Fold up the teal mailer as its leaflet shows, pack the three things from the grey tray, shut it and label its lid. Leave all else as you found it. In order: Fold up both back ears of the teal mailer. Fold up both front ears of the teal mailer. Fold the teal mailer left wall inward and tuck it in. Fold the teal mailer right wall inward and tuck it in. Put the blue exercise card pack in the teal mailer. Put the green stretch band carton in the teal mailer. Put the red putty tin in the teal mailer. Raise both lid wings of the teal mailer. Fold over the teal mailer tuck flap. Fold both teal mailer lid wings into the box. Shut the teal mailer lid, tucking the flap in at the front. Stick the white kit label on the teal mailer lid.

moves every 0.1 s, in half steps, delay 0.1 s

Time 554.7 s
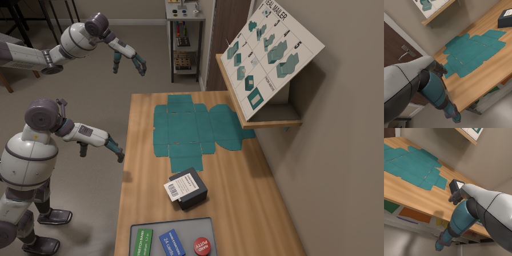C547 R425674377500600500600500496119t521487652i530630654m506630655e346702320 L427662503499600500400499504119t521513652i530370654m506370654e311670530

hold
B500501500
B500504500
B501507500
B502511500
B502515500
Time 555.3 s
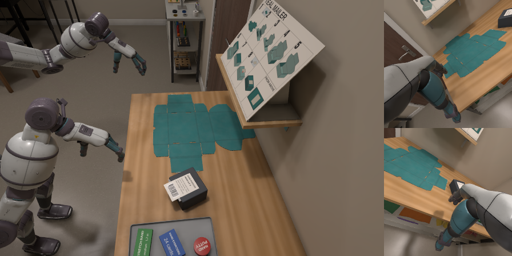C547 R425674378500600500600500496119t521487652i530630654m506630655e346702321 L427662504499600500400499504119t521513652i530370654m506370654e311670531

B502519500
B502523500
B503526500
B503529500
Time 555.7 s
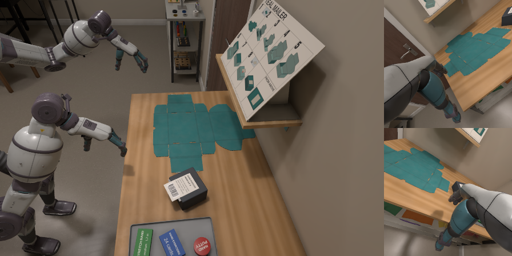C547 R427674385500600500600500496119t521487652i530630654m506630655e347702329 L429662511499600500400499504119t521513652i530370654m506370654e312670539

B504531500
B504534500
B504536500
B504538500
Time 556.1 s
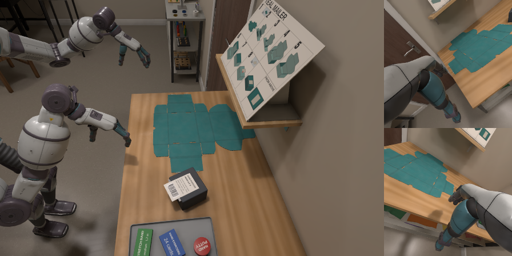C547 R428674398500600500600500496119t521487652i530630654m506630655e349702341 L430662523499600500400499504119t521513652i530370654m506370654e314670551

B505539500
B505540500
B505541500
B505542500
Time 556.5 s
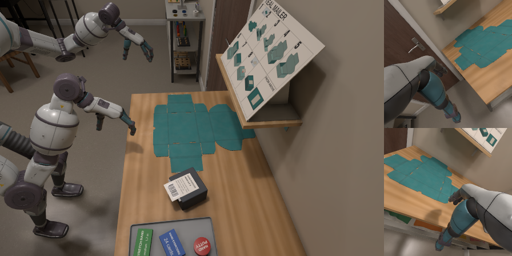C547 R431674414500600500600500496119t521487652i530630654m506630655e352702357 L433662539499600500400499504119t521513652i530370654m506370654e316670567

B505542500
B504541500
B504540500
B504539499
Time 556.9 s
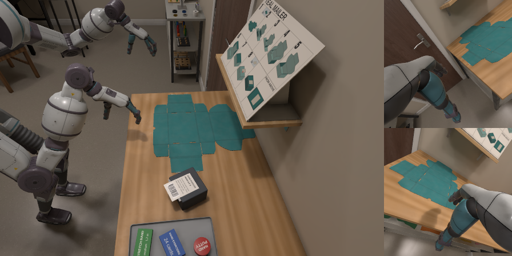C547 R433674431500600500600500496119t521487652i530630654m506630655e354702374 L435662556499600500400499504119t521513652i530370654m506370654e319670584

B505538499
B504536500
B504534501
B504532500
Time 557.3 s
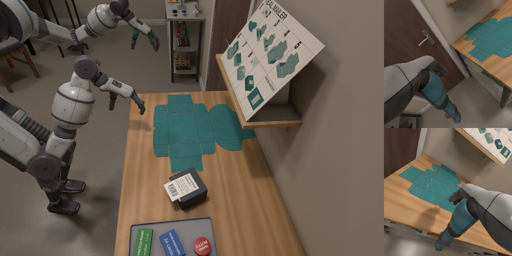C547 R436674446500600500600500496119t521487652i530630654m506630655e356702389 L438662572499600500400499504119t521513652i530370654m506370654e321670599

B504529500
B503526500
B502522500
B502519500
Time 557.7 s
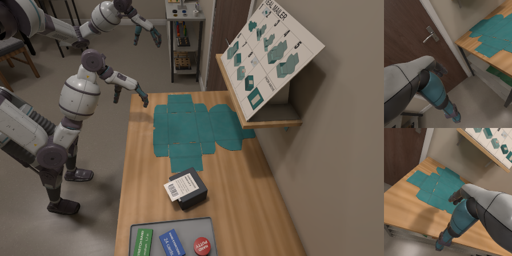C547 R438674458500600500600500496119t521487652i530630654m506630655e358702401 L440662584499600500400499504119t521513652i530370654m506370654e323670611

B502515500
B501512500
B501508500
hold
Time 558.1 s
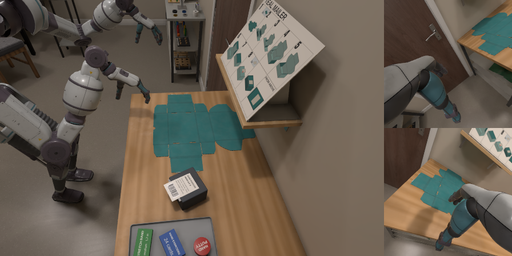C547 R438674465500600500600500496119t521487652i530630654m506630655e359702408 L441662590499600500400499504119t521513652i530370654m506370654e324670618

hold
hold
R521506481500484497500e510486443 L518508462500514497500
R544510465499468496500e513478405 L540520429499528496500
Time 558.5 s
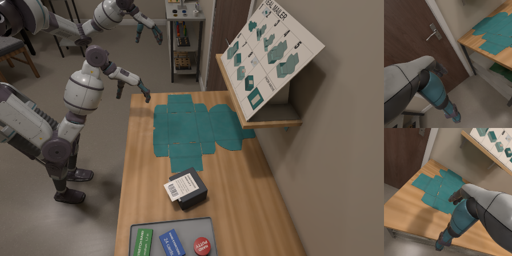C547 R439674465500600500600500496119t521487652i530630654m506630655e360702409 L441662591499600500400499504119t521513652i530370654m506370654e324670619

R558514451501460494500e506478403 L553528406501536494500
R558514451503460495500 L553526406501536494500
R555514453503460495500 L550526409501536494500
R554512456502460493500 L549524411499536493500e556518468
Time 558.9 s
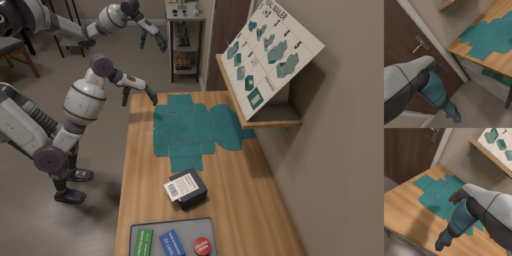C547 R448676457503600500598497520119t521486652i530630654m506630655e361698391 L450667575502600500403502526119t521514652i530370654m506370654e332671615

R556514455502460493500 L551526410499536493500e558522461
R556516452501460494500 L552528409498536494500e559520458
R558512451503460495500 L552526409498536494500e559516458
R556512452503460495500 L550526409499536493500e559516455
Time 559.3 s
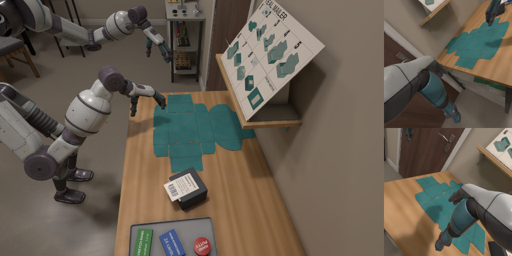C547 R459679448506600501588494546119t521486652i530630654m506630655e362694379 L460672556506600499413505549119t521514652i530370654m506370654e345674608

R556514452502460493500 L548526410499536493500e559514452
R558514453502460493500 L549524411499536493500e561512448
R558512453502462493500 L551524410499536493500
R556514452501462494500 L551526410499536493500
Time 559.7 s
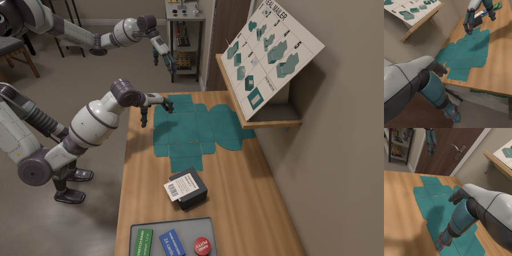C547 R471681439509599504572491569119t521486652i530630654m506630655e365688371 L470677538510599497429509570119t521514652i530370654m506370654e357677599

R556512452501460494500 L551526410499534493500
R556514452502460496500 L551526410498534494500
R556514455502460496500 L551526410499536496500
R558514453501462494500 L551524410501536494500
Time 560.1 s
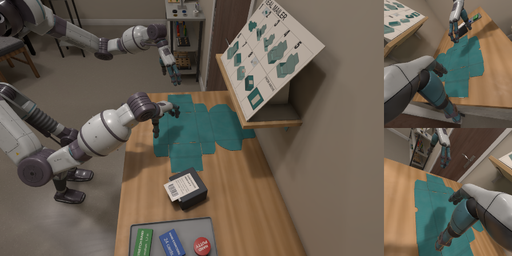C547 R482684429511599507549488586119t521486652i530630654m506630655e371681367 L480682519513599494449511585119t521514652i530370654m506370654e370677587

R558512453501462494500 L551524410499534493500
R556514452501462494500 L549526411499534493500
R556512455501460494500 L549524411499536493500
R556512455499460493500 L546522417501534494500
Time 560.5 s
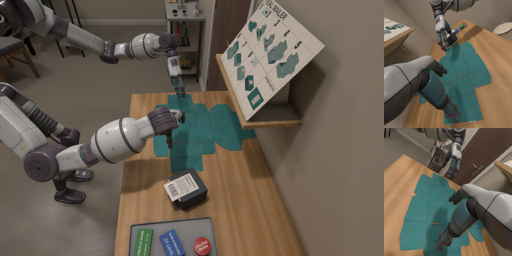C547 R494687420512599511523486596119t521486652i530630654m506630655e381672367 L491688500514599491472513595119t521514652i530370654m506370654e384675573

R559512455498462494500 L530514445499520496500
R553512457498464494500 L511506478
R533504474497478497500
R511500491 L498498504500500500500
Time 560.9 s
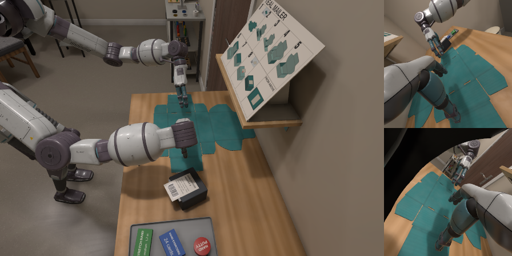C547 R505690410513598515495485599119t521486652i530630654m506630655e395658372 L497691488515598488488514598119t521514652i530370654m506370654e392672563

R500500500497500500500
hold
hold
Lt522489503i501491497m500496500
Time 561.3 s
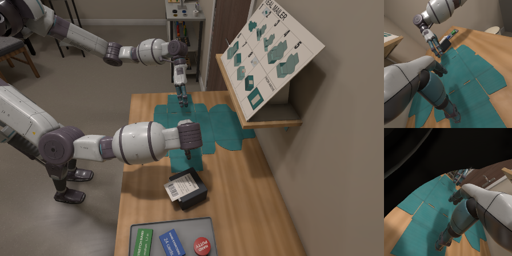C547 R506690409513598515492486599119t521486652i530630654m506630655e397655373 L497691489515598488489514598119t521514652i530370654m506370654e392672563

Lt559453496i503475488m500480496
Lt572417475i505466479m500464489
Lt545394450i507462470m500453478
Lt495403444i505477479m501467480
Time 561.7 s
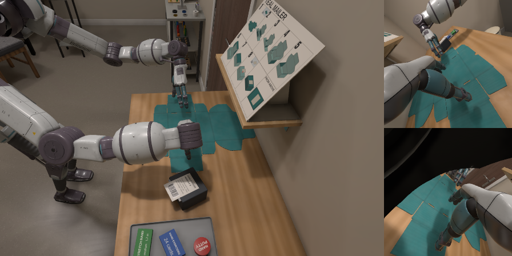C547 R506690409513598515492486599119t521486652i530630654m506630655e397655373 L497691489515598488488514598102t581471648i533347642m506349651e392672563

Lt474439463m501484487
Lt481478487i500499499m500492492
Lt491497502i500505506m500505505
Lt494509513i502513512m500563527
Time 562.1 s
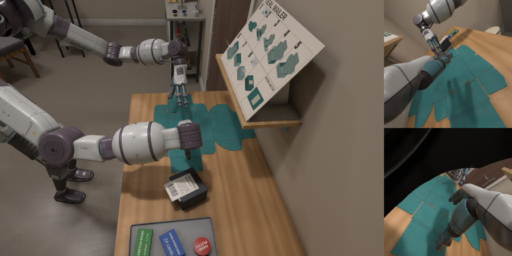C547 R506690409513598515492486599119t521486652i530630654m506630655e397655373 L497691489515598488488514598036t578375593i538324621m506314630e392672563

Lt486517519i503526520m501622503
Lt476523518i502531520m501618449
Lt473517510m501567430
Lt482511503i500513507
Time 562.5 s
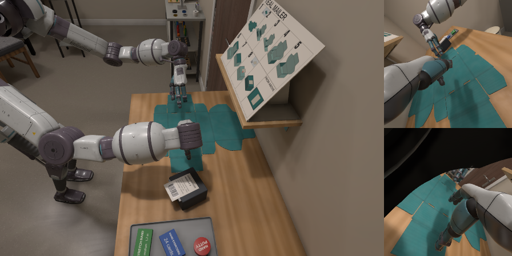C547 R506690409513598515492486599119t521486652i530630654m506630655e397655373 L497691489515598488488513598000t562392614i540350643m507435631e392672563

Lt493505500i500506503
Lt499504501m500500492
Lm500499494
Rt522511503i501509497m500504500 Lt500502501
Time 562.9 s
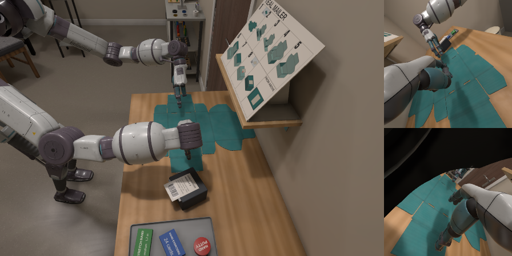C547 R506690409513598515492486599119t521486652i530630654m506630655e397655373 L497691489515598488488514598000t544403616i540364650m508451585e392672563

Rt559547496i503525488m500520496
Rt573583475i505534479m500536489
Rt545606450i507538470m500546478
Rt494597444i505523479m501531482
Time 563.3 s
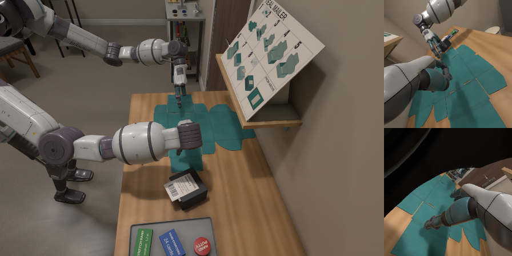C547 R506690409513598515492486599102t581529648i533653642m506652651e397655373 L497691489515598488488514598000t544404617i540364650m508450581e392672563

Rt473561463m501516488
Rt483523487i500501499m500509491
Rt492503501i500495506m500496504
Rt495490513i502487512m500438526
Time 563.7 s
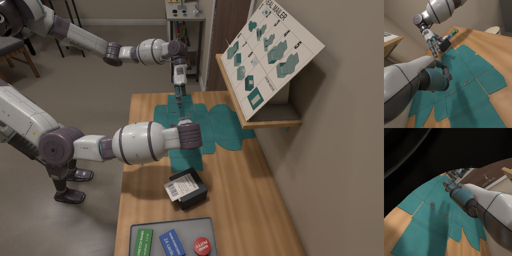C547 R506690409513598515492486599036t578624594i538676621m506685631e397655373 L497691489515598488488514598000t544404617i540364650m508450581e392672563

Rt485483518i503474520m501379502
Rt475477518i502469520m501382449
Rt472483510m501433430
Rt484489504i500487507
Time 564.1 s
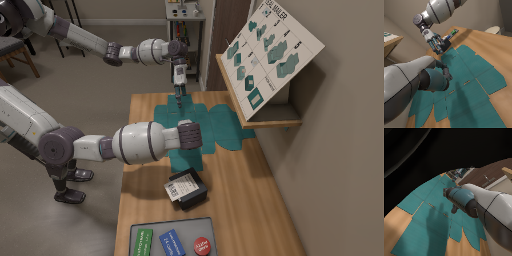C547 R506690409513598515492486599000t562607614i540650643m507566631e397655373 L497691489515598488488514598000t544404617i540364650m508450581e392672563

Rt493497499i500494503
Rt499497501m500500492
R500504500502500499500t500498501m500501494 L501504502499500498500
R504528505507498499500t500498501 L505528506493500498500
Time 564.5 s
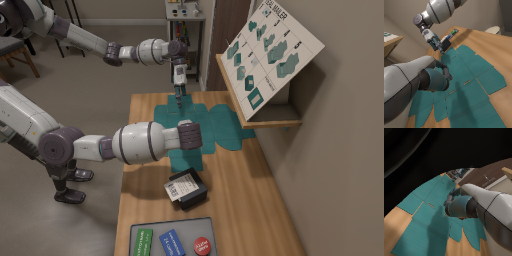C547 R506690409513598515492486599000t544598616i540636650m508549584e397655373 L497691489515598488488514598000t544404617i540364650m508450581e392672563

R508556509514498501500 L509556511487502497500
R510574515517498502500 L511576514483502498500
R510572515516498500500 L512574511483502498500
R506562511511498501500 L509562508487502497500
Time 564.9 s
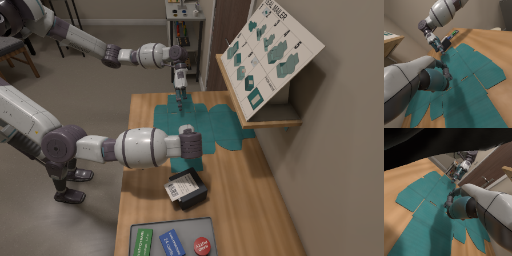C547 R507699411512597523491478597000t544596617i540636650m508550580e398657377 L498700490516597481490521597000t544404617i540364650m508450581e389676562

R504552505506498501500 L504552505493502498500
R501544502 L500542503
R500538500500500500500 L500538500
R501522502 L500524500
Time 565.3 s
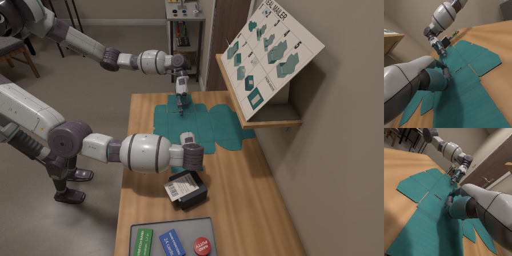C547 R508710413511595529490473596000t544596617i540636650m508550580e401656382 L499711491517595474491527596000t544404617i540364650m508450581e386679560

R500512500
hold
hold
R483510511 L483506508
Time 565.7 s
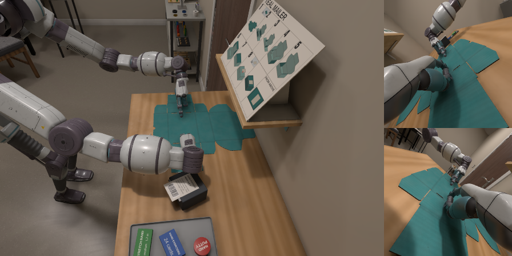C547 R508712413511595530490471595000t544596617i539638649m508550580e401655383 L499713491517595473491528595000t544404617i540362649m508450581e386680560

R465508520i501497501 L465506518i501503501
R450510525 L455506526i501504501
R449506523i503495502 L453504528i502506502
R449508523 L454504529i502507502
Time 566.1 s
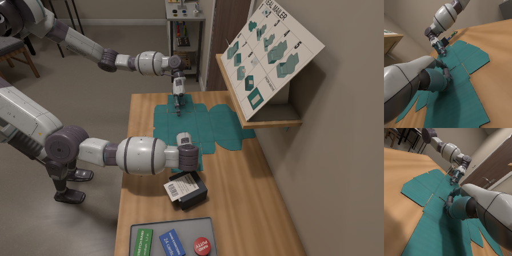C547 R503712416511595530490471595000t544596617i538638649m508550580e395664380 L494713494517595474490528595000t544404617i539360648m508450581e381683564

R452508523i503495502 L454506529
R452508523i503495501 L454506529i501507503
R451508522 L454506529
R449508523i504495502 L453506528
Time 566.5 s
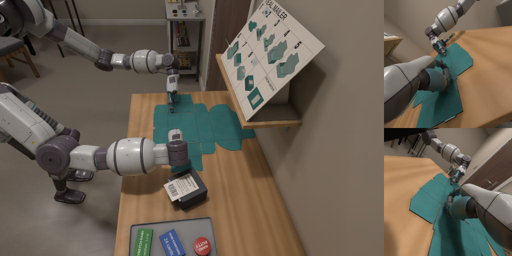C547 R494712420511595530491471595000t544596617i539637649m508550580e385674376 L485713500517595474490528595000t544404617i540362649m508450581e373686571

R450508525i503495502 L457504527i501507503
R450508525 L473490517i501508503
R454506522 L488474507
R469492512 L498460501
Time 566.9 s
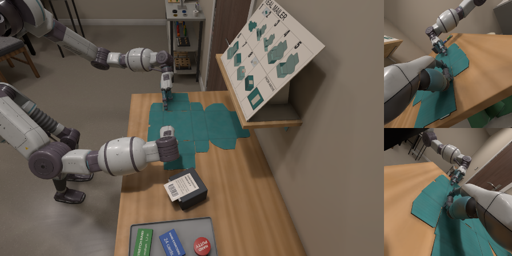C547 R484712425511595530490471595000t544596617i541637649m508550580e376681374 L477713505517595474490528595000t544404617i540364650m508450581e365688577

R488476504i502495502 L502458499i500498499
R497462500 L502474499i500495498
R502456496497500500500i499502500 L504488505503500500500i499495498
R517454473489504499500i498504499 L524482527511502501500
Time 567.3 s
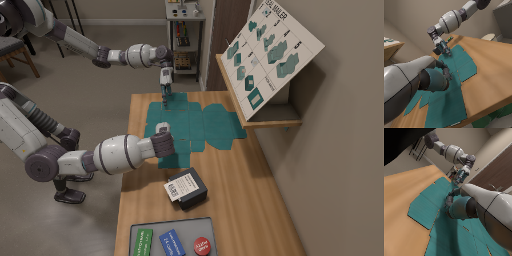C547 R481708427511595529490472596000t544596617i542632651m508550580e374682372 L477705505517595475491527596000t544404617i541367651m508450581e367686578

R537454447479510499500 L550464549521504501500
R547454431472514500500i499502499 L566452562528506503500
R547458428470514501500 L566456565531506503500
R546456429469514500500 L564454564531504503500
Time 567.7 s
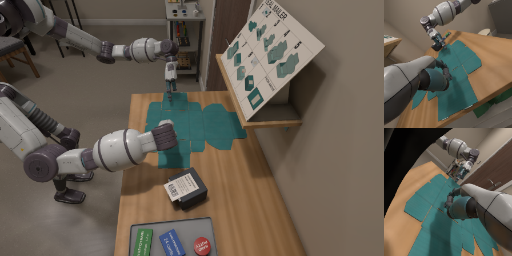C547 R486699417513598516496485599000t544596617i541636650m508550580e379675367 L485700514516598486493515599000t544405617i540364650m508450581e377677580

R547454428469514500500 L563454565530504502500
R546456429470514498500 L563454565530506502500
R544458434472514500500 L561458559528506503500
R527474457482508499500 L540474537518502501500
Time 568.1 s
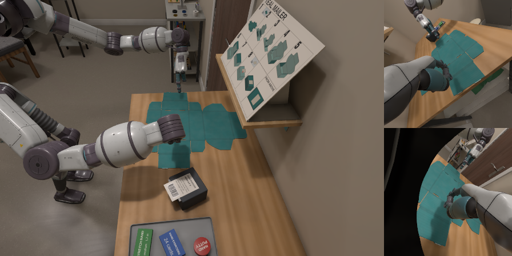C547 R496690402513599494505505600000t544596617i540636650m508550580e386663363 L498691528514599506497494600000t544405617i540364650m508450581e391662580

R510490484 L516490513
hold
hold
R501498502
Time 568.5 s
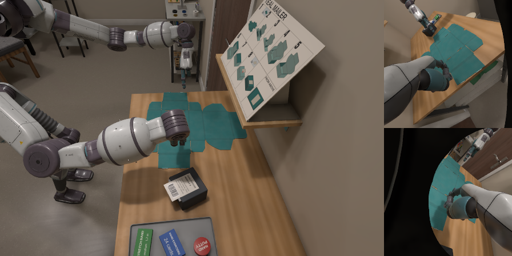C547 R499687396512598486509513599000t544596617i540636650m508550580e389659362 L504687533514598514498487599000t544405617i540364650m508450581e396656579

hold
hold
L499504498
hold
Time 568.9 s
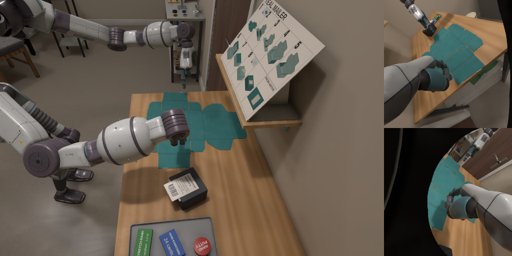C547 R499686396513598485509513599000t544596617i540636650m508550580e389658362 L504687533514598514498486599000t544405617i540364650m508450581e396656579

L500502500
hold
hold
R527516489498504501500
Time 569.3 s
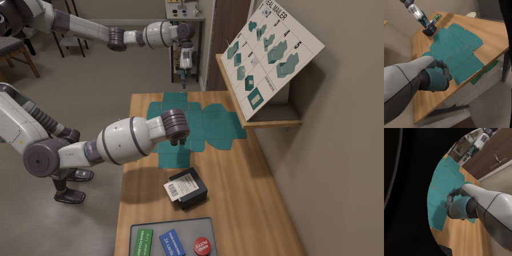C547 R499686396513598485509513599000t544596617i540636650m508550580e389658362 L503687533514598514498486599000t544405617i540364650m508450581e396656579

R552530479497506500500 L503504497501498502500
R568538473497506500500 L520524489503488500500
R567540472496506501500 L538548480504476502500
R564540474494506499500 L544558475506470501500
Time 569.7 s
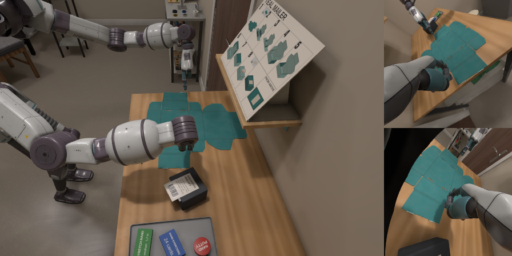C547 R509692392512598484512515598000t544596617i540636650m508550580e394654366 L506690532513598516493485599000t544405617i540364650m508450581e397656578

R555538476 L539554479504474499500
R536538484497504497500 L524546486503482497500
R519536492 L512540493
R507536497 L504536499500496497500
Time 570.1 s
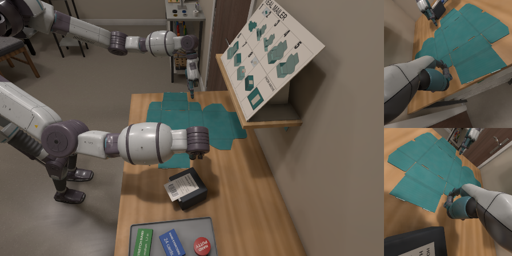C547 R519700387511598482515516597000t544596617i540636650m508550580e403647374 L512701528509598520477483596000t544405617i540364650m508450581e399658571

R502530499 L501532502
R500520500 L500520500
L500514500
hold
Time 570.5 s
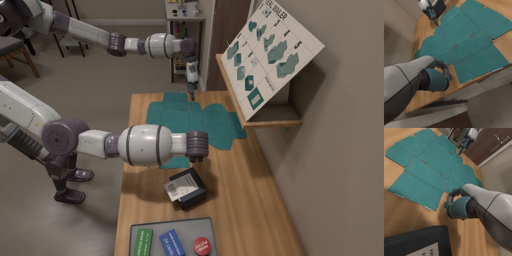C547 R519703387512598483516515598000t544596617i539636650m508550580e403647376 L512705528510598519476484596000t544405617i539364650m508450581e398660570

Li502500500
R500514503 L500512500
R492510506 L489510499i502499500
R485508510 L477508498
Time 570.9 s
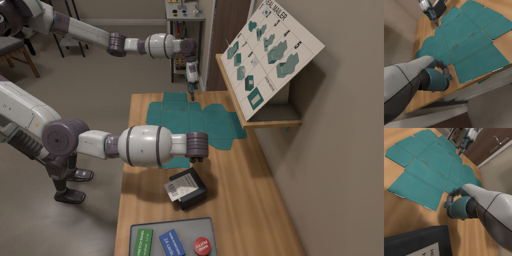C547 R519703387512598484516514598000t544596617i539635650m508550580e403647376 L512705528510598518476485596000t544405617i539364650m508450581e398660570

R479504512 L469504500i503500500
R474502513i502500500 L467502501
R470502514496500501500 L472500507504504502500i503503501
R463502515496502501500i502500500 L479502512504506502500i502503501
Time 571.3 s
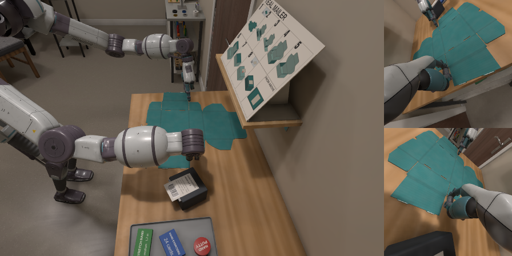C547 R515703390512598482516516597000t544596617i539637650m508550580e399652373 L506705527510598519476484596000t544405617i540362649m508450581e394663574

R460504514497504503500 L483502517
R459504513498504501500i502500500e463530471 L481504515503504500500i501504501
R460504514498504501500i502499500 L480504516503506500500
R459504516498504501500 L480504516501506502500i500504501
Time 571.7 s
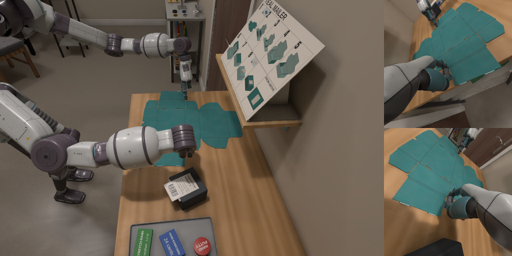C547 R507703392511598481519517597000t544596617i540637650m508550580e392659368 L502705530511598519479484596000t544405617i541363649m508450581e391665577

R459506516500504503500 L481504518503506503500
R459506516i501500500 L481504518
R460506514498504501500 L483504517503504500500i500503501
R463506512500502500500 L484504515500506500500
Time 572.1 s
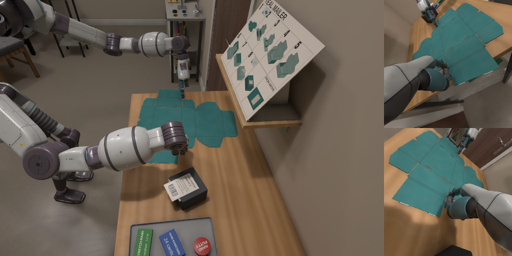C547 R499703395510598481522517596000t544596617i541636650m508550580e385664363 L499704533511598519482484597000t544405617i541364649m508450581e388665580

R487508503510496500500i501500500 L503506513493512501500i500503502
R515510493520488499500 L525508508484516500500
R536510487524484498500 L541510503476516499500i499501501
R541510484524482498500i499500500 L545510502474516500500i499498499
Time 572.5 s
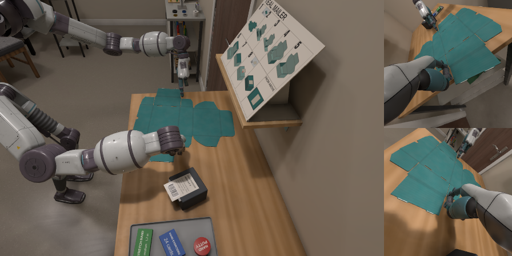C547 R498704396512599490518507598000t544596617i541636650m508550580e382667362 L500705535513599510490492599000t544405617i541367651m508450581e388665581

R539508484524482498500 L542508502475516497500
R533506484523484497500 L538506503477516498500i500498499
R519504492515490496500 L521506501486510499500
L510500500494504499500
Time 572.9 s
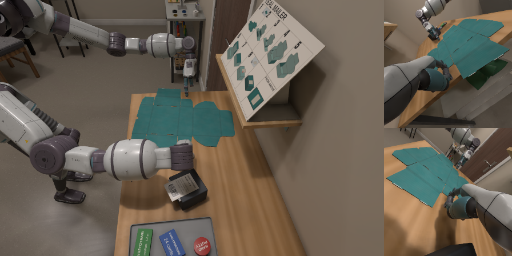C547 R506706394514599509506490599000t544596617i540636650m508550580e390661367 L509707535513599490501509600000t544405617i540365650m508450581e395661574

R500500500500500500500
hold
R500500500
hold
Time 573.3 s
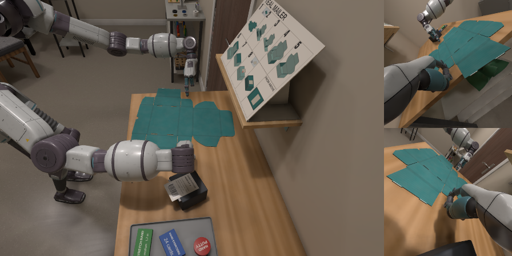C547 R506706393514598510506489599000t544596617i540636650m508550580e391660368 L509707534514599489502510599000t544405617i540364650m508450581e397660572

hold
L500500503
R501502502
hold
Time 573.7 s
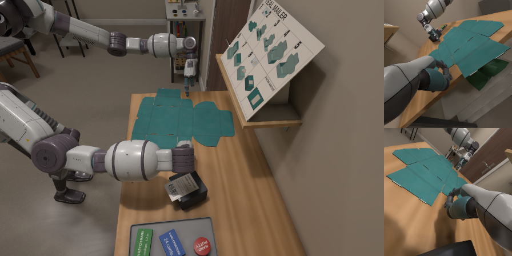C547 R506706394514599510506490599000t544596617i540636650m508550580e391660368 L509707535513599490502510599000t544405617i540364650m508450581e397660572

hold
hold
R503512500 L500512497
R506522501500498500500 L499522496500498500500
R506520508 L498522488
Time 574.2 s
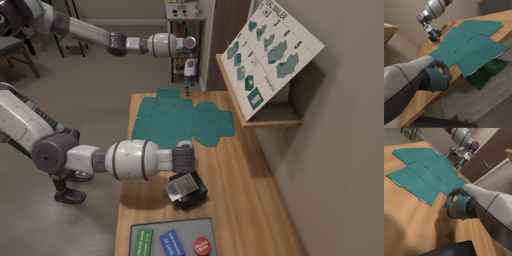C547 R507707394514598510506490599000t544596617i540636650m508550580e392660369 L509707535514599490502510599000t544405617i540364650m508450581e397660572

R503506513 L499508486
R499502518 L499502483
R500504516 L499502483
R502504512i500501500
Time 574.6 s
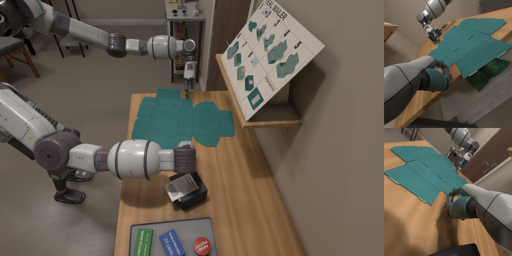C547 R507709396514598510505489599000t544596617i540635650m508550580e393660371 L509710532514599489501511599000t544405617i540365650m508450581e396662571

Li501496498
Ri500505499 Li501493498
Ri500506498 Li502493497
Li502492497
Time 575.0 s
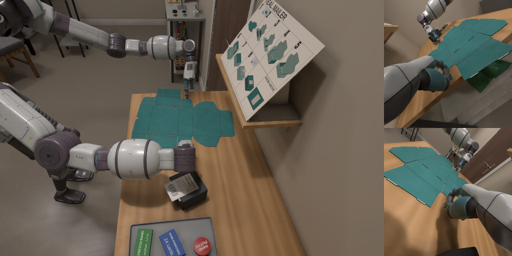C547 R507708397514598511505488599000t544596617i540632651m508550580e393660371 L509710531514598489501511599000t544405617i539369651m508450581e396662571

R501502502 L502502496i502491497
R502496499i501507497 L502496499
R503488500i501508497 L502488499i502491497
R501478504i501509496 L501478494i502491496
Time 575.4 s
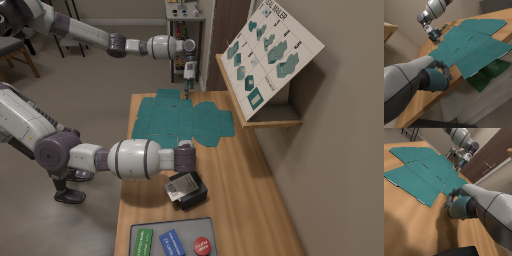C547 R507708396514598510504489599000t544596617i540632651m508550580e393660371 L509709531513599489501511599000t544405617i540366651m508450581e396662571

R499470508i501510496 L500470490i501491496
R499468511 L500468487
R501472514 L500472487i501490496
R501476514i502511496 L500474484i501490496
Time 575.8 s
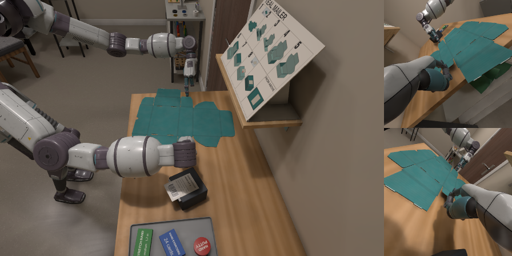C547 R507702397514598510505490599000t544596617i539634650m508550580e393659370 L509704530514599490501510599000t544405617i540366650m508450581e397661572

R501478517 L501478482i501490496
R500482516i502511495 L500482484
R499504493 L500502510i501491496
R499528467 L502526534i501492496
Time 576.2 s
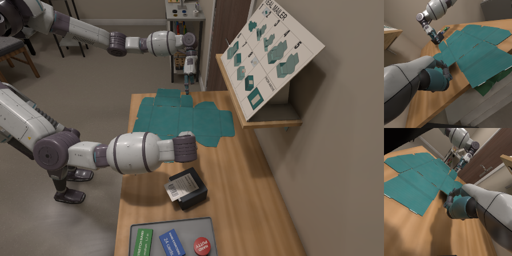C547 R507697399514598510505489599000t544596617i540638649m508550580e393659370 L509699528514598489501511599000t544405617i540362649m508450581e397660572

R501550463 L502550537i501495497
R501556479i499494503 L502556522i499505502
R499540493i499492504 L499540506i499508504
hold
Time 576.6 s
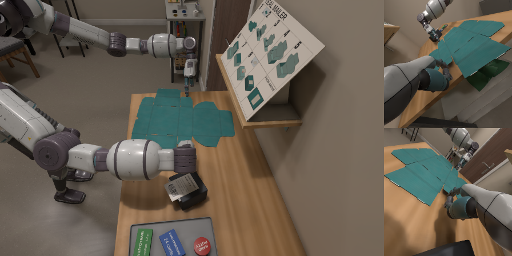C547 R507707394514599510505489599000t544596617i541641647m508550580e393659370 L509708534513599489501511599000t544405617i541358647m508450581e397661572

R502498499
Ri500499500 L498500501
Ri500499500
hold
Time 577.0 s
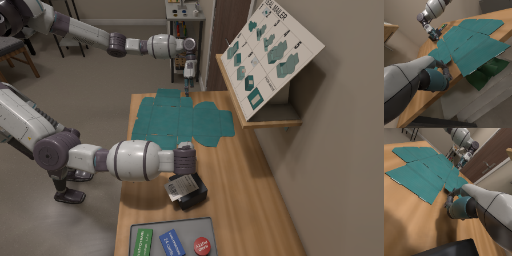C547 R507708393514598510505489599000t544596617i540636649m508550580e393659370 L509709534514599490501510599000t544405617i540363650m508450581e396661572

R499504506 L499502493
R498508517502500499500 L498508478499500498500
R500504523504498499500 L497504471496500498500
R502490519507498499500 L498490478493500501500
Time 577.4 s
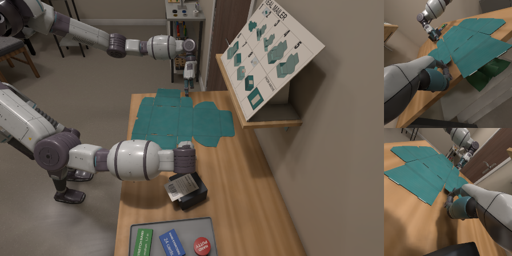C547 R507709396515598510505489599000t544596617i540636649m508550580e393660370 L509710531514598489501511599000t544405617i540363650m508450581e396662571

R503476516510498500500 L501478486490500500500
R502474519510498500500 L502474483490502500500
R502476522510500500500i500501500 L500474477490502500500
R502476524510500500500 L500476472490502500500
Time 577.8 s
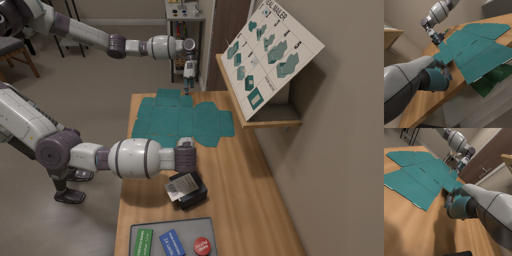C547 R508704399515597517503483598000t544596617i540635650m508550580e393660372 L509706528514598483501517598000t544405617i540365650m508450581e396663570

R500482528510498500500i500502500 L500482472489502499500i500499499
R502486532510498500500 L500486469489502499500
R502492534510498500500i500502499 L500490469490500500500
R500494536511500501500i500503499 L501496466490500500500
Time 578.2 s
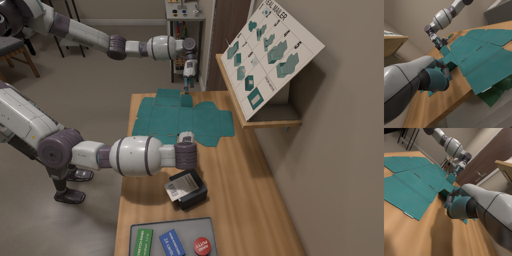C547 R508701406515596524502476597000t544596617i540636650m508550580e394661374 L509702521514596475503525597000t544405617i540365650m508450581e397663568

R499500534508500501500i500502499 L501500466492502499500
R500504531504500499500 L501504466
R502502534497500500500 L500502464503500500500i501498499
R500496544490502500500i500501499 L498496456511498501500e501502494
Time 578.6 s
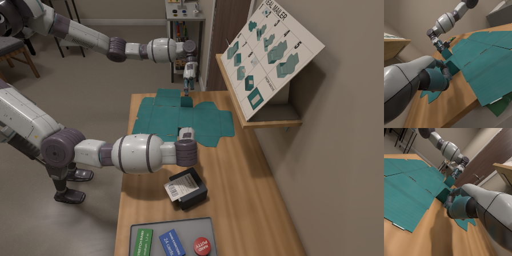C547 R508701412515595528502471596000t544596617i540637650m508550580e394663377 L509702514514595471503529596000t544405617i540365650m508450581e397665564

R500494551484502500500e498504507 L497494448516496500500e503500495
R499500552484502500500i500501499 L497498448517498499500
R499512547487502500500 L497512451513498500500i500499500
R498530545 L498528456
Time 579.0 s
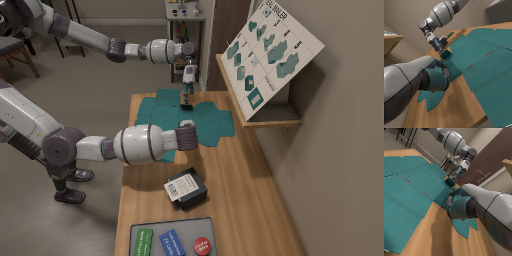C547 R508700422515597518503481598000t544596617i540636649m508550580e394663379 L508701505514597482502518598000t544405617i541364649m508450581e398665563

R500542536 L500542464
R501548527i500500501 L500548474
R502518512 L501520489
R499460493 L501460507
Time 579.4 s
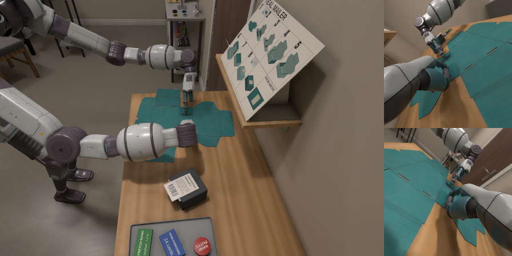C547 R508708429514597517504482598000t544596617i540639649m508550580e394666383 L508709498514598483501517598000t544405617i540362649m508450581e398667558

R496416475 L496416524i500501501
R490398465497500500500i501500500 L489396534502500499500i500502501
R469420453496500501500i500499500 L469420548503500500500
R444452434496500501500 L447452568506500501500i500501500
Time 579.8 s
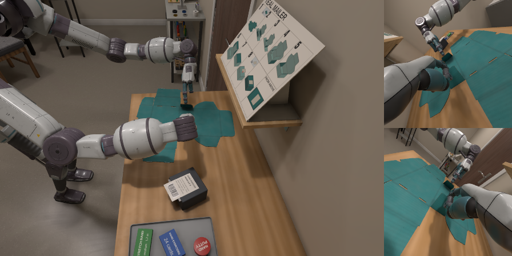C547 R507692424515598516504483599000t544596617i540637650m508550580e394664379 L506693503514598483501517599000t544405617i540364650m508450581e398665562

R423482424494500502500 L426482580507500502500
R415494420493500501500 L417492582507500502500
R412502430493500501500 L415500574506498501500
R407516442 L410518560504500502500
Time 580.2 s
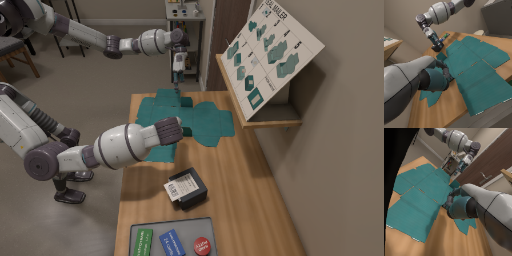C547 R492688409516598511504488599000t544596617i540636650m508550580e383668365 L492688519515598488501512599000t544405617i540364650m508450581e388668577

R402532458 L406534545
R403540465500500503500 L404540537
R402544471 L403544532
R403544473 L404544531
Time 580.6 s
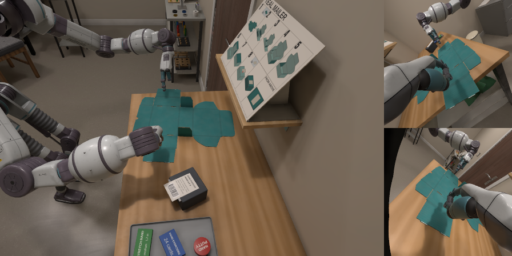C547 R472694400516598509505490599000t544596617i540636650m508550580e365676353 L473695528515598490501510599000t544405617i540364650m508450581e371674590

R402544474 L404544531
R403544473 L404544531501500502500
R423534478 L425534525
R460518489 L462518513
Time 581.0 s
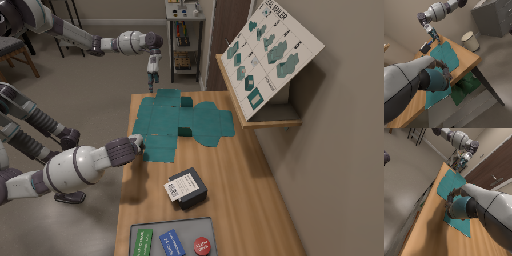C547 R453702395515598509505490599000t544596617i540636650m508550580e345681345 L454703535515598490500510600000t544405617i540364650m508450581e352678601

L493506503
hold
hold
hold
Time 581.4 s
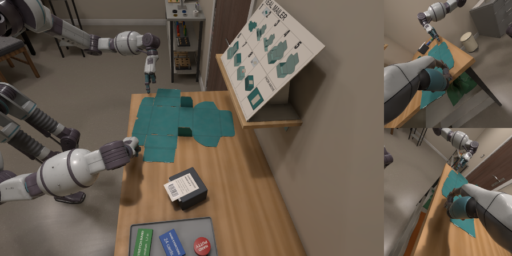C547 R450704394515598510504490599000t544596617i540636650m508550580e340682343 L452705535514598490500510599000t544405617i540364650m508450581e347679603

L497498500
R497498500 L497498500
L497498500
hold
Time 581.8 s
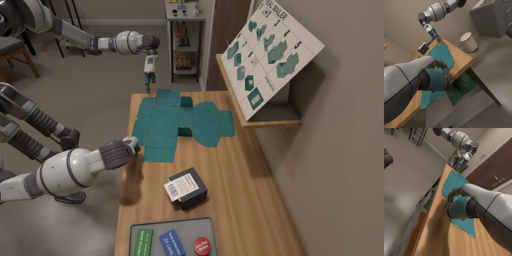C547 R450703394515598510504490599000t544596617i540636650m508550580e340682343 L451704535514598490500510600000t544405617i540364650m508450581e347679603

hold
hold
R500522500 L502522499
R501540502 L502540496
R502536509 L500536490
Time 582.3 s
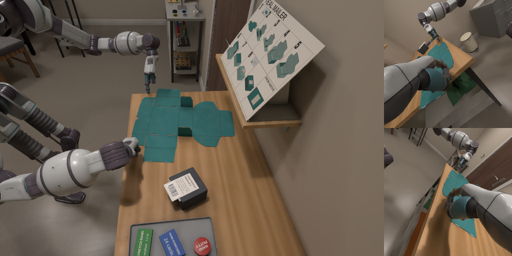C547 R450706394515598510504490599000t544596617i540636650m508550580e340682343 L451707535514599490500510599000t544405617i540364650m508450581e346679603

R501514514 L500512484
R501500517500500500500 L498502481
R500502516 L499502483
R502500512 L500502487
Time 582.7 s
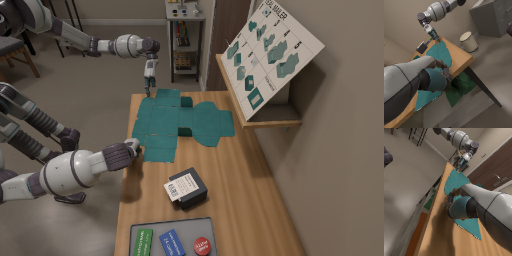C547 R450709397514598510504489599000t544596617i540634651m508550580e340684345 L451710532514598490500510599000t544405617i540366650m508450581e346681601

Ri501504498 Li500496499
R501504504
Ri501507497 Li501493498
Ri501509497 L500504497i501492497
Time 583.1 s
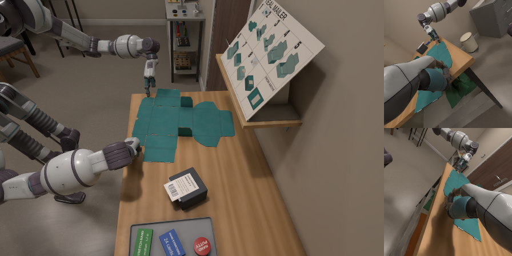C547 R450708398514598510504489599000t544596617i539631651m508550580e340684345 L451709532514598489501511599000t544405617i539369652m508450581e346681601

R500500500 L502500499
R502496499i501510497 L502494499i501491497
R500486500 L500486497i501490496
R501478504i501510496 L499478496i501489496
R499472508 L498470491
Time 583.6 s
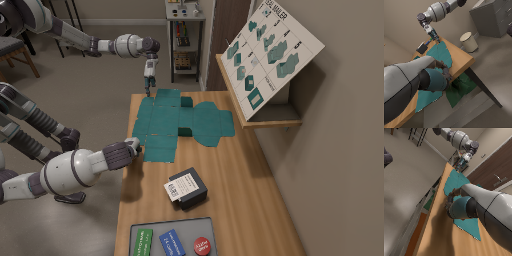C547 R450707397514598510504489599000t544596617i540633651m508550580e340683344 L451708532514599490501510599000t544405617i540368651m508450581e346680601

R500470510i502511496 L500468487i501489495
R500470513i502511495 L500472484
R500474516i502512495 L500476484i502488495
R499478518 L499478483i502488495
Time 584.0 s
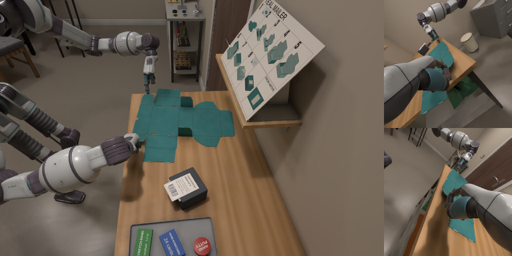C547 R450701398514598510504489599000t544596617i540634651m508550580e342682344 L451702531514598490501510600000t544405617i539367650m508450581e348679602

R500484516 L499482486i502488495
R500502490 L499502508
R500524464i502509496 L501524533
R500548464i501503499 L500548536i501497498
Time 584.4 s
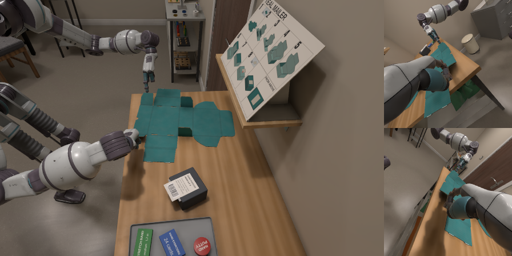C547 R450698400514598511504489599000t544596617i540641648m508550580e343681344 L451699530514598489501511599000t544405617i540359647m508450581e349678602

R499556480i499494503 L500554523i499506503
R499542496i499491503 L499542508i499508504
R500516497 L501516504i499507503
Ri500497501 L500500500
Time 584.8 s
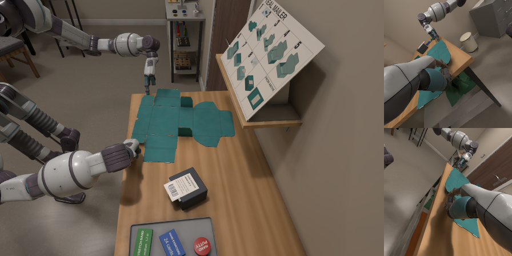C547 R450708395514598510504489599000t544596617i541639649m508550580e340683343 L451708535514599490500510599000t544405617i541360648m508450581e346680603

hold
hold
hold
L503500500
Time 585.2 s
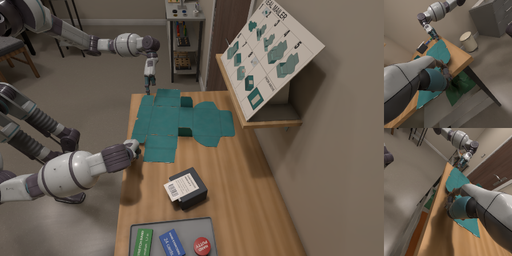C547 R450708394514598510504489599000t544596617i540636650m508550580e339682343 L451708535514599490500510599000t544405617i540364649m508450581e346679603

R503502500 L503502500
hold
hold
hold
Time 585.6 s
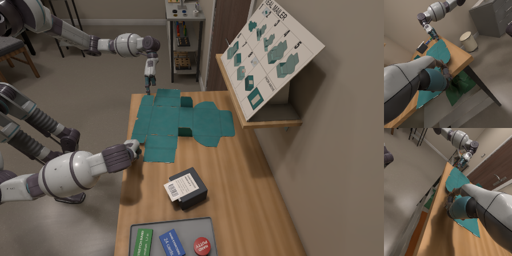C547 R450708395514598510504489599000t544596617i540636650m508550580e340683343 L451709535514599490500510600000t544405617i540364649m508450581e346680603

R503504510 L500504487498498501500
R505508519503498500500 L500508474497498500500
R504498520506498501500 L499500473494500499500
R501484514509498498500 L501484482492502499500
R501474514510498500500 L500472484489502499500
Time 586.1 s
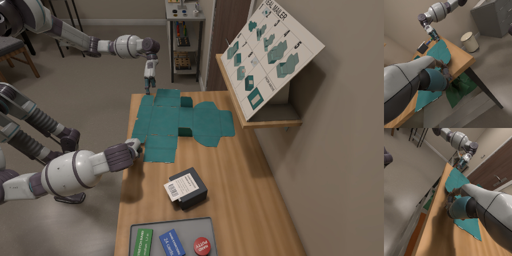C547 R451709397514598512503488599000t544596617i540635650m508550580e341683345 L451709531514598488500512599000t544405617i540364649m508450581e346681601

R501474520510498500500 L501474482489502499500
R502474524510500500500i499501499 L501476476490502500500i500499500
R501480527510500500500i499502499 L501480473490502500500
R501484530510498500500 L502484470490500500500
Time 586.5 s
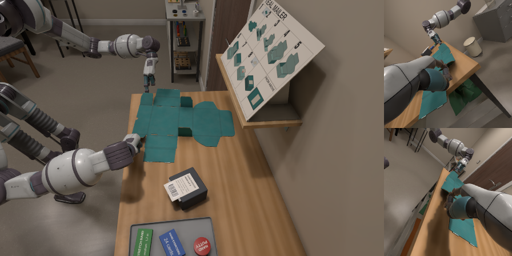C547 R451703401515597519502481598000t544596617i540635650m508550580e342684346 L451704527514597481501519598000t544405617i540365650m508450581e347682599

R501488533512498498500 L499488467490500500500
R502492534512498498500 L501492466490502500500
R502496534510500500500 L501496466490502500500
R502500534506500501500i501502500 L501502466
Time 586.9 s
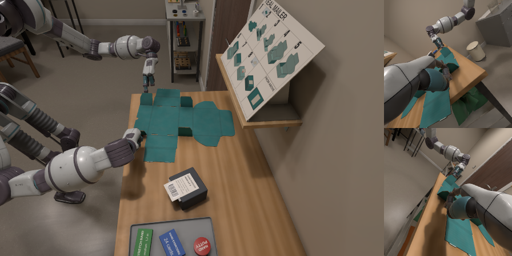C547 R451700408515595526501473596000t544596617i539636650m508550580e343686349 L451701520514596474502526597000t544405617i540364650m508450581e348684596

R501502533 L499506467
R499498540493500501500 L499500460507498499500i501498499
R498494548486502501500i501502499 L498494453514498499500
R497496551482502499500i500500499 L497494448517498499500
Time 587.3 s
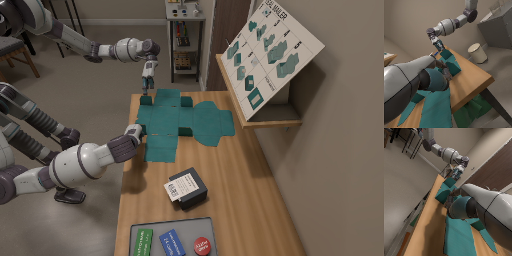C547 R452700415514595527501472596000t544596617i540637650m508550580e344688352 L451702513513595473502527596000t544405617i540364650m508450581e350686593

R499506550484502500500i500502499 L498506450514498501500
R501520546i500501500 L498522453508498501500
R501532540i500501500e500520528 L499534460i500499500
R500544531 L499544470
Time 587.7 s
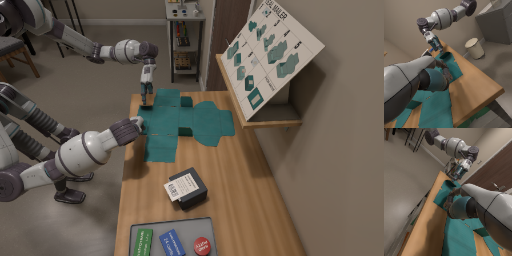C547 R452701425514598517502483598000t544596617i540638649m508550580e348688355 L451703503513598483501517599000t544405617i541363649m508450581e355686589

R499540521 L499538480
R500496503 L500492497
R500444487 L501438514i500501500
R502414480i500499500 L506406526
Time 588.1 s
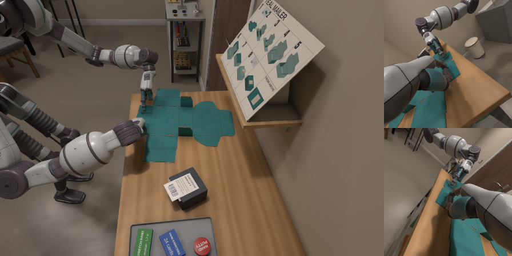C547 R451707429514597517502482598000t544596617i540638649m508550580e347691359 L450708499513598483501517598000t544405617i541362649m508450581e354688587

R507412484497500500500i500498500 L512408534i499501500
R532430502490502500500 L536436551503500500500
R559450522484502503500 L561464569506500501500
R577468538480502504500 L577486579508498501500
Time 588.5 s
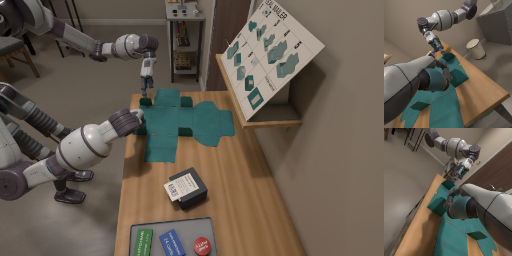C547 R454690426515598515503485599000t544596617i540636649m508550580e354685355 L453691506514598484501516599000t544405617i540364649m508450581e360681591

R584482543478504502500 L577494582508498501500
R575504539479504499500 L564504585
R566530534480504498500 L549516586504500499500
R557550529482502499500 L538532588
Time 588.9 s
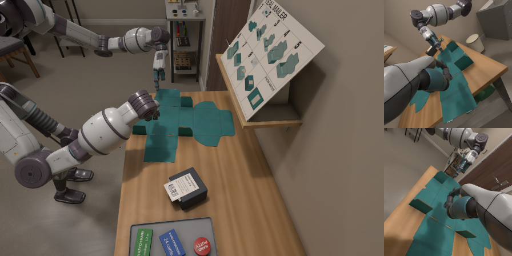C547 R470687434513599500505499600000t544596617i540636649m508550580e373677364 L469689523514598488500512599000t544405617i540364649m508450581e368674594

R550556524483502498500 L530538589
R531540513 L529544590
R511518507 L526544590
L525542588
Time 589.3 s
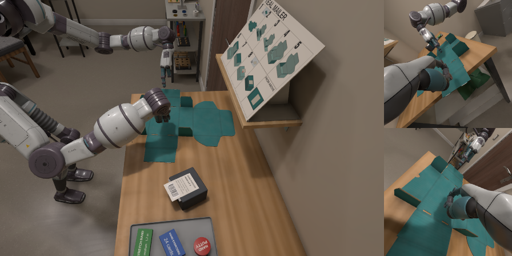C547 R480696438512599489506510599000t544596617i540636649m508550580e381675371 L475697541514598489500511599000t544405617i540364649m508450581e368671597

L523538582
L514526553
L506512521
hold
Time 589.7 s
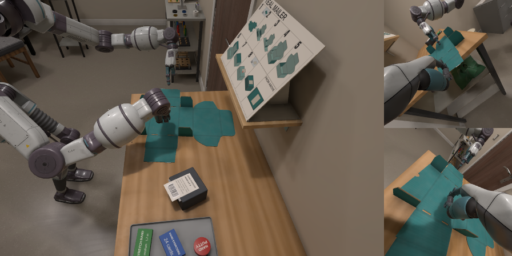C547 R479696438513598489507510599000t544596617i540636649m508550580e380675371 L480704557514598488500512599000t544405617i540364649m508450581e368669598

L499498498503500500500
R500504500 L499502498500500500500
R501520502 L500524503487500500500
R503538503 L502548506474502500500
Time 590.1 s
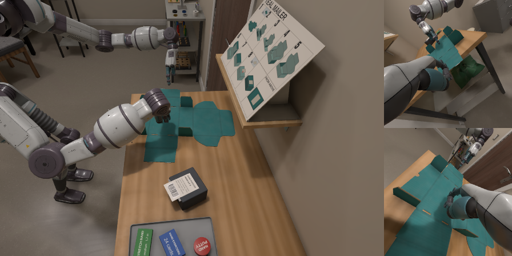C547 R480697438514598489507510599000t544596617i540636649m508550580e380675371 L480704557514598489500511599000t544405617i540364649m508450581e368669598

R501548504 L502564506466504499500
R501544504500498500500 L504562505465504498500
R501528502 L503556495466504499500
R500518500i500499501 L502550483469504500500
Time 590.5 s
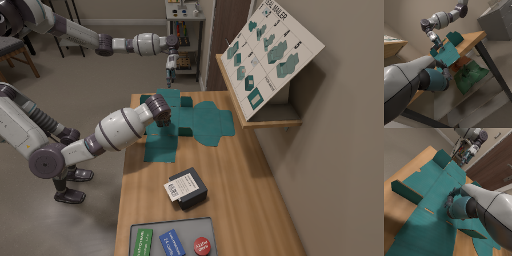C547 R480704439513599490506509599000t544596617i540636649m508550580e379677372 L480715557514594468502532595000t544405617i540364649m508450581e368674593

L505548475470504498500
Ri501499501 L505540475473504499500
L504510476
L504478479496502501500
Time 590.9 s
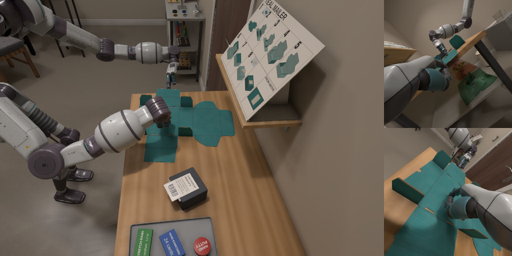C547 R480705438513599493506507600000t544596617i539636650m508550580e378678372 L481724552513584448505552585000t544405617i540364649m508450581e372677585

L501454482503500500500
Ri501499500 L499446483506500501500i501500500
L500442477508498501500
L500438472511498501500i502497499
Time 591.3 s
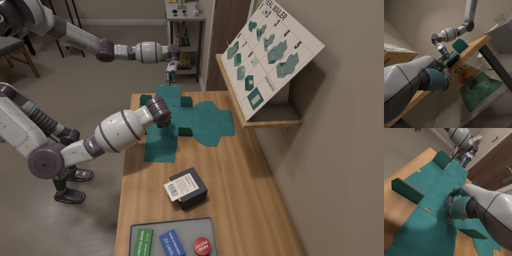C547 R480705439513599493506507600000t544596617i540635650m508550580e378678372 L480716548513584447505553585000t544405617i539366650m508450581e371678585

L501436466513498500500
Ri501500500 L501436466513498500500
L501440463516498500500
L500442459517498502500
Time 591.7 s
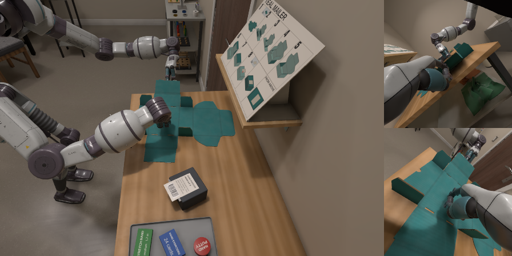C547 R480705439513599493506507600000t544596617i540636649m508550580e378678372 L480704542514588455504545589000t544405617i541364650m508450581e370677588

L498446450518496501500i499498500
Ri502499501 L498454443523496500500
L500466436526496500500
L499476442524498501500i500499499
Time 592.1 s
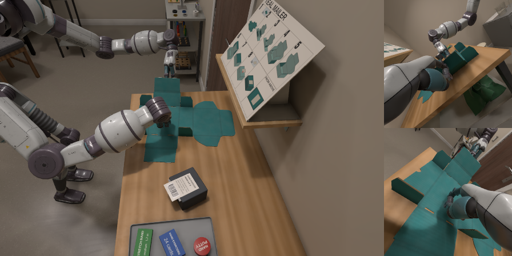C547 R480705439513599493506507600000t544596617i540636649m508550580e378678372 L480693533514594469502531595000t544405617i540363650m508450581e371675589

L499478493517498502500
R498508501 L501470556510498500500
R500478503i501499500 L501462594506498501500
R498442501e518482501 L500460592506500501500
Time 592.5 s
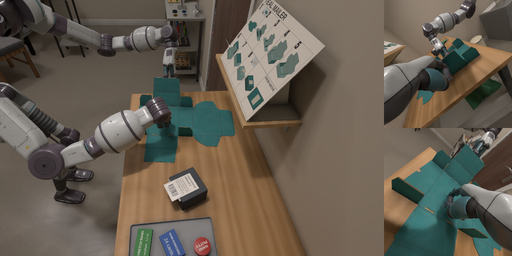C547 R480705438513599493506506600000t544596617i540637650m508550580e378678372 L480687532514597482500518598000t544405617i540363649m508450581e373671591

R501418482 L500448564508498501500
R499426454500500500500i499501500 L499438527514498501500
R500458420504500502500 L497432477517498502500i500501500
R502488398508500501500i499500500 L499432444516498500500
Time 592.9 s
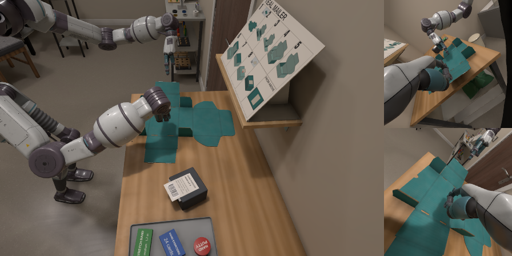C547 R480692435514599490506509599000t544596617i541636650m508550580e381674370 L479678546514598488499512599000t544405617i540362649m508450581e374664598

R502506388508498501500 L499458452
R500508389508498501500
R501510393507498499500
R501514396507500499500
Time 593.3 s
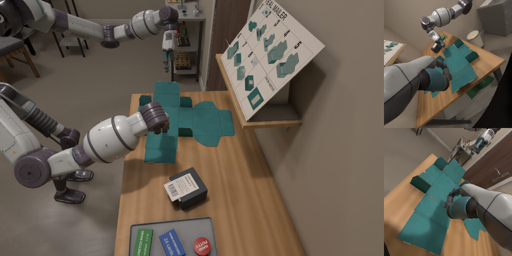C547 R480690413514599496505503600000t544596617i540636650m508550580e375672359 L479668538514599495498505600000t544405617i540364649m508450581e379660596

R501522396508500501500
R501530399508498501500
R500540402508498501500
R501538406509500498500
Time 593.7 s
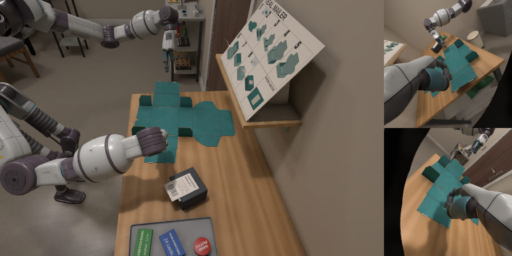C547 R480694393514599503504497600000t544596617i540636650m508550580e370670351 L479668538514599495498505600000t544405617i540364649m508450581e379660596

R501538406509500498500
R499536413507498499500
R500526443
R500510477501500502500
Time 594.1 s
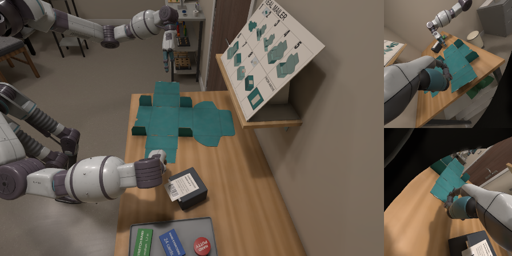C547 R480702374515598510503490599000t544596617i540636650m508550580e367669347 L479668538514599495498505600000t544405617i540364649m508450581e379660596

hold
hold
hold
hold
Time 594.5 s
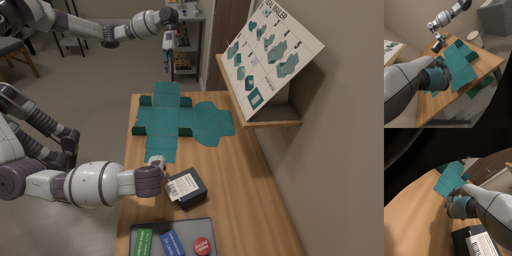C547 R480703372514598511503489599000t544596617i540636650m508550580e367668347 L479668538514599495498505600000t544405617i540364649m508450581e379660596

Lt500502503i500501501
Lt498518518i497502502m500502513
Lt491556537i493504504m499487549
Lt484586533i491506503m498448568
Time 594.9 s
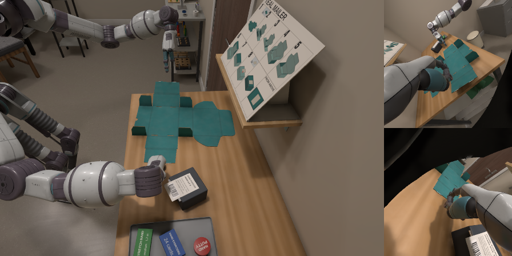C547 R480703371514598510503489599000t544596617i540636650m508550580e367668347 L479668538514599495498505600000t544409623i539364650m508451584e379660596

Lt484579517i493506503m498422555
Lt486553500i497503501m499436523
Lt491528495m500468503
Lt495514496m500488499
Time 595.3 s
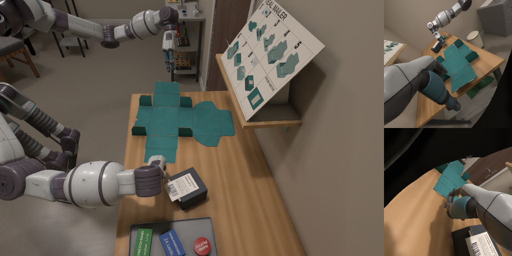C547 R480703371514598510503489599000t544596617i540636650m508550580e367668347 L479668538514599495498505600103t527499656i530370653m506382655e379660596

hold
Lt498512496i500505501m500515501
Lt498516493i500514503m499515501
Li500514503m500515500
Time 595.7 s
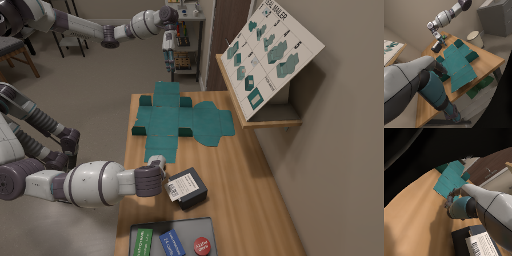C547 R480703371514598510503489599000t544596617i540636650m508550580e367668347 L479668538514599495498505600119t521515651i530372654m506374655e379660596

Li500515502m500514499
Lt500501500i500514501m500513499
Li500511501m500512500
Lt500501500i500509500m500510500
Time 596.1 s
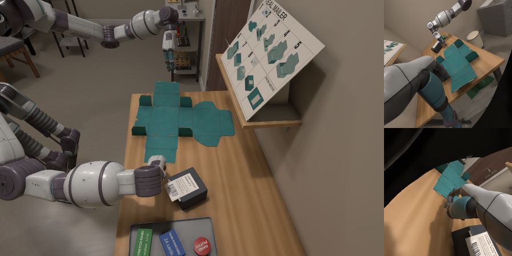C547 R480703371514598510503489599000t544596617i540636650m508550580e367668347 L479668538514599495498505600114t520528646i530392657m505396655e379660596

Li500506499m500508500
hold
Li500504499
Li500505499
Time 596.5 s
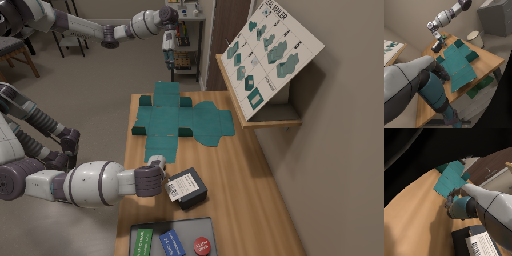C547 R480703371514598510503489599000t544596617i540636650m508550580e367668347 L479668538514599495498505600103t520527647i530401656m505406655e379660596

Li500505499
Li500503499
L499502480501496502500
L501506440500488503500
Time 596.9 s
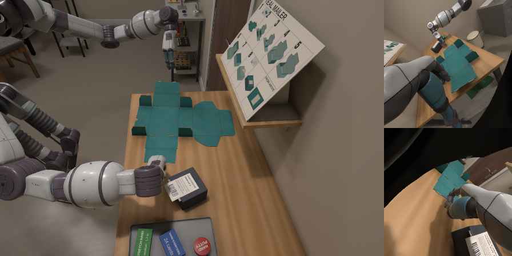C547 R480703371514598510503489599000t544596617i540636650m508550580e367668347 L479668538514599495498505600101t520528646i530407655m505407655e379660596

L499512403498480504500
R502502499 L499514390497476505500
L498512389497476505500
L497512392497476505500
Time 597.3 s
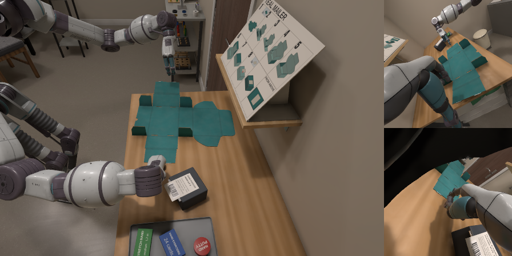C547 R480703371514598510503489599000t544596617i540636650m508550580e367668347 L479671522511599496486506599101t520528646i530407655m505407655e381665590

L497512392497476505500
L497514392497476505500
L497512392495478504500
L497514392497478503500
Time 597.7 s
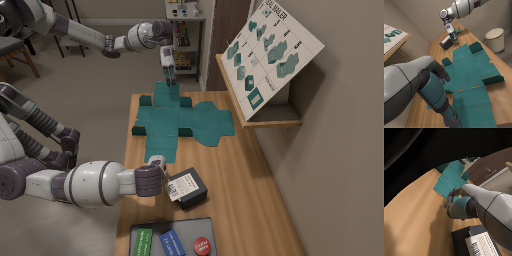C547 R480703372514598510503489599000t544596617i540636650m508550580e367668347 L478673500508600496469506595101t520529646i530407655m505407655e384670580

L497514392497476503500
L497514392497476505500
L496524400497478505500
L499546416497482503500
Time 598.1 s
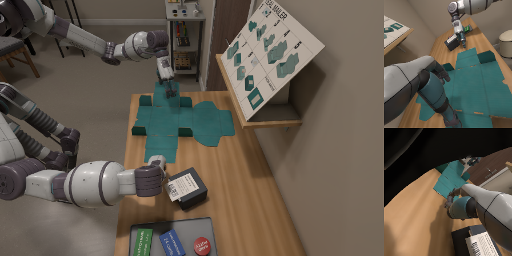C547 R480703372514598510503489599000t544596617i540636650m508550580e367668347 L477676478505600495454506588101t520529646i530407655m505407655e388674567

L499570444498488501500
L500590474
L500596497
L500596503
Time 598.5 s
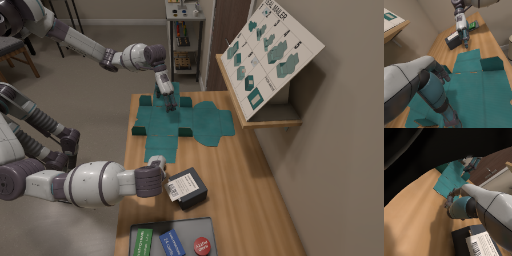C547 R480703371514598510503489599000t544596617i540636650m508550580e367668347 L477688466503600495446506584101t520529646i530407655m505407655e386680559

R502510499 L498582501
R503530495500498500500 L500566500
R506538498 L502548499
R505524506 L500542500
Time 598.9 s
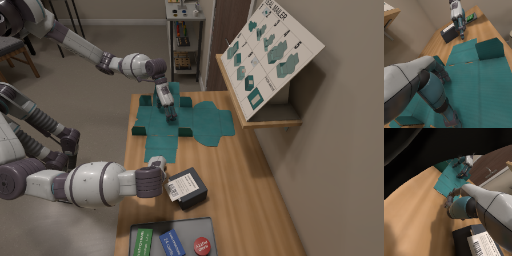C547 R480706371514598510503489599000t544596617i540636650m508550580e367668347 L477705466503600495446506584101t520529646i530407655m505407655e380686559

R503508516 L498540501
R501504520 L498540504i500496501m501497501
R504506515 L500540503t500498501m501496502
R505508509i501503499 Lt500496501m502496502
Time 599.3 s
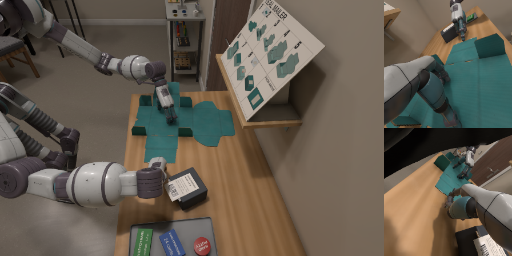C547 R480708373514598510502489599000t544596617i539634651m508550580e368669349 L477707465505600493446509584101t520529645i530408654m505408654e378687559

Lt501494502i500498501m502495502
Ri501506498 Lt500494502m501495503
R507508505 Lt498491503i499499501
R508506504i502508497
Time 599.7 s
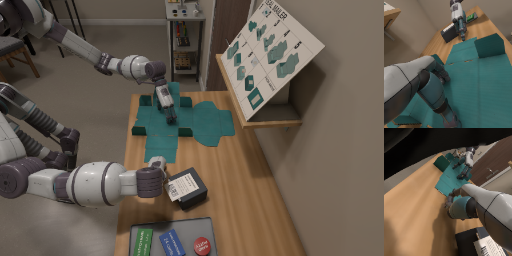C547 R480708374514598511502488599000t544596617i539631651m508550580e368670349 L477707466505600493446509584100t520527646i530407654m507406654e378687559

R507502502 Lt495494502m499501500
R506494501i502509496 Lt493491503i499500500m498502499
R507486502i502510496 Lt492488504m498503500
R507478505i500504498 Lt492486504i500499501
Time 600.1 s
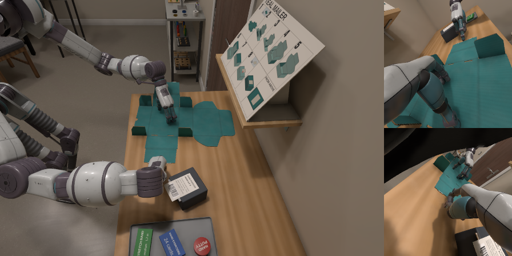C547 R480707374514598511502489599000t544596617i540636650m508550580e368670349 L477707466505600493446508584098t518526647i529408654m506407654e378687559

R506474508i499497501 Lt492491502i502499502
R506472511i499496502 Lt492495500m501502501
R507472515
R505472519 Lt494505497i500499500m502498500
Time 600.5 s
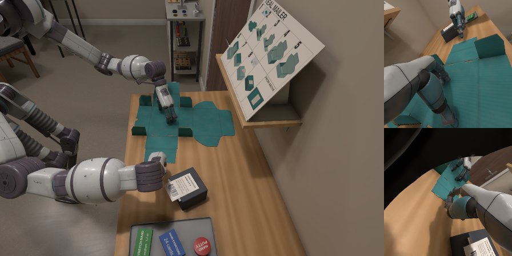C547 R480702375514598510502489599000t544596617i540638649m508550580e368668348 L477706466504600493445508583094t514522648i530408655m505408655e379687559

R505474522i500499500 Lt495502498i500497499m502496500
R504478525 Lt496499500i500495499m502494500
R504482527 Lt498496501i500494500m501493501
R506492511 Lt499495501i500493501m500492501
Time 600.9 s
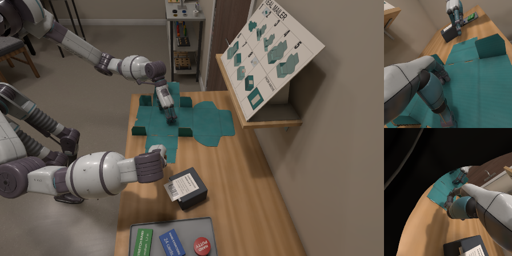C547 R480695380514598510502490599000t544596617i540636649m508550580e369668348 L477707465504600493445508583096t511525646i530408653m507408653e379687559

R507506474 Lt500496501i500497502m498493503
R507524445 L501540502501502502500
R506540441
R506554457
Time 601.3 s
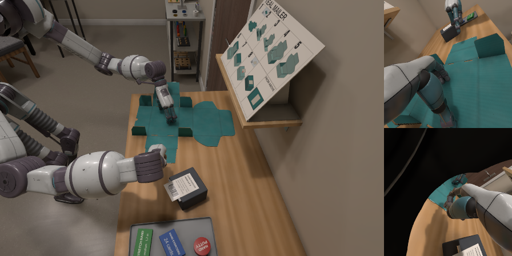C547 R480695376514598510502489599000t544596617i540636649m508550580e369667347 L477707466504600494445508583097t511523646i530407654m506405654e379687559

R507564477
R507558492
R504536499
hold
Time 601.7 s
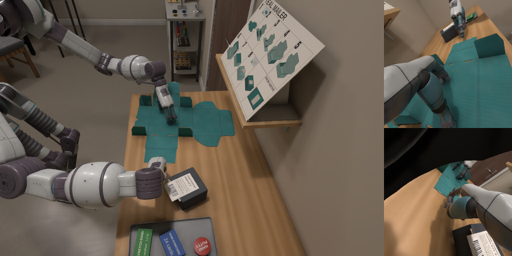C547 R480706371514598511502489599000t544596617i540636649m508550580e368668348 L477707466505600494445508583097t511523646i529407654m506405654e378687559

hold
hold
hold
R507506499
R509508498
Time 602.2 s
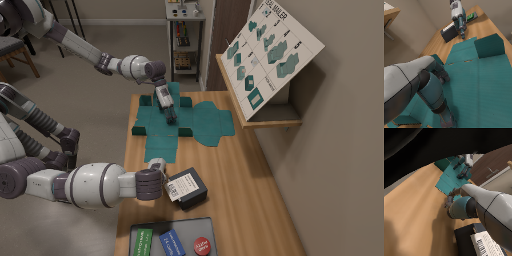C547 R480707371514598510502489599000t544596617i540636649m508550580e368669348 L477707466505600494446508583097t511523646i529407654m506405654e378687559

R512510498
R510510500
hold
hold
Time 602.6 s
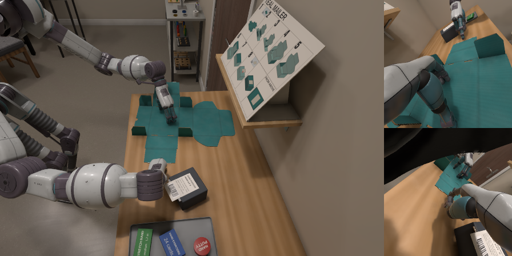C547 R481707370514598510502489599000t544596617i540636649m508550580e369668348 L477707466505600494446508583097t511523646i529407654m506405654e378687559

R505508506
R504512515
R505514519
R507514518
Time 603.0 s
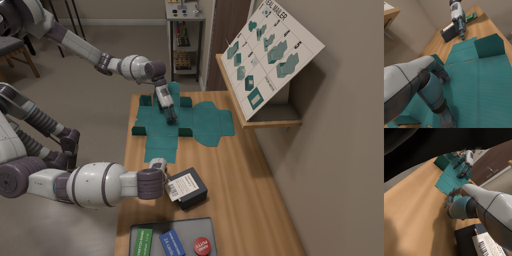C547 R480708372514598510502489599000t544596617i540636649m508550580e368669349 L477707466505600494446508583097t511523646i529407654m506405654e378687559

R506510511
hold
Ri500503499
Ri500504499
hold
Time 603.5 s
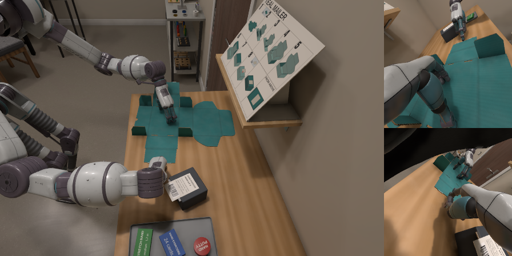C547 R480708374514598512502488599000t544596617i540632651m508550580e368670349 L477707466505600494446508583097t511523646i529407654m506405654e378687559

R507508502i500505499
R507502502i500507498
R507494502i500508497
R507486505
R505480506i501503499
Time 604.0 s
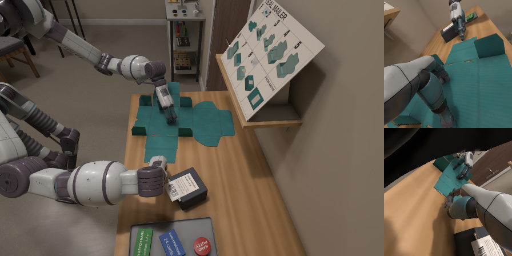C547 R480707374514598511502489599000t544596617i540638649m508550580e368669349 L477707466505600494446508583097t511523646i529407654m506405654e378687559

R505476506i500498501
R506476508i500497501
R506478511i500497501
R506484513503500500500
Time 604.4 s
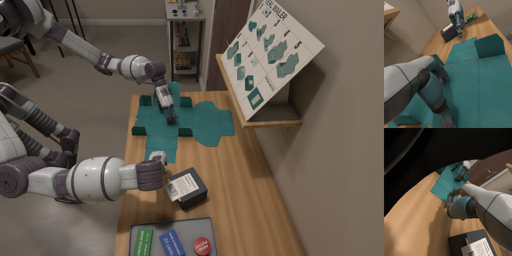C547 R480701376514598510502489599000t544596617i540637649m508550580e369668349 L477707466505600494446508583097t511523646i529407654m506405654e378687559

R507490515508498501500
R507500518511498501500
R507504518510498500500
R506506511506500501500
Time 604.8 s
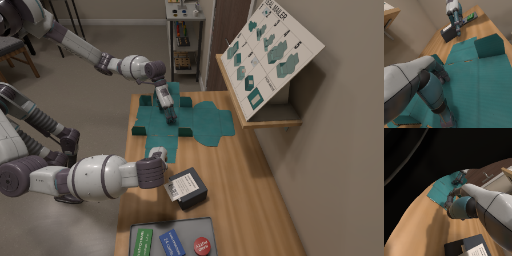C547 R481698379514598515501484599000t544596617i540636650m508550580e370669350 L477707466505600494446508583097t511523646i529407654m506405654e378687559

R505506503
hold
hold
hold
R506516472496500501500
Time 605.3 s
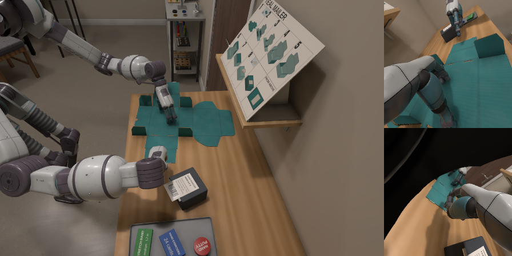C547 R481698380515597517501483598000t544596617i540636650m508550580e369669350 L477707466505600494446508583097t511523646i529407654m506405654e378687559

R507528448490500500500
R506538444490502500500
R505542462493502501500
R505546481
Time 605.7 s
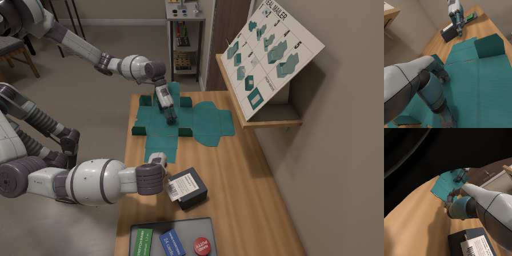C547 R481702372515598512502487599000t544596617i540636650m508550580e369668348 L477707466505600494446508583097t511523646i529407654m506405654e378687559

R505544493
R504532499498500501500
R506516501
hold
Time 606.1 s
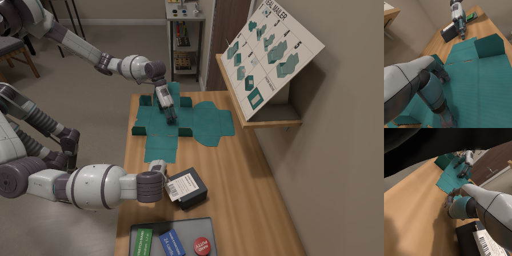C547 R480709370515598511502489599000t544596617i540636650m508550580e368669349 L477707466505600494446508583097t511523646i529407654m506405654e378687559

hold
R506508508
R505508516
R505508522
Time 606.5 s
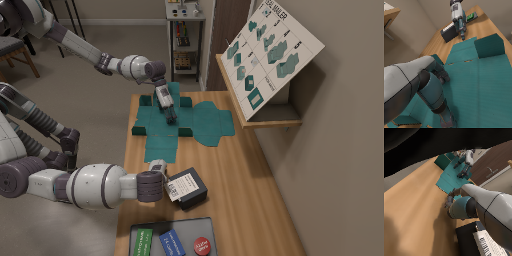C547 R481709371515598511502489599000t544596617i540636650m508550580e368669349 L477707466505600494446508583097t511523646i529407654m506405654e378687559

R505508519
R506508513
hold
Ri500505498
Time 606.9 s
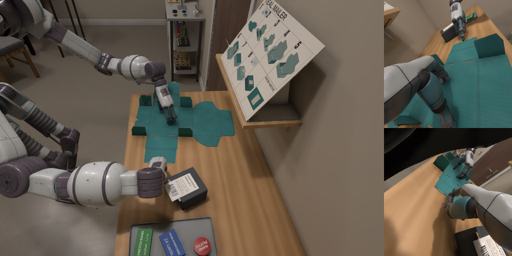C547 R480708374514598511502488599000t544596617i540631651m508550580e368670350 L477707466505600494446508583097t511523646i529407654m506405654e378687559

hold
Ri501507497
R507508502i501508497
R507504502
R507496502i501508497
R507488505i501509497
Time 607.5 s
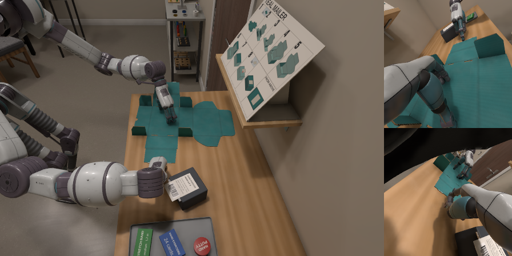C547 R480708374514598511502489599000t544596617i540632651m508550580e368670350 L477707466505600494446508583097t511523646i529407654m506405654e378687559

R506478508
R506474511i501510496
R506482511i501512495
Ri501513495
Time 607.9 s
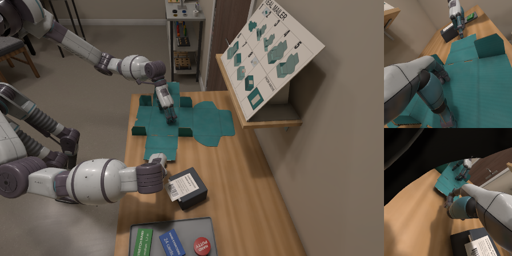C547 R480703374515598510502489599000t544596617i540632651m508550580e369669349 L477707466505600494446508583097t511523646i529407654m506405654e378687559

Ri501512495
Ri501512495
Ri501513495
R506498511
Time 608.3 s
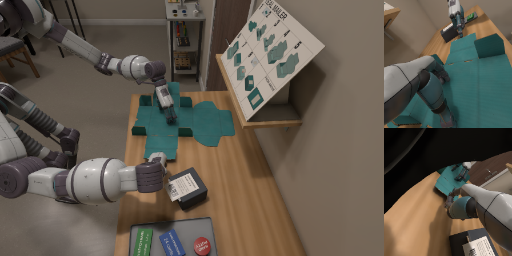C547 R480702374515598510502489599000t544596617i540633650m508550580e369669349 L477707466505600494446508583097t511523646i529407654m506405654e378687559

R507490515i501513495
R506488521503500500500i501514494
R507492525506500501500
R507500528508498501500i502514494
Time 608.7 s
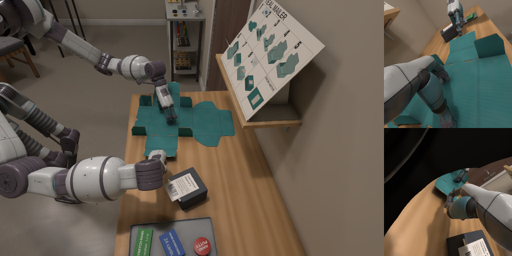C547 R480699376515598512502487599000t544596617i539634651m508550580e369668349 L477707466505600494446508583097t511523646i529407654m506405654e378687559

R508508529508498501500i502515493
R507516525
R507520518498502501500
hold
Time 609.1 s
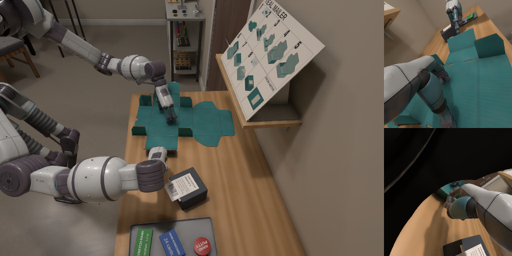C547 R481696379514597520500480598000t544596617i539644646m508550580e370669350 L477707466505600494445508583097t510523646i529407654m506405654e378687559

Ri503502499
Ri503497502
Ri503491505
Ri503487506
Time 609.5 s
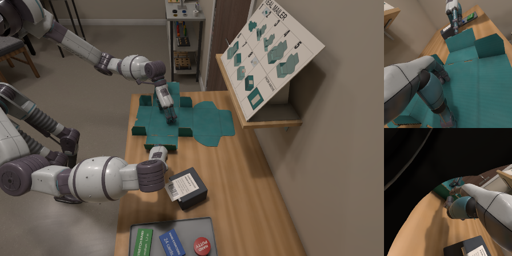C547 R481697380514597521501479598000t544596617i540654641m508550580e370669351 L477707466505600494445508583097t510523646i529407654m506405654e378687559

R503516500i503486507
R503512487489500499500i503486506
R504510473i503489505
R506516459492498499500
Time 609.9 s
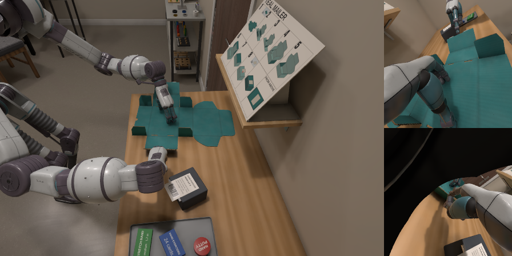C547 R480697378514597520502480598000t544596617i542638648m508550580e370669350 L477707466505600494445508583097t510523646i529407654m506405654e378687559

R506522454499498498500i499497501
R506542467507498499500i497499500
R507558487513498500500i497501500
R509566498517498502500
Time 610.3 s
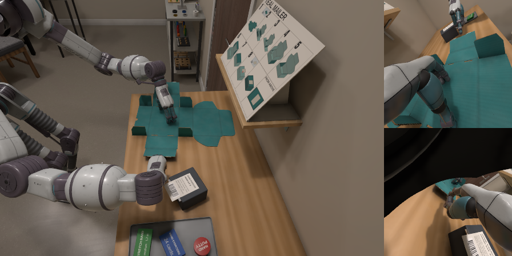C547 R481702371515596522500478597000t544596617i541635650m508550580e370668349 L477707466505600494446508583097t511523646i529407654m506405654e378687559

R507560499516498500500
R506540501
R506520501503500500500
R506506501
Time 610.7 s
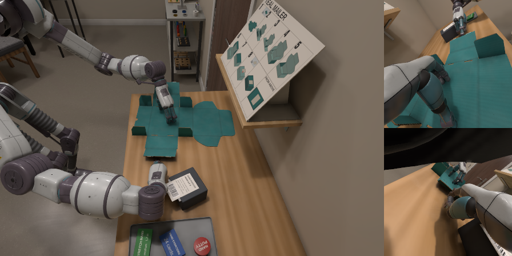C547 R481711372515594531499469595000t544596617i540637650m508550580e371670353 L477707466505600494446508584097t511523646i529407654m506405654e378687559

hold
R505506503
R506508521506500501500
R506506539511498501500
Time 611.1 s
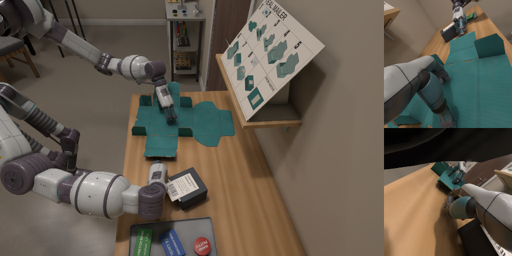C547 R481711372515594531499469595000t544596617i540637650m508550580e371670353 L477707466505600494446508584097t511523646i529407654m506405654e378687559

R506496546521496501500
R510480544526496500500
R507468541520498499500
R506458542
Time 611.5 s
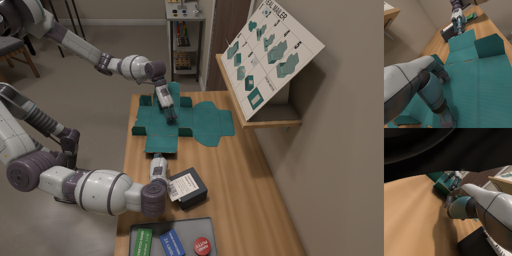C547 R481707382514588544497456590000t544596617i540636650m508550580e372673357 L477707466505600494446508584097t511523646i530407654m506405654e379687559

R504450543494500502500
R504448546484502503500e494498489
R503452552477504500500
R502458557474504500500i501501499
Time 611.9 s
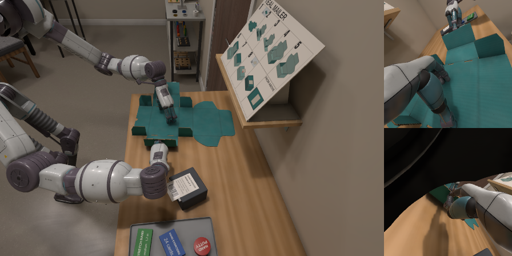C547 R481696391514591539498461592000t544596617i540635650m508550580e372674357 L477707466505600494446508584097t511523646i530407654m506405654e378687559

R503472567473504501500
R502482557474504503500i501503499
R503478497481502502500i500503499
R506466428490502500500i500503499
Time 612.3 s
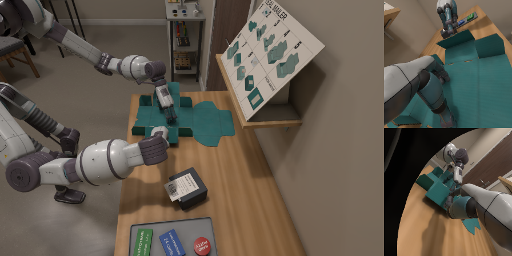C547 R481690401514597520501479598000t544596617i540635650m508550580e372673357 L477707466505600494446508584097t511523646i530407654m506405654e379687559

R507458391493502501500i500503499
R496462400493500501500
R467462437488500502500
R434470476487502503500i500499500
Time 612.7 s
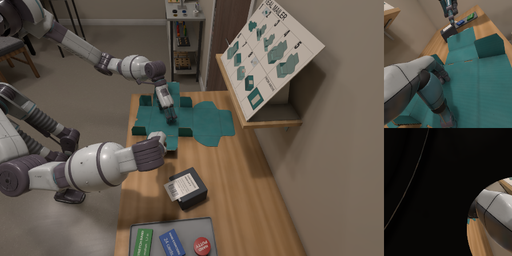C547 R479681382515598515501485599000t544596617i540638649m508550580e372666349 L477707466505600494446508583097t511523646i530407654m506405654e378687559

R409476512486502501500
R409482527488502502500
R442494524
hold
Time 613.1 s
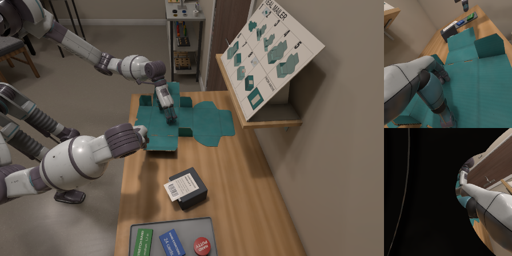C547 R461675384515599505503495600000t544596617i540636649m508550580e359667340 L477707466505600494446508583097t510523646i529407654m506405654e378687559

hold
hold
hold
hold
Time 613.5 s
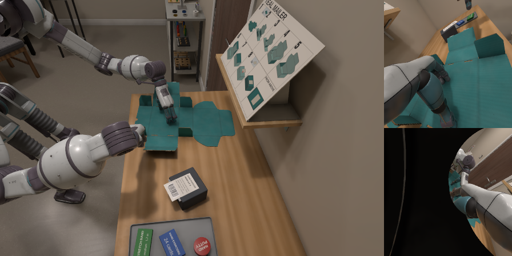C547 R460675384514599505503494600000t544596617i540636649m508550580e357668339 L477707466505600494446508583097t511523646i530407654m506405654e378687559

Rt500497504i499499501m500500501
Rt498479521i496498502m500499517
Rt491448535i493496503m499516552
Rt484417533i492494504m498558569
Rt482422516i494495502m498570551
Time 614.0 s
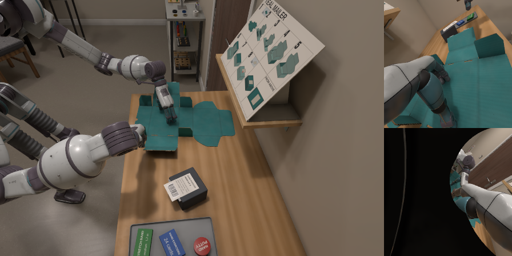C547 R460675385514599505503494600000t542575639i536635651m508549603e357668339 L477707466505600494446508584097t511523646i530407654m506405654e378687559

Rt486446500m499554520
Rt492469494m500525502
Rt496484496m500516500
hold
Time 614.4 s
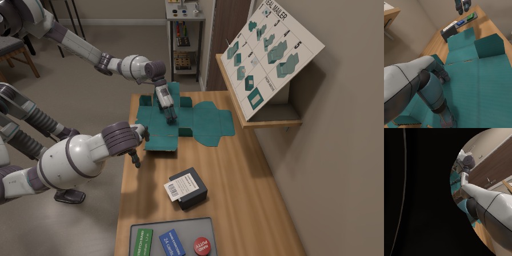C547 R460675385514599506503494600110t523494654i530630653m506619655e358668339 L477707466505600494446508584097t511523646i530407654m506405654e378687559

R499506518499500498500t499505501i499492502m500494500
R484508557498500491500t499511501i499488502m500489500
R472512592496500485500t500511501i500487501m500489500
R466512607496498483500t500510500i500489500m500492500
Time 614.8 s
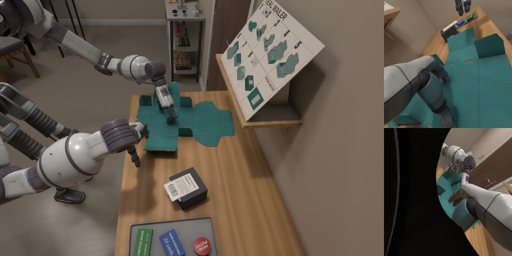C547 R459675389517598505503495600108t521493653i530622655m506620655e356669339 L477707466505600494446508583097t511523646i530407654m506405654e378687559

R467512606497498484500t500509500i500490500m500491500
R468512603499498483500t500510500i500490500m500490500
R468512603499498483500t500511500i500489500m500490500
R465512606499498483500t500510500i500489500m500489500
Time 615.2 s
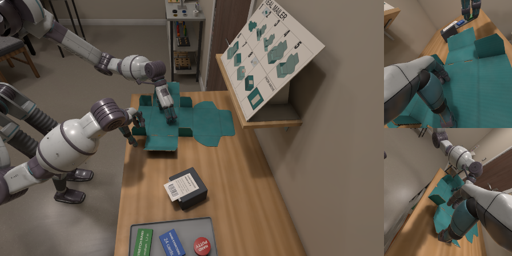C547 R452677411529596501501498600082t521506654i530608655m506609655e351676343 L477707466505600494446508584097t511523646i530407654m506405654e379687559

R471518598499498486500t500510500i500489500m500489500
R481534582498498488500t500509500i500489500m500489500e486538537
R494550556501500492500t500509500i500489500m500489500
R507562528t500509500i500494500m500494500
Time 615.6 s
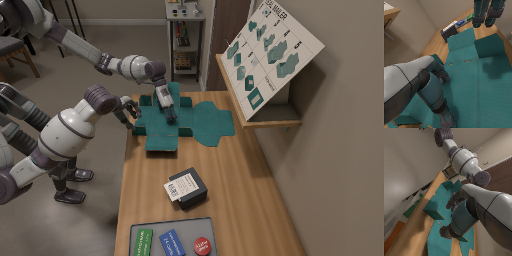C547 R445680430539592500500500600056t521518654i530594655m506595655e349683350 L477707466505600494446508584097t511523646i530407654m506405654e379687559

R516566507t500510500i500495500m500494500
R520568499t500503499i500495499m500497499
R517558499t500499500i500498500m500499500
R512534498t500501500m500499500
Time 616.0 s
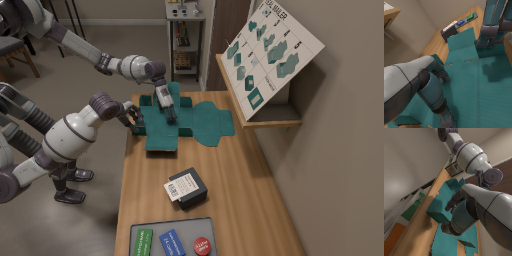C547 R447692434541591500501500600037t521529653i530585655m506587655e344688353 L477707466505600494446508584097t511523646i530407654m506405654e378687559

R507512499t500505500i500498500m500498500
Rt501515497i500492498m500495499
Rt500501500i500501500m500499500
Rt500500501i500499500m500498500
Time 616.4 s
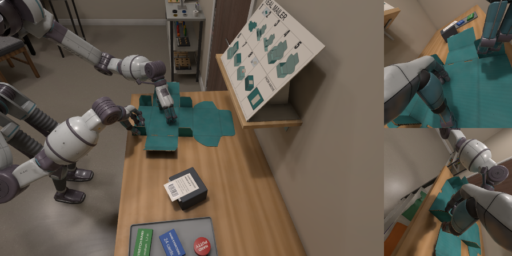C547 R447696434541591500501500600029t522533653i530581654m506584654e343689353 L477707466505600494446508584097t511523646i530407654m506405654e378687559

Rt499500501i500498501m500496500
hold
Rt500505500i500496500m500495500
Rt500504500i500495500m500496500
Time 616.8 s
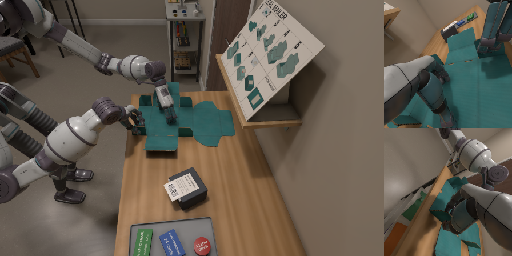C547 R447696434541591500501500600024t521535653i530579655m506580654e343689353 L477707466505600494446508584097t511523646i530407654m506405654e378687559

Rt500504500i500495500m500496500
Rt500504500i500495500m500496500
Rt500504500i500495500m500496500
Rt500504500i500495500m500496500
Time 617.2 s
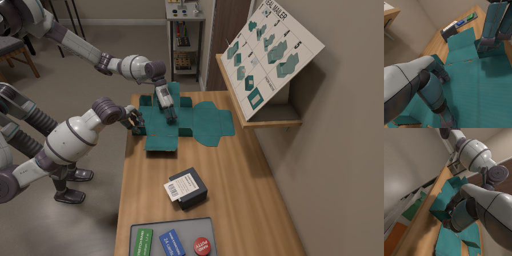C547 R447696434541591500501500600014t521540653i530573655m506575654e343689353 L477707466505600494446508584097t511523646i530407654m506405654e378687559

Rt500504500i500494500m500495500
Rt500504500i500494500m500496500
Rt500504500m500495500
Rt499500500i500498499m500495500
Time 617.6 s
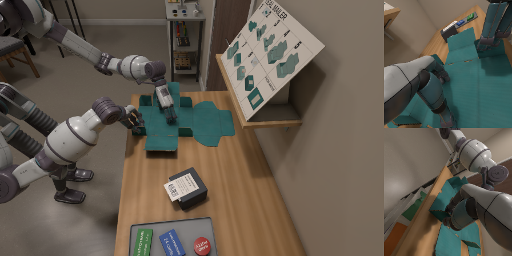C547 R447695434541591500501499600003t522545653i530567655m506570654e343689353 L477707466505600494446508584097t511523646i530407654m506405654e378687559

Rt500503499i500496499m500500499
Rt501509497i500493497m500500499
Rt501515495i500489496m500498498
Rt501517494i499488495
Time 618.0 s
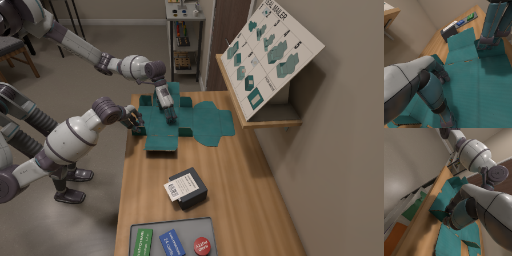C547 R447695434541591500501499600000t522546653i530566655m506567653e343689353 L477707466505600494446508584097t511523646i530407654m506405654e378687559

hold
Ri499487495
Rt502515495
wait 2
R514500504498498504500
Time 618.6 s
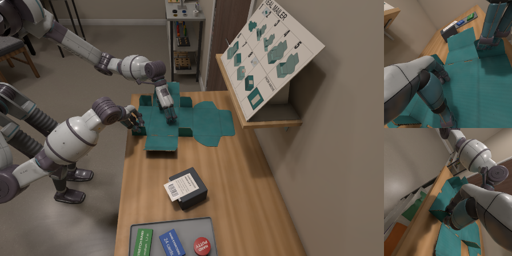C547 R447696434541591500501499600000t522547653i529566655m506566653e343689353 L477707466505600494446508584097t511523646i530407654m506405654e378687559

R522494511499498508500
R533490509500500513500
R541492503500500516500
R550494498500500516500
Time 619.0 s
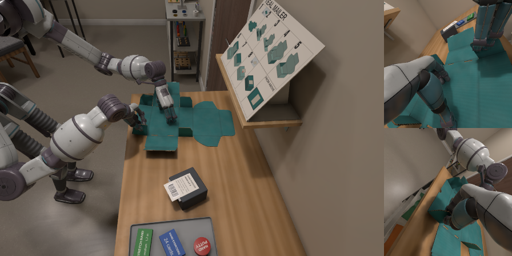C547 R451694436535594500500499600000t522547653i529565655m506567653e349688355 L477707466505600494446508583097t510523646i530407654m506405654e378687559

R553496498500500516500e558486528
R556504499499500518500
R558510499499500518500
R558518499499500518500
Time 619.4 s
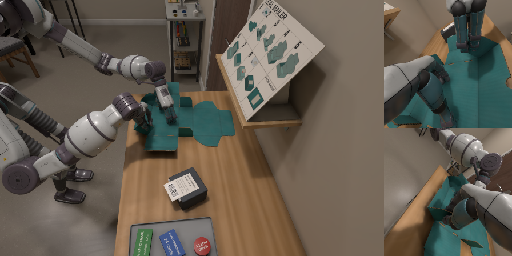C547 R459693436523597501500499600000t523547653i529565655m506567653e360685360 L477707466505600494445508583097t510523646i529407654m506405654e379687559

R556526499499500518500t499515495m500496498
R551534500498500520500
R547540498498500520500
R543546499499502518500
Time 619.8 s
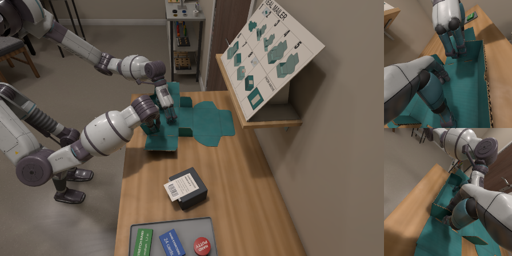C547 R467696436510599501500499600000t523547653i529565655m505567653e371681366 L477707466505600494445508583097t510523646i529407654m506405654e379687559

R534548498499502518500
R524536498499500511500
R514522499
hold
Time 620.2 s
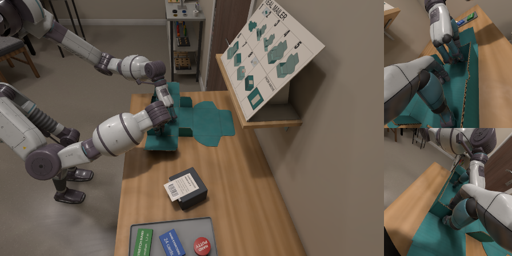C547 R471702436500600501500499600000t523547653i529565655m505566653e377678371 L477707466505600494445508583097t510523646i529407654m506405654e379687559

Rt498515495i500489496
Rt498511496i500492497m501498499
R509516495t499504499i500497499m500499500
R509514495t500499500i499500500m500501500
R508512494i499501500
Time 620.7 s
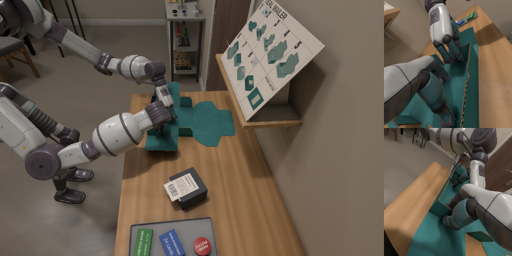C547 R472702436501600500500500600000t523546653i530565655m506566653e377678371 L477707466505600494445508583097t510523646i529407654m506405654e379687559

R508502494t500499500m500501500
R509468495i500501500m500502500
R514432499t499496500i500506500m500505501
R520412499t499493500i500510500m500509501
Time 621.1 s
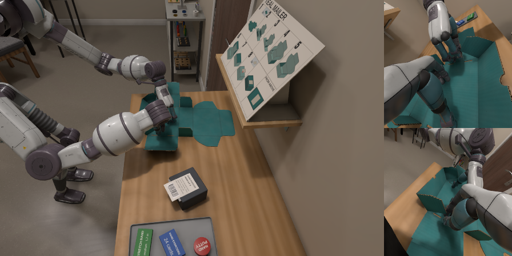C547 R472697435501600500500500600002t523545653i529567655m506568653e378677370 L477707466505600494446508583097t511523646i530407654m506405654e379687559

R530416499t499490500i500512500m500511501
R556438499500500497500t499489500i501512500m500512501
R583466497501500492500t500490500i501510499m500509500
R601490498500500487500t500495500i500506500m500506500
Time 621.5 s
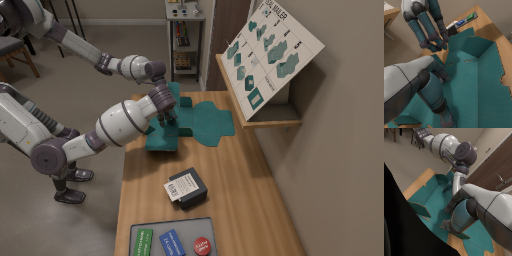C547 R480681435503600500500500600027t522534653i530581655m506582654e386669371 L477707466505600494445508583097t510523646i530407654m506405654e379687559

R606500497500500487500i500503500
R600514499500500487500
R586530498498500488500
R556550499498502491500
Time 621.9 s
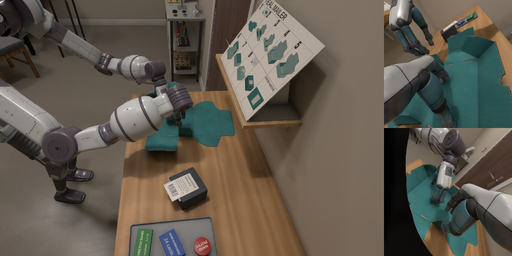C547 R499681434511599501500499600035t522530653i530585655m506586654e396661378 L477707466505600494446508583097t511523646i530407654m506405654e379687559

R530562499
R510572500500500497500
R507566499
R504544499
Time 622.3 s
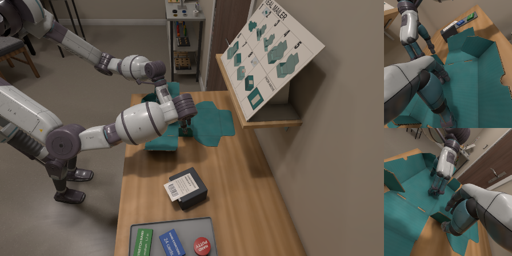C547 R504692434513599500500500600035t522530653i530585655m506586654e397661382 L477707466505600494446508583097t511523646i530407654m506405654e379687559

hold
hold
hold
Rt500504500i500497500m500497500
Rt500505500i500495500m500495500
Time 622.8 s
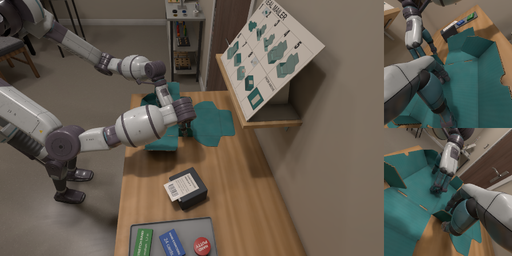C547 R504695434514599500500500600035t522530653i530585655m506586654e396663382 L477707466505600494446508583097t511523646i530407654m506405654e379687559

Rt500505500i500495500
Rt500504500i500495500m500495500
Rt500503500i500495500m500495500
Rt500503500i500495500m500495500
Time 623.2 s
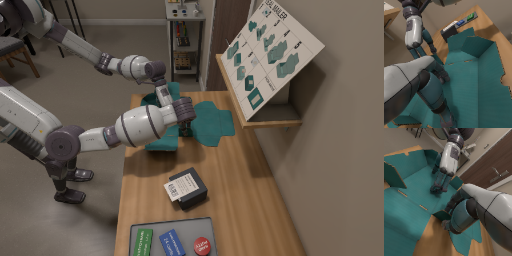C547 R504695434514599500500500600024t522536653i530580655m506580654e396663382 L477707466505600494446508583097t511523646i530407654m506405654e379687559

Rt499504500i500495500m500495500
Rt499504500i500495500m500495500
Rt500504500i500495500m500495500
Rt500504500i500495500m500495500
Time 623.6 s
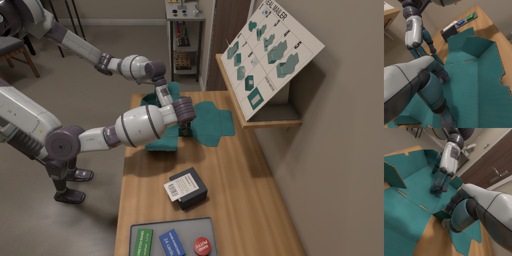C547 R504695434514599500500500600013t521540653i530573655m506574654e396663382 L477707466505600494446508583097t511523646i530407654m506405654e379687559

Rt500504500i500494500m500495500
Rt500504500i500494500m500495500
Rt500504500m500495500
Rt500501500i500498499m500499500
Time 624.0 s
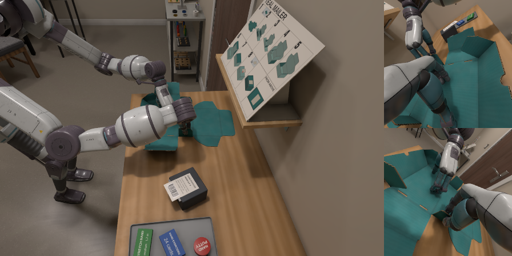C547 R504695434514599500500500600002t521544653i530567655m506567655e396663382 L477707466505600494446508583097t511523646i530407654m506405654e379687559

Rt501506498i500495498m500499499
Rt501513496i499492497m500498498
Rt502516494i499489495m501496497
hold
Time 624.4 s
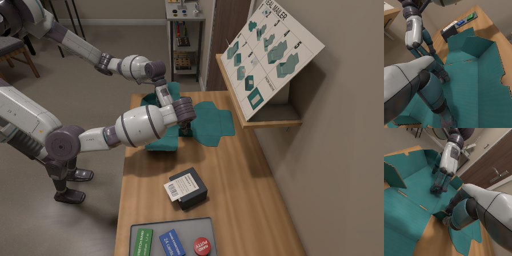C547 R504695434514599500500500600000t522546653i530566655m506566654e396663382 L477707466505600494446508583097t511523646i530407654m506405654e379687559

Rt501515495i500488496m500495498
Ri500488496
hold
hold
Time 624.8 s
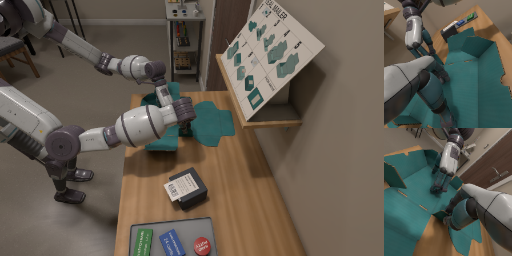C547 R504695434514599501500499600000t522546653i530565655m505565654e396663382 L477707466505600494446508583097t511523646i530407654m506405654e379687559

R499502506499500498500
R490498510499500496500
R481494508501500494500
R474494503501500494500
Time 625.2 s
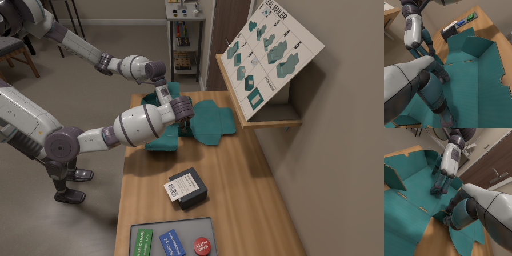C547 R502694435516599500500500600000t521546653i530565655m505565654e395664381 L477707466505600494446508584097t511523646i530407654m506405654e379687559

R467496501501500492500 Lt501500501i500500501m500503500
R463500502501498492500 Lt502498502m500505500
R460504501501498492500t504516495 Lt503497501i501499501m500506500
R458508503501500494500 Lt503499500
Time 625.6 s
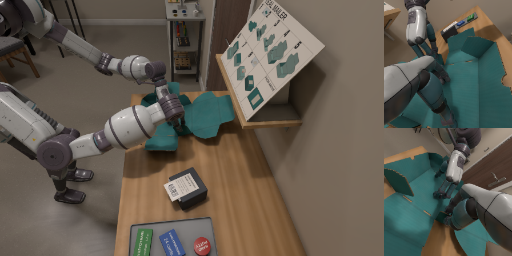C547 R496692435523597500500500600000t519546653i530564655m505565654e388670376 L477707465505600493446509584096t511524647i530409654m506407654e379687559

R458516503501500494500 Lt503502499i501496502
R460520501499500493500 Lt501506497i501494502m500502501
R463528502501500492500
R466532502501500492500t506516495m501497499 Li499496500m500495500
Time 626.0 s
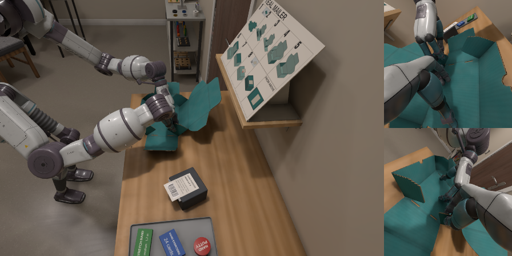C547 R488694436530595500500500600000t519546653i530565655m505565654e380676371 L477707465505600492446509584097t512526645i530409655m506409655e378687559

R471536503501498494500 Lt500503498i499494499m500493499
R478538502500498497500 Lt500504498i499493499m500492499
R491540502496500508500 Li499493500m500493500
R503544503492500519500 Lt501503499i500495501m500496502
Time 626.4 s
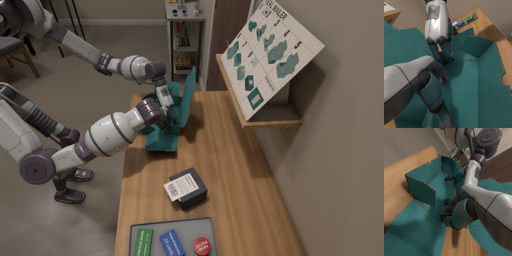C547 R482699436534594500500500600000t521546653i530565655m506565654e372681368 L477707465505600492446509584104t511530643i529407653m506404653e378687559

R512546506490500526500 Li500500502m500501503
R515546503490500526500 Li501503502m500505502
R513536503494500518500 Lt502501500i501506501m500507502
Li502505501m500507502
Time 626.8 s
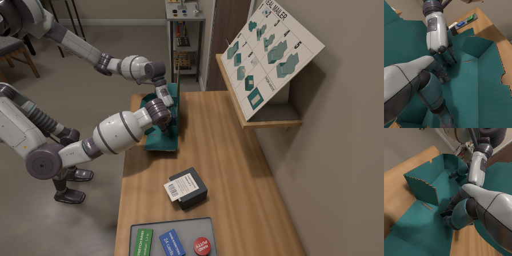C547 R483704437520598494500506600000t523546653i530564655m506564653e377678371 L477707465506599492446510584105t511532642i529408654m506405654e378687559

R506526498498500504500t500516495m500497499 Lt501500500i502504501m499507502
Li502502501m499507501
L498534504t498500500i502498501m499507500
L497498505
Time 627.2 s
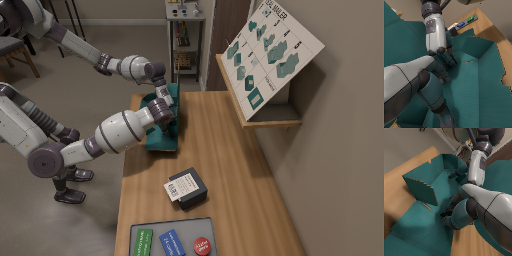C547 R483704437518598494500506600000t523546653i530564655m506563653e379677372 L477707465507599491446511584103t512532642i531411655m506407655e378687559

L494456505
L494416502i498497499m501498498
L493394503503498503500i498498499m501494499
L486406524498492504500
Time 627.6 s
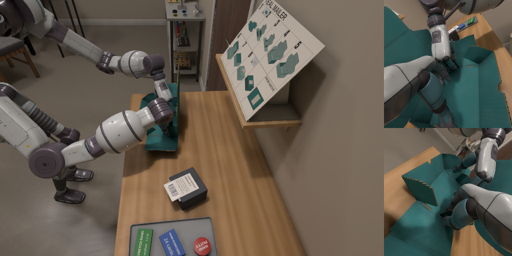C547 R483704437517598494500506600000t523545653i530564654m506563653e379677372 L475695466505600494446508584103t510532642i531408655m506410654e381685560

L480422552495482507500
L474450583491472508500
L468472600488466510500
L466488610486464511500
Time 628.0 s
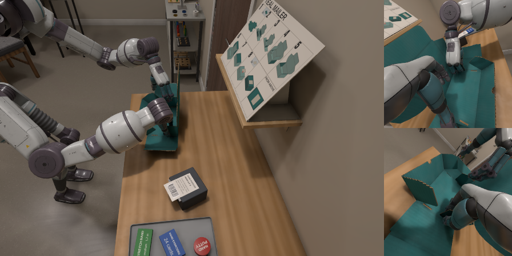C547 R483704437517598494500506600000t523545653i530564654m506563653e379677372 L470680478503599490434509574105t510532642i530407655m506407654e380682567

L467488612488462510500
L469490608486462509500
L471492604486462509500
L477500596486462509500e426518542
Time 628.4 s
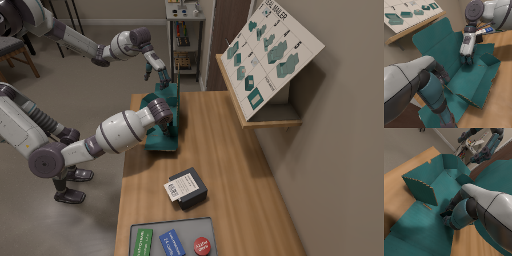C547 R483704437517598494500506600000t523545653i530564654m506563653e379677372 L463677499501598480416512553105t510532642i530407655m506407654e366685581

L485508584487462506500
L493520570487462503500
L499526562488462502500
L502530557488462502500
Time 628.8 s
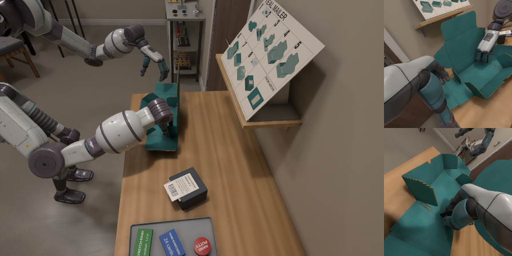C547 R483704437517598494500506600000t523545653i530564654m506563653e379677372 L459678516505596471405513528105t510532642i530407655m506407654e351689588

L506532552487462500500
L507532551487462500500
L506532549487460500500
L506534549487460500500
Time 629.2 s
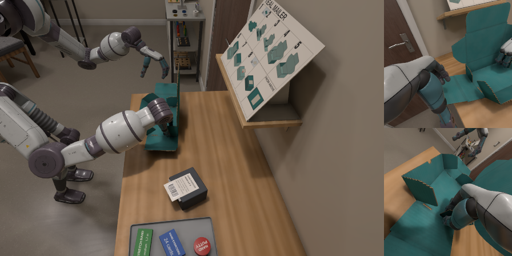C547 R483704437517598494500506600000t523545653i530564654m506563653e379677372 L460683526513592464401514500105t510532642i530407655m506407654e339695587

L505538547487460500500
L506550542486462501500
L505564532487464506500
L504578505489472509500
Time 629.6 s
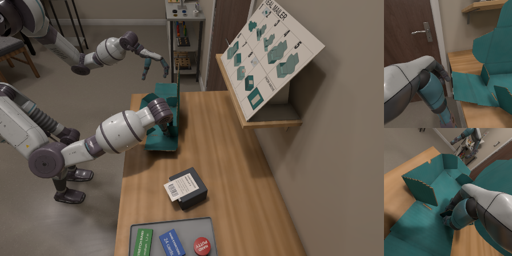C547 R483704437517598494500506600000t523545653i530564654m506563653e379677372 L461690535523588459405511472105t510532642i530407655m506407654e329701580

L500578474493482508500
L492552445498488501500
L485520430502490493500
L478490422506488482500
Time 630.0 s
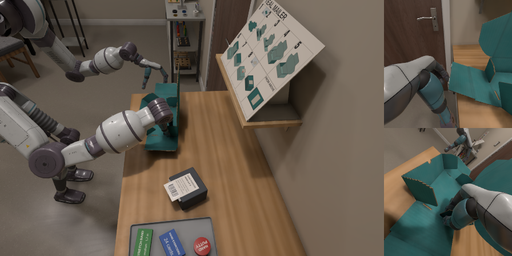C547 R483704437517598494500506600000t523545653i530563654m506563653e379677372 L459702530525587458409507460105t510532642i530407655m506407654e322708569

L476476422510484474500
L476470422513482469500i500501500e444528412
L477468424512480467500e451518437
L481474420511476473500i499502500e468512451
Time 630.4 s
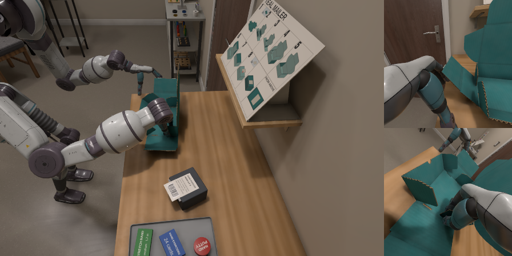C547 R483704437517598494500506600000t523545653i530563654m506563653e379677372 L455696515545583468417527451105t510532642i530407655m506407654e313714553

L486482419509474480500e494510451
L504486425508474488500e525508451
L524490437506480495500i501500500e553502467
L548488461501492502500i502498500e587490515
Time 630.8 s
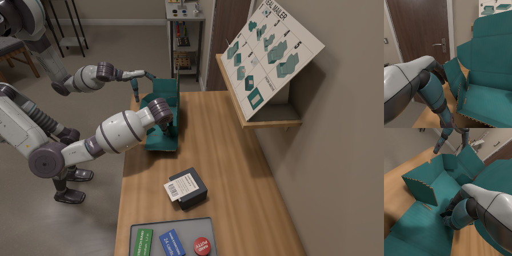C547 R483704437517598494500506600000t523545653i530563654m506563653e379677372 L453691501560578482431540439104t510532642i529408655m506407654e311716543

L564490484498502507500i502497500e597482540
R504524499 L574490499496508508500i502497500e592480534
L571490499496512508500
L551492490497522503500t501500500i500501500
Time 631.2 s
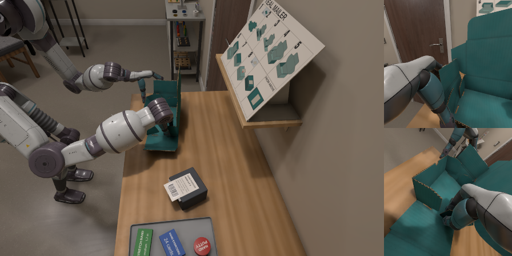C547 R483704437518598494501506600000t523545654i530563654m506562653e379677372 L465689497558580481429537440106t510532642i531405655m506407654e328713546

L529496482499532496500i498503500
L515500477499536493500i497505500
L514498476500536490500i497506500
L513496474503536487500
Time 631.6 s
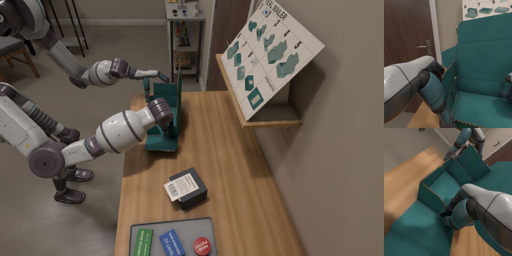C547 R483704437518598494501506600000t523545654i530563654m506562653e379677372 L470687493554578469419538456105t509533642i529408655m506407654e335710555

L510494471507534487500e515472576
L509494467510534490500i504496500e525466572
L511498466512536493500i505494499
L512502464514534501500t501500500i505494499
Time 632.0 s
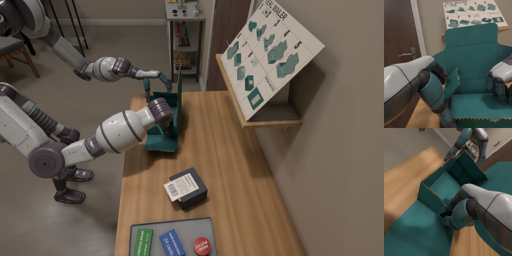C547 R483704437518598494501506600000t523545654i530563654m506562653e379677372 L471685488552576461414547478106t510533642i529406655m506407654e338704569

L513510469518530509500i505498499
L516514469519524518500i503503500
L516520472522518524500i499506500
L518524475522512531500
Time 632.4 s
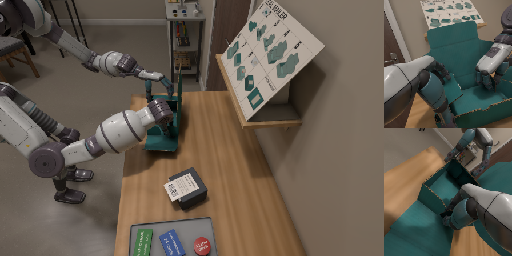C547 R483704437518598494501506600000t523545654i530563654m506562653e379677372 L473687481539584462409542501107t510533642i534404654m506406654e350695579

L516528479522508534500
L516528485520506535500
L514530489519504533500i498499501
L511524494513502523500m499501502
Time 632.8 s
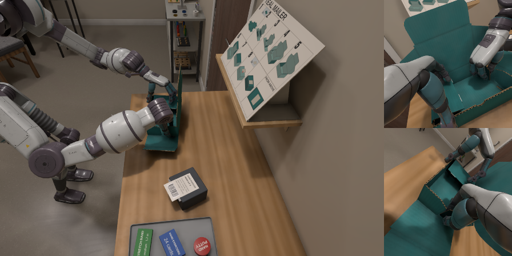C547 R483704437518598494501506600000t523545654i530563654m506562653e379677372 L474691478518595474403522511105t511533642i532408654m506406654e365687577

hold
Lt501500500m499501502
hold
L500506500501500502500m500501499
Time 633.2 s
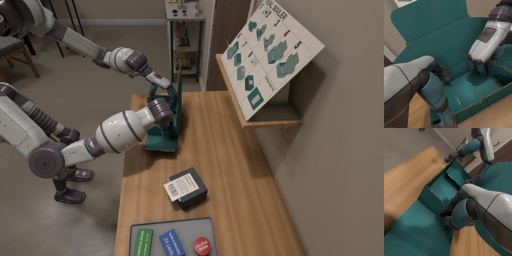C547 R483704437518598494501506600000t523545654i530563654m506562653e379677372 L474693478512597478402515513106t511533641i530407655m505407656e371685575

L481502502506510495500e495492525
L463500505514522489500e485484545
L463500509514532486500m501500499
L478502510511536488500m501500498
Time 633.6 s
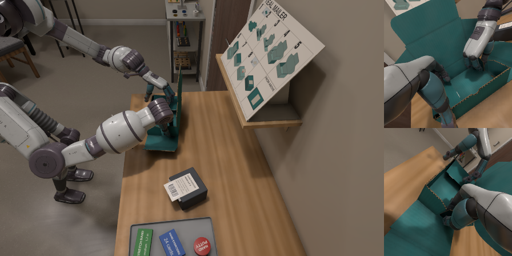C547 R483704437518598494501506600000t523545654i530563654m506562653e379677372 L469692479515597483405519523106t511533642i530407655m506407655e370684579

L491506515508538491500
L499506514504538492500
L503506513502538493500m499502500
L506506513502538493500m499502502
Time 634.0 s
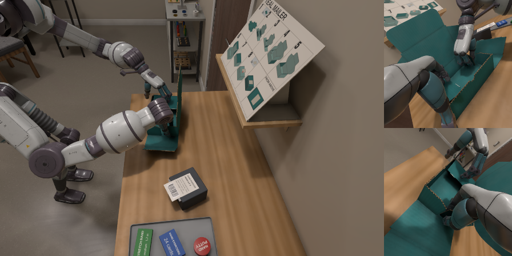C547 R483704437518598494501506600000t523545654i530563654m506562653e379677372 L467692481519597483416525549106t512533642i530407655m506406653e367677590

L510506512501538492500m498504502
L513508513499538493500m498503502
L514508511499538493500m499501502
L516508510498540494500m500498501
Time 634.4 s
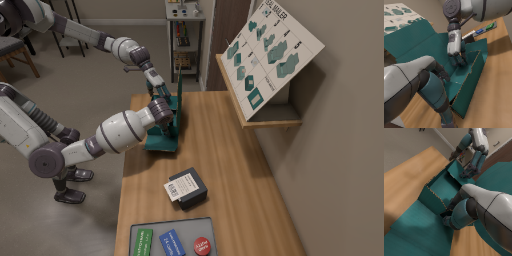C547 R483704437518598494501506600000t523545654i530563654m506562653e379677372 L468693483520596479434529569104t512533642i530407655m504410655e368670598

L519508511498540494500m502495500
L523506510498538494500m503493498
L525506508498538494500m504493498
L523508507496540495500m503496498
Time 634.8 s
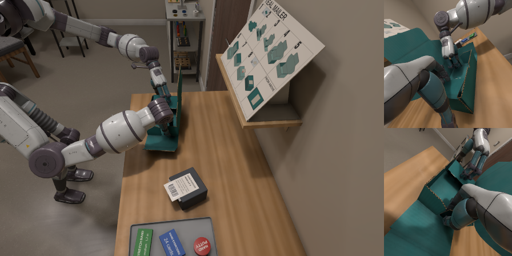C547 R483704437518598494501506600000t523545654i530563654m506562653e379677372 L471693485519594473457533584107t512533642i530407655m507404655e372662601

L525506505496540495500m500501498
L525506505497538497500m498505500
L527506504497538497500i500501499m497505501
L524506504497536497500
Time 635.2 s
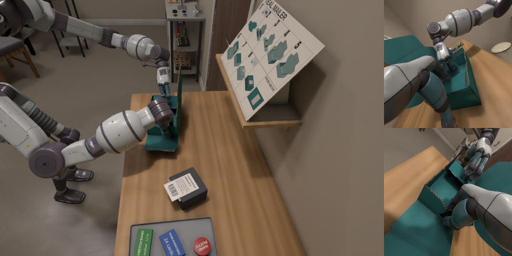C547 R483704437518598494501506600000t523545654i530563654m506562653e379677372 L475694486514593466482536592107t512533642i530406655m507405653e377662597

L517504502499524498500m499502501
L510504500500510500500i500501500m499502501
Li500501501m499503501
Li500500501
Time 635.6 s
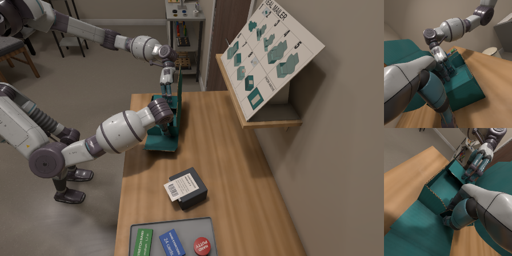C547 R483704437518598494501506600000t523545654i530563654m506562653e379677372 L478694486511592463497538592105t512533642i530408654m505407655e382663591

Lm500502500
Lm501501499
L503504500501500502500t510478511i500499500m501502499
L504506499503502500500t510474512
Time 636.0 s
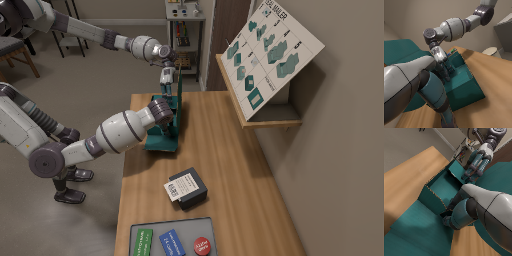C547 R483704437518598494501506600000t523545654i530563654m506562653e379677372 L478694486511592463496538593104t512532642i530407655m505408655e382663591

L506506501504504499500t507475509m500501500
L506506501506504501500t502484503
L506506501506504501500t500488500
L507506499506504501500t500490500
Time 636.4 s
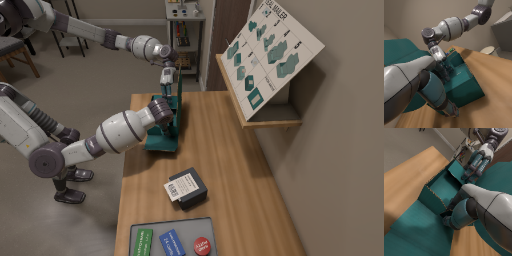C547 R483704437518598494501506600000t523545654i530563654m506562653e379677372 L478694487510593465499535594074t521502654i530407655m506408655e383662590

L507506499504502499500t500490500
L507506499504502499500t500490500
L506506501504504499500t500489500
L506506501506504501500t500489500
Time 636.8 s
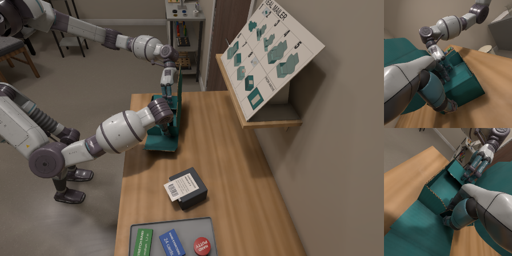C547 R483704437518598494501506600000t523545654i530563654m506562653e379677372 L479694487510594468501533595061t521489654i530407655m506408655e385661590

L506506501506502501500t500499500i500502500
L506506498507502499500t500497499i500505499m500503499
L506508498512502498500
L506512495520502499500
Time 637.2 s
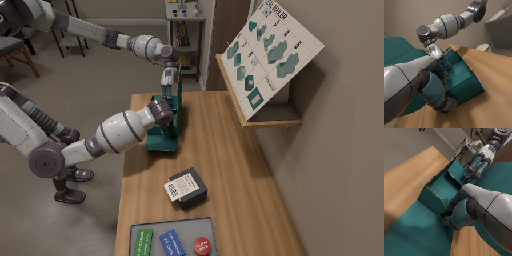C547 R483704437518598494501506600000t523545654i530563654m506562653e379677372 L479695487510595471503529596053t521483653i530409654m506409654e386660589

L504514492526500500500t500496500i500497500m500497500
L502514490528500500500i500496501m500495501
L502512493523500500500i500495501
L505508496513500500500t500497500m500497500
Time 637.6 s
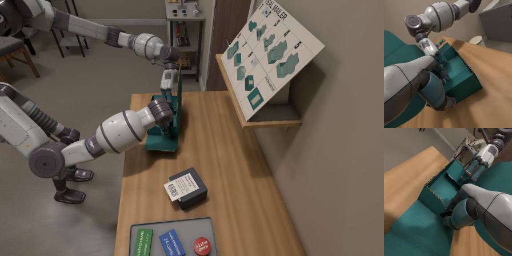C547 R483704437518598494501506600000t523545654i530563654m506562653e379677372 L479697486510599488504512599053t521480653i530406655m506406655e391656587

Lm500499500
Lm500501500
Li500501500m500501500
L503506497503500500500t501491499i500507499m500503499
L504508499507500502500t501482498i500513498m500506499
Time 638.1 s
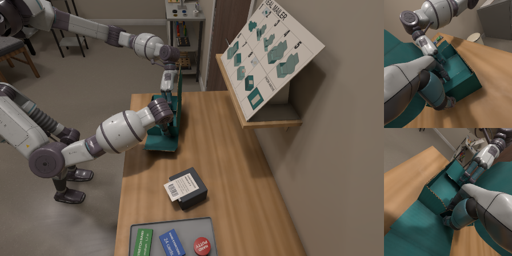C547 R483704437518598494501506600000t523545654i530563654m506562653e379677372 L479697486511599491504508600054t521479653i530405655m506405655e392654586

L504508499511500504500t502473495i500518497m500508498
L506510498514500504500t502474494i500515497
R502524499 L506510495513500503500t502473493i500513497m500507498e520482489
L507508492513500503500t502475494i500510498m500507499
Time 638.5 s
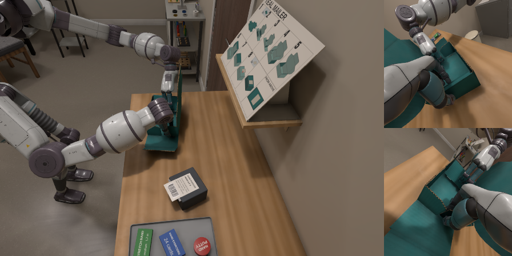C547 R483704437518598494501506600000t523544654i530563654m506562653e379677372 L480698488509600498503502600035t522470652i530418653m506413653e394652585

L505508491513500503500t501476494
L504510489513502503500t501477494i499507499m500504500
L505510491513502503500t501477494i499508498m500504500
L505510491511500504500
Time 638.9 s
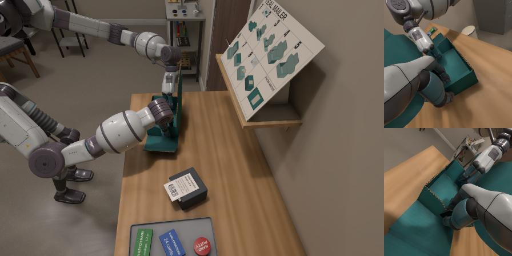C547 R483704436518598493501507600000t523544654i530562654m506561653e379677372 L480699488508599507504492600021t523464651i530424652m506420652e398649583

L507512489510500502500
Lt500479493
hold
hold
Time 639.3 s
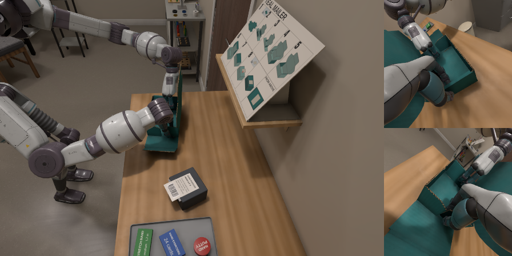C547 R483704436518598493501507600000t523544654i530562654m506561653e379677372 L480699488506599514504485599018t523462652i529426652m506423652e400647581

L505510493
L503510495501500502500
L505512496
L506510498503502500500
L504510499
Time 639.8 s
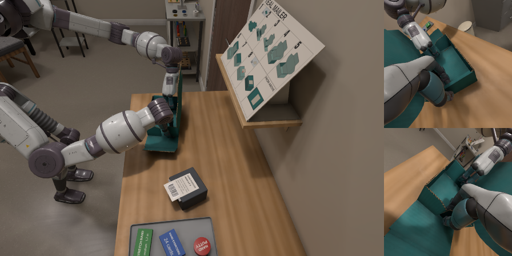C547 R483704436518598493501507600000t523544654i530562654m506561653e379677372 L480699489506599515504485599017t523461651i529425652m506423652e400647581

L506510501503500500500t499481494
L504510502t499477493i500510498m500504500
L505510503503500500500t499478493m500504499
L504512505
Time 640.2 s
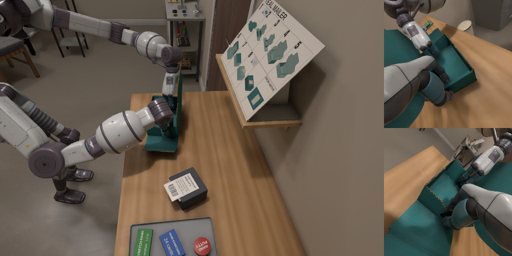C547 R483704436518598493501507600000t523544654i530562654m506561653e379677372 L480699489506599516504484599017t522460652i529424653m506422653e400647581

L505512506506500501500
L506512508
L506512508506500501500i500512497m501505498
L506512508506500501500
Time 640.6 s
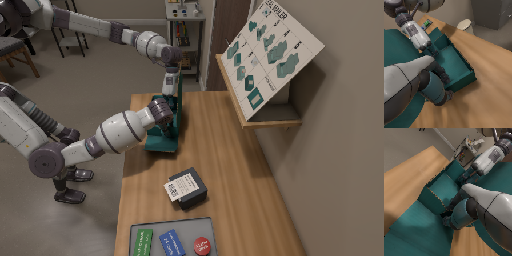C547 R483704436518598494501506600000t523544654i530563654m506561653e379677372 L480699489506598517504482598016t522459652i529424653m506422652e401646581

L505512506508500501500
L505512506510500500500
L505514506510500500500
L505514506510500500500
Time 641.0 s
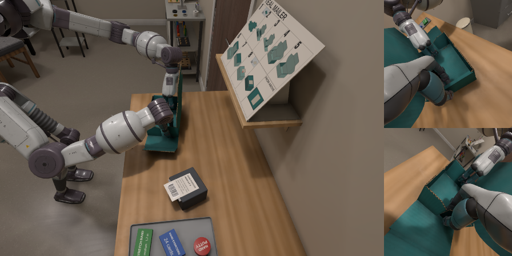C547 R483704436518598494501506600000t523544654i530563654m506561653e379677372 L481699489507598521504479598016t522460652i529424653m506422652e401646580

L505514506511500501500
L505514506511500501500
L505514506511500501500
L503514507511500501500t498478493i500511497m500506498
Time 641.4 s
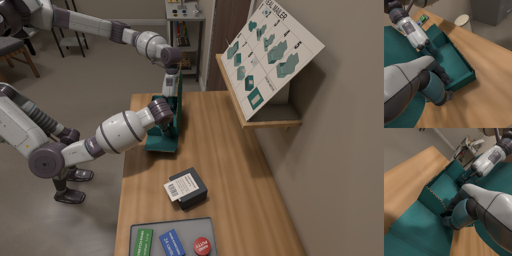C547 R483704436518598494501506600000t523544654i530563654m506561653e379677372 L481699489507597525503475597017t522460652i529424653m506422652e403645579

L503514507511500501500
L505514509511500501500
L505514509511502501500
hold
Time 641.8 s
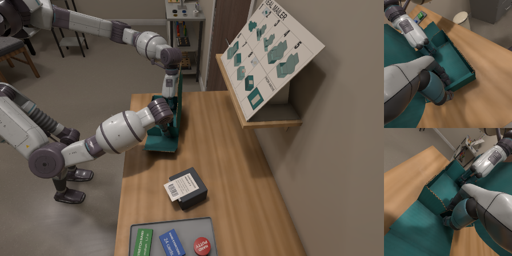C547 R483704436518598494501506600000t523544654i530563654m506561653e379677372 L480699489507595529504471596017t522461653i529424653m506422652e404644577

L505514509507500499500
hold
hold
hold
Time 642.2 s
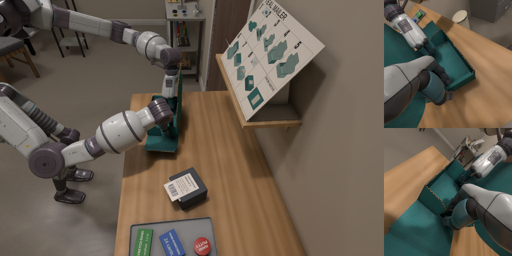C547 R483704436518598494501506600000t523544654i530562654m506561653e379677372 L480699489507595530504470595017t522460653i529424653m506423652e404644577

hold
L506512511494500502500t498478492i500509498m500506498
L504512512484500503500
L506510513476500502500
L504510512474500500500
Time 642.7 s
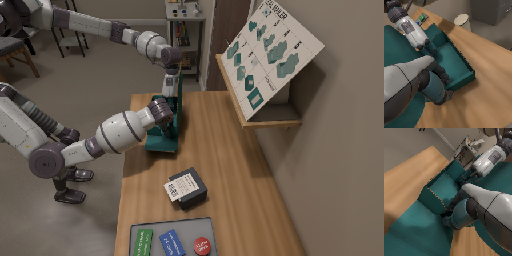C547 R483704436518598494501506600000t523544654i530562654m506561653e379677372 L480699490506597524504476597015t522459652i529424653m506423652e402645579

L505508509474500500500t498481493i500511497m501507498
L505508509474500500500
L506508508473502501500t498480493i500515496m501509497e477520519
L505506506471502503500
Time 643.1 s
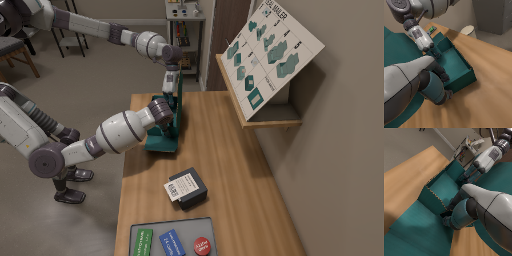C547 R483704436518598494501506600000t523544654i530562654m506561653e379677372 L481699490506600505503494600013t521457651i529424654m506423652e397650584

L505506506471500503500
L504506505473500501500
L503506500482500499500t499483494i500511496m500507497
Lt500483494i500510496m500508497
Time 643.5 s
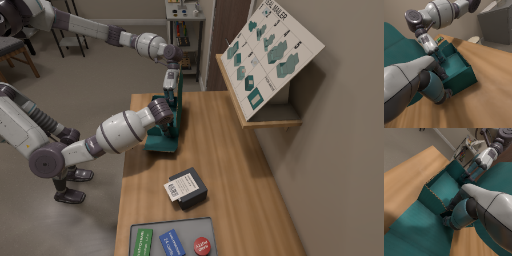C547 R483704436518598493501507600000t523544654i530562654m506561653e379677372 L481699491505599486504514599005t520453651i530428653m506427652e392655587

L503504495
hold
Li500509497
L505506493508500501500
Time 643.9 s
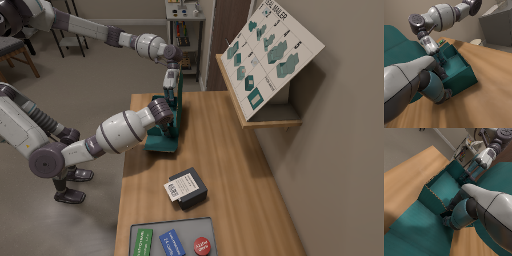C547 R483704436518598493501507600000t523544654i530562654m506561653e379677372 L481699491505598483504517599004t520453651i530429653m506428652e391656587

L504506492516500500500
L502506490520500499500
L504506492521502501500
L504508492521502501500
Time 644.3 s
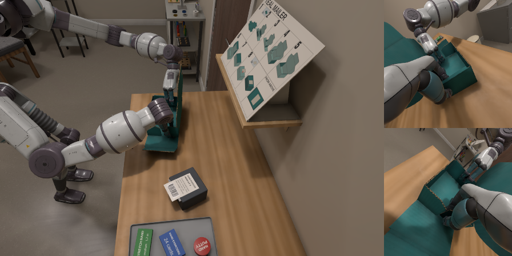C547 R483704436518598493501507600000t523544654i530562654m506561653e379677372 L481699491505600492504508600004t520453651i530429653m506429652e393653586

L504508492521500501500t501482494
L504508492523500500500
L504508492523500500500
L502510493523500500500
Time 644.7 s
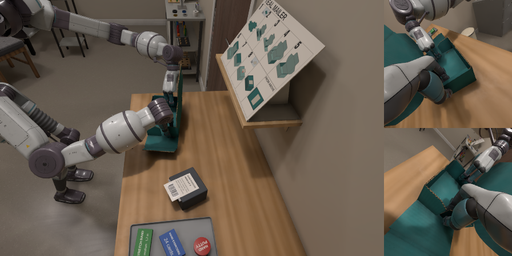C547 R483704436518598493501507600000t523544654i530562654m506561653e379677372 L481699491506600507504493600004t520454651i530430653m506429651e398649583

L503510495520500499500t502480492
L505510496513500500500
L503508497
hold
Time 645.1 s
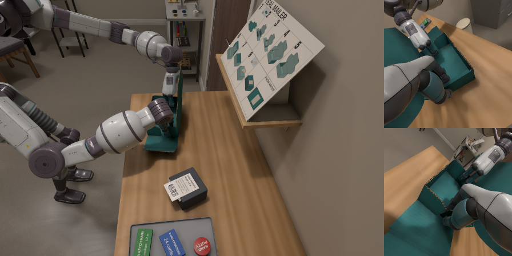C547 R483704436518598493501507600000t523544654i530562654m506561653e379677372 L481699490506598520504480598004t521455652i530430653m506430651e401646580

hold
R501498502t500514495i499493497
R498470501501502502500t500505499i500498499
R493438503505514503500t500499500i500499500m500501500 Li499506498
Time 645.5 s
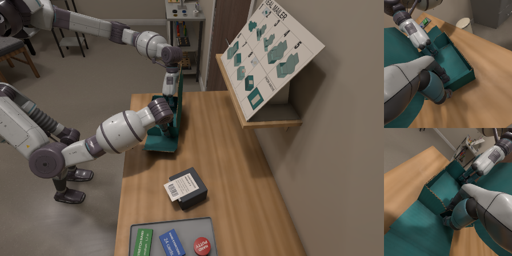C547 R483703436517598493501507600000t523544654i529564654m506561653e379677372 L481699490506598520504480598004t520455652i530430653m506430651e401646580

R484422503508528504500t500499500i500499500
R478418502511536504500t500499500i500500499m500501500
R477426503512536506500i500501499m500501500
R478438510514536504500t500498500i500504500m500503500 Lt503478492i500508497m500508497
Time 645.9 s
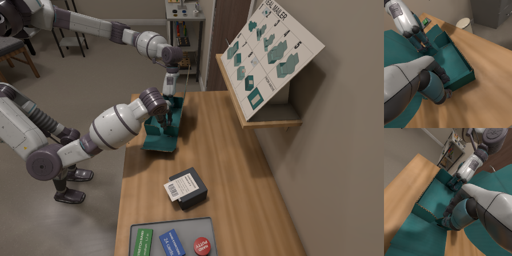C547 R480688437514599496520501598001t523541654i530563654m506563653e378677370 L481699490506598520504480598005t520455651i529430653m506429651e401646580

R477456519514538501500t499495500i500510501m500510501
R473474530512538498500t499493499i500513501m500514501
R472484535511538494500t499491499i500514500m500514501e460542517
R470496540512538493500t499491499i500513500m500513501
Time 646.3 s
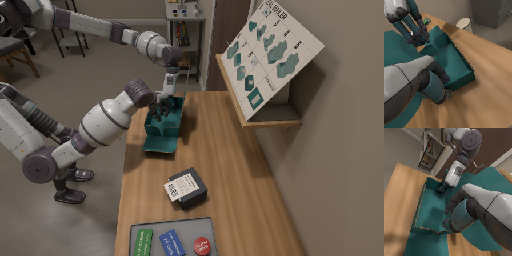C547 R475679442513599502545493589018t522536654i530575655m506574654e374680369 L481699490506598520504480598004t520454651i530430653m506429651e401646580

R470500542511538491500t499490500i500512500m500512501
R470502542511538491500t500489500i500511500m500512500
R470502542511536491500t500492500i500508500m500509500
R470504542511536491500t500496500
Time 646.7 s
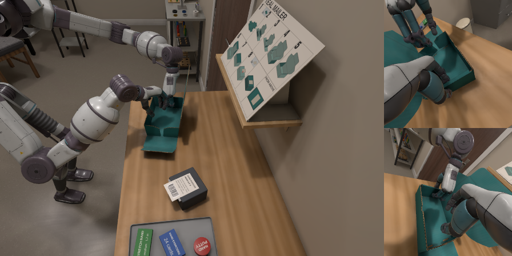C547 R469678450520598505567483573046t522524653i530590654m506590654e365690375 L481699490506598520504480598004t520454652i530430653m506429651e401646580

R470504545510536490500t499500500 Lt504478492i500508498
R470502545510538490500t500501500
R471502544510538490500
R471502544511538491500
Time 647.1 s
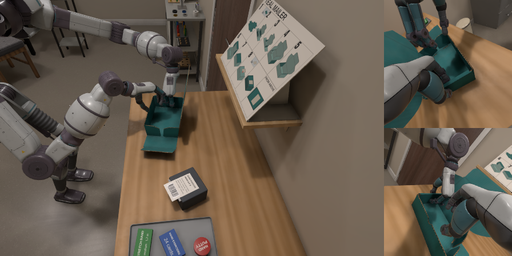C547 R463678459528596507581473551051t521522653i530593654m506593654e355699384 L481699490506598520504480598004t520454652i530430653m506429651e401646580

R470504545509538492500e459534561
R471504547509538492500e475518533
R473504550508536491500e490506513
R477510560508536491500e504502515
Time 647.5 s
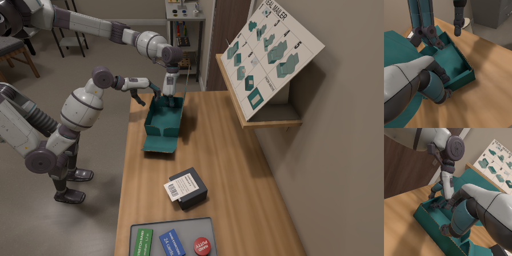C547 R457679468535594506590465525050t521522653i530593654m506593654e348706396 L481699490506598520504480598004t520454652i530430653m506429651e401646580

R484516572508532491500e519496521
R501524584506522495500e548482508
R516530580e558474505 Lt505478492
R517522550500502500500e539482504
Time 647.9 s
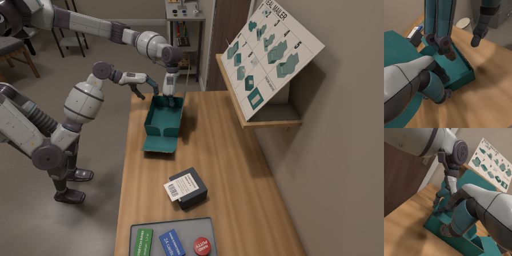C547 R456682483541591503591459506050t521522653i530593654m506593654e352705399 L481699490506598520504480598004t520454652i530430653m506429651e401646580

hold
R501502502
hold
hold
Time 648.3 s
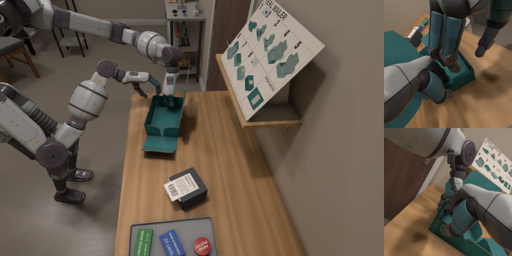C547 R457684487541591503591459506050t521522653i530593654m506593654e357703399 L481699490506598520504480598004t521454652i530430653m506430651e401646580

hold
R500500500
R497496500
hold
hold
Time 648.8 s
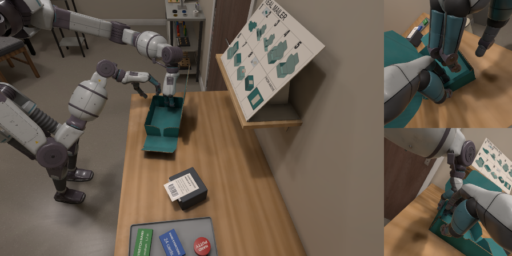C547 R457683487541591503591459506050t521522653i530593654m506593654e356703399 L481699490506598520504480598004t521454652i530430653m506430651e401646580

hold
R504522499500504500500
R509540498500506500500 L500508503498502501500
R507546499
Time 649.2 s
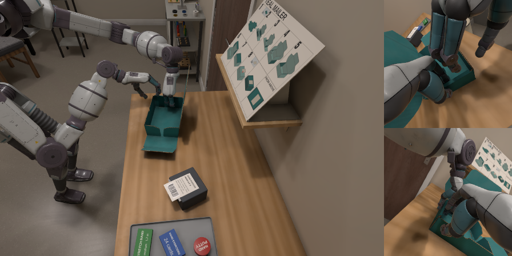C547 R457686487540591502591459504050t521522653i530593654m506593654e356703400 L481699490506598520504480598004t521454652i530430653m506430651e401646580

R503536500 L500508503497504500500
R500534500e487504490
R500538500e488504489 L500508503497502500500
R504538499 Lt506478492m501509495
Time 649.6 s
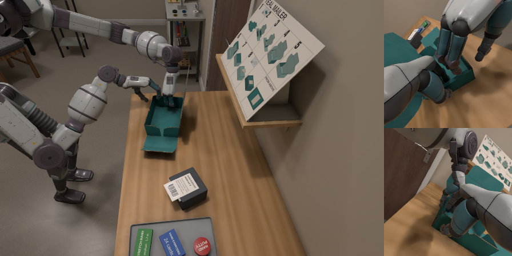C547 R457691487543590503590457503052t521522653i529596654m506593654e352704399 L481699490507598518506482598005t520454652i530429654m506429651e401646580

hold
Ri501494501
hold
Ri501493501 Lt505484495i500507498m500507497
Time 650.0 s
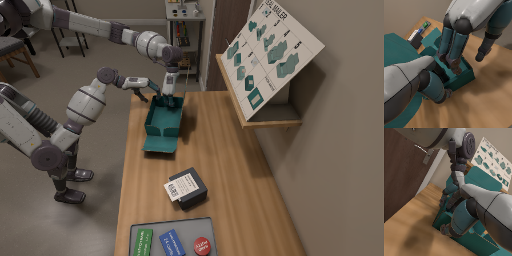C547 R457691487545589503589455503053t521522653i529597654m506593654e351705397 L481699490507598517507482598004t521454652i530429654m506429651e400647580

Ri501492501 Lt502494498i500502499m500502499
Ri501492500 Lt500500499i500499500m500499500
Ri501491500 Lt500501500
Li500499500m500499500
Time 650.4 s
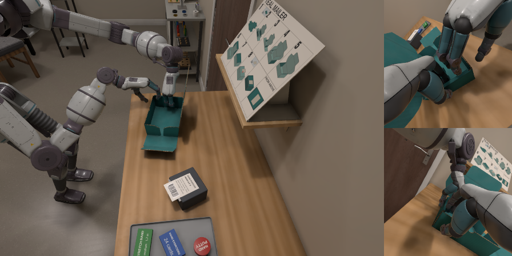C547 R457691487545589504589455503052t521522653i530597655m506593654e351705397 L481699490507598517507482598008t520456652i530428654m506428651e400647580

Ri500490499 Lt501500500i500499500m500499500
Ri500489499 Lt501502500i500497500m500497500
Lt501508500i500492500m500492501
Ri500489499 Lt501512500i500489500m500487502
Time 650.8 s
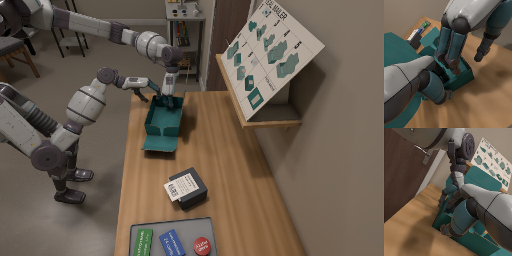C547 R457691487545589504589455503052t521522653i530596655m506593654e351705397 L480700490507598517507482598012t521458652i530426654m506426651e400647581

Ri500488499 Lt500513501i500487501m500485503
Lt500513501i500488501m500486502
Ri500487499 Lt500509501i500491501m500491501
Li500495500
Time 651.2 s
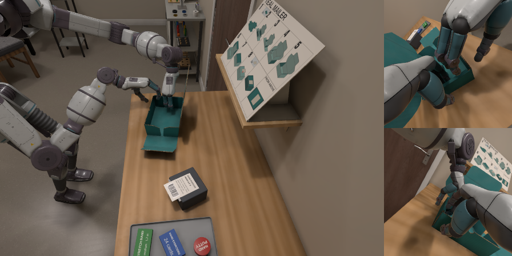C547 R457691487545589504589455503052t521522653i530596655m506593654e351705397 L480700490507598517507482598044t521474653i530410655m506408655e400647581

Lm500499500
Ri500486499 Lt500501500
R506534501 Lm500501500
Ri500485498
hold
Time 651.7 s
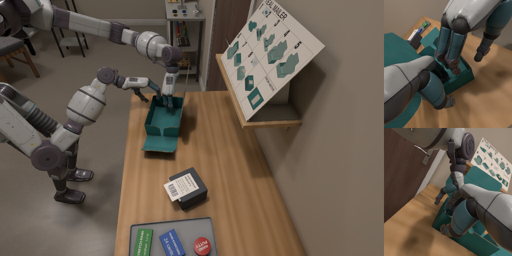C547 R457691487545589504589455503052t521522653i530595655m506593654e351705397 L480700490507598517507482598050t521477653i530407655m506406655e400647581

hold
Ri500485498
Ri500484498
hold
L506506501
L506514501497500503500
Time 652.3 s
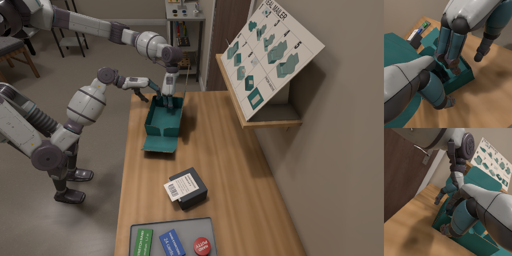C547 R457691487545589504589455503051t521522653i530595655m506593654e351705398 L481700490507598517507482598050t521477653i530407655m506407655e400647581

R506530501i500483497 L507524499494500502500e496506501
R506512501 L508530501491500502500
R506492501e526490510 L508528501490500500500
R503472500e542480502 L506528501492500499500
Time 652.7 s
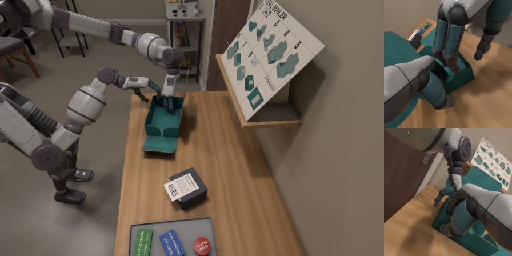C547 R458691487545589503589455503051t521522653i530594655m506593654e351705398 L481703490506599514507486599050t521477653i530407655m506407655e400648581

R500462500e543478499 L504524499493500501500
R499484498i501505501e522488498 L503524500i499498500
R500520500i500513502e496500498 L501522502500500500500i499496501
R503542500i500513502e485506494 L503522503
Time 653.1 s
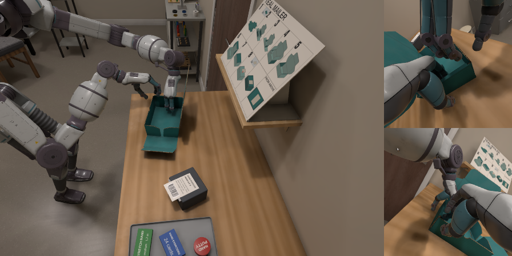C547 R457685487542591502591458503044t521522653i530580652m506593654e358702398 L482705489505600507507492599048t521477653i530410654m506407655e398650580

R504540502e485506494 Li499494502
R503538500e485508494 Li499493502
R503542500e483508495 Li499492501
R506542498e489506496 Li500492501
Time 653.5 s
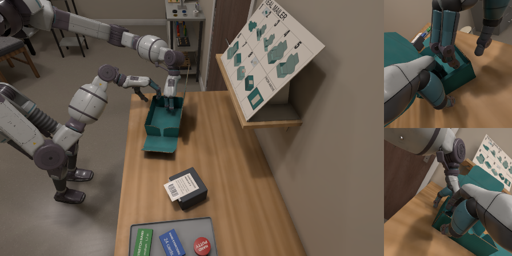C547 R457690487542591502591458503051t521523653i529594654m506593654e355703396 L482705490506600506507493599048t521477653i530410654m506407655e398651581

Re494502499 Li500491501
R512536498i501496501 Li501491501
Ri501495501 Li501490501
R512530498i501494501 Li501490501
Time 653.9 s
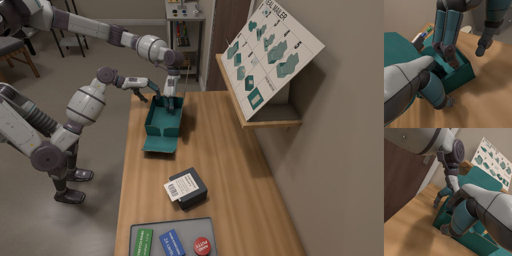C547 R456691487545589503589455503052t521523653i529597654m506593654e352704395 L482705490506600507507493599049t521477653i529410654m506407655e398651581

R509508495 Li501489502
R504482492i501493501
R501458489i500492500e532486508 Li500488502
R497440484i500497500e535482502
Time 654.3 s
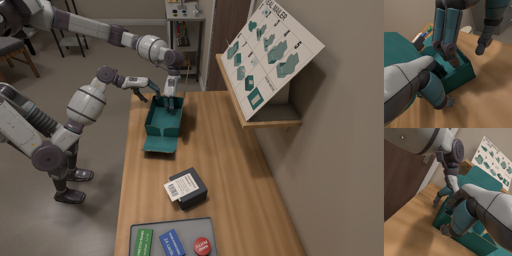C547 R456690486543590503590457503051t521522653i530594655m506593654e353704396 L482705490506600506507493600049t521477653i530409654m506407655e398651581

R501440460502498509500i500502500e529480482 Li499488501
R512452432506496511500e517480458 Li499488501
R523468404510496515500i499503499e504478432 Li499487501
R529482389513494516500e496476418
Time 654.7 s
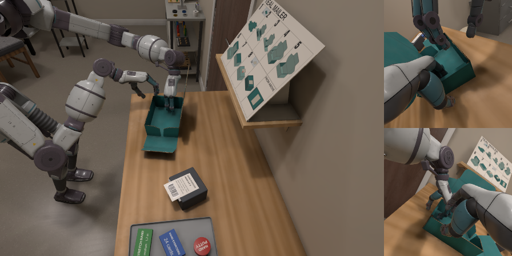C547 R456678479539592504592461504050t521522653i530592655m506593654e359700392 L482705490505600506508494600049t521477653i530408654m506407655e398651581

R532484384514492517500e491474412
R531490382514492517500e485472412
R529490384515492516500e479470414 Li500488501
R525496382518492513500e468472413
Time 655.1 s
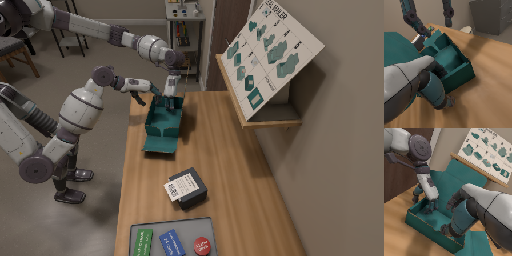C547 R461674456528595515596471506051t521522653i529593654m506593654e357695375 L482705490505600506507494600050t521477653i529407654m506407655e398651581

R521502380520492512500
R517506378524492511500
R516508379526490510500
R513510379526490510500
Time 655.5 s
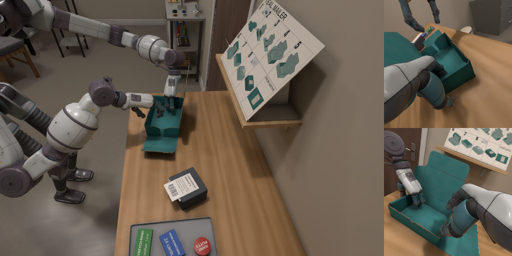C547 R464673433518594529597479508051t521522653i529594654m506593654e349689358 L482705490506600506507494600050t521477653i530406654m506407655e398651581

R514514381525490508500
R513522382525490508500
R511536386524490504500 Li501489502
R509550390524488501500e454498478
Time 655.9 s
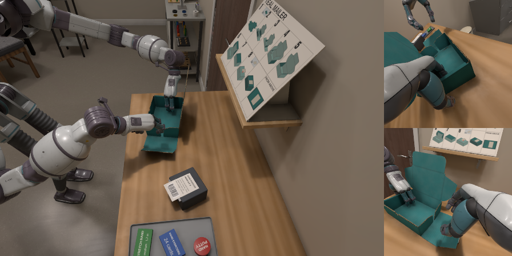C547 R465675409510588546598482512051t521522653i529594654m506593654e339684344 L482705490506600506507494600050t521477653i530406654m506407655e398651581

R508564396523486500500e462508492
R507570404523488500500e474512503 Li500489501
R505580437520496502500
R504588473519502505500
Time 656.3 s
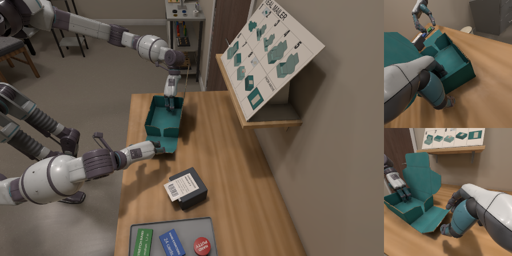C547 R466685389506579561596479518051t521522653i529594654m506593654e331684342 L482705490506600506507494600050t521477653i530406655m506407655e398651581

R503586513518506509500 Li500489500
R503570539515508509500
R505542560509508505500
R505516570506502501500
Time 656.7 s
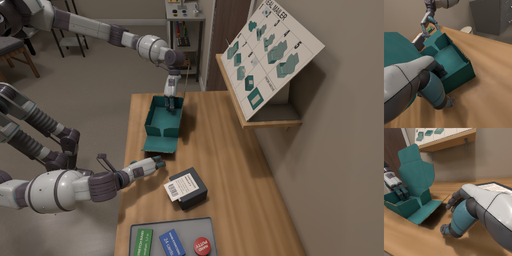C547 R466701389504571571598482512051t521522653i529594654m506593654e328691348 L482705490505600506507494600050t521477653i530406655m506407655e398651581

R508494571504494492500
R510482564503484485500
R513474551502478477500
R513470541502474470500i501500501
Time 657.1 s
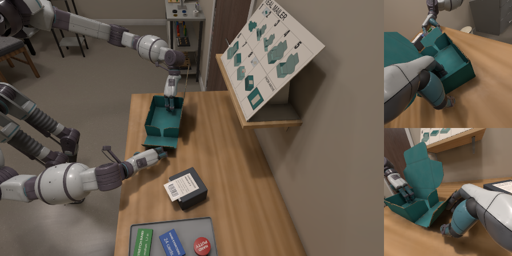C547 R467701402505568573596477515051t521522653i529593654m506593654e329695354 L482705490506600506507494600050t521477653i530406654m506407655e398651581

R512474534500474469500 Li501490501
R514478533499474470500
R515480531498474468500
R515482529498474468500 Li500490501
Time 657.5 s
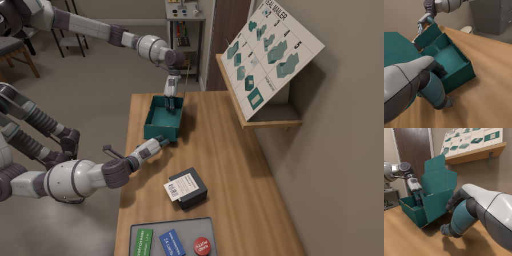C547 R469694410507567574585457531050t521522653i530593655m506593654e336696359 L482705490506600506507494600050t521477653i530406654m506407655e398651581

R513484528498476468500
R513486528496476470500i500501500
R514486530495474468500
R516488533495474468500
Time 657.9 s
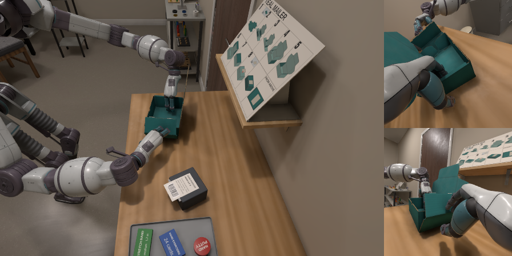C547 R472690415510567574567441545050t521522653i530593655m506593654e343696364 L482705490506600506507494600050t521477653i530406654m506407655e398651581

R516490533495474471500i500502500
R515494534493476472500
R515496537492476471500
R514500540490476469500 Li500491502
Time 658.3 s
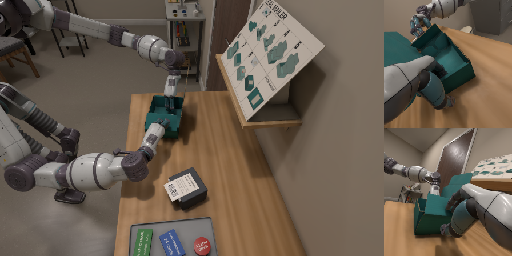C547 R474688422511568573543431558051t521522653i530594655m506593654e352694369 L482705490506600506507494600050t521477653i530406654m506407655e398651581

R515504544489474470500
R514508546486476473500
R514510543478480479500
R513514536470486485500i500499499 L500524500
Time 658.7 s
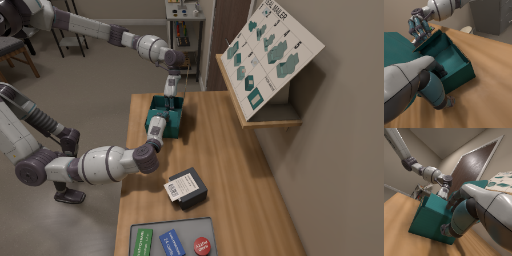C547 R477688431514571569517429569051t521522653i530595655m506593654e361692374 L482705490506600506507494600050t521477653i530407655m506407655e398651581

R511516527462492492500i500499500
R509520521459496497500 Li501490500
R508518517459498500500
R507518515458498503500
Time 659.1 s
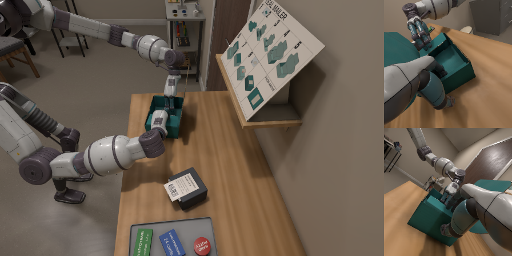C547 R478691436515584552506447585051t521522653i530594655m506593654e367687372 L482705490506600506507494600050t521477653i530407655m506407655e398651581

R506518513460498504500
R506518513460500504500i500499500
R504518512460500504500 Li500491501
R503518510461500503500
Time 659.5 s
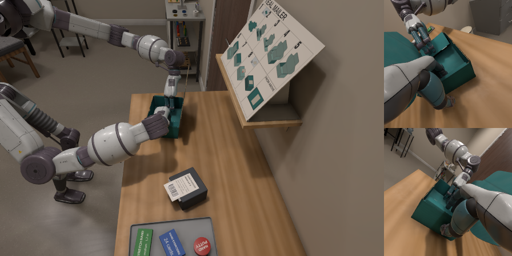C547 R479694438513596526506473596051t521522653i530594655m506594654e373681369 L482705490506600506507494600050t521477653i530406654m506407655e398651581

R503512507476500502500
hold
hold
hold
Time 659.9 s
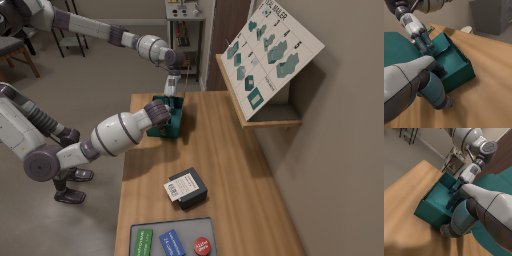C547 R479697439511599508507491599052t521522653i530594655m506594654e377677369 L482705490506600506507494600050t521477653i530406654m506407655e398651581

R504506499494500502500m500497500
R506508501485500504500m500495500
R507508502483500504500m500495500
R506508501483500504500t500506499i500496499m500500499
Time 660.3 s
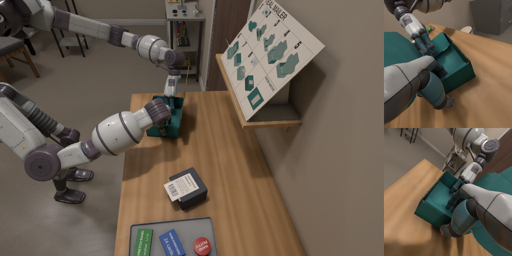C547 R479697438510599504507496600050t521522653i530593655m506591654e378676369 L482705490506600506507494600050t521477653i530406654m506407655e398651581

R507510499483500504500t500507499m500501499
R507508499481500505500m500501500
R507508499481500505500t500506500i500497500m500498500
R506508501483500504500i500496500 Li501492502
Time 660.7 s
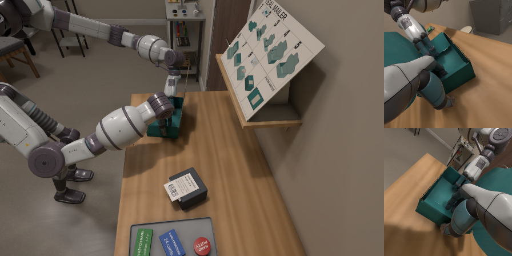C547 R480698438507599491507508599045t522526653i530591654m506591654e382673370 L482705490506600506507494600050t521477653i530406654m506407655e398651581

R506508501483500504500t500506500i500494500m500497500
R507508499483500504500t500508499i500494499m500497500
Rt500509498i500493499m500496500
R506504501t500510498i500493499m500496500 Li500491501
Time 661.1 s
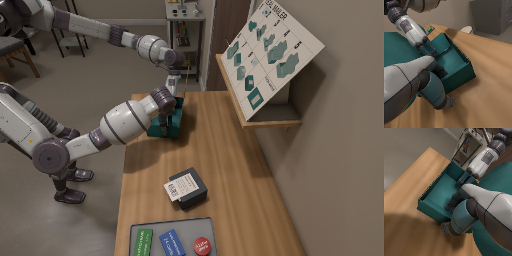C547 R480699437504598479506521598038t522529653i530587654m506588654e386669372 L482705490506600506507494600050t521477653i530407655m506407655e398651581

Rt499510498i500493499m500496499
Rt499511498i500493499m500496499
Rt499513498i500493499m500496499
R503504497506500501500t499514497i500493498m500496499 Li500491500
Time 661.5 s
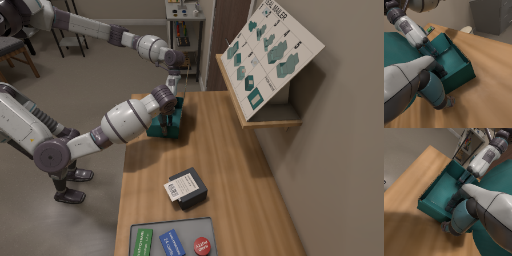C547 R480699437504597478507522597033t523531653i530583654m506585654e387669372 L482705490506600506507494600050t521477653i530407655m506407655e398651581

R502502493516500500500t499516496i500492498m500496499
R502502490523500500500t499517496i499492498m500496499 Li501491500
R502502490523500500500t500517496i499492498m500496499 Li501491501
R504502492523500500500t500516496i500490498m500495499
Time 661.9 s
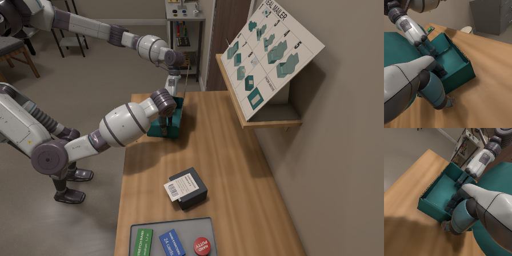C547 R480699436504599486507513599027t522534652i530581653m506582653e384671371 L482705490506600506507494600050t521477653i530407654m506407655e398651581

R504504492523500500500t500516496i500489498m500495499
R502504490524500498500t500517495i500489497m500495499
R502504490524500498500t500517496i500488497m500495499
R502504490523500500500t501518495i500487496m500494498
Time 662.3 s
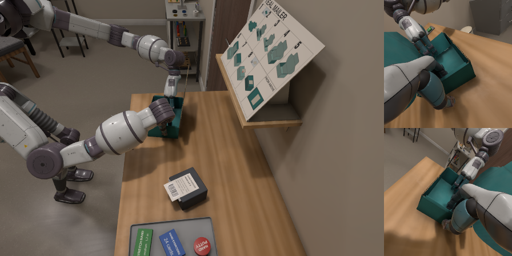C547 R480698435505600502507497600021t522538652i530580654m506579653e380674369 L482705490506600506507494600050t521477653i530406654m506407655e398651581

R502504490520500499500i500486496m500493498
R503504495510500500500t501518494i499485495m501492497
R504504499493500501500t501518494i499484495
R504504502481500502500
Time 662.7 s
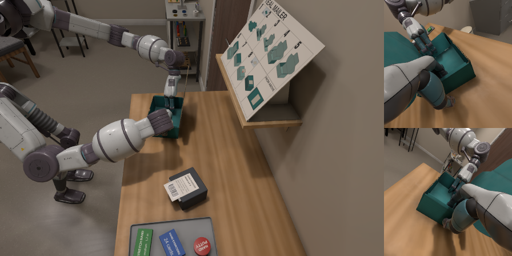C547 R480698434506599515507485599017t522541651i530579654m506579654e377677368 L482705490506600506507494600050t521477653i530406654m506407655e398651581

R504504505478500502500t501518494i500483494m500492497
R503504503478500502500
R503504503477498500500 Li500492502
R504504502477498500500t501519494i499486495m500494498
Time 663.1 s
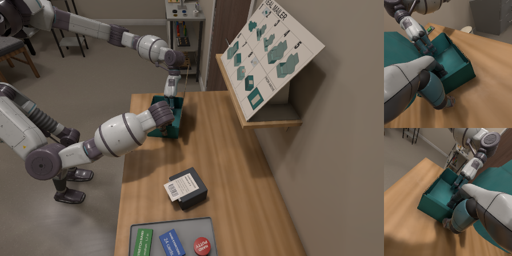C547 R480699434505600501507499600014t522542651i530576653m506576653e380674369 L482705490506600506507494600050t521477653i530406654m506407655e398651581

R504504505478500502500
R503504503478500502500
R505504503478500502500t501519494i500485496m500494499
R504504502486500501500
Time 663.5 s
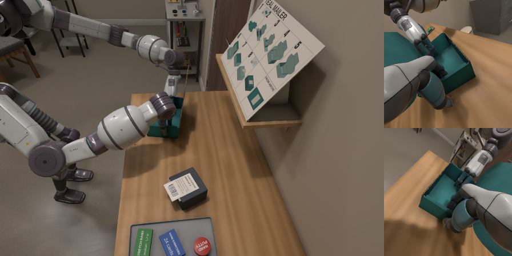C547 R480699434504599486507514599012t522543651i530575653m506575652e384670370 L482705490506600506507494600050t521477653i530407655m506407655e398651581

hold
Rt502521493i499485495m501494498 Li501491500
hold
hold
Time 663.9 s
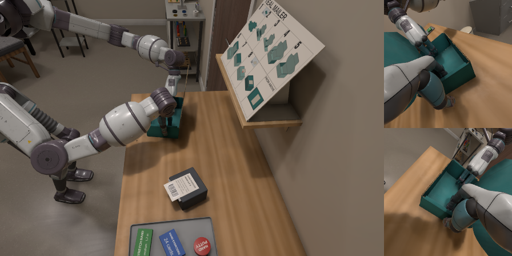C547 R480699434504598480507520598010t522543652i530573654m506573653e386669370 L482705490506600506507494600050t521477653i530407655m506407655e398651581

hold
R503504497507500499500
R502502496516500500500
R503502495522500498500
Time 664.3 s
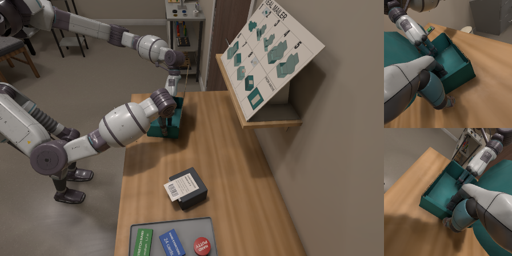C547 R480699434504598483507517598009t522544652i530573654m507573653e385669370 L482705490506600506507494600050t521477653i530406654m506407655e398651581

R503502495523500500500
R503502495523500500500
R503504495523500500500t502521493i499484494m500492497
R503504495522500498500 Li500492502
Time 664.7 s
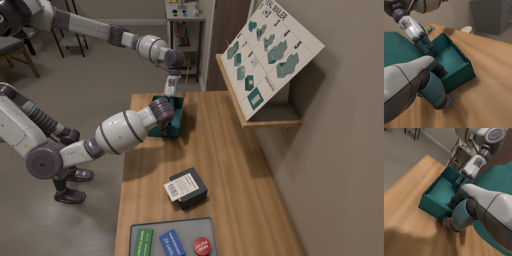C547 R480699434505600499507501600008t522545652i530573654m507573653e381673369 L482705490506600506507494600050t521477653i530406654m506407655e398651581

R502504496522500498500
R502504496523500500500
R502504496521500501500
R504504499506500501500
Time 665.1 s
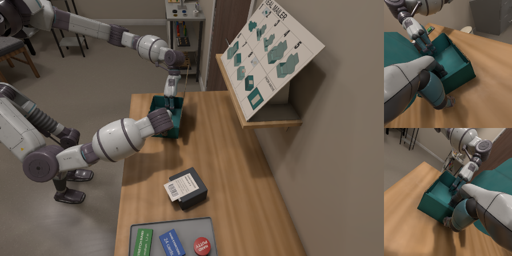C547 R480698433506599514507485599007t521545652i529573654m506573654e377676368 L482705490506600506507494600050t521477653i530407655m506407655e398651581

R504504505490500500500
R503504507480498501500
R503504507477500500500
R505506506476500502500
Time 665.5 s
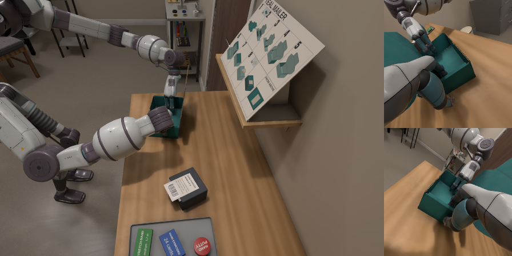C547 R480698433506600508506492599006t521546652i529572654m506572654e378675368 L482705490506600506507494600050t521477653i530407655m506407655e398651581

R502506506476500502500 Li501491500
R504506505477500503500
R505506506477500503500 Li501491500
R502506506476500502500
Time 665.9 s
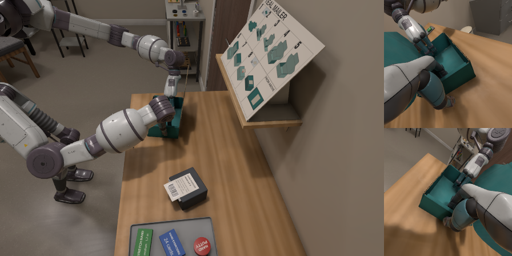C547 R480699433504600492507508599005t522545652i529571653m506571653e382672369 L482705490506600506507494600050t521477653i530406654m506407655e398651581

R504506505477500500500
R503506503486500501500
R504506502
Li500492502
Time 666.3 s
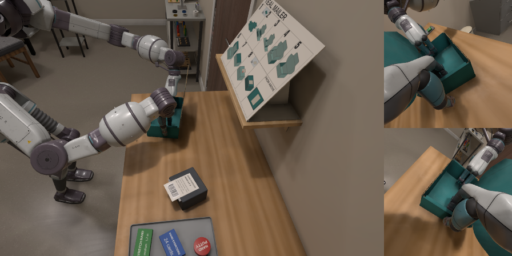C547 R480699434504598479507520598005t522545652i529570653m506570653e386669370 L482705490506600506507494600050t521477653i530406654m506407655e398651581

hold
hold
R504506499504500499500
R503504497510500500500
R502504496514500499500
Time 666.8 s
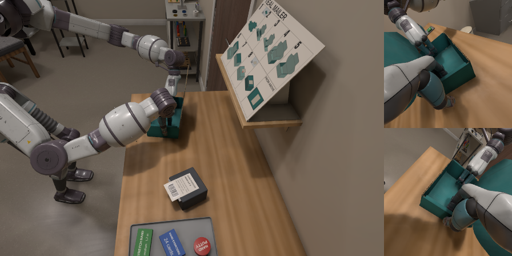C547 R480699434504598481507518598005t522545652i529570653m506570652e385669370 L482705490506600506507494600050t521477653i530406655m506407655e398651581

R503504497516500500500
R503504497516500500500
R503506497514500499500t502522492i500486495m500494498 L500518500
R502506496514500499500 L500496500
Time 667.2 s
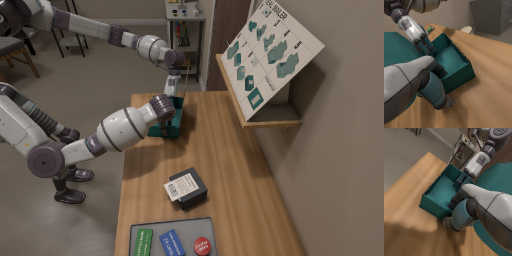C547 R480699434504600492507508599005t522545652i529570653m506570653e383671369 L482705490506600506507494600050t521477653i530407655m506407655e398651581

R503506497513500500500 L497468500504496499500i501492501
R504506499506500501500 L493436498499486496500i501496500
R501506502494500499500 L486416501492474493500i500506499
R500506503487500500500 L480416501488466494500i499507499e472482554
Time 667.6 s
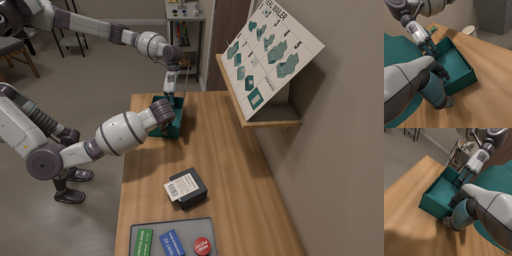C547 R481699433505600498507501600004t522546652i529570653m506570653e381673368 L481696489507600506501494600054t521477653i530399656m506407655e398649583

R500506503486500501500 L477422498487464493500i499506499e470484552
R500506503486500501500 L478438489487464493500e471492544
R500506503486500501500 L472460479487464493500i500501500e469504535
R500508503486500501500 L470478470487464493500
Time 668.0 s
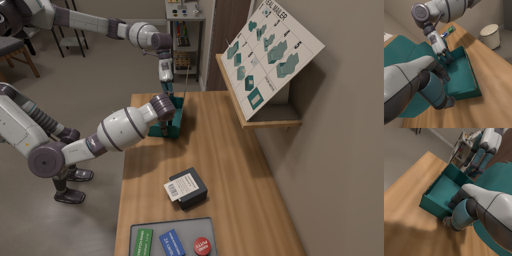C547 R481699434505599489507511599004t521546652i529570653m506570653e383671369 L477682488511599500475503597050t521477653i529406655m506407655e392646593

R500508503486500501500 L470488465487464493500
R500508503486500501500 L466500461487464493500
R500508503486500501500 L467502460488464492500
R500508503486500501500 L466504458488464492500
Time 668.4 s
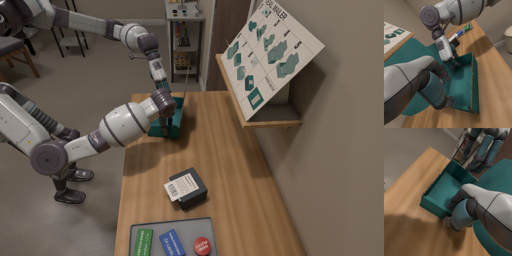C547 R481699434504598480507520598004t521545652i529569653m506570653e385669370 L471679481517598495451513586050t521477653i530406655m506407655e387649597

R500508503484500503500 L466504458488464492500
R500508503484500503500 L466504458488464492500
R500508503486498501500 L468502457488464492500
R500508500490500500500 L468504457488464492500e486558460
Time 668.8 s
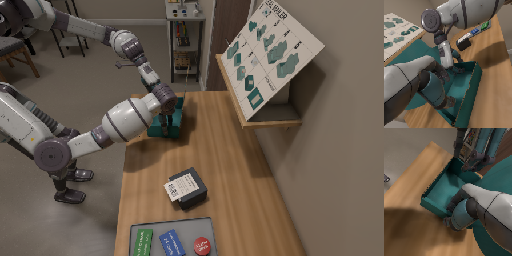C547 R481699434503596471507529595004t521544653i529569653m506569653e388667372 L464679472524597492432523570050t521477653i530406655m506407655e382659594

L466504455488462492500e487560452
L465504456489462493500
R499506498 L465504456491462492500
L466506455491464492500
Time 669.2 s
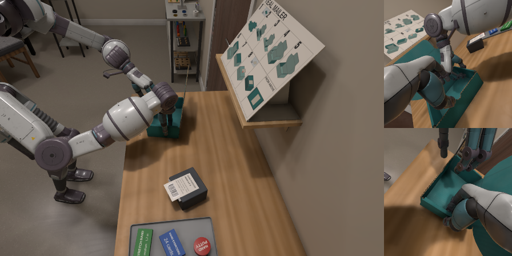C547 R481699434503595469507531595005t521544653i529569653m506569653e389666372 L457679463531595490418532547050t521477653i530406655m506407655e379671585

L469506453491464492500
L473512442491464492500
L479518430492466493500e496556393
L493528418496478495500e505540398
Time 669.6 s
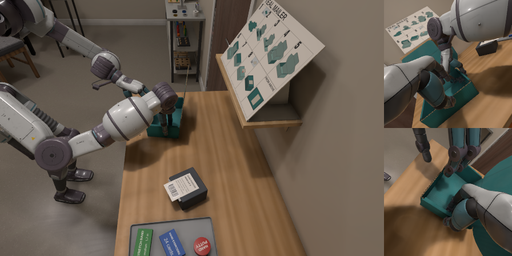C547 R481699434503595469507531595005t521544653i529569653m506569653e389666372 L452680453538592491411539523050t521477653i530406655m506407655e376684569

Rt502524491i500488495 L509532418500490497500e512522413
L510526446
L505510478
hold
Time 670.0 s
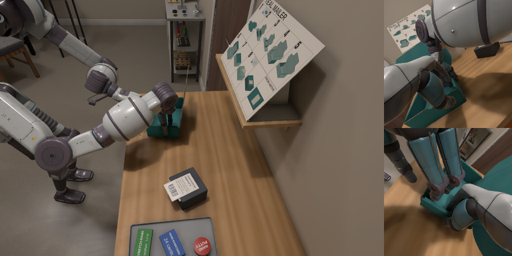C547 R481699434503595469507531595005t522544653i529569653m506569653e389666372 L452685440540591493410541515050t521477653i530406655m506407655e377690552

hold
hold
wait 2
L501504502
hold
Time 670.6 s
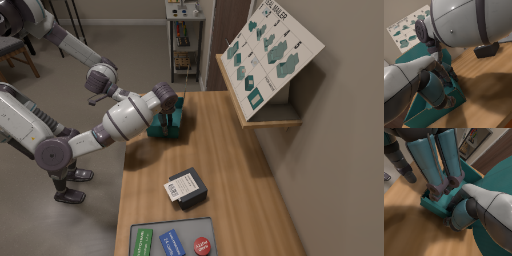C547 R481699434503595469507531595005t521544653i529569653m506569653e389666372 L452685440540591493410541516050t521477653i530406655m506407655e377690551

hold
L502500499
hold
R500506497500500500500 L503510500
R499506496506500501500 L506530501
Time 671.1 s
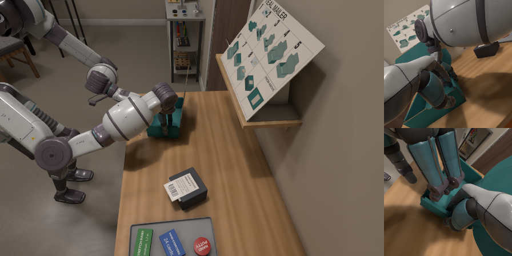C547 R481699434503595469507531595005t522544653i529569653m506569653e389666372 L452685440540591493410541516050t521477653i530406655m506407655e377690552

R499506496510500500500 L507544499
R501506494513500500500 L503542497
R501506494513498500500 L502534499e491506508
R501506494513498500500 L503542500e491506508
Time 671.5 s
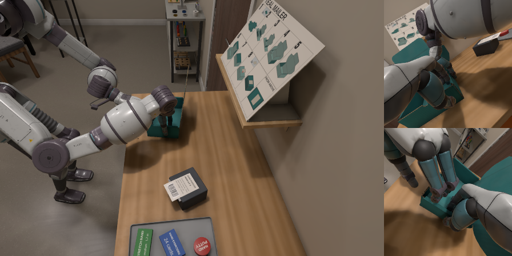C547 R481699434504597477507523597004t521544652i529569653m506569653e387668371 L453691440541591493411542516052t521477653i529404655m506407655e375692552

R500506497510500500500 L506546501i501505500e491506505
Li501506500
R502506499 Li501508500
L511538501i501510500
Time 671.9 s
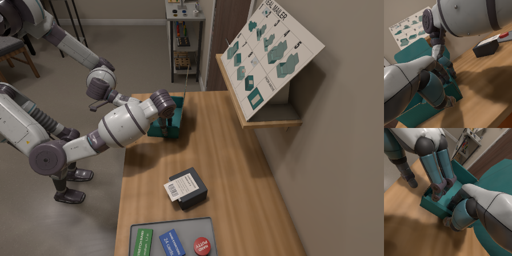C547 R480699434505598482507517598004t521545652i529569653m506570653e385669370 L452692440545589491412546515053t521477653i529401654m506407655e373693554

Li501511500
Li501512500
Li501512500
Li501513500
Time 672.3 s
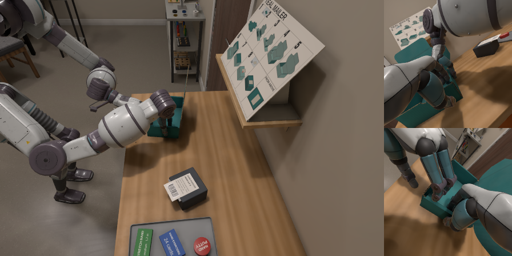C547 R480699434505598482507517598005t521545652i529570653m506570653e385670370 L452692440545589491413546515052t521477653i530402655m506407655e372693554

Rt501512497i500493498m500497499 Li501514500
Rt500501500i500499500m500499500 Li501514499
Rt500499500i500501500m500501500 Li501515499
hold
Rt501500499i500501499m500502499 Li500516498
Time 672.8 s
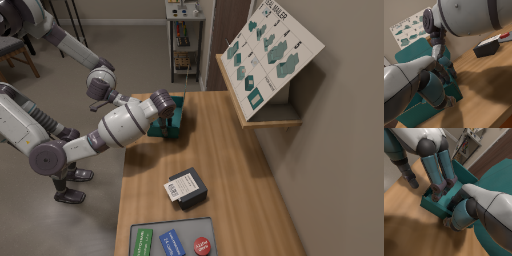C547 R480699434505598482507518598008t520543653i529571654m506571654e385670370 L453692440545589491413546515052t521477653i531403655m506407655e372693554

Ri500502500m500502500
Rt501497499i500505500m500505500 Li499517498
Rt501491500i500510501m500509501 Li499517498
Rt501487501i500513501m500512501 Li499518498
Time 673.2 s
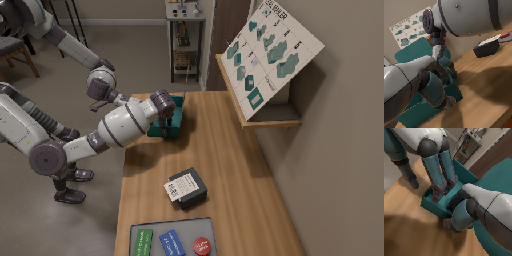C547 R480699434504598482507518598012t521541652i529573653m506574653e385670370 L453692440545589491412546515052t521477653i531404655m506407655e372693554

Rt500487501i500513501m500513501
Rt500489500i500512500m500512500 Li500519498
Rt500493500m500508500 Li500519497
Li500519497
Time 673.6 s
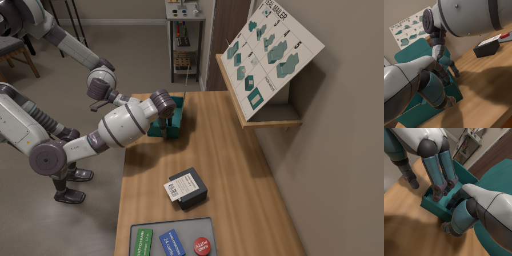C547 R480699434504598482507518598042t521526653i529589654m506589654e385670370 L453692440545589491412546515051t521477653i530404655m506407655e373693554

Li500520497
Rm500501500
Li500520497
hold
Li500521497
Li500521496
hold
Li500522496
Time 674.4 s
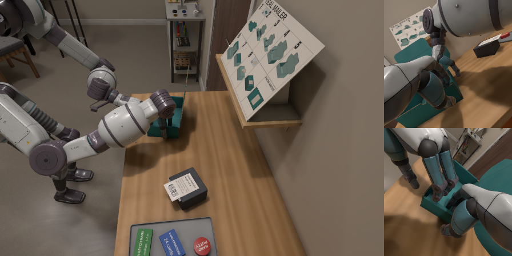C547 R480699434504598482507518598051t521522653i529593654m506594654e385670370 L453692440545589491412546515051t521477653i530405655m506407655e373693554

hold
hold
Li501522496
hold
hold
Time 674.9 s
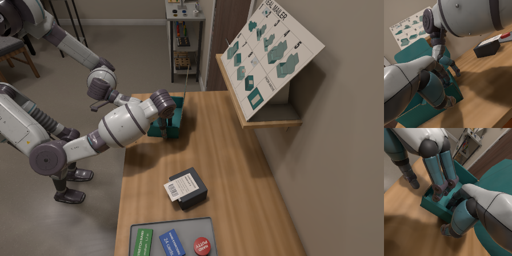C547 R480699434504598482507518598051t521522653i529593654m506594654e385670370 L453692440545589491412546514051t521477653i530405655m506407655e373693554

hold
hold
R504506499501500502500 Li499523496
hold
R504506499
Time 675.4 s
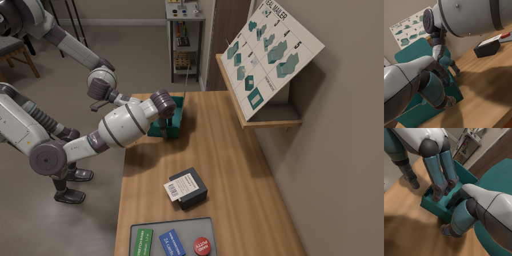C547 R480699434504598482507517598051t521522653i529593654m506594654e385670370 L453692440545589491412546514051t521477653i530406655m506407655e373693554

hold
hold
R504472499t500496500i500504500m500504500 L498512504i500524495
R504438499t500493500i500508500m500507500 L493486508
R506412498t500490500i500510500m500510500 L490460510e526482497
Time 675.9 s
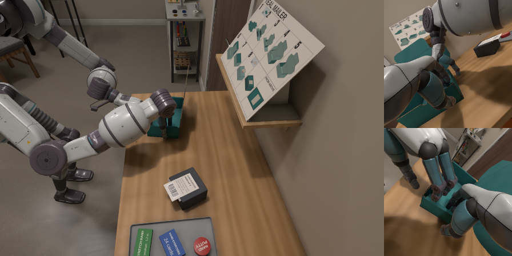C547 R480696434504598483506517598055t521521653i529595654m506596654e385669370 L453691440544589491412545515047t521477653i530413654m506407655e373693554

R499418496500502500500t500489500i500511500m500511500 L489446519i499510498e528478506
R493426475504508499500t500490500i500509500m500509500 L484440544501506502500i500488503e513476541
R483446450509518498500 L478454572500512497500i500480504e488476584
R477468426513526497500 L474468595499516496500i500482503e465470626
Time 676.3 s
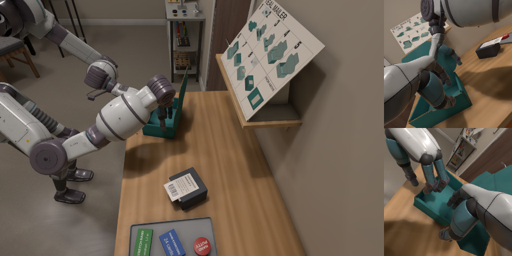C547 R480680431504599484510515598080t521508653i529608654m506608654e388664367 L450681447541591492411542518043t521477653i530421652m506407655e377689557

R473488416513530497500 L471478608498520494500i500490501e449460647
R473500409515532496500 L472486615497520493500e435450658
R471502410515534496500 L472490615497520493500e425438658
R470500409515534496500 L472490615498518494500e419424651
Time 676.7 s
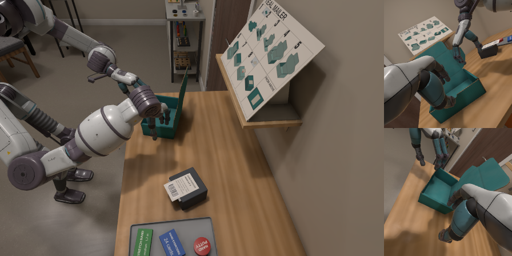C547 R475676414505600493531505595083t521506653i529609654m506609654e376667355 L445676468545588485417547528050t521477653i530407654m506407655e368682584

R472500415513530497500 L473490617498514494500e412412643
R483502444509518498500 L475494615499512496500e408402634
R494504479 L475496615497512497500e404390624
R500504500 L479498617497510497500e404380614
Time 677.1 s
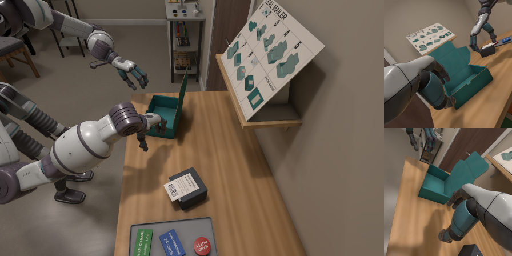C547 R470676400507600501547496588083t521506653i529609654m506609654e362670345 L440674491547586480422551536050t521477653i530407654m506407655e351665613

L479502617497508497500e404370601
L481500616497506497500
L478498613499506498500
L479500607499506498500
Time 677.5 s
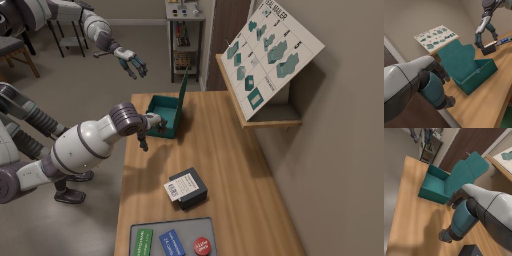C547 R470676401507600500547497588083t521506653i529609654m506609654e362670344 L436673515548584475425554539050t521477653i530407654m506407655e331639634

L481500600499506498500
L485502589499506498500
L486502575
Re501500502 L487502567500504500500e491374505
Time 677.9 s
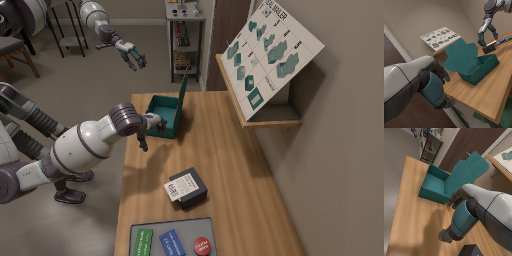C547 R470676401507600500547497588083t521506653i529609654m506609654e362671344 L432673534548583473428555542050t521477653i530407654m506407655e319608644

L487498567500504500500
L487498573499504498500
L484500572497504500500
L487500570
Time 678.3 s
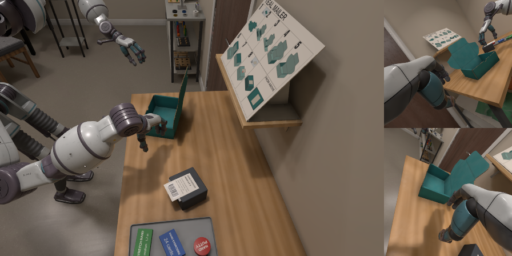C547 R470676400507600500547497588083t521506653i529609654m506609654e362671345 L430672548548583471430556544050t521477653i530407654m506407655e316586644

L491500549500502500500
L496502527
L497502513
L499500511
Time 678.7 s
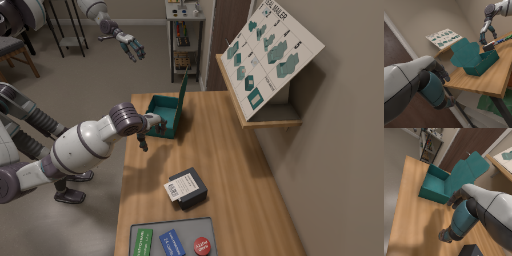C547 R470676401507600500547497588083t521506653i529609654m506609654e362671345 L428672557548582470431557544050t521477653i530407654m506407655e310579643

L497500513500502500500
L499500514
L499500514
L499500511
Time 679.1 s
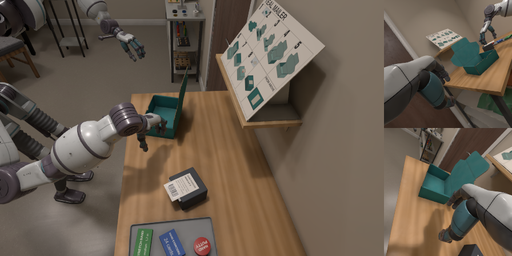C547 R470676401507600500547497588083t521506653i529609654m506609654e362671345 L427672559548582469431557545050t521477653i530407654m506407655e309578643

L498500510
L495500517e508472494
L495500522500498500500e522448490
L496500521e540434483
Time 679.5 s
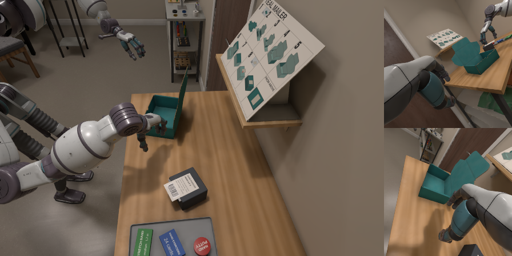C547 R470676401507600500547497588083t521506653i529609654m506609654e362671345 L427672563548582469431557545050t521477653i530407654m506407655e309575643

L500500513500500500500e549434481
L500502503500504500500e555440479
L500500503e554446477
L498500507500500500500e546452478
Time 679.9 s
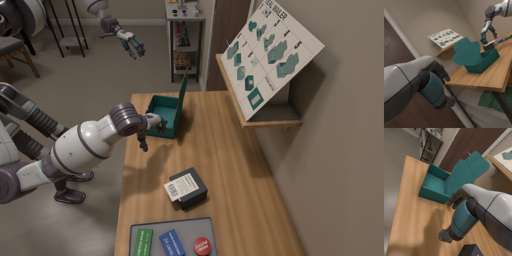C547 R470676400507600500547497588083t521506653i529609654m506609654e362671345 L426672565548582469432557545050t521477653i530407654m506407655e318562639

L496500511502498499500e539458479
L496500508e539460479
L498500507e539466479
Le524478486
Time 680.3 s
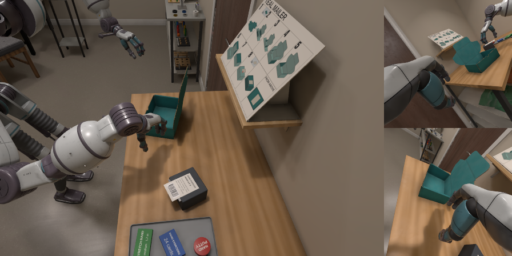C547 R470676401507600500547497588083t521506653i529609654m506609654e362671345 L426672567549582470432557545050t521477653i530407654m506407655e327553634

R500500500500502500500
R500500500
hold
hold
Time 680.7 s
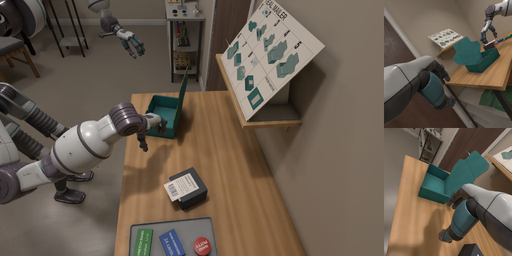C547 R470676400507600500548497588083t521506653i529609654m506609654e362671344 L426672567549582470431557545050t521477653i530407654m506407655e330550632

hold
R498500501
R497498500
R497498500
hold
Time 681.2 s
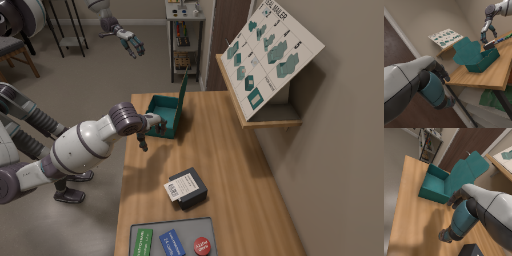C547 R470676400507600500548497588083t521506653i529609654m506609654e361671344 L426672567549582470431557545050t521477653i530407654m506407655e330550632

hold
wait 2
B501496500
B503491500
B504486500
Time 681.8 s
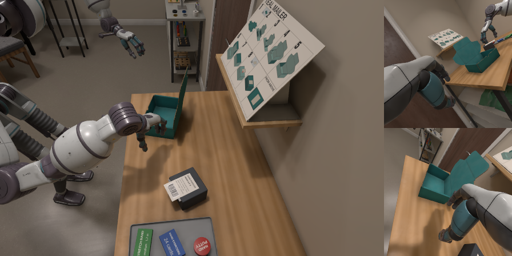C547 R470676400507600499548497588083t521506653i529609654m506609654e361671344 L426672567549582470431557545050t521477653i530407654m506407655e330550632

B505481500
B506477500
L499500498 B508473500
B508470500
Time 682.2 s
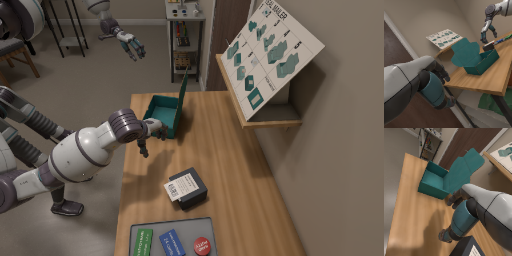C547 R472676392507600500548497588083t521506653i529609654m506609654e363671337 L428672558549582470431557545050t521477653i530407654m506407655e332550625

B509466501
B510464501
B511462500
B511461500
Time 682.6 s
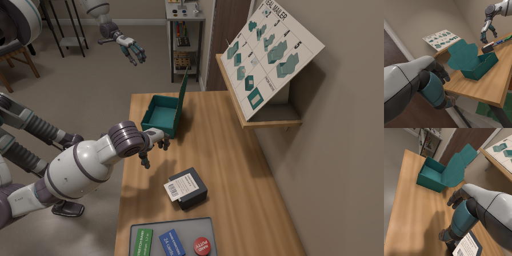C547 R475676378507600500548497588083t521506653i529609654m506609654e367671324 L431672544549582470431557545050t521477653i530407654m506407655e335550612

B511460500
B511460500
B511460500
B510461500
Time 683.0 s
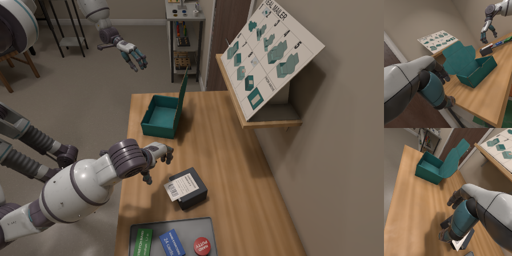C547 R479676361507600500548497588083t521506653i529609654m506609654e371671307 L435672528549582470431557545050t521477653i530407654m506407655e339550595

B510463501
B509466500
B509468500
B508472500
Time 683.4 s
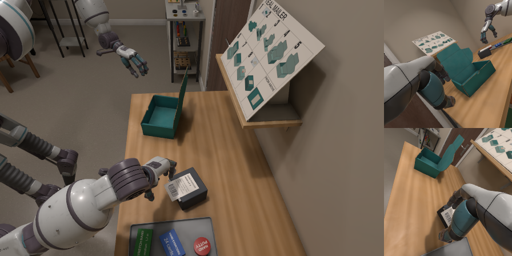C547 R483676346507600500548497588083t521506653i529609654m506609654e374671292 L438672513549582470431557545050t521477653i530407654m506407655e342550580

B507476501
B505480500
B504484500
B503489500
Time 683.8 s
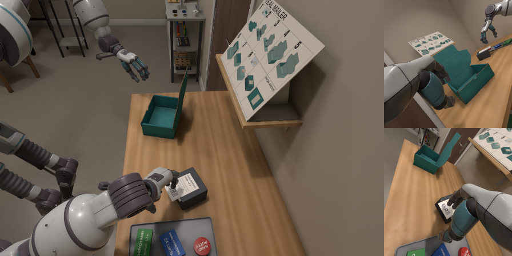C547 R485676337507600500548497588083t521506653i529609654m506609654e377671282 L441672503549582470431557545050t521477653i530407654m506407655e345550570

B502494500
hold
hold
hold
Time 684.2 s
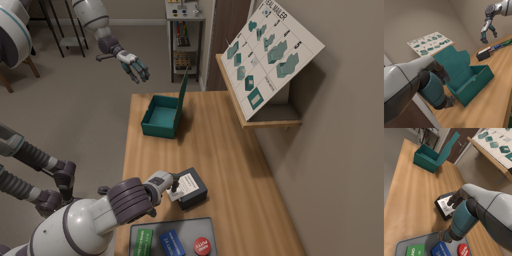C547 R486676335507600500548497588083t521506653i529609654m506609654e378671278 L441672501549582470431557545050t521477653i530407654m506407655e346550566

hold
hold
hold
R508502481501514502500
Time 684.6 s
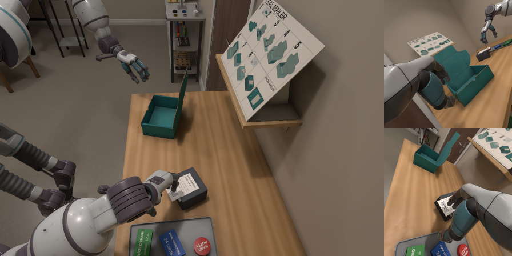C547 R486676335507600500548497588083t521506653i529609654m506609654e378671279 L441672501549582470431557545050t521477653i530407654m506407655e345550566

R514502460500528503500
R518502446501534504500
R517502448503534503500
R518504449503534503500
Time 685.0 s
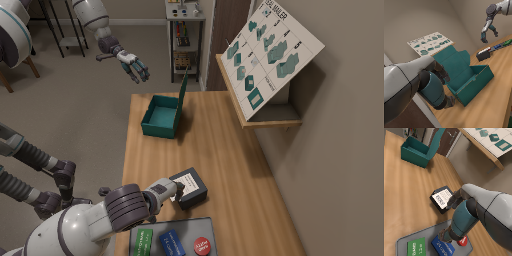C547 R488676327504600500563498578083t521506653i529609654m506609654e376670277 L441672501549582470431557545050t521477653i530407654m506407655e346550566

R519502451500534503500
R519502451500534503500
R518502449500534503500
R520502448500534503500
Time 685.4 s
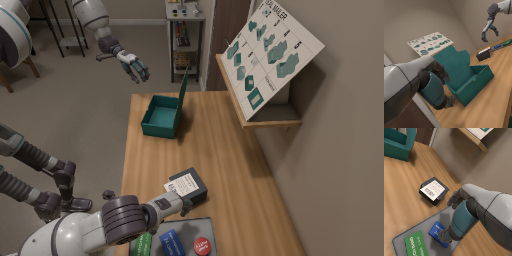C547 R492677317502600500580499560083t521506653i529609654m506609654e374670275 L441672501549582470431557545050t521477653i530407654m506407655e345550566

R518500452500532503500
R512502470500522500500
hold
R500500500
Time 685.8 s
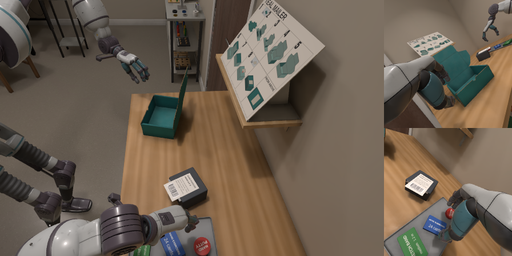C547 R495677309500600501590500544083t521506653i529609654m506609654e373669273 L441672501549582470431557545050t521477653i530407654m506407655e346550566

hold
hold
hold
R502536499500498500500
R504572499500494500500
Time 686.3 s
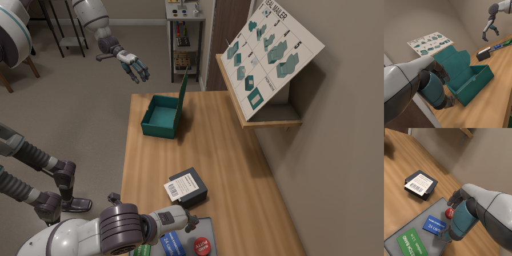C547 R495677309501600500590499545083t521506653i529609654m506609654e372669273 L441672501549582470431557545050t521477653i530407654m506407655e346550566

R503594500
R504584499500496500500
R502574499
R500560500500498500500
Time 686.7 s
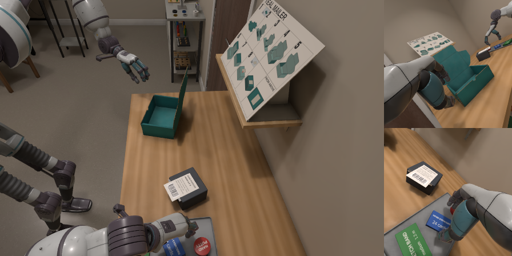C547 R496693308500600500588500547083t521506653i529609654m506609654e369674275 L441672501549582470431557545050t521477653i530407654m506407655e346550566

R498550501
R500538500
R500522500
hold
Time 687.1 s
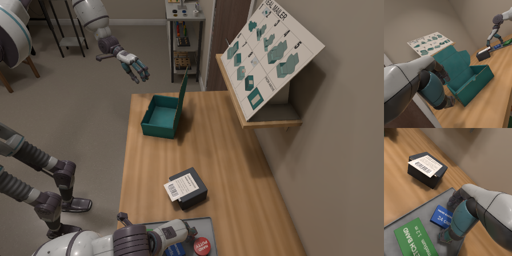C547 R496703308500600500588500548083t521506653i529609654m506609654e367677277 L441672501549582470431557545050t521477653i530407654m506407655e346550566

hold
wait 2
Rt500504500i500497500m500498500
R500498500t500507500i500493500m500495500
Rt500510500i500490500m500491500
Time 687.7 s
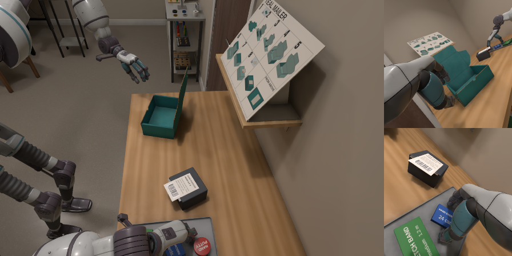C547 R496704308500600500588500548082t521507653i529609654m506609654e366677277 L441672501549582470431557545050t521477653i530407654m506407655e346550566

Rt500511500i500490500m500490500
Rt500511500i500490500m500489500
Rt500510500i500489500m500489500
Rt500503500i501500500m500495500
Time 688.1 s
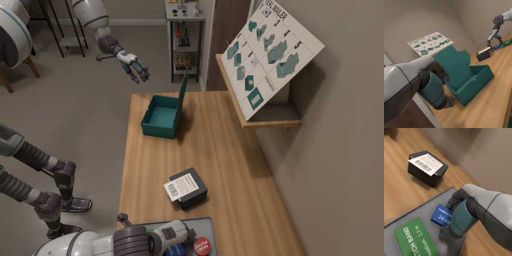C547 R496704308500600500588500548057t521519653i529597654m506598655e366677277 L441672501549582470431557545050t521477653i530407654m506407655e346550566

Ri500498500m500500499
Rt501514498i500492499m500497499
R500498500t502524496i500485498m500493498
R500480500t502526495i500483497m500491498
R500460500t502527495i500481497m500489498
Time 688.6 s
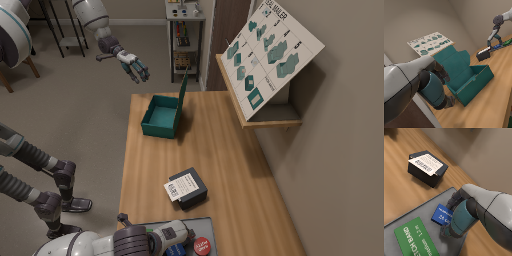C547 R496704308500600500588500548053t521521653i530594654m506595654e366677277 L441672501549582470431557545050t521477653i530407654m506407655e346550566

R502446499
R500442500
R500438500t503528494i499482496
R500442500e517486496
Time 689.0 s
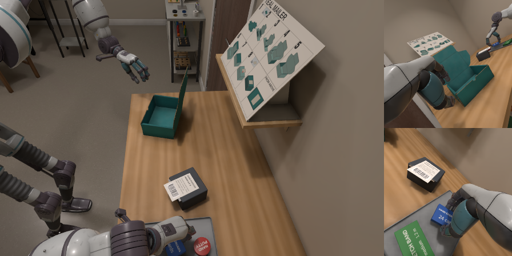C547 R496695308500600500588500548052t521521653i530593655m506594655e368674275 L441672501549582470431557545050t521477653i530407654m506407655e346550566

R502462499
hold
R500500500
hold
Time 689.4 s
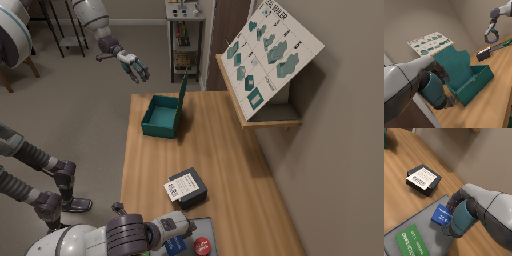C547 R496687308500600500588500548052t521521653i529593655m505593655e371672275 L441672501549582470431557545050t521477653i530407654m506407655e346550566

hold
hold
R500498500
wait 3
R484478534
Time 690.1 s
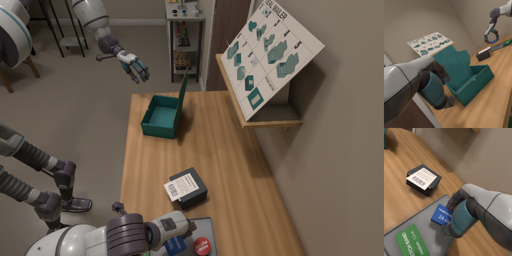C547 R496686308500600500588500548052t521521653i529593655m505593655e371672275 L441672501549582470431557545050t521477653i530407654m506407655e346550566

R469460566500498500500
R460460594499492498500
R459476602499486498500
R459488608499482498500
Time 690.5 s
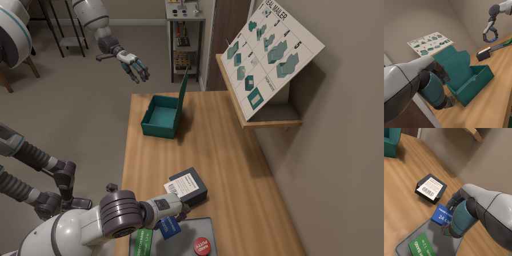C547 R490680322501600499586499551052t521521653i529593655m505593655e371673276 L441672501549582470431557545050t521477653i530407654m506407655e346550566

R461494608500480500500
R463494607502480499500
R461494608502480499500
R460492610500480497500
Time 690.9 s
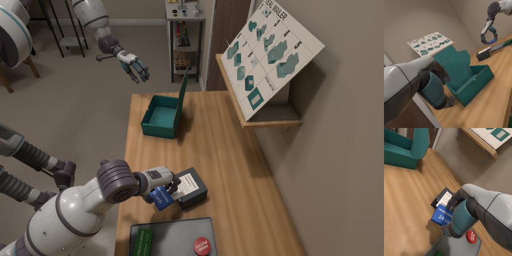C547 R482679344503600499578499562052t521521653i529593655m505593655e373676280 L441672501549582470431557545050t521477653i530407654m506407655e346550566

R461494608499480498500e520520543
R461494608499482498500
R461494608500482500500
R460492607502480499500
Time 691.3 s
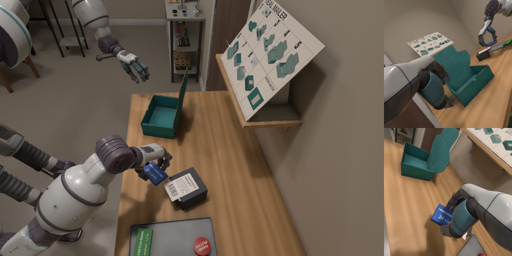C547 R474678366504600498569498572052t521521653i529593655m505593655e377680289 L441672501549582470431557545050t521477653i530407654m506407655e345550567

R461492608502480499500
R464494609500480497500
R470494609499480498500t501528494
R478494610500480500500
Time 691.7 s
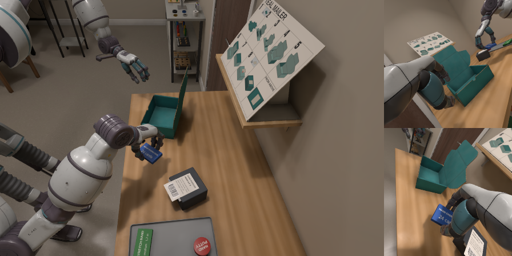C547 R467676389506600498559498581052t521521653i529593655m505593655e383683298 L441672501549582470431557545050t521477653i530407654m506407655e345550567

R488498613501480502500
R498498615501478502500e548504582
R506500613501478502500
R516500613501478502500
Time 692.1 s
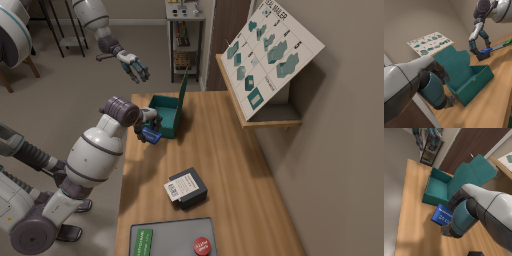C547 R465676412505600499546498589052t521521653i529593655m505594655e392683313 L441672501549582470431557545050t521477653i530407654m506407655e346550566

R524500612500480503500
R525500614501480504500e556464573
R526502612503480503500e568438546
R527502610503480503500e570430542
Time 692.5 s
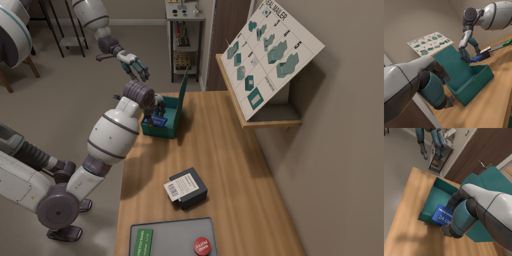C547 R470676435502600499533500595052t521521653i529593655m505594655e404679330 L441672501549582470431557545050t521477653i530407654m506407655e346550566

R527506607501480502500e556448563
R526518602503480503500
R523534592503482503500
R515560560
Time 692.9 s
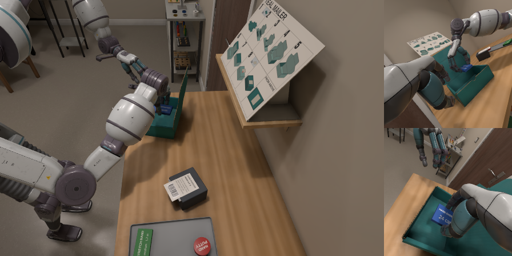C547 R475679456500600499519501598052t520521653i529593655m505594655e416668342 L441672501549582470431557545050t521477653i530407654m506407655e346550566

R508582529502496499500
R502596506
R502592499
R500576497
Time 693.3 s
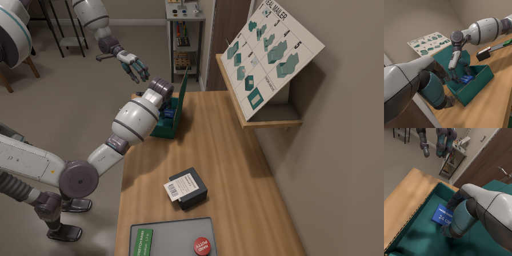C547 R477695462500600499515501599052t520521653i529593655m505594655e414671350 L441672501549582470431557545050t521477653i530407654m506407655e346550566

R500554500502500499500
R498528501
hold
hold
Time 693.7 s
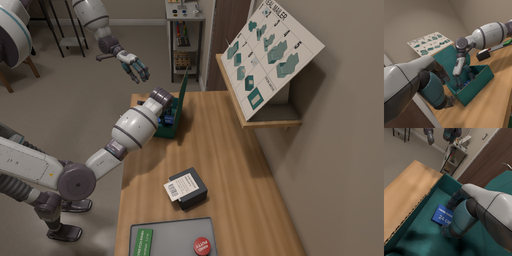C547 R477705462500600500515500599052t520521653i529593654m505594655e410675349 L441672501549582470431557545050t521477653i530407654m506407655e346550566

hold
Rt502521496i500487497m501493498
Rt501507499i500495499m500497499
Rt500499500i500501500m499500500
Rm500501500
Ri500501500m500501500
Rt500499500m500501500
Rt500498500i500503500m500503500
Rt500494500i500507500m500507500
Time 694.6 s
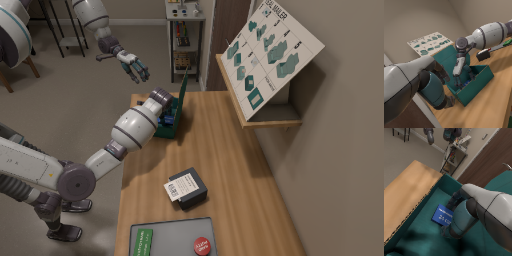C547 R477705462500600500515500599057t520518653i529596654m505596655e410675349 L441672501549582470431557545050t521477653i530407654m506407655e346550566

Rt501492500i500509500m500509500
Rt501495500i500506500
hold
Rm501500500
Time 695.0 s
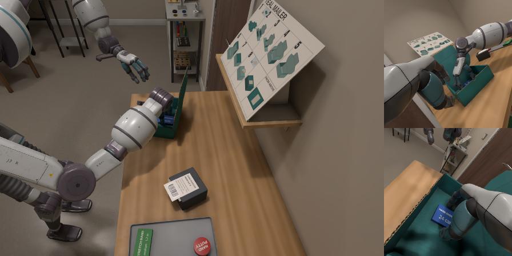C547 R477705462500600500515500599073t521512653i530604654m505605655e410675349 L441672501549582470431557545050t521477653i530407654m506407655e346550566

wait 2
R500498500
hold
R500490500
R500458500
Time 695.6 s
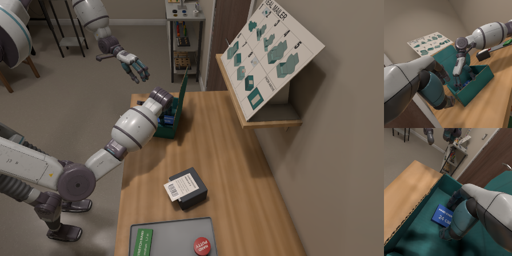C547 R477704462500600500515500599073t521511653i530604654m506604655e410675349 L441672501549582470431557545050t521477653i530407654m506407655e346550566

R502418499
R500394497
R497398490500502500500
R491414463500510500500
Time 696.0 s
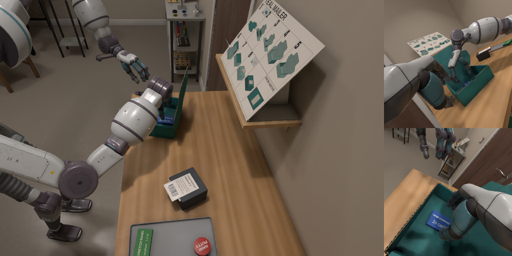C547 R477688462501600500515500599073t521511653i530604654m506604655e414671349 L441672501549582470431557545050t521477653i530407654m506407655e346550566

R484436433500520500500
R479462404500528497500
R474484392500532497500
R472498386500534497500
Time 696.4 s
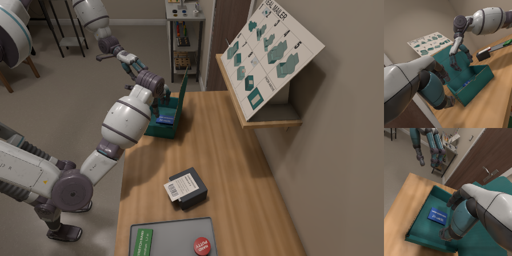C547 R473676448503600500530499595073t521511653i530604654m506604655e413670339 L441672501549582470431557545050t521477653i530407654m506407655e346550566

R472500386500534497500
R472500389499532498500
R474500388499532498500
R478500387499532498500
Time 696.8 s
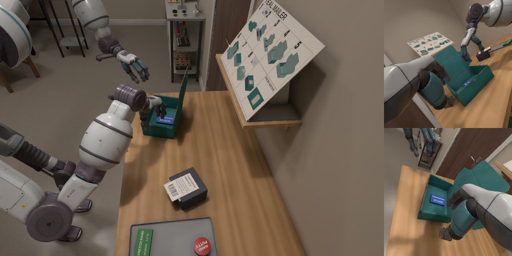C547 R468676425505600500551497586073t521511653i530604654m506604655e403676319 L441672501549582470431557545050t521477653i530407654m506407655e346550566

R479502385500534500500
R487500385500534500500
R492502385500532500500
R499502385498532501500
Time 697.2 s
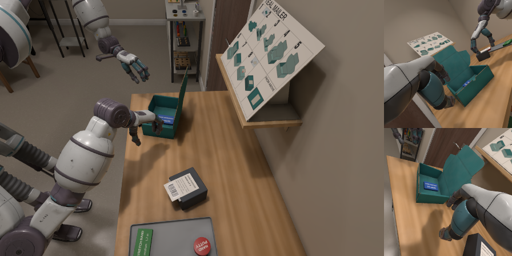C547 R464676402506600500570496571073t521511653i530604654m506604655e391679302 L441672501549582470431557545050t521477653i530407654m506407655e346550566

R505504385498532501500
R509504384500532503500e451484429
R512504385500530503500
R515502385500530503500
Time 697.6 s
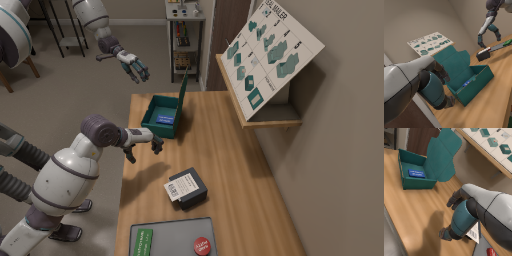C547 R465676378505600499584496554073t521511653i530604654m506604655e379677287 L441672501549582470431557545050t521477653i530407654m506407655e346550566

R515502388500532503500
R513502386500532503500
R513502386500530503500
R515502385500530503500
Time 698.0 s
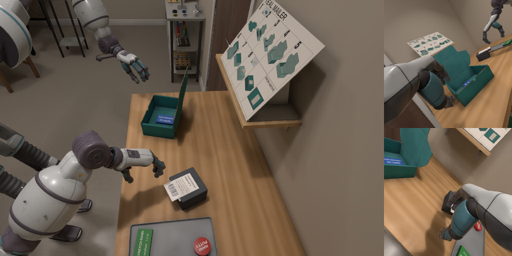C547 R467676355503600499594497534073t521511653i530604654m506604655e369674275 L441672501549582470431557545050t521477653i530407654m506407655e346550566

R516502387500532503500
R515502385500532503500
R513504386501530502500
R513502386500530500500
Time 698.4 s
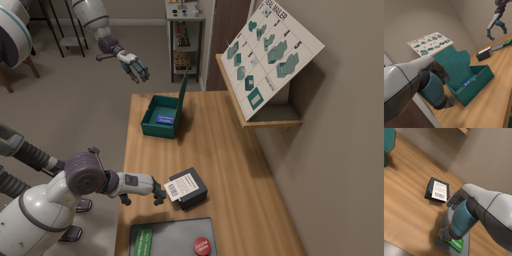C547 R470677331501600500599499513073t521511653i530604654m506604655e360669266 L441672501549582470431557545050t521477653i530407654m506407655e346550566

R513502395498530501500
R509500431498520501500
R504502473
hold
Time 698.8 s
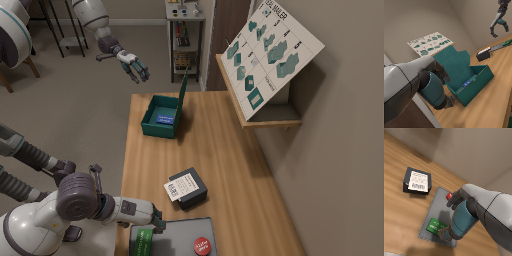C547 R472677313500600501600500497073t521511653i530604654m506604655e353666261 L441672501549582470431557545050t521477653i530407654m506407655e346550566

hold
hold
hold
R500532500t500504500i500496500m500496500
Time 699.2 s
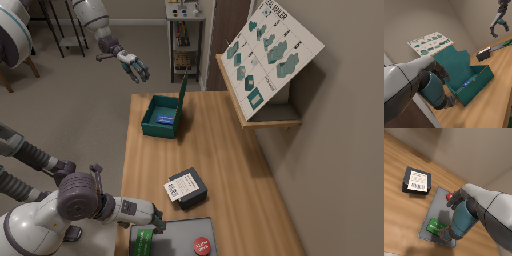C547 R472677314500600500600500497073t521511653i530604654m506604655e353666260 L441672501549582470431557545050t521477653i530407654m506407655e346550566

R500562500t500505500i500495500m500495500
R500582500t500505500i500495500m500495500
R502576499t500506500i500496500m500498499
R500572500t499500500i500499500m500499500
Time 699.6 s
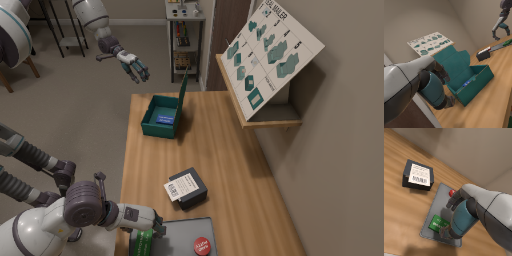C547 R472689313500600500600500497063t522516653i529599654m506599655e350669262 L441672501549582470431557545050t521477653i530407654m506407655e346550566

R498564501t500501500i500498500m500499500
R497540500t500499500i500501500
R500514500
Ri500501500
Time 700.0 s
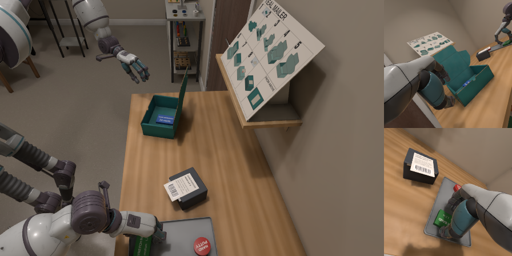C547 R472699313500600500600500497061t521517653i529598654m506598655e346673263 L441672501549582470431557545050t521477653i530407654m506407655e346550566

R500500500
R499502498m500501500
R497510500
R497518500
R497524500
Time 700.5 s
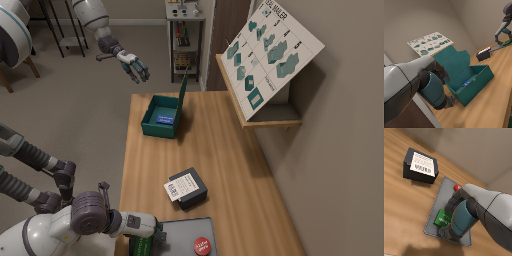C547 R472700313500600500600500497061t521517653i529599654m506599655e345673263 L441672501549582470431557545050t521477653i530407654m506407655e346550566

R499524498
R497516500
hold
hold
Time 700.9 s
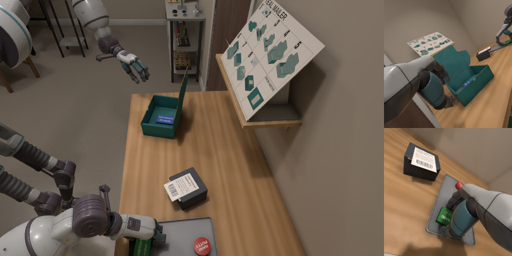C547 R471704313500600500600500497061t521518653i529599654m506599655e344674264 L441672501549582470431557545050t521477653i530407654m506407655e346550566

R500500500
Rt500502500i500498500m500498500
Rt500505500i500495500m500495500
R500498500t500508500i500492500m500492500
Rt500510500i500490500m500490500
Rt500502500i500498500m500499500
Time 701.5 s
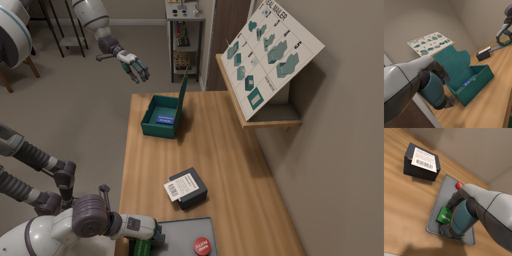C547 R471704313500600500600500497050t521523653i529593655m506593655e344674264 L441672501549582470431557545050t521477653i530407654m506407655e346550566

Rt501512498i500494499m500498499
Rt502523495i500488497m500495498
Rt502526494i500484497m500492498
R500496500
R500480500t502526494i500481496m500489497
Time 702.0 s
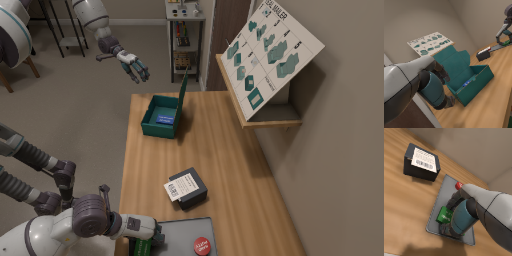C547 R471704313500600500600500497046t522526653i530592654m506592655e344674264 L441672501549582470431557545050t521477653i530407654m506407655e346550566

R500460500
R500446500
R500442500
R500440500
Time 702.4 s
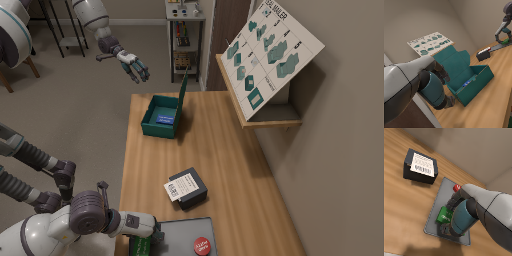C547 R471697313500600500600500497045t521525653i530591655m506591654e346672263 L441672501549582470431557545050t521477653i530407654m506407655e346550566

R502442499
R502460499
hold
hold
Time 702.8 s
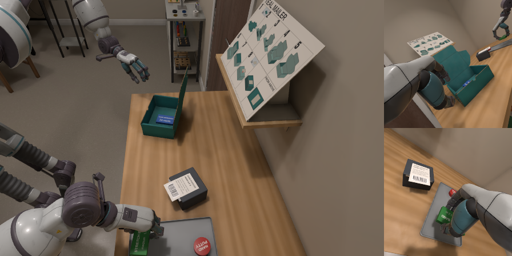C547 R472686313500600500600500497045t521525653i530591655m506591654e349669261 L441672501549582470431557545050t521477653i530407654m506407655e346550566

R500500500
R497496505
R486478534500498500500
R476462566500494500500
R476462594499486498500
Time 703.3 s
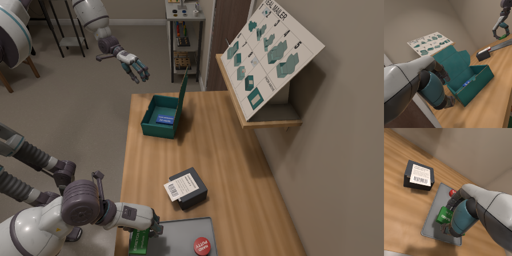C547 R470685315500600500600500497045t521525653i530591655m506591654e350669262 L441672501549582470431557545050t521477653i530407654m506407655e346550566

R482476605499476498500
R488488610499470498500
R491492613499468498500
R491494613500466500500
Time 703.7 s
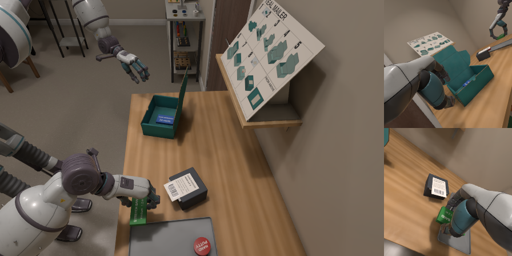C547 R467679336502600499599498512045t521525653i530591655m506591654e357672267 L441672501549582470431557545050t521477653i530407654m506407655e346550566

R491492613499466498500
R491494613500466497500
R489494614500466497500
R491492613502466499500
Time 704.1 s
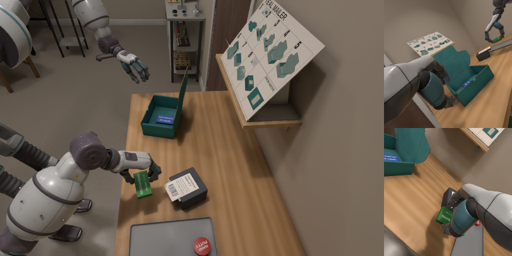C547 R465678359503600498594498535045t521525653i530591655m506591654e368675276 L441672501549582470431557545050t521477653i530407654m506407655e346550566

R491492613500466497500
R492494612500466497500
R494494613499466498500
R497494613500468500500
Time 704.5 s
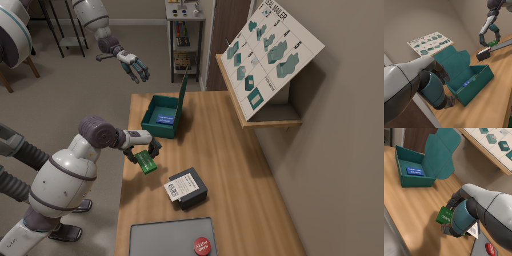C547 R463677382505600498583496556045t521525653i530591655m506591654e379678287 L441672501549582470431557545050t521477653i530407654m506407655e346550566

R499496614500468500500
R504498613501466502500
R506498613501466502500
R511498612501466502500
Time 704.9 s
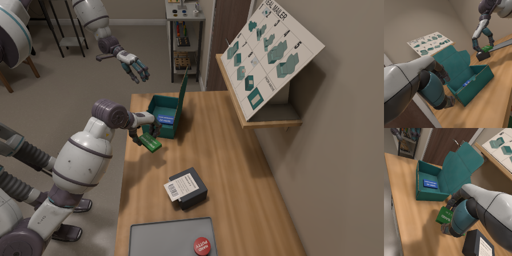C547 R463676405505600498568498574045t521525653i530591655m506591654e392678302 L441672501549582470431557545050t521477653i530407654m506407655e346550566

R515500611501468502500
R517500610501468502500
R518502611501468504500
R518500611501468504500
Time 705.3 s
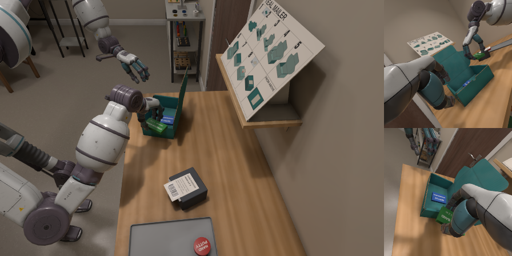C547 R466676428504600499549499587045t521525653i530591655m506591654e403676319 L441672501549582470431557545050t521477653i530407654m506407655e346550566

R518502611503468503500
R517508610501468502500
R517516604501470502500
R514540581501476502500
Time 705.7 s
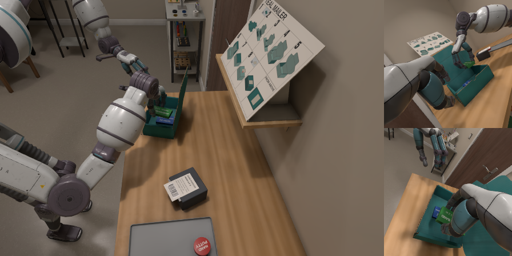C547 R470677451501600500527500596045t521525653i530591655m506591654e413671338 L441672501549582470431557545050t521477653i530407654m506407655e346550566

R509568552501484502500
R503588523
R501590504
R500576497
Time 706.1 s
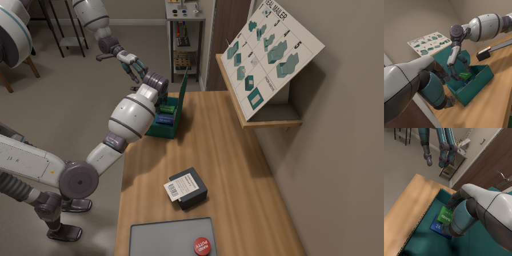C547 R472689464499600499515501599045t521525653i530591655m506591654e414671349 L441672501549582470431557545050t521477653i530407654m506407655e346550566

R500554497
R502528499
hold
R500500500
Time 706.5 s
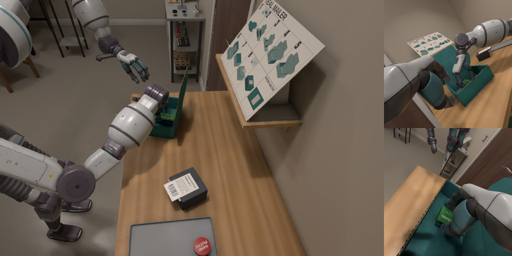C547 R472701463500600500515500599045t521525653i530591655m506591654e410676348 L441672501549582470431557545050t521477653i530407654m506407655e346550566

R499500498
hold
hold
Rt501514498i500491499m500495499
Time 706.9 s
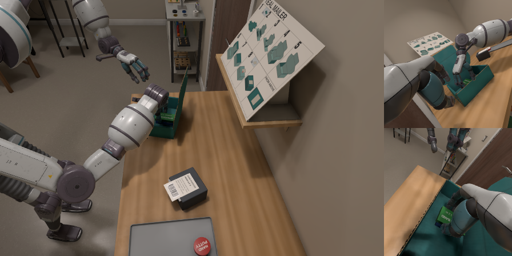C547 R472701463500600500515500599046t521525653i530591655m506591654e410676348 L441672501549582470431557545050t521477653i530407654m506407655e346550566

Rt501500500i500499500m500499500
Rt500499500i500501500m500501500
hold
Rt500501500i500501500m500501500
Rt499500500i500501500m500501500
Rt500496500i500505500m500505500
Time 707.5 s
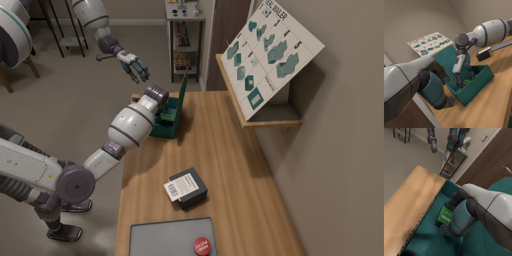C547 R472701463500600500515500599050t522523653i530593655m506593655e410676348 L441672501549582470431557545050t521477653i530407654m506407655e346550566

Rt500491500i500509500m500508500
Rt500489500i500510500m500510500
Rt500489500i500510500m500510500
Rt500491500i500509500m500510500
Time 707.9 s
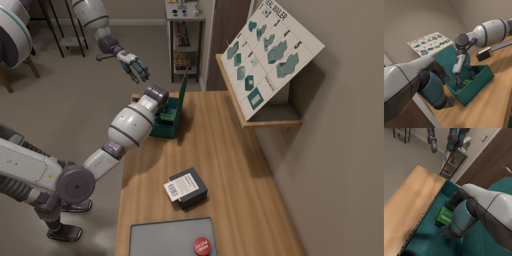C547 R472701463500600500515500599066t521515653i530602655m506601655e410676348 L441672501549582470431557545050t521477653i530407654m506407655e346550566

Rm500506500
hold
hold
R500498500
hold
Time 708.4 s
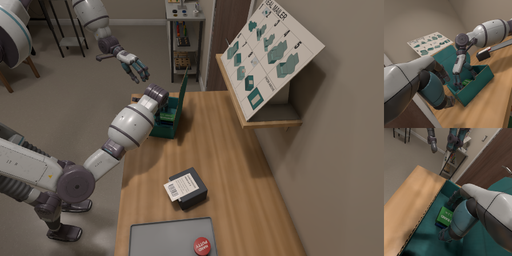C547 R472701463500600500515500599084t521506653i530610655m506610655e410676348 L441672501549582470431557545050t521477653i530407654m506407655e346550566

hold
R500498500
R500476500
R500438500
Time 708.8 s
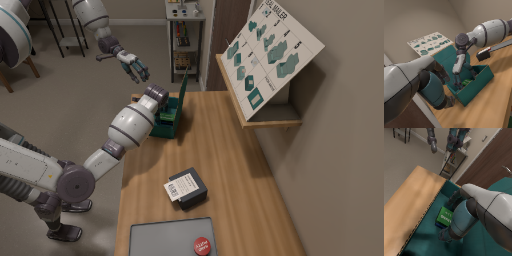C547 R472700463500600500515500599084t521506653i530610655m506610655e410676348 L441672501549582470431557545050t521477653i530407654m506407655e346550566

R499408496
R497400487
R494416464500502500500
R490442431499502498500
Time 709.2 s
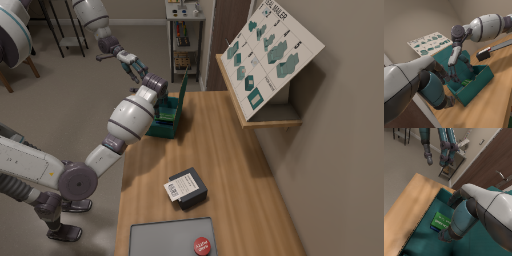C547 R471685462500600500515500599084t521506653i530610655m506610655e414670347 L441672501549582470431557545050t521477653i530407654m506407655e346550566

R486472403499502498500
R483486390500504497500
R482496389500504497500e471508400
R482500389499504498500e466506401
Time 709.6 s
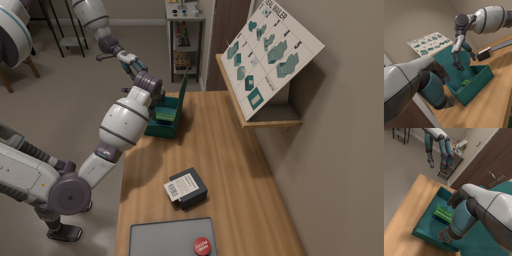C547 R469676445503600500517499598084t521506653i530610655m506610655e412670333 L441672501549582470431557545050t521477653i530407654m506407655e346550566

R485500389499504498500
R485502389499504498500
R489500388
R496502387497502500500
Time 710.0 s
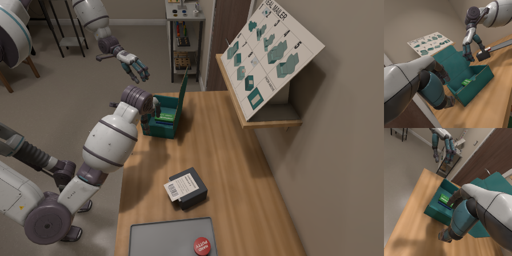C547 R466676423506600500520499598084t521506653i530610655m506610655e404672313 L441672501549582470431557545050t521477653i530407654m506407655e346550566

R509502387497504500500
R519502390
R531502392500504503500
R544502398
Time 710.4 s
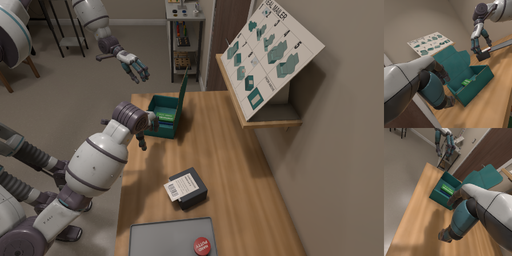C547 R466676400507600499522499598084t521506653i530610655m506610655e396670297 L441672501549582470431557545050t521477653i530407654m506407655e346550566

R553502400498504501500
R557502405498504501500
R560502405500504503500
R560502405
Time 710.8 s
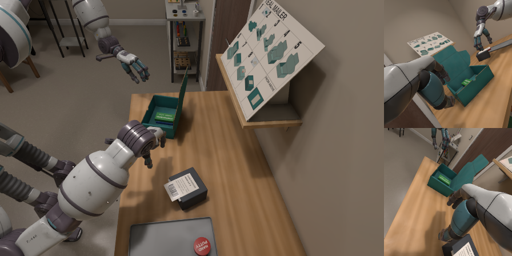C547 R476676379505600499525499597084t521506653i530610655m506610655e392666287 L441672501549582470431557545050t521477653i530407654m506407655e346550566

R561502404498502501500
R560502405498504501500
R560502405
R560502405498504501500
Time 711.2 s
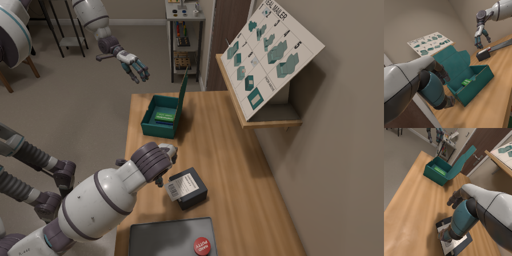C547 R488676360504600500526499596084t521506653i530610655m506610655e392661282 L441672501549582470431557545050t521477653i530407654m506407655e345550566

R560502405
R560502405500504503500
R560502405
R561502407498504501500
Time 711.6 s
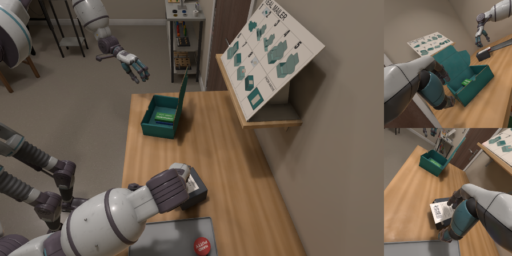C547 R500676340502600500528499596084t521506653i530610655m506610655e395656281 L441672501549582470431557545050t521477653i530407654m506407655e346550566

R561502407
R561500407498504501500
R560500405
R560500405498504501500
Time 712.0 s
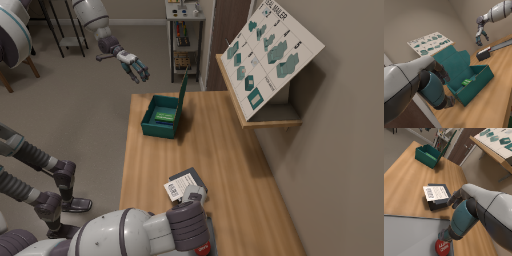C547 R512677321500600501530499595084t521506653i530610655m506610655e401649282 L441672501549582470431557545050t521477653i530407654m506407655e346550566

R546500427
R524500463
hold
hold
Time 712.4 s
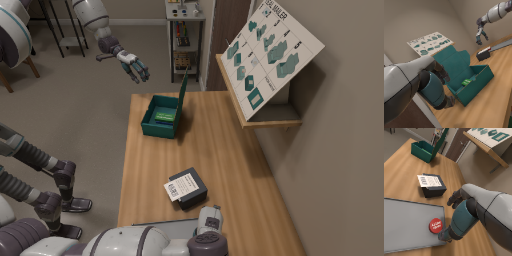C547 R521677306499600501532499595084t521506653i530610655m506610655e408641285 L441672501549582470431557545050t521477653i530407654m506407655e346550566

hold
hold
R503502500
hold
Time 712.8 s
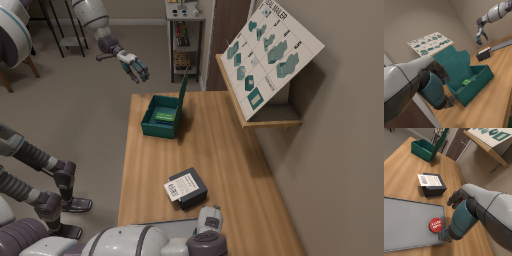C547 R520677306500600500532500595084t521506653i530610655m506610655e407641285 L441672501549582470431557545050t521477653i530407654m506407655e346550566

R503500500
hold
hold
hold
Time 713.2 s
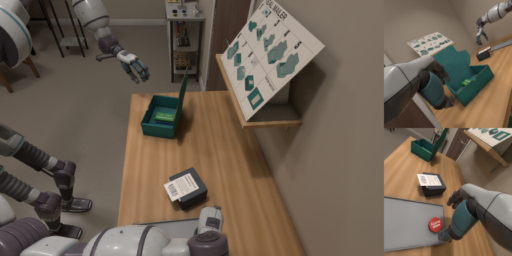C547 R521677306500600500532500595084t521506653i530610655m506610655e408641286 L441672501549582470431557545050t521477653i530407654m506407655e346550566

R501536502t500501500i500499500m500498500
R501570504i499500500m500499500
R502594506t500507500i500496500m500498500
R504586505t500501500i500498500
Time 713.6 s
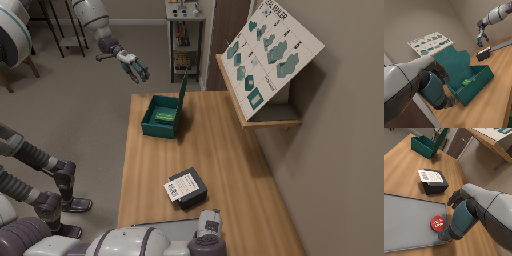C547 R521686307500600500532500595082t521507653i530610655m506609655e408644287 L441672501549582470431557545050t521477653i530407654m506407655e346550566

R501574504t500504500i500497500m500498500
R498562501t500498500i500501500m500500499
R500548500e497510505
R500538500i500501500m500501500
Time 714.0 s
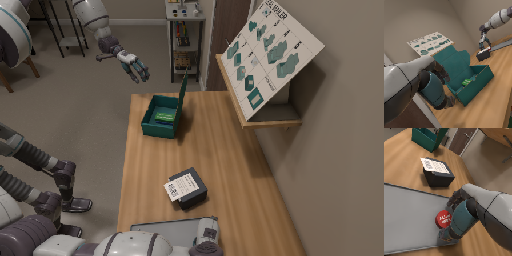C547 R521701307500600500532500595078t521510654i530608655m506608654e407649290 L441672501549582470431557545050t521477653i530407654m506407655e346550566

R500522500
hold
hold
R500500500t500501500i500499500m500498500
Rt500504500i500496500m500495500
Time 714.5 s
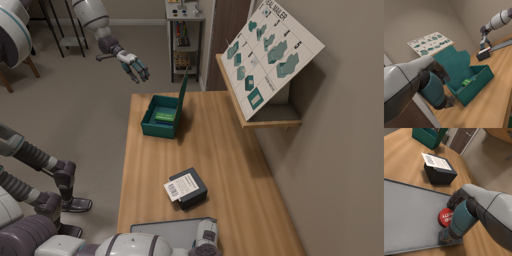C547 R521704307500600500532500595079t521508654i530608655m506608654e407650291 L441672501549582470431557545050t521477653i530407654m506407655e346550566

R500498500t500508500i500492500m500492500
Rt500510500i500490500m500490500
Rt500510500i500489500m500489500
Rt500509500i500489500m500490500
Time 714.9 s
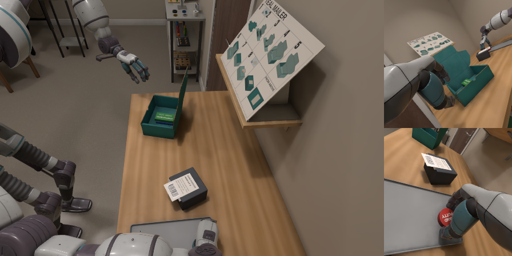C547 R521704307500600500532500595062t522517654i530599655m506598654e407650290 L441672501549582470431557545050t521477653i530407654m506407655e346550566

Rt500508500i500495500m500495500
Rt500501500m499500500
Rt501512498i500491498m500498499
R500498500t502522495i500484497m500494498
R500482500t502525494i500483496m500492498
R500462500t502527494i499480496m500490498
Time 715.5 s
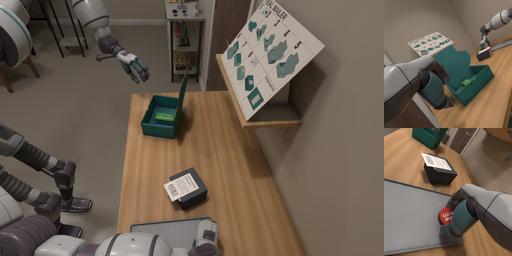C547 R521704307500600500532500595050t521522653i530593655m506592654e407650290 L441672501549582470431557545050t521477653i530407654m506407655e346550566

R500444500t502525495
R500440500i499481496
R502438499t502523496i500482497m501492499
R500442500t502522496i500483497m501493499
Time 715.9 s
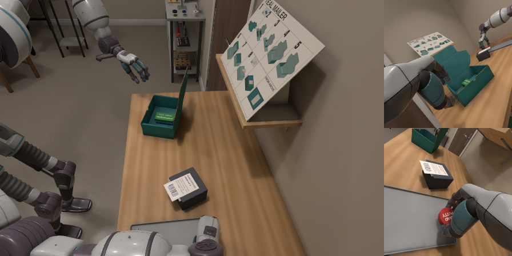C547 R521694307500600500532500595049t522522653i530593655m505591654e407647288 L441672501549582470431557545050t521477653i530407654m506407655e346550566

R500464500t501521496i500484497
R500486500t501519496i499486497m500494498
Rt501518497i499487497
Rt501517498i499488498m500495499
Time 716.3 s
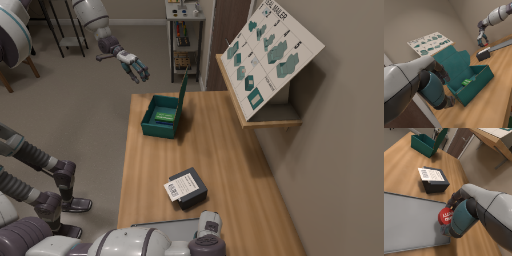C547 R521687307500600500532500595050t521522653i530592655m506590655e407645287 L441672501549582470431557545050t521477653i530407654m506407655e346550566

R497496505t501518497i500488498
R482478532t502519497i500487498
R466460563
R450462587500498500500e466528476
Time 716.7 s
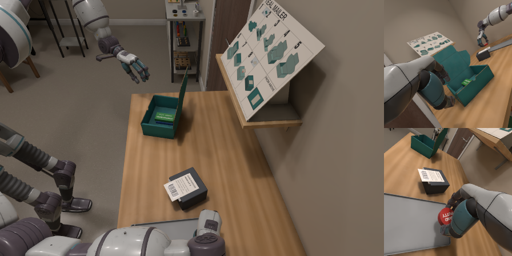C547 R520685309500600500532500595050t521521653i530592655m505590655e406646287 L441672501549582470431557545050t521477653i530407654m506407655e346550566

R440478595502498499500e461532477
R437492597502496499500t501518497i499488498
R437494597502496499500
R436496596502496499500
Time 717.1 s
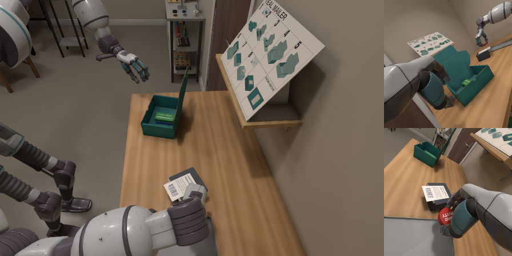C547 R510679328501600499531500595050t522521653i530592655m505590655e399652282 L441672501549582470431557545050t521477653i530407654m506407655e345550567

R434496597502496499500
R434496597502496499500
R436494598
R436494598502496499500
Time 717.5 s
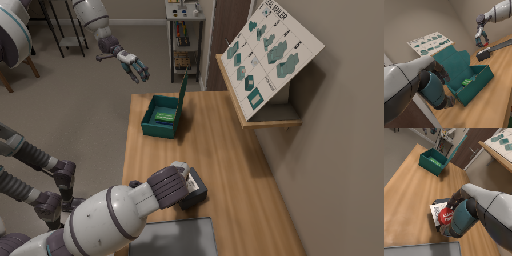C547 R497679348503600499528500596050t522521653i530592655m505590655e394659282 L441672501549582470431557545050t521477653i530407654m506407655e346550567

R436496598502496499500
R434496597502496499500
R436494596502496499500
R437494597
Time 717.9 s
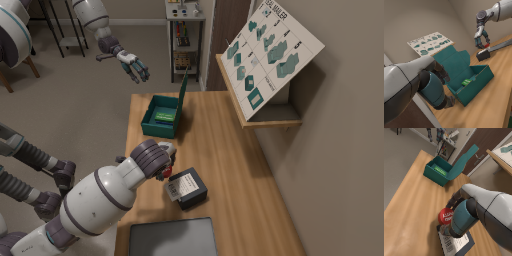C547 R484678368504600499526500597050t522521653i530592655m505590655e392664285 L441672501549582470431557545050t521477653i530407654m506407655e346550567

R438494599502496499500
R441494602
R448494604500496497500
R460496607500496500500
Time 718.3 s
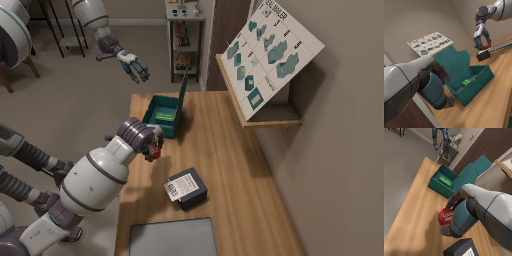C547 R472676388506600499524499597050t522521653i530592655m505590655e393668291 L441672501549582470431557545050t521477653i530407654m506407655e346550566

R473498609500496500500
R491498613501496502500
R503500616501496502500
R516500615501496504500
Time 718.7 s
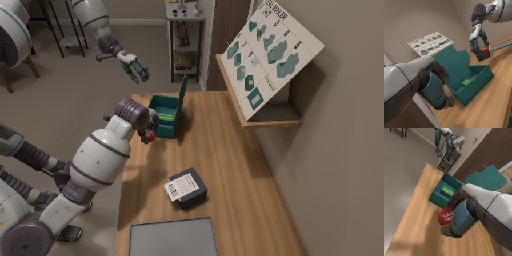C547 R466676410506600499521500598050t522521653i530592655m505590655e400671305 L441672501549582470431557545050t521477653i530407654m506407655e346550566

R522500613501496504500
R526500612503496503500
R526502612501496502500
R529502613501496502500
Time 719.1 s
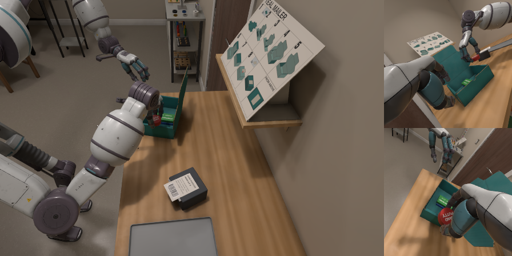C547 R470676434502600499519500598050t522521653i530592655m505590655e410670324 L441672501549582470431557545050t521477653i530407654m506407655e346550567

R528506611501496502500t502517497m501495498
R524524599501496502500
R520546582
R512570547503498500500t501518497
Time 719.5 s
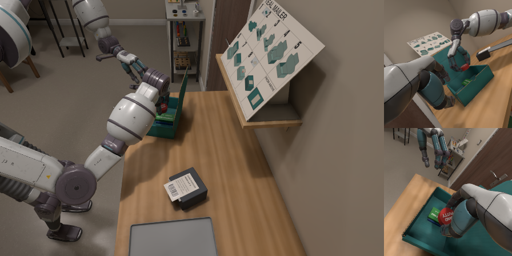C547 R475678456500600499516501599050t522521653i530592655m506590654e417666344 L441672501549582470431557545050t521477653i530407654m506407655e345550567

R507584518t501520497i500487498m500494499
R502578499i500486498
R500556497
R499528498t501519497
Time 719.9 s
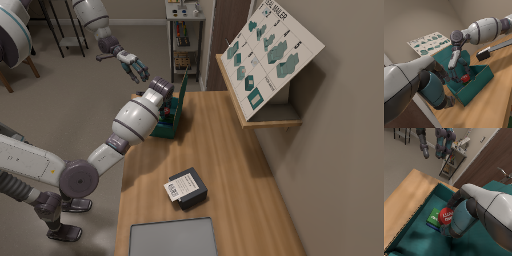C547 R477693462499600500515500599050t522522653i530592655m506591654e414671349 L441672501549582470431557545050t521477653i530407654m506407655e346550566

Rt501518497i499487497
Rt501517497i499488497
Rt501516498i499489498m500495498
Rt501512499i500491499m500496499
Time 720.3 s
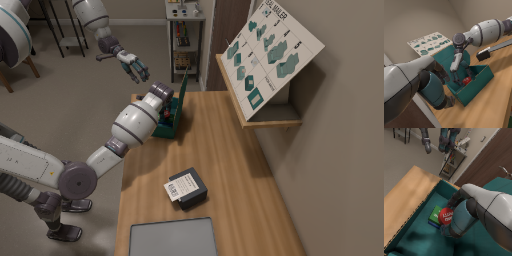C547 R477697462500600500515500599050t522521653i530592655m506590655e412672349 L441672501549582470431557545050t521477653i530407654m506407655e345550567

Rt500504500i500497500m500499500
Rt500501500i500501500m500501500
Rt500500499
Ri500501500m500501500
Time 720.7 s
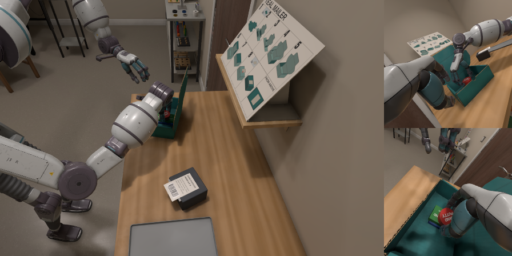C547 R477697462500600500515500599052t522520654i530593655m505591655e412672349 L441672501549582470431557545050t521477653i530407654m506407655e346550567

Rt500499500i500501500m500501500
Rt500497500i500503500m500503500
Rt500494501i500507500m500509500
Rt500492500i500509500m500511500
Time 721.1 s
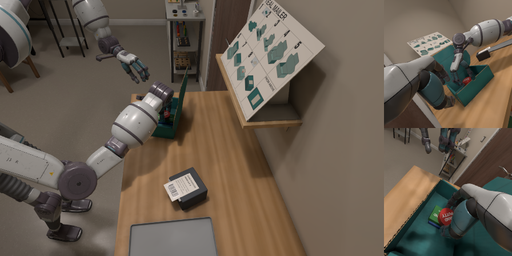C547 R477697462500600500515500599056t522518653i530595655m505593655e412672349 L441672501549582470431557545050t521477653i530407654m506407655e345550567

Rt500492500i500509500m501511500
Rt500496500
hold
hold
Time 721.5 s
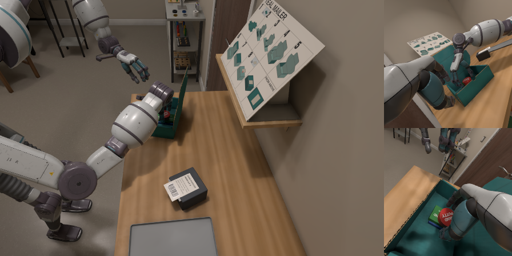C547 R477697462500600500515500599076t522510653i530606655m506606655e412672349 L441672501549582470431557545050t521477653i530407654m506407655e345550567

hold
R500498500
hold
R500490500
R496458501
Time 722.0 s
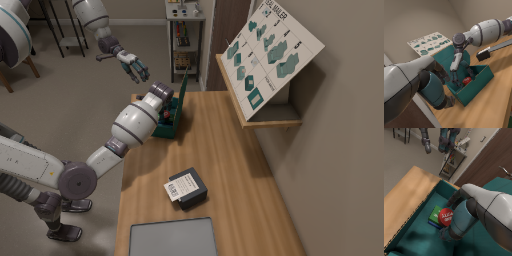C547 R477697462500600500515500599077t522509653i530606655m506606655e412672349 L441672501549582470431557545050t521477653i530407654m506407655e345550567

R490420498
R485402484500504497500
R480412462500506497500
R475442430503510497500
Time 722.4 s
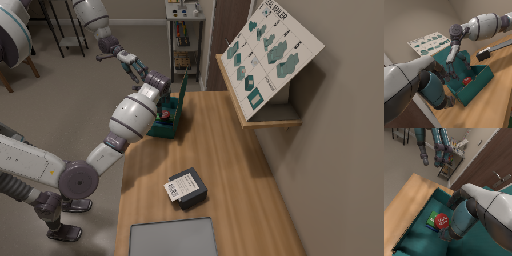C547 R475681460501600501517499599077t522510653i530606655m506606655e415669348 L441672501549582470431557545050t521477653i530407654m506407655e345550567

R473468403505514496500
R472488386505516496500
R471490385505516496500
R469492386505516496500
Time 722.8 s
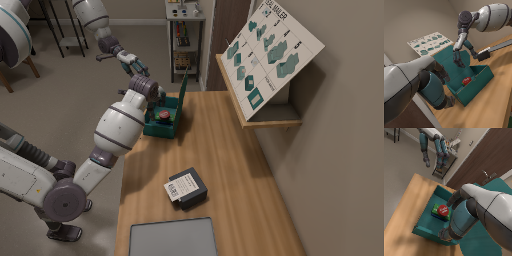C547 R469674441505600504526495597077t522510653i530606655m506607655e410672331 L441672501549582470431557545050t521477653i530407654m506407655e346550567

R471492387505514493500
R477492385505510493500
R487490385507502492500
R502488385507490489500
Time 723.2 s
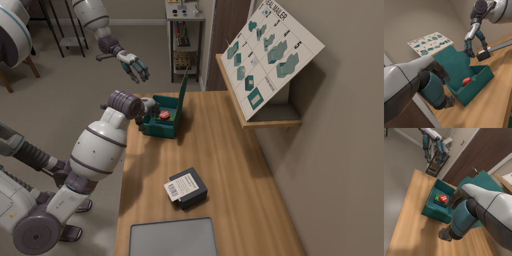C547 R464672418511599507534489594077t522510653i530606655m506607655e399676310 L441672501549582470431557545050t521477653i530407654m506407655e345550567

R517484391508478488500
R529484405507468487500
R537484419506464488500
R540486429506462488500
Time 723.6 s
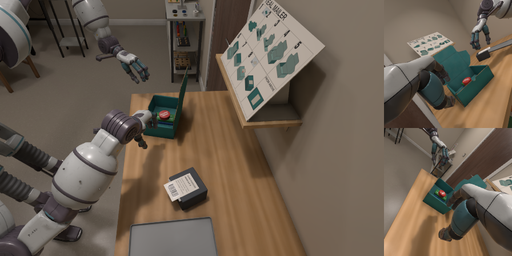C547 R467669398519597515516482597077t522510653i530606655m506607655e389673292 L441672501549582470431557545050t521477653i530407654m506407655e345550566

R540486432506462488500
R540486432507462487500
R540484432507464487500
R540486432506464488500
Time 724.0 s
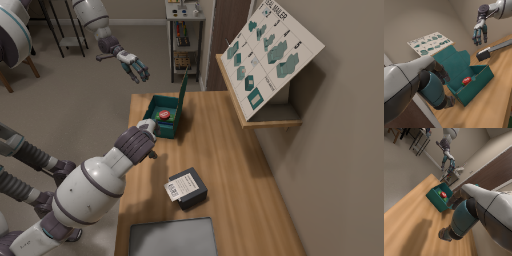C547 R475665384523594526488477597077t522510653i530606655m506607655e389668286 L441672501549582470431557545050t521477653i530407654m506407655e345550567

R541486433506464488500
R541486433506462488500
R541486433506462488500
R543484432506464488500
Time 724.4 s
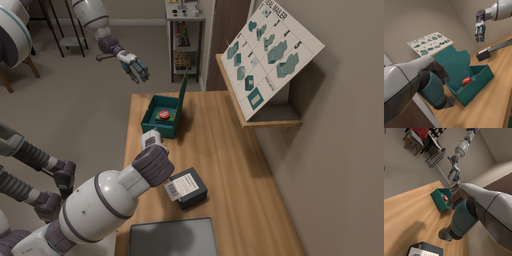C547 R483662371524590536461474588077t522510653i530606655m506607655e393664286 L441672501549582470431557545050t521477653i530407654m506407655e345550567

R539486437506466488500
R524492460502478493500
hold
R500502500497498500500
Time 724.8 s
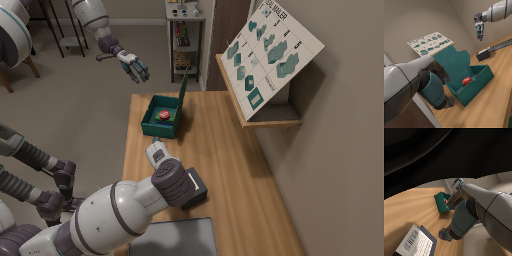C547 R489659361522587545443474578077t522510653i530606655m506607655e399658287 L441672501549582470431557545050t521477653i530407654m506407655e345550566

hold
hold
hold
B499502500
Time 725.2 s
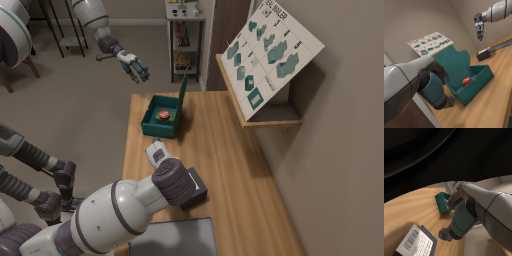C547 R489659361522587544442475578077t522510653i530606655m506607655e399658288 L441672501549582470431557545050t521477653i530407654m506407655e345550567

B498506499
B497511497
B496515496
B495519496
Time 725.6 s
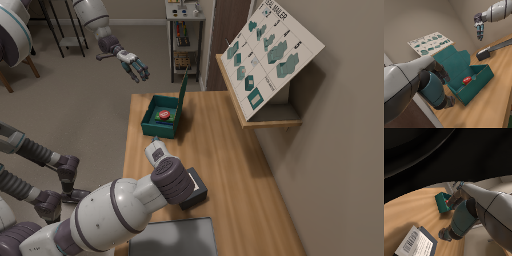C547 R488659362522587544443475578077t522510653i530606655m506607655e398658289 L441672503549582470432557545050t521477653i530407654m506407655e345550568

B493523495
B492527494
B491530493
B491533492
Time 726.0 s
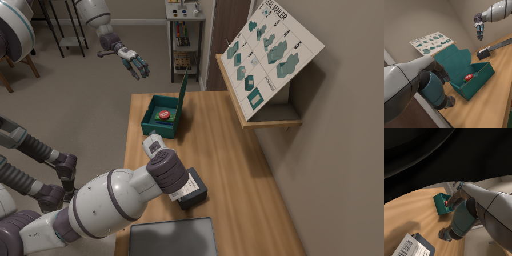C547 R485660369523587544444475579077t522510653i530606655m506607655e394658297 L440672511548582469432557546050t521477653i530407654m506407655e345550577

B490536492
B489538491
B489539491
B489540491
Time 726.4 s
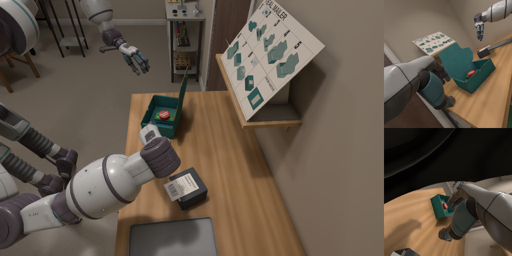C547 R480660380524587543446475580077t522510653i530606655m506607655e388658309 L439672523547582468433557548050t521477653i530407654m506407655e346550590

B489541491
B488541490
B488540490
B489539491
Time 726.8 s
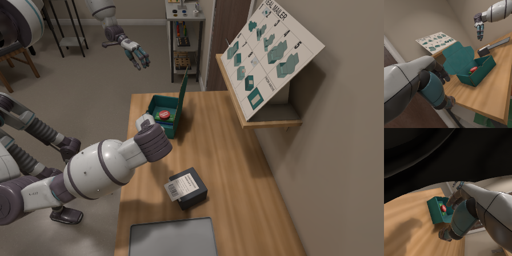C547 R476659392525587542448475582077t522510653i530606655m506607655e381658324 L438672536546582467435557550050t521477653i530407654m506407655e347550606

B489538492
B490537492
B490534492
B491531492
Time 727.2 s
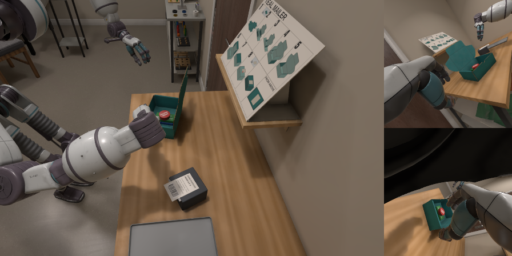C547 R471659404526587542450475583077t522510653i530606655m506607655e375658338 L437672548546582466436557551050t521477653i530407654m506407655e348550620

B492528493
B493524494
B494520496
B495516497
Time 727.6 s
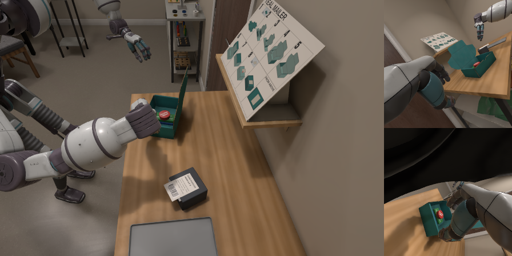C547 R468659412527587541452475584077t522510653i530606655m506607655e371658348 L437672557545582465437557552050t521477653i530407654m506407655e349550631

B497512497
B498508498
hold
hold
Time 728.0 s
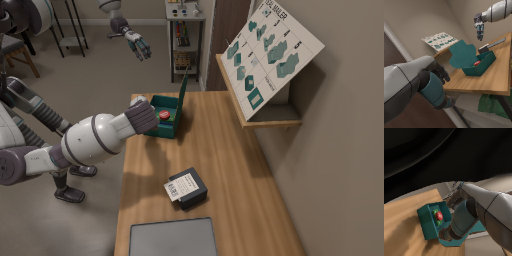C547 R467659415527587541452475584077t522510653i530606655m506607655e369658353 L437672560545582464437557553050t521477653i530407654m506407655e349550636

hold
hold
hold
hold
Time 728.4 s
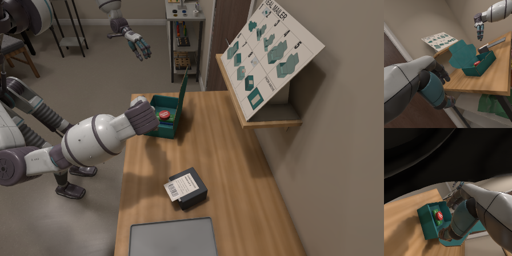C547 R467659415527587541452475584077t522510653i530606655m506607655e369658353 L437672560545582465437557553050t521477653i530407654m506407655e349550636

hold
hold
L502500499
L504500499500500497500
L506500501502500496500
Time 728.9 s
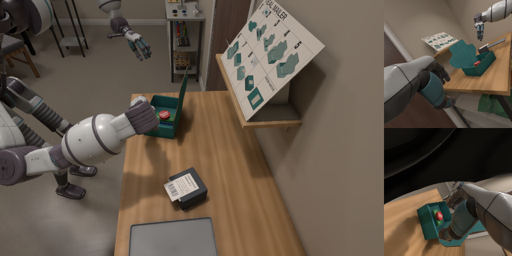C547 R467659415527587541452475584077t522510653i530606655m506607655e369658353 L437672560545582465437557553050t521477653i530407654m506407655e349550637

L508500501503498495500
L510500500503498495500
L512500498502498493500
L513500500504498492500
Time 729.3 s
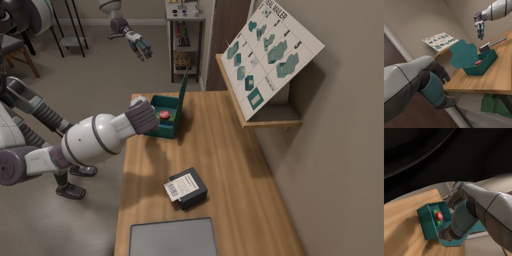C547 R467659415527587541452475584077t522510653i530606655m506607655e369658353 L439672560548581466439558553050t521477653i530407654m506407655e349552638

L516500500505498491500e490524513
L517500499507498489500e489528514
L517500499507496489500e489530514
L520498499507496487500e489530514
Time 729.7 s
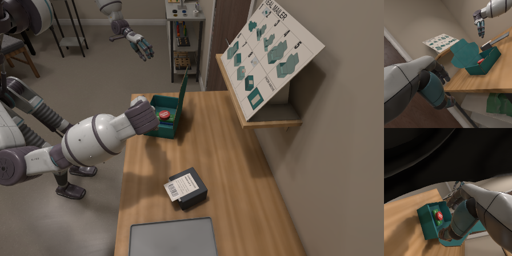C547 R467659415527587541452475584077t522510653i530606655m506607655e369658353 L442672560553579470442560555050t521477653i530407654m506407655e347556640

L523498500507496487500e493534513
L523500500509496485500e491536515
L523500500510494487500e487538516
L524500501510494487500e489542514
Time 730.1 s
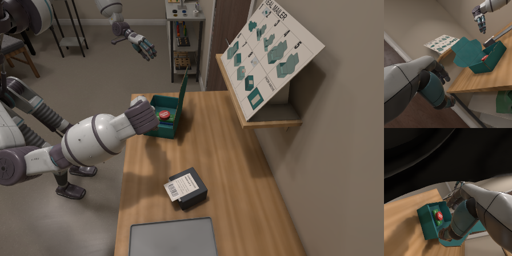C547 R467659415527587541452475584077t522510653i530606655m506607655e369658353 L447671560561575475446562557050t521477653i530407654m506407655e346563643

L526496500511494486500e490542513
L527498499511494486500e493546513
L527500499511494486500e489554514
L528500500513494487500e490552513
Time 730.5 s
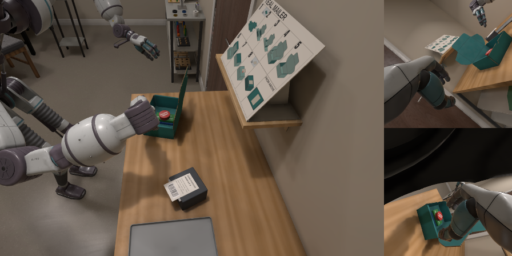C547 R467659415527587541452475584077t522510653i530606655m506607655e369658353 L452671561569571484449563559050t521477653i530407654m506407655e344572646

L527500499514494486500e487558513
L527496499514492486500e489556512
L526500497516492487500e490560510
L529494497516494487500e492558506
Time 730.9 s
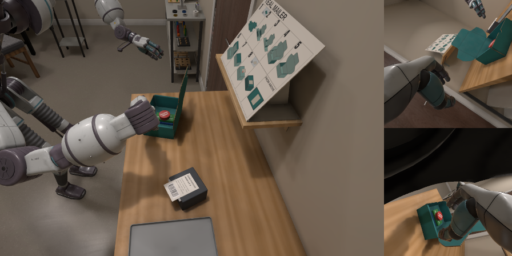C547 R467660415527587541452475584077t522510653i530606655m506607655e369658353 L458671561576565494452561563050t521477653i530407654m506407655e341584648

L526500497517494489500e491566505
L527498496517494489500e491568505
L528494493517494489500
L526496494515494490500
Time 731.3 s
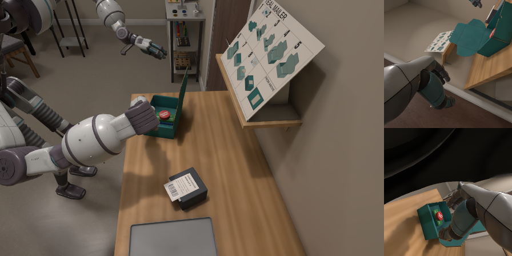C547 R467659415527587541452475584077t522510653i530606655m506607655e369658353 L464670561581559505454557568050t521477653i530407654m506407655e340596649

L527496496515494490500
L530496496515492493500
L534496501513490494500e497582490
L541496506510488500500e500582487
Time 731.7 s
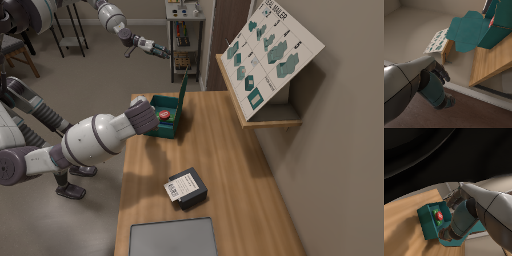C547 R467659415527587541452475584077t522510653i530606655m506607655e369658353 L470669560584553515454552572050t521477653i530407654m506407655e339611649

L545500515505484503500e506580482
L549502519496482508500e512572480
L549508525490480513500e516562479
L545514528484478518500e522554480
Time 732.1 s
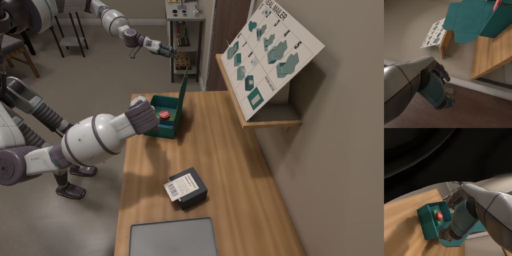C547 R467659415527587541452475584077t522510653i530606655m506607655e369658353 L479669563580554525446549568050t521477653i530407654m506407655e340627645

L541518526480478524500e526548479
L539520520477480526500e528542477
L537520514476482527500e531536478
L531522503474484529500e535532477
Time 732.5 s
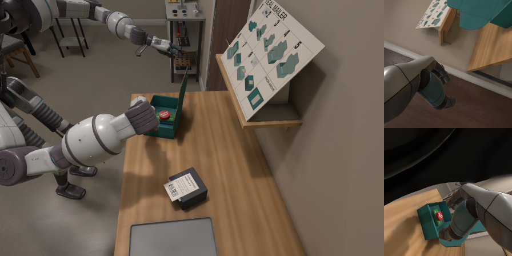C547 R467659415527587541452475584077t522510653i530606655m506607655e369658353 L487673568566569528429547553050t521477653i530407654m506407655e345637641

L527522491473488530500e537530475
L523516481473492530500e538528474
L519514469473496530500e540526473
L516510459473500530500e544524472
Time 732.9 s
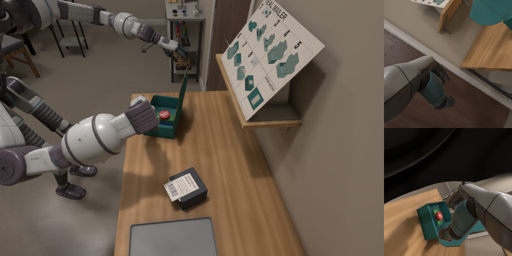C547 R467659415527587541452475584077t522510653i530606655m506607655e369658353 L492678566548586519416539538050t521477653i530407654m506407655e352643636

L514500450473504530500e546520471
L508496442474510531500e547516469
L502490439477516529500e547512469
L495488440483524527500e546510471
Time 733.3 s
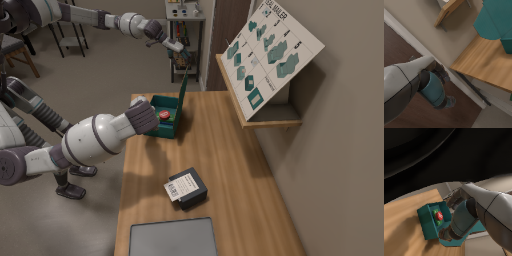C547 R467659415527587541452475584077t522510653i530606655m506607655e369658353 L494680556528596501410526534050t521477653i530407654m506407655e361648630

L488486440490532526500e546510471
L482484445496540521500e544506472
L475488453503546516500e538504474
L471492467506550511500e531502478
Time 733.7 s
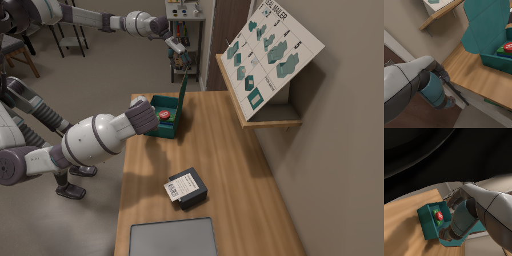C547 R467659415527587541452475584077t522510653i530606655m506607655e369658353 L491677543510599489415514551050t521477653i530407654m506407655e370650624

L470490475507552505500e526500481
L472492481507552502500e523500484
L473492483506550501500
L476492486503550497500
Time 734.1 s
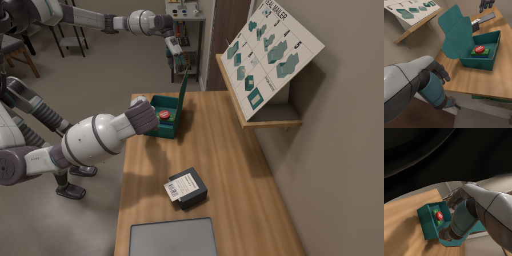C547 R467659415527587541452475584077t522510653i530606655m506607655e369658353 L484675537502600492439508579050t521477653i530407654m506407655e376650620

L476488489503550495500
L477488490502550493500
L477486488499548493500
L480484488497546493500
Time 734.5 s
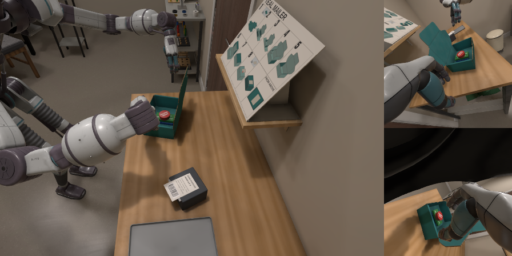C547 R467659415527587541452475584077t522510653i530606655m506607655e369658353 L479673534503600493470508595050t521477653i530407654m506407655e379650617

L481484489495546491500
L482484491494544489500e517494489
L483482488492542491500e517492492
L484480490491540489500e517494492
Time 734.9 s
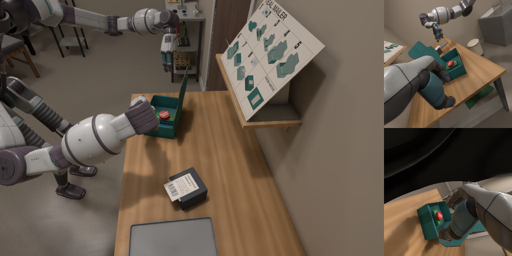C547 R467659415527587541452475584077t522510653i530606655m506607655e369658353 L475669531507599487503513599050t521477653i530407654m506407655e383650615

L486482489491538489500e514500489
L488482492490536488500e514498489
L488480492488534489500e512496490
L488484492490532490500e511498491
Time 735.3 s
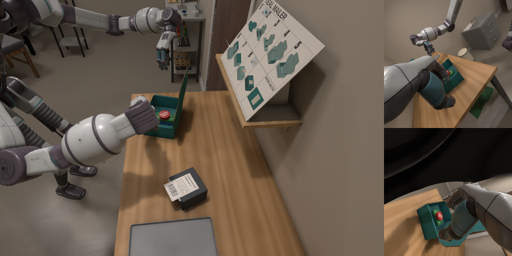C547 R467659415527587541452475584077t522510653i530606655m506607655e369658353 L472665529511597477531518593050t521477653i530407654m506407655e385649613

L490482490490530490500e512496490
L491482492490526490500e511498491
L492482491490524490500e509498492
L492486493490522490500e508500494
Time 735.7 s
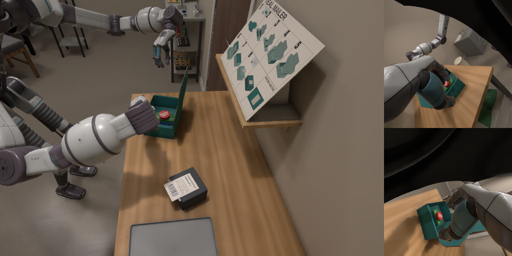C547 R467659415527587541452475584077t522510653i530606655m506607655e369658353 L470661526513594467551522583050t521477653i530407654m506407655e387648611

L493486495491520492500e508498494
L495488497492516493500e507498497
L496488495492514493500e507498497
L496490495493512495500e505498496
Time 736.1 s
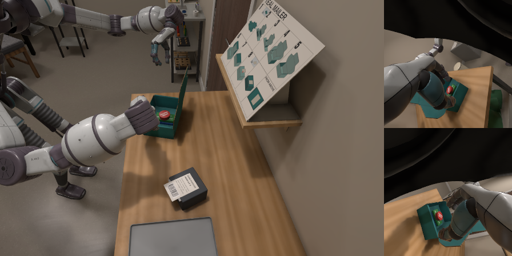C547 R467659415527587541452475584077t522510653i530606655m506607655e369658353 L469658525513590459564524573050t521477653i530407654m506407655e389648610

L497490497493510495500e505498496
L497494497495508497500e503498497
L496498498
hold
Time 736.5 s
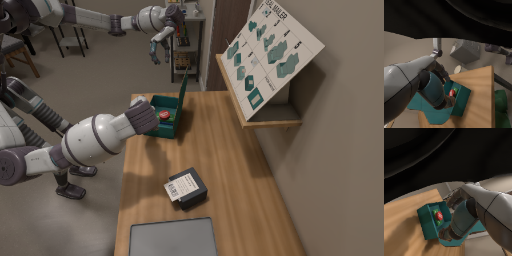C547 R467660415527587541452475584077t522510653i530606655m506607655e369658353 L468656524513588454570525567050t521477653i530407654m506407655e390648610

L500500500500502500500
hold
hold
hold
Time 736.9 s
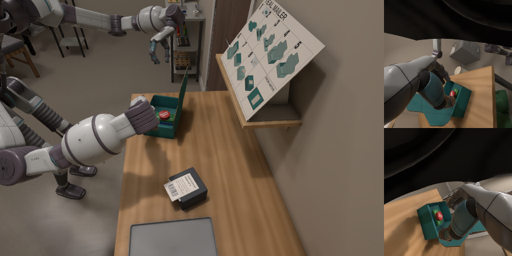C547 R467659415527587541452475584077t522510653i530606655m506607655e369658353 L468656524513587453571525566050t521477653i530407654m506407655e390648609

hold
hold
hold
L499498498
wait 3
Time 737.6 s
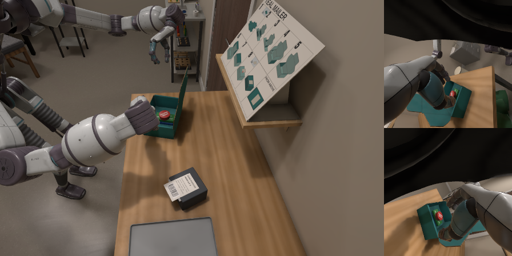C547 R467659415527587541452475584077t522510653i530606655m506607655e369658353 L468655523512587453571525566050t521477653i530407654m506407655e390648609

Rt500503500i500498500m500498500 L524506476t500502500i500498500m500498500
Rt500506500i500496500m500495500 L548514448t500505500i500496500m500496500
L563518428
R507502499t500504500i500496500m500495500 L565518427
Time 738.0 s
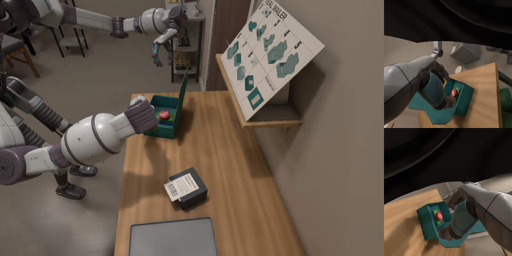C547 R467659415527587541452475584070t522513653i530604655m506603655e369658353 L474657517512587453571526566056t521480653i530404654m506404655e394649604

R533500515t500504500i500495500m500495500 L563516428
R555498530500502500500 L558514435
R547500526t500506499i500496499 L540510460
R520500512498502501500t499500500i500499500
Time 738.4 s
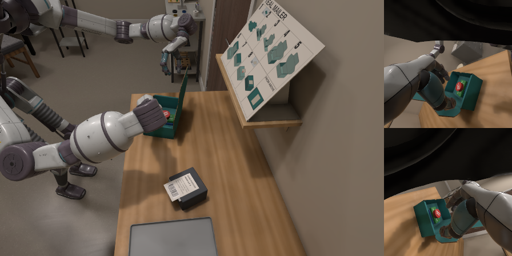C547 R475659418527587541453475585060t522518653i530598655m506598655e374657357 L486660503512587453571526565059t521482653i530403654m506403655e405649589

Rt500502500i500497500m500499500 L502500499
Rt500498500i500501500m499500500 L496494498
hold
R502502499t500499500i500501500
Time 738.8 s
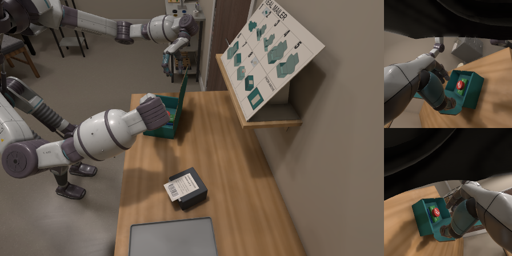C547 R475659419527588540453475585058t522519653i530597655m506597655e376656359 L486660503512587453571525566059t521482653i530403654m506403655e407649587

R503504497 L503504500
hold
hold
L500500500
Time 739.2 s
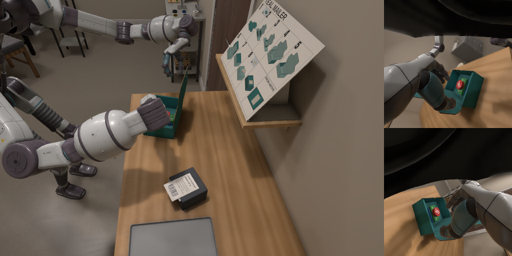C547 R476660419527588540453475585059t522518653i530597655m505598655e376656359 L487661503512587453571525566059t521482653i530403654m506403655e407649587

hold
hold
R530498499 L526498494500498500500e517484486
R560496498 L554494490
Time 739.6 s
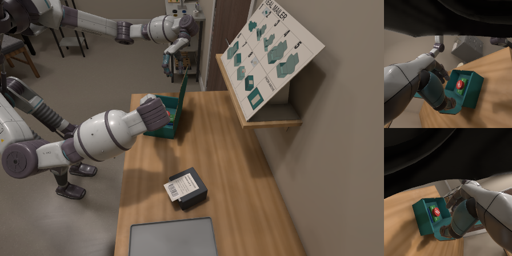C547 R476660419527588540453475585059t522518653i530597655m505598655e376656359 L487661503512587453571525566059t521482653i530403654m506403655e407649587

R580492497500498500500 L574492484
R576500498 L572500481
R550508511 L544510472
R519522526499502498500 L510522468
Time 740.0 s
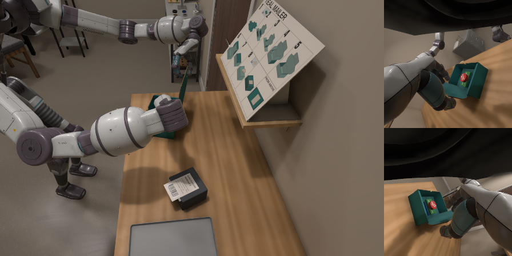C547 R490659418526587541453474584059t522518653i530597655m505598655e387648366 L501660499512587453570526566059t521482653i530403654m506403655e415643577

R500530538 L490530465502498499500
R499528537498506501500 L488528466502494499500
R498518530497516505500 L490520472504484502500
R496510521496526508500 L491512482506474508500e482516525
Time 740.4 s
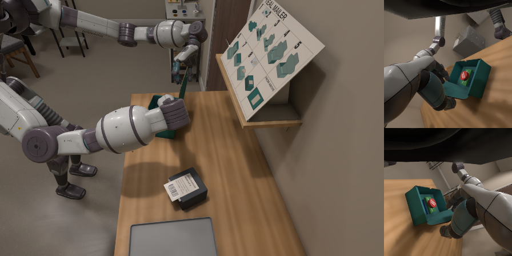C547 R491664425526588540455475586059t522518653i530597655m505598655e388650370 L499665492514588454569525568059t521482653i530403654m506403655e415645573

R493502513495532509500e473520476 L490500488508468509500
R492498512496532511500e474516477 L488498492508468509500t501499500
R489498509498532510500e473516476 L487498493505468509500
R490498510499532508500 L487496493503468507500
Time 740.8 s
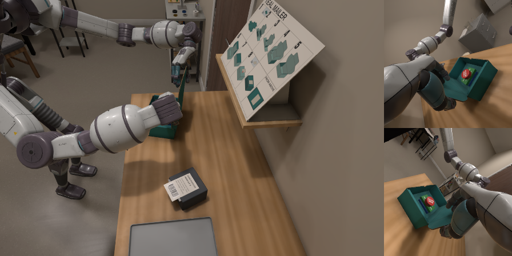C547 R490665428527591531477475594060t521518653i530597655m506598655e384654367 L498667490517591463551524583060t521483653i530403654m506403655e412648578

R489498509499534508500t500501500 L488498494503468507500
R489498512498532510500m500499500 L487498493503468507500
R489498512498532510500 L487496493502468509500t501498500m499499500
R492498512500530510500t501502500 L487496490503470510500t501497500
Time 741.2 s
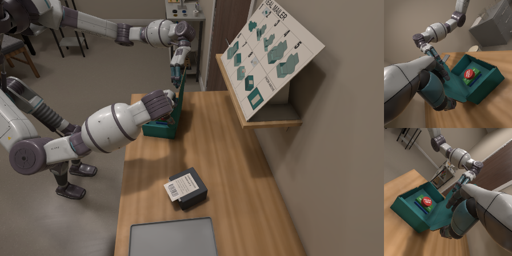C547 R488665429527594523500476597060t521517653i530597655m506597655e378657363 L495666489519594470529524593060t521483653i530403654m506403654e407651584

R490498513500530510500 L488498489502470512500
R491496515500528510500 L488496489500470510500
R493498516503528510500m500501500 L488498489500472510500
R494498518503526510500t501503500 L489496486500476510500
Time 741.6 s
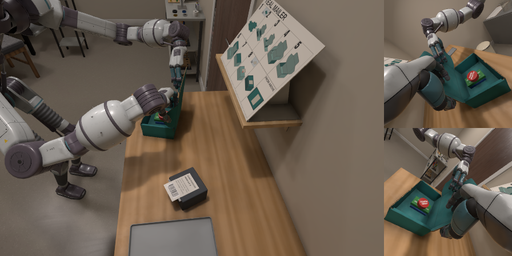C547 R486665432524596518522477595059t520517653i530597655m506596654e375659361 L493666487517595476507524597059t521482653i530403654m506403654e404652588

R495498517503524510500t502503500 L490498485500476510500e496498511
R495498517503524510500m500502500 L492498483499476511500t502497500e496496511
R497498525506526511500 L490498478497474513500
R498498535507526512500t503503500 L489498468496474514500
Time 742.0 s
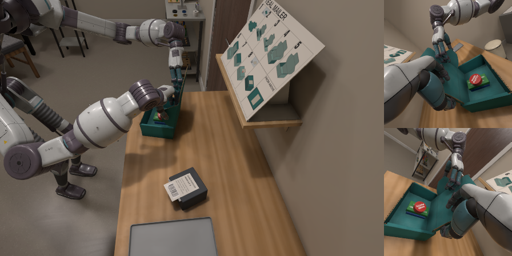C547 R485664435519597516540477589059t520518653i530597655m506597654e374661360 L491665485513597478489523597059t520482653i530403654m506403654e403652591

R500498541506520511500 L489500460497480513500m500498500
R504498540505512506500m499502500 L491500461496488508500
R506500526503506503500 L496500473
R502502512 Lt503497499m500501500
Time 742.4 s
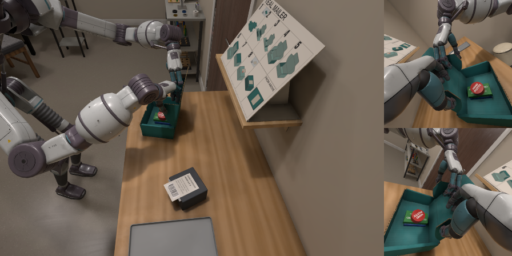C547 R485664443515597518551476582059t521518653i530597655m506598654e375663363 L489665477509597478476524594059t521482653i530403654m506401654e403653589

L500500497500500500500
L499500498t502497500
R497500497m500501501 L498500501
R486500483 L491500518
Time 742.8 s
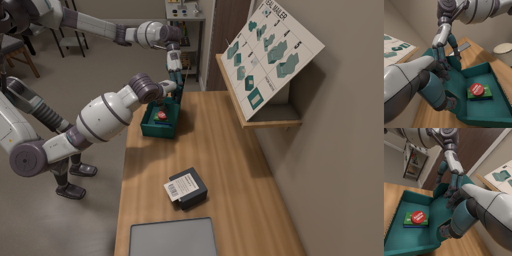C547 R485664443515597518552476582059t522519653i530597655m506598654e375663364 L488665477509597478475524594058t522481653i530403654m506402654e404653588

R466500468 L482500535t501498500
R442500467m500499500 L466498543t500499500
R428496478500502500500 L450500540
R443482497502516499500m500499499 L440510533503506497500
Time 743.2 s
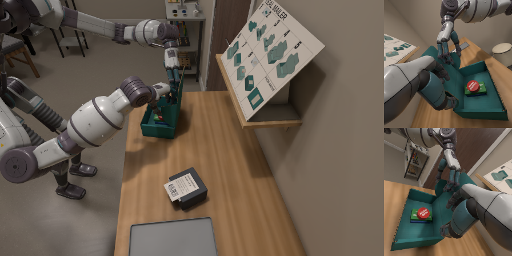C547 R477664438516597518552476582058t523520653i530597655m506599655e369664359 L484665483509597478475524594057t522480653i530403654m506402654e400653593

R472468513503530497500t499499500 L439520529507512492500t499500500
R498458523505538496500t499498500 L454534522510518490500t499502500
R513456526505540496500 L469546515513524487500
R521456526503540495500t499499500 L476550509514528486500
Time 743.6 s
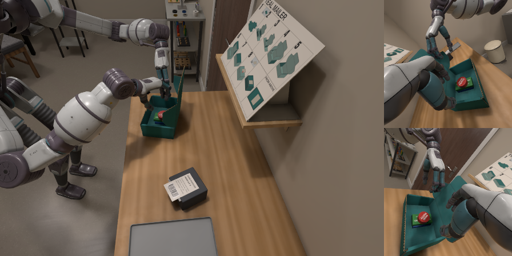C547 R472657441521596517567473569058t522519653i530597655m506598654e364666355 L473670489514597481485521597058t522481653i530403654m506402654e392654603

R523456525503540495500 L478550508516528485500
R521454526503540495500 L478548510515526483500
R519456526502542493500 L478544510515524483500
R520456528501542494500 L485528507510516490500
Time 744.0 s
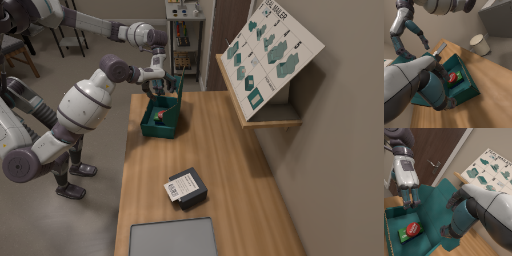C547 R477648445528595512583469546059t522519653i530597655m506598654e369667361 L469680491522597488506511599059t522481653i530403654m506402654e390655604

R521456529501540494500 L496510501
R523456528502540496500
R521458526502540493500
R521456526502542493500
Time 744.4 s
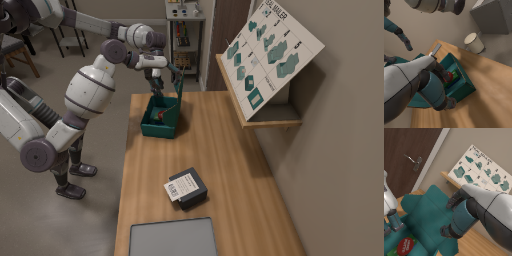C547 R482639450534594506592466520059t522519653i530597655m506598654e377667372 L468682491525596489512508599059t522481653i530403654m506402654e389656605

R521456529501542494500e553476563
R523454528502542496500
R521458526500538497500
R514476517500524497500
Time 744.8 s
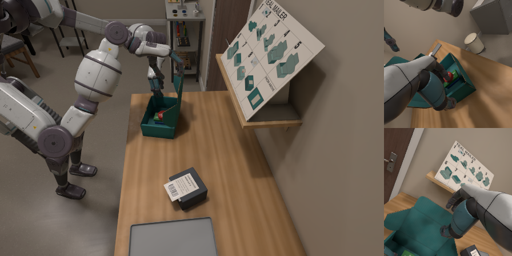C547 R486630455538593498592462492059t522519653i530597655m506598654e388663384 L468682491525596490512508599059t522481653i530403654m506402654e389655604

R506490508
R500500500497502500500
hold
hold
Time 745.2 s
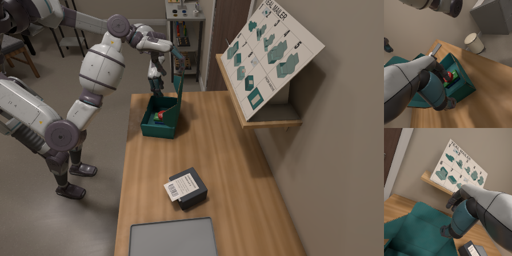C547 R487628457538592494591462486059t522519653i530597655m506598654e392661390 L468682491525596489512508599059t522481653i530403654m506402654e389655604

R501502502
hold
hold
R500500500 L498498501
hold
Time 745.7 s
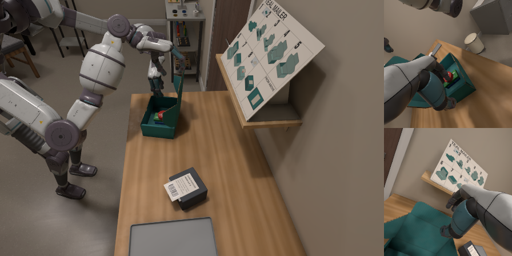C547 R488628457538592494591462486059t522519653i530597655m506598654e392661390 L468682491525596489512508599059t522481653i530403654m506402654e389655604

R500500503
hold
hold
R531502493500496497500t500503500i500497500m500497500 L497518497t500496500i500503500m500503500
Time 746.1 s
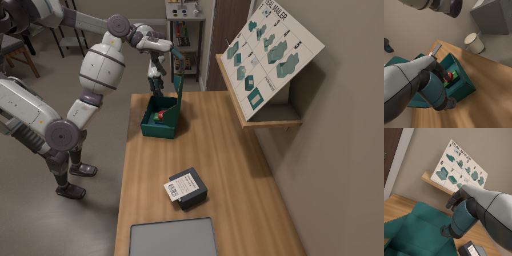C547 R488628457538592494591462486059t522519653i530597655m506598654e392661390 L467682492525596489512508599059t522481653i530403654m506402654e389655605

R556506490499494493500t500505500i500495500m500493500 L495536497500498500500t500495500i500504500m500505500e491508505
R554526490i500495500m500496500 L492550496500496500500i500504500m500505500
R530544496499496496500t500504500i500495500m500496500 L493546498500496500500t499496500i500504500m500505500
R510552500t500504500i500495500m500496500 L492544496t499496500i500504500m500505500
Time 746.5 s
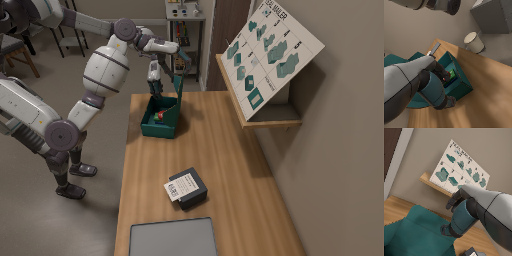C547 R496630456540591495591459488050t522523653i530593655m506593654e392661390 L466688491525596490510508599051t522477653i530406654m506407654e388657605

R500550500i500497500e474526487 L492540496500498500500i500504500
R497532500502500499500i500498500m500499500e484514490 L493528498t500498500i500501500m500501500
Rt500509499i500494499m500498500 Lt501491498i500506499m500503499
Rt500501500i499500500m500499500 Lt501500500i500499500m500500501
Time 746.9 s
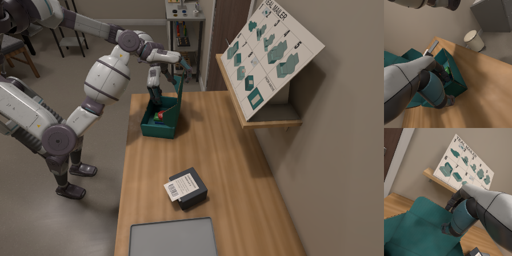C547 R497639456542591495590458490042t522526653i530588655m506589654e388665388 L465696490525596490509508599042t521474653i530411654m506411654e385660605

Rt500504500i500498500m500498500 Lt500495500i500503500m500502500
Rt500497500i500503500m500500501 Lt500503501i500498501m500499500
Ri500502500 Lm500499500
Rm500501500
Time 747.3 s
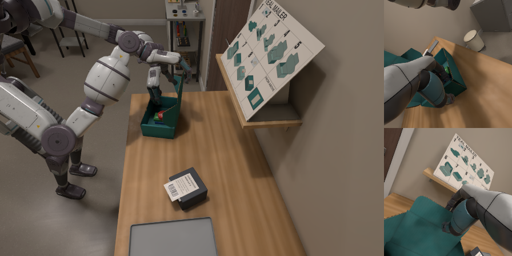C547 R497639456542591495590458489038t522530653i530587654m506588655e388665388 L465696491525596490509508599038t522470653i530412655m506412654e385660605

R499498498
hold
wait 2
Rt500501500i500499500m500498500 Lt500498500i500502500m500502500
Rt500504500i500496500m500495500 Lt500495500i500506500m500505500
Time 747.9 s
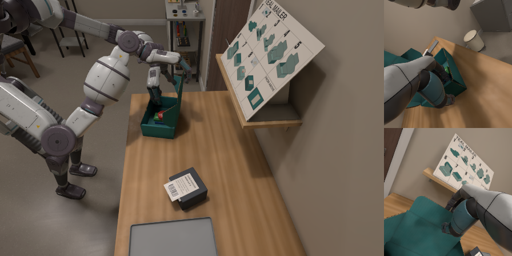C547 R496639455542591495590458489040t522528653i530588654m506589654e388665387 L465696491525596490509508599040t522472653i530412655m506412655e385660605

Lm500505500
Rt500504500i500496500m500495500 Lt500496500i500506500m500505500
Rt500503500i500496500m500495500 Lt500496500i500506500m500505500
Ri500496500m500495500 Lt499496500i500506500m500505500
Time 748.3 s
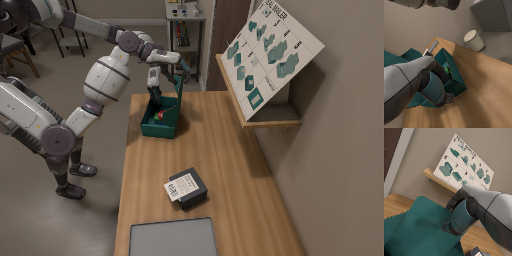C547 R496639455542591495590458489031t522532653i529584654m506583654e388665387 L465696491525596490509508599028t522467653i530419655m506418655e385660605

Rt500503500i500496500m500495500 Lt499496500i500506500m500505500
Ri500496500m500495500 Lt500496500i500506500m500505500
Rt499503500i500496500m500495500 Lt500496500i500506500m500505500
Rt499503500i500496500m500495500 Lt500495500i500506500m500506500
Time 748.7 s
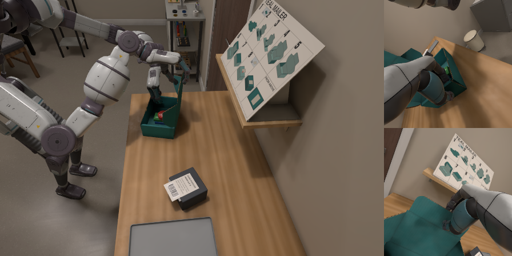C547 R497639455542591495590458489022t522535653i529579654m506576654e388665387 L465696491525596490509508599016t521462653i530426655m506424655e385660605

Rt500503500i500496500m500495500 Lt500495500i500506500m500506500
Rt500504500i500496500m500495500 Lt500495500i500507500m500506500
Rt500504500i500495500m500495500 Lt500500499i500501499m500503500
Rt500504500i500495500m500495500 L500502500500498500500t501490497i500508497m500503498
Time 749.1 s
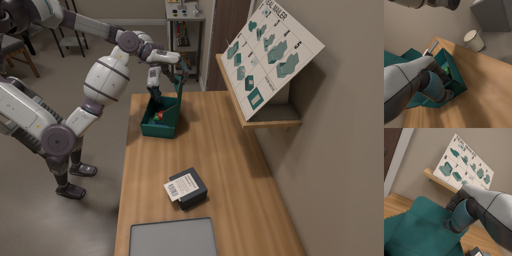C547 R496639455542591495590458489013t521539653i529574655m506570655e388665387 L465696490525596490509508599007t521458654i530431656m506430655e385660605

Rt500504500i500495500m500495500 Lt502480493i499513494m500505496
Rt500504500i500495500 Lt503472490i499518493m501508496
Rt500504500i500495500 Lt503474490m501508496
Rt500503499i500498499m500497499 Lt503474490i500518492
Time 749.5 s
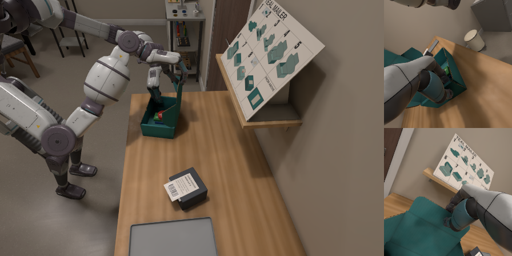C547 R497639455542591495590458490003t521543653i529567655m506566655e388665387 L465696491525596490508508599004t521456653i529433655m506431654e385660605

Rt501513496i500492497m501494497
Rt502522491i500487493m501491495
Rt503525490i500486493m501491495
Rt503525491i499486494m500490495
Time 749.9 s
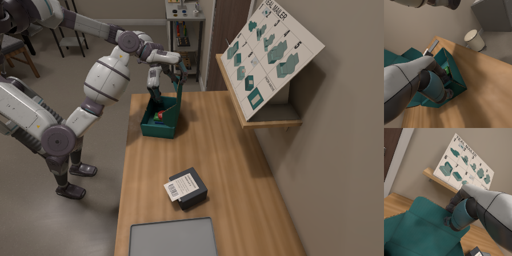C547 R497639455541591495590458490000t522546652i530565653m506565654e388665387 L465696491525596490508508599004t522456653i531433655m506431654e385660605

hold
Rm501490495
L500500500
hold
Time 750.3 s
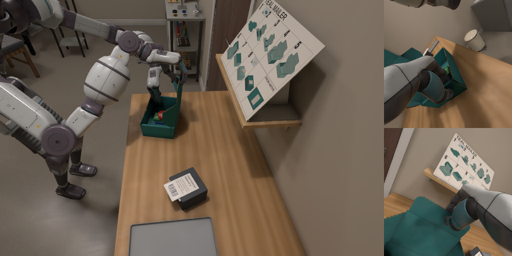C547 R496639455541591495590459490000t521546652i529565654m506565655e388665387 L465696491525596490508508599004t522456653i531433655m506431654e385660605

R493498501500500497500 L500504500
R486500501499500493500 L500508500
R476504502497500484500
R468508502497500474500 L500508500
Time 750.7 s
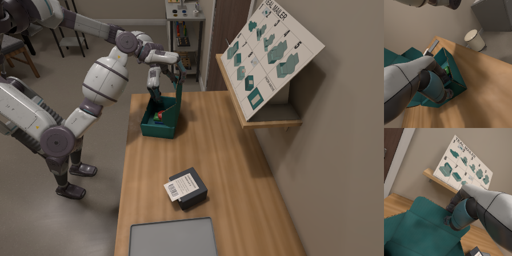C547 R495639455544590495589456490000t522546652i529565654m506565655e387666387 L465696491525596490508508599004t522456653i531433655m506431654e385660605

R465518505496500467500
R467524504497500461500
R473536504497502461500e430554474
R480548504497502461500e427554477
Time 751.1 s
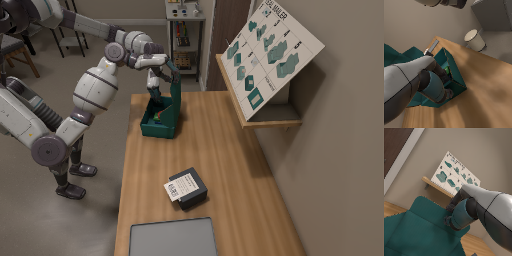C547 R488640456564577493576436491000t522547652i529566654m506565655e377675382 L465696490525596490508508599004t522456653i531433655m506431654e385660605

R491558502496500460500e427556482
R500568500494500461500e426558491
R510574500495500463500e429554501 Lt504475490
R517570499497500461500e436548510
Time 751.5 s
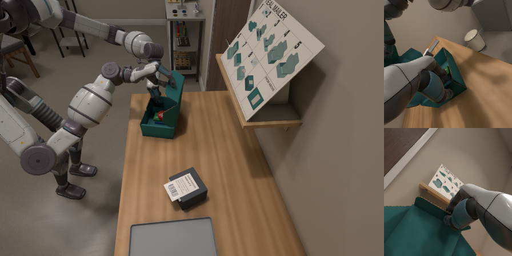C547 R486648456582556490555417493000t522549652i529567654m506567655e363685379 L465696490525596490508508599004t522456653i531433655m506431654e385660605

R522570498495500463500e447542517
R522566498496500467500e459534520
R516550500498500481500
R508536501
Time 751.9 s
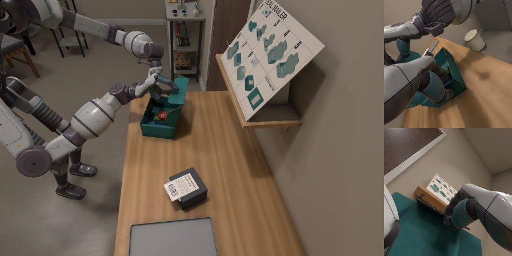C547 R490656456594532489532405497000t522547653i529567655m506569656e353693381 L465696490525596490508508599004t522456652i531433655m506431654e385660605

R506526501
hold
R503522500t502517493i500486494m500489495 Lt503481493i498514494m500506497
R496512501503500510500t500506498i500495498m500496498 Lt501493498i499505498m500502499
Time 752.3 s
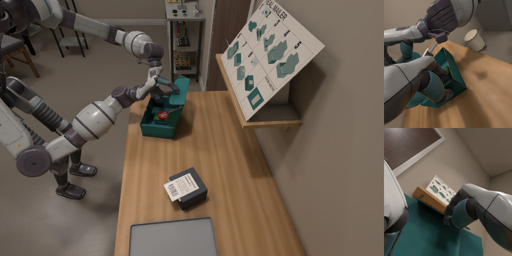C547 R490657456595529489529404497001t522548652i529568655m506570656e352694382 L465696490525596490508508599004t522456652i531433655m506431654e385660605

R488502502503500513500t500499500i500499500m500499500 Lt500501500i501500500m500499500
R484492503503500513500i500499500m501500500 Li501499500
R484486503503500513500t500499500i500500499 Lm500499500
R484482503502500512500i500500499m500501499 Lt501500500i500499500m500499500
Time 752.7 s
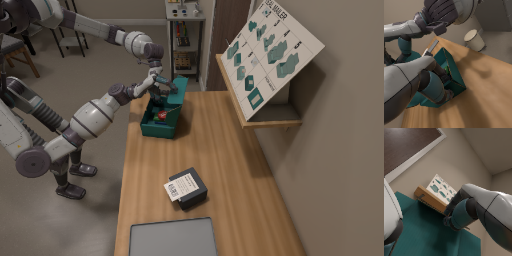C547 R488656456593534489534406496005t522546653i529570655m507571657e351694382 L465697490525596490508508599008t521458653i532431655m506429654e385660605

R481480502502500509500t500497500i500502500m500503500 Lt501503500i500497500m500497500
R481480502501500507500t500493500i500507500m499509499 Lt500507500i500490500m500493500
R478478502501500507500t500490500i500511499m499511499e507492489 L500496500t500511500i499485499m500490500
R464468503502500509500t500488501i501515499m499510499e504490486 L500468500t500511500i498486499m500489500
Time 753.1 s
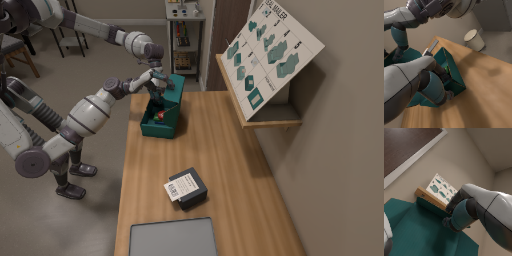C547 R484652457591539489539408495015t522541653i529576655m506577655e351693381 L465697491525596490508508599018t522463653i532425655m506424654e385660605

R448462503500498510500t500488501i501515499m500508500e499492483 L500436503t500511500i498489500m500489500
R439460495499490514500t500488500i501510500m500508499e493482462 L498416517t500510500i499490500m500489500
R442472482498482517500t500489500i500507501m500509500e487468430 L498422535t500511500i500490500m500489500
R455484467497474518500t500489500i500506501m500510500 L500436567t500511500i500490500m500489500
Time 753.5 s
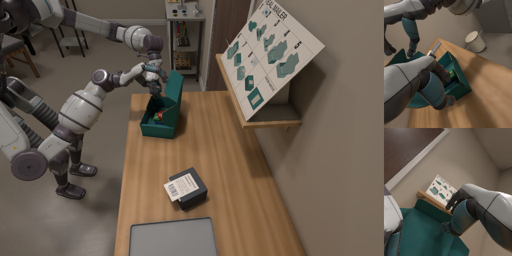C547 R473645457588547493547412497044t522526653i530592654m506589654e351691376 L465684493525596490508508599047t522476653i530409654m506410654e386656607

R472500459495466517500t500489500i500508500m500511500 L504452587498500501500t500511500i500490500m500489500
R482506453495462517500t500490500i500509500m500510500 L515456586487492503500i500492500m500492500
R484510454495460517500t500494500 L529454564477484506500t500503500
R485510453495460517500 L539458538469478510500
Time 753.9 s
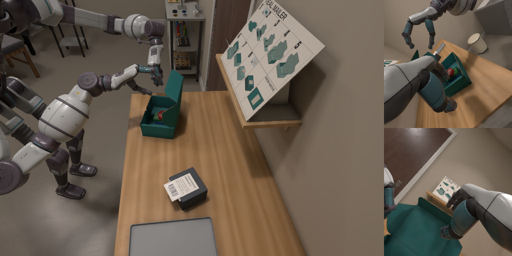C547 R467645450582557511555418512068t522513653i530602655m506602655e346679354 L467673508525596486504514599070t521488653i530397654m506397654e381649616

R487510452497460518500e467376383 L542462517469478510500
R488512450497460518500e470366393 L542468507469478510500
R487510452497462518500 L539468504468478508500
R489508458497466515500 L535474505471480505500
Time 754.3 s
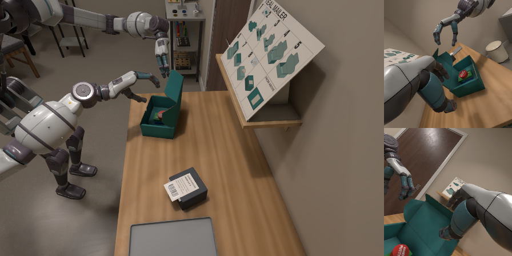C547 R463647441569566529559425530071t522512653i530604655m506604655e339656332 L475665511522593469488534593071t521488653i530396654m506396654e377650619

R492506465499472514500 L529478505475482504500
R496506470497474513500 L527480504478484505500
R500506474498480510500 L520486499483488504500e494506499
R502504480499486508500 L514490499488492502500
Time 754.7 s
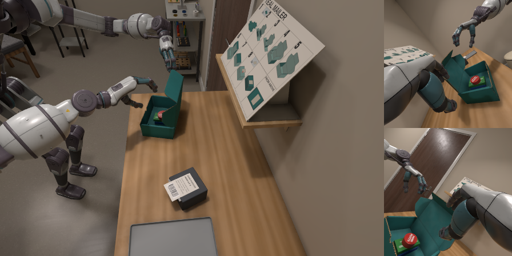C547 R461648435557572539558431543071t522512653i530604655m506604655e336634320 L481660511522587456475549584071t521488653i530396654m506396654e375653618

R501504486501490507500 L510494500493494501500
R503500487499490506500 L508492501493496501500
R501502489498490504500 L510492500494496502500
R503502487498490504500 L510494500494494502500
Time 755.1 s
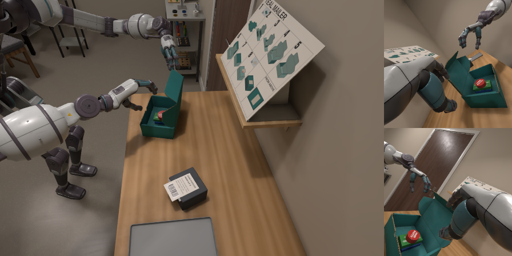C547 R461649432552574543557433547071t522512653i530604655m506604655e337621317 L483658511523585452472553580071t521488653i530396654m506396654e375654618

R502506490498490504500 L510494500493494501500
R502504490498492504500 L509494498493494501500
R501502489499492506500 L509492498491496502500
R509502485499492506500 L512490496493496501500
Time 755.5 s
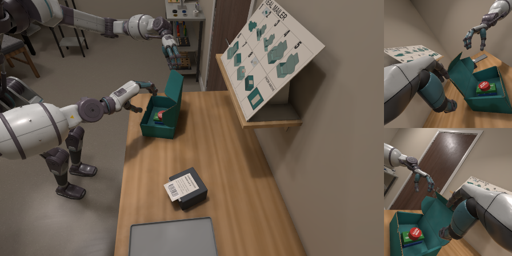C547 R461650430547576545555434551071t522512653i530604655m506604655e339609316 L485657510524583449468556576071t521488653i530396654m506396654e375655617

R516500485498492504500 L512492490494496502500
R519504485498494504500 L515492483496496501500
R520502484498494504500 L515494483496496501500
R520504484498492504500 L515494483496496501500
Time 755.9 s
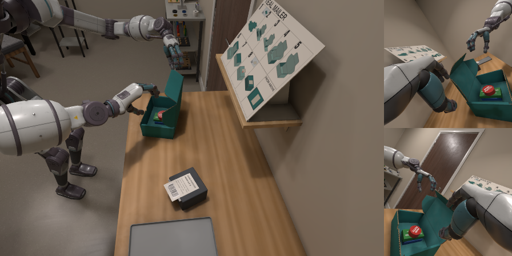C547 R464650427543577548554436554071t522512653i530604655m506604655e344593317 L488655508524581446465559573071t521488653i530396654m506396654e376656615

R519502485498492504500 L514492486496496501500
R519504485498492504500 L514492486496496501500
R526502484498494504500e528466519 L516492479496496501500
R558500479e541478526 L526490456
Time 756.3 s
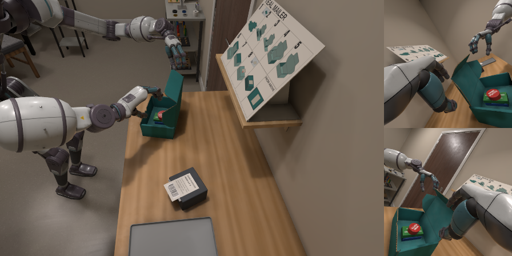C547 R467650424539578549552437558071t522512653i530604655m506604655e350581321 L490653505525579444462561570071t521488653i530396654m506396654e379657613

R589502477 L534490437497500500500
R605504493 L528494449
R597504515 L514500479
R557500523
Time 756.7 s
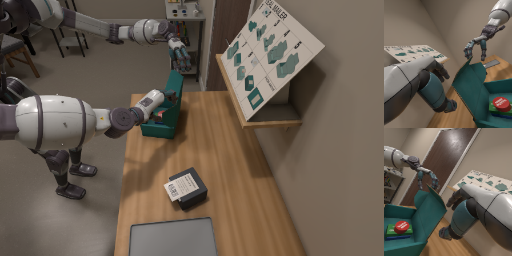C547 R485651421537578550552438558071t522512653i530604655m506604655e361577328 L496652494524579443462562569071t521488653i530396654m506396654e386659605

R518496513
hold
R496500495500500500500
hold
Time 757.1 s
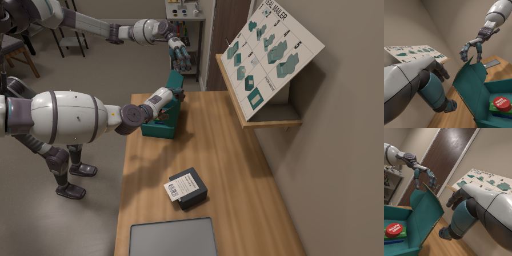C547 R489650423538578549552438559071t522512653i530604655m506604655e368577333 L495651495525578443462562569071t521488653i530396654m506396654e386659605

hold
hold
hold
R498498501 L498498501
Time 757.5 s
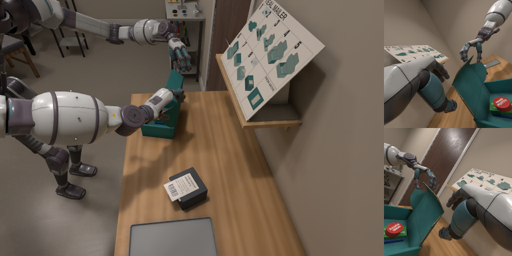C547 R490650423537579549552438559071t522512653i530604655m506604655e368577333 L496652495525578443462562569071t521488653i530396654m506396654e386659605

R498500501 L498498501
hold
hold
hold
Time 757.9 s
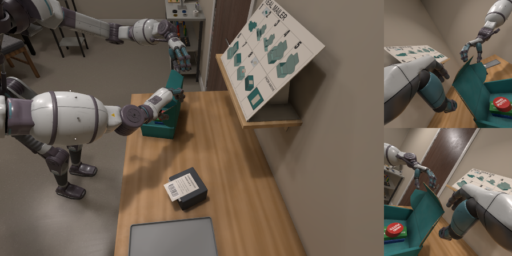C547 R489650423537579549552438559071t522512653i530604655m506604655e368577333 L496651495525578443462562569071t521488653i530396654m506396654e386659605

hold
R503502526498496494500 L500502474502504493500
R505504547497494490500 L497506451502508490500
R497506551498494491500 L487506449501508492500
R485502535 L478502466e497502500
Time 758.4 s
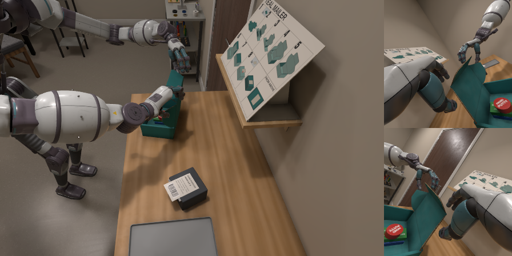C547 R490651428539578549549437561071t522512653i530604655m506604655e370579334 L495652491526578443467563570071t521488653i530396654m506396654e387660602

R477500526500498497500 L471500480500502497500
R476500524500498497500 L472502484499502496500
R480508524501498494500t500501500 L476508483
R485510523 L481512482497502497500t500499501
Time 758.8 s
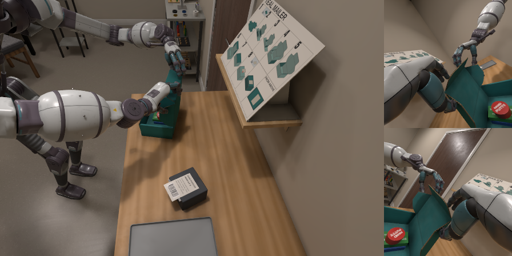C547 R486651434540577549546437562072t521511653i530604655m506604655e369582333 L490652485527577443470563571072t521489653i530396654m506396654e387661603

R485514523502498493500 L481512479496504495500
R484512521502496493500t501502500 L479514481497504493500
R474516516504492489500t502502500 L474518490496506488500t502498500
R469516510503490485500 L469516500493510485500t502498500
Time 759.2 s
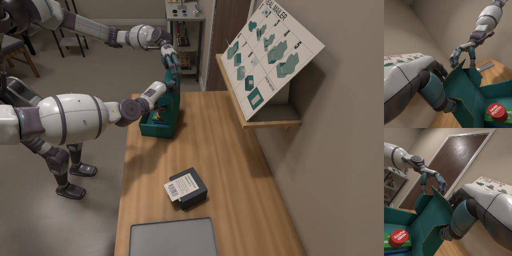C547 R483653439542575550543434562072t520511653i530604655m506604655e368589331 L486655482529575441474566571072t520489654i530396654m506396654e384664602

R465520505503488482500 L464520503493512485500
R465520505503488482500i500499500e482538487 L464520503492512483500
R467522504503486482500 L467522504495512484500
R467524504503486482500t502501500i500498500 L468524505495514484500t502499500
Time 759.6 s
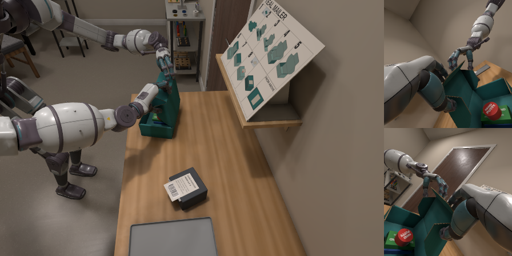C547 R477656440547569555530429564072t521512653i530605655m506604655e364597328 L480658482533569435486571569071t521488653i530396654m506396654e377671602

R468524502502486483500 L470522504495514484500
R468526502502486483500 L470524504495514484500
R471526503500484484500 L471524503497516484500t502499500
R474528503497484484500t502502500 L474528503499516486500
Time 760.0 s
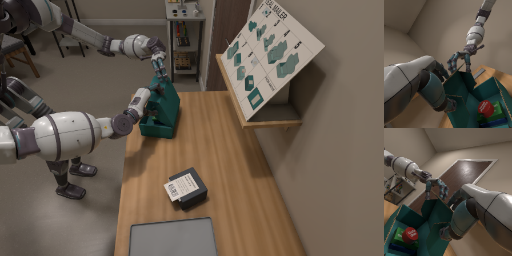C547 R470660441550563560515426566072t521512653i530605655m506604655e361603326 L473662483534563430501574567071t521488653i530396654m506396654e370679599

R474530503497484484500i500497500 L476528502499516486500
R474532503499484486500 L476530502500516484500
R478532502499484486500 L478530502500516484500e487514490
R481532502496484485500 L478532502501516486500
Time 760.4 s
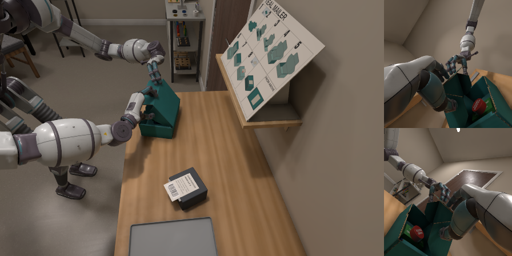C547 R465665441550558564499426568071t522512653i530604655m506604655e361606326 L468667484534558426517574566071t522488653i530396654m506396654e366684596

R481534502494486487500 L481534502501516486500t500498500
R483532501494486487500t501501500 L483532501501514486500
R488522502 L490522500501510492500
Ri501497499 Lt500499500
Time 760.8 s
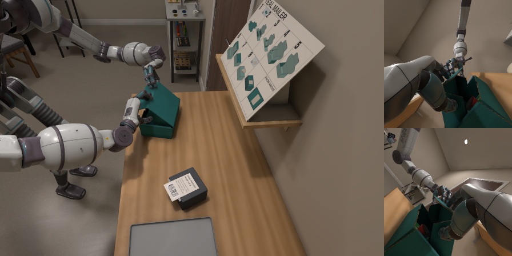C547 R461672442549555567484429569071t522513653i530604655m506604655e362608327 L463673484532555423531571563071t522488653i530396654m506396654e364686594

R500502500500498500500t500501500
Lt500499500
hold
R500502497e503492500 L501500502
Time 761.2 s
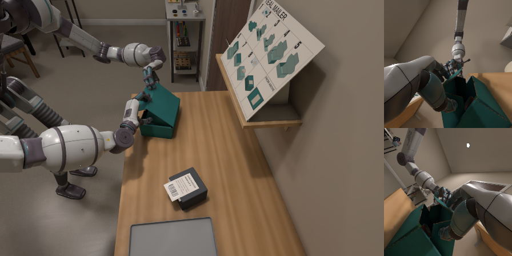C547 R460673442549555568482430569071t522512653i531603654m506604655e362609327 L463674484531555422533570563071t522488653i530396654m506396654e364686594

R498496481i499498501 L502500519
R494486464 L504500533
R483464460500504503500t500501501 L503500529t499499500
R475448469499510506500i500499500 Lt499500500
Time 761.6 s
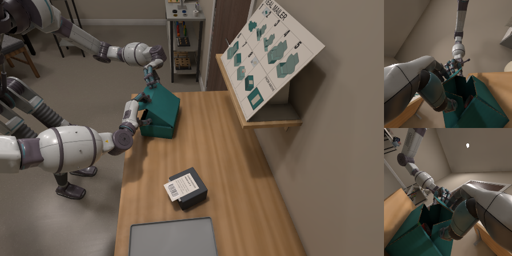C547 R459671438549555568482430569070t522513653i530602655m506604655e361607326 L464674488531555422533570563071t522487653i530395654m506396654e363686595

R474450487499520511500t499499500i500502500 Lt500501500i500502500
R481466502500528516500 Lt500501500i500502501
R487480513501532520500
R491484515501534520500i500501500
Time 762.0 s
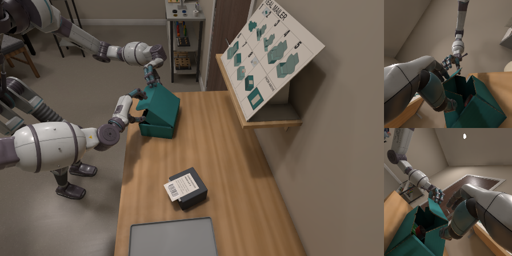C547 R455663435553559561496430571070t521512653i530603655m506604655e350603320 L463674489531555422534570563071t521487653i530396654m506396654e363686596

R493486516501534520500 Li499502500
R493488516499532518500e463550489
R494492512501526514500e467558494
R495496509500518510500e470566498 L503502500i500503500
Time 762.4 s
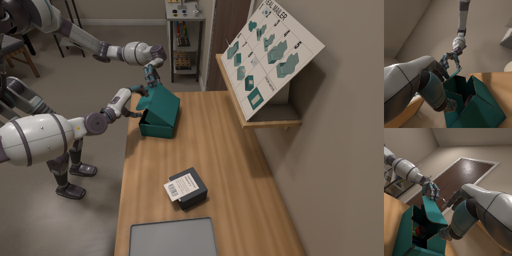C547 R454660437556567549523431568071t521512653i530603655m506604655e342609317 L463674489531555422534570563071t521487653i529396655m506396654e363686596

R498498507499512506500 L503502500
R497498505501510504500
R499496506501512504500
R498498504501512507500
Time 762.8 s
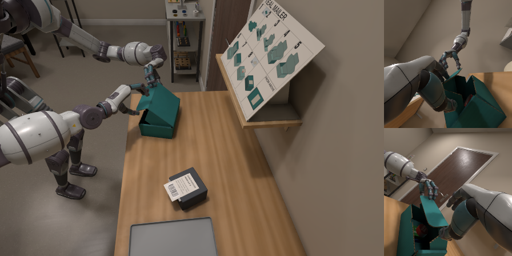C547 R453660439557570543534433566071t521512653i530603655m506604655e337621317 L464674489531555422534570563071t521487653i529396655m506396654e363686596

R498496507499516508500e481580518 Li500503499
R499492511500522510500e486576521
R499494514500526513500e493578526
R499490514501530514500
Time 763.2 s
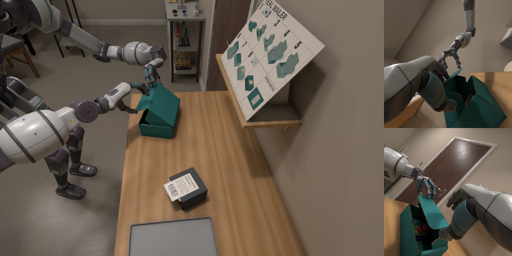C547 R452659440556574536546436561071t521512653i530603655m506604655e333637320 L464674489531555422533570563071t521487653i530396654m506396654e363686596

R495492517501532517500
R495490519499534518500 Li501502500
R497488518498536520500
R498490520498536520500 Li501502501
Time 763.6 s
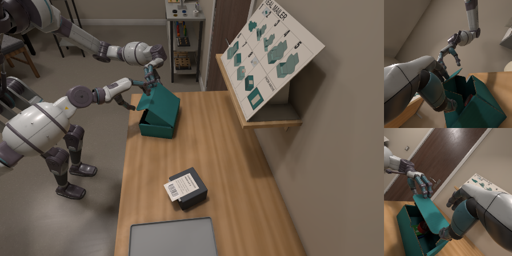C547 R451658442553581525565442549071t521512653i530604655m506604655e336650327 L464674489531555422533570563071t521487653i530397654m506396654e363686596

R496490521499536518500 Li500502501
R498490523498534520500
R498490523498534520500e575522558
R500492523498534520500 Li500501500
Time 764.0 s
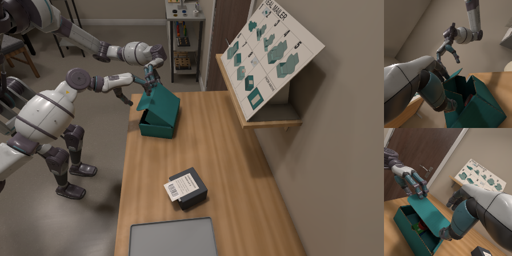C547 R450656445546588514583452530071t521512653i530604655m506604655e346659337 L464674489531555422533570563071t521488653i530397655m506396654e363686596

R500494523499534521500
R503494526498534523500
R505496529496534521500e591492571
R513504536496534521500e590488574
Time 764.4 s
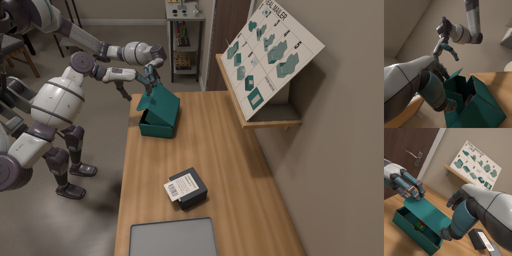C547 R450655449534594505593465509071t521512653i530604655m506604655e361663350 L464674489531555422533570563071t521488653i530397655m506396654e363686596

R521512542498532520500e583494580
R534524552497520513500
R541530551497508505500
R528524534
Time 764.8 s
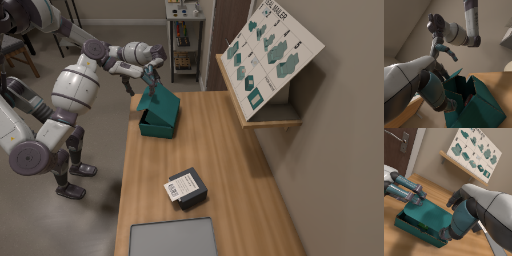C547 R453658456523597498597477489071t521512653i530604655m506604655e376663365 L464674489531555422533570563071t521488653i530397655m506396654e363686596

Li500501499
hold
hold
Li499501500
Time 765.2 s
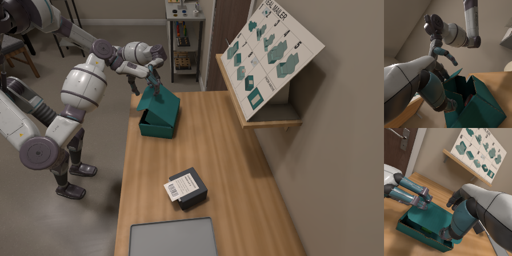C547 R457661460522598497597478488071t521512653i530604655m506604655e378664369 L464674489531555422534570563071t521488653i530397654m506396654e363686596

hold
R503502500 L502502499
R503502500 L502502499
Li500501501
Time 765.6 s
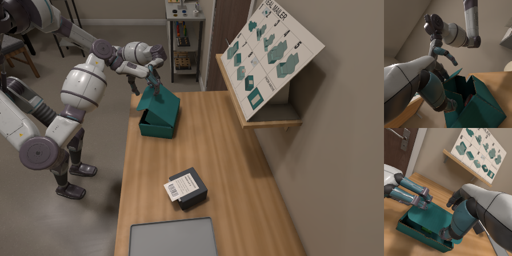C547 R457661461522598497597478489071t521512653i530604655m506604655e378664369 L464674489531555422534570563071t521488653i529396654m506396654e363686596

hold
hold
R500504500 L503500503
R496520501 L505490522i501501500
R490536500 L508480545e498478530
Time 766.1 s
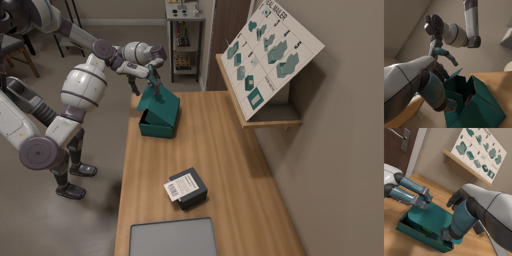C547 R457661461522597497597478489071t521512653i530604655m506604655e378664369 L464674489531555422534570563071t521488653i529396655m506396654e363686596

R491532502 L511490571503500503500i501502500
L514510578506502508500i500501500
L519528562512504518500
L523528535517506527500i499499500
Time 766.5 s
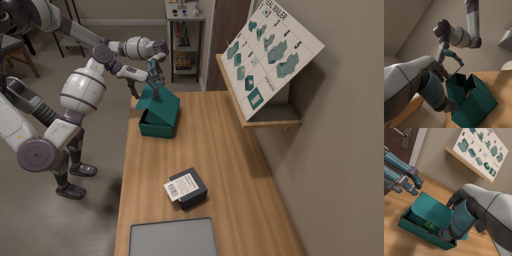C547 R456666461522597497597478489072t521512653i530604655m506604655e376666368 L466673503528558424531570565071t521488653i530397655m506396654e363682602

L524528517521506532500
L523528510521506532500
Ri500499500m500499499 L525528508521506532500
L524528504521506532500
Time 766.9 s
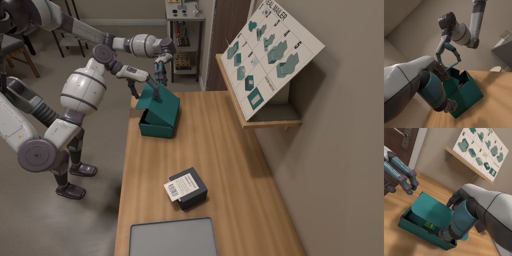C547 R456666461522597497597478489072t521512653i530604655m506604655e376666369 L470680507511572431520566573071t521488653i529396655m506396654e371675604

L519534492518504529500e550472485
Ri501498500 L515542477517504525500
L506544469511502514500
L500542469
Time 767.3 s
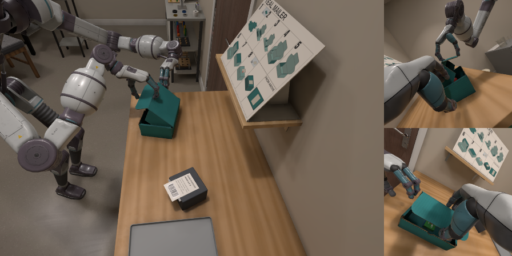C547 R456666461522597497597478489072t521512653i530604655m506604654e376666369 L473688505493580441510560580071t521488653i529396655m506396654e381670600

Ri500498500m501499501 L498542481
R500502500 L499536493500500500500
R512512498500500497500t501501500m500500501 L500522497
R526524497 L500512497
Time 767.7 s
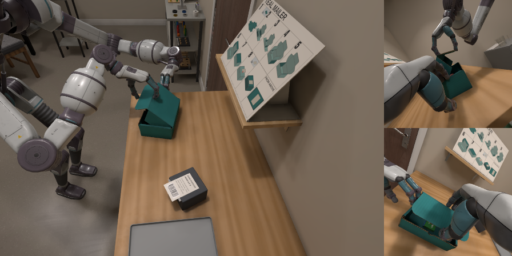C547 R456666461522597497597477489072t521512653i530603655m506603655e376666368 L473695502493580441510559580072t521488653i529396655m506395654e381672596

R537532495500502500500t501502500
R542532494501500507500i499499500e507498505 Li501501500m500502501
R542528494503500516500m500500499e515492509
R539524494502500519500t500503500e517490512 Li501502499
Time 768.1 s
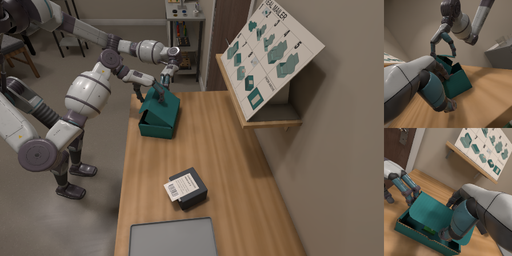C547 R463672460520598497597480489072t522511653i530603655m506604655e375667369 L473695502493580440510560579072t521488653i530395655m506395654e381673596

R523528497501500507500e502502506 Lm500503501
R507536499499500493500t500504500i500500499e481516492
R493542501500500487500i501500500e469524487 Lm499503501
R488540502500500490500t500505500e470524488
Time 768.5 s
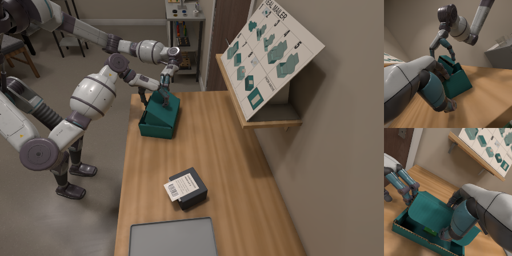C547 R466677460518598498598482488073t521510653i529604654m506605654e376667370 L473695502493580440510560579072t521488653i530396654m506395654e381673596

R492532499501500494500e481516492
Rt500505500i500499500m500499501 Li499500501m500503501
Rt500505500
R503506500t500506500m500498501
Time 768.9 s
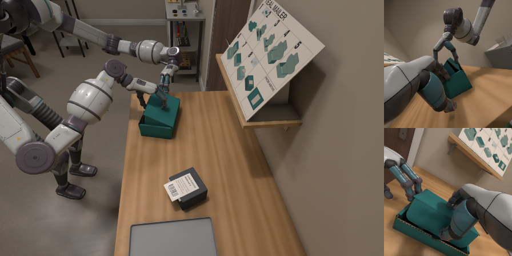C547 R465681460522598498597478488073t521511653i530603654m506605654e372670368 L473695502493580440510560579072t521488653i530396655m506395655e381673596

R502508499500500503500 Lm500504501
R493512498500502510500
R485518497502502522500t500506500
R486514496504502530500m499496500 Lm500504500
R490508498505502537500
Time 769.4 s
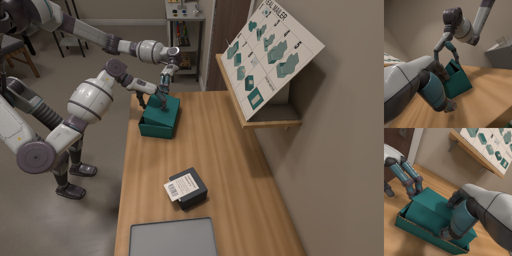C547 R463683460516599498598483487071t522514653i530603654m506607655e373670369 L473695502493580440510560579071t521488653i529397655m506395655e381673596

R497502500504500540500t500498500m499494500
R500502500505500537500t500496500i500501500m500495500
R503508500503500523500m500496500
R500518500
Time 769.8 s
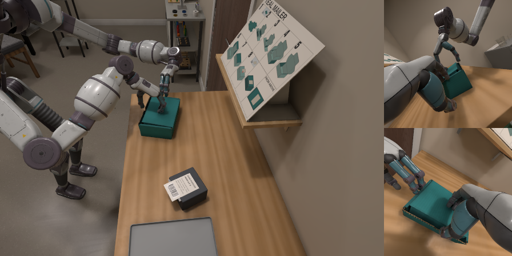C547 R460683460491600501599509487068t521515653i530603654m505603655e378668374 L473695502493580440510560579071t521488653i529397655m506396654e381673596

R500516500500500503500e499498498 Lm500505500
Rm501502500
Ri500499501
Rm500503500
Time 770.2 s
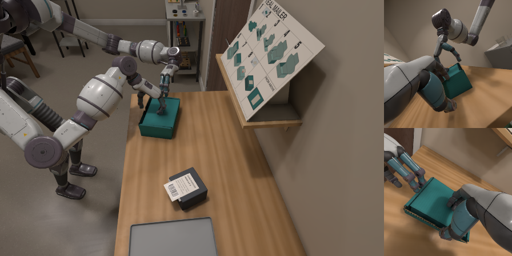C547 R460685460487599502598513487069t521513653i530604654m505601655e378668374 L473695502493580440510560579071t521488653i529396655m506396654e381673596

Ri500499501
Ri500499500e509480485
Re516458472
Re519444464
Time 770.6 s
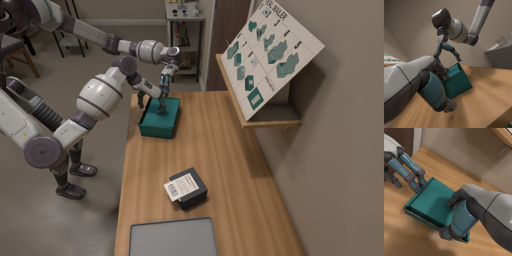C547 R460685460488599502598512487071t521513653i530604655m506604655e378667373 L473695502493580440510560579071t521488653i529396655m506396654e381673596

Re521442465 Lm500505501
R500506500e519442466
Ri500499500e519440469
Re517438473
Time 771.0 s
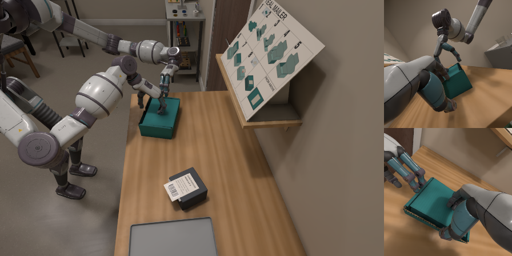C547 R460685460488599501598512487071t521513653i530604655m506604655e383655366 L473695502493580440510560579071t521488653i529396655m506396655e381673596

R502508499e518438475
Re518438478
Re518438481
R500498500e516440485 L501502502m500505500
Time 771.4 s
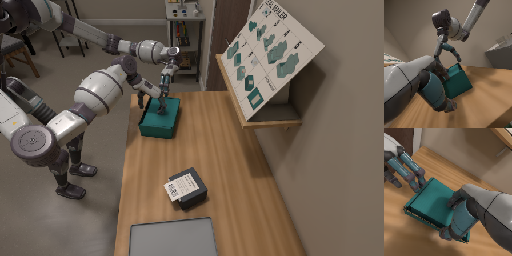C547 R460685460488599502598512487071t521513653i530604655m506604655e386643361 L473695502493580440510560579071t521488653i529396655m506396655e381673596

R499466498e515448490 L504476512
R502434490e510456490 L505450522507494502500
R506420467499500493500e492460471 L502436524507480502500m500500499
R507436438497500484500i500501500e470464447 L495446519508468504500m500497500
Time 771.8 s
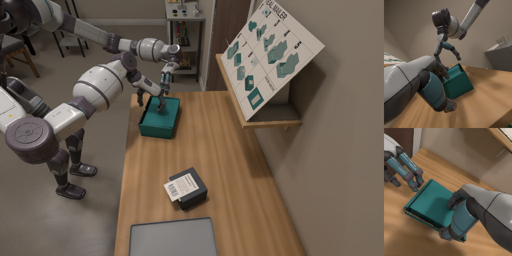C547 R461679459488599502598513487070t521513653i530603655m506604655e389632358 L474690504493581442508559581069t521488653i529397655m506400655e382671598

R510462410498498476500 L489462512508464504500m500496500
R516482392499496473500 L489470506508462504500
R517494384499496470500 L491474505507462505500e457470558
R518494385499496470500 L494476505505462503500e463464556
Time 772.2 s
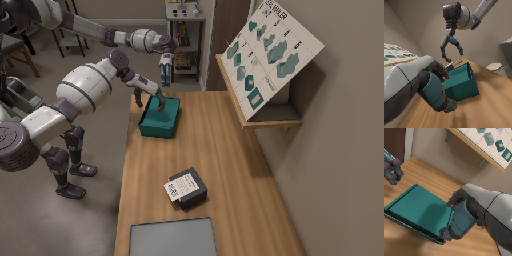C547 R463669443502600500599498488071t521513653i530604655m506604655e379627345 L473681508504585447487553584071t521488653i529397655m506397655e374666610

R516492387498496468500e403490421 L492474506507464502500
R516494387498496468500e401490428 L489476506507464502500
R515494385498496468500e399490435 L492474506507462502500
R515496385499496470500e399494442 L491476505505462503500
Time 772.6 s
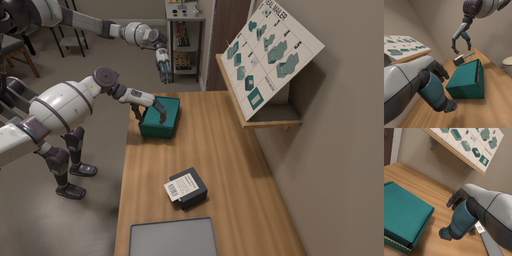C547 R468667419524597498597476491071t521513653i530604655m506604655e360626329 L472676509515588454464548580071t521488653i529397655m506397655e368657621

R517496384499496470500e404490451 L493474503505464503500
R517498384499496470500 L491476505508464504500
R515502382501492473500 L493474503508464504500
R511512383502486477500 L493476503508464504500
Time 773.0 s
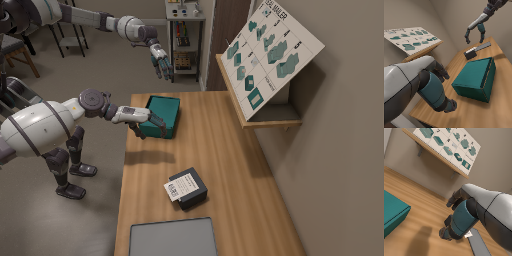C547 R471665396544590498590456494071t521513653i530604655m506604655e340623318 L471671511523590464443542570071t521488653i529397655m506397655e365649628

R507520381505482483500e414476470 L494476502508462504500
R505526383506478488500e426472475 L495476504508462504500
R504530381508474491500e445472483 L497476505508462504500
R504534381508472494500e460466486 L497480505508466504500
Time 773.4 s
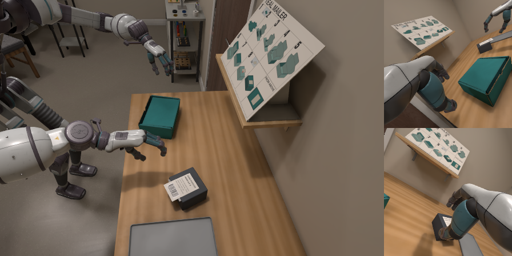C547 R473668372554584505584446504071t521513653i530604655m505604655e323619312 L470666512528593476425537555071t521488653i529397655m506397655e364651626

R503532379509472495500 L498488504
R504530381509472495500 L500496500504492502500
R504532381508472494500e516480500
R504528394506474495500 L500502500
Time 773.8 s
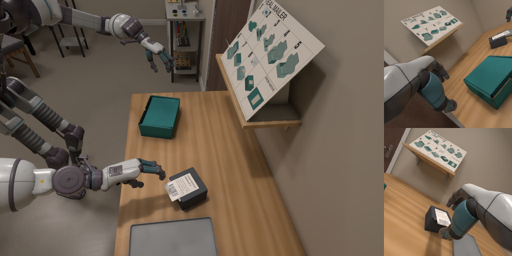C547 R473674349555581520579441518071t521513653i530604655m505604655e318611310 L469663513530594483417534544071t521488653i529397655m506397655e367654623

R500524436504484499500
hold
R500502503
hold
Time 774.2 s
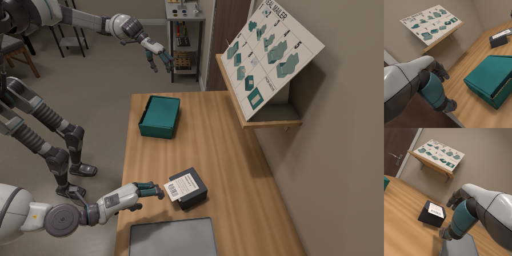C547 R473678334554579530575439525071t521513653i530604655m505604655e321611311 L469663513530594484417534544071t521488653i529397655m506397655e367654623

hold
hold
R500502497
L499500498
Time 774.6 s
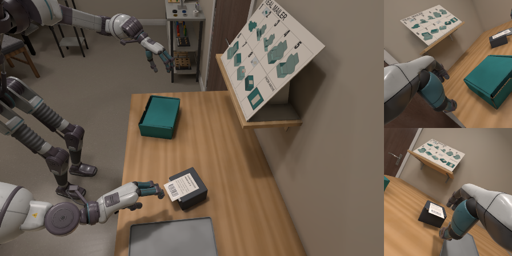C547 R473678335554579529575439525071t521513653i530604655m505604655e321611311 L469663513530594484417534544071t521488653i529397655m506397655e367654623

hold
hold
hold
R514516511503500497500t500501500i500499500m500499500
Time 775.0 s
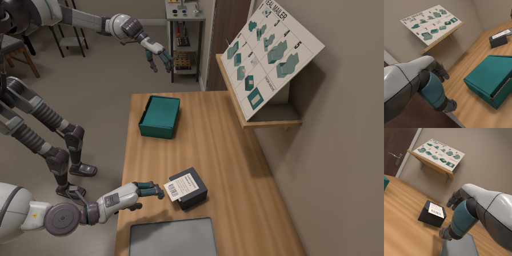C547 R473678335554579529575439525071t521513653i530604655m505604655e321611311 L469663513530594484417534544071t521488653i529397655m506397655e367655623

R530532525505500493500t500504500i500496500m500496500
R539544533507500489500t500508500i500493500m500492500
R542540533506500488500t500510500i500490500m500490500
R539540533506500488500t500511500i500489500m500489500
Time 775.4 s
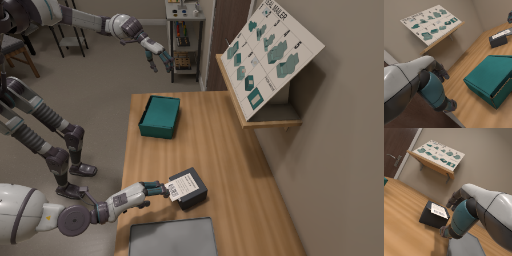C547 R479684339558575532572435523060t522518653i530598655m506598655e326618313 L469663513530594484417534544071t521488653i529397655m506397655e367655623

R537534529504500489500t500510500i500489500m500489500
R522524518t500509500i500495500m500494500 L500500500
Rt500502500i500495500m500495500
R500500500t500503500i500496500m500497500
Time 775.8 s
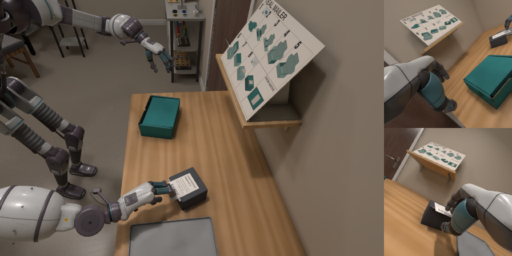C547 R486689344562571534568430522037t522530653i530587655m506586655e332628317 L469663513530594484417534544071t521488653i529397655m506397655e367655623

Rt500501499i500498499m500498499
Rt500510498i500494499m500496499
Rt500502500i500499500m500499500
R508502504t500503500i500498500m500499500
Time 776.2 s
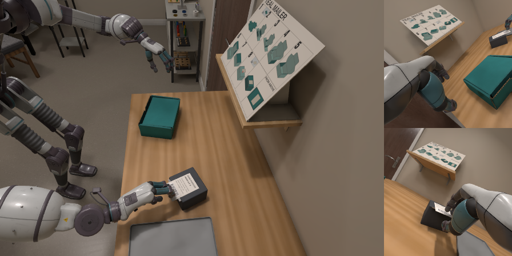C547 R485689344562571534568430522027t522535652i530582654m506582654e332628317 L469663513530594484417534544071t521488653i529397655m506397655e367655623

R519502511t500497501i500502500m500501500
R525502515m500501500
R528502516
R523500512
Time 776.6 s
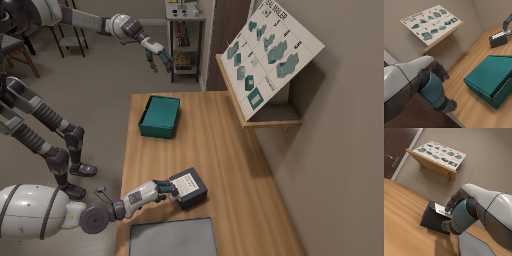C547 R489690346562571534568430522029t522533653i530583654m506583654e335629318 L469663513530594484417534544071t521488653i529397655m506397655e367655623

R512500508
hold
hold
hold
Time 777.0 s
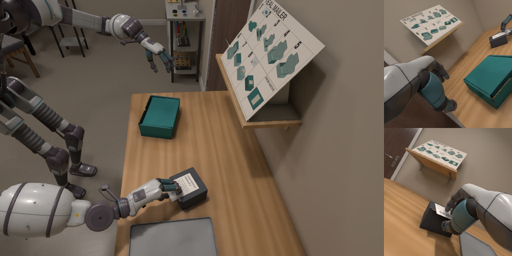C547 R491690348562571534568430522030t522533653i530583654m506583654e337630319 L469663513530594484417534544071t521488653i529397655m506397655e367655623

hold
Rt500502500m500499500
Rt500505500i500497500m500496500
hold
Rt500504500i500497500m500495500
Rt500504500i500497500m500495500
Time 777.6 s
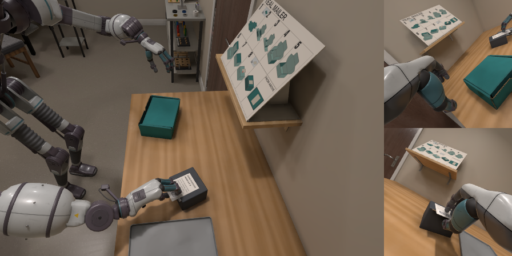C547 R491690348562571534568430522023t522537653i530581654m506580654e337630319 L469663513530594484417534544071t521488653i529397655m506397655e367655623

Ri500497500m500501500
Rt499504500i500497500
Rt499504500i500497500
Rt500504500i500497500
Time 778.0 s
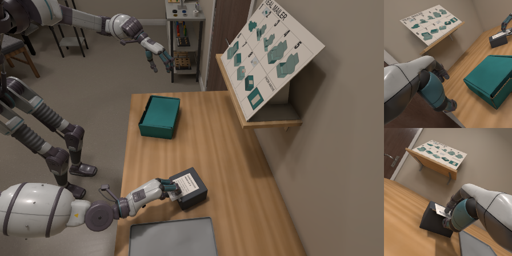C547 R491690348562571534568430522017t521542653i530577654m506580654e337630319 L469663513530594484417534544071t521488653i529397655m506397655e367655623

Rt500504500i500496500
Rt500504500
Rt500504500i500501500
Rt500505500
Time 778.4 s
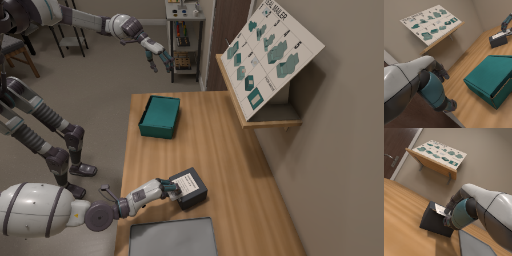C547 R491690348562571534568430522012t521545653i530575655m506581654e337630319 L469663513530594484417534544071t521488653i529397655m506397655e367655623

R497496497t500505500
R493492495502500499500t500502499i500498500m500499500
R487488493t500505497i500495499m500498499
R480488488503500497500t501508496i500493498m500496499
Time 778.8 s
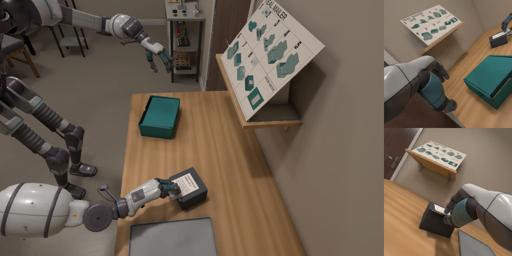C547 R491689347562570534568430521007t522550653i530575654m506580654e336629319 L469663513530594484417534544071t521488653i529397655m506397655e367655623

R473478483503500495500i500494498
R470470485505500493500
R471458483504500492500t500503499
R469448484504500492500
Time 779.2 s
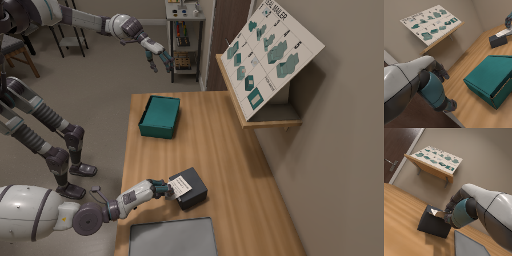C547 R485684344565567535565427520000t522555650i530571653m506577653e330628317 L469663513530594484417534544071t521488653i529397655m506397655e367655623

R469440481505500491500i500496499
R469434484505500491500
R469432484507498489500
R472438484505498491500m500499500
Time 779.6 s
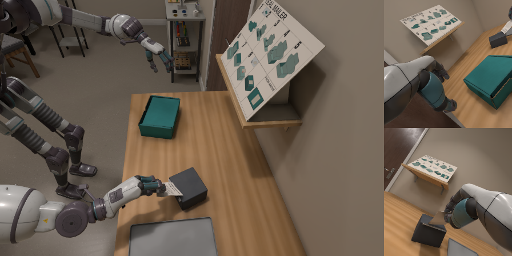C547 R479671341569562537560422517000t522555650i530570653m506577653e322624313 L469663513530594484417534544071t521488653i529397655m506397655e367655623

R481462489
R495484497503500497500
hold
hold
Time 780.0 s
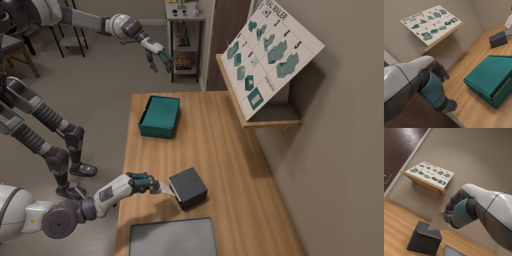C547 R476664339571559539557420516000t522555650i530570653m506576654e317621312 L469663513530594484417534544071t521488653i529397655m506397655e367655623

R497498528503508500500e489502499
R491496556506514501500e479512499
R488496574506518501500e473522501
R489498563504516499500e477528503
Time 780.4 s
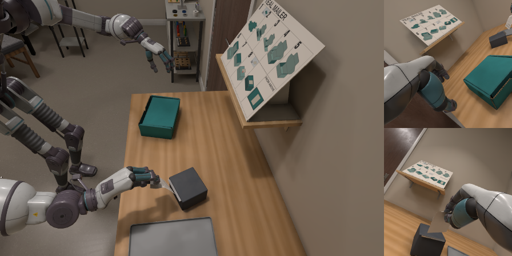C547 R475663346573558536558419510000t522555650i530570653m506576654e315622312 L469663513530594484417534544071t521488653i529397655m506397655e367655623

R493498555504512499500e484530505
R494500546504512499500e485536507
R494498546504512499500
R492500548504512499500
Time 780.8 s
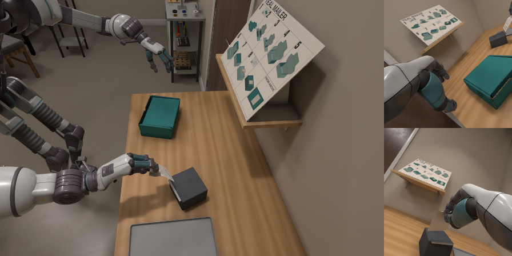C547 R474663357577557530559419501000t522555650i530570653m506576653e311628313 L469663513530594484417534544071t521488653i529397655m506397655e367655623

R493496549506512498500e493536511
R493496549504512499500e502518506
R495498551504512499500
R493498549504512499500
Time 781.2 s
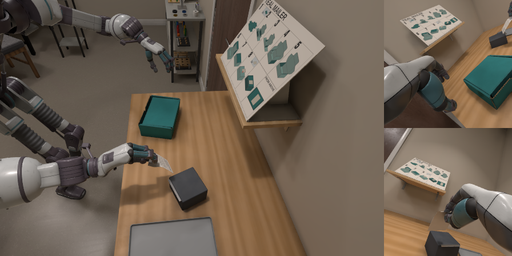C547 R473662366579555526558419494000t522555650i530570653m506576654e310635315 L469663513530594484417534544071t521488653i529397655m506397655e367655623

R493496562506516501500
R489496586508522501500
R486496607510526500500i500496499
R485496615510528500500
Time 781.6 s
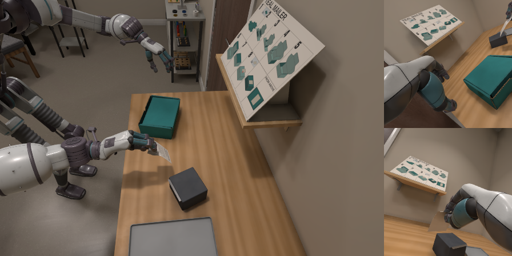C547 R471662381582554519557420482000t522555650i530570653m506576653e314636315 L469663513530594484417534544071t521488653i529397655m506397655e367655623

R487494614510530500500
R488494613510530500500
R488494613510528500500
R487492614510528500500
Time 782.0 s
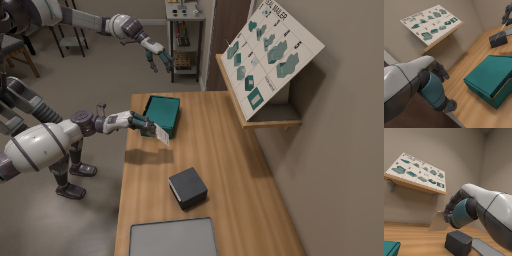C547 R469661403585553506551422465000t522555651i530570653m506576653e327650324 L469663513530594484417534544071t521488653i529397655m506397655e367655623

R489494614510528500500e589594603
R489494614510528500500e589590616
R493498609509524498500e580582618
R496504603507518497500e569570614
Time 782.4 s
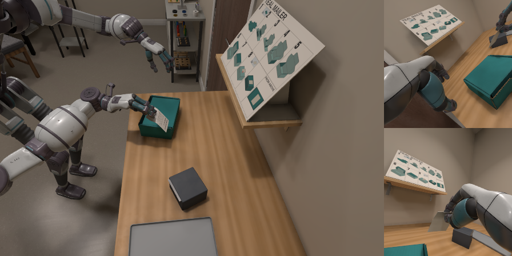C547 R466660425584553494544425451000t522555651i530570653m506576653e343669343 L469663513530594484417534544071t521488653i529397655m506397655e367655623

R500508598503512495500e557556603
R504510594e546542592
R505516591500502497500e537534584
R506518590499500496500e533528579
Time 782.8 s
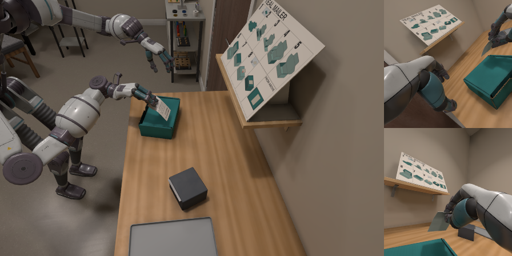C547 R466662445585552489539425446000t522555651i530570653m506576653e355681364 L469663513530594484417534544071t521488653i529397655m506397655e367655623

R504516572e526522561
R502508537e512510531
hold
Ri499496498
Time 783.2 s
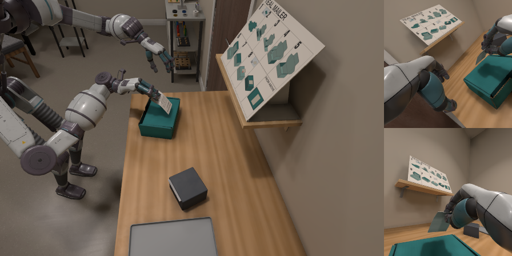C547 R467665457586550489537424447000t522555651i530570653m506576653e361685376 L469663513530594484417534544071t521488653i529397655m506397655e367655623

R500500497
hold
Rt501501500i500497499
R501498502t501498501i500499500m500501500
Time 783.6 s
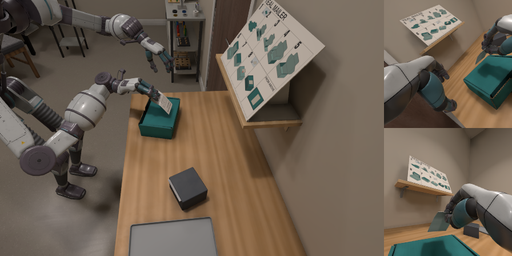C547 R467664457586550489537424447000t522555651i529570653m506576653e360685376 L469663513530594484417534544071t521488653i529397655m506397655e367655623

Rt501497501i501500500m500502500
hold
hold
Rt500501500i500501500
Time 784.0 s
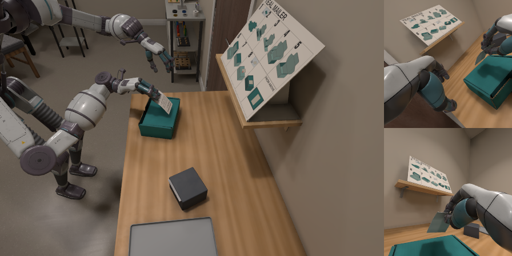C547 R467664457586550489537424447001t522552652i530570653m506577654e361685376 L469663513530594484417534544071t521488653i529397655m506397655e367655623

R500504500
R500518497496498501500
R499532498491496502500
R496538498492496509500
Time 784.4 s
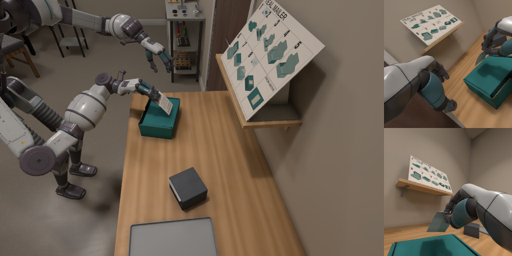C547 R467666456586550489538423449001t522553652i530571653m506578654e360685376 L469663513530594484417534544071t521488653i529397655m506397655e367655623

R494536499497496518500
R494530499501498527500e503498500
R496526501504500533500e511498507
R496520501505500537500e513500513
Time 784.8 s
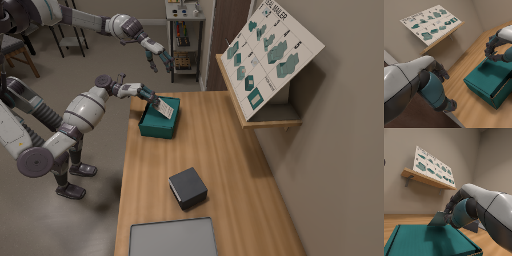C547 R466674456578561489549429450001t522553652i530571653m506578654e358686374 L469663513530594484417534544071t521488653i529397655m506397655e367655623

R498518501505500537500t500502499i499499500m500499500e503512526
R500514500505500537500t500503499i499498500e496524539
R500514500505500537500t500504499i500497500m500498500e493532552
R500514500505500537500t500504499i500496499e495532558
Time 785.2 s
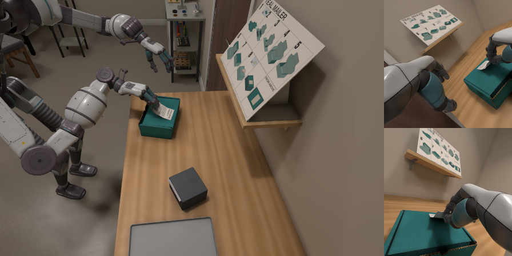C547 R465679456559580492566446448000t522554651i529571654m506577654e359688379 L469663513530594484417534544071t521488653i529397655m506397655e367655623

R504512499503500536500t501505498e502524560
R507510499503500536500e510514556
R506508498504500533500t501506498i500495498m500499499e507520566
R502506499502500522500e500518551
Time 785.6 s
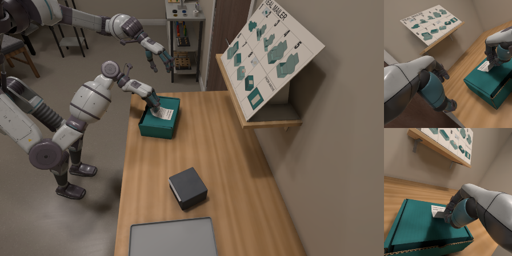C547 R465682456537593495578466447000t522554651i530570654m506576654e360693391 L469663513530594484417534544071t521488653i529397655m506397655e367655623

hold
Rt500501500i500498500m500501501
R500500500t500498501i500499500m500502501
hold
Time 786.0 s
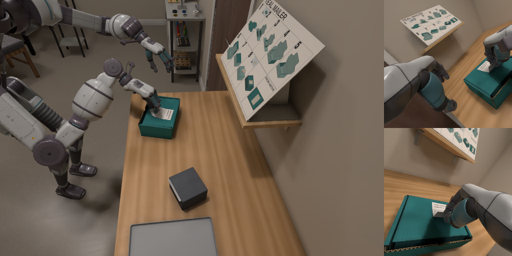C547 R464682457531595496580472447000t522554651i530570654m506576653e360695397 L469663513530594484417534544071t521488653i529397655m506397655e367655623

hold
R500500500t500501500
Rm500499500
hold
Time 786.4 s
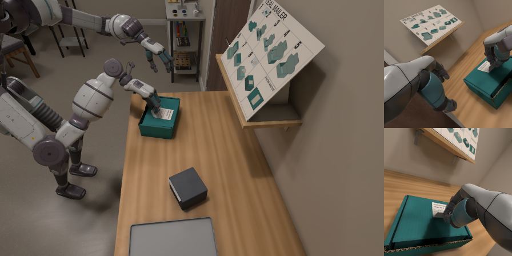C547 R465682457531595496580472447000t522553652i530570654m506577654e360695397 L469663513530594484417534544071t521488653i529397655m506397655e367655623

hold
R504504499503500516500e494518556
R506510498504500530500t501502499e493528606
R507514499504500540500i500498500e501524625
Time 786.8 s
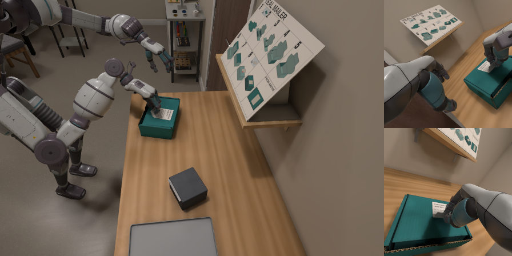C547 R465683456524597497582478447000t522553652i530570654m506576654e359696400 L469663512530594484417534544071t521488653i529397655m506397655e367655623

R506514498502500537500t501503499i500498499m500499500e513508605
R503510500502500524500t501504499i500496499e512500565
Ri499495498m500498499e503500526
Rt501504499i499493498
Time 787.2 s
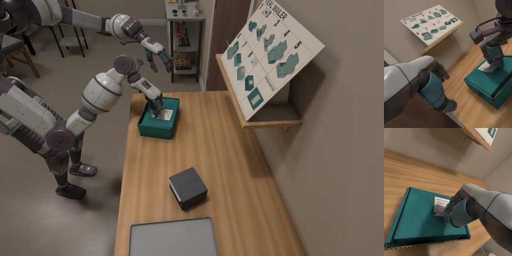C547 R465684457504600500584497446000t522556651i530571654m506576654e361699421 L469663513530594484417534544071t521488653i529397655m506397655e367655623

Ri499492497
Rt500496500i501500500m500501500
Rt500494501i500501500m500500501
Rt500489503
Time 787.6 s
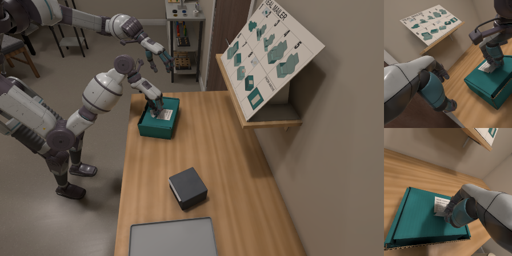C547 R465685456504600500584496446000t522555651i530571654m505575653e361699422 L469663513530594484417534544071t521488653i529397655m506397655e367655623

Rt502489503i500499500
Rt502489503i500499500m500500499
Rt501489502
Rt500489502
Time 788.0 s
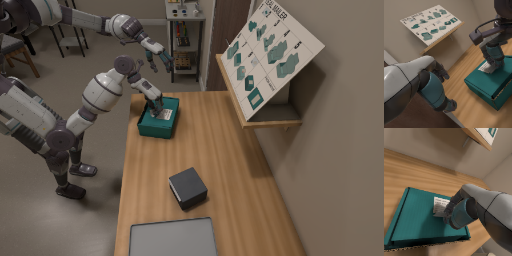C547 R465685456504600499584496446003t524550652i530571654m505575653e361699422 L469663513530594484417534544071t521488653i529397655m506397655e367655623

Rt498490502
Rt496490501
Rt496490501
Rt496490501
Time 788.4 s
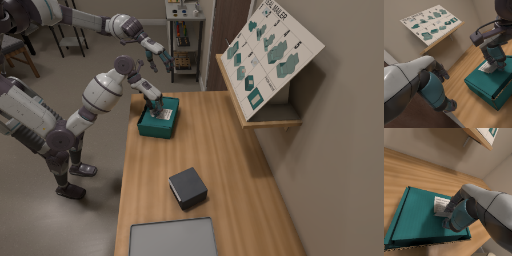C547 R465685456504600499584497446017t521536654i530571654m505575653e361699422 L469663513530594484417534544071t521488653i529397655m506397655e367655623

Rt497490500
Rt498491500
R497500500t499492500
R490496500t499492499e492504509
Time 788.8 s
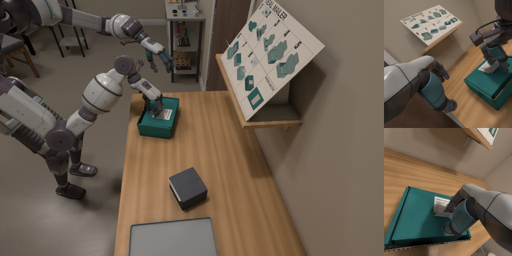C547 R465685456504600499584497446029t518524655i530571654m505575653e361699421 L469663513530594484417534544071t521488653i529397655m506397655e367655623

R478492502t499492499e486510521
R470492504t499493499e477516532
R465494505t499491499e475516526
R465490505t499494499
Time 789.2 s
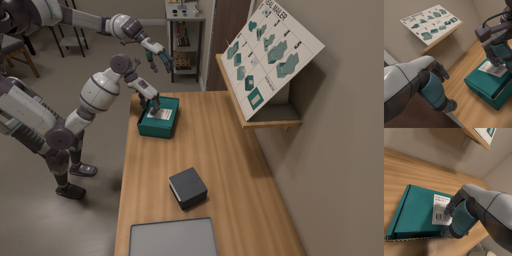C547 R460684457504600500584497446038t516515654i530571654m505575653e358701425 L469663513530594484417534544071t521488653i529397655m506397655e367655623

R467482504
R473468499498500491500
R478458492498500481500
R482462487497500471500
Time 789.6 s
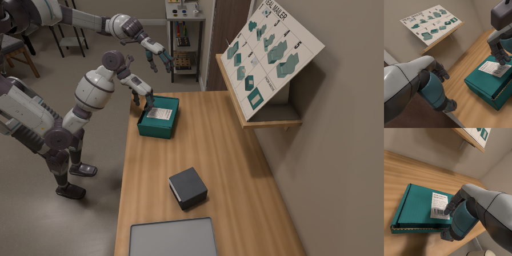C547 R454679457508600499584492447043t516510653i530571654m505575653e355703426 L469663513530594484417534544071t521488653i529397655m506397655e367655623

R483472483495502465500
R485480479495502463500
R486484473495500463500
R485484466494500461500t500501500
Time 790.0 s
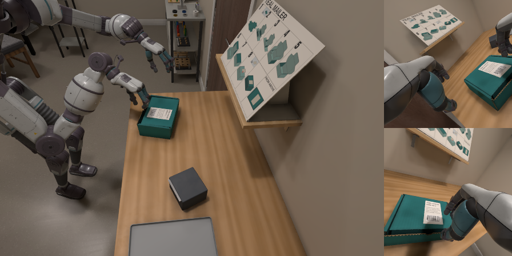C547 R452673453532595496579471446043t516510653i530571654m505575653e347706419 L469663513530594484417534544071t521488653i529397655m506397655e367655623

R485482453494500461500
R485482430495500463500
R485480409495500463500
R487480398497500461500
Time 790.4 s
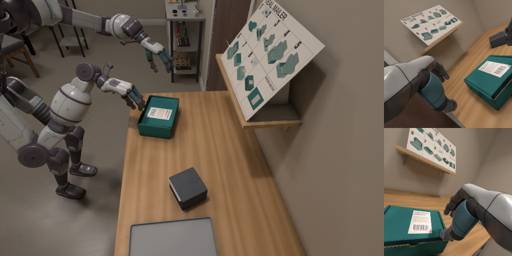C547 R450669442555583492569449448043t516510653i530571654m505575653e333709405 L469663513530594484417534544071t521488653i529397655m506397655e367655623

R486478393495500463500
R486480393495500463500
R487480392495500463500
R487480392495500463500
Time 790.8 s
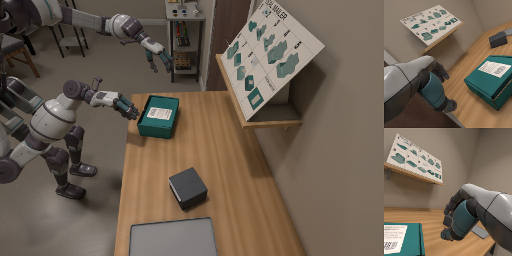C547 R447663421574566490554432450042t516510653i530571654m505575653e315707384 L469663513530594484417534544071t521488653i529397655m506397655e367655623

R488480399495500465500
R491490435497500477500
R499496473
R502500496
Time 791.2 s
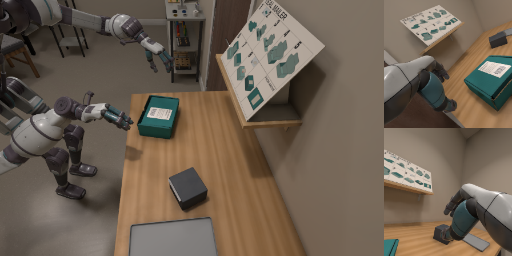C547 R445659404585551489540422452042t516511653i530571654m505575653e298702369 L469663512530594484417534544071t521488653i529397655m506397655e367655623

hold
hold
hold
R500500497
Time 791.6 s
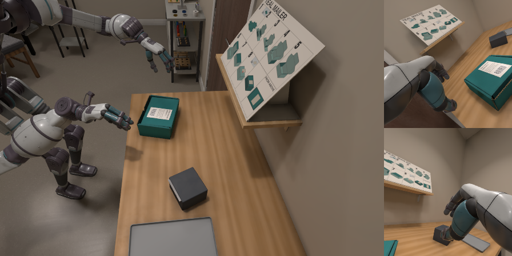C547 R446659404586550489540422452042t516511653i530571654m505575653e298702369 L469663513530594484417534544071t521488653i529397655m506397655e367655623

R500500497
hold
hold
L501510460502494506500t500501500i500499500m500499500
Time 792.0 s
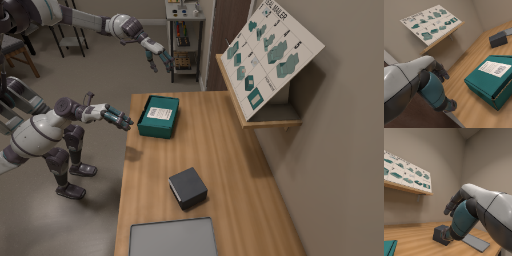C547 R446659404586550488540422452042t516511653i530571654m505575653e298701369 L469663513530594484417534544071t521488653i529397655m506397655e367655623

L504522419504486512500
L507530394505482516500
L507528394507482518500m500499500
L505526398507482518500e579538385
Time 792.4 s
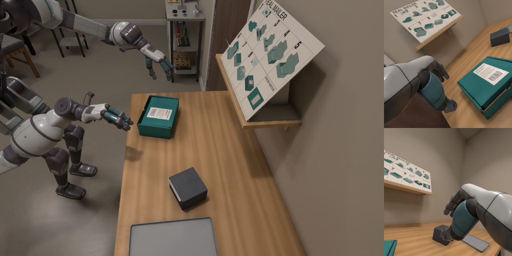C547 R446659404586550488539422452042t516511653i530571654m505575653e298702369 L470668498523597489411526537072t521488653i529396655m506396655e377664609

L504526399507482515500e575530383
L505526398507482515500e568526381
L504530397505484516500e560524377
L506528400505484516500e551516382
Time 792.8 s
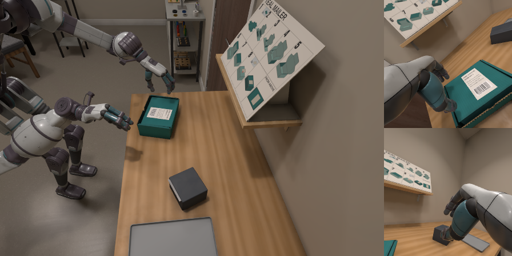C547 R446659404586550488539422452042t516511653i530571654m505575653e298702369 L470673478512599495404513526073t521488653i529396655m506395655e392671585

L505534408507484515500e541512392
L504544438505490509500
L500554469503494503500
L499552493500498500500
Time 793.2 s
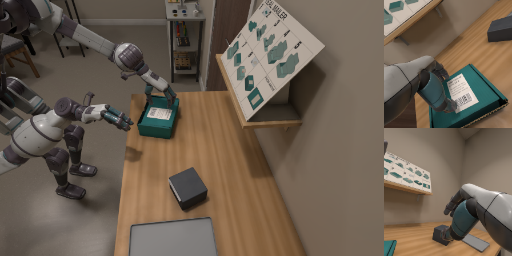C547 R446660403586550488540422452042t516511653i530571654m505575653e298702369 L471681462503600499402504518073t521488653i529396655m506395655e400674564

L499538498
R500500500 L499506493
L496480480500500500500
L493478459
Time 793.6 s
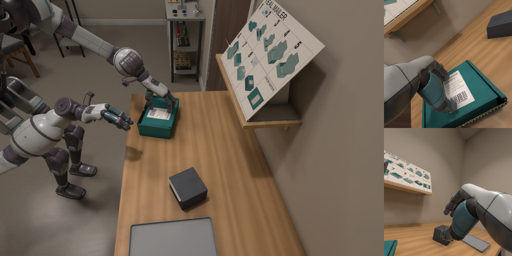C547 R446659404586550488540422452042t516511653i530571654m505575653e298701369 L470686460504600499402504517073t521489653i529396655m506395655e398677563

L491496448
L493518459e506504472
L496528483
L499524498
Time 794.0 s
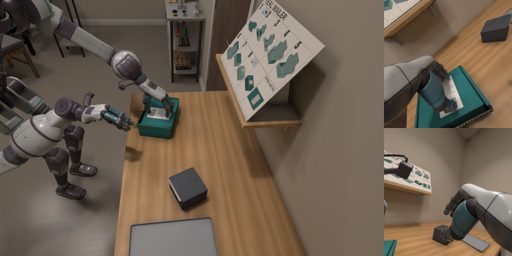C547 R446659403586550488540422452042t516511653i530571654m505575653e298702369 L469686452503600499402503517073t521489653i529396655m506395655e400677556

hold
hold
hold
Rt506517500i500516500m500513501 L501478502t500503500i500498500m500499500
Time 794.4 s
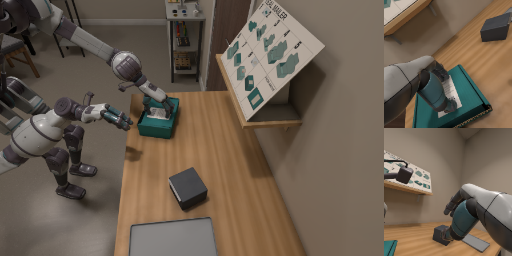C547 R446659404586550488540422452042t516511653i530571654m505575653e298701369 L469687452503600499402503517072t521488653i529396655m506395655e400677556

Rt506514500i500518500m500516501 L501446504t500507500i500495500m500495500
Rt504507500i500520500m500516501 L500422516500502497500t500509500i500491500m500491500
Rt501495500i500515500m500513500 L494424533499506496500t500510500i500490500m500490500
Rt500491500i500513500m500512500 L490442564498508494500t500509500i500491500m500491500e496480565
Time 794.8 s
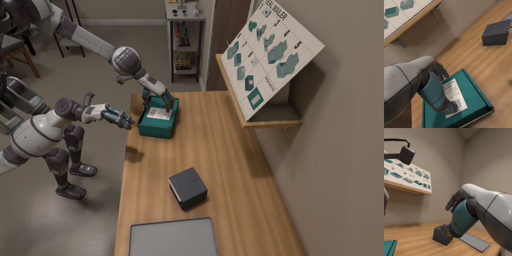C547 R446659404586550489540422452049t521523653i530592654m505592654e298702369 L469677454504600499402504518087t521496653i529389655m506388655e402674556

Rt500489500i500512500m500511500 L488464590497512493500e477486596
Rt500489500i500511500m500511500 L487478605497514493500e461490614
Rt501489500i500511500m500511500 L486482607497514493500e452490616
Rt501489500i500511500m500511500 L486482604498514491500e447484615
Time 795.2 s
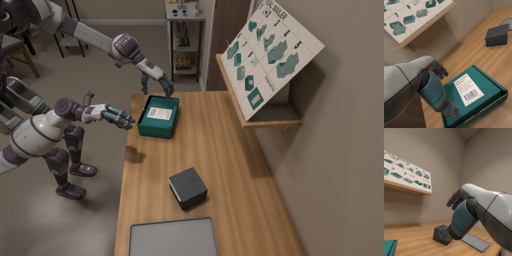C547 R446659404586550489540422452077t521509653i530607654m505607654e297701368 L467669472510599496404510526101t521503653i529382655m506381655e399671572

Rt500489500i500510500m500510500 L486484604498514491500e439478616
L486482604497514493500e434472615
L487482605495512491500e429466616
L487482605495512491500
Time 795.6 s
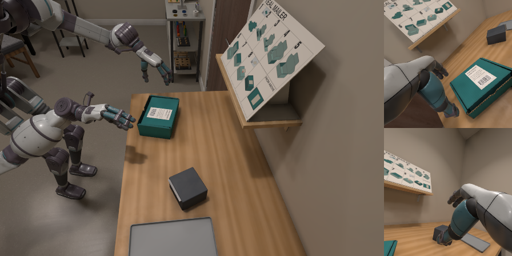C547 R446659404586550489540422452101t521497653i530618655m505618654e297701368 L464665493516598493408517535101t521503653i529382655m506381655e387667596

L487484605497514493500
L487482605498514491500
L487484598497514493500
L492488563498508494500
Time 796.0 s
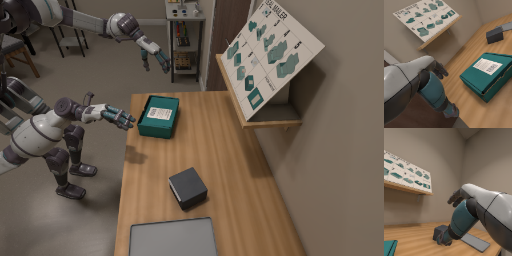C547 R446659404586550489540422452102t521497653i530619655m505619654e298702368 L462662514522597489413524543101t521503653i529382655m506381655e371657619

hold
R502502499500502500500 L502502499
hold
hold
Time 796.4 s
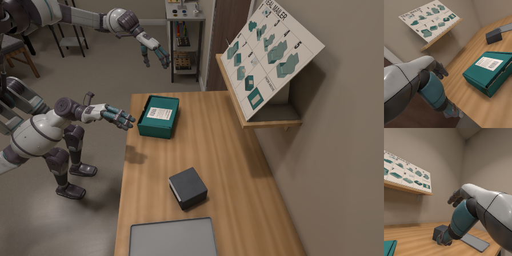C547 R446659404586550488539422452102t521497653i530619655m505619654e298702369 L461660519523597488415526545101t521503653i529382655m506381655e363651627

L498500501
hold
R498500501 L498500501
R500500503 L498502501
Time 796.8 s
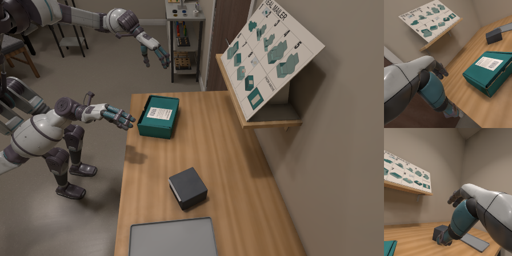C547 R446659404586550488539422452102t521497653i530619655m505619654e298702369 L461660519523597488415526545101t521503653i529382655m506381655e363651627

hold
hold
hold
hold
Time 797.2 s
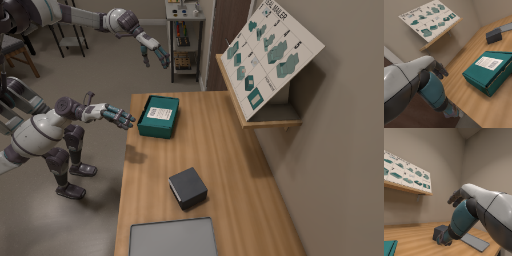C547 R446659404586550488539422452102t521497653i530619655m505619654e298702369 L461661520523597488415526545101t521503653i529382655m506381655e363651627

hold
hold
hold
hold
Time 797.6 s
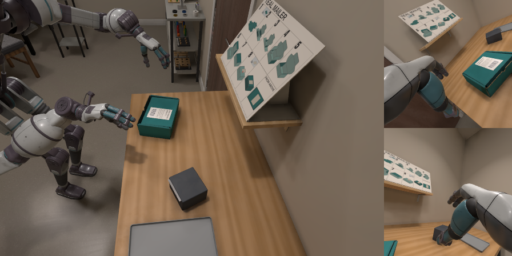C547 R446659404586550488539422452102t521497653i530619655m505619654e298702369 L461661519523597488415526545101t521503653i529382655m506381655e363651627

hold
hold
hold
hold
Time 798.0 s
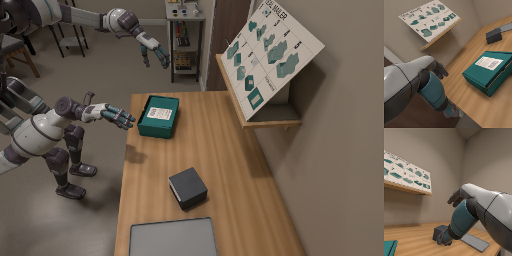C547 R446659404586550488539422452102t521497653i530619655m505619654e298702369 L461661519523597488415526545101t521503653i529382655m506381655e363651627

done
